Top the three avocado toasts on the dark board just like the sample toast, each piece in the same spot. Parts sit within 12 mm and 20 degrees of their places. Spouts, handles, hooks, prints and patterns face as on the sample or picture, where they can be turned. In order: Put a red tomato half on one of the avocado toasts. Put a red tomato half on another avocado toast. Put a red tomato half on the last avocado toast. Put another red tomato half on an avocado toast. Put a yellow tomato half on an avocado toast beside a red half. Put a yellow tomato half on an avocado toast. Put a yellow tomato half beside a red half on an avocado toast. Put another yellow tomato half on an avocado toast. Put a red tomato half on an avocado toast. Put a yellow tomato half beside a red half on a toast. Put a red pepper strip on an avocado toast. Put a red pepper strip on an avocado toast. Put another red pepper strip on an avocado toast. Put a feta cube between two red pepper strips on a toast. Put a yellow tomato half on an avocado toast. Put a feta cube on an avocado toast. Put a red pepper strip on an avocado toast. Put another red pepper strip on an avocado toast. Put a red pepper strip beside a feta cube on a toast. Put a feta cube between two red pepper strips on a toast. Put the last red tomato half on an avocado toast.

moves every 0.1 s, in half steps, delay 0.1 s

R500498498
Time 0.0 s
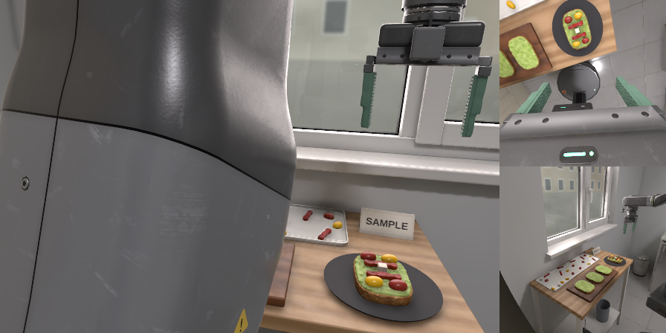C515 R556520362500600500590500457110e499439293

B502504500
R498500498 B505515500
B510530499
B515543499
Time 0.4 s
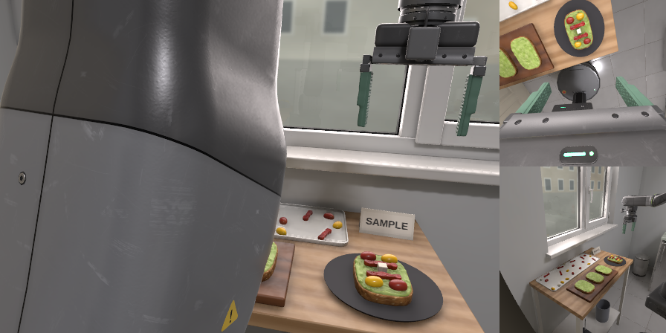C515 R553520365500600500590500457110e494439297

B519551499
B520554499
R502500500 B519553499
B516547499
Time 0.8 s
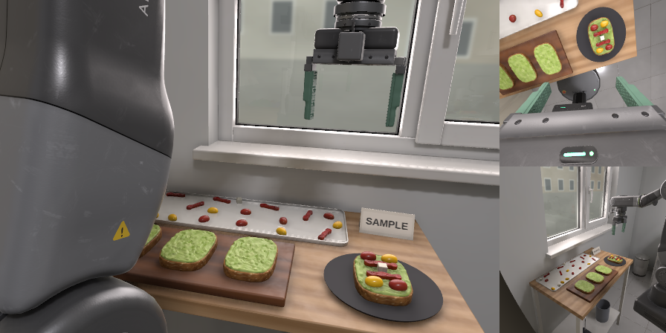C515 R537520381500600500590500457110e481439310

B513536499
B508523500
hold
hold
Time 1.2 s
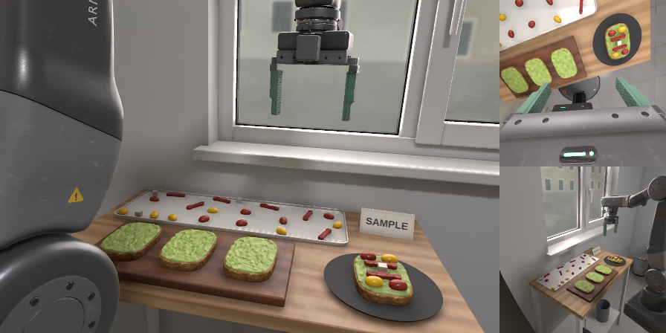C515 R527520392500600500590500456110e469439323

hold
hold
hold
hold
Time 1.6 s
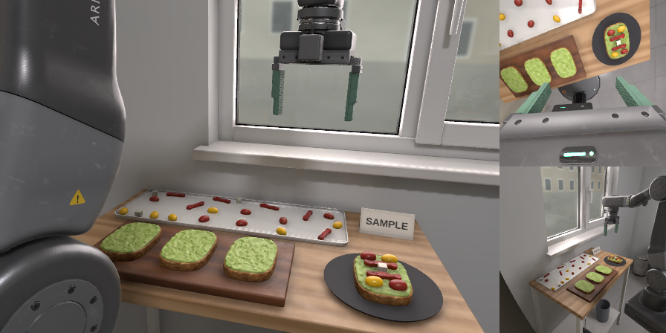C515 R528520391500600500590500456110e469439322

hold
hold
R500502498
R500512498e500514500
R498528498e500530500
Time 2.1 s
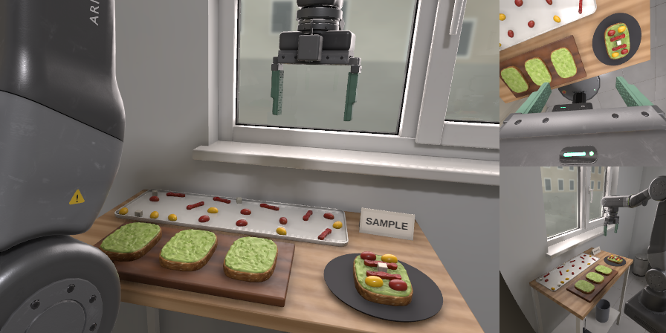C515 R527520391500600500590500456110e469440323

R498540498e500540500
R500548500e500542502
R500550500e500542502
R500546498e500542500
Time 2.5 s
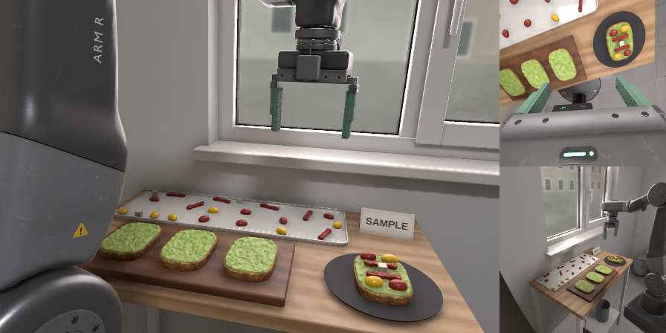C515 R527530391500600500590500456110e470449323

R498540498e500542498
R498538498e500542498
R500540498e500542500
R500540498e500542500
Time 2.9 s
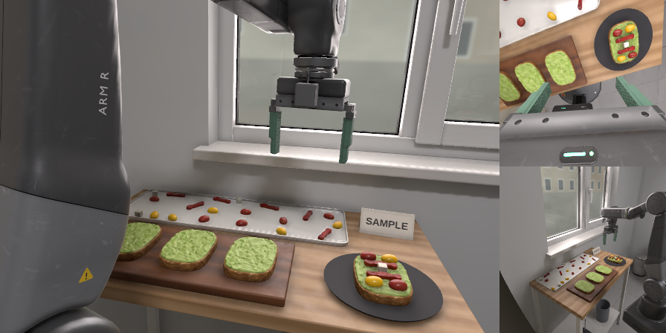C515 R527539391500600500590500456110e469458323

R500542498e500542500
R498540500e500542500
R498540500e500542500
R500538498e500542500
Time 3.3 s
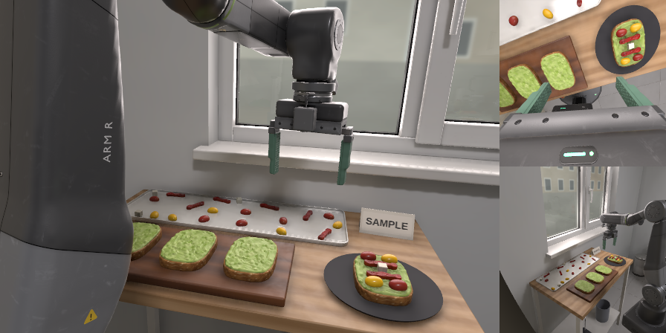C515 R527548391500600500590500456110e469467323

R500534498e500542498
R500522498e497536496
R498510498
hold
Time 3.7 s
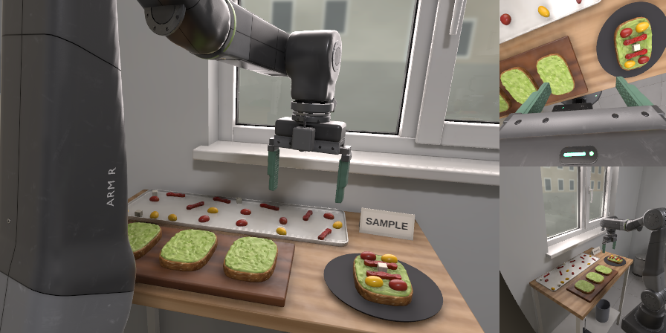C515 R527555391500600500590500456110e469473323

hold
hold
R500500500
R500500502500500500460
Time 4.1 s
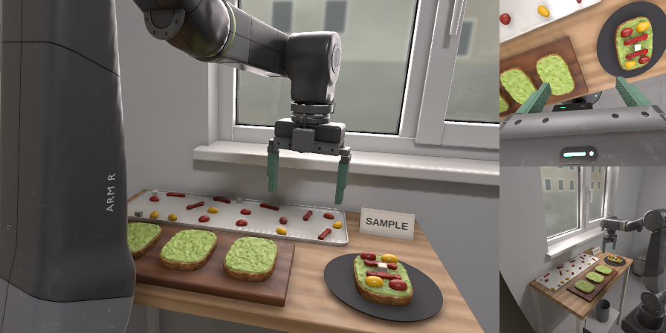C515 R527555391500600500590500456110e469474323

R498508513500496500460
R498516529500490500460
R496526552500486500500
R496534570500482500500
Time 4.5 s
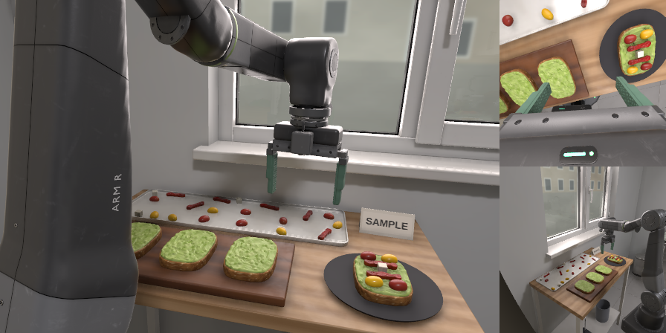C515 R527558397500600500593500462093e471475328

R496542582500482500460
R496546589502482500460
R496548591502482500460
R496546591502480500460
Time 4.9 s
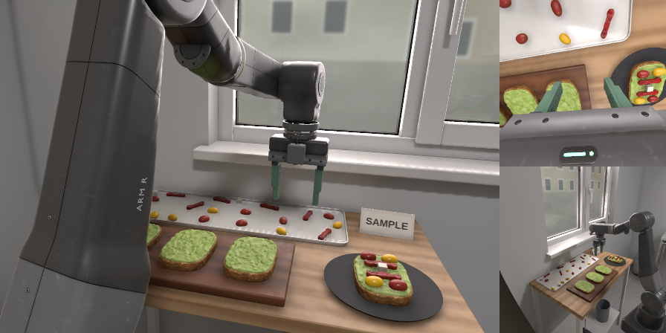C515 R526567414500600500596500474070e475479340

R496546591502482500460
R496546589502482500500
R495544585502482500500
R497538574502482500465
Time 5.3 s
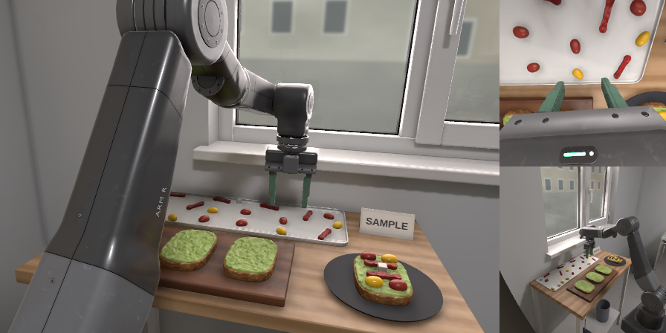C515 R526577434500600500599500487051e479488357

R497528556500482500500
R498518539500486500500
R498510519502492500500
hold
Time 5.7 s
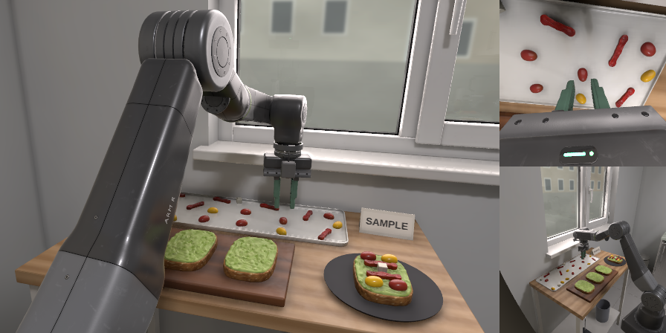C515 R525583445500600499600500499027e481496368

hold
hold
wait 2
R502496498
hold
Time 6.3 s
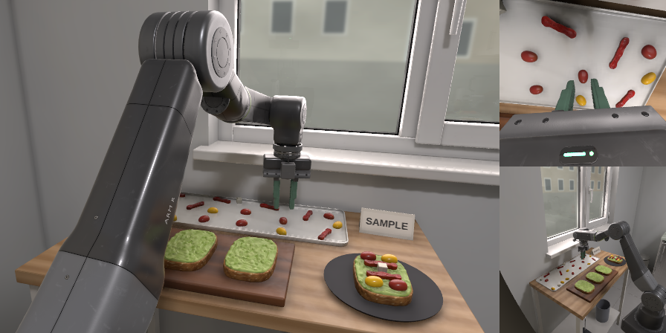C515 R525583445500600500600500499027e481496368

R499498496
hold
R500498498
hold
R500506498
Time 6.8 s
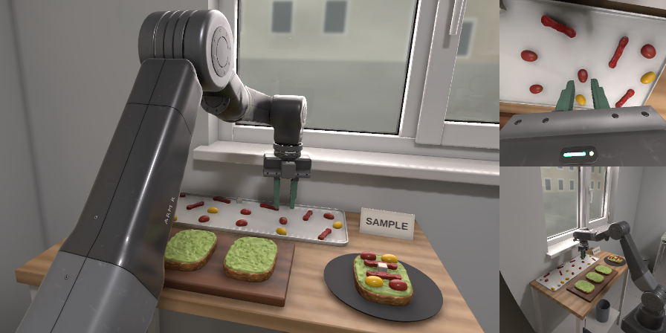C515 R525583445500600500600500499027e481496368

R500520498
R500532498
R500538498
R499534496
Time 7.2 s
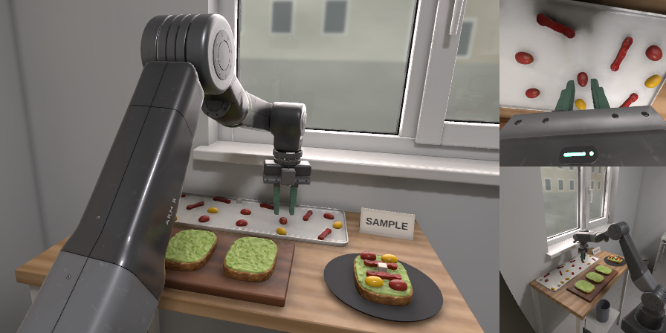C515 R525589445500600500600500499027e481498370

R500522498
R500510498
hold
hold
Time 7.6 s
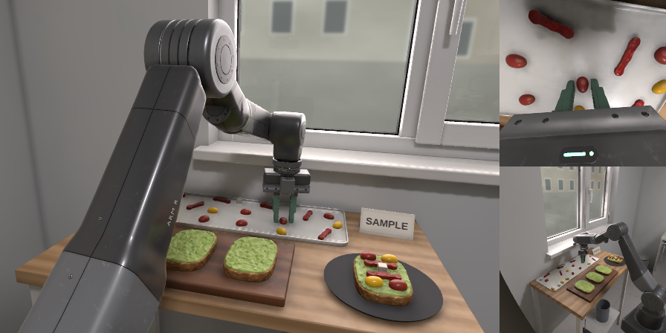C515 R525592445500600500600500499027e482499371

R500498498500500500492
hold
hold
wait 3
R498486498
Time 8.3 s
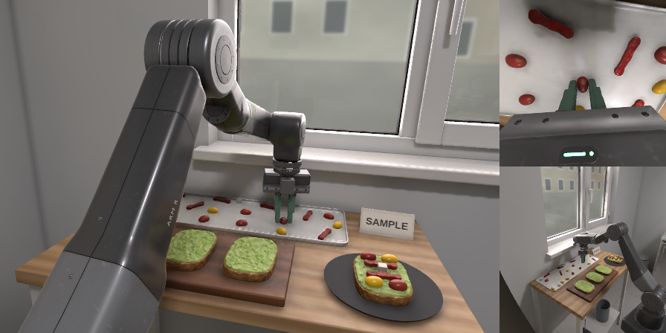C515 R525592445500600500600500499019e482499371

R498472498
R497458496500492500500
R496452491500482500500
R490450482500472500500
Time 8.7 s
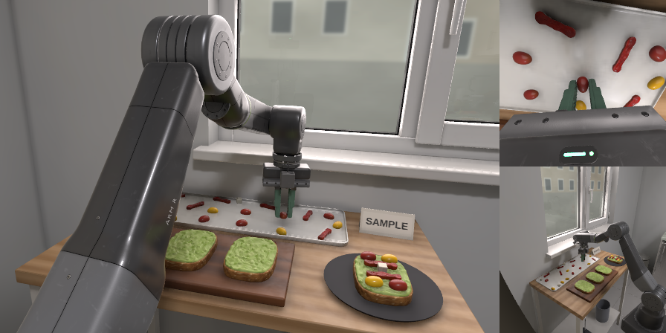C515 R525587445500600500600500502019e481497369

R484452473500466500500
R480464463500462500500
R477476456500462500500
R474486452500462500500
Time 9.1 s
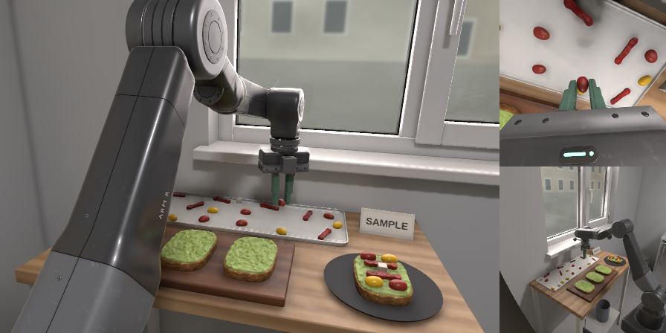C515 R521577438500600500596500529019e477490360

R472494453500462500500
R472498453500462500500
R472498453500462500500
R473498450500462500500
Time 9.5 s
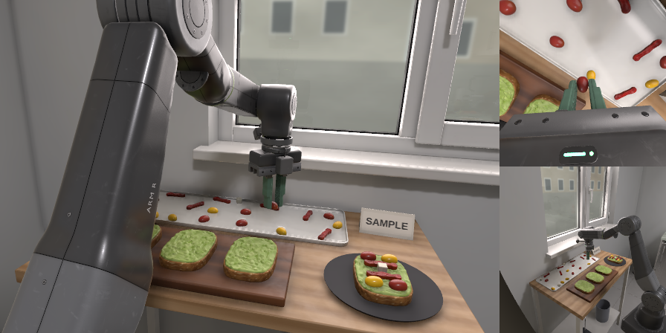C515 R516576428500600500584500555019e473484351

R473500450500462500500
R473498450498462500500
R472498453500462500500
R472498453500462500500
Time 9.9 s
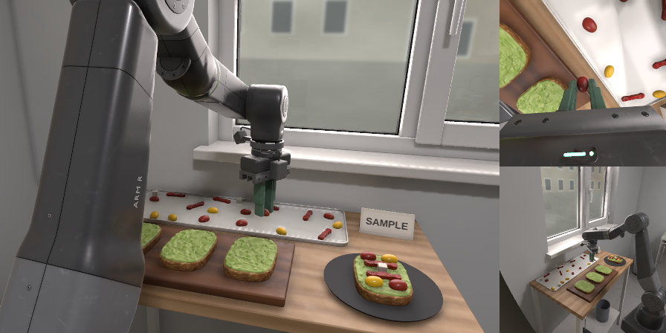C515 R511576419500600500567500574019e471480344

R472500451500462500500
R474500454500462500500
R477502460500462500500
R483502469500464500500
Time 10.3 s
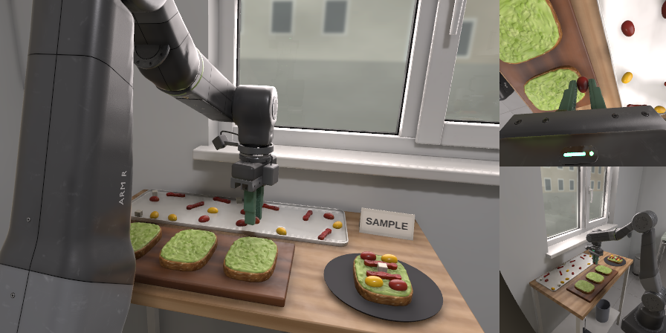C515 R504576408500600500540499592019e466476333

R489502478498470500500
R493500487498482500500
hold
hold
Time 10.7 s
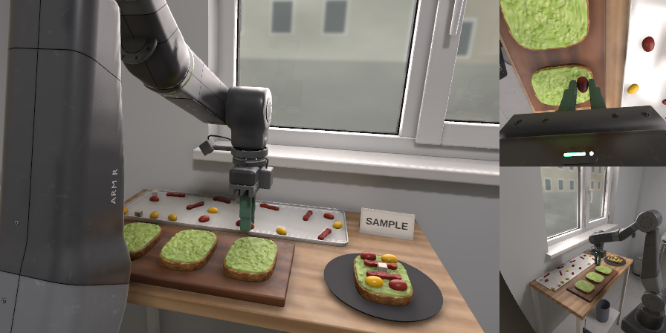C515 R502577404500600500522500597019e466475331

hold
R500510500
R500520500
R500526498
R500526498
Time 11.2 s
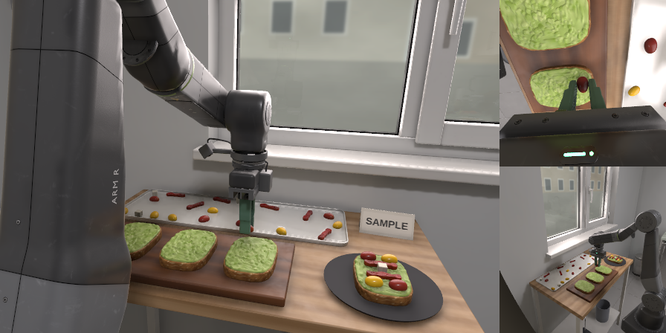C515 R502580405500600500523500597019e466476333

R500518498
R500508500502500500504
R500502498
hold
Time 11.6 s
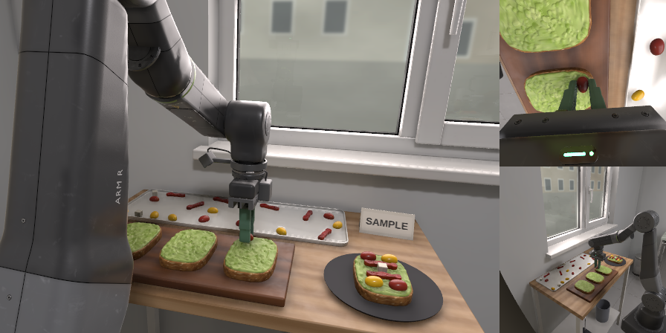C515 R502583405500600500523500597019e466476334

hold
hold
hold
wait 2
R500488498
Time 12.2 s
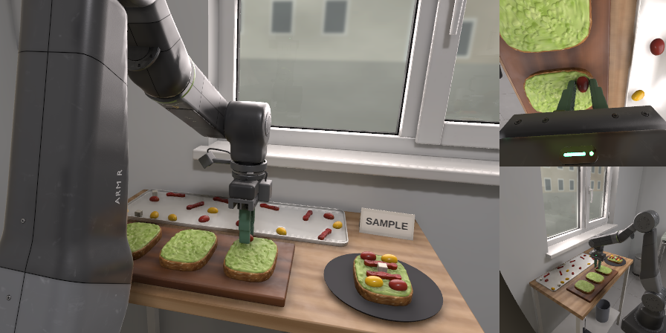C515 R502583405500600500523500597023e466476334

R500476500
R499466504500496500500
R497466515500490500504
R495476536500482500500
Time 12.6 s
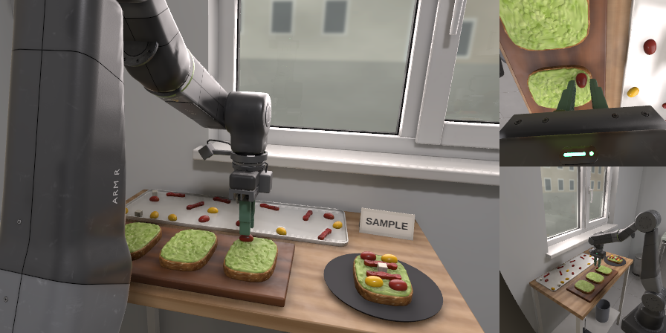C515 R502577406500600500519500598023e466476332

R494490560500478500500
R493500583500478500500
R491506598500476500500
R491516598500476500500
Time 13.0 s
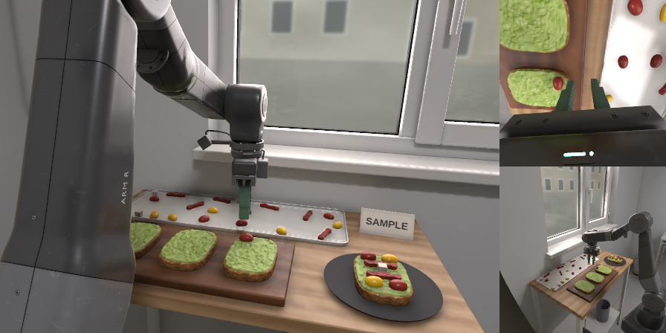C515 R500577423500600500502500600027e467480345

R492526589500478500500
R494526569500478500500
R495522546502482500500
R499510523502490502500
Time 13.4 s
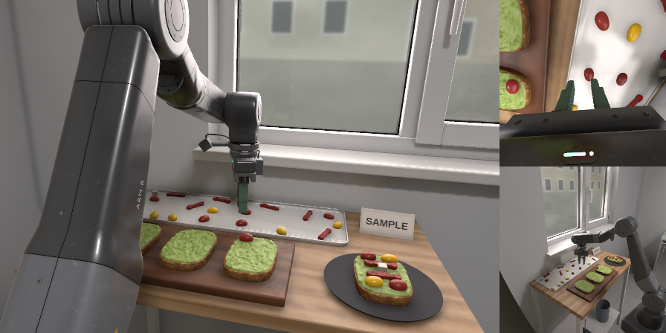C515 R499582439500600499487501599027e468488359

R499502506
hold
hold
R502512498
R502528498
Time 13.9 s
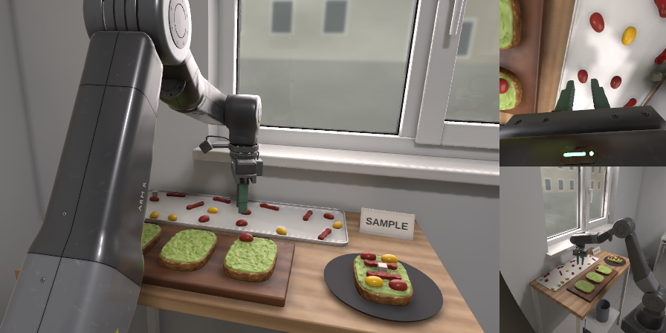C515 R499583440500600500485500599027e468488360

R500538498500502500500
R499536496
R500528498
R500516498
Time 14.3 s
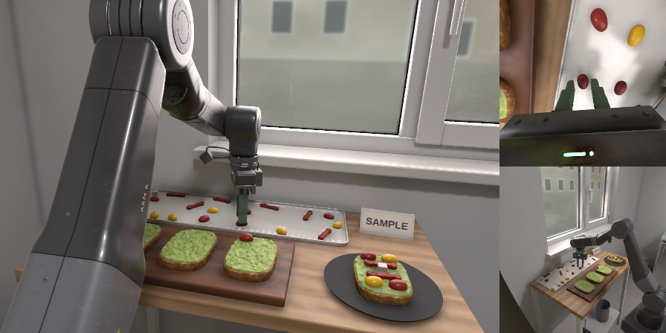C515 R499590440500600500486500599027e469490363

R500506498
hold
hold
R500498498500500500492
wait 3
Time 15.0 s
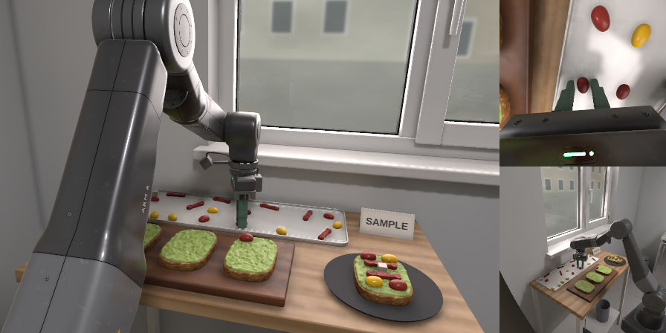C515 R499592440500600500486500599027e469491363

hold
hold
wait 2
R500486498
R499472496
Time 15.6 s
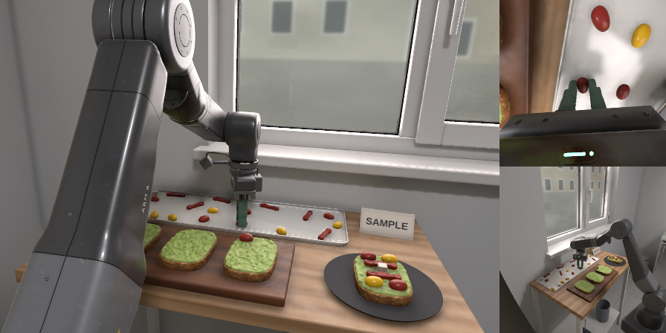C515 R499592440500600500486500599020e469491363

R496458493502504498500
R491452487502508498500
R479450476500512500500
R464454463500516502500
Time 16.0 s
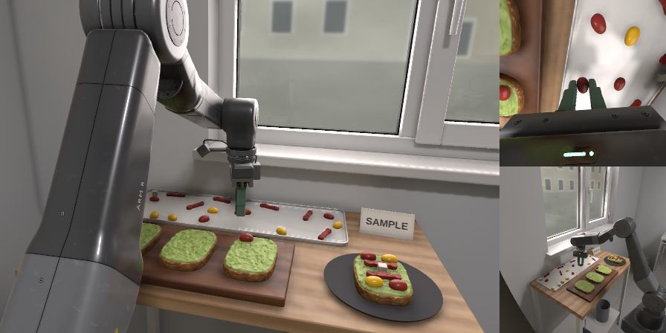C515 R497582437500600500492500600020e467486357

R451464449500518500500
R442474438500518500500
R437486433500518500500
R437496433498518500500
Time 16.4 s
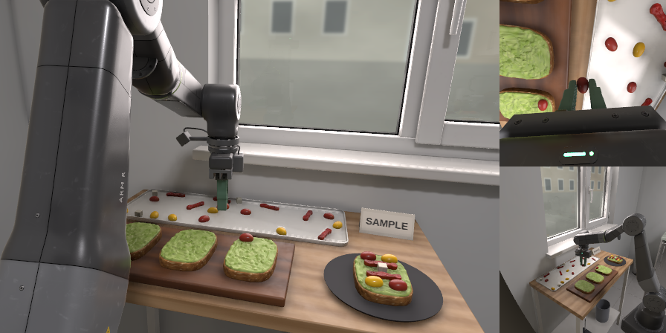C515 R487576427500600501503499600020e463481347

R440502437498518500500
R448502443500518500500
R460500455500516502500
R471502469500514502500
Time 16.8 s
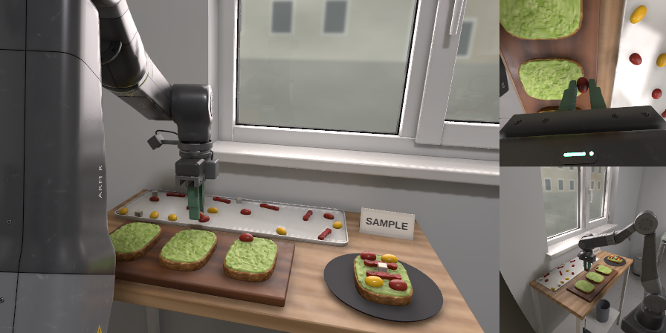C515 R474577413500600500518500598020e458475332

R484502483
R494500493500504500500
hold
hold
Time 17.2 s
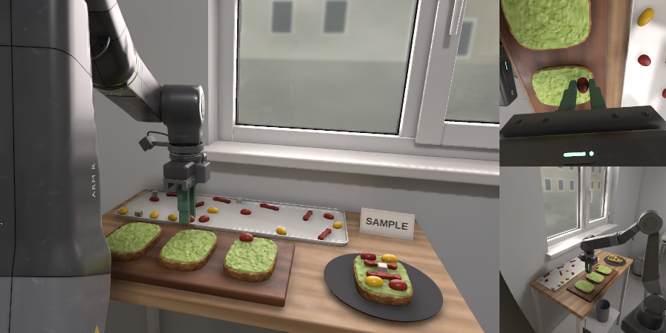C515 R472577411500600500523500597020e457475330

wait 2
R502510500
R502520500
R500526500
R500526498
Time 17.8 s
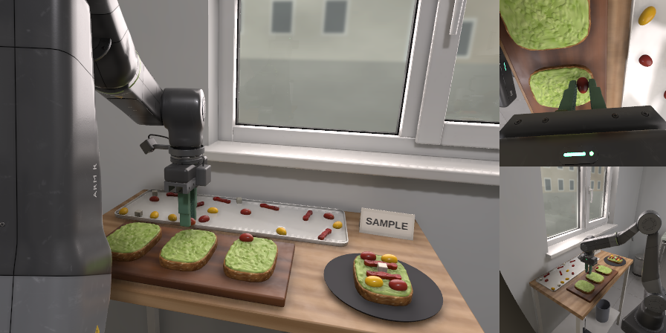C515 R472579411500600500523500597020e457475332

R500518498
R500508498500498500504
R500502498
R500500498500500500500
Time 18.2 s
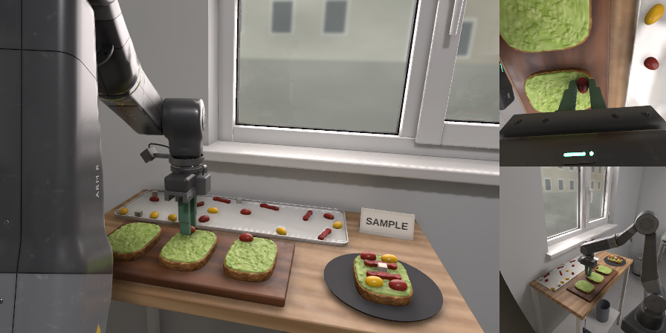C515 R472584411500600500522500598020e457476334

hold
hold
hold
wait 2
R502488498
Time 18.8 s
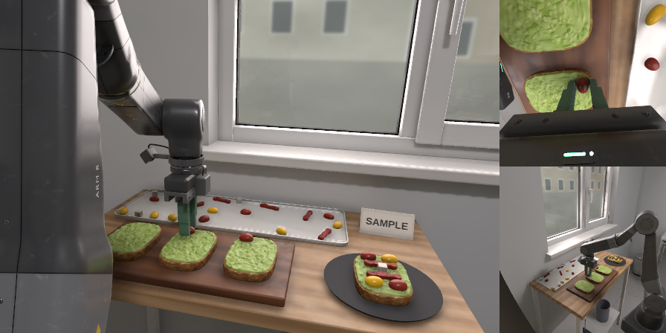C515 R472584411500600500522500598024e457476334

R502474500
R500466502500492500500
R502468508500484500503
R502478520500474500500
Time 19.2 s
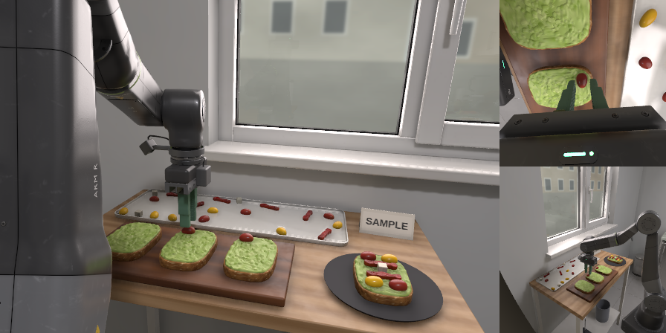C515 R472578412500600500518500598024e457475332

R504490532500468500500
R505498546500464500500
R507498554500462500500
R508498558500462500500
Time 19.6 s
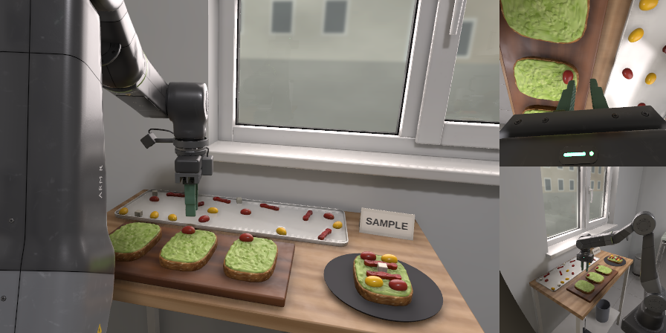C515 R473576422500600500490500600024e458478339

R508500560500464500500
R508502560500464500500
R508506558500464500500
R507514556502464500500
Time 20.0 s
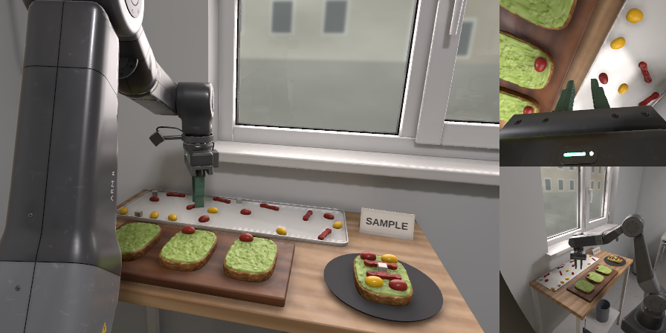C515 R474577433500600499467501594027e458481348

R506524550502464500500
R505526536500466500500
R503522524500472500500
R502510512502484500500
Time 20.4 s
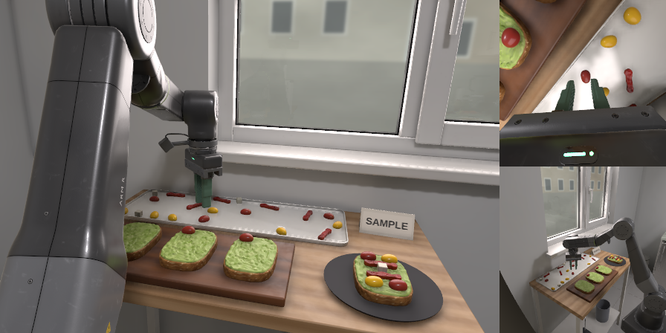C515 R475582443500600499443501582027e458487359

R500502502
hold
hold
R502512498500502502500
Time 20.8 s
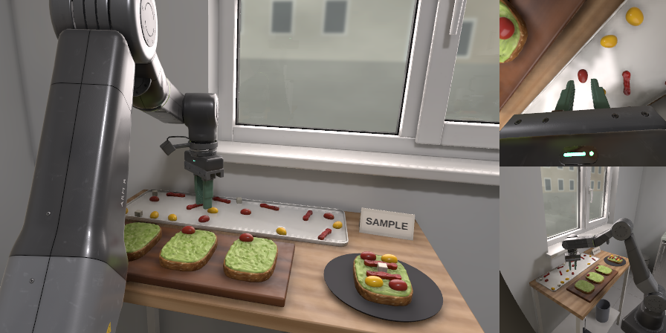C515 R475583444501600500440500580027e458488360

R502528498500504502500
R500538498
R499536496
R499526496
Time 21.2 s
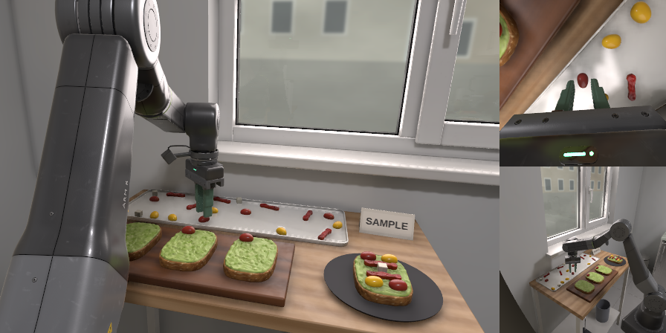C515 R475589444500600500441500581027e459489362

R500516498
R500508498
hold
hold
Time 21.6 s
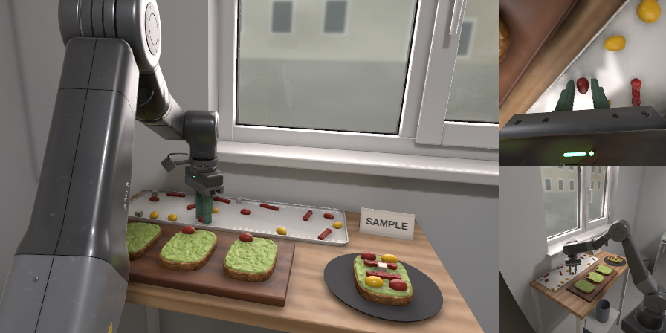C515 R475593444500600500441500581027e459490364

R502496498500500500492
hold
hold
hold
hold
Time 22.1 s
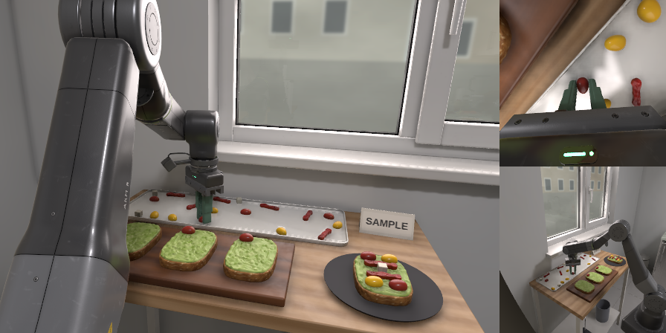C515 R475592444500600500441500581019e459490364

hold
R500486498
R500472498500502500500
R496458493500508500500
R492452483500516500500
R483450465500524500500
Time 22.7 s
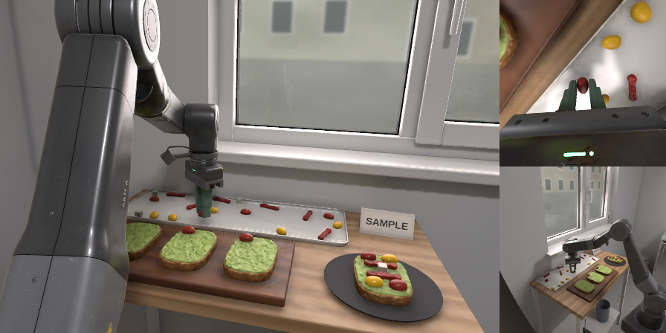C515 R475586443500600500445500583019e458488360

R471454447500532500500
R458462427500536500500
R452474414500536500500
R448486407500536500500
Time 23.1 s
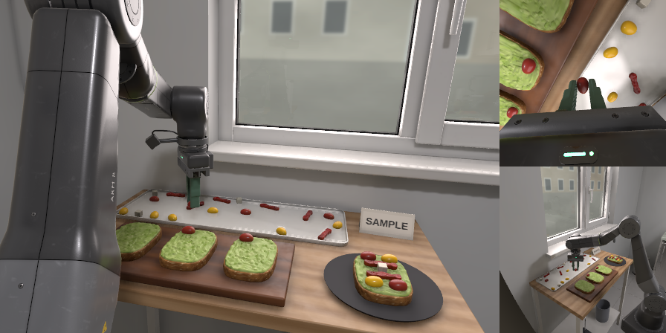C515 R468577431500600500466500594019e455480345

R446496405500536500500
R446498405500536500500
R448498405500536500500
R451500410498536500500
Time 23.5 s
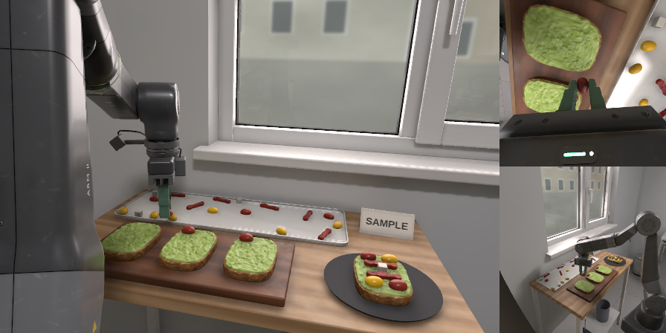C515 R458576413500600501489499599019e454475331

R455502421498536502500
R467504439498532502500
R477502458500528500500
R487500478500518500500
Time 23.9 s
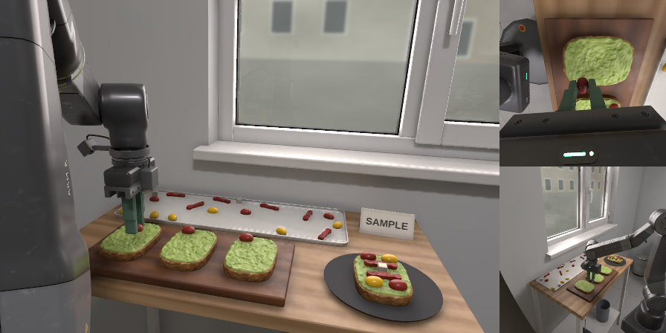C515 R448577395500600500518500598019e454472314

R496500493
hold
hold
hold
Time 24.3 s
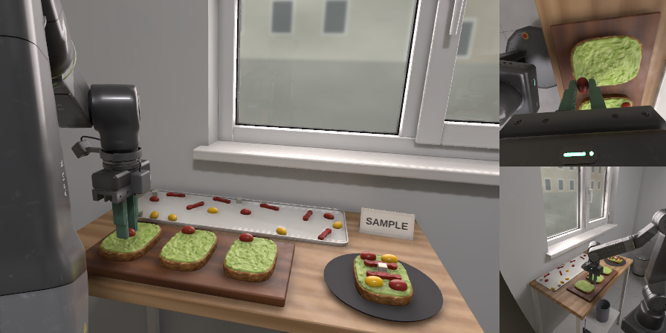C515 R447577394500600500523500597019e455472314

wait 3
R502500502
hold
R500500500
hold
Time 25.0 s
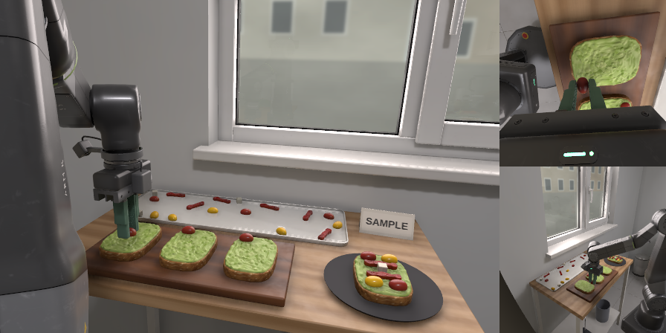C515 R447577394500600500523500597019e454472314

R500506498
R502516498
R502524498
R500526500
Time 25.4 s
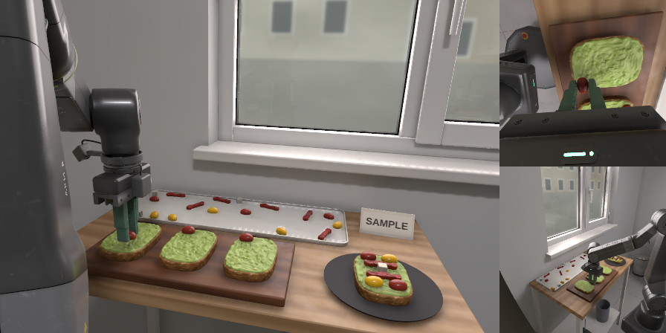C515 R447579394500600500523500597019e454472315

R500522500
R502512498
R502504498500500500504
hold
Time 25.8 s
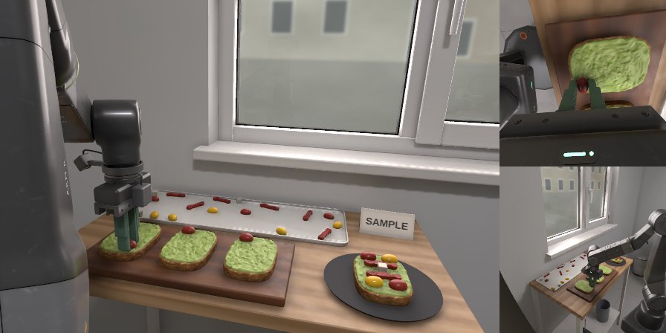C515 R447584394500600500523500597019e453472318

R500500500
hold
hold
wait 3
R502488500
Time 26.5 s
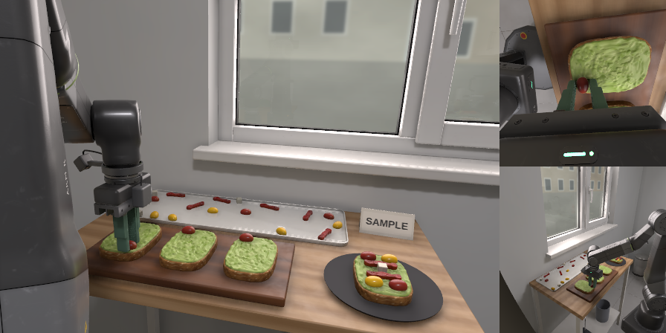C515 R447584394500600500523500597023e453473318

R502476500
R499468504
R497466515500502500504
R495478538
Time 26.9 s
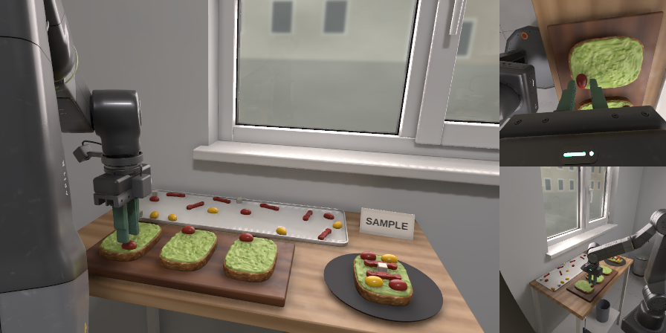C515 R446578395500600500523500597023e454472316

R494492560500504500500
R490498582500504500500
R489498596500504500500
R489500604500504500500
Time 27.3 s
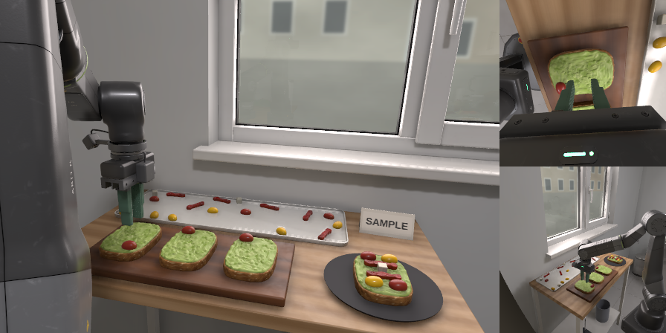C515 R444576412500600500526500597027e450475330

R487500607500504500500
R486500609502504502500
R486500609502504502500
R487498607500504500500
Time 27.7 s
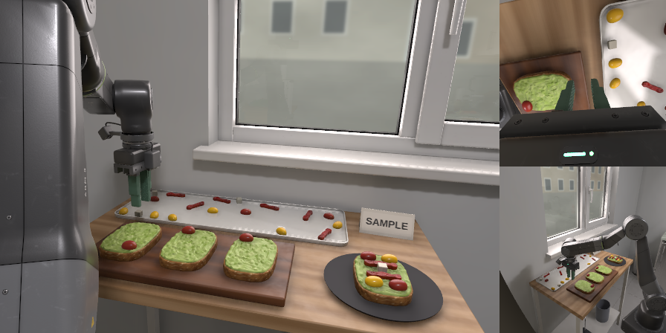C515 R441576433500600500528500596027e447481345

R487498607500504500500
R487502607502504500500
R489506604502504500500
R488514599502504500500
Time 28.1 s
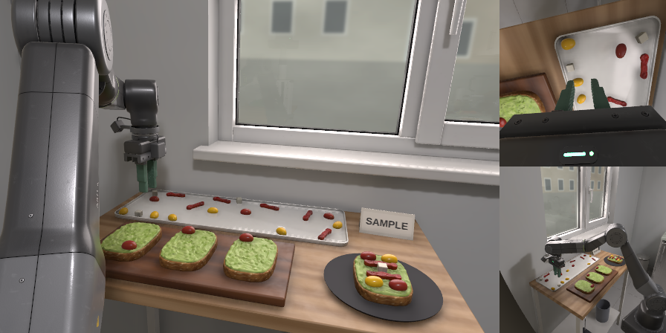C515 R438577456500600499531501595027e443492365

R489524588502504502500
R491526567502504502500
R495520544502504500500
R498510521
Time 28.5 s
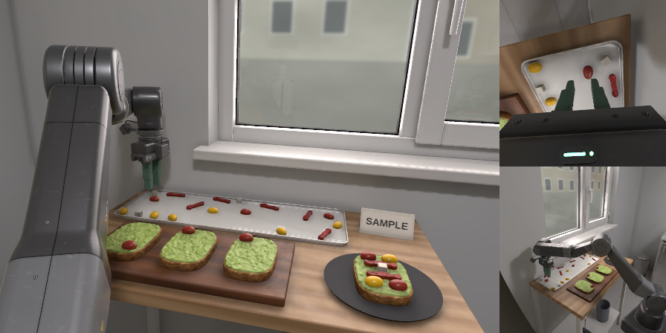C515 R436582475500600499534500594027e440509383

hold
hold
hold
hold
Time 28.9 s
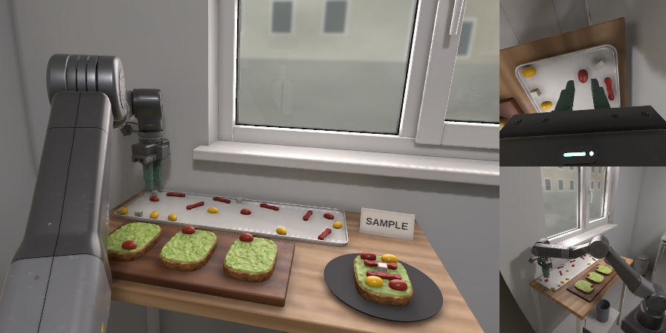C515 R436583476500600500535500594027e440510384

hold
hold
R501496496
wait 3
R502512498
R500526500
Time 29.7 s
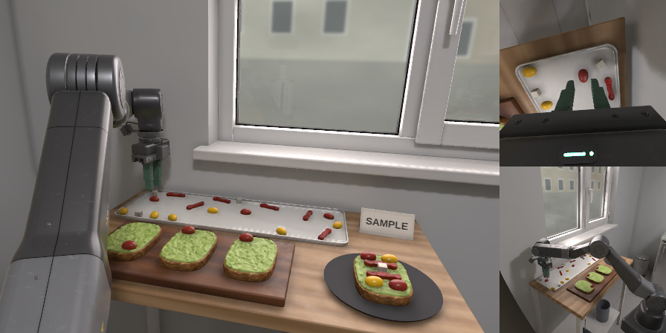C515 R436584475500600500535500594027e440510384

R500536500
R502536498
R501528496
R501516496
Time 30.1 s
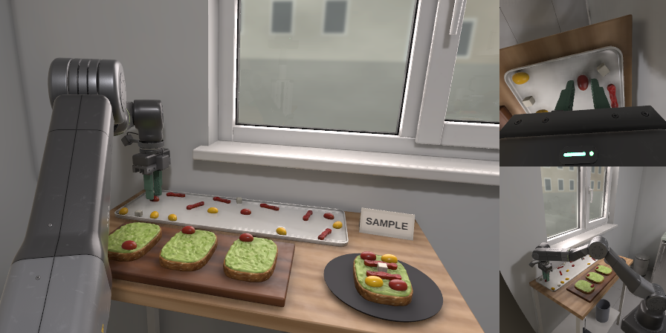C515 R436591476500600500535500594027e439512385

hold
R502500498
R502498498500500502492
hold
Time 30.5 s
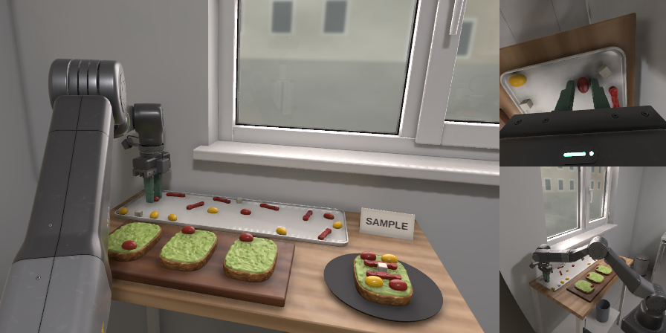C515 R436593476500600500535500594027e439512385

hold
R500498498
hold
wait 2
R502484498
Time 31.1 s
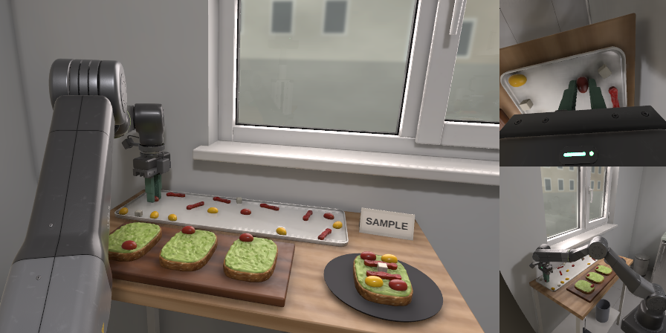C515 R436592476500600500535500594020e440512385

R501470496
R502456491
R503450483500498500500
R504450460500496498500
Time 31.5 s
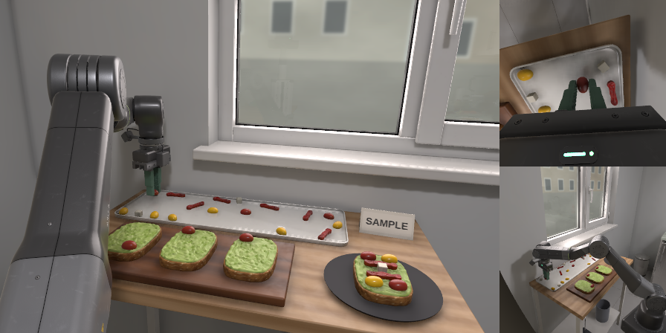C515 R436586475500600500535500594020e440510384

R506454438500496500500
R507462415500496500500
R508474400500494500500
R508486392500494500500
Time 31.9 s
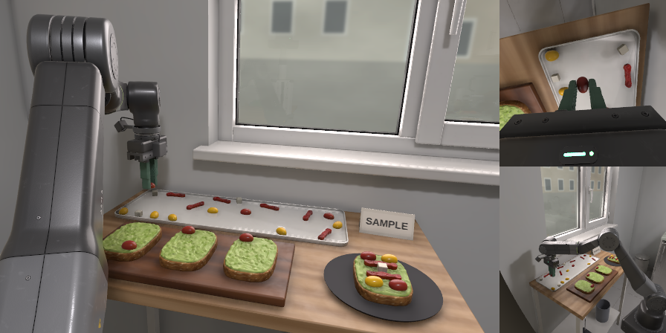C515 R437577460500600500531500595020e442498373

R510494390500494500500
R510498390500494500500
R510498392498494500500
R510498398498494500500
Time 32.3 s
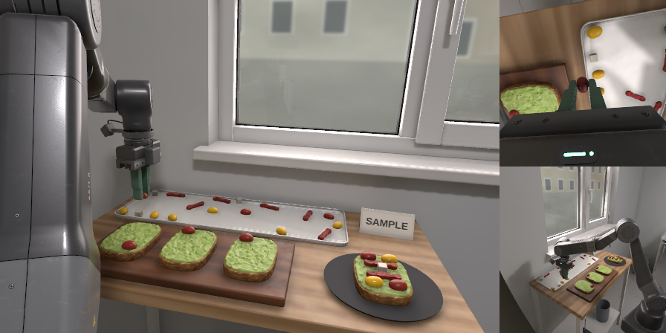C515 R439577437500600501527499596020e445485353

R508500409
R507502427500496500500
R506502450500496500500
R503500475
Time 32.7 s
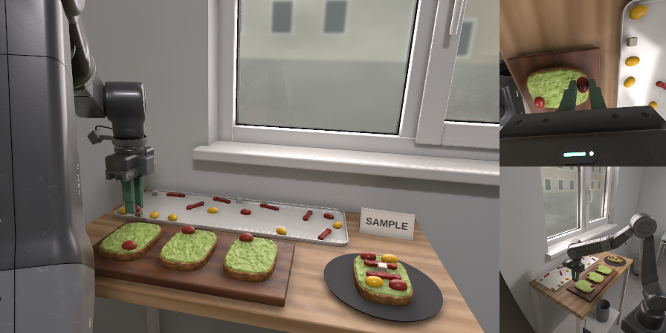C515 R441577420500600501524499597020e448478338

hold
hold
hold
R502498498500498500500
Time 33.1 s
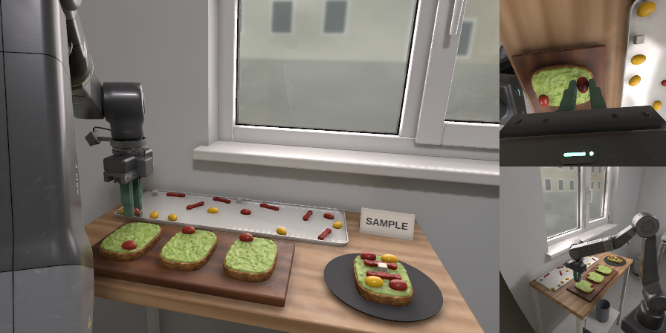C515 R441577418500600500523500597020e448477335

hold
R502506498
R502516498
R502524498
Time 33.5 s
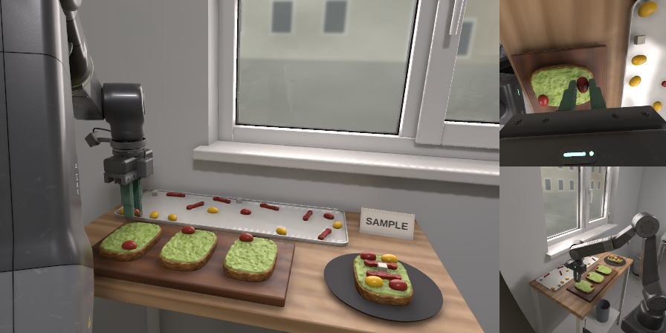C515 R441579418500600500522500597020e448477336

R502526500
R500520500
R500512498
R500506498500500500504
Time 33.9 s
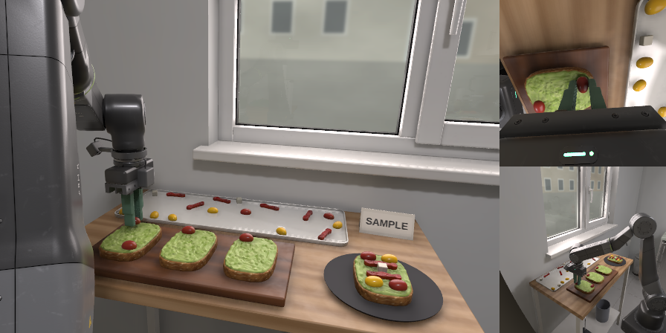C515 R441583418500600500522500597020e448478338

hold
hold
R502498498
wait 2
R502488498
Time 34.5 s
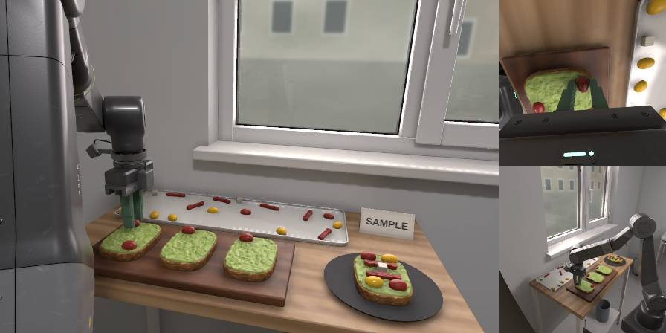C515 R441584418500600500522500597024e448478338

R502474500500502500500
R502466502500508500500
R501466504500516500503
R502476510500528500500
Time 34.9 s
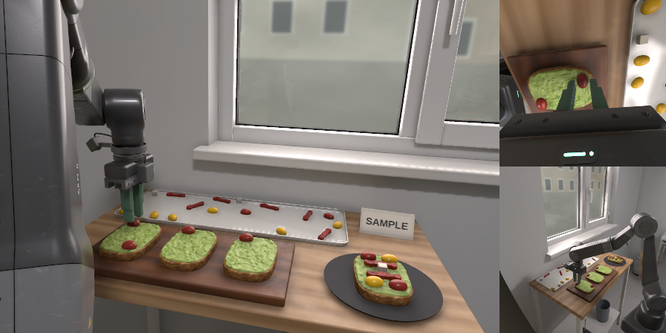C515 R441578418500600500526500596024e448477336

R504490518500536500500
R503498526500538500500
R502498530500538500500
R503498532500540500500
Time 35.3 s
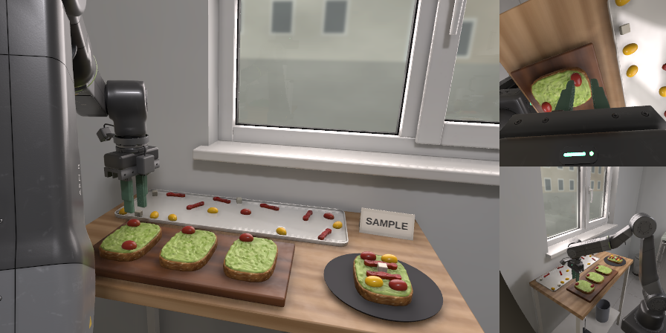C515 R442576422500600500547500588027e448478339

R504498532500540500500
R504500532500538500500
R504498532500538500500
R503498534502538500500
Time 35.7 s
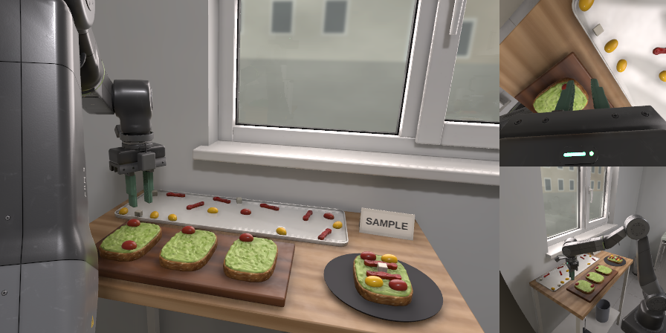C515 R442576429500600499571500571027e447480345

R503498534502538500500
R504500532500538500500
R504500532500540500500
R503502532500540500500
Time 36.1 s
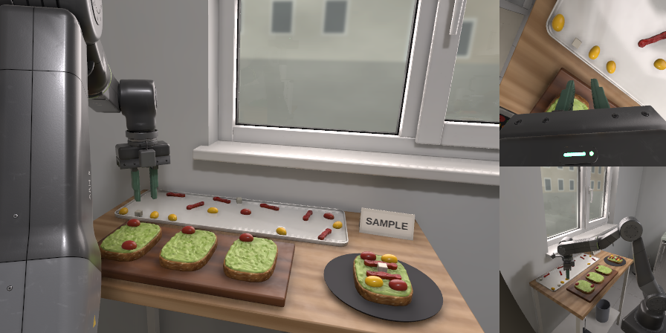C515 R443576438500600499590500544027e446484353

R503504532500538500500
R504514530500538500500
R504524528502538500500
R504526520502536500500
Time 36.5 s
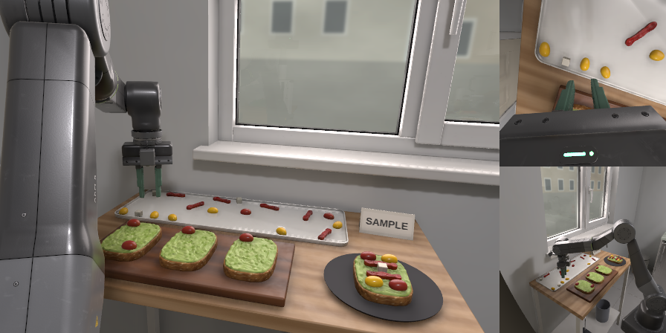C515 R443579445500600499599500516027e445488359

R502520512502530500500
R501510506500518502500
hold
hold
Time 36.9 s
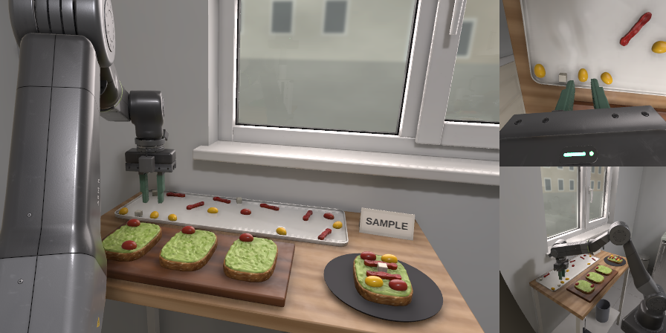C515 R443583448500600499600500498027e445490362

R501498496
R501500496
R501512496502502500500
R502526498502506500500
R502536498500506500500
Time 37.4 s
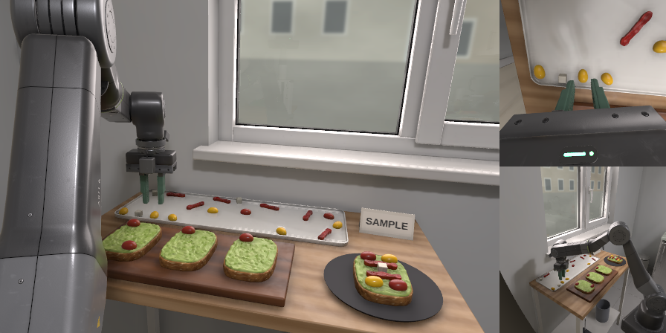C515 R443585448500600500600500497027e445490363

R502536498
R501528496
R502516498
hold
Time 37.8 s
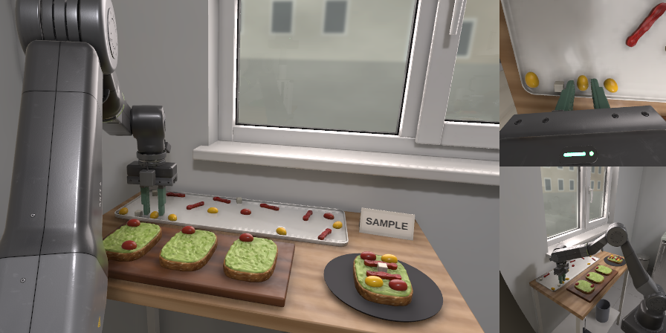C515 R444592448500600500600500495027e445492365

hold
R500498498500500500492
hold
hold
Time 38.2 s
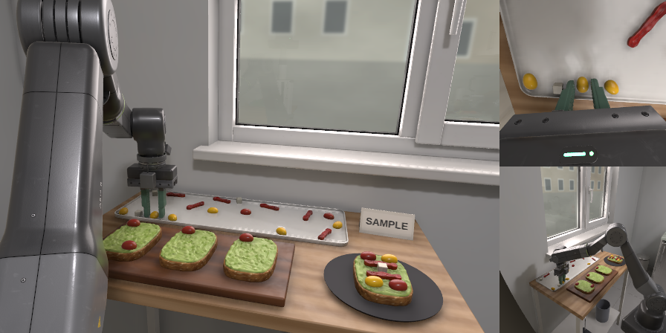C515 R444592448500600500600500495027e445492365

hold
hold
hold
R501486496
R501470496
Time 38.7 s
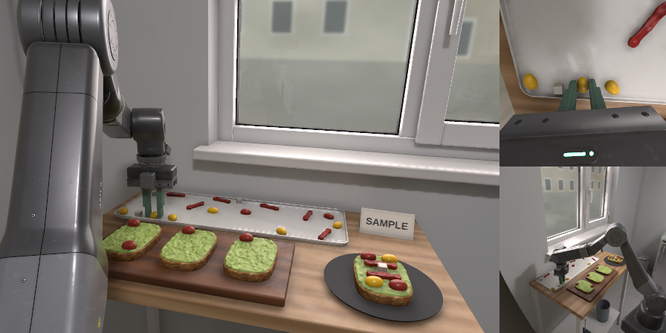C515 R444592448500600500600500495019e445492365

R501456494502492500500
R500450490500484500500
R497450476500474500500
R497454464500464500500
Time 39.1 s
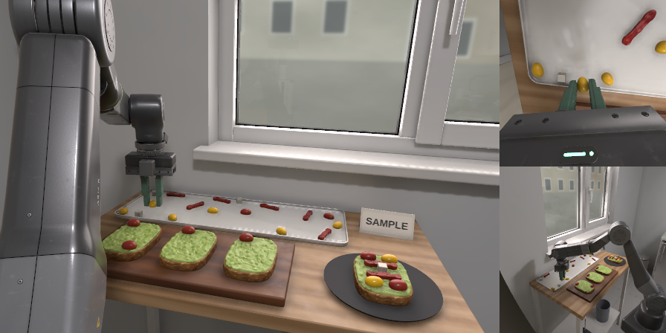C515 R443582446500600500600500506019e446488360

R494462452500460500500
R493474444500462500500
R492488440500462500500
R491494438500460500500
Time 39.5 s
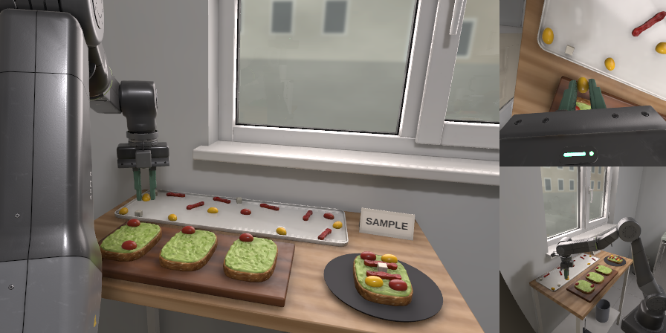C515 R442577436500600500595500531019e446484352

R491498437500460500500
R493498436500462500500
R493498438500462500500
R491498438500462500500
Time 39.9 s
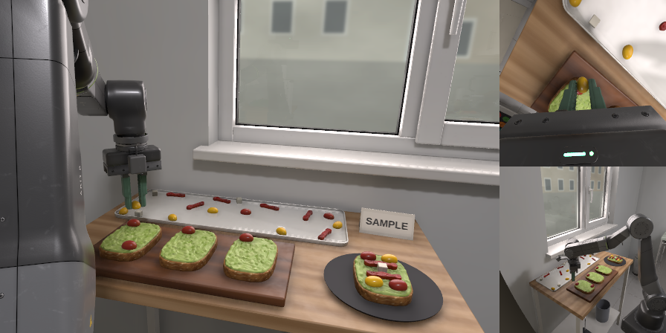C515 R440576422500600501580500561019e448478338

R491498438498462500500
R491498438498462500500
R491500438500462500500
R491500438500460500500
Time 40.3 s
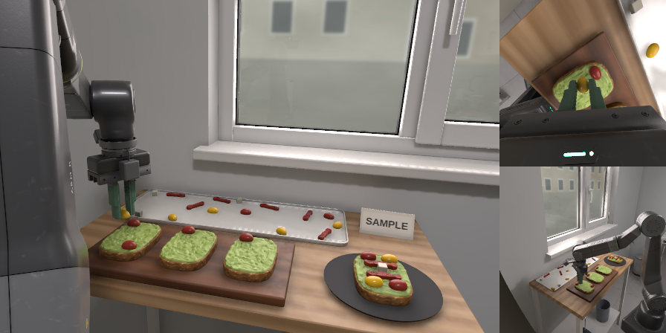C515 R438576410500600500562500578019e449475330

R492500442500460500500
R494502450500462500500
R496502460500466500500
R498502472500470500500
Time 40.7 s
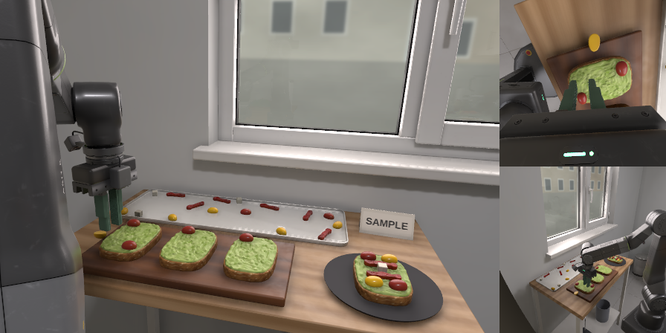C515 R436577398500600501534499594019e452473318

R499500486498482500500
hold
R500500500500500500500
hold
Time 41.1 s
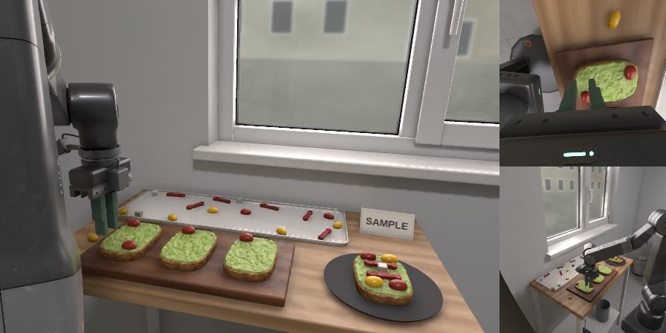C515 R436577396500600500526500597019e452473317

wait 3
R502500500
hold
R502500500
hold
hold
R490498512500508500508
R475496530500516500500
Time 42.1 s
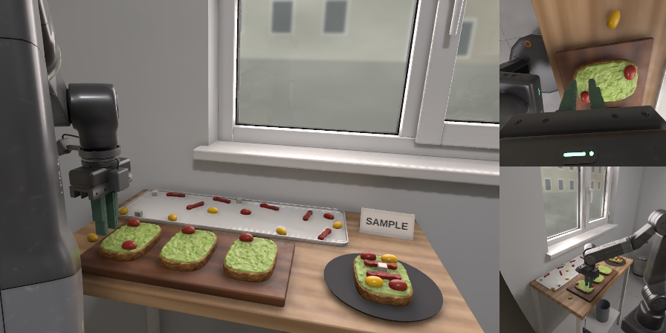C515 R436577396500600500526500596019e452473317

R459498547500524500500
R449500559500528500500
R444506567500530500500
R446510566500530502500
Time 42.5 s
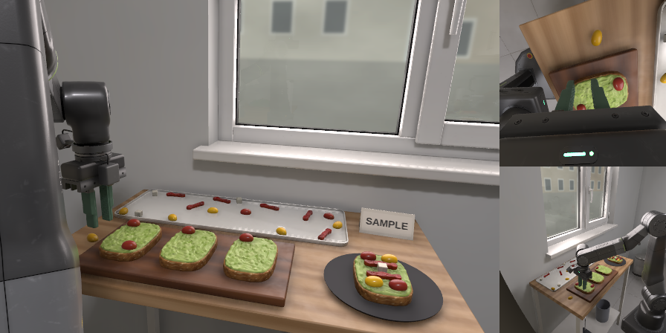C515 R426577407501600500544500590027e445476330

R458510552500528502500
R470508535500524500500
R485504515502514500500
hold
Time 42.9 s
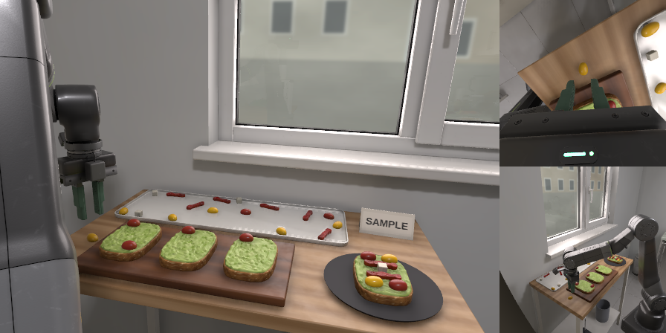C515 R418579418501600499561500580027e440479338

R502500498
hold
R502502500
R502518498500502502500
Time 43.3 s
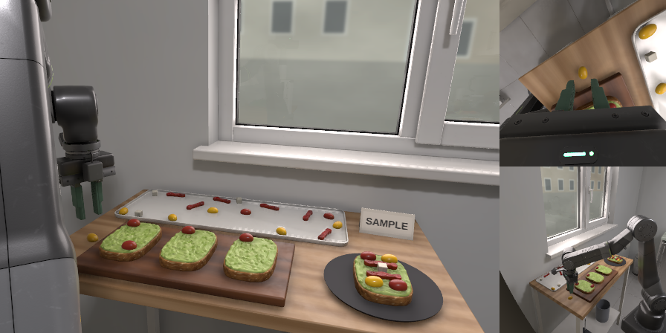C515 R418580418500600500561500579027e440479338

R502540498500504502500
R502554500
R502554500
R502542498
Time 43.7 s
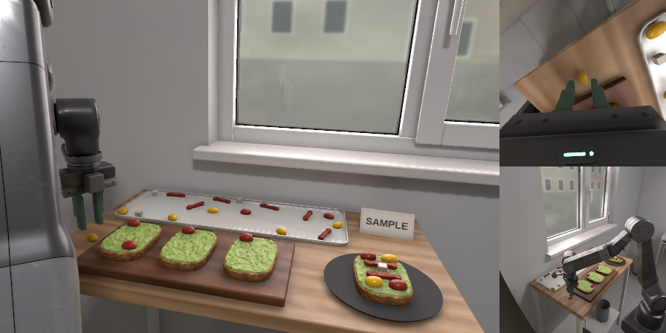C515 R418587418500600500562500578027e439480341

R502524498
R502510498
hold
hold
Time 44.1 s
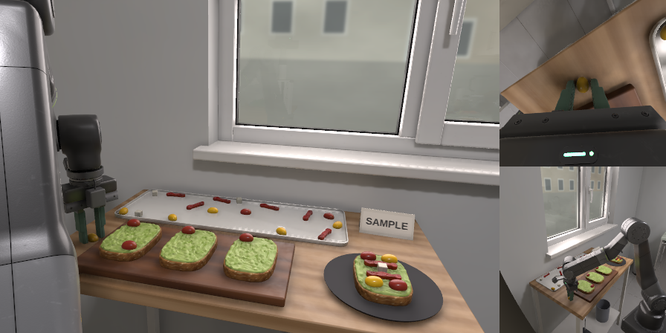C515 R418594418500600500562500578027e437482344

R502498498500500500492
hold
hold
hold
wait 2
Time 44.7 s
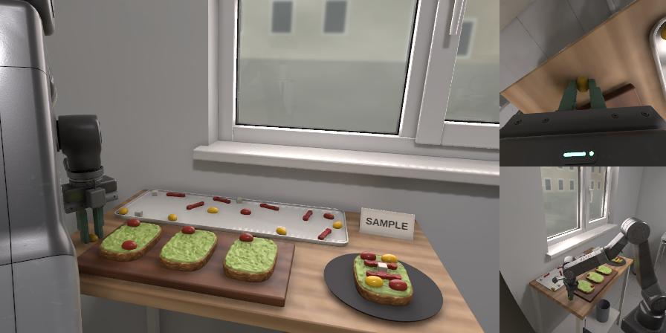C515 R418594418500600500562500578019e437482344

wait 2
R500486500
R502472498
R506458491500494500500
R513450483500484500500
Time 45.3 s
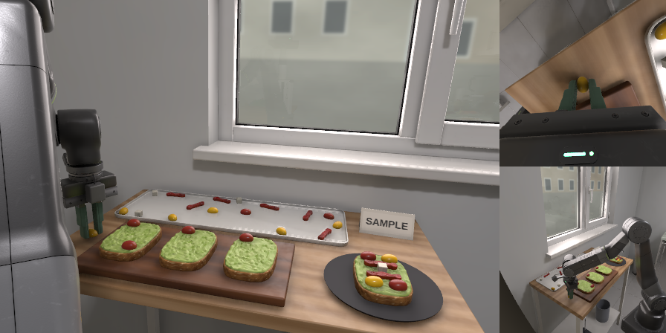C515 R418590418500600500562500578019e438481343

R530446465500474500500
R548448443500468500500
R562460426500464500500
R567476421500464498500
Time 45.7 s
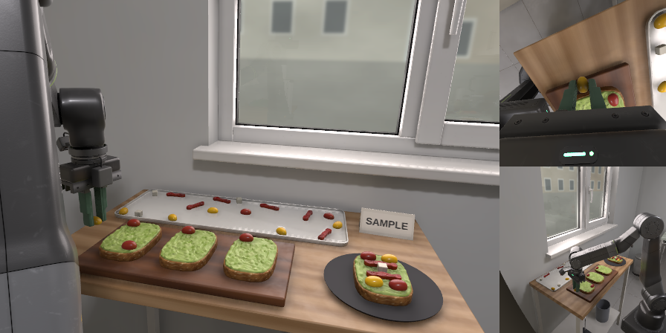C515 R427578407499600500542500591019e447475327

R556490435500468498500
R540498455500472500500
R520502478498482500500
hold
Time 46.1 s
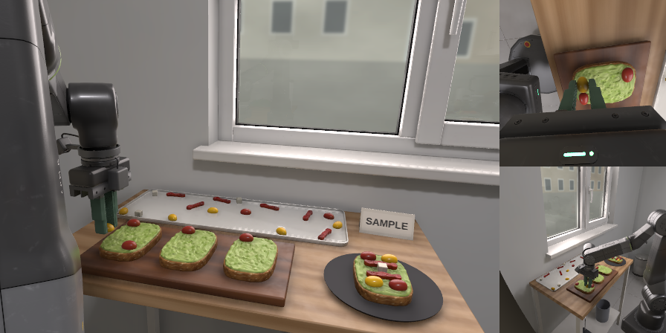C515 R436577396499600500523500597019e452473317

R500500498
hold
R502502500
R502510500
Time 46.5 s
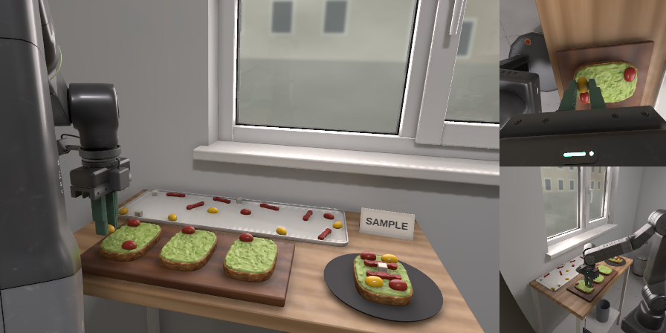C515 R436577396500600500522500597019e452473318

R502520500
R502526498
R502526498
R502518500502500500500
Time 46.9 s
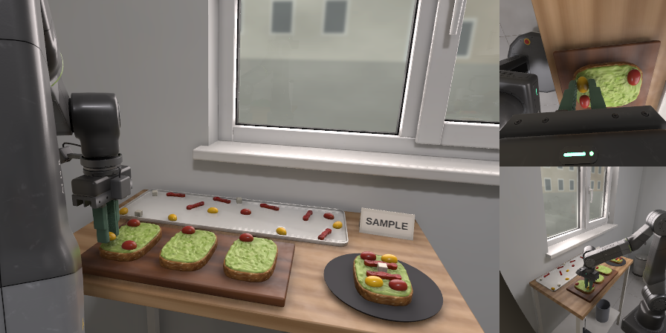C515 R436582396500600500523500597019e451473320

R502508500502500500504
R500502500
hold
hold
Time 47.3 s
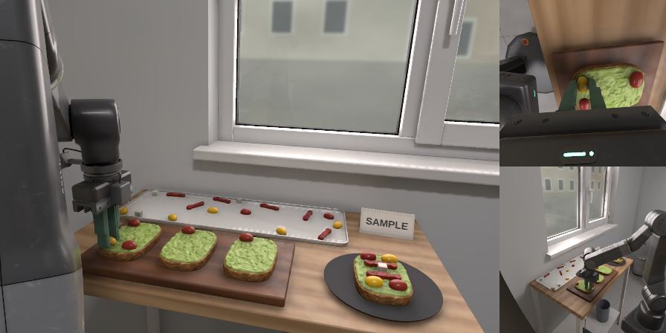C515 R436584396500600500523500597023e450473321

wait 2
R502488498
R502476500
R503466504500506500500
R507466513500514500504
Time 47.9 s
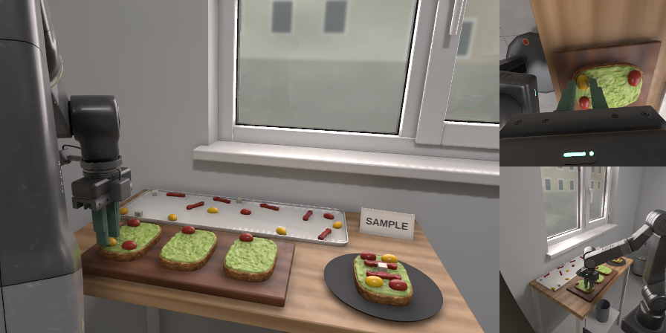C515 R436580396500600500523500597023e451473319

R513478532500520500500
R521492551498526500500
R527498570498530500500
R531498583500530500500
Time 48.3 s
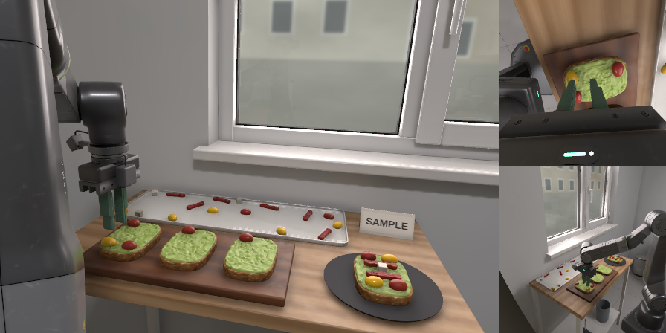C515 R439576403500600500536500593023e451473323

R535498591502528500500
R535500593502528500500
R535502593500528500500
R535506591500530500500
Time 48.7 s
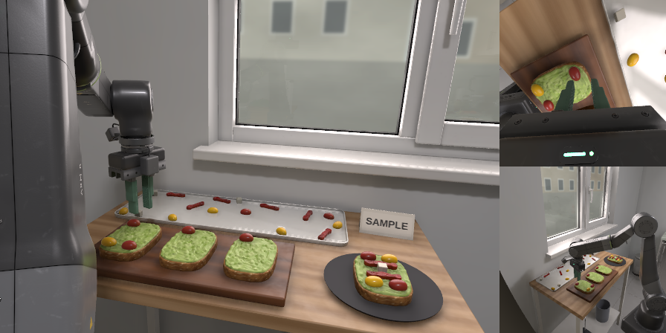C515 R447576425500600500558500582027e449480343

R534516585502530500500
R530524576502528500500
R522526559502526500500
R516522540502522500500
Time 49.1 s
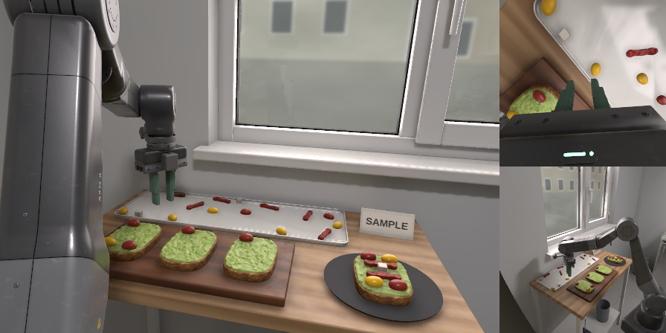C515 R453580443500600499574501567027e450487359

R508512519502514500500
hold
hold
hold
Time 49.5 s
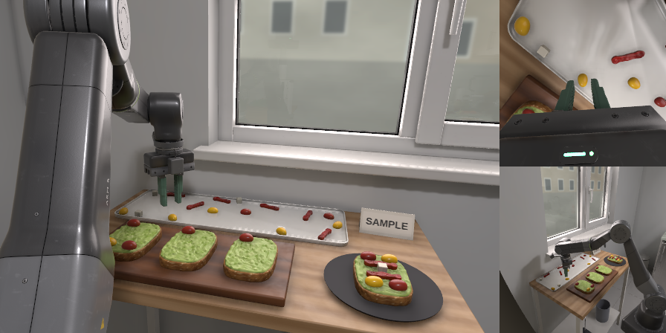C515 R455583447500600500580500560027e450489361

hold
hold
R499496496
hold
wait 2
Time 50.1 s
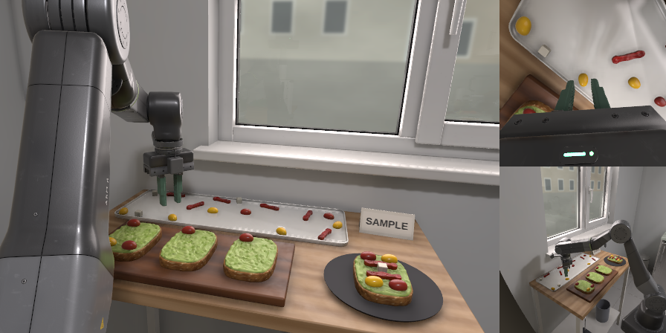C515 R454583447500600500580500561027e450489361

R504512497500502500500
R503526495500506500500
R503536495
R501536496500502500500
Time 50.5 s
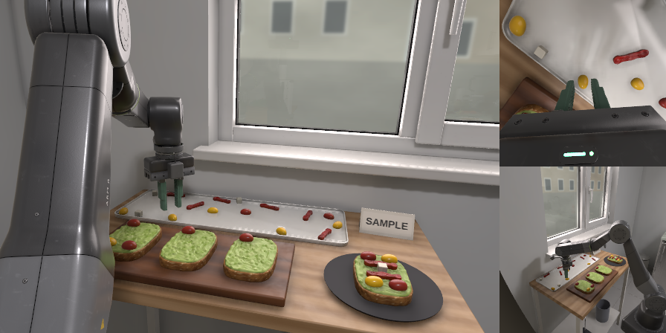C515 R455588446500600500581500559027e450490362

R502530498
R502516498
R502506498
hold
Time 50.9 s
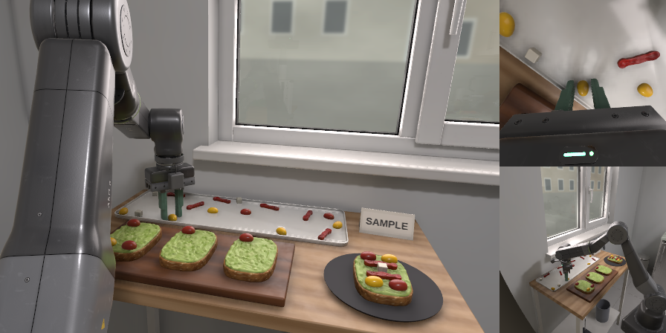C515 R455592446500600500581500558027e450491364

hold
R500498498500500500492
hold
hold
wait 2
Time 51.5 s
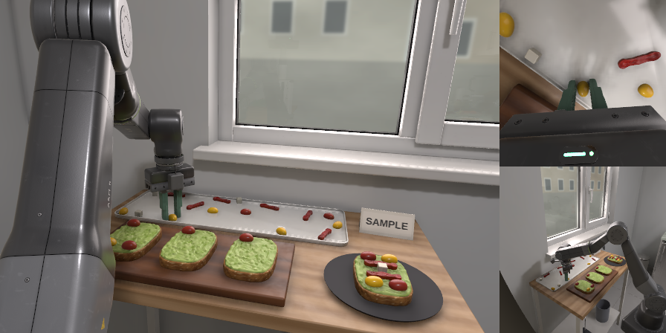C515 R455593447500600500581500558020e450491364

hold
R502484498
R501470496
R500456492500494500500
R500450488500484500500
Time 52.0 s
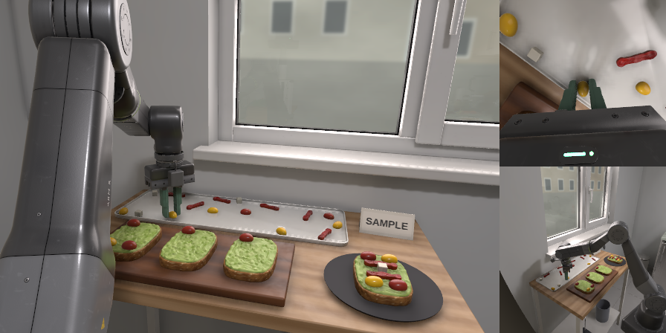C515 R455589446500600500581500559020e450489362

R497450474500474500500
R494454458500468500500
R492464442500464500500
R490474433500464500500
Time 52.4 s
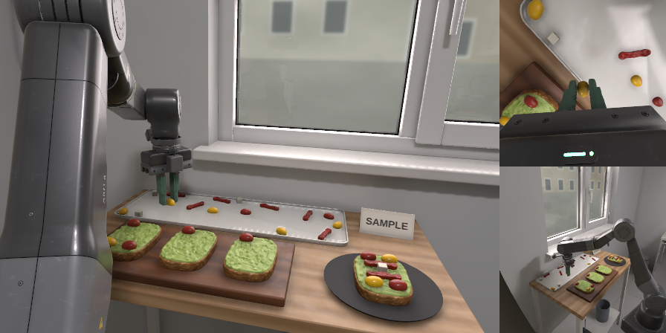C515 R454579440500600500568500574020e450484352

R489486429500464500500
R489496427500464500500
R490500431500464500500
R491500438500464500500
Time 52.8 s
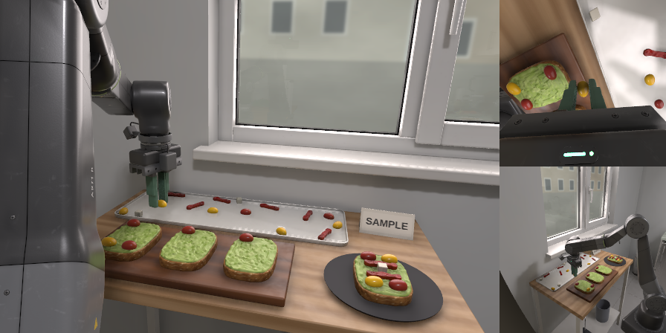C515 R451576425500600500545500589020e451478339

R494502452498466500500
R497502466498472500500
R498500482500484500500
hold
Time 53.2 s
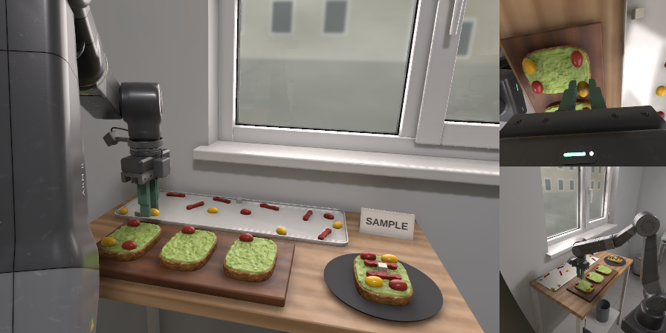C515 R450577416500600500524500597020e451476333

hold
hold
hold
R502512498
R502522500
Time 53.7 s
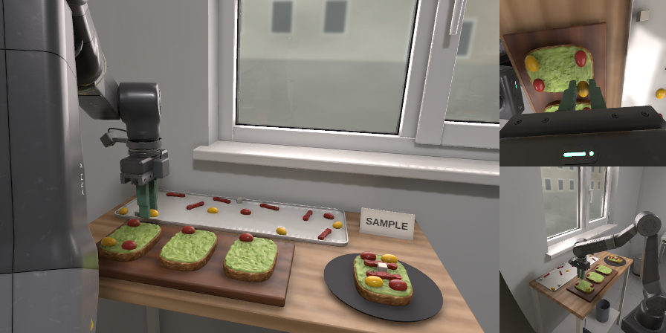C515 R450577416500600500523500597020e451476333

R502526500
R500524500
R500518498
R500510498500498502504
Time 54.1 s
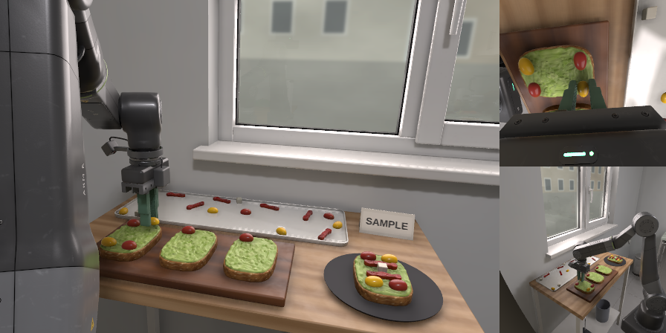C515 R450583416500600500523500597020e451477336

hold
R502500498500500500500
hold
hold
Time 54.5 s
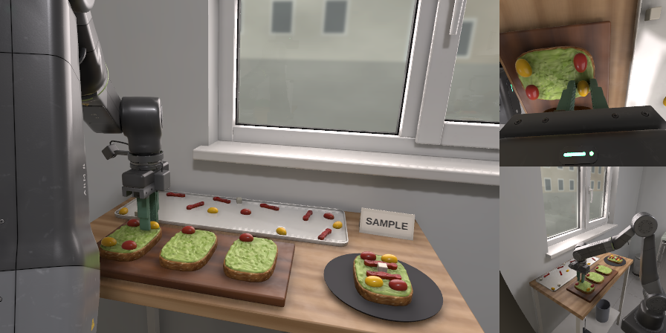C515 R450584416500600500522500597024e451477337

hold
R502486500
R502474500
R505466503
R508466511500500500503
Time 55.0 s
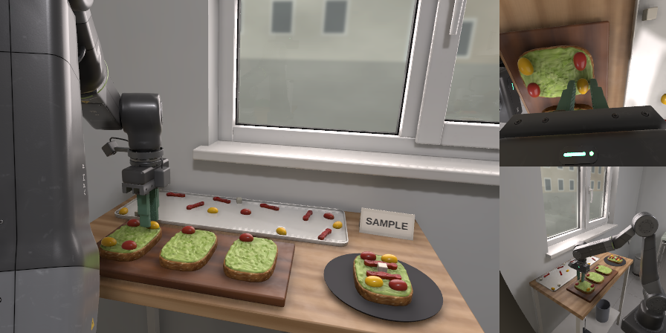C515 R450580416500600500522500597024e451476335

R519478525500498500500
R531490541
R543498559500498500500
R551498569500498500500
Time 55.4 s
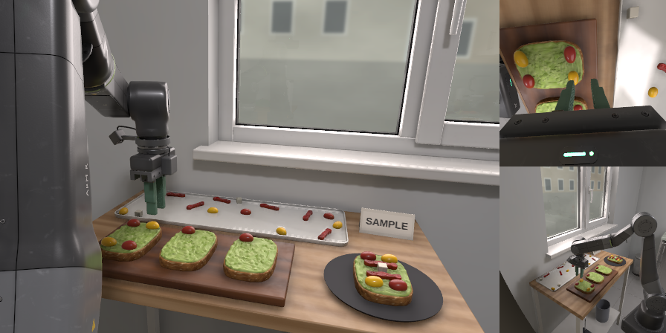C515 R455576423500600500521500598027e452478341

R554498575500498500500
R556500576
R556502576502498500500
R555506577
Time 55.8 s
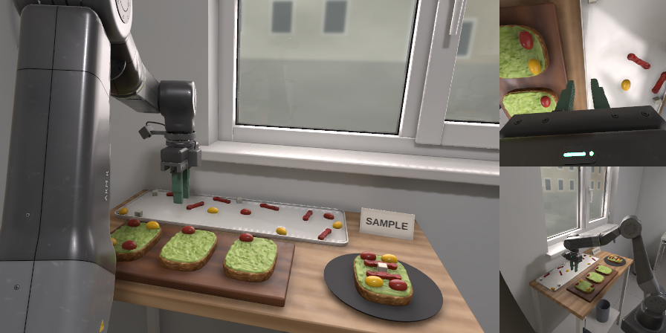C515 R465576437500600499520501598027e455483352

R551514571500498500500
R547524562500498500500
R536526548502498500500
R525522532
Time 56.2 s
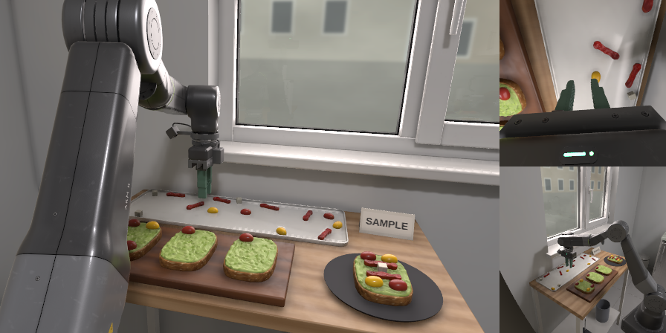C515 R477580455499600499519501598027e460494369

R511512514
R505502503
hold
hold
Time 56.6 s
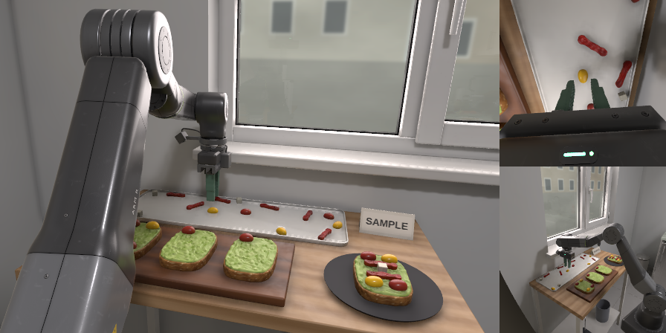C515 R480583458500600500518500598027e460496372

R500512498
R499528496500502500500
R499538496
R500536498
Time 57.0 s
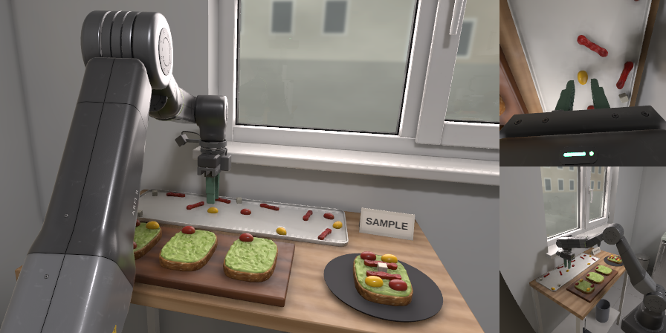C515 R479586458500600500519500598027e460497372

R500526498
R502516498
R502506498
hold
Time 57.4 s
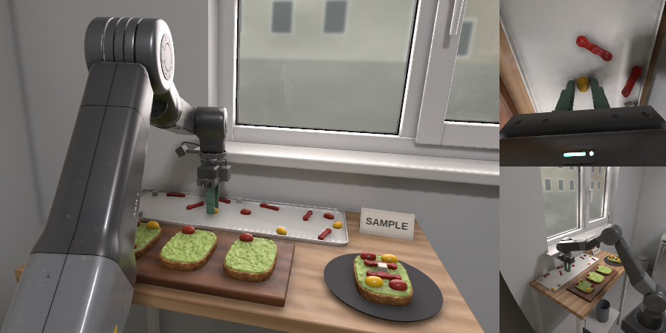C515 R479592458500600500519500598027e460498374

hold
R500498498500502500492
hold
hold
hold
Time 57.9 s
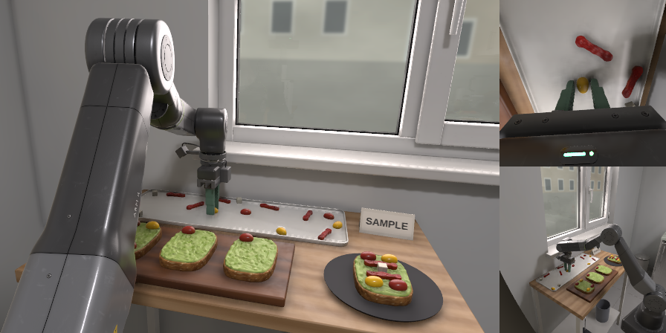C515 R479592458500600500520500598027e460498374

hold
hold
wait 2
R502486498
R501472496
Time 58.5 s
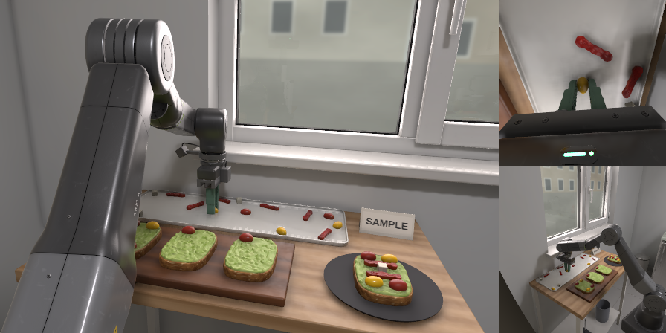C515 R479592458500600500520500598019e460498374

R500458492
R501450484
R503448467
R503454446
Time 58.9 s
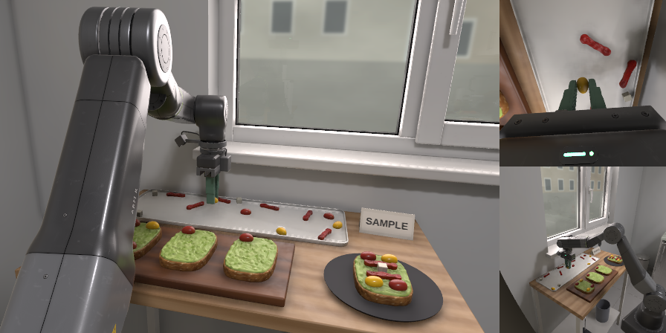C515 R480582455500600500520500598019e460494369

R504464428
R505474415500502500500
R506486409
R505494407
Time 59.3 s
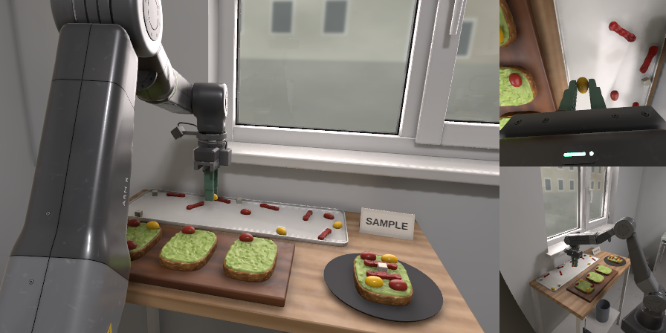C515 R481576438500600500521500598019e460484354

R505498407
R505498407
R504500411500502500500
R504502422
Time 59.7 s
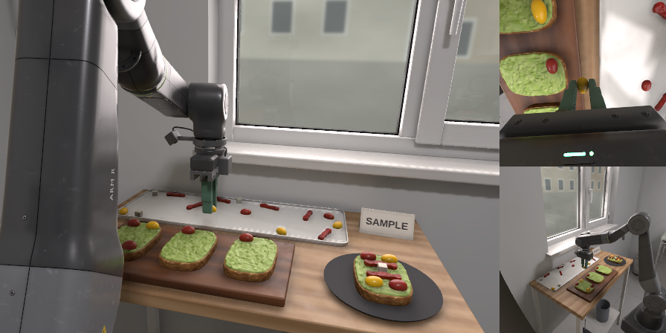C515 R482577418500600500521500598019e460477338

R504502438
R502502459
R502500479
R500500492
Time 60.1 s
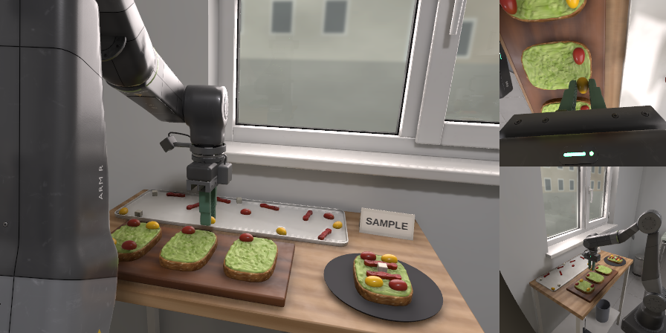C515 R482577409500600500522500598019e460475331

hold
hold
R500498500
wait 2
R500500500
hold
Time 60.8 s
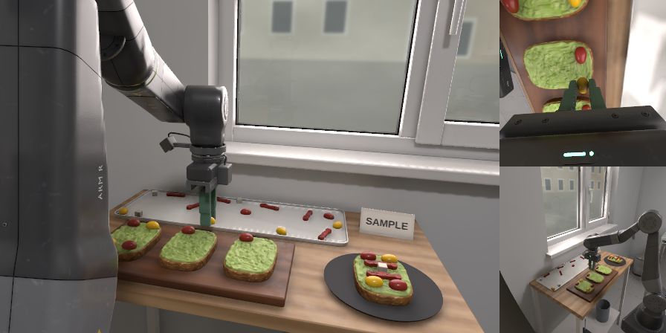C515 R482577409500600500522500598019e460475330

R500498500
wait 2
R500510498
R500522498
R500528498
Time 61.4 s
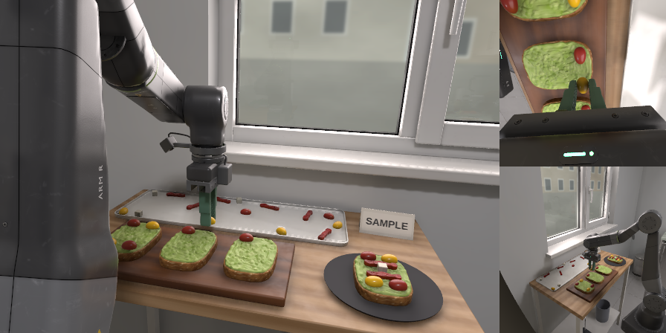C515 R482579409500600500522500598019e460475331

R500526498
R500518498
R500508498500502500504
hold
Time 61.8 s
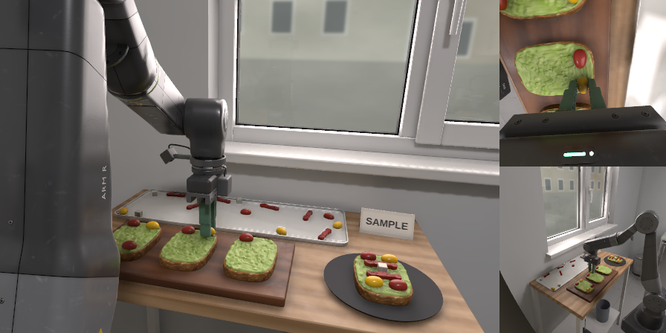C515 R482583409500600500522500598019e460476333

hold
hold
hold
hold
R500488500
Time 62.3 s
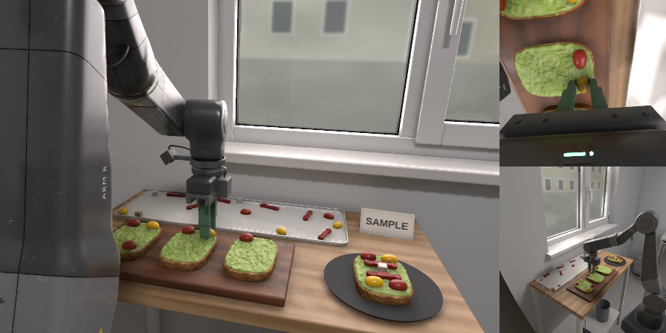C515 R482583409500600500522500597023e460476333

R502476500
R506468501500508500500
R513466505500516500504
R532476516500526500500
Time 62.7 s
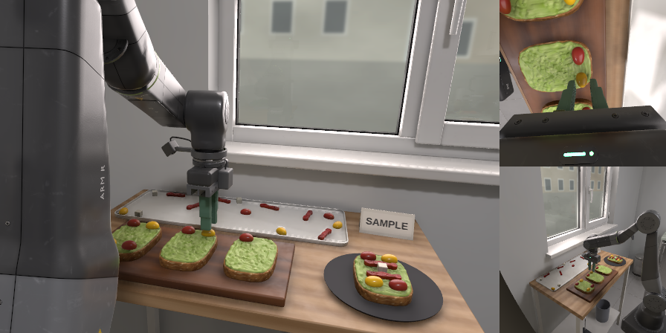C515 R484578410500600500528500596023e460475331

R553490528500536500500
R572498540500540500500
R583500548500538498500
R590502549500538498500
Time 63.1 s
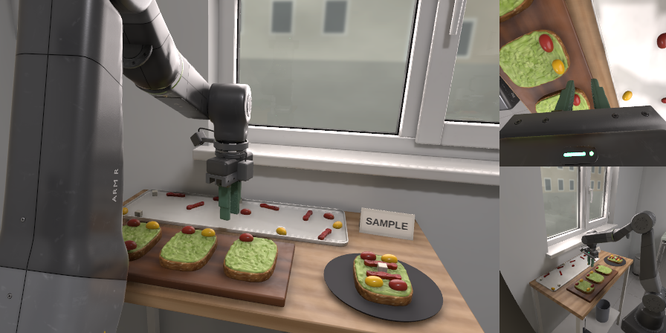C515 R495576417500600500550500586027e464477337

R592506551500538500500
R587514547500540500500
R578524543502538500500
R559526531502536500500
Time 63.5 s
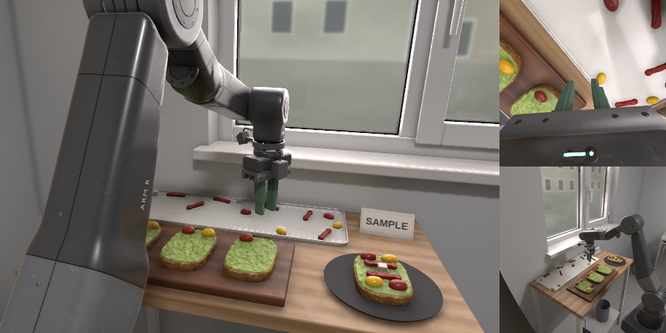C515 R515579428500600499573501568027e473484351

R541522520500530498500
R518512510500518498500
hold
R500498498
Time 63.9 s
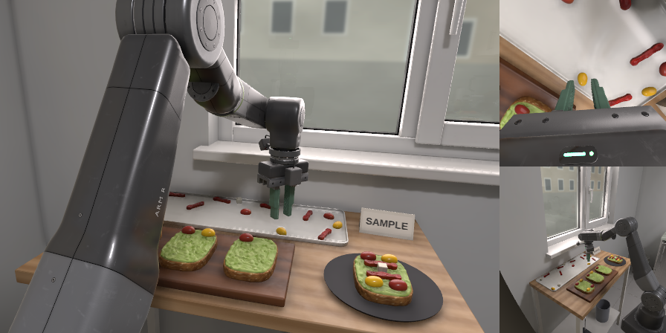C515 R522583432500600499584500554027e478489358

hold
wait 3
R497498496
hold
hold
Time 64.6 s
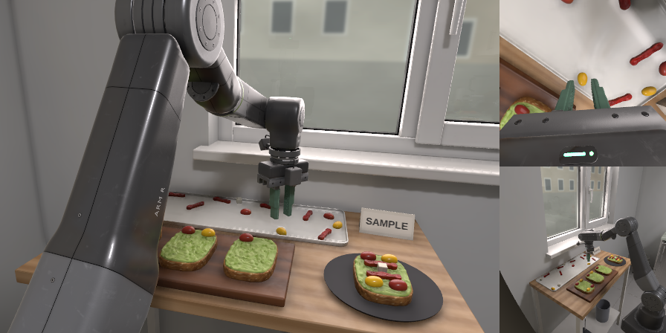C515 R522583432500600500584500554027e478489358

hold
R500514498500502500500
R500528498
R500536498500502500500
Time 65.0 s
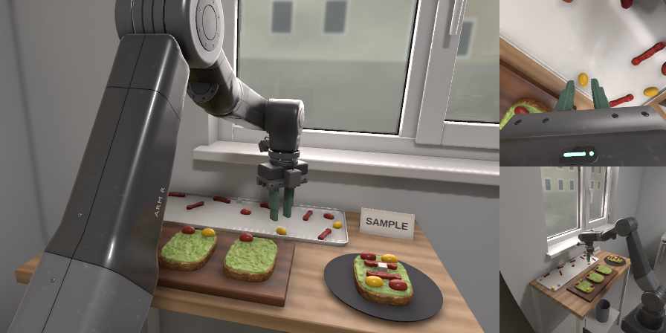C515 R522586432500600499585500553027e478489359

R500536498
R500530498
R500518498
R500506498502500500500
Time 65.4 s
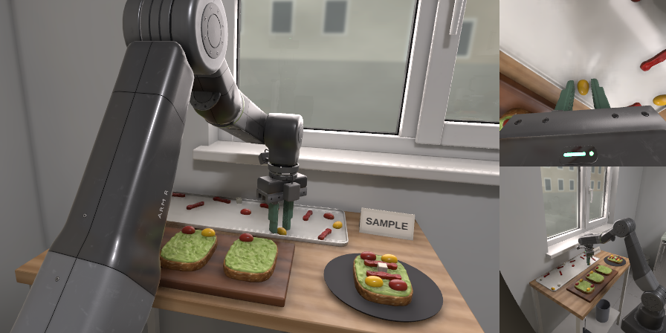C515 R522592432500600499585500553027e479491361

R500500498
hold
R500498500500500500492
hold
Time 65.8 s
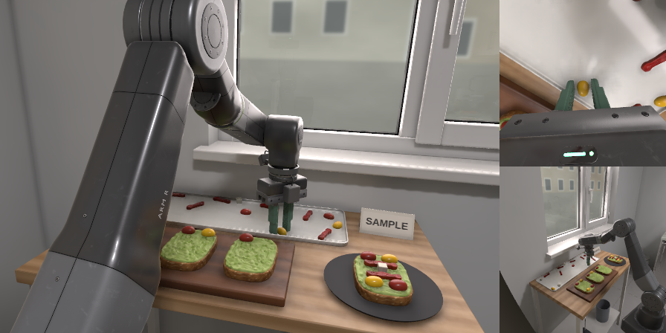C515 R522593432500600500585500553027e479491361

R500498498
hold
hold
hold
R500486498
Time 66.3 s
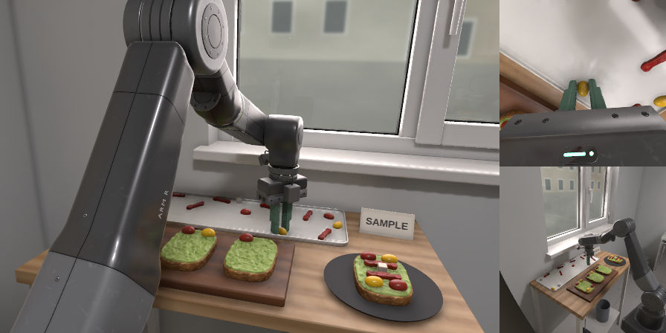C515 R522592432500600500585500553020e479491361

R500472498
R497458495500492500500
R496450489500484500500
R491450475500474500500
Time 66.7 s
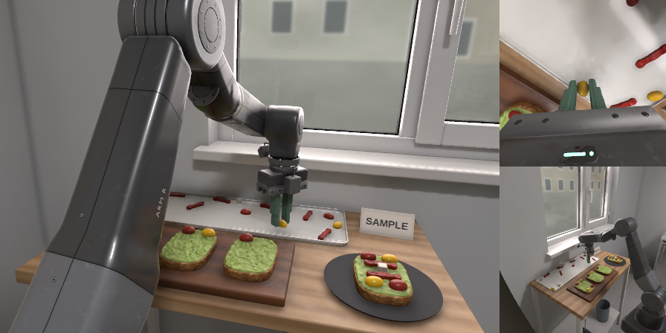C515 R522586431500600500583500556020e478489359

R486454460500464500500
R479464445500460500500
R477474437500462500500
R474488432500462500500
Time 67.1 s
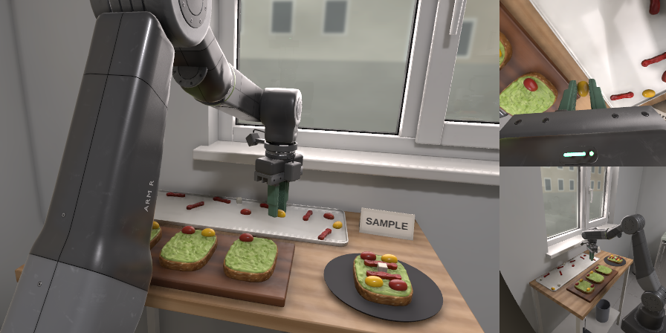C515 R518577420500600500563500578020e474482347

R474496432500462500500
R477500435500460500500
R480502441500462500500
R482502453498466500500
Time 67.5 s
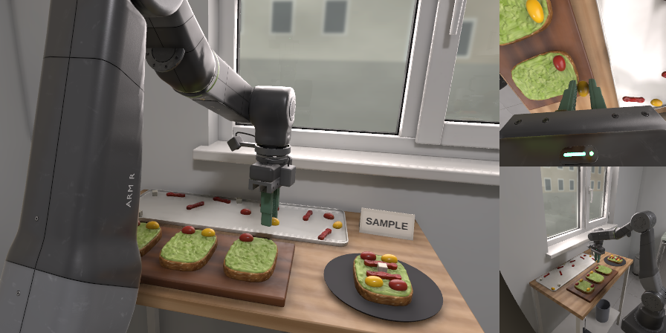C515 R513577407500600501538499593020e470477335

R487502468498470500500
R493500485500482500500
R499498494500494500500
hold
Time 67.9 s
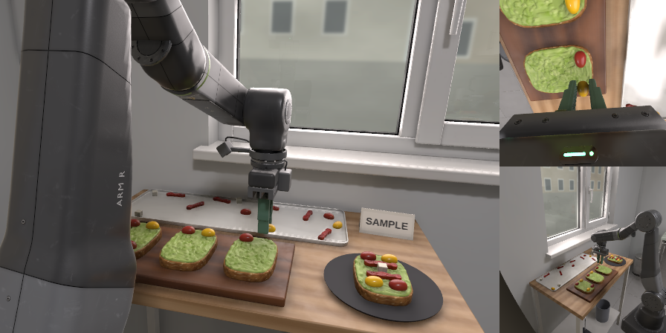C515 R511577402500600500524500597020e468476332

hold
R500510500500500500500
R498522500500498500500
R498528500
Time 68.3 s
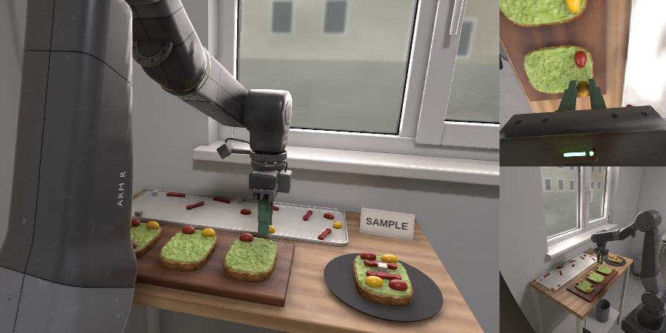C515 R511579402500600500523500597020e469476333

R500526500
R500518498
R500508498500500500504
hold
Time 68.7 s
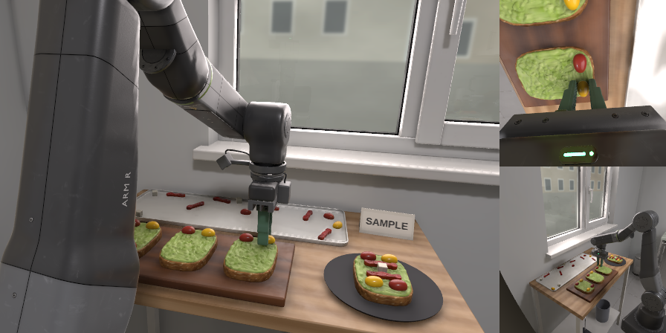C515 R511584403500600500523500597020e469477335

hold
hold
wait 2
R500488498
R500476498
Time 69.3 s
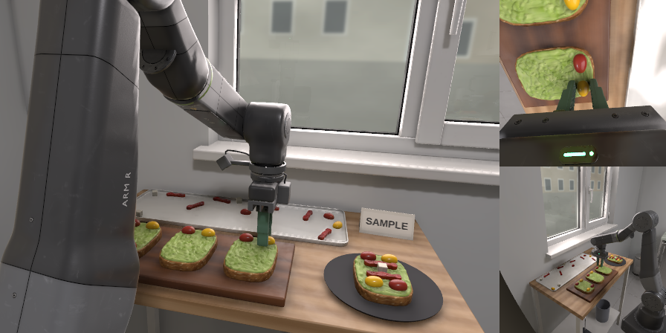C515 R511583403500600500523500597024e469477335

R504466501503504504500
R510466510504510509503
R526476525505518513500
R539490541505522515500
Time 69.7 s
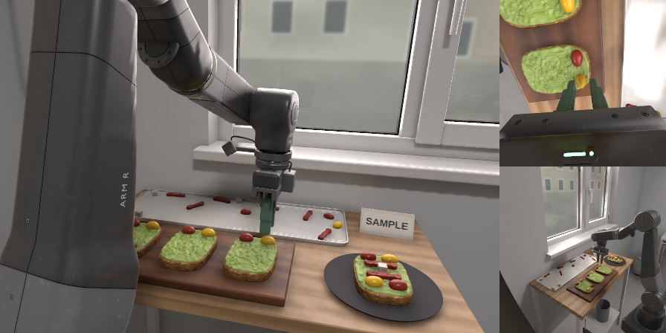C515 R514576405494600502530499595024e471477335

R556498556506524517500
R567500566508526519500
R572500571510526518500
R572498573509524516500
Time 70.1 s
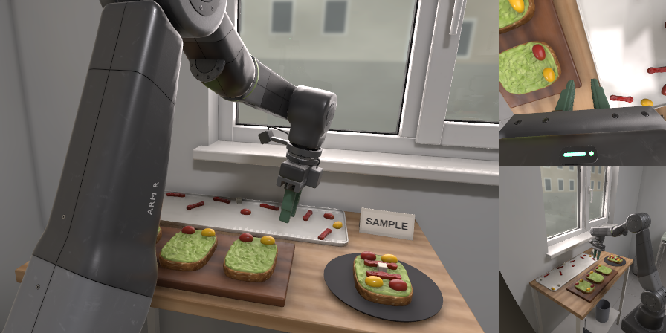C515 R525576417483598508545500589027e479482344

R572498573509524514500
R572500573511526514500
R572500573513526516500
R572504571513524516500
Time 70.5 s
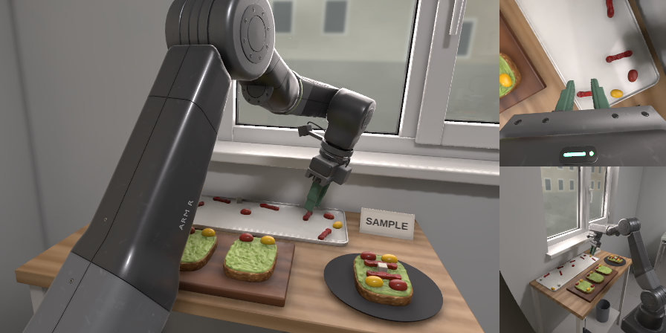C515 R541576433475595519561500579027e493492356

R567514568515524513500
R560520561515526511500
R546520546515524511500
R531518532512520510500
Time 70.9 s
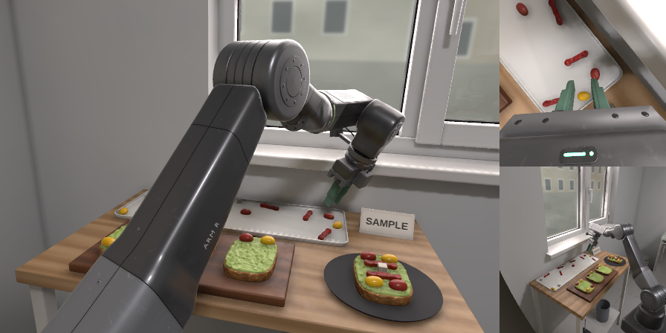C515 R555580448470589533575500567027e505505365

R515510515507512505500
hold
hold
R498496498502500500500
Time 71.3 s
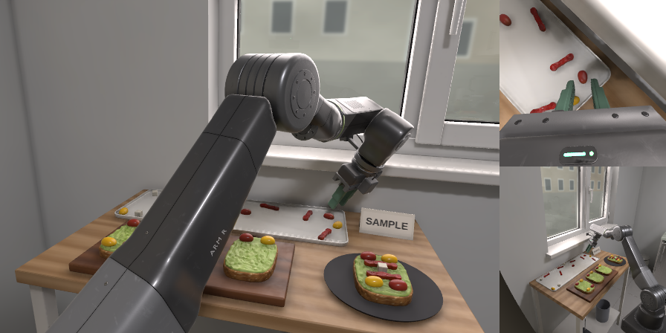C515 R559582451469587539579500561027e509508367

R498498498
hold
R496500501
R493512506500502500500
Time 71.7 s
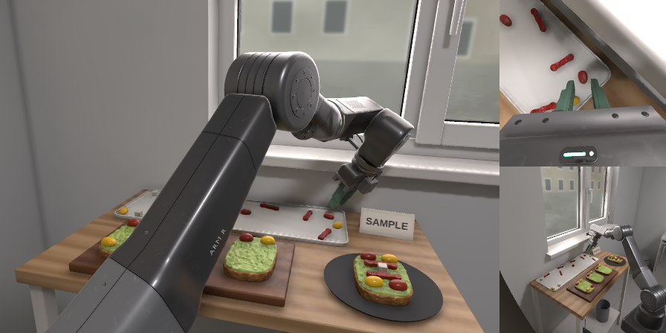C515 R558582451469586540579500561027e509508366

R488526511
R485536515500502498500
R483536516500502498500
R488528513500502500500
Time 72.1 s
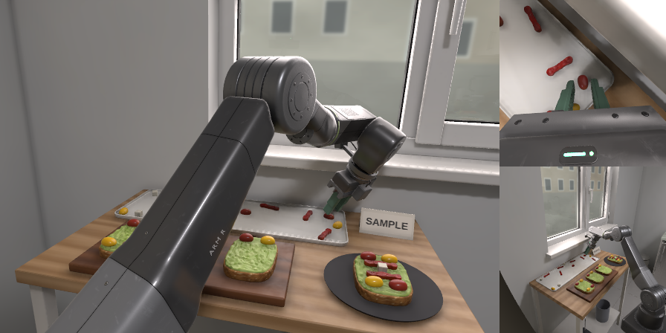C515 R556589454470587540580500560027e508510369

R493516507
R496506503
R496500499
R498498498500500500493
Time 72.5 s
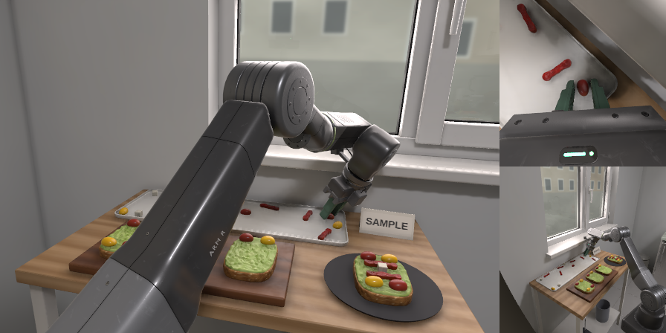C515 R555591455470587540580500559027e508511370

R498498498
hold
hold
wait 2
R503486493
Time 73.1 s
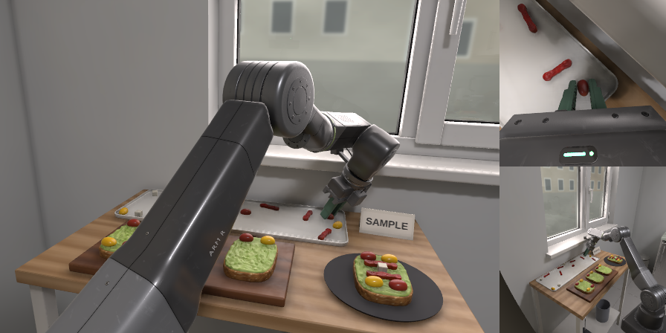C515 R555591455470587540580500559020e508511370

R507472486
R509456474500496500500
R505450464500492500500
R489448457500488500500
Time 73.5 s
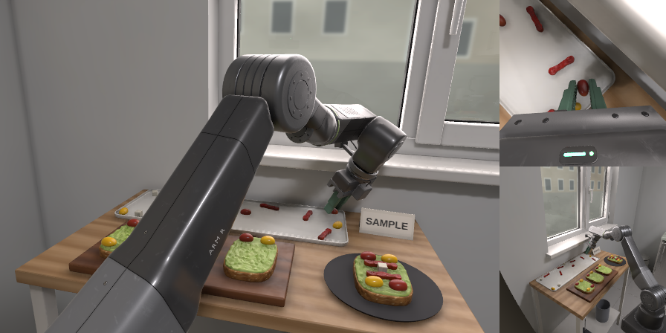C515 R557583450469587539579500562020e508507366

R469454449500486500500
R453464438500484500500
R444474426500484500500
R439486421500484500500
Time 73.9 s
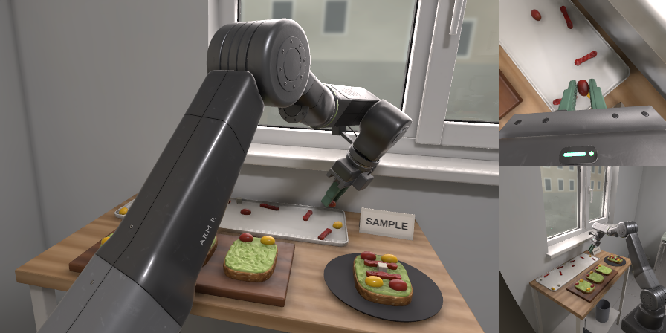C515 R548576437465586536571500570020e502497357

R436494419500484500500
R438498417500484500500
R438498417500482500500
R438498417498482500500
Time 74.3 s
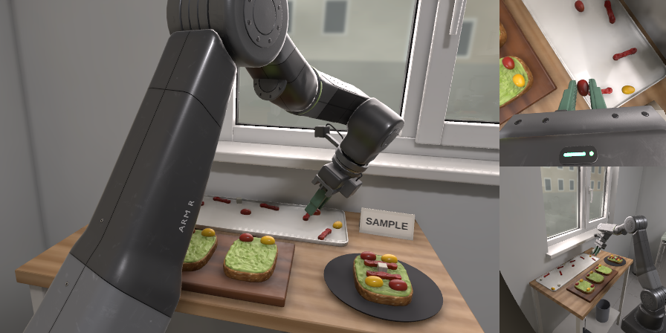C515 R535575420461586532562499578020e493486345

R438498419498484500500
R438498419498484500500
R438498417500484500500
R438500417500484500500
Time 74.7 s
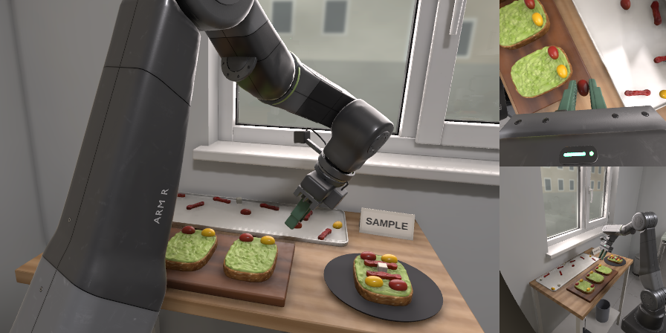C515 R522575402458586527553499585020e484479334

R438500419498482500500
R442500424498482500500
R449502433500484500500
R461502447500486500500
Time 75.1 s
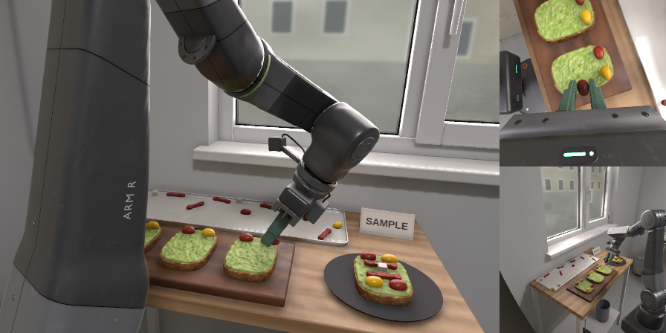C515 R510576386455586522542499591020e475475323

R472502463498486500500
R486500480
hold
hold
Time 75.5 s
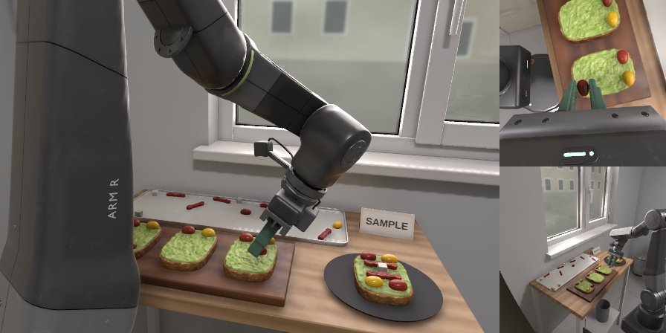C515 R506576381453587518536500593020e473474321

R498500500
hold
hold
hold
R498500500
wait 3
R500510500
R500522500
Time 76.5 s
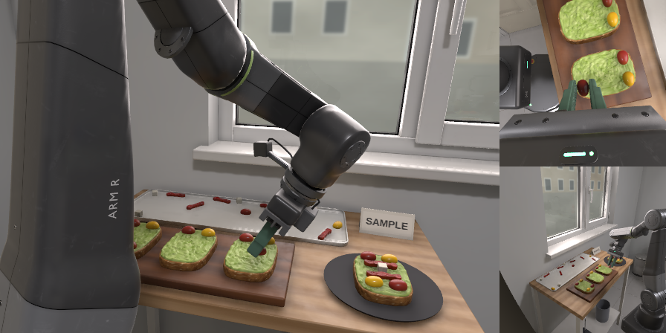C515 R506576381453587518536500593020e473474321

R500526500
R500524500
R500518498
R500510498502500500504
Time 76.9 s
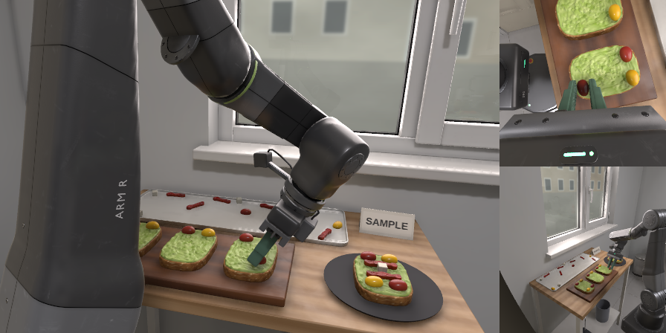C515 R506581381453587518536500593020e475475323

hold
hold
hold
hold
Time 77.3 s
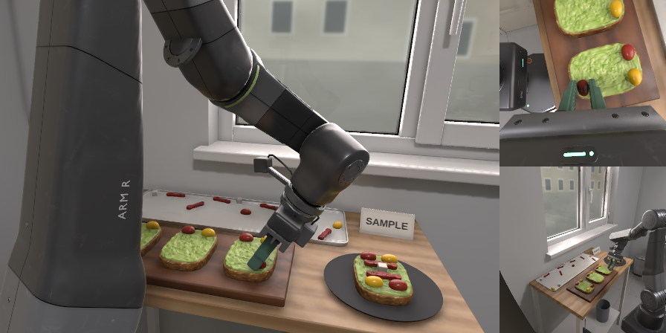C515 R506583381453586519536500593021e476475324

hold
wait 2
R498488500
R500476500500500498500
R503466504497500496500
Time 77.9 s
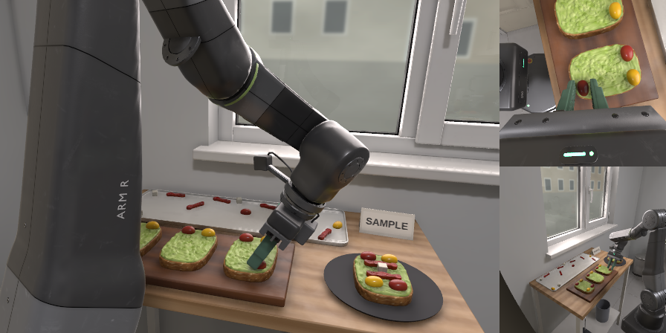C515 R506580381454587518536500593024e474474322

R508466511496500493511
R522478528496502489500
R537492543495504487500
R551500561493504485500
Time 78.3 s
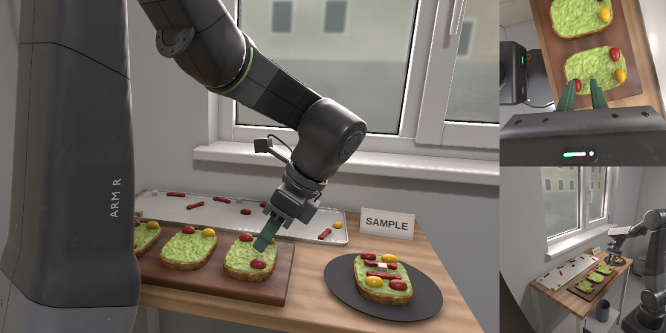C515 R510575385459590516537500593025e473474322

R560500571493504485500
R565500577495504485500
R567500578495504485500
R567500580494504483500
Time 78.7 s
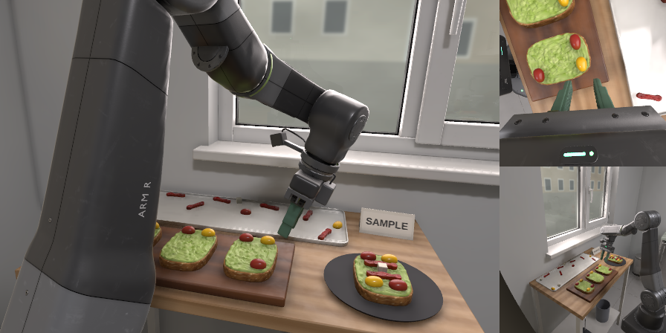C515 R523575401470594513540500592035e480478333

R567500580494504483500
R567500578495504485500
R567500578493504485500
R567502578492504483500
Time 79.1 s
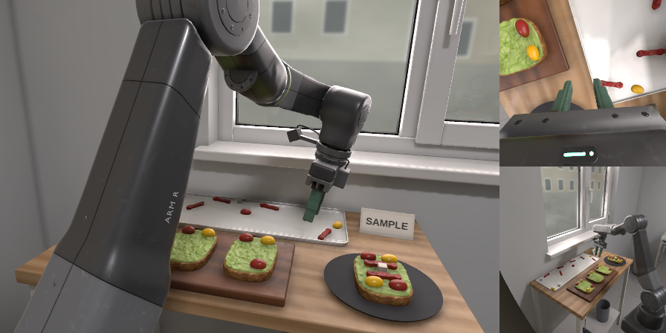C515 R540576421483598507543501590035e489488352

R567506576494504483500
R562516571495504485500
R556528564493504485500
R543530550493504485500
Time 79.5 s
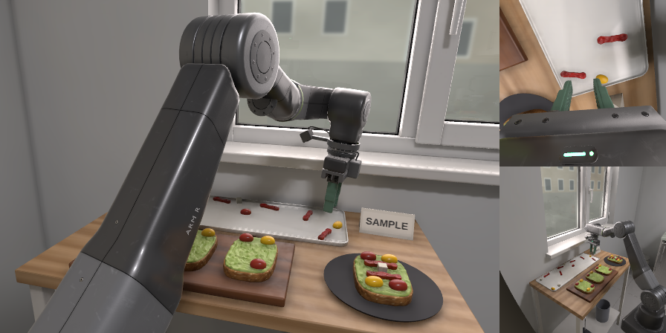C515 R553579436494600502545501589035e497501367

R528524535495504487500
R513512516
hold
hold
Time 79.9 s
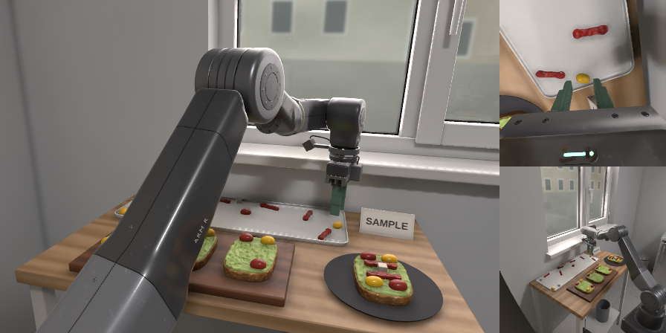C515 R558583441500600500547500588035e498507372

hold
R498512498500496500500
R498526498500490500500
R498536498
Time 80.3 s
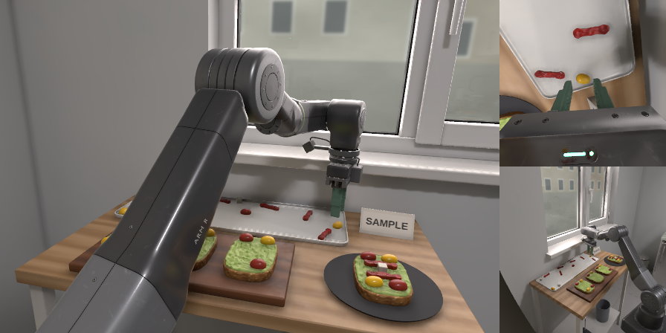C515 R557585441500600500545500589035e498507372

R498538498500496500500
R500530498
R500518498
hold
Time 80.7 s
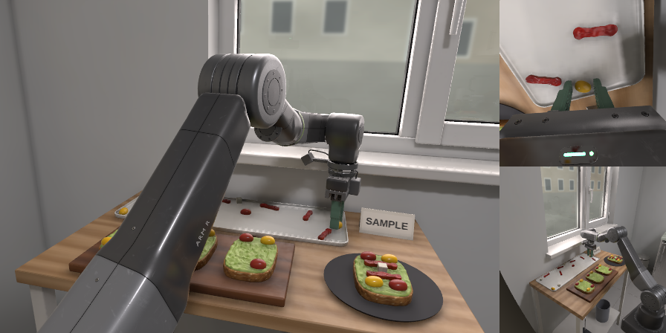C515 R557592441500600500542500591035e499509374

R498500498
R498498500502500500492
hold
R500498498500500500500
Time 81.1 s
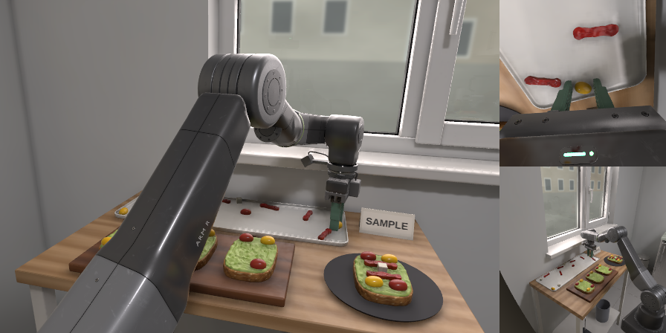C515 R557593441500600500542500591035e499508373

R500498498
hold
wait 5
R500484498
R497470496
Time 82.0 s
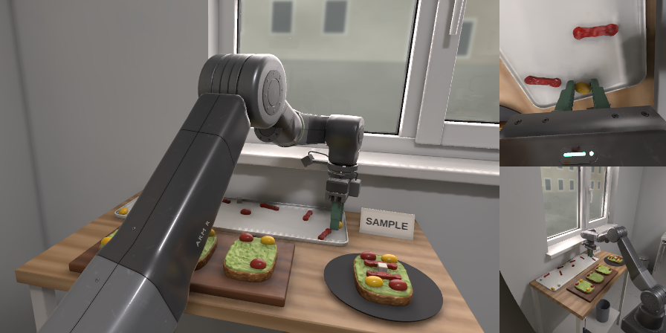C515 R557592441500600500542500591027e499508373

R494456493500508500500
R487450486500516500500
R470450473500524500500
R452454457500532500500
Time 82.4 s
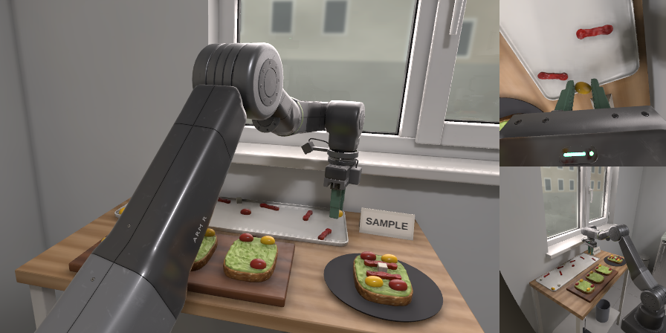C515 R554582438500600500552500586027e496503369

R437464441500536500500
R427474431500536500500
R422486426500534500500
R419494423498534500500
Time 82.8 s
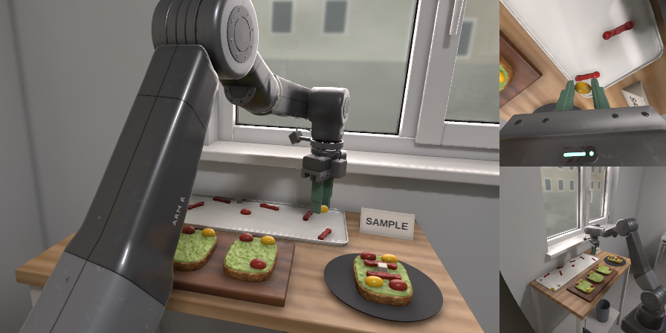C515 R540576424500600501572499569027e485489355

R419498423498534500500
R419498423500536500500
R417498423500536500500
R418498421500534500500
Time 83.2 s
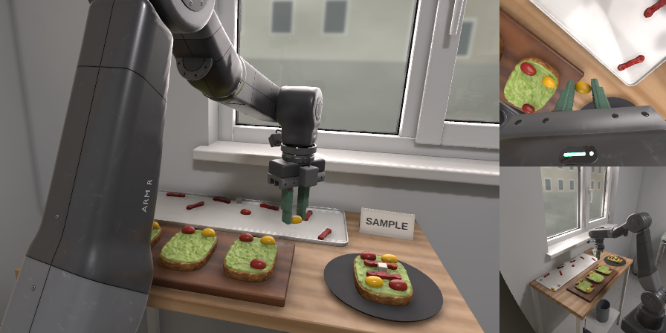C515 R524576410501600500586499550027e476481343

R419498423498534500500
R419500425498536502500
R424502428500536502500
R433502434500534500500
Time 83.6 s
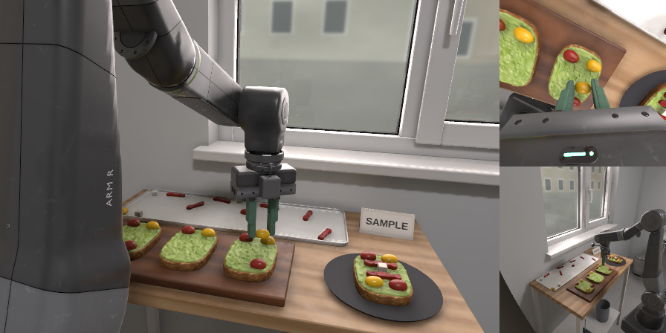C515 R507577394500600500597500526027e466474326

R449500449498532500500
R465502466498528502500
R482502483500516502500
hold
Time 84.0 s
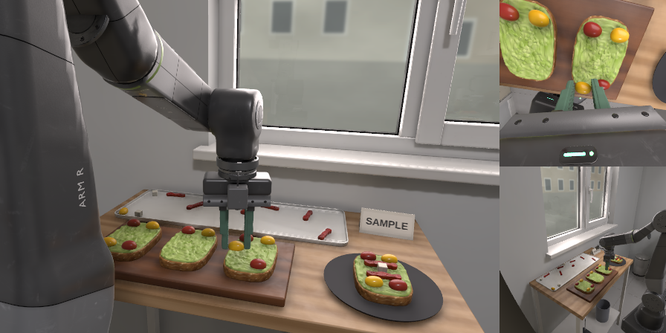C515 R497577384500600500600500503027e461472312

hold
hold
hold
hold
R500500502
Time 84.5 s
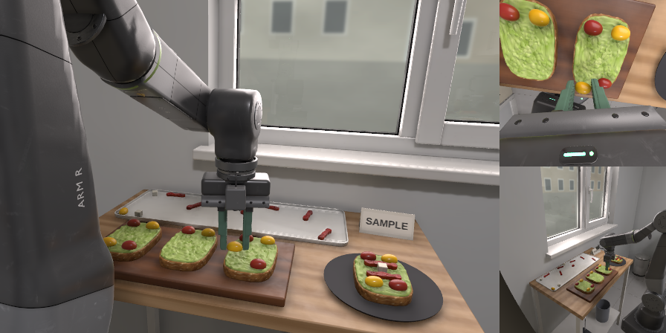C515 R497577384500600500600500504027e461472313

hold
R500500500
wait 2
R500510500
R500522498
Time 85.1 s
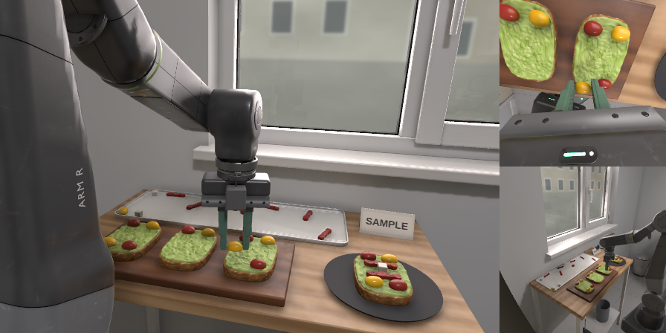C515 R497577384500600500600500504027e461472313

R500528498
R500524500
R500516500
R500510498500500500504
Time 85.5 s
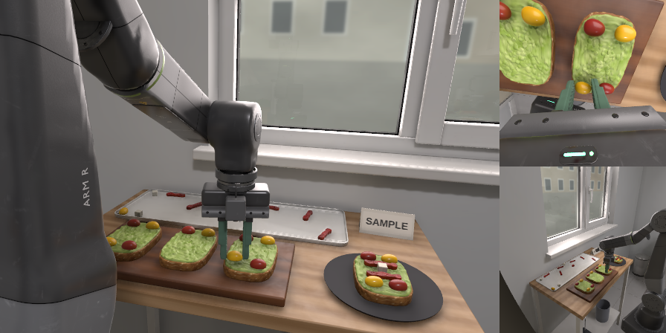C515 R497583384500600500600500504027e462472316

R500504498
hold
hold
hold
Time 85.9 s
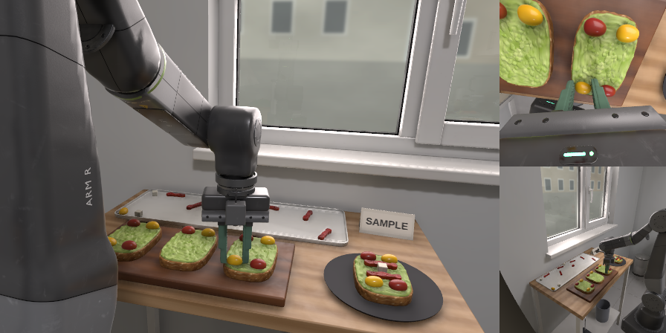C515 R497584384500600500600500504027e462472317

hold
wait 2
R500488500
R500476500500502500500
R505468503500506500500
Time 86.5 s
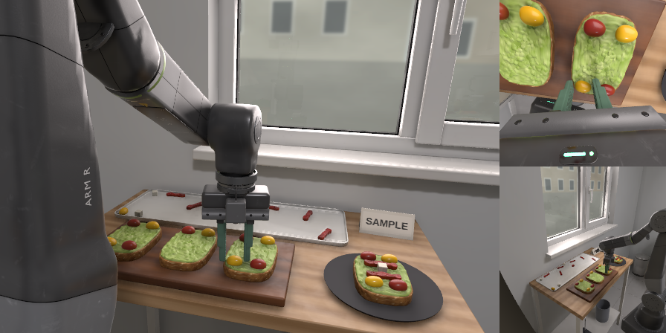C515 R497582384500600500600500503031e462472316

R512466510500510500487
R527476523500516500500
R542490536500520500500
R559498551500522500500
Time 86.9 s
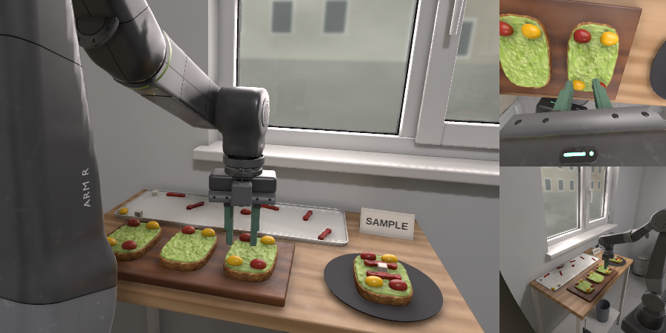C515 R503576389500600500600500492027e463473319

R572498561500522498500
R577500566500522498500
R577500568500522500500
R579500567502522500500
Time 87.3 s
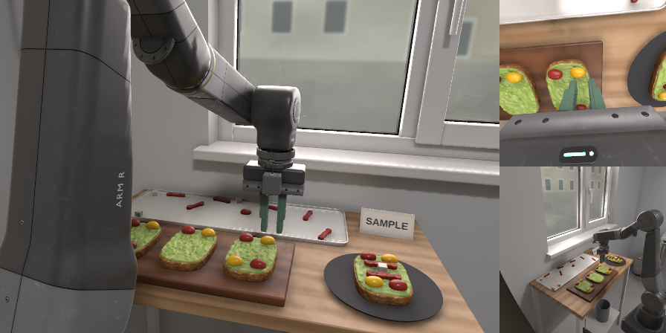C515 R519576403500600499597500476018e472477335

R579500567502524500500
R577502568500524500500
R577506566500522498500
R572516563502522498500
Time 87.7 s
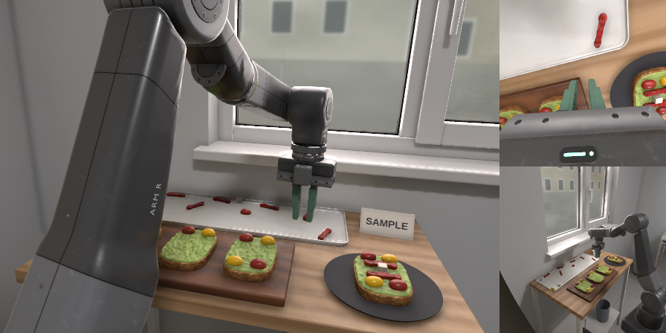C515 R536577418500600499591500459018e482485350

R564524554502522500500
R549526541502520500500
R534522528500518498500
R517510513
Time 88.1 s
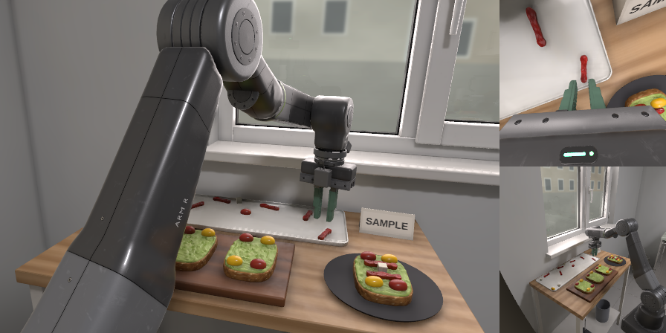C515 R546582427500600500585500447018e489493359

hold
R498498498502500500500
hold
R498500500
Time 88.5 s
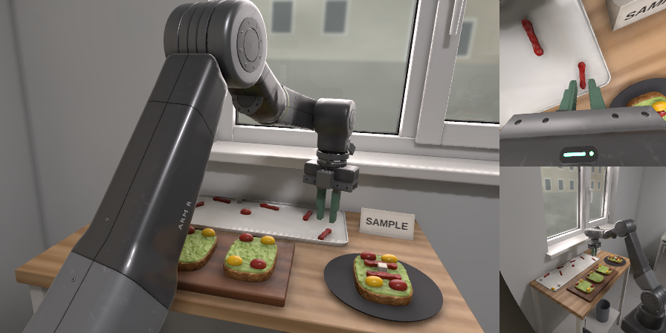C515 R548583428500600500583500445018e491495361

R498512500
R498526498
R500536498
R500538498
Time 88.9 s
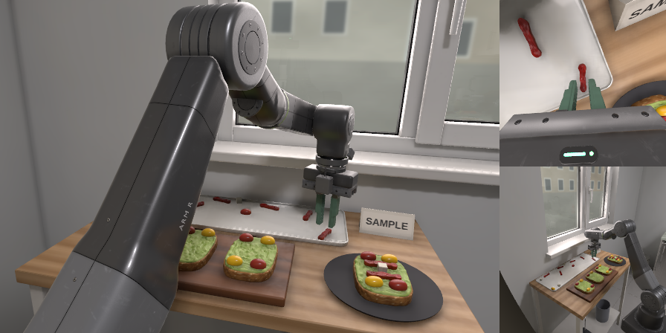C515 R548588428500600500583500445018e492496363

R500530498
R498516498
R498504500
hold
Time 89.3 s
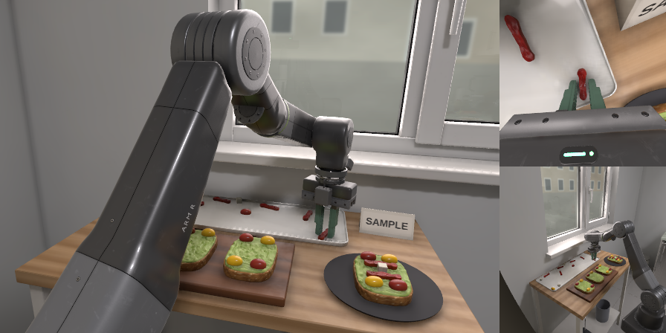C515 R548592429500600500583500445018e492497364

R500498498500500500492
hold
hold
hold
hold
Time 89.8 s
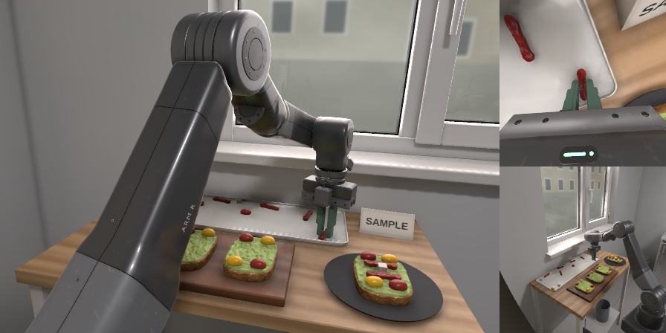C515 R548592428500600500583500445011e492497364

hold
hold
hold
R498498498
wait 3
R500486498
R498472498502502500500
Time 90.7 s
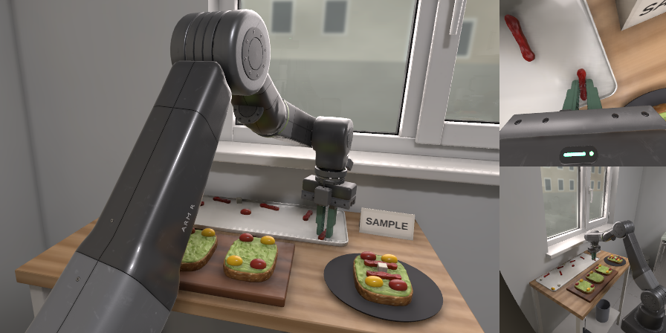C515 R548592428500600499583500445011e492497364

R493458495502508500500
R484450493500518500500
R467450488500528500500
R447454480500534500500
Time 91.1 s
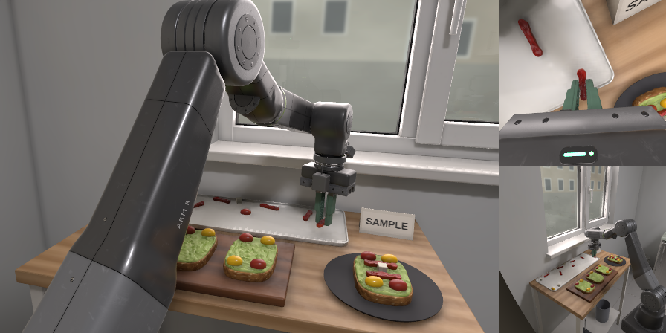C515 R544582427500600500576500435011e488492359

R425464473500538500500
R412474469500538500500
R406486468500538500500
R403494467500538502500
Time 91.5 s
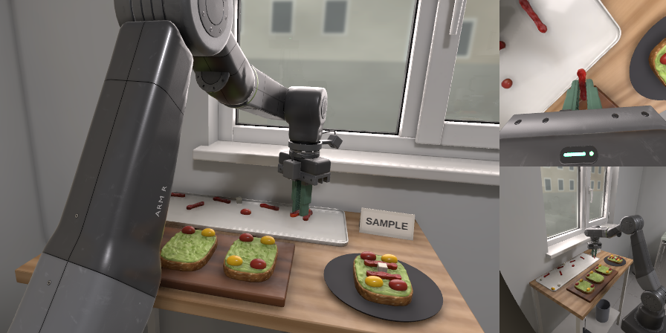C515 R529576422501600500557500418011e481486352

R403500465500538502500
R403500465498540500500
R403498465498540500500
R403498467500538502500
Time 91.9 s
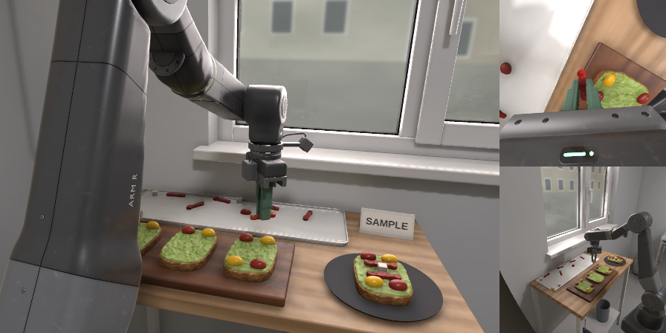C515 R508576415501600500531499405011e470479342

R403498465500538502500
R403500465500538500500
R410500467500538500500
R421502471500538502500
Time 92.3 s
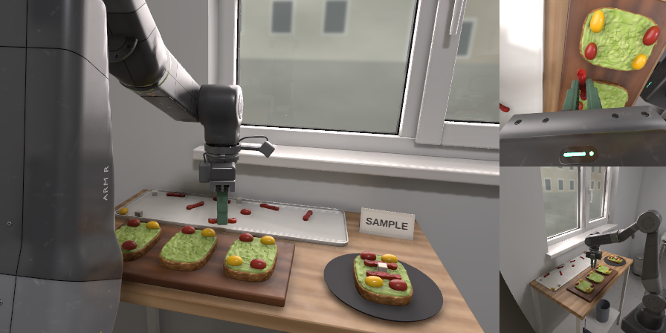C515 R485576407501600500500500400011e460474329

R440502478500536502500
R458502486500532502500
R478500492500518500500
R493500497500506500500
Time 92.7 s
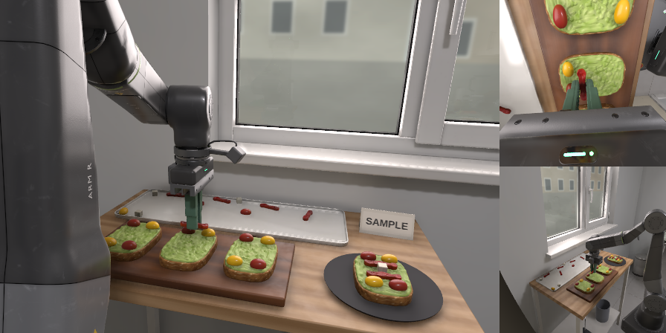C515 R475577403500600500478500402011e458474325

hold
hold
hold
R500498498
R500504498
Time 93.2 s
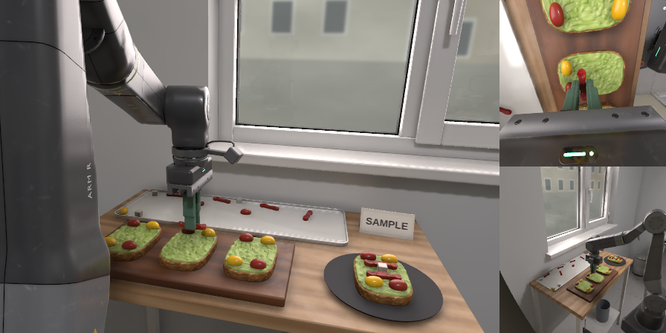C515 R475577403500600500478500403011e458473324

R500516498
R502524500
R502526500
R500522498
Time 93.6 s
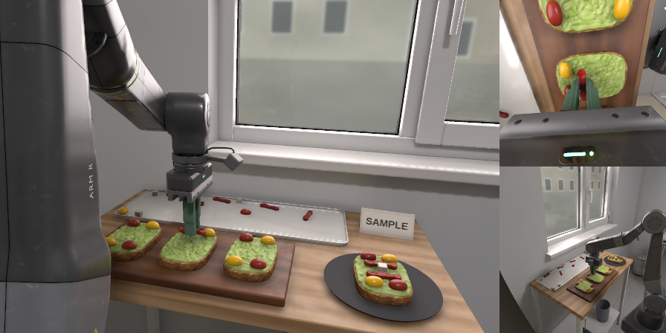C515 R475582403500600500478500403011e458474327

R500514498
R500506498500500500503
hold
hold
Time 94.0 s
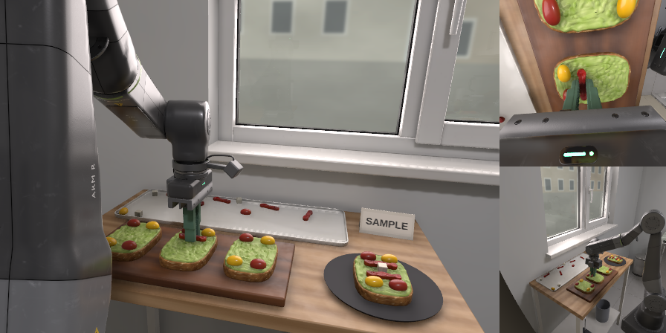C515 R475584403500600500478500403014e458474328

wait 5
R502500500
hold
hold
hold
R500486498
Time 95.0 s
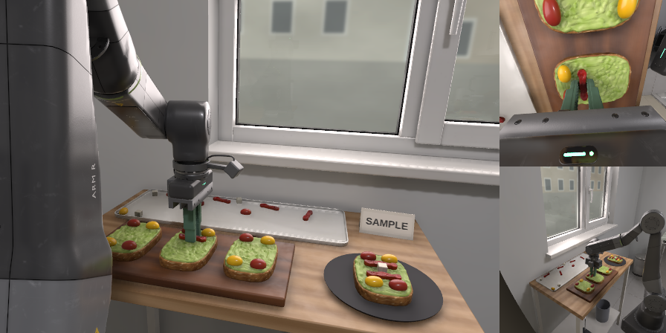C515 R475584403500600500478500403014e458474328

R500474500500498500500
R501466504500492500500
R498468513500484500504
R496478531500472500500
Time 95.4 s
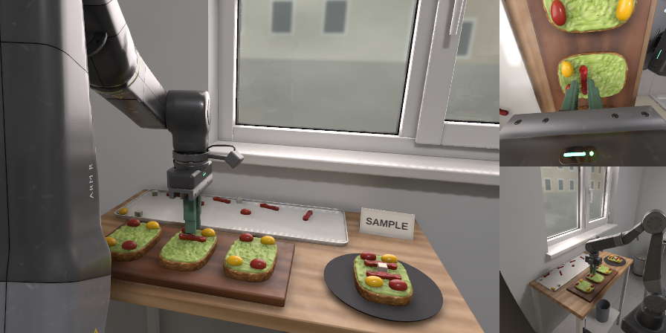C515 R475577405500600500484500401014e458474326

R492490553500464500500
R491498573500462500500
R489498586500462500500
R489498594500460500500
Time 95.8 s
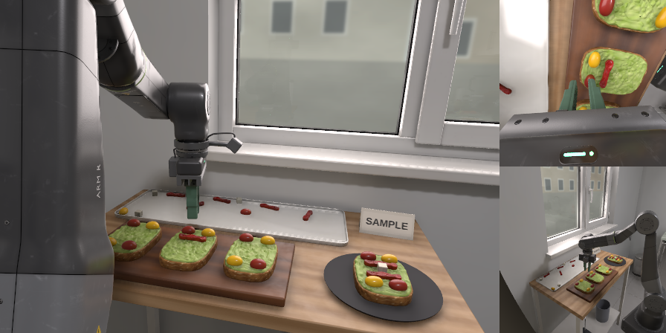C515 R474576417500600500508500400018e458476334

R487500597500460500500
R485500597500462502500
R487500595500462502500
R487502595502462500500
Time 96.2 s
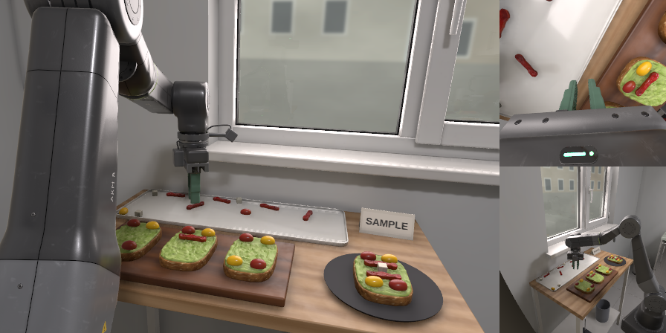C515 R470576441500600499540499408018e457485356

R487506595502462500500
R489514588502462500500
R491524577502462500500
R492526559502464500500
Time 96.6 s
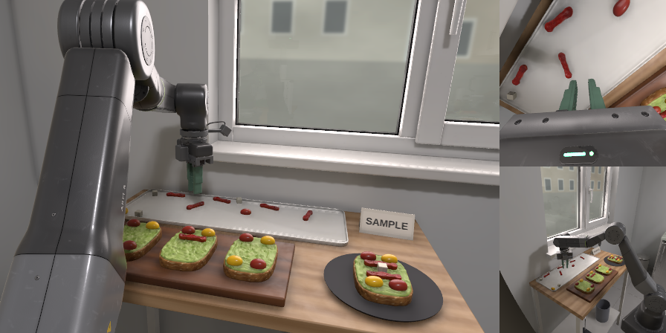C515 R468580460500600500564499423018e455496372

R494522540500468500500
R498510519500482502500
hold
R502498498502500500500
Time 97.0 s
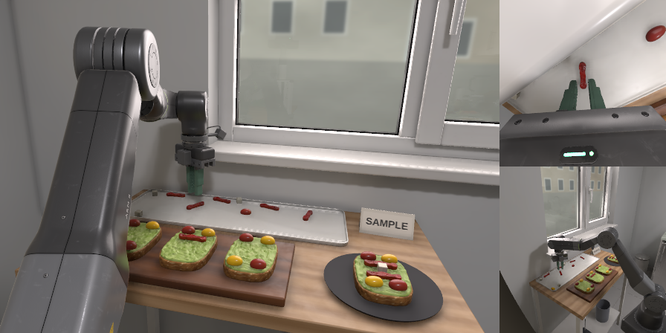C515 R467583466500600499575500434018e455501377

hold
hold
R501512496
R501526496500498500500
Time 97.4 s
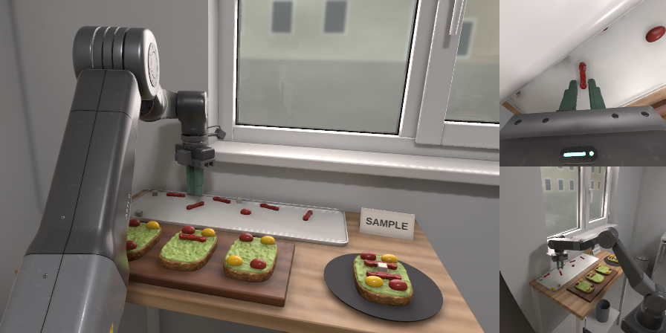C515 R467583466500600500575500434018e454501377

R502536498
R500536500
R500528498
R502516498
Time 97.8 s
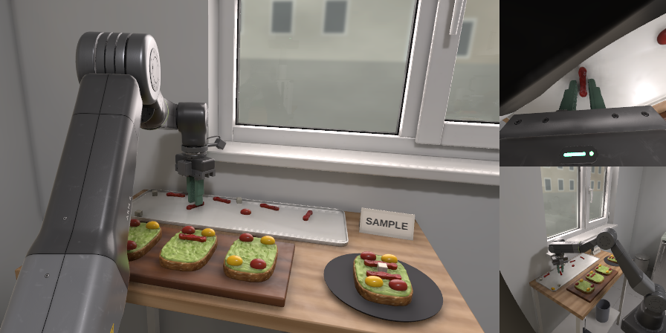C515 R467591466500600500576500435018e454502379

R502506498
hold
hold
R499496496500500500493
hold
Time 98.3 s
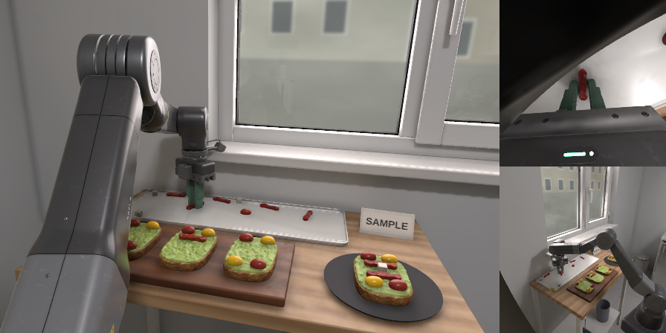C515 R467593466500600500576500435018e454503379

R502498498
hold
hold
hold
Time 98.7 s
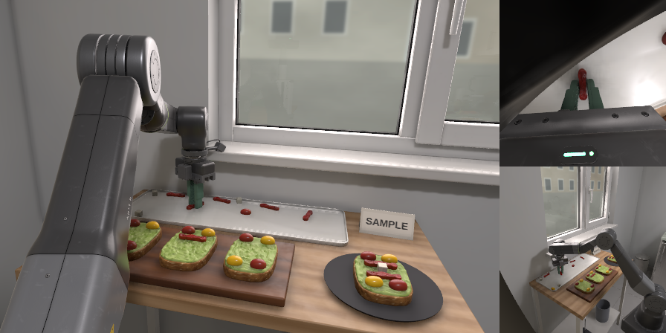C515 R467593466500600500576499435011e454503379

hold
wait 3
R501496496
hold
hold
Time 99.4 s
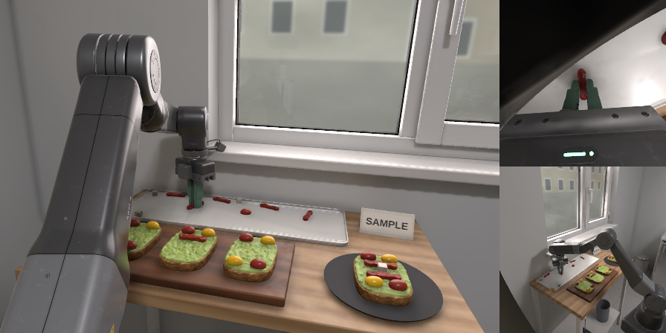C515 R467592466500600500576499435011e454503379

hold
R500486498
R500472498500502502500
R498458492500508502500
R496450482500516500500
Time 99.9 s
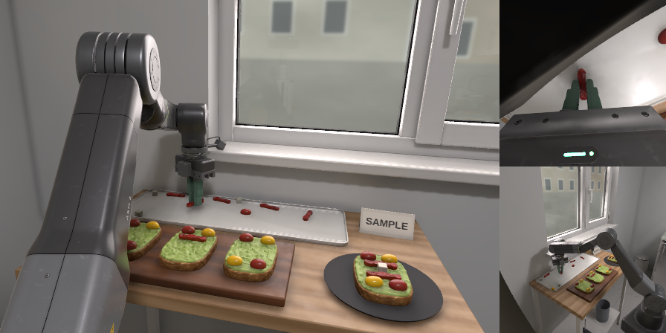C515 R467590466500600500575500434011e454502379

R488448464500528500500
R480454443502536500500
R472464422502538500500
R467474407500538500500
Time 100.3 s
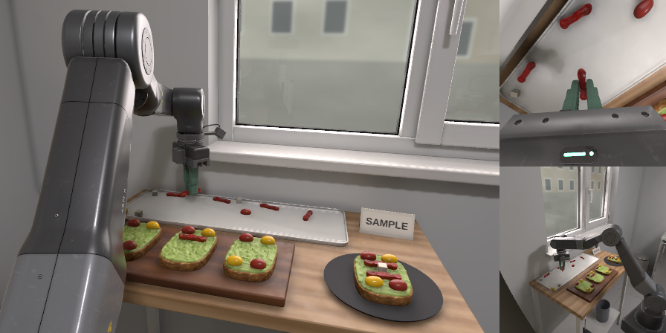C515 R463579457500600501559501419011e453492366

R465486401498538500500
R465494399498540500500
R463498397500540500500
R463498397500538500500
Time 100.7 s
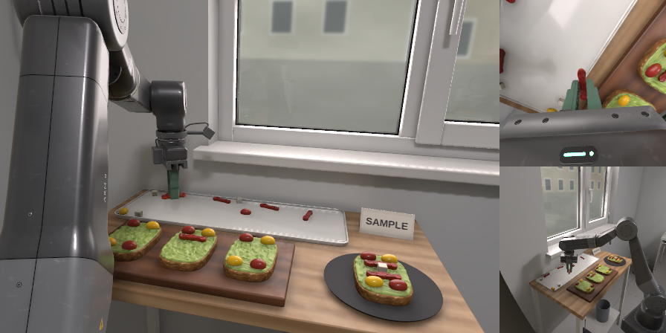C515 R456576436500600500532500405011e451481348

R463498397500538500500
R463498399500538500500
R466500405498540502500
R470502414498540502500
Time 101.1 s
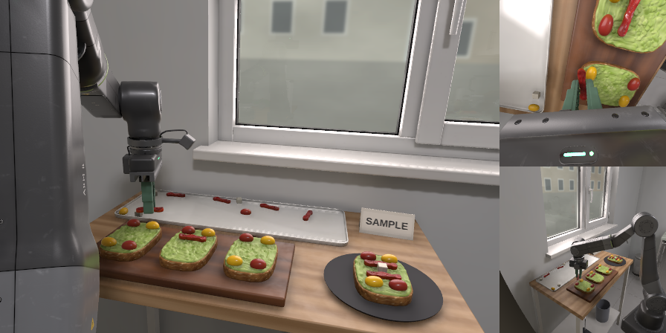C515 R448576417501600501508501400011e451476334

R477502435500536500500
R483500455500530500500
R493500477498518500500
hold
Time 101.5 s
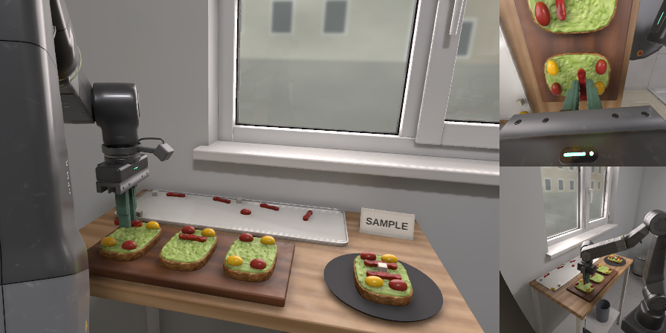C515 R443577402500600501480501402011e452473321

hold
R500500500
hold
hold
hold
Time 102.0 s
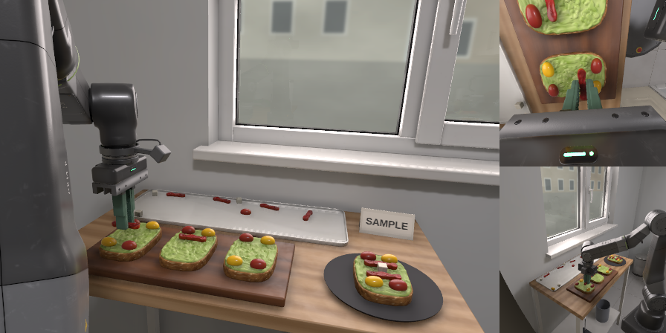C515 R443577402500600500479500402011e452473321

R500500500
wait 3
R502510500
R502522500500502500500
R502528500
R502524498
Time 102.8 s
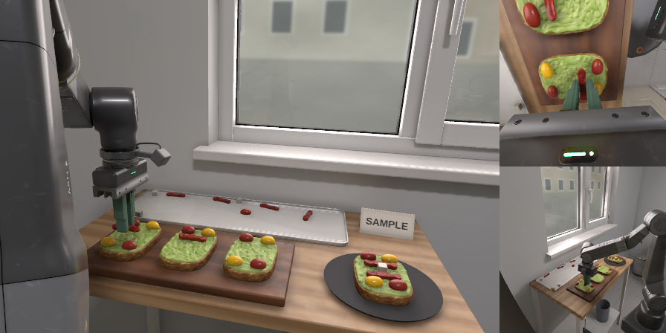C515 R443580402500600500478500402011e451473323

R502516498
R500508498502502500503
R500504500
R502500500500500500500
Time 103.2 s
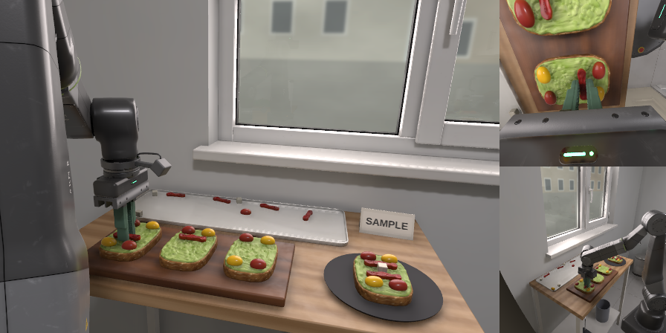C515 R443584402500600500477500403011e451474325

hold
hold
R500500498
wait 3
R502488498
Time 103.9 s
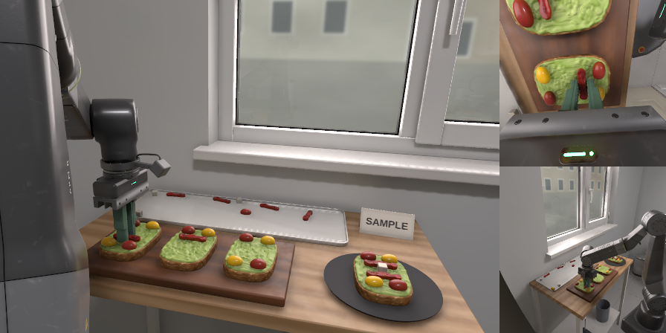C515 R443584402500600500477500403014e451474325

R502474500500498500500
R503466504500492498500
R502466510499484496540
R503478524498474492540
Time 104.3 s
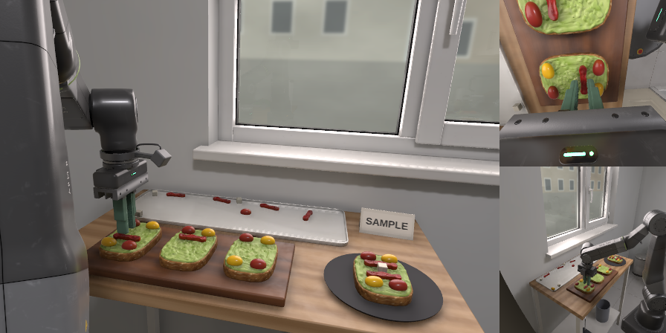C515 R443578403502600500483500401014e451473323

R504490540500466488540
R503498556500464488540
R505498564500464488539
R506498570502464487500
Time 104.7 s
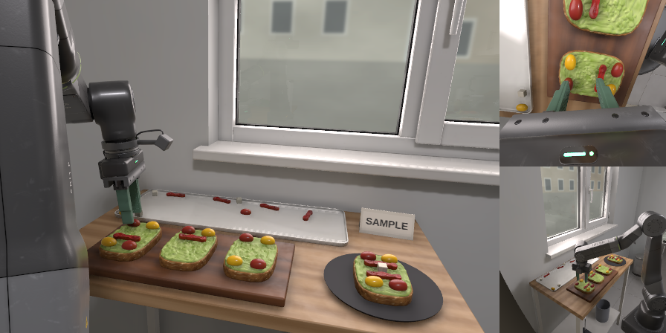C515 R444576412509600500506500400055e449475329

R507500572503462487500
R507500572504462489500
R507500572504464489500
R507498572506464489500
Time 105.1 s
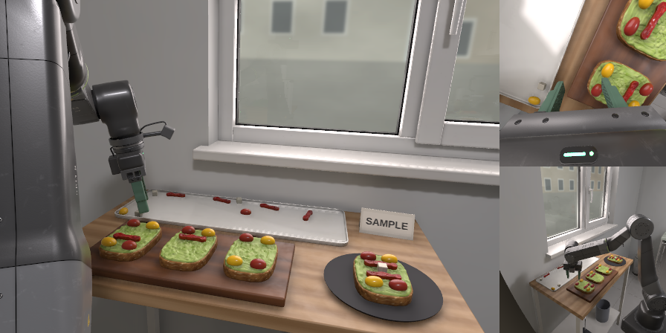C515 R445576430518598507536499407062e445480343

R507498572508464488500
R507498572508464490500
R507498572508462490500
R509498572508462490500
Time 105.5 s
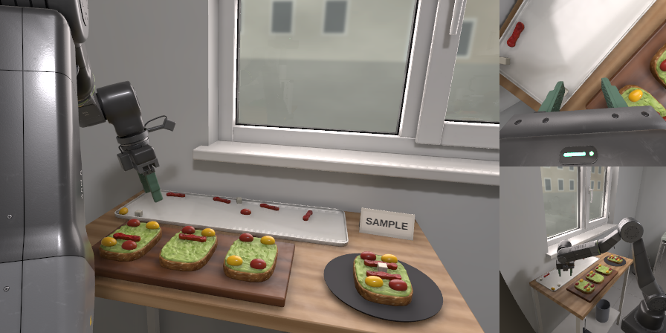C515 R446576446523596517561500421062e443484352

R506498570508464490500
R506498570511464492500
R507498572511462494500
R509500572511462494500
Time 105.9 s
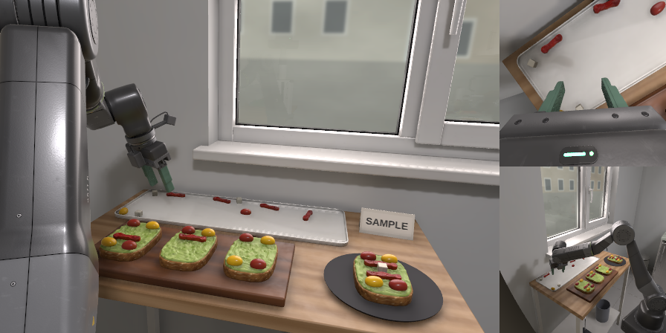C515 R447576460523593528578500437062e442488358

R506504570511464494500
R505512564513464493500
R506520558513464495500
R505520544511466496500
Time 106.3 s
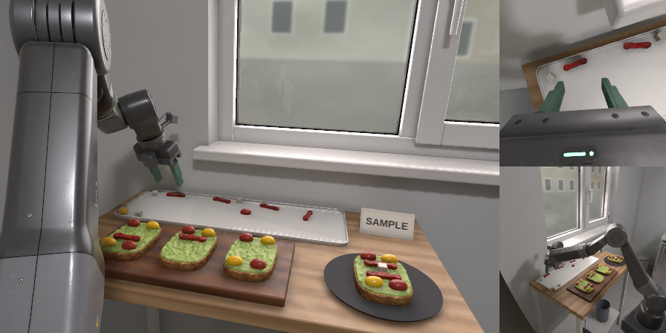C515 R448579477516589543593500464062e443493366

R502516530510472498500
R501510514506484499500
R502502502504494499500
hold
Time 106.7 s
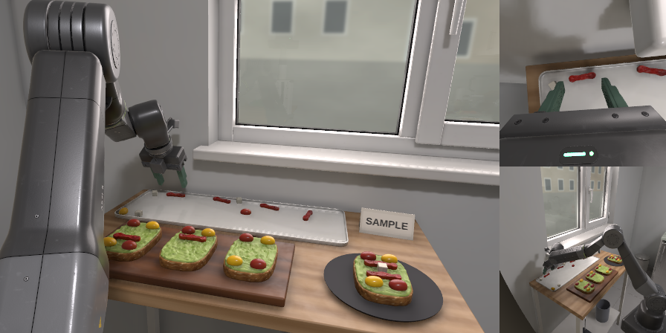C515 R448582482511587548597500477062e444495369

hold
hold
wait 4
R501510504500492500500
R502526512500486500500
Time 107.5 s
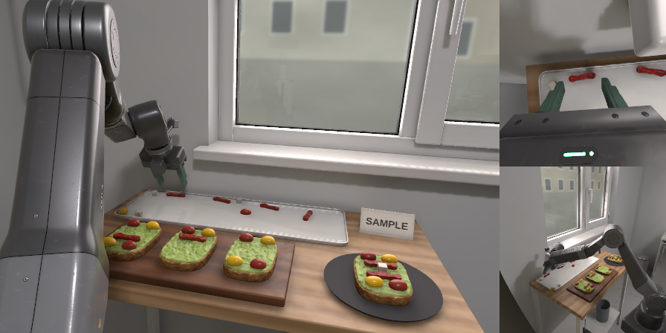C515 R448582481511587549598500478062e444494368

R504536520500488500500
R504536520500492500500
R505526513
R504514507
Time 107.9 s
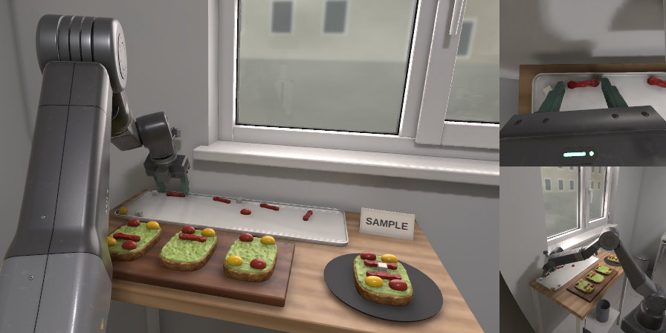C515 R449590486507587549599500486062e445499374

R502504502
hold
R502498498500500502492
R500498498
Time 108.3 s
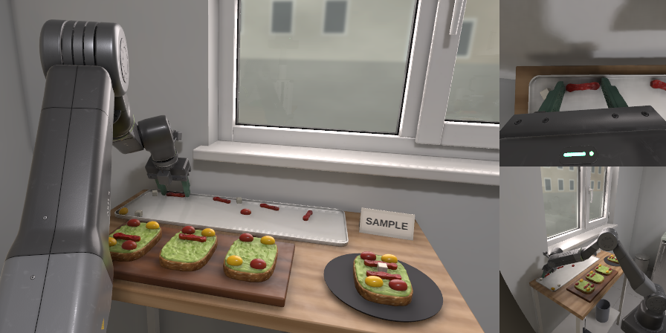C515 R449591486507587549599500486062e445500375

R500498498500500500500
hold
hold
hold
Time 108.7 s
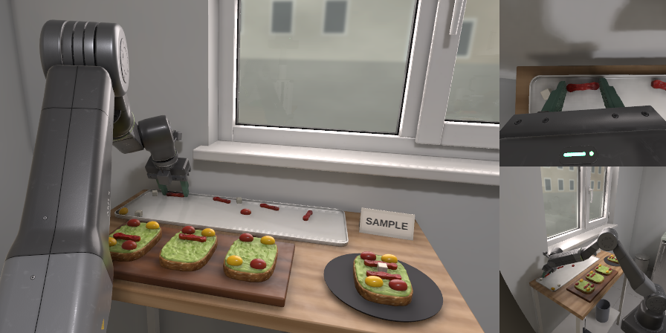C515 R449591487507587549599500486054e445500375

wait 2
R500486490
R500472482
R497456468
R495450456500502500500
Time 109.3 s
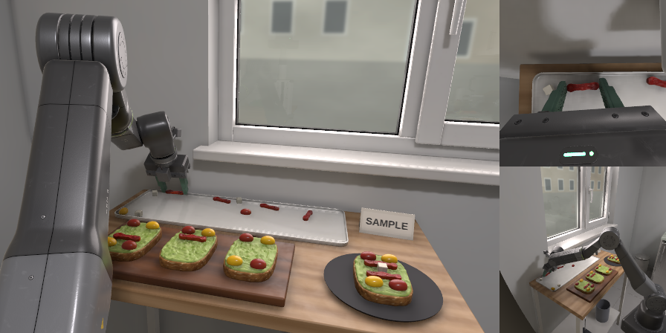C515 R449586483507587549599500486054e445496371

R497448444
R496454431500504500500
R497464415
R496474401500502500500
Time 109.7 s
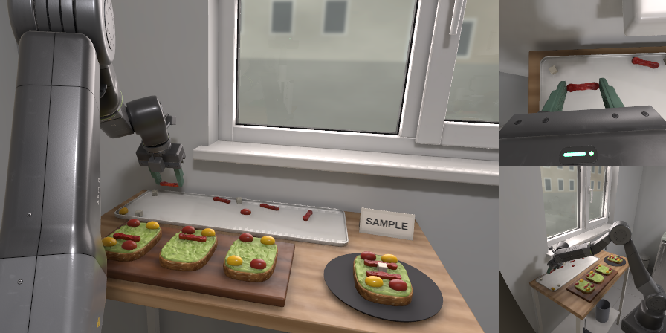C515 R448577469508587549599500484054e446486357

R496484393500504500500
R494494391
R494498389500504500500
R496500389
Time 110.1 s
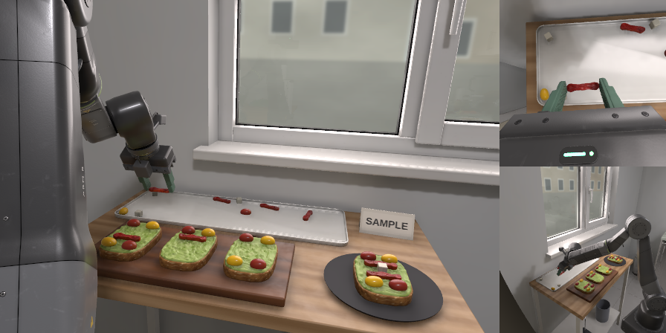C515 R447575446509586550598500481054e448478338

R496500389498502500500
R496500391498504500500
R496500399
R496502409500502500500
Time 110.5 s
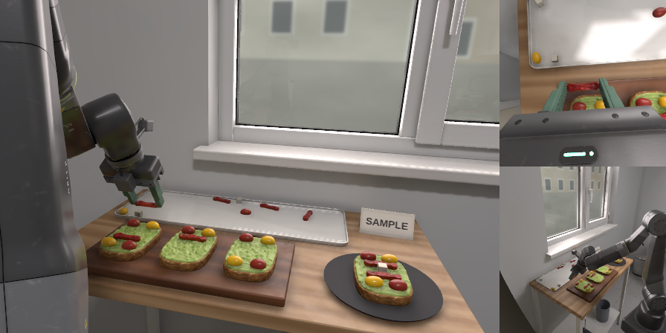C515 R446575425510586549598500479054e451474324

R498504429498504500500
R498502451
R499502478
R500502492500500500500
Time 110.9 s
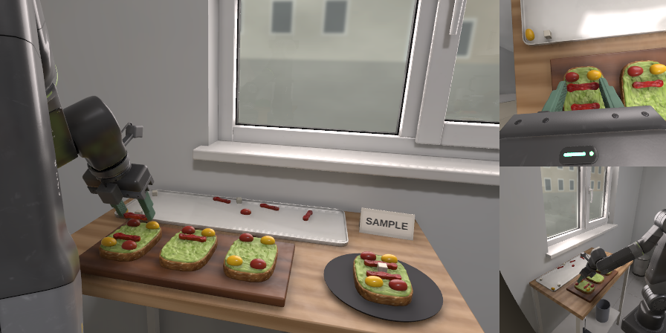C515 R445576412511587549597500478054e454472311

R502500500
hold
R502500500
R500510500
R500520498
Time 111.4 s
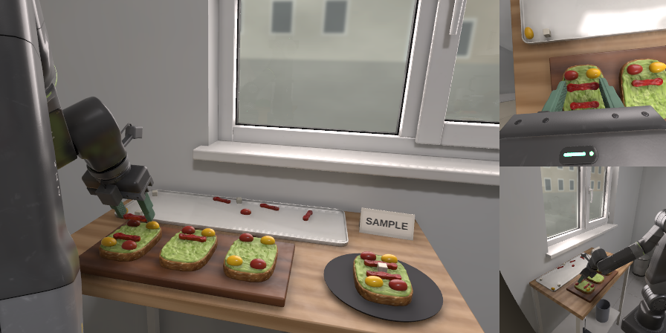C515 R445576411511587549597500478054e455472310

R500526498
R502526498
R500518500
R500510500500500500504
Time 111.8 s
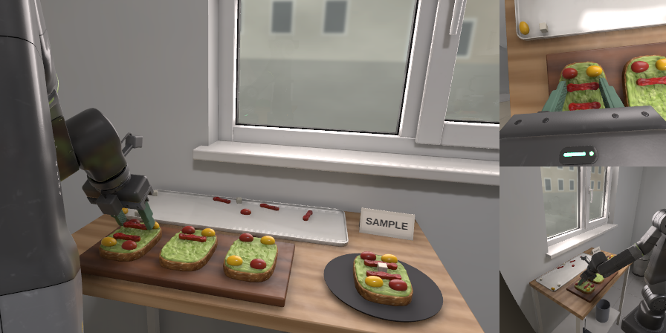C515 R445581411511587549597500478054e453472314

hold
hold
hold
hold
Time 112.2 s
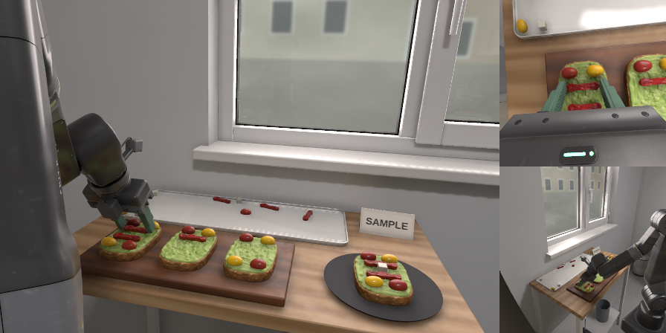C515 R445582411511587549597500477058e453472315

hold
hold
R502500500
hold
R502500502
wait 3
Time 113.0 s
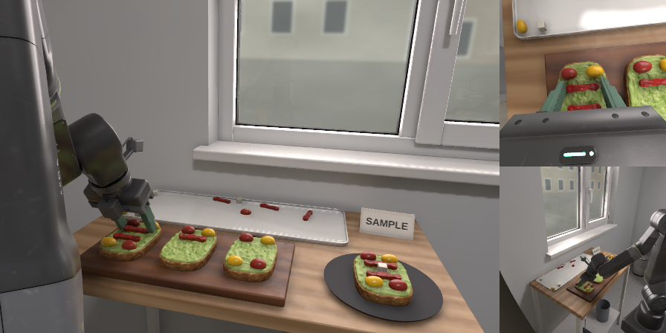C515 R445582412511587549597500477058e453472315

R500488498
R500476500
R499468504495500503500
R498466511488500502463
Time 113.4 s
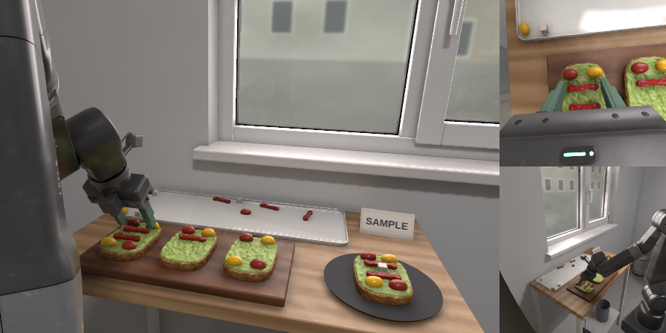C515 R445578412511587547597500478058e454472313

R492478528482498504500
R485492548476496505500
R479500568475496505500
R477500578475498505500
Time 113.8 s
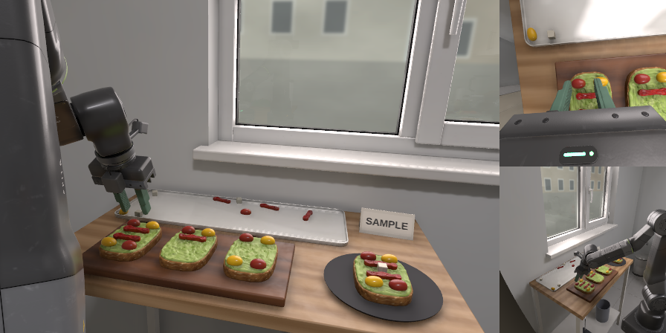C515 R442575421507594533598500480021e450474324

R474502583475498505500
R475508585475498505500
R476518581475496505500
R480528571475496505500
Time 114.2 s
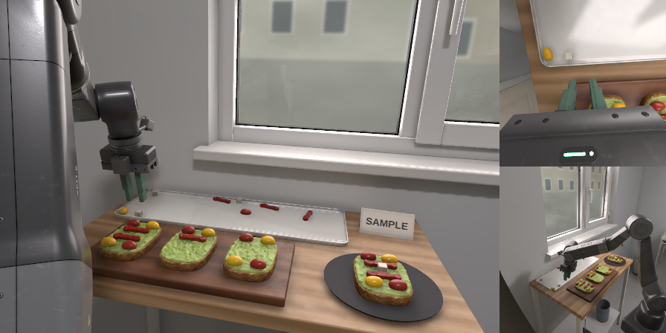C515 R436578440503599514598500482021e444482347

R485528554478498504500
R489524535482498504500
R495512515489498504500
hold
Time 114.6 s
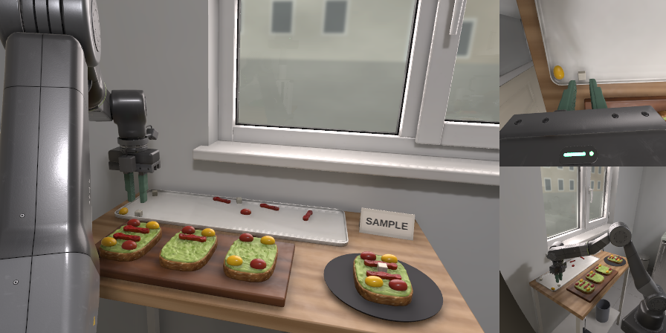C515 R433583448500600500599500484021e441491362

hold
hold
hold
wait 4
R500508498
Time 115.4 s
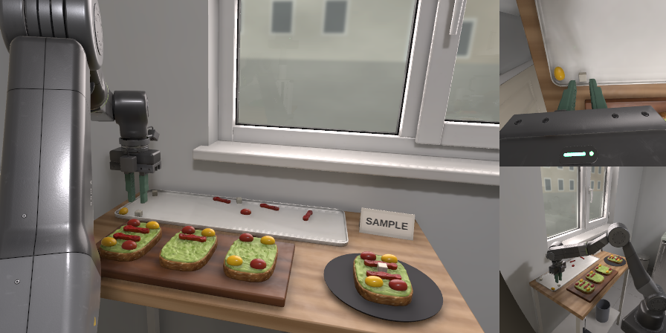C515 R434583448500600500599500484021e441491362

R499520496
R499528496
R502528498
R502522498
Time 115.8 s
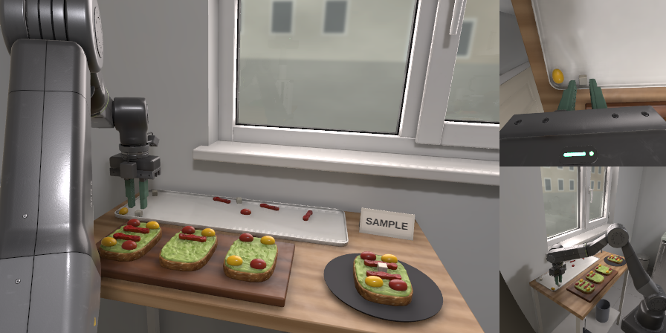C515 R433588448500600500599500484021e441492364

R502514498
hold
hold
R502498498502502500492
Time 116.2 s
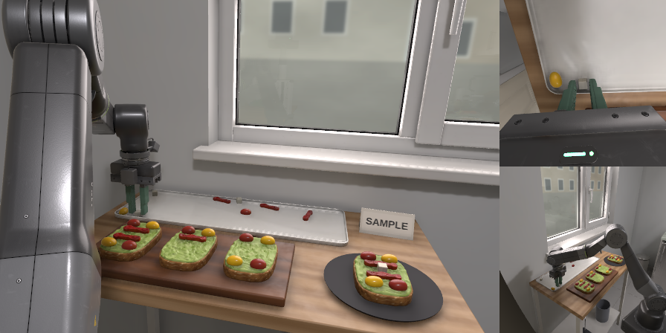C515 R433590448500600500599500484021e441492365

hold
R500498498500500500500
hold
hold
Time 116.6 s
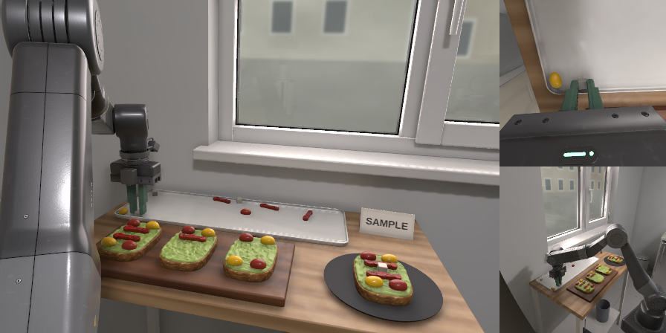C515 R433590448500600500599500483014e440492365

hold
R502486498
R501472496
R502456491
R505450483
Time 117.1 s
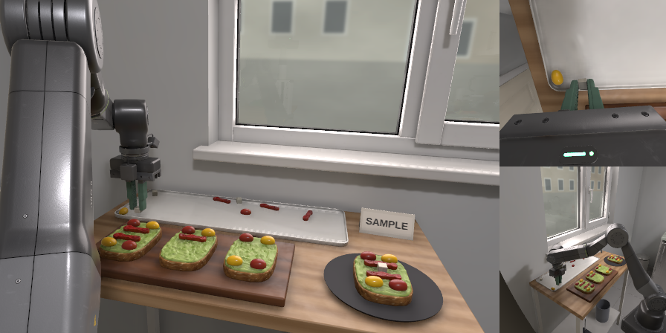C515 R433585448500600500599500483014e441491362

R509450463500502500500
R515454442500504500500
R519462423
R522474408500502500500
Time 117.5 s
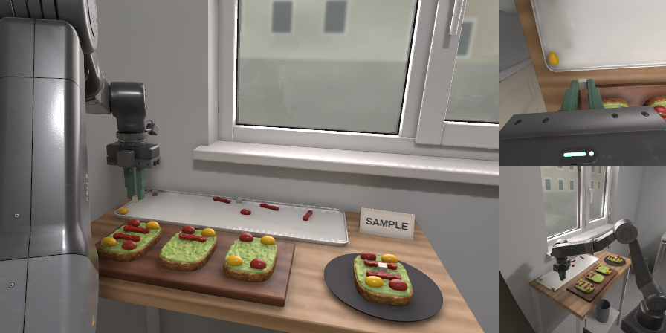C515 R436576437500600500598500481014e444483350

R525486401500504500500
R526496399
R523500405
R522502416498504498500
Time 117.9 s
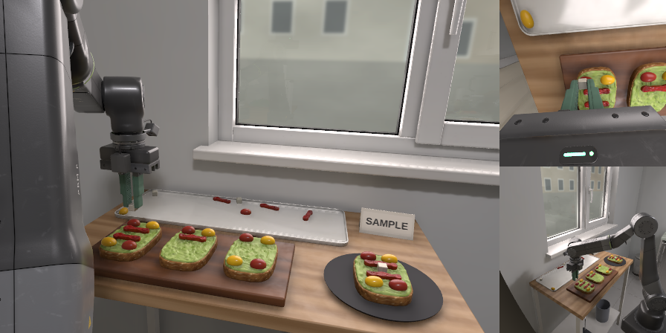C515 R441575416500600501598500480014e449476332

R517502435
R511502455500502500500
R505500476
hold
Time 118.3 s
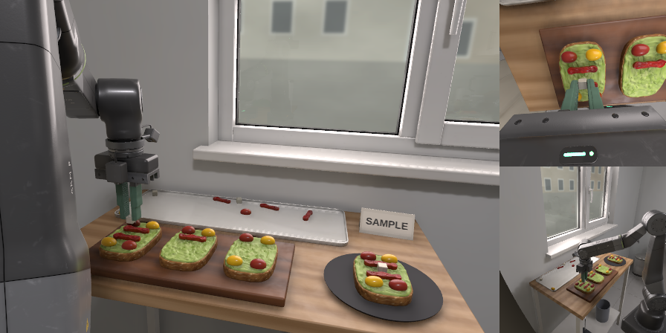C515 R444575406500600500597500478014e451474325

hold
hold
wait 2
R502510498
R502522498
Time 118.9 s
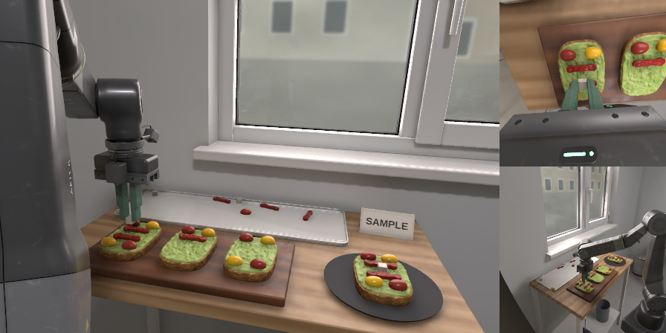C515 R444575406500600500597500478014e452474324

R500528500
R500526500
R500516500
R502508498500500500503
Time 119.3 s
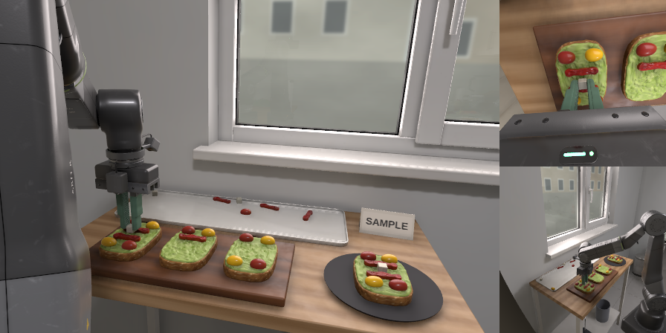C515 R444581406500600500597500478014e451474327

hold
hold
hold
hold
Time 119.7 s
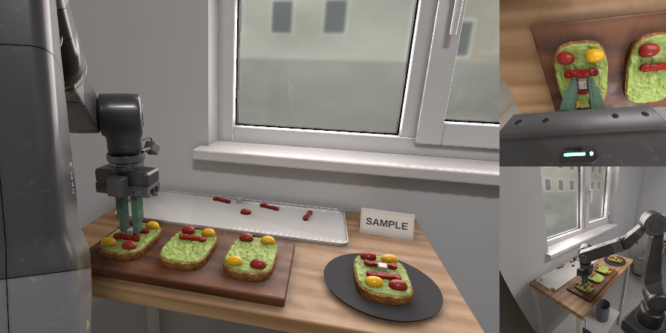C515 R444582406500600500597500478017e451474327

hold
R500488500
R500476500
R499466504
R494466511500500500509
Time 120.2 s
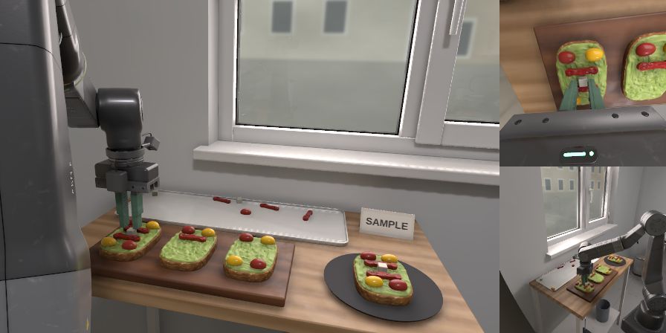C515 R444578406500600500597500478017e451474326

R488478529500498500500
R479492547500496500500
R471500565500494500500
R465500577
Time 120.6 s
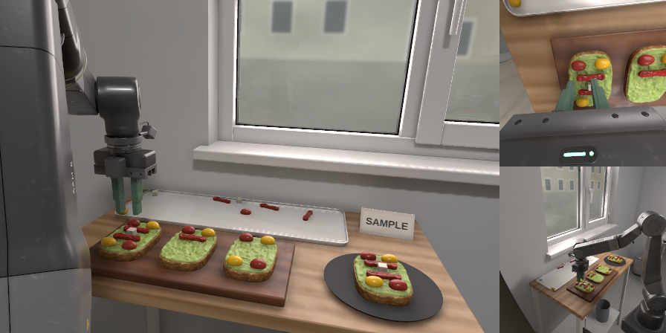C515 R439574416500600500598500480026e448476333

R462500583500496500500
R460500586500496502500
R460504586500496502500
R462508585502496500500
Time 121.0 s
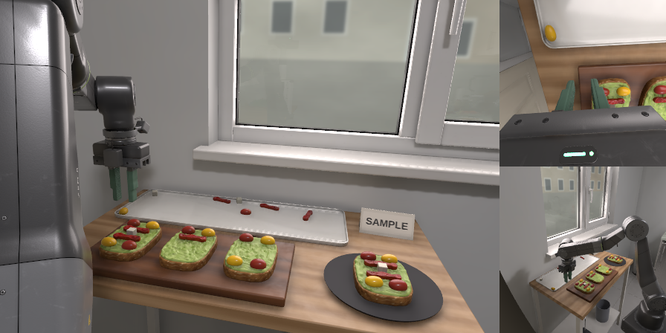C515 R432575432500600499598500483026e444481345

R465518579502494500500
R467530570
R476532554500496502500
R485526536
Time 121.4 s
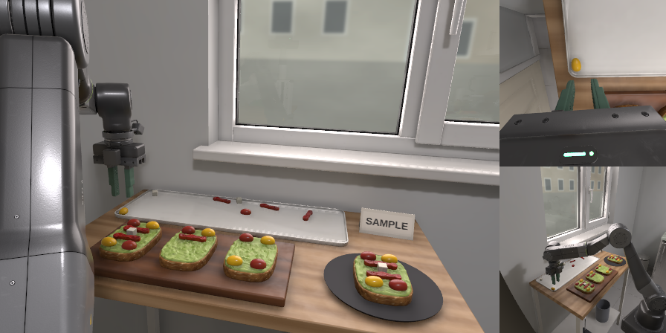C515 R423581450500600499599500486026e437492363

R493514516502498500500
hold
hold
hold
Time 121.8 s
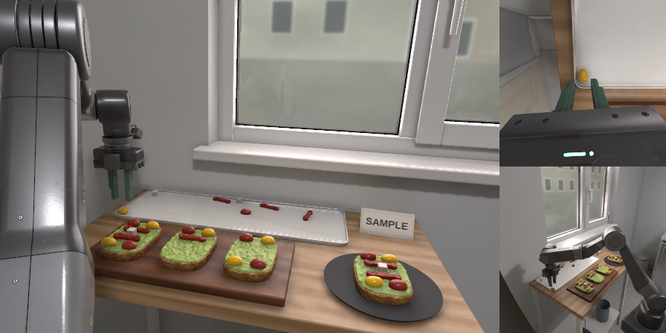C515 R422583452500600500599500487026e436494366

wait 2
R502510498
R502522498
R500530498
R500528498
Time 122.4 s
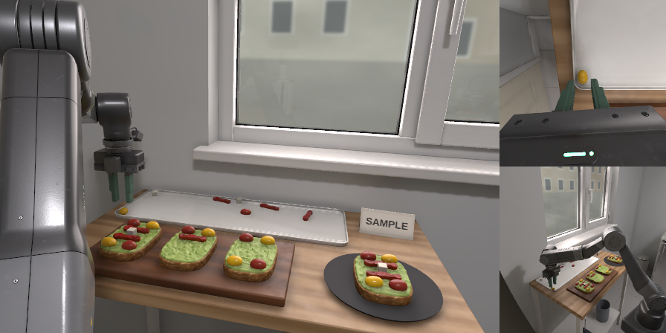C515 R422586452500600500599500487026e435495367

R502520498
R505510497
R509504496
R514500497
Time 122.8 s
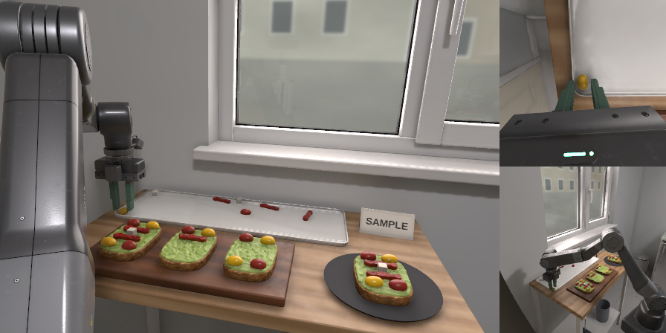C515 R423590452500600500599500487026e435496368

R518498496
R519498494
R517498494
R516498497
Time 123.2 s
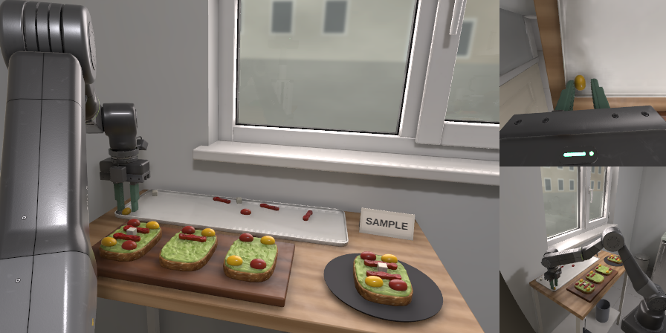C515 R426591452500600500599500487026e437495367

hold
hold
hold
R498500498
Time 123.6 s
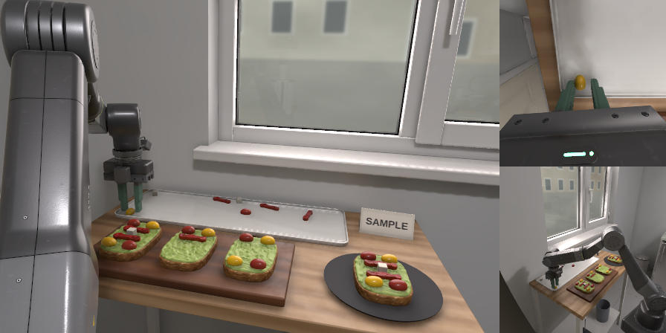C515 R428591452500600500599500487026e438495367

R494502499
R496506499
R498506498
R500504498
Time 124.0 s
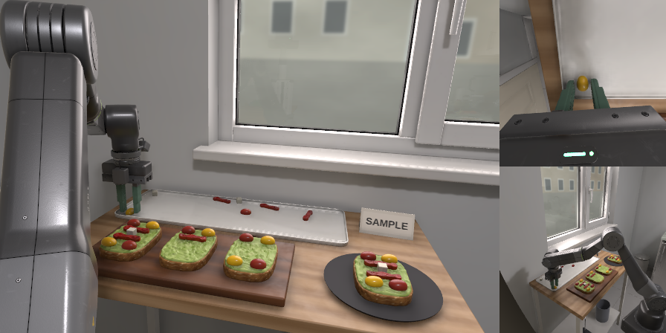C515 R427592452500600500599500487026e437496368

R500502498
R502500498500502500493
hold
hold
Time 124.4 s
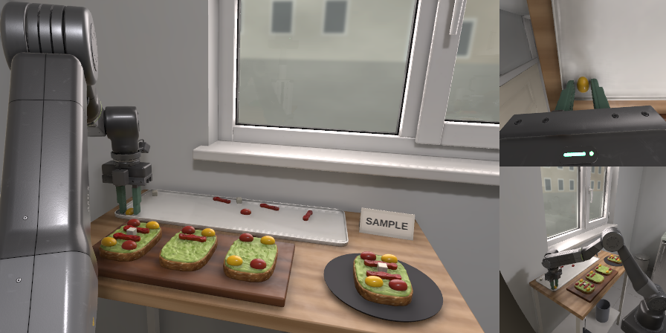C515 R427592452500600500599500486026e437496368

hold
hold
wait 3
R502486498
R501472496500498502500
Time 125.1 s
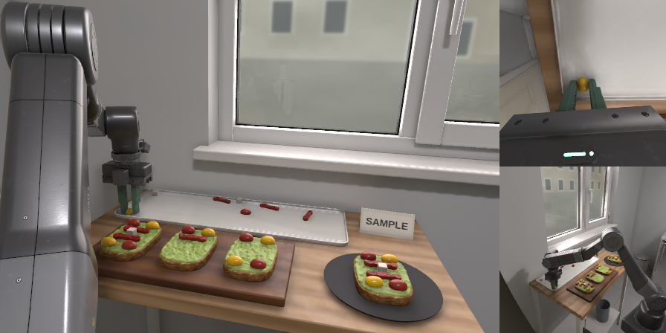C515 R427592452500600500599500486020e437496368

R503458493500490502500
R508450488500482500500
R515448474500474500500
R523454463500466500500
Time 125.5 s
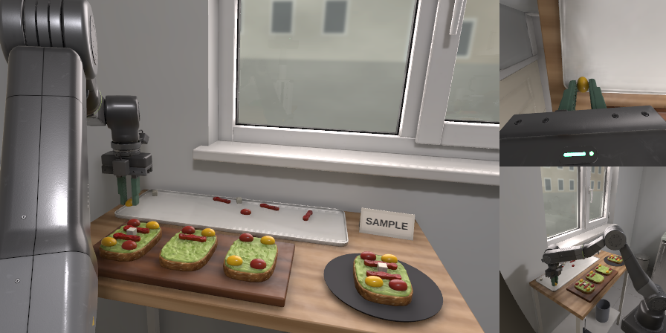C515 R428583451500600500600500496020e439492363

R530464449500462500500
R537474439500462500500
R540484435500462500500
R542494434500462500500
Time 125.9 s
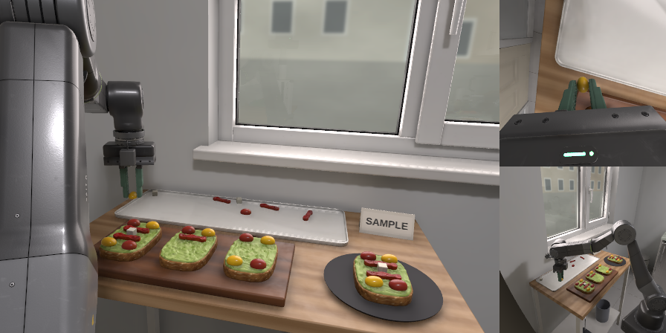C515 R434577441499600500598501520020e443486355

R542498434500462500500
R541498432500462498500
R543498432500462498500
R543498432500464500500
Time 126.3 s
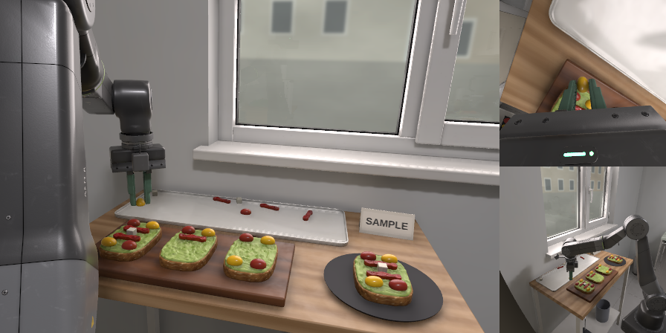C515 R444576426500600500586500550020e449478340

R541498432500464500500
R541498432500462500500
R542500434500462500500
R542500434498462500500
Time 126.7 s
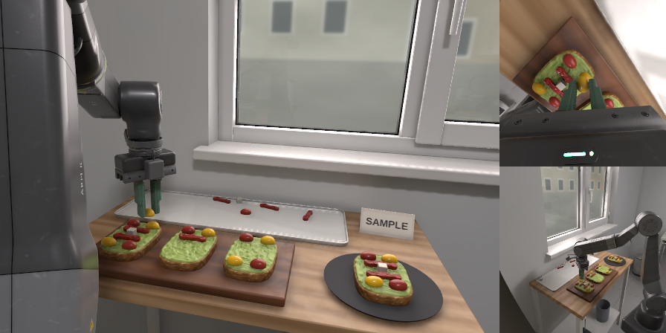C515 R453576411500600500569500572020e453474328

R542500434498462498500
R542500434500462498500
R539500439500462500500
R534500446500462500500
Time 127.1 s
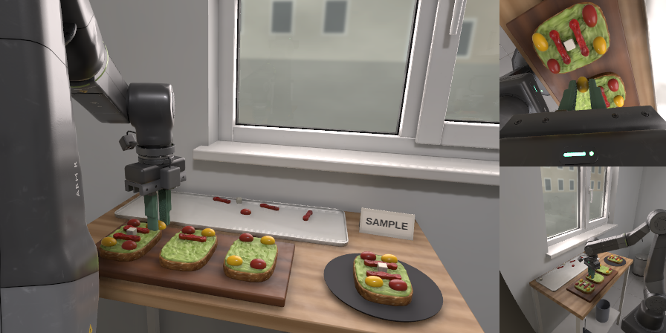C515 R461576399500600500549500587020e456473319

R526502458500466500500
R518502470500470500500
R509502486500482498500
R503500495
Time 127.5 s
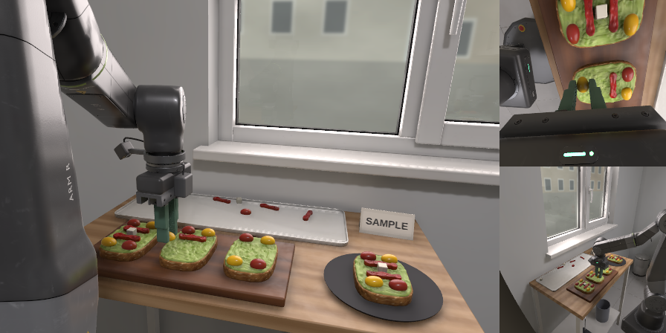C515 R467577389500600500523500597020e457472310

hold
hold
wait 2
R500500502
hold
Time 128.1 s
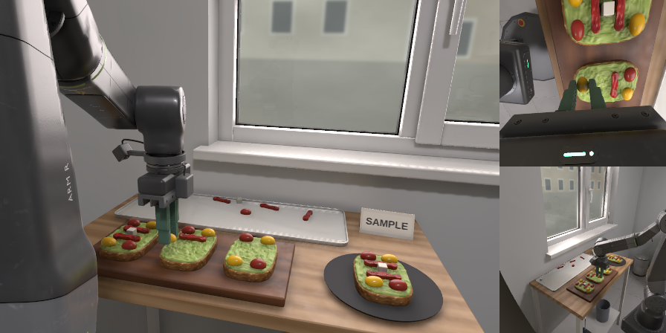C515 R467577389500600500522500597020e457472310

hold
hold
R500510500
R500522500
R502528498
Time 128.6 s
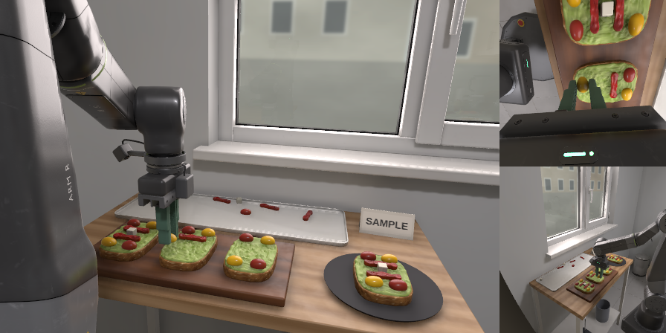C515 R467579390500600500522500597020e457472312

R502526498
R500518500
R500510500500500502504
hold
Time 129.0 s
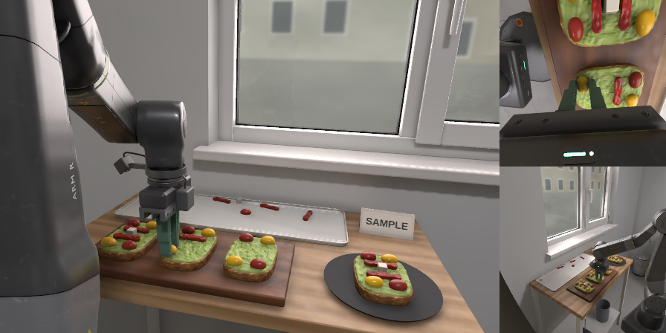C515 R467583390500600500522500597020e457472315

R502500498500500500500
hold
hold
hold
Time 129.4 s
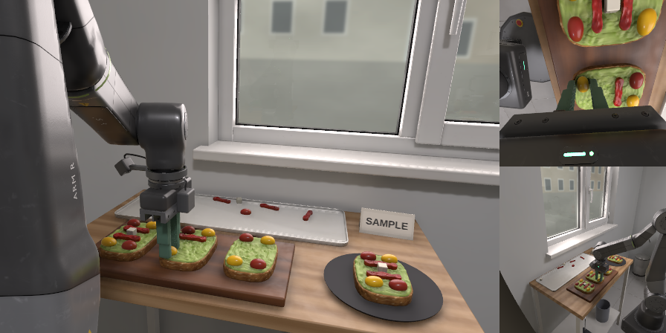C515 R467584390500600500522500597024e457472314

R500488500
R500474500
R501466506501506504500
R505466515502514508497
R515478536505524513500
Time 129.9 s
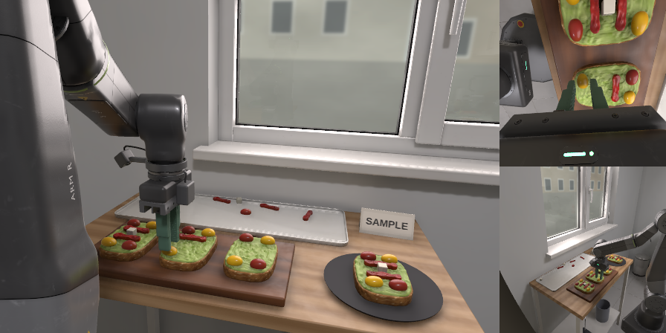C515 R467578391498600500526500597024e457472312

R524492556506532517500
R533498579508534519500
R538498594509534516500
R541500602511534516500
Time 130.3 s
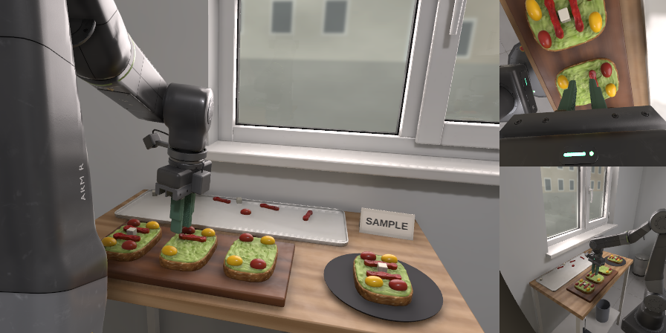C515 R471576402488599506544500590021e459473320

R542500604511534516500
R544500603513534516500
R544498603513534514500
R542498604515534513500
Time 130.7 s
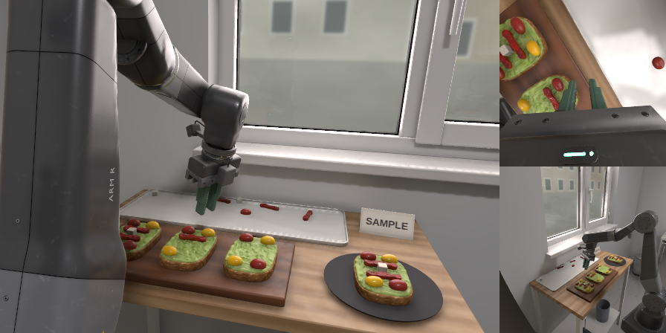C515 R480576424479596518565500576021e464477337

R542500604517534513500
R542500604517534511500
R541504602518534510500
R536512597518534509500
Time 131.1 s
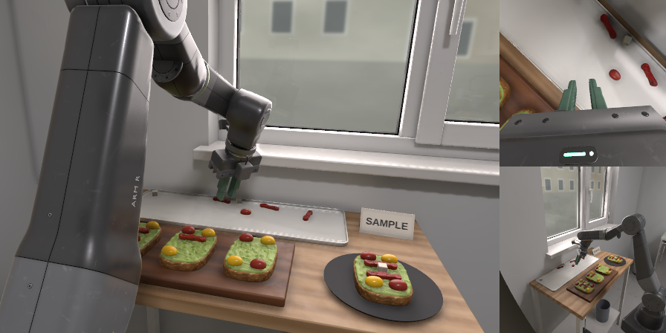C515 R490577447476591533582501557021e469483350

R534518585518534509500
R525520564518532507500
R519516543517526505500
R506506521513516502500
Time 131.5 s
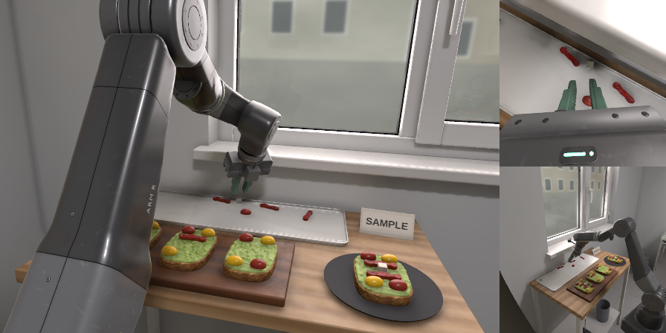C515 R497581466481585549594501535021e473489360

R501502504
hold
hold
hold
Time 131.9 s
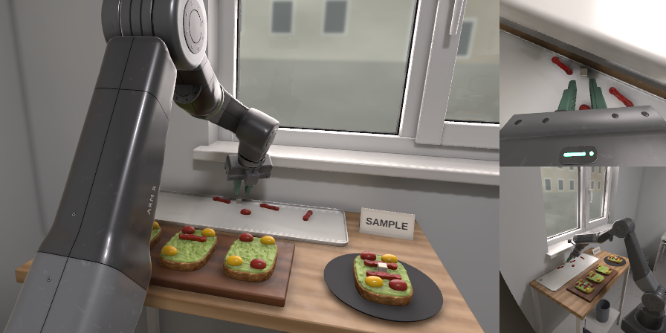C515 R498582469484582555596500528021e473490361

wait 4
R497510507500508500500
R495526517500514500500
R493536524500512500500
R495536524500506500500
R495528517
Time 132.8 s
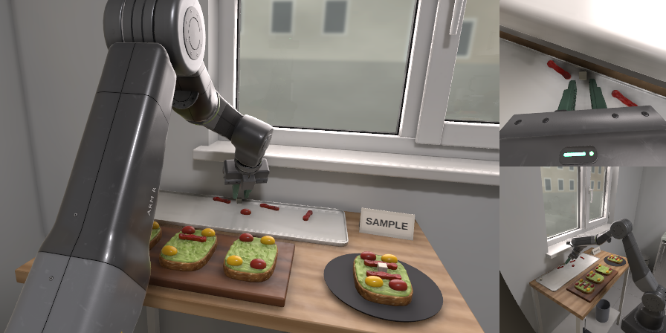C515 R497588473488582556598500521021e472493366

R498516511500502500500
hold
hold
hold
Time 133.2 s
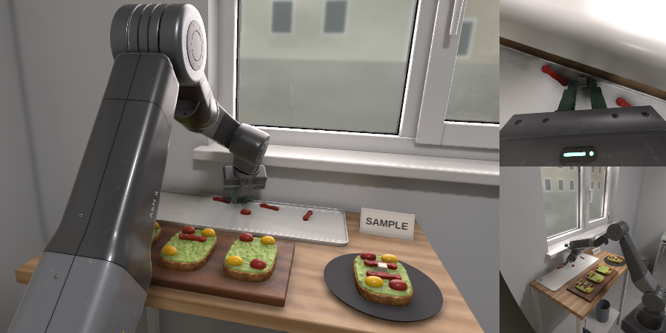C515 R497591475489582556598500520021e472495368

R500498498500500500493
hold
hold
hold
hold
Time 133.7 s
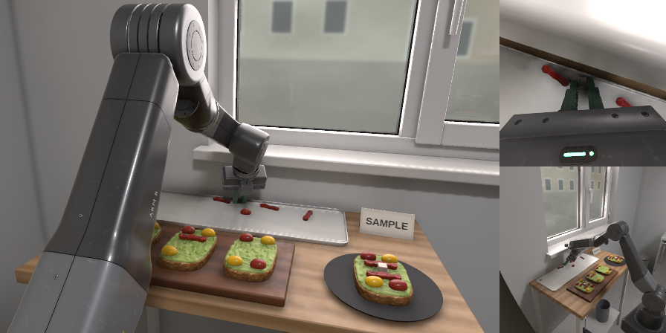C515 R496591475489582556598500520015e472495368

hold
R502486489
R504472479
R505458464502502500500
R503450453502506500500
R493448444500510500500
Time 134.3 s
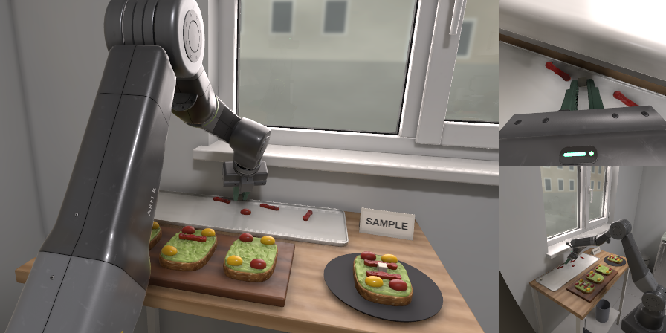C515 R497585470489582557598500519015e471489360

R484454440498512500500
R475466428500514500500
R471476416500514500500
R469486406500512500500
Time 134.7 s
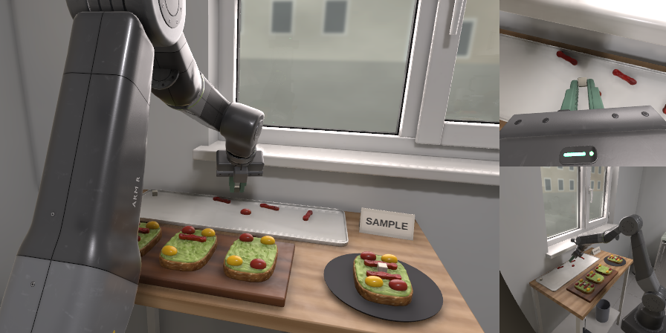C515 R494577458494582557599500511015e467482349

R468494404500512500500
R468498404500514500500
R468498404500514500500
R468500404498514500500
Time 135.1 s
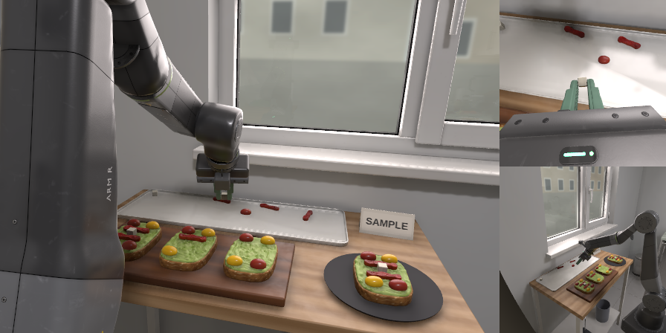C515 R487575435500582558600500499015e461474327

R468500404498514500500
R469500406500514500500
R469500406500512500500
R470502412500512500500
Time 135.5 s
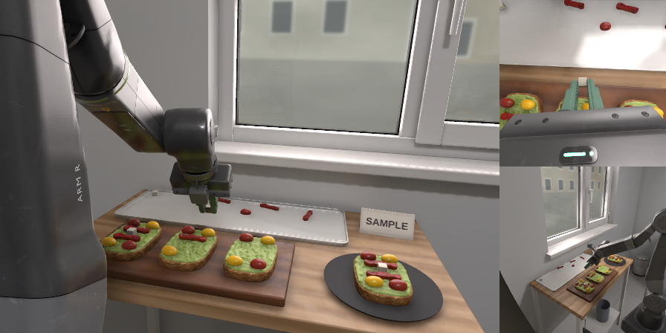C515 R480575415507582557599500489015e458471307

R474502424500514500500
R480504441498514502500
R485504458498510502500
R494502479500506500500
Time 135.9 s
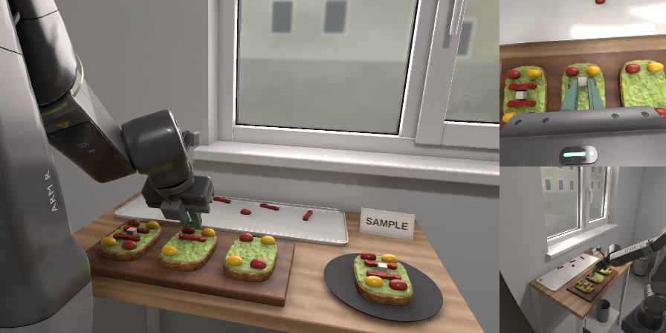C515 R475575400512582556598500480015e459472294

hold
hold
hold
hold
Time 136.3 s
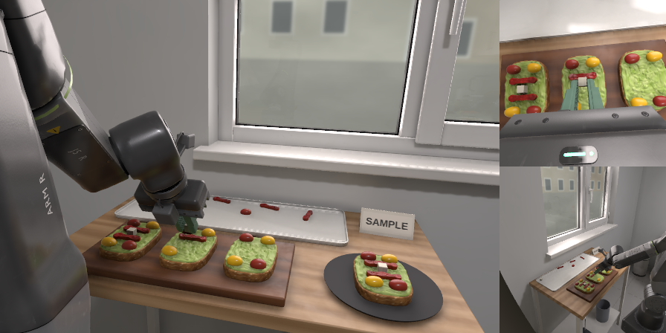C515 R474576398513582556598500478015e459472293

hold
hold
R500502502
hold
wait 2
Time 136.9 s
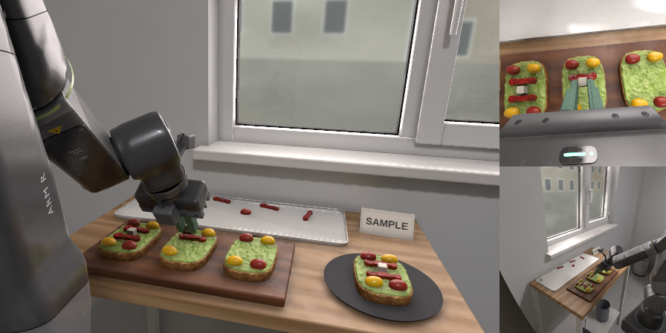C515 R474576399513582556598500478015e459472294

R502510500
R502520500
R500526500
R500526500
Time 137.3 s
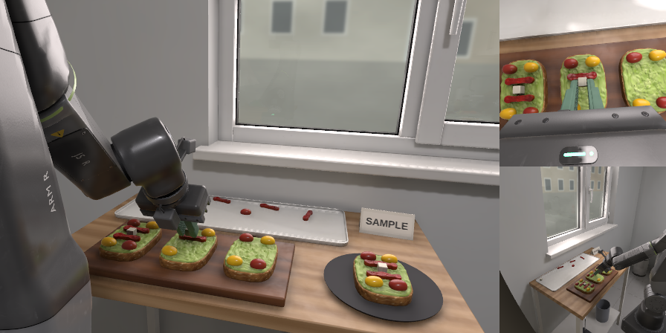C515 R474579398513582556598500478015e458472297

R500520500
R500510500500500500503
R500504498
hold
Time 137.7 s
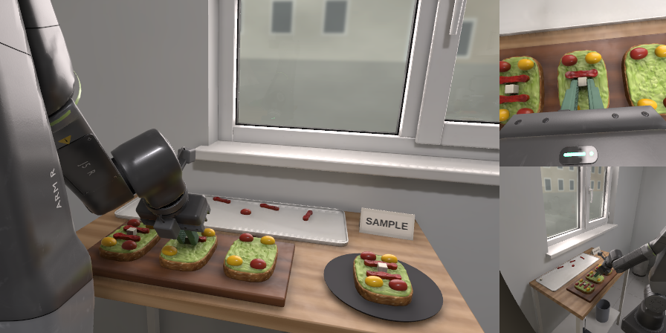C515 R474582399513582556598500478015e458471300

hold
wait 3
R500488502
R500476502
R501468504500502500500
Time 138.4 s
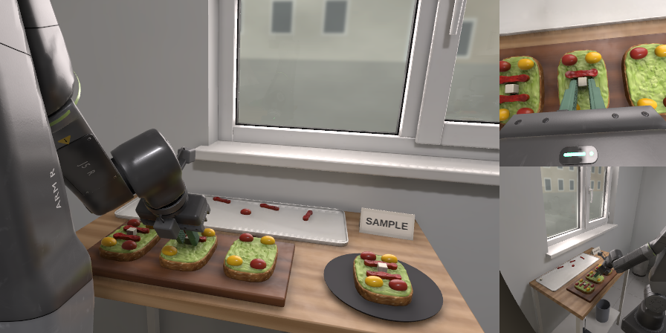C515 R474581399513582556598500478018e458471299

R501466514500504500540
R503478534502506500540
R505494554502506500540
R509500574502508500530
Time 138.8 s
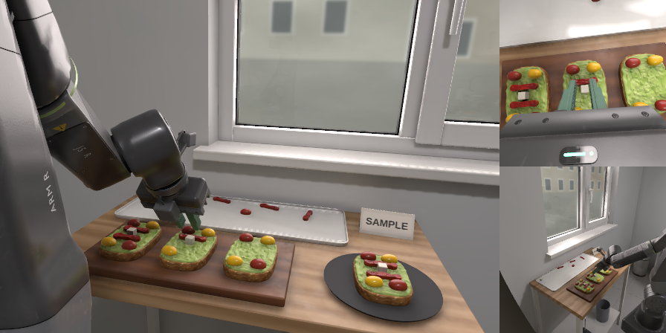C515 R475575402514581556597500475032e458472297

R510500588502508500500
R509500594504508499500
R509500596504508499500
R509498596504508499500
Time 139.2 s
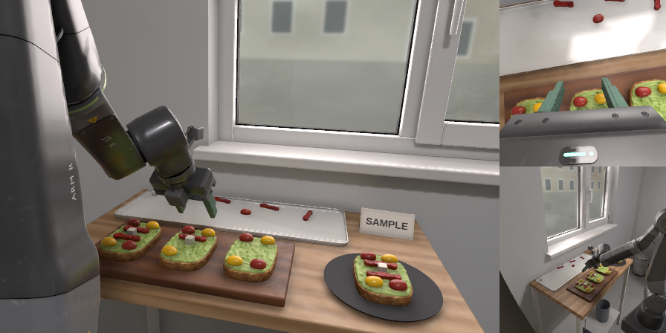C515 R476575423518580557595500469062e457473320

R509498596504506499500
R511498596504506499500
R511500596504508499500
R509502596504508497500
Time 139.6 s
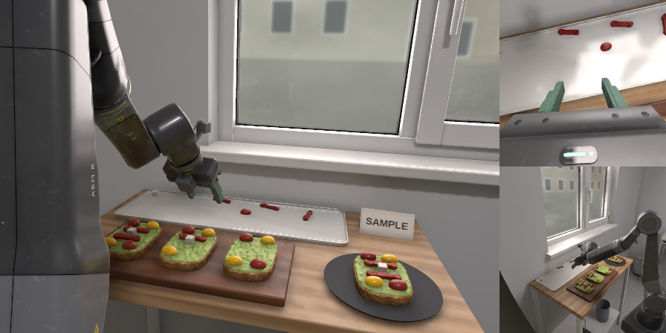C515 R479575444522579557593500464062e456477338

R509504594504508497500
R508512588504508499500
R508522578504506499500
R506524558504506499500
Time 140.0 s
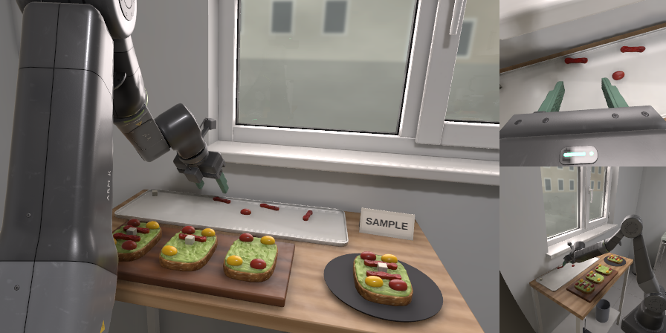C515 R480577462526578557591500459062e456483351

R504518540504506499500
R502508518
R501502504
hold
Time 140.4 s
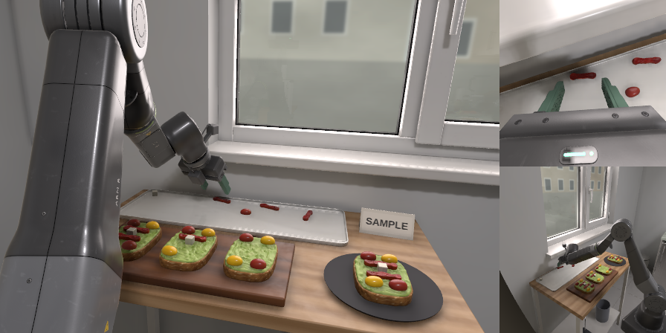C515 R481582472528577557590500456062e455488361

hold
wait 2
R501496496
hold
R501496496
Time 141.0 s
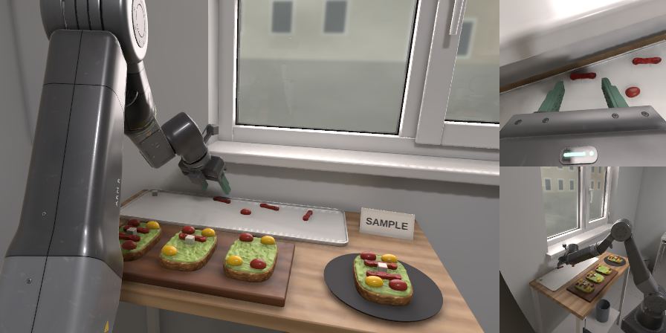C515 R481581471528577558590500456062e455488361

hold
hold
R506512509
R510528518
R515538525
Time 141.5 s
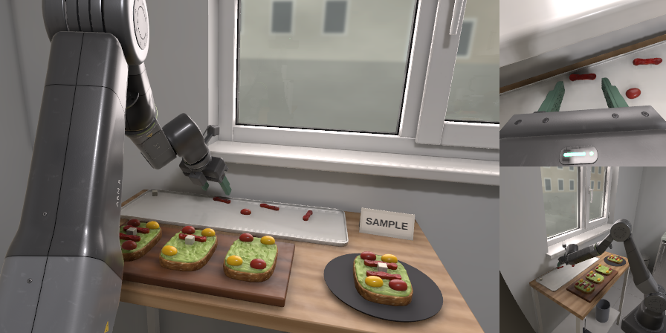C515 R482583473528577558590500456062e456489362

R515536525
R512526520
R506514511
R503504504
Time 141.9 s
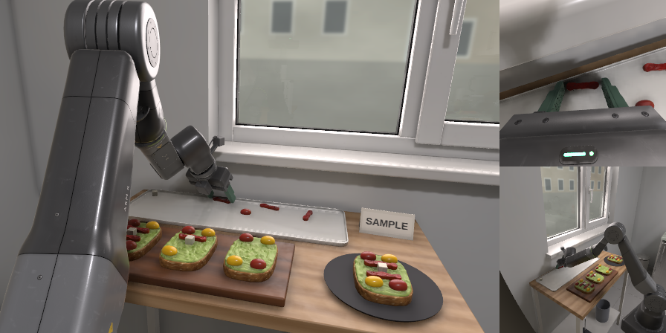C515 R484590478528577558590500456062e457494369

hold
hold
R500498498500500500492
hold
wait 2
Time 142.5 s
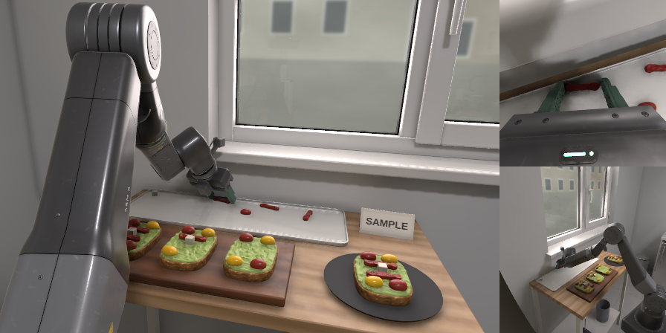C515 R484591479528577557590500456062e457495370

hold
hold
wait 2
R497486486
R491472475
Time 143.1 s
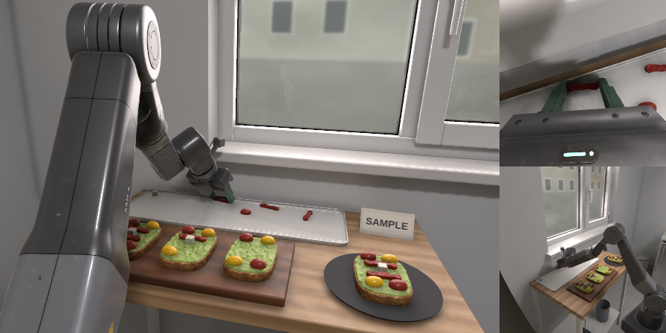C515 R484591478528577557590500456055e457494369

R486456462
R488450449500498500500
R500450441500496500500
R511454436500494500500
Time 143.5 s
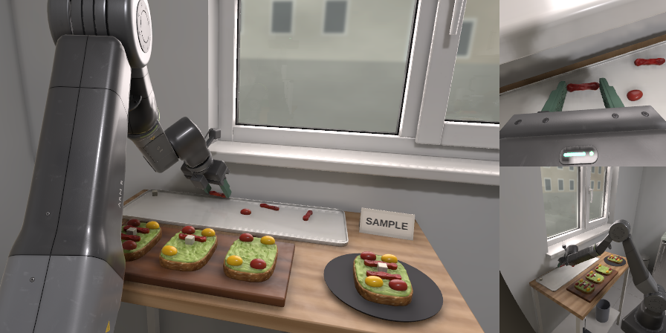C515 R482583471528577558590500456055e456488361

R522464426500494500500
R525474413500494500500
R525486405500494500500
R527494403500494500500
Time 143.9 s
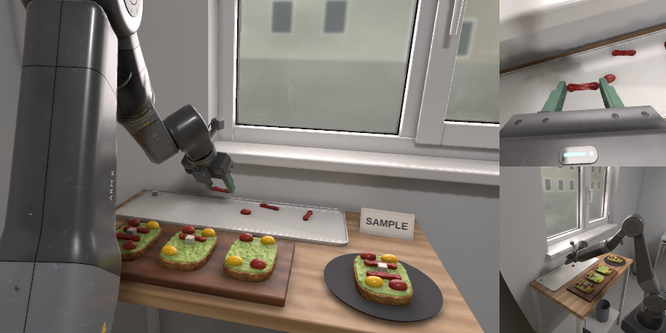C515 R486575456525576559592500461055e458480346

R527500403498492500500
R527500403498492500500
R527500403500494500500
R527498405500494500500
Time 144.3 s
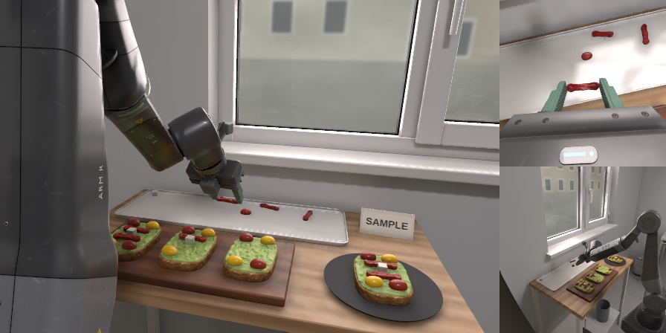C515 R491575435522577560594500466055e460475329

R527500405500494500500
R525500405500494500500
R525500403498494498500
R527500405498494498500
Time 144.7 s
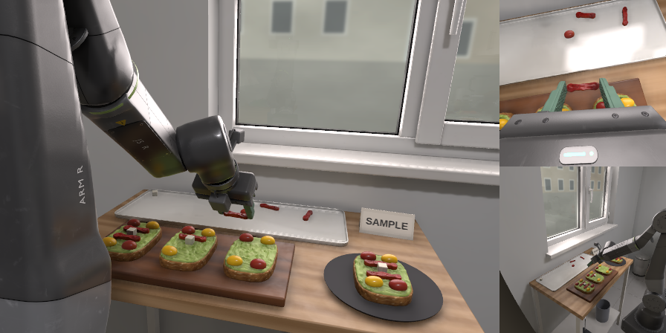C515 R498575412518576562596501471055e459472308

R527500411498494500500
R522502420498494500500
R516502440498494500500
R512504459500494500500
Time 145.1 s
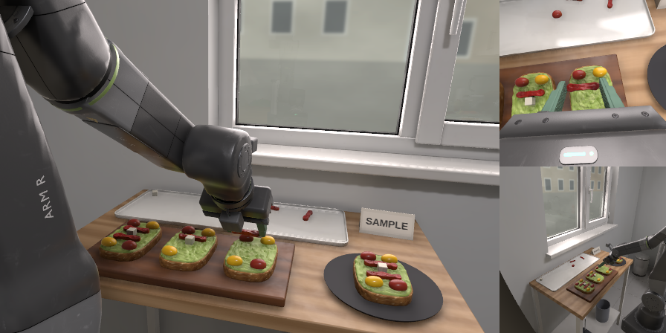C515 R503575395516576562597500475055e456472297

R508502480
hold
hold
hold
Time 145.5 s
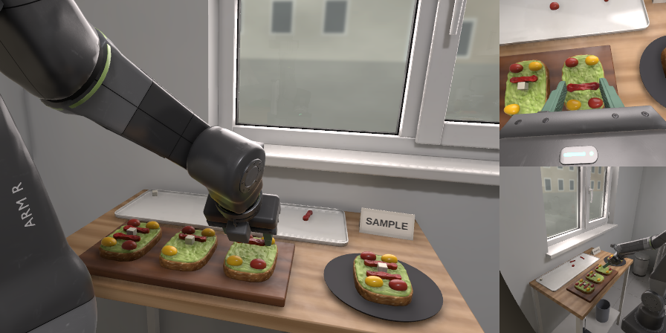C515 R504575389514576563597500477055e454472294

hold
hold
hold
R500502502
hold
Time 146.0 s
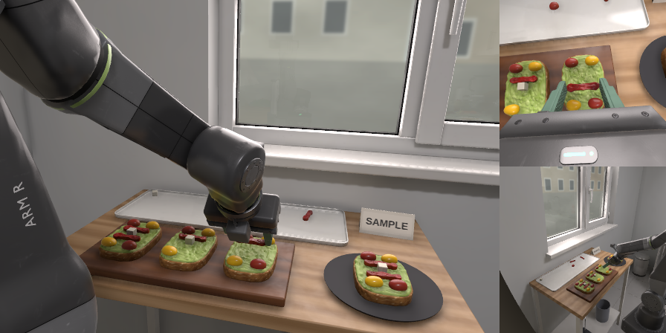C515 R504575389514576563597500477055e454472294

hold
hold
R500510500
R500522498
R500528498
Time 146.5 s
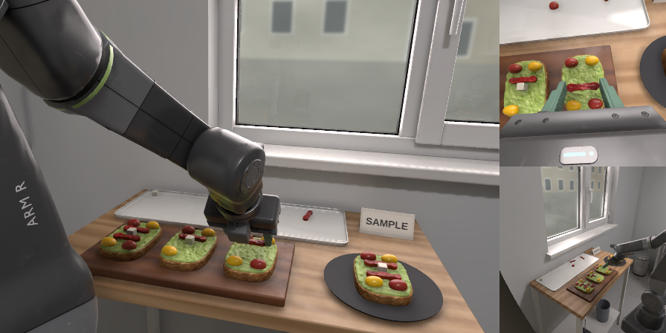C515 R504576390514576563597500477055e455472295

R500526498
R500518500
R500508500500500500504
R500504500
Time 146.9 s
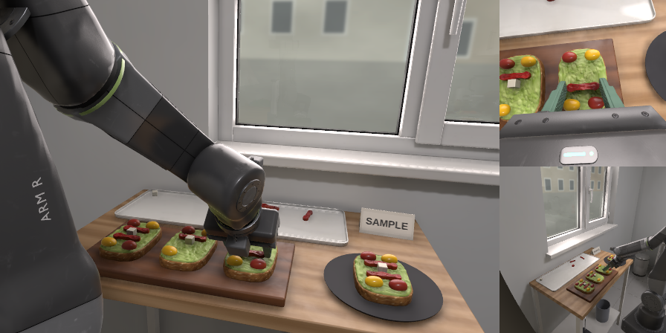C515 R504582389514576563597500477055e456471299

hold
hold
hold
hold
R500488500
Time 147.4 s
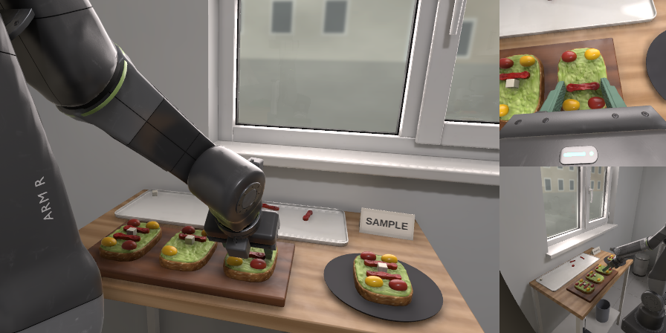C515 R504582390514576563597500477059e456471300

R500476500
R501466504498502500500
R501466514496504501503
R505478536496506501500
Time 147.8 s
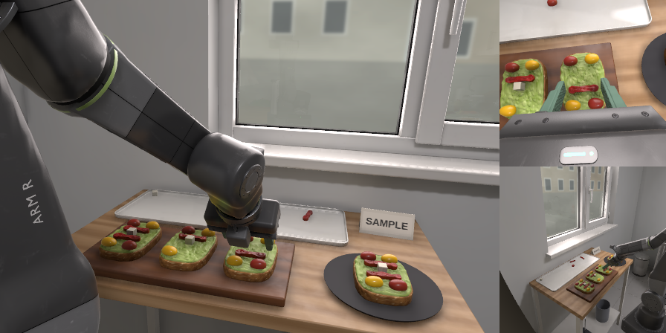C515 R505576391515577561597500476059e455472295

R509494555496506501500
R512500577494508501500
R514500589494508501500
R513500595496508501500
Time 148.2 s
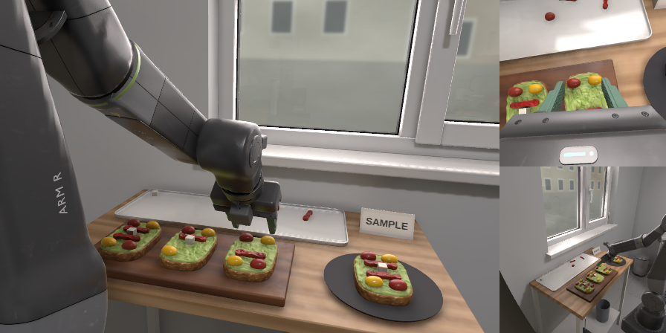C515 R507575406518580557596500471062e460472309

R516500597496508501500
R516500599496508501500
R516498599496506503500
R514498597496506503500
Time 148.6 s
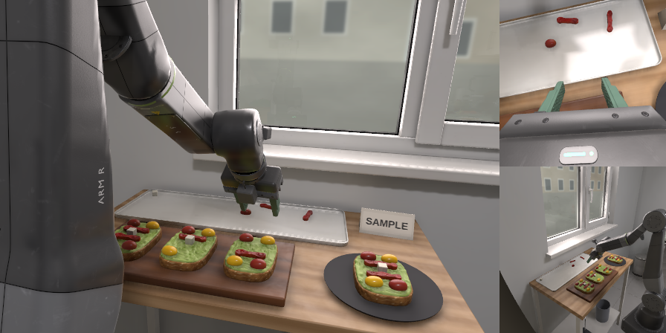C515 R510575428520582553594500465062e464475328

R516498597496508501500
R516502597496508501500
R516506597496508503500
R514514589496508503500
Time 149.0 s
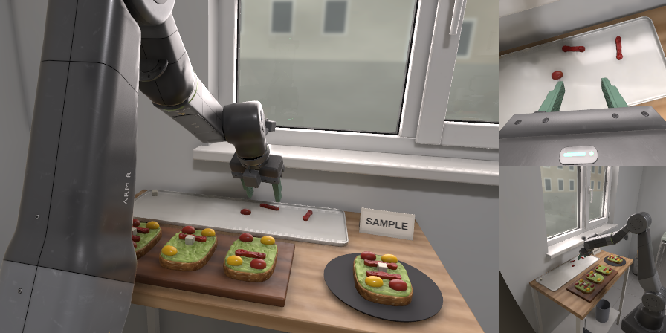C515 R514576449521585549592500460062e468481347

R512524579496506501500
R509526562496506501500
R506522542496506503500
R504510520
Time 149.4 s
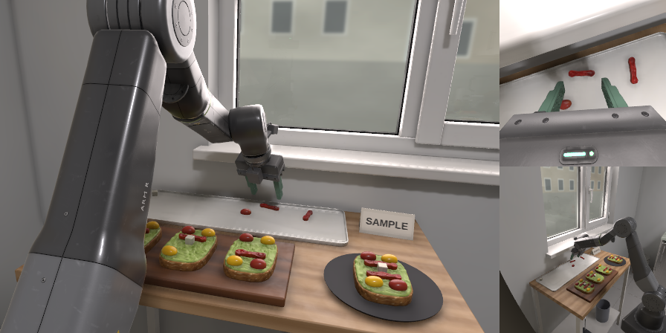C515 R515581462523587545590500456062e470488359

hold
hold
hold
hold
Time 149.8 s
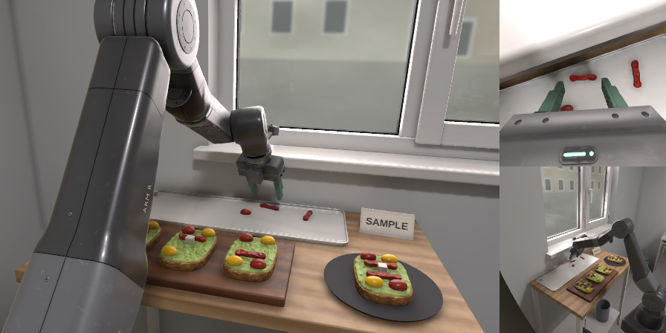C515 R516582464522587544589500455062e470490362

hold
R499498496
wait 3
R503512504
R506526511
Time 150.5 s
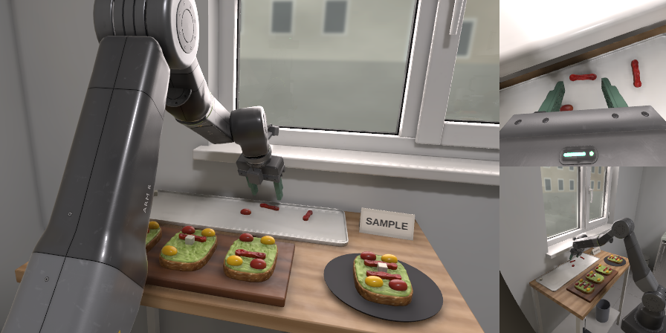C515 R516582464522587545589500455062e470489362

R510536518
R512536518
R509528513
R506514507
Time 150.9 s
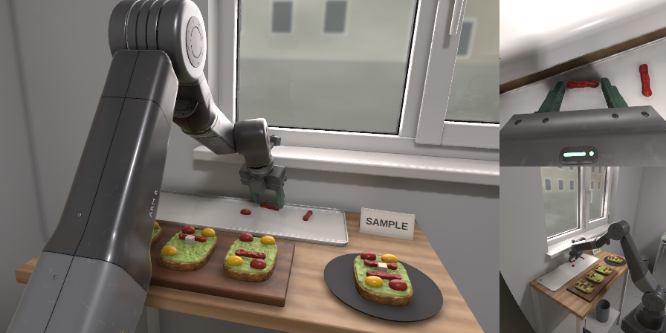C515 R518590468522587544589500455062e472494368

R502504502
hold
R500498498500500500492
hold
hold
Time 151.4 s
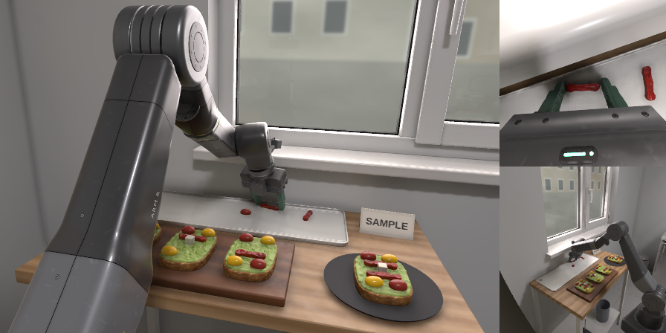C515 R518591469522587544589500455062e473495369

hold
hold
hold
R496486491
R492472483
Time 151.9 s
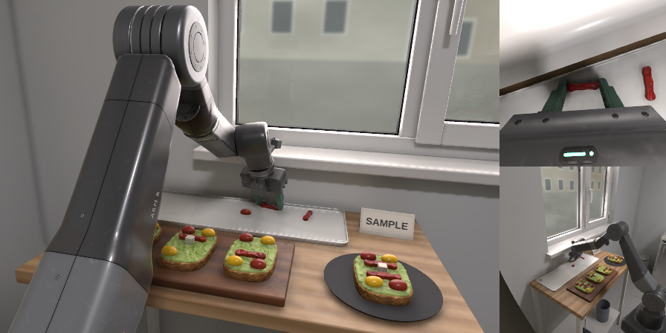C515 R518591468522587544589500455054e472494368

R488458470
R486452460500496500500
R487448448500494500500
R489454437500492500500
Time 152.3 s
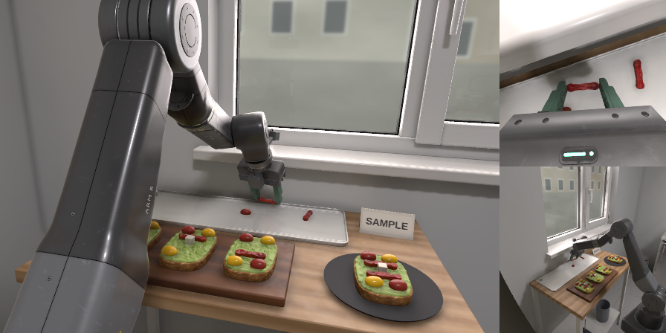C515 R516582462522587545590500457054e470487358

R488464421500492500500
R487474407500492500500
R485486399500492500500
R483496397500490500500
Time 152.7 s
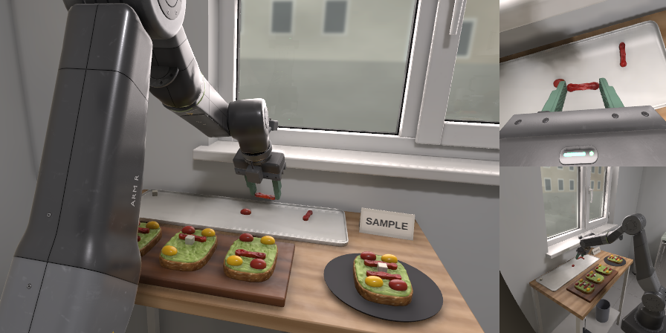C515 R514576447519587546592500461054e468481346

R483500397500490500500
R485498397498492500500
R485498397498492500500
R483500397500492500500
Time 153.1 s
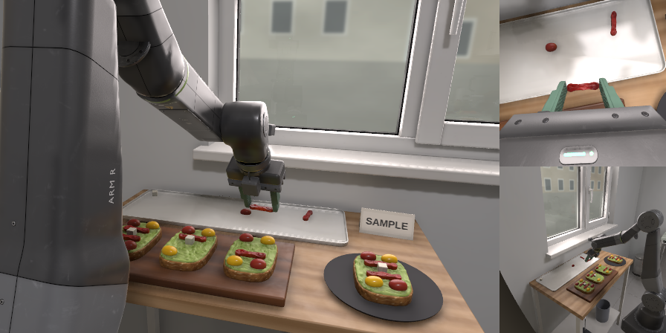C515 R510575422516587548595500469054e464473323

R484502403500492500500
R487502415498492500500
R491502435498492500500
R493502455500494500500
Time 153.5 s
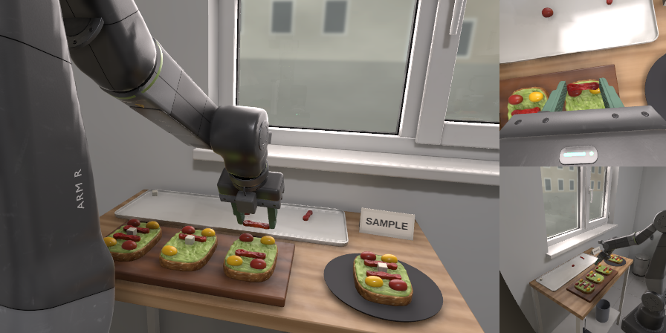C515 R507575402513586549597500475054e460472308

R496502478500496500500
hold
hold
hold
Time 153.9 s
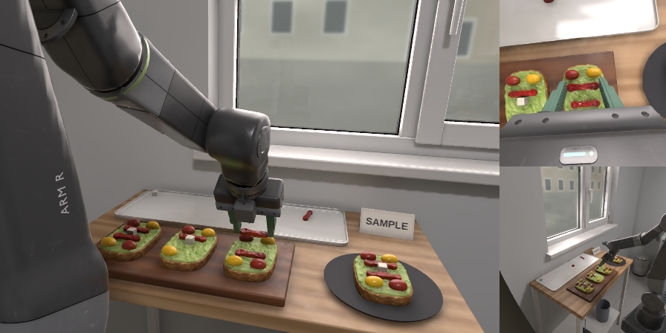C515 R506576398512586549597500477054e459471305

hold
hold
R502500502
hold
R500500500
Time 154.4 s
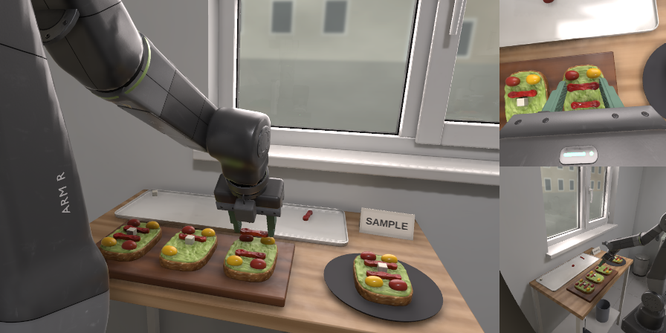C515 R506576398512586549597500477054e459471306

hold
hold
R499510496
R499522494
R499528496
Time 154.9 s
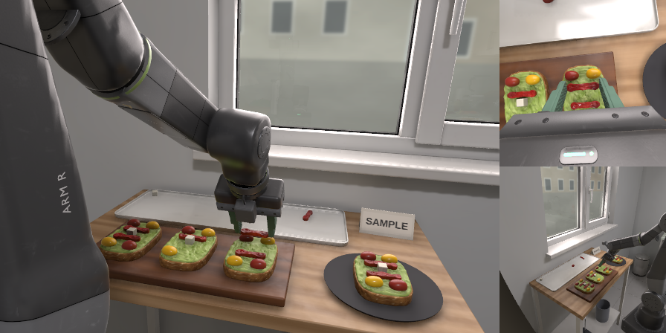C515 R506577398512586549597500477054e459471307

R500526498
R500518498
R500508500500500500504
hold
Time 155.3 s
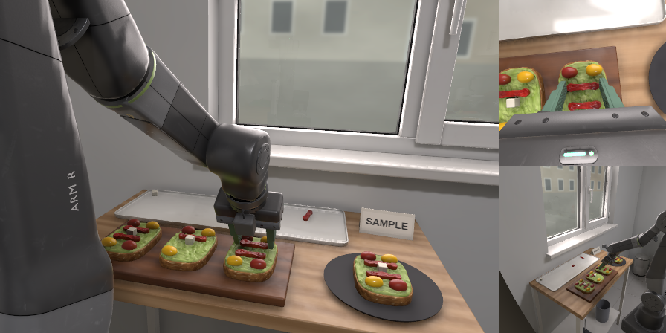C515 R506582398512586549597500477054e460472310

hold
hold
R500500500
hold
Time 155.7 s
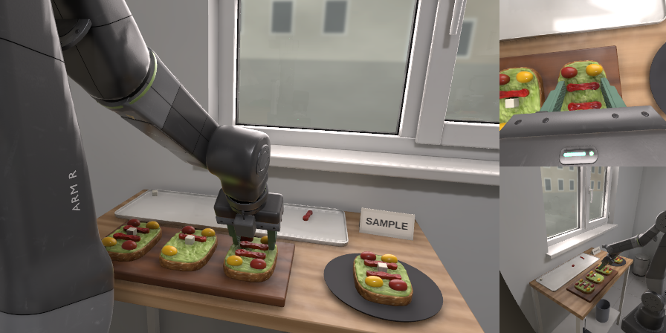C515 R506582398512586549597500477058e460472310

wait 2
R500488498
R500476498498500500500
R503466504496502501500
R507468513492504502460
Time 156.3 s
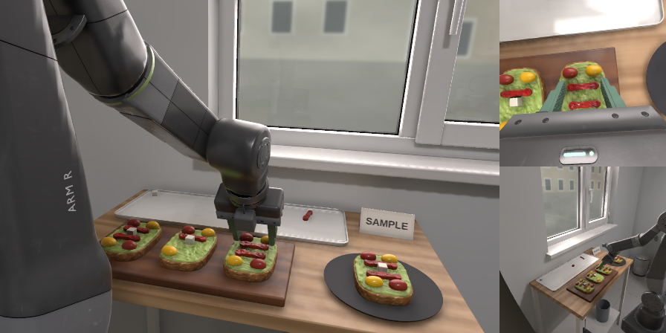C515 R506578398512587548597500476058e460471307

R518480529486504503500
R530494545483506506500
R541500561483508506500
R547500572483508506500
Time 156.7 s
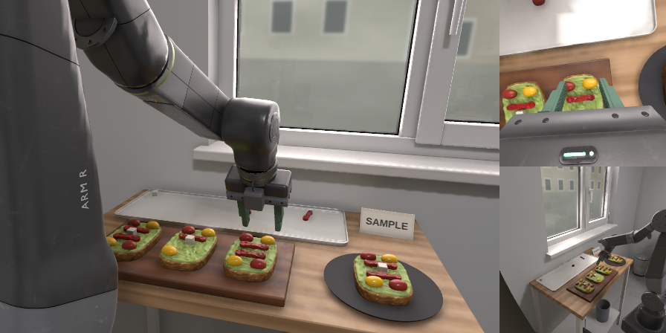C515 R511575405511592538596500473043e462472314

R551500579481508506500
R551500581483508506500
R553500581483508506500
R553500579483508506500
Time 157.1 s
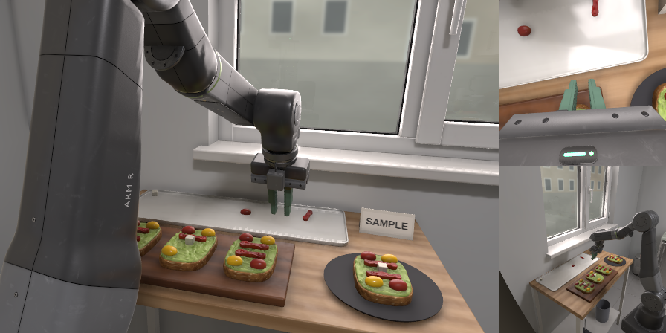C515 R523576425508597523594500467018e473479341

R553502581483508506500
R551506579483508506500
R548516574483508508500
R542526567485508507500
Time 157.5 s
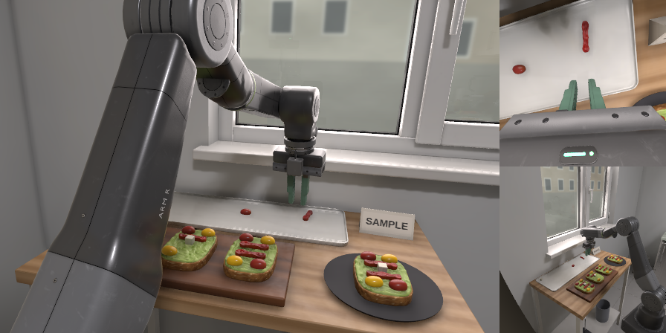C515 R535578442504600509592500461018e483493363

R533528550487508507500
R523524534489506504500
R511512516493504504500
hold
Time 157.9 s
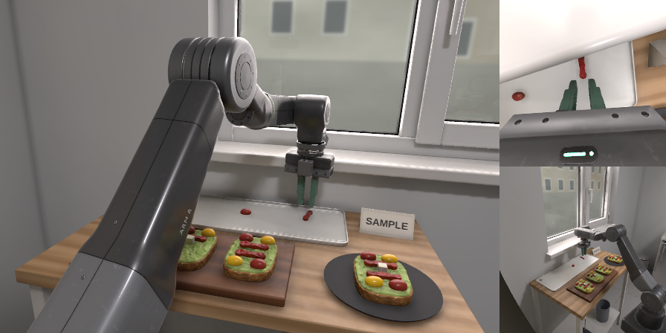C515 R540583450500600499590500457018e489505375

hold
R500498498
R500502500
R500514498
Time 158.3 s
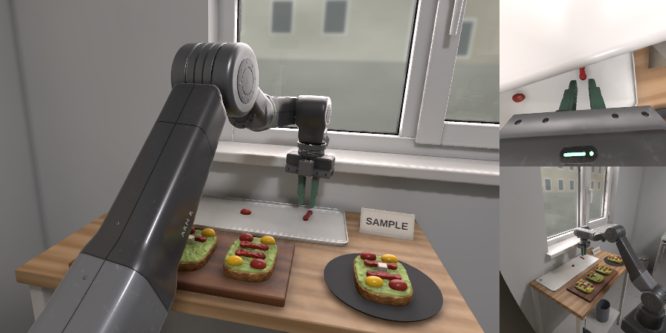C515 R540583450500600500590500456018e489505375

R500526498502498500500
R500534498
R500536498
R500528498
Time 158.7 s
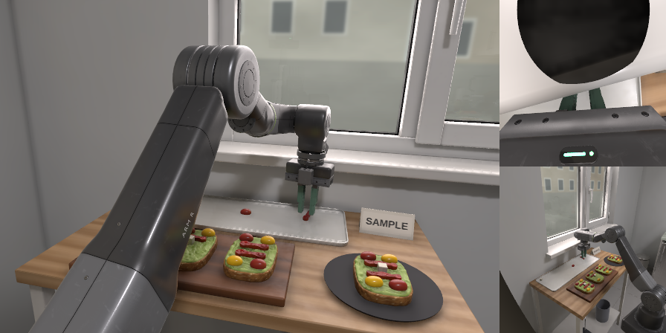C515 R540590450500600500590500457018e490506376

R498516498
R498506498
hold
hold
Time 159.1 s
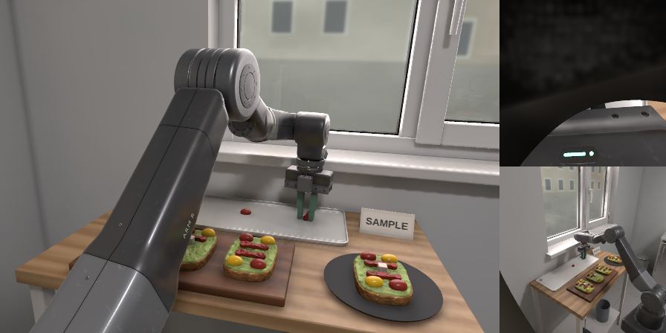C515 R540593450500600500590500457018e490507376

R500498498500500498492
hold
R500498498500500500500
hold
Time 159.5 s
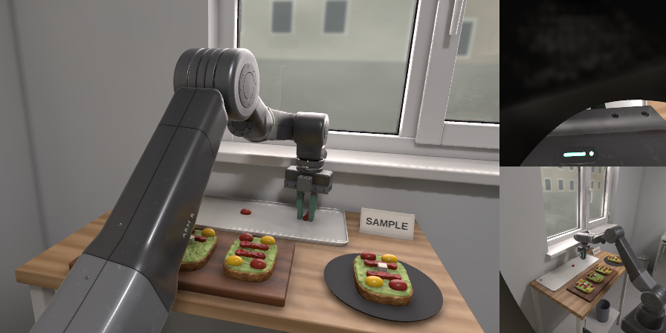C515 R540593450500600500590500457018e490507376

hold
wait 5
R497498496
hold
hold
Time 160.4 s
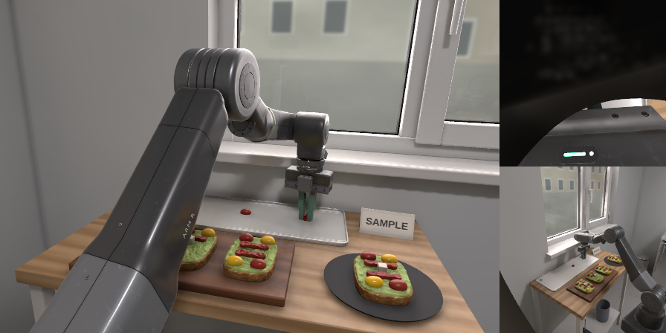C515 R540592450500600500590500457011e490507376

hold
R500486498
R500472498500498500500
R497456496500492500500
R492450491500484500500
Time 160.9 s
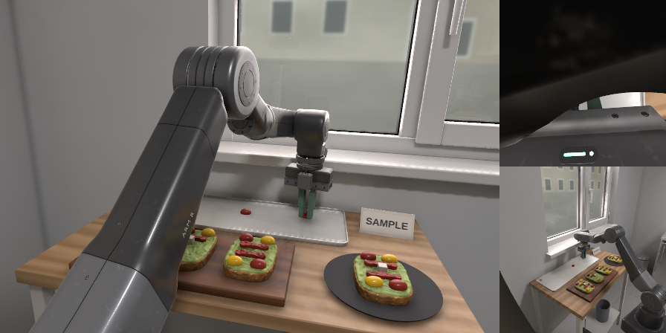C515 R540589450500600500591500458011e489505375

R480450482500474500500
R470454472500464500500
R460464463500462500500
R452474457500462500500
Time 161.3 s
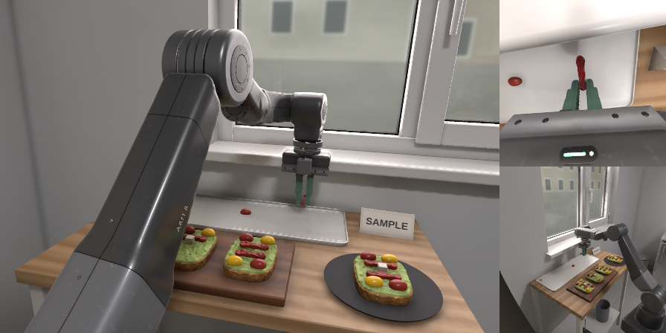C515 R536580446500600500597500475011e486500371

R448486454500462500500
R447494452500462500500
R447500452498462500500
R447498452498460500500
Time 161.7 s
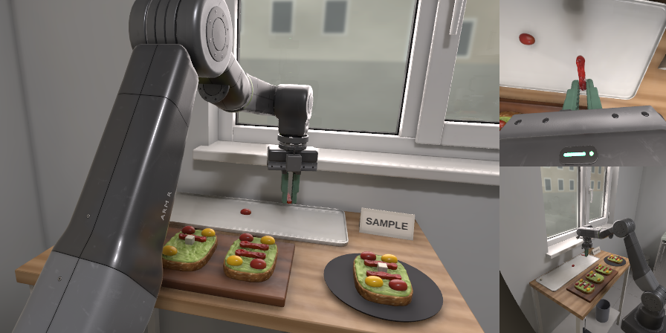C515 R524576436500600500600500507011e478489358

R447498452500460500500
R447498450500462500500
R447498450500462500500
R449498451500462500500
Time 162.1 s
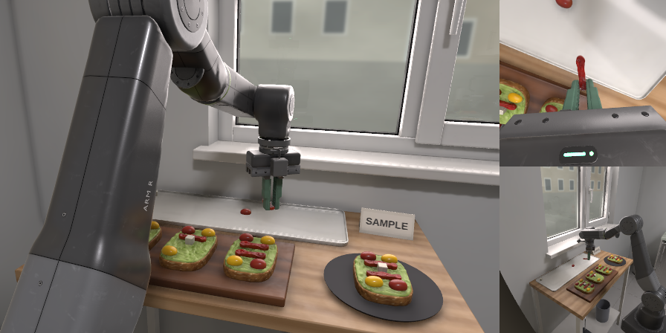C515 R514576427500600500594500533011e473484351

R447498452500462500500
R447500452498462502500
R447500452498462502500
R447498452500462500500
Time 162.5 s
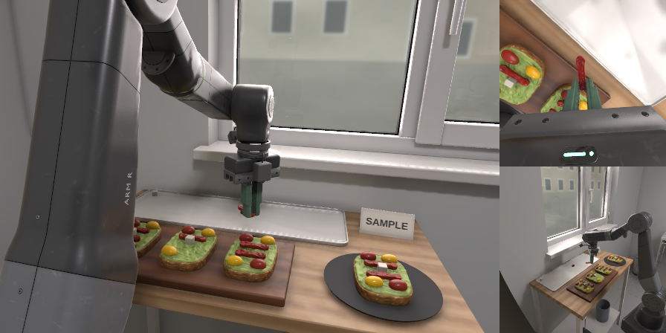C515 R503576416500600500581500558011e467478340

R447498450500462500500
R447498452500462500500
R447498452500462500500
R447498452500462500500
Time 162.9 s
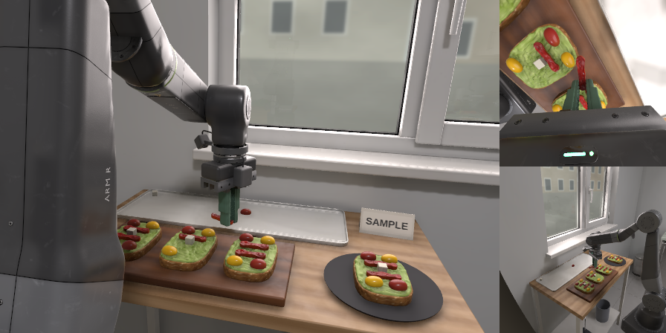C515 R492576406500600500561500579011e462475329

R452500455500462500500
R459502459500462500500
R467502470498464502500
R477502478498470502500
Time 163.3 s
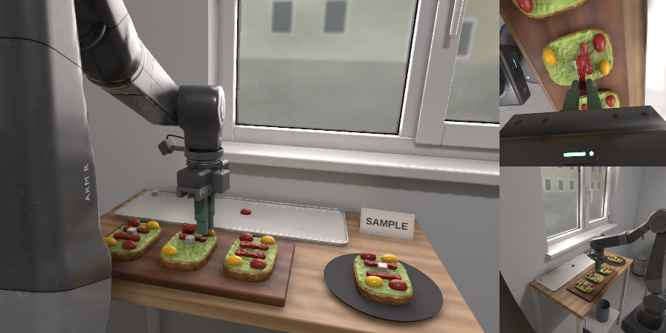C515 R481577396501600500536499593011e459473319

R489502488500482500500
hold
hold
R500500500
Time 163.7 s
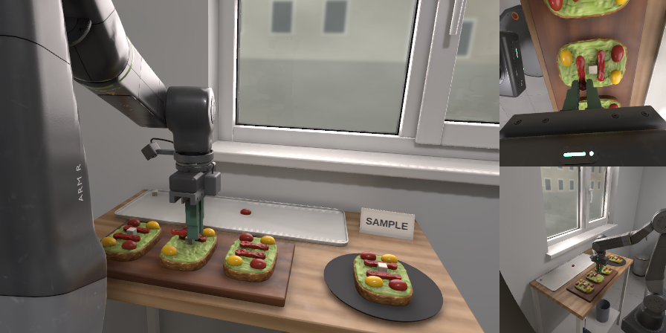C515 R478577394500600500522500598011e458472316

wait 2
R500510500
R500522500
R500528500
R500524500
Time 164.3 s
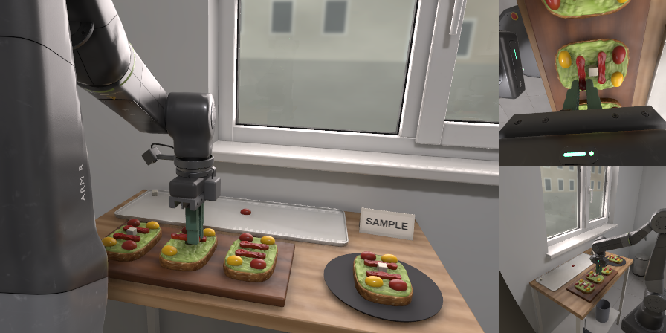C515 R478581394500600500522500598011e459472318

R500516498
R500510498500500500503
hold
hold
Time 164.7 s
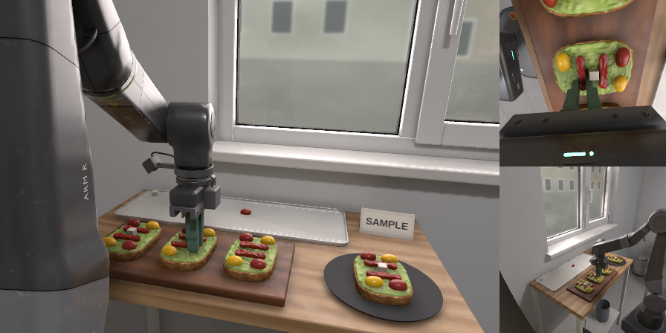C515 R478584394500600500522500598012e459473320

hold
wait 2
R502488500
R502476500
R499466504500506500500
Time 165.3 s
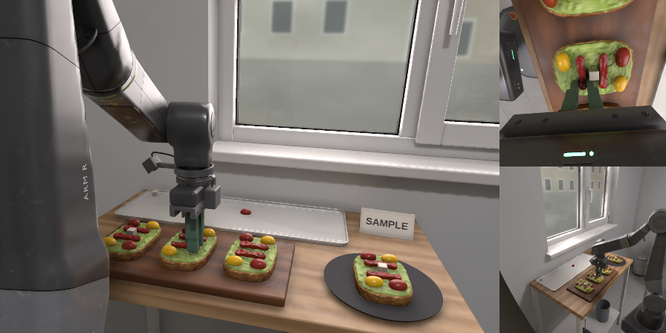C515 R478583394500600500522500598014e459473319

R493466514500512500507
R484476532500520500500
R476490552500524500500
R466498572500526500500
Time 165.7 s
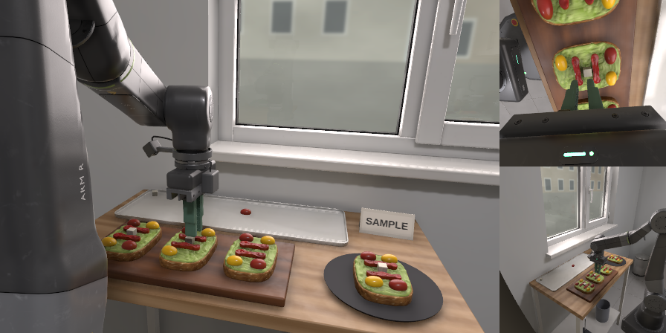C515 R477576397500600500530500595014e458473319

R458500584500528502500
R455500591500528502500
R454500593500526500500
R454500595502526500500
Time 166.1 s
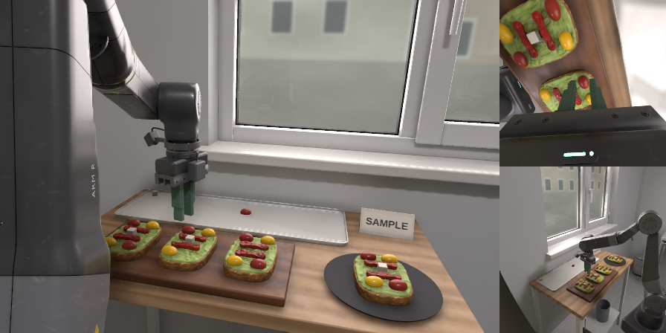C515 R468576415500600500549500587021e456476333

R454498593502528500500
R454498593500528502500
R454500593500526502500
R456500593502526500500
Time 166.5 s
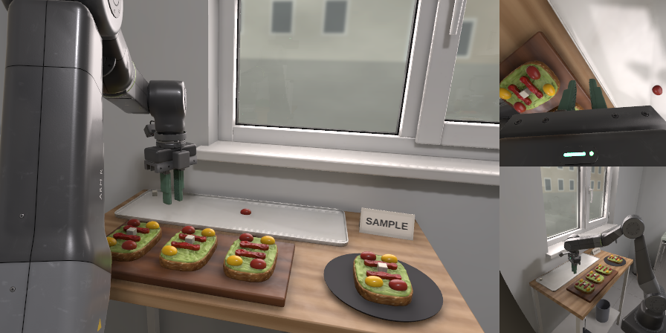C515 R457576438500600499568501574021e451485354

R456498593502526500500
R456498593502526502500
R456500593500528502500
R453502591500528500500
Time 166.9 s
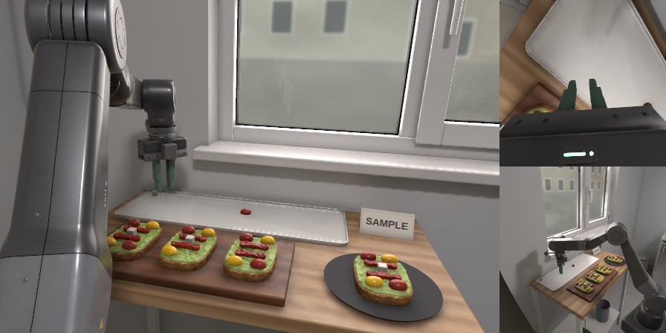C515 R447576459500600500581500559021e446497371

R455506591502526500500
R458514586502526500500
R463522577502526502500
R471526559502524502500
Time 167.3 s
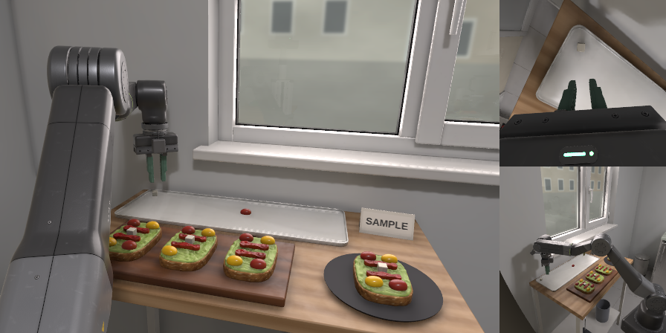C515 R438578476500600499590500543021e441510384

R481520539502522500500
R491510518
R499502504500504500500
R502496498
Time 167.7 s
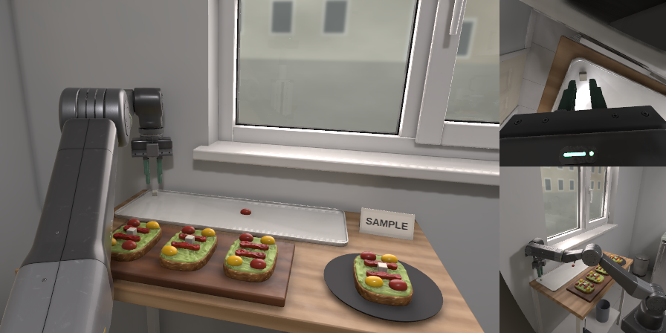C515 R433583486501600500596500529021e438523393

hold
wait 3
R504496497
hold
hold
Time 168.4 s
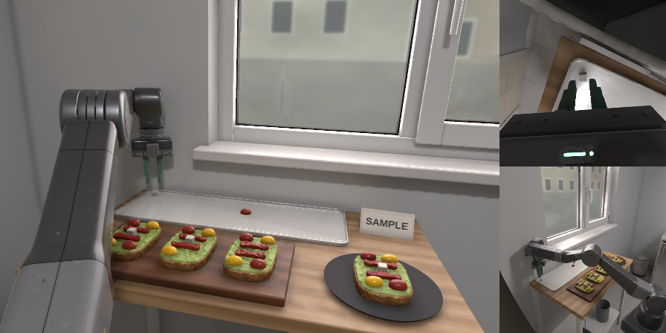C515 R434583486500600500596500529021e438523393

hold
R500512498500502502500
R501526496
R501536496502502500500
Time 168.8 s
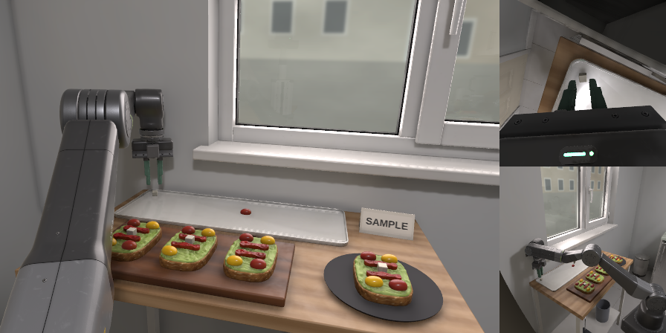C515 R434586486500600500596501528021e438523393

R502534498502502500500
R500526498
R502516498
hold
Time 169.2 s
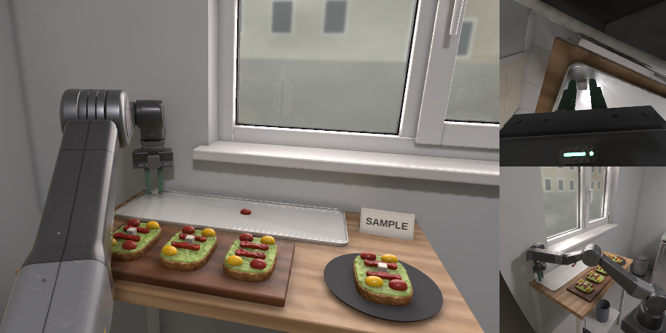C515 R434592486500600500596500527021e438523393

hold
R502498498500500500493
hold
hold
hold
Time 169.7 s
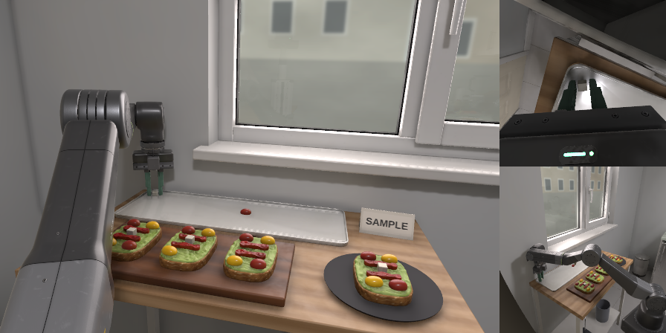C515 R434592486500600500596500527021e438524393

hold
hold
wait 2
R500484498
R501470496
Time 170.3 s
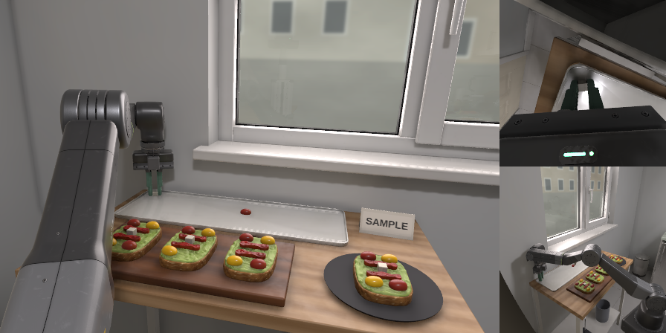C515 R434592486500600500596500527015e438524393

R504456491500502500500
R511450483500506500500
R522448469500508500500
R537454450500510500500
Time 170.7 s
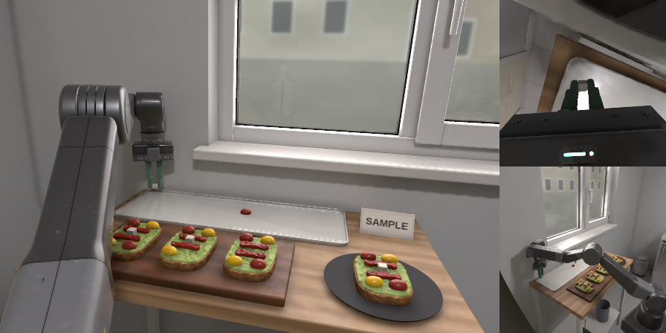C515 R435583484500600500597500525015e439518390

R551462432500512500500
R559472420500512500500
R564486413500512500500
R565494411500512500500
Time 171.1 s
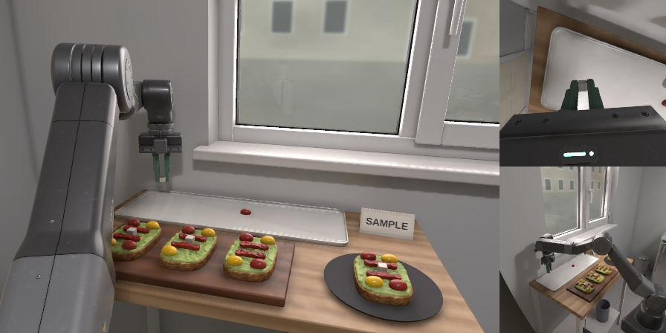C515 R445577471500600500598500517015e445504379

R567498411500512500500
R567498411500512500500
R567498411500512500500
R565496411498512498500
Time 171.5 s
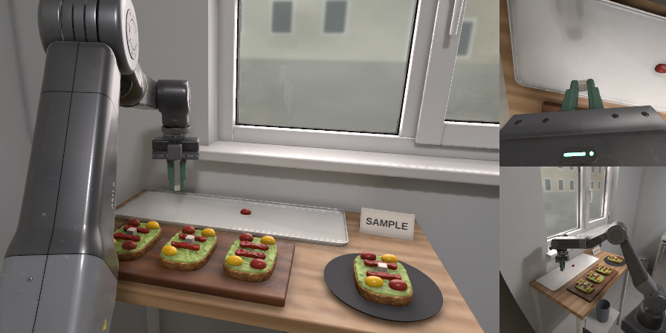C515 R459576453500600501600500508015e452490364

R567496411498512498500
R567498411500512500500
R567498411500512500500
R565498409500512500500
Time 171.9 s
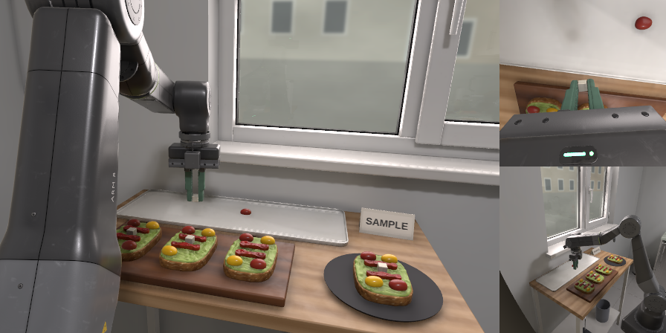C515 R475576431500600501600500498015e459480346

R565498411500512498500
R565498411500512498500
R565498411498512500500
R564500413498512500500
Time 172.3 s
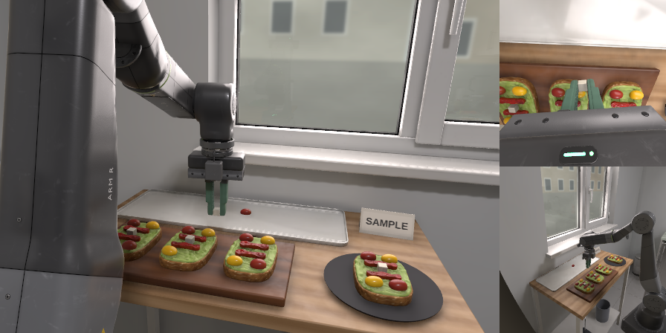C515 R490576412500600501599500489015e463476332

R561500418500512500500
R555502428500510498500
R541502443500510498500
R529502461498510498500
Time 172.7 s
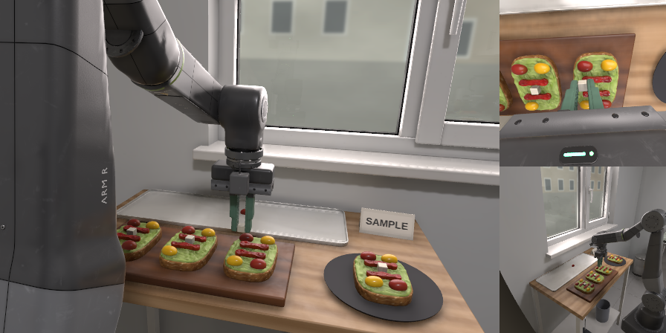C515 R502576396500600501598500481015e464473323

R514500481
R505500493500502500500
hold
hold
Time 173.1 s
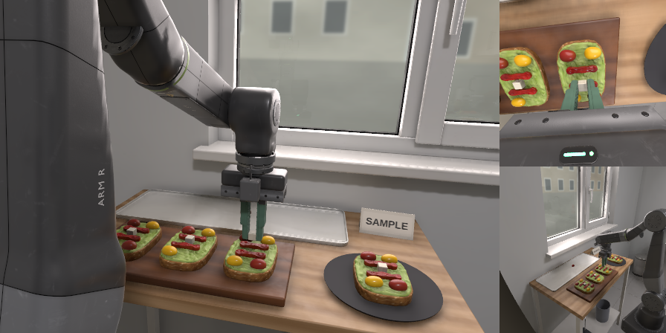C515 R505577392500600500597500477015e464473322

hold
hold
R498500500
hold
R498500500
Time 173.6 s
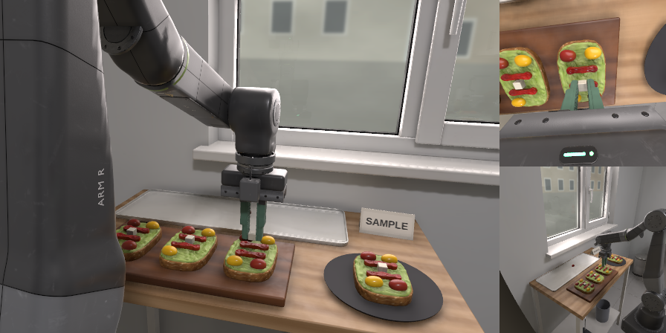C515 R505577393500600500597500477015e464473322

hold
R500500500
hold
R500506500
R500516498
R500524498
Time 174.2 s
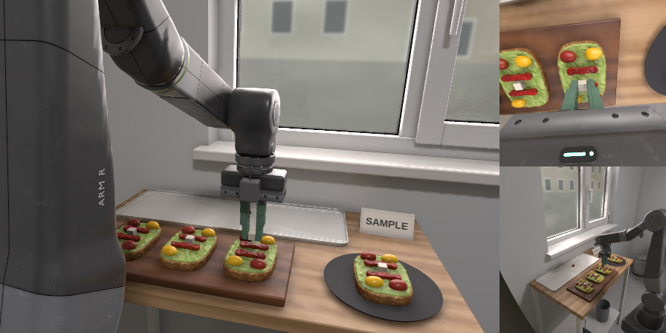C515 R505577393500600500597500477015e464473323

R500526498
R500520498
R500512500
R500506500500500500503
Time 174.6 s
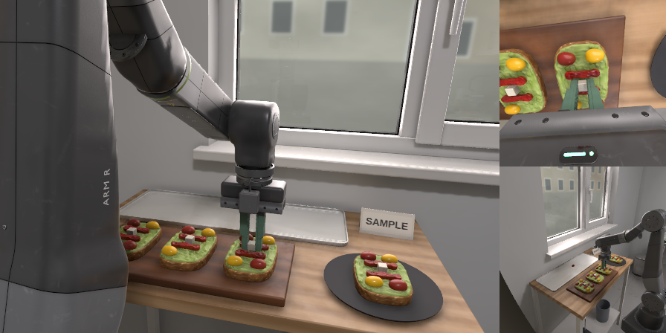C515 R505582393500600500597500477015e465474325

hold
R500502498
hold
hold
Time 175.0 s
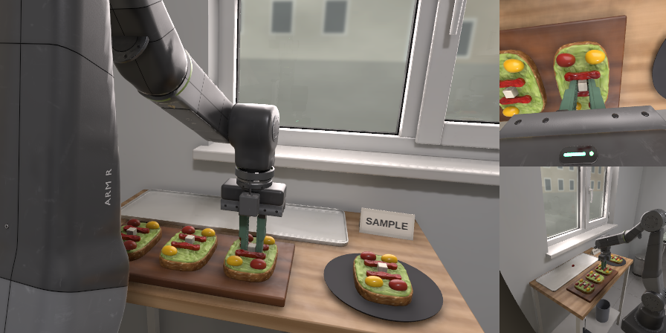C515 R505583393500600500597500477018e466474326

R500498500
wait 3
R500488498
R500474500
R499466504
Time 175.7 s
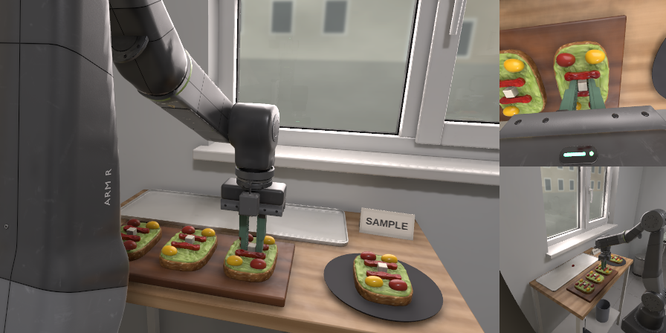C515 R505583393500600500597500477018e465474325

R498468513500498500518
R497478533
R497492554
R495500577498498500500
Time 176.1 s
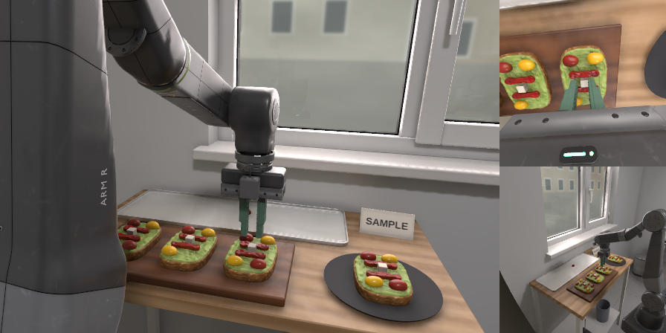C515 R504576398500600500598500478021e465474328

R496500589
R495500597500498500500
R494500599
R494500599502498500500
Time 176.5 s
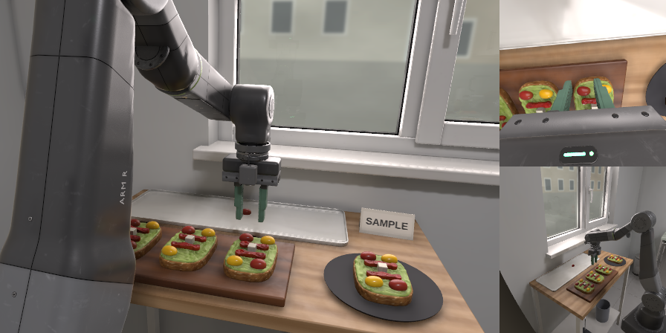C515 R504576415500600499598500479036e467478340

R494498599
R494500599
R495506597502498500500
R496516591
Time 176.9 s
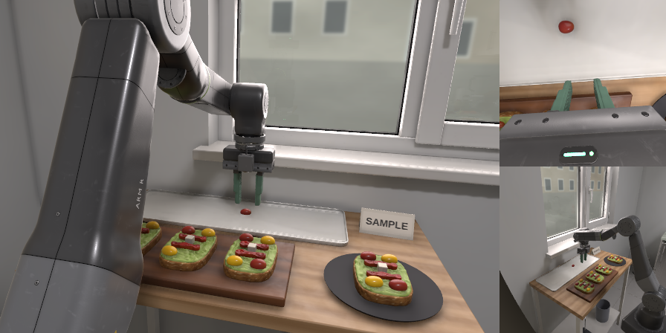C515 R502577440500600499598500480036e469489361

R496524580
R496526562500498500500
R496522542
R498512521
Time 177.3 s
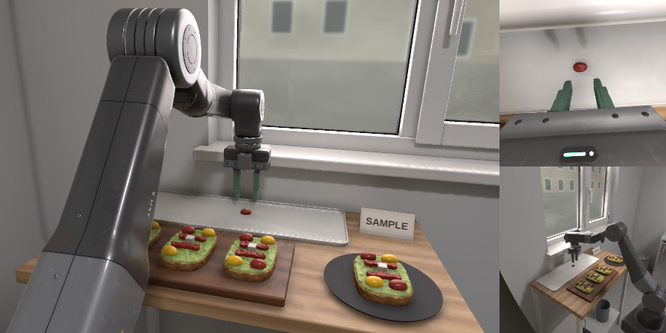C515 R501582456500600499598500482036e470498373

hold
hold
hold
hold
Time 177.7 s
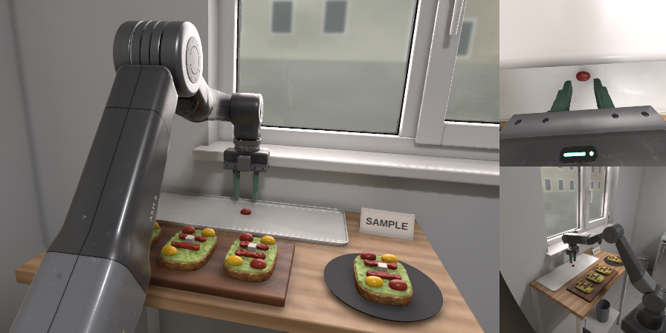C515 R501583457500600499598500482036e470499374

hold
hold
R501496496
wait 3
R500514498500498500500
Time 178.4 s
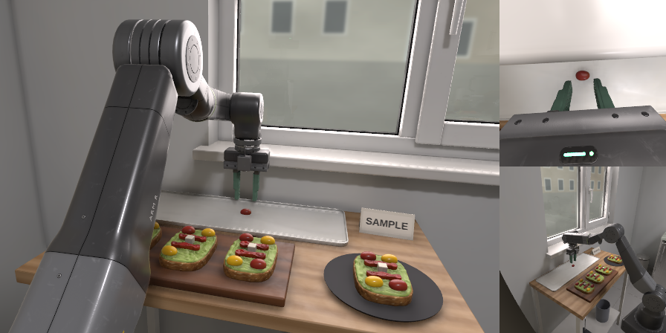C515 R501583457500600500598500482036e470499374

R500528498502496502500
R500538498502496502500
R502536498500498500500
R502528498
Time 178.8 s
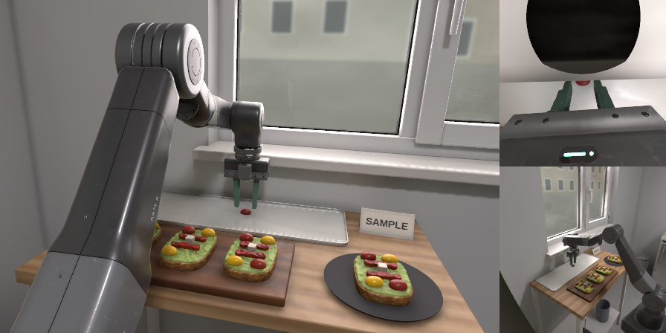C515 R501590457500600500599500484036e471500375

R500518498
hold
R500500498
R500498498500500500492
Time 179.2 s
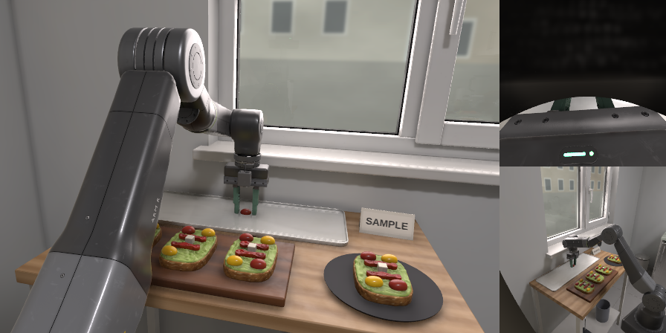C515 R501592457500600500599500484036e471501376

hold
hold
hold
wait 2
R502486498
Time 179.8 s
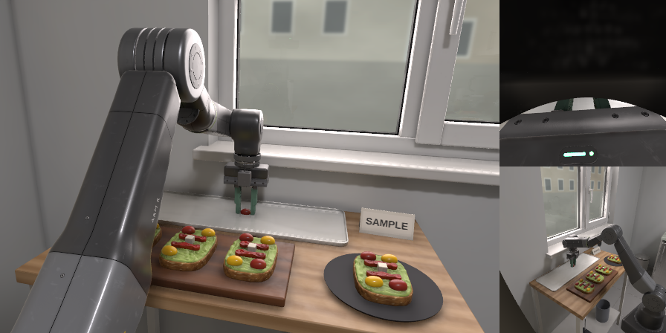C515 R501593457500600500599500484028e471501376

R501472496
R498458492
R495450485
R489448466
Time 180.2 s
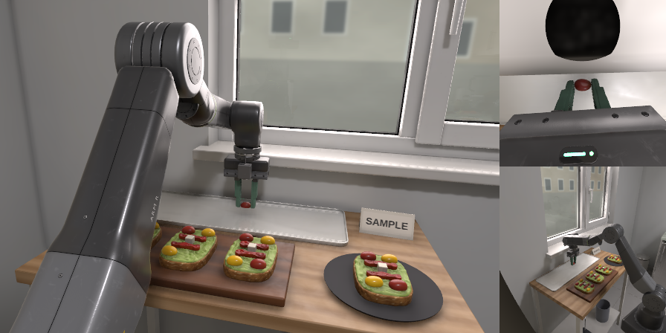C515 R501586456500600500599500484028e470499374

R481454447500502500500
R475464428
R473474416500502500500
R469486408500502500500
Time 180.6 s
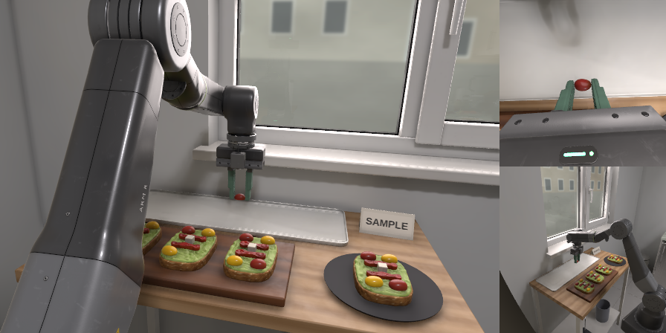C515 R497578444500600500599500483028e468490363

R468494404500504500500
R468498404
R466498405
R466498405500502500500
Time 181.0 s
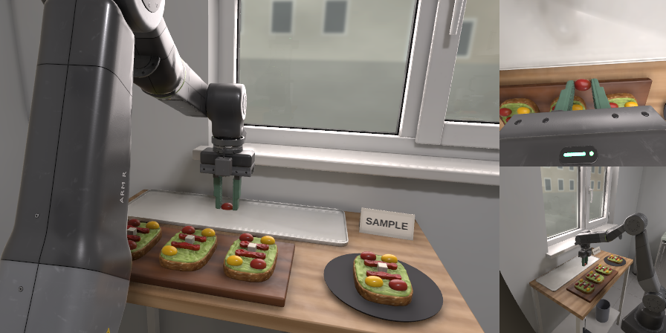C515 R489576421500600500598500481028e463479341

R468498404
R468500404498502500500
R467500407498502500500
R470500412
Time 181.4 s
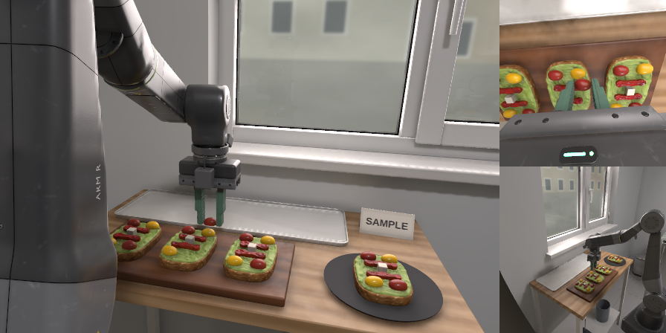C515 R482577401500600500598500480028e460473323

R474500422500502500500
R480502441
R485502458498502502500
R494502479
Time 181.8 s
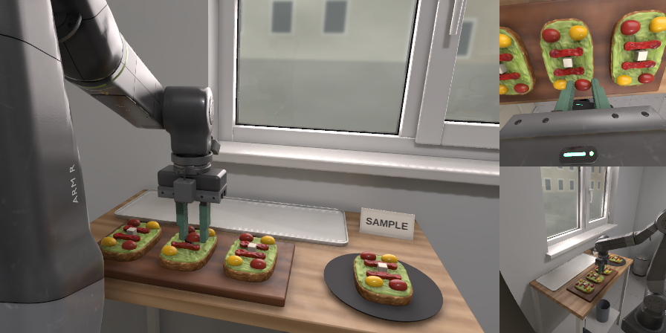C515 R477577388500600500598500478028e458472310

R499500494
hold
hold
hold
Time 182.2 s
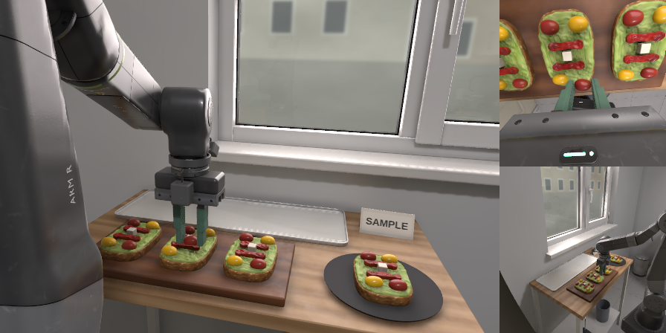C515 R477577387500600500598500478028e458472310

hold
R500500500
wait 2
R500512500
R500522500
R500526498
R500524498
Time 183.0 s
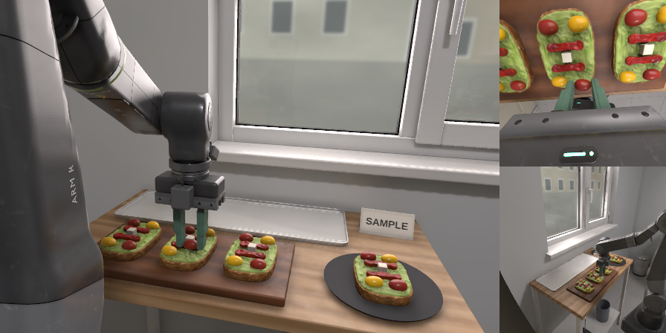C515 R477580387500600500598500478028e458472311

R500518498
R502510500500500498504
R502504500
hold
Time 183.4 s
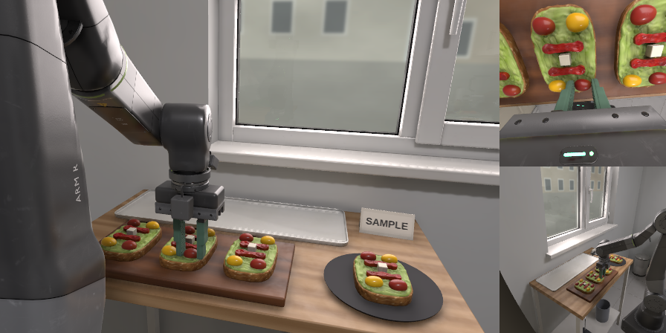C515 R477584387500600500598500478028e458472314

hold
hold
hold
R500490500
R500482500
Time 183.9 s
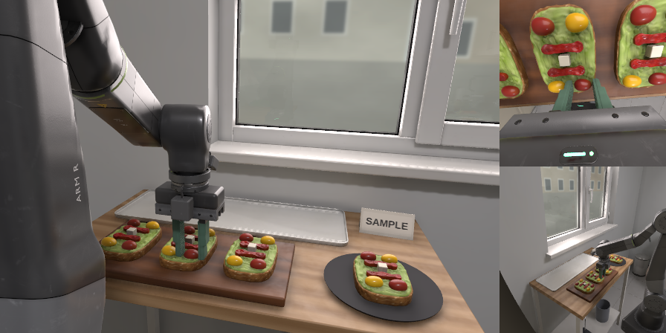C515 R477584387500600500598500478032e458472314

R500472498
R500462498500500502540
R497448496500500502540
R495434495500502500540
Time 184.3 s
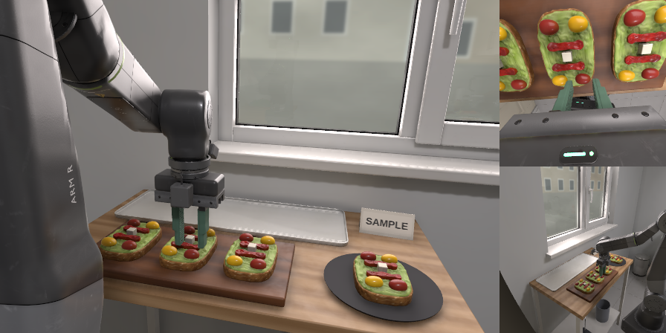C515 R477577387500600500598500478032e458472310

R492424489500500500540
R489416484500500500540
R483414479500500500536
R479418478
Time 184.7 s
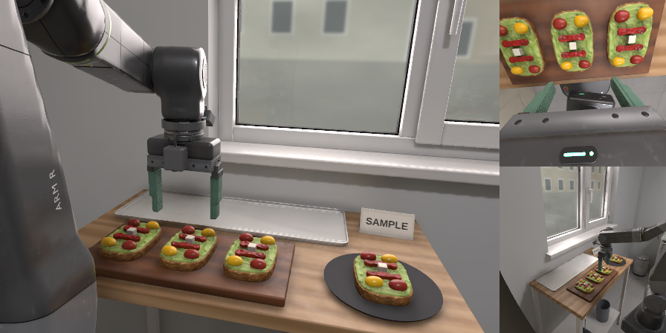C515 R475557384500600500597500478109e458472297

R479426478
R481436479
R486450482
R489466486
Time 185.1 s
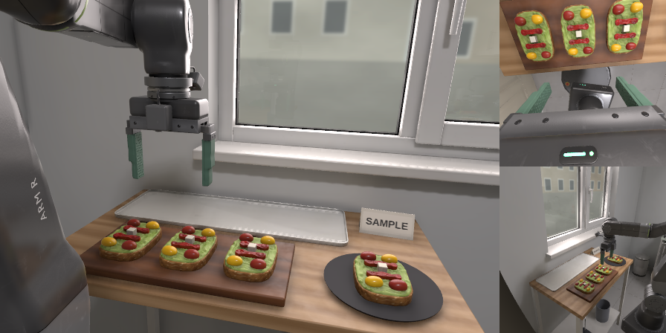C515 R471543379500600500598500478109e459472288

R494482493
hold
R500500500
hold
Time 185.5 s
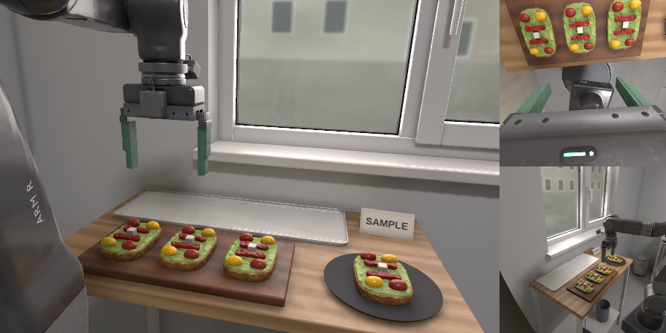C515 R470541378500600500598500478109e459473287

hold
hold
hold
hold
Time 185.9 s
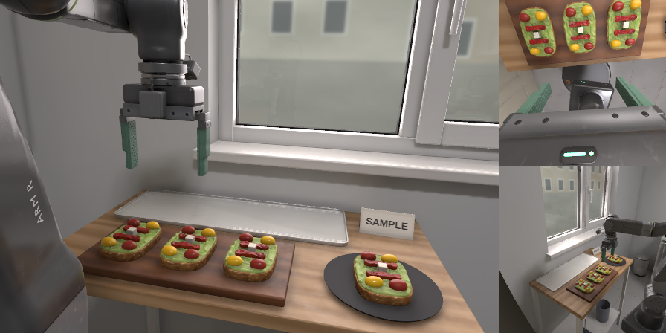C515 R470541378500600500598500478109e459473287

hold
hold
hold
hold
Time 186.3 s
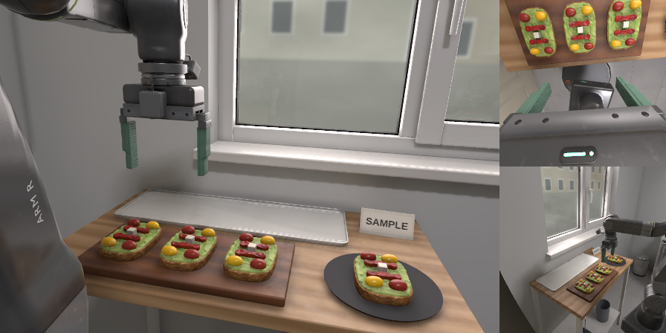C515 R470541378500600500598500478109e459473287

done
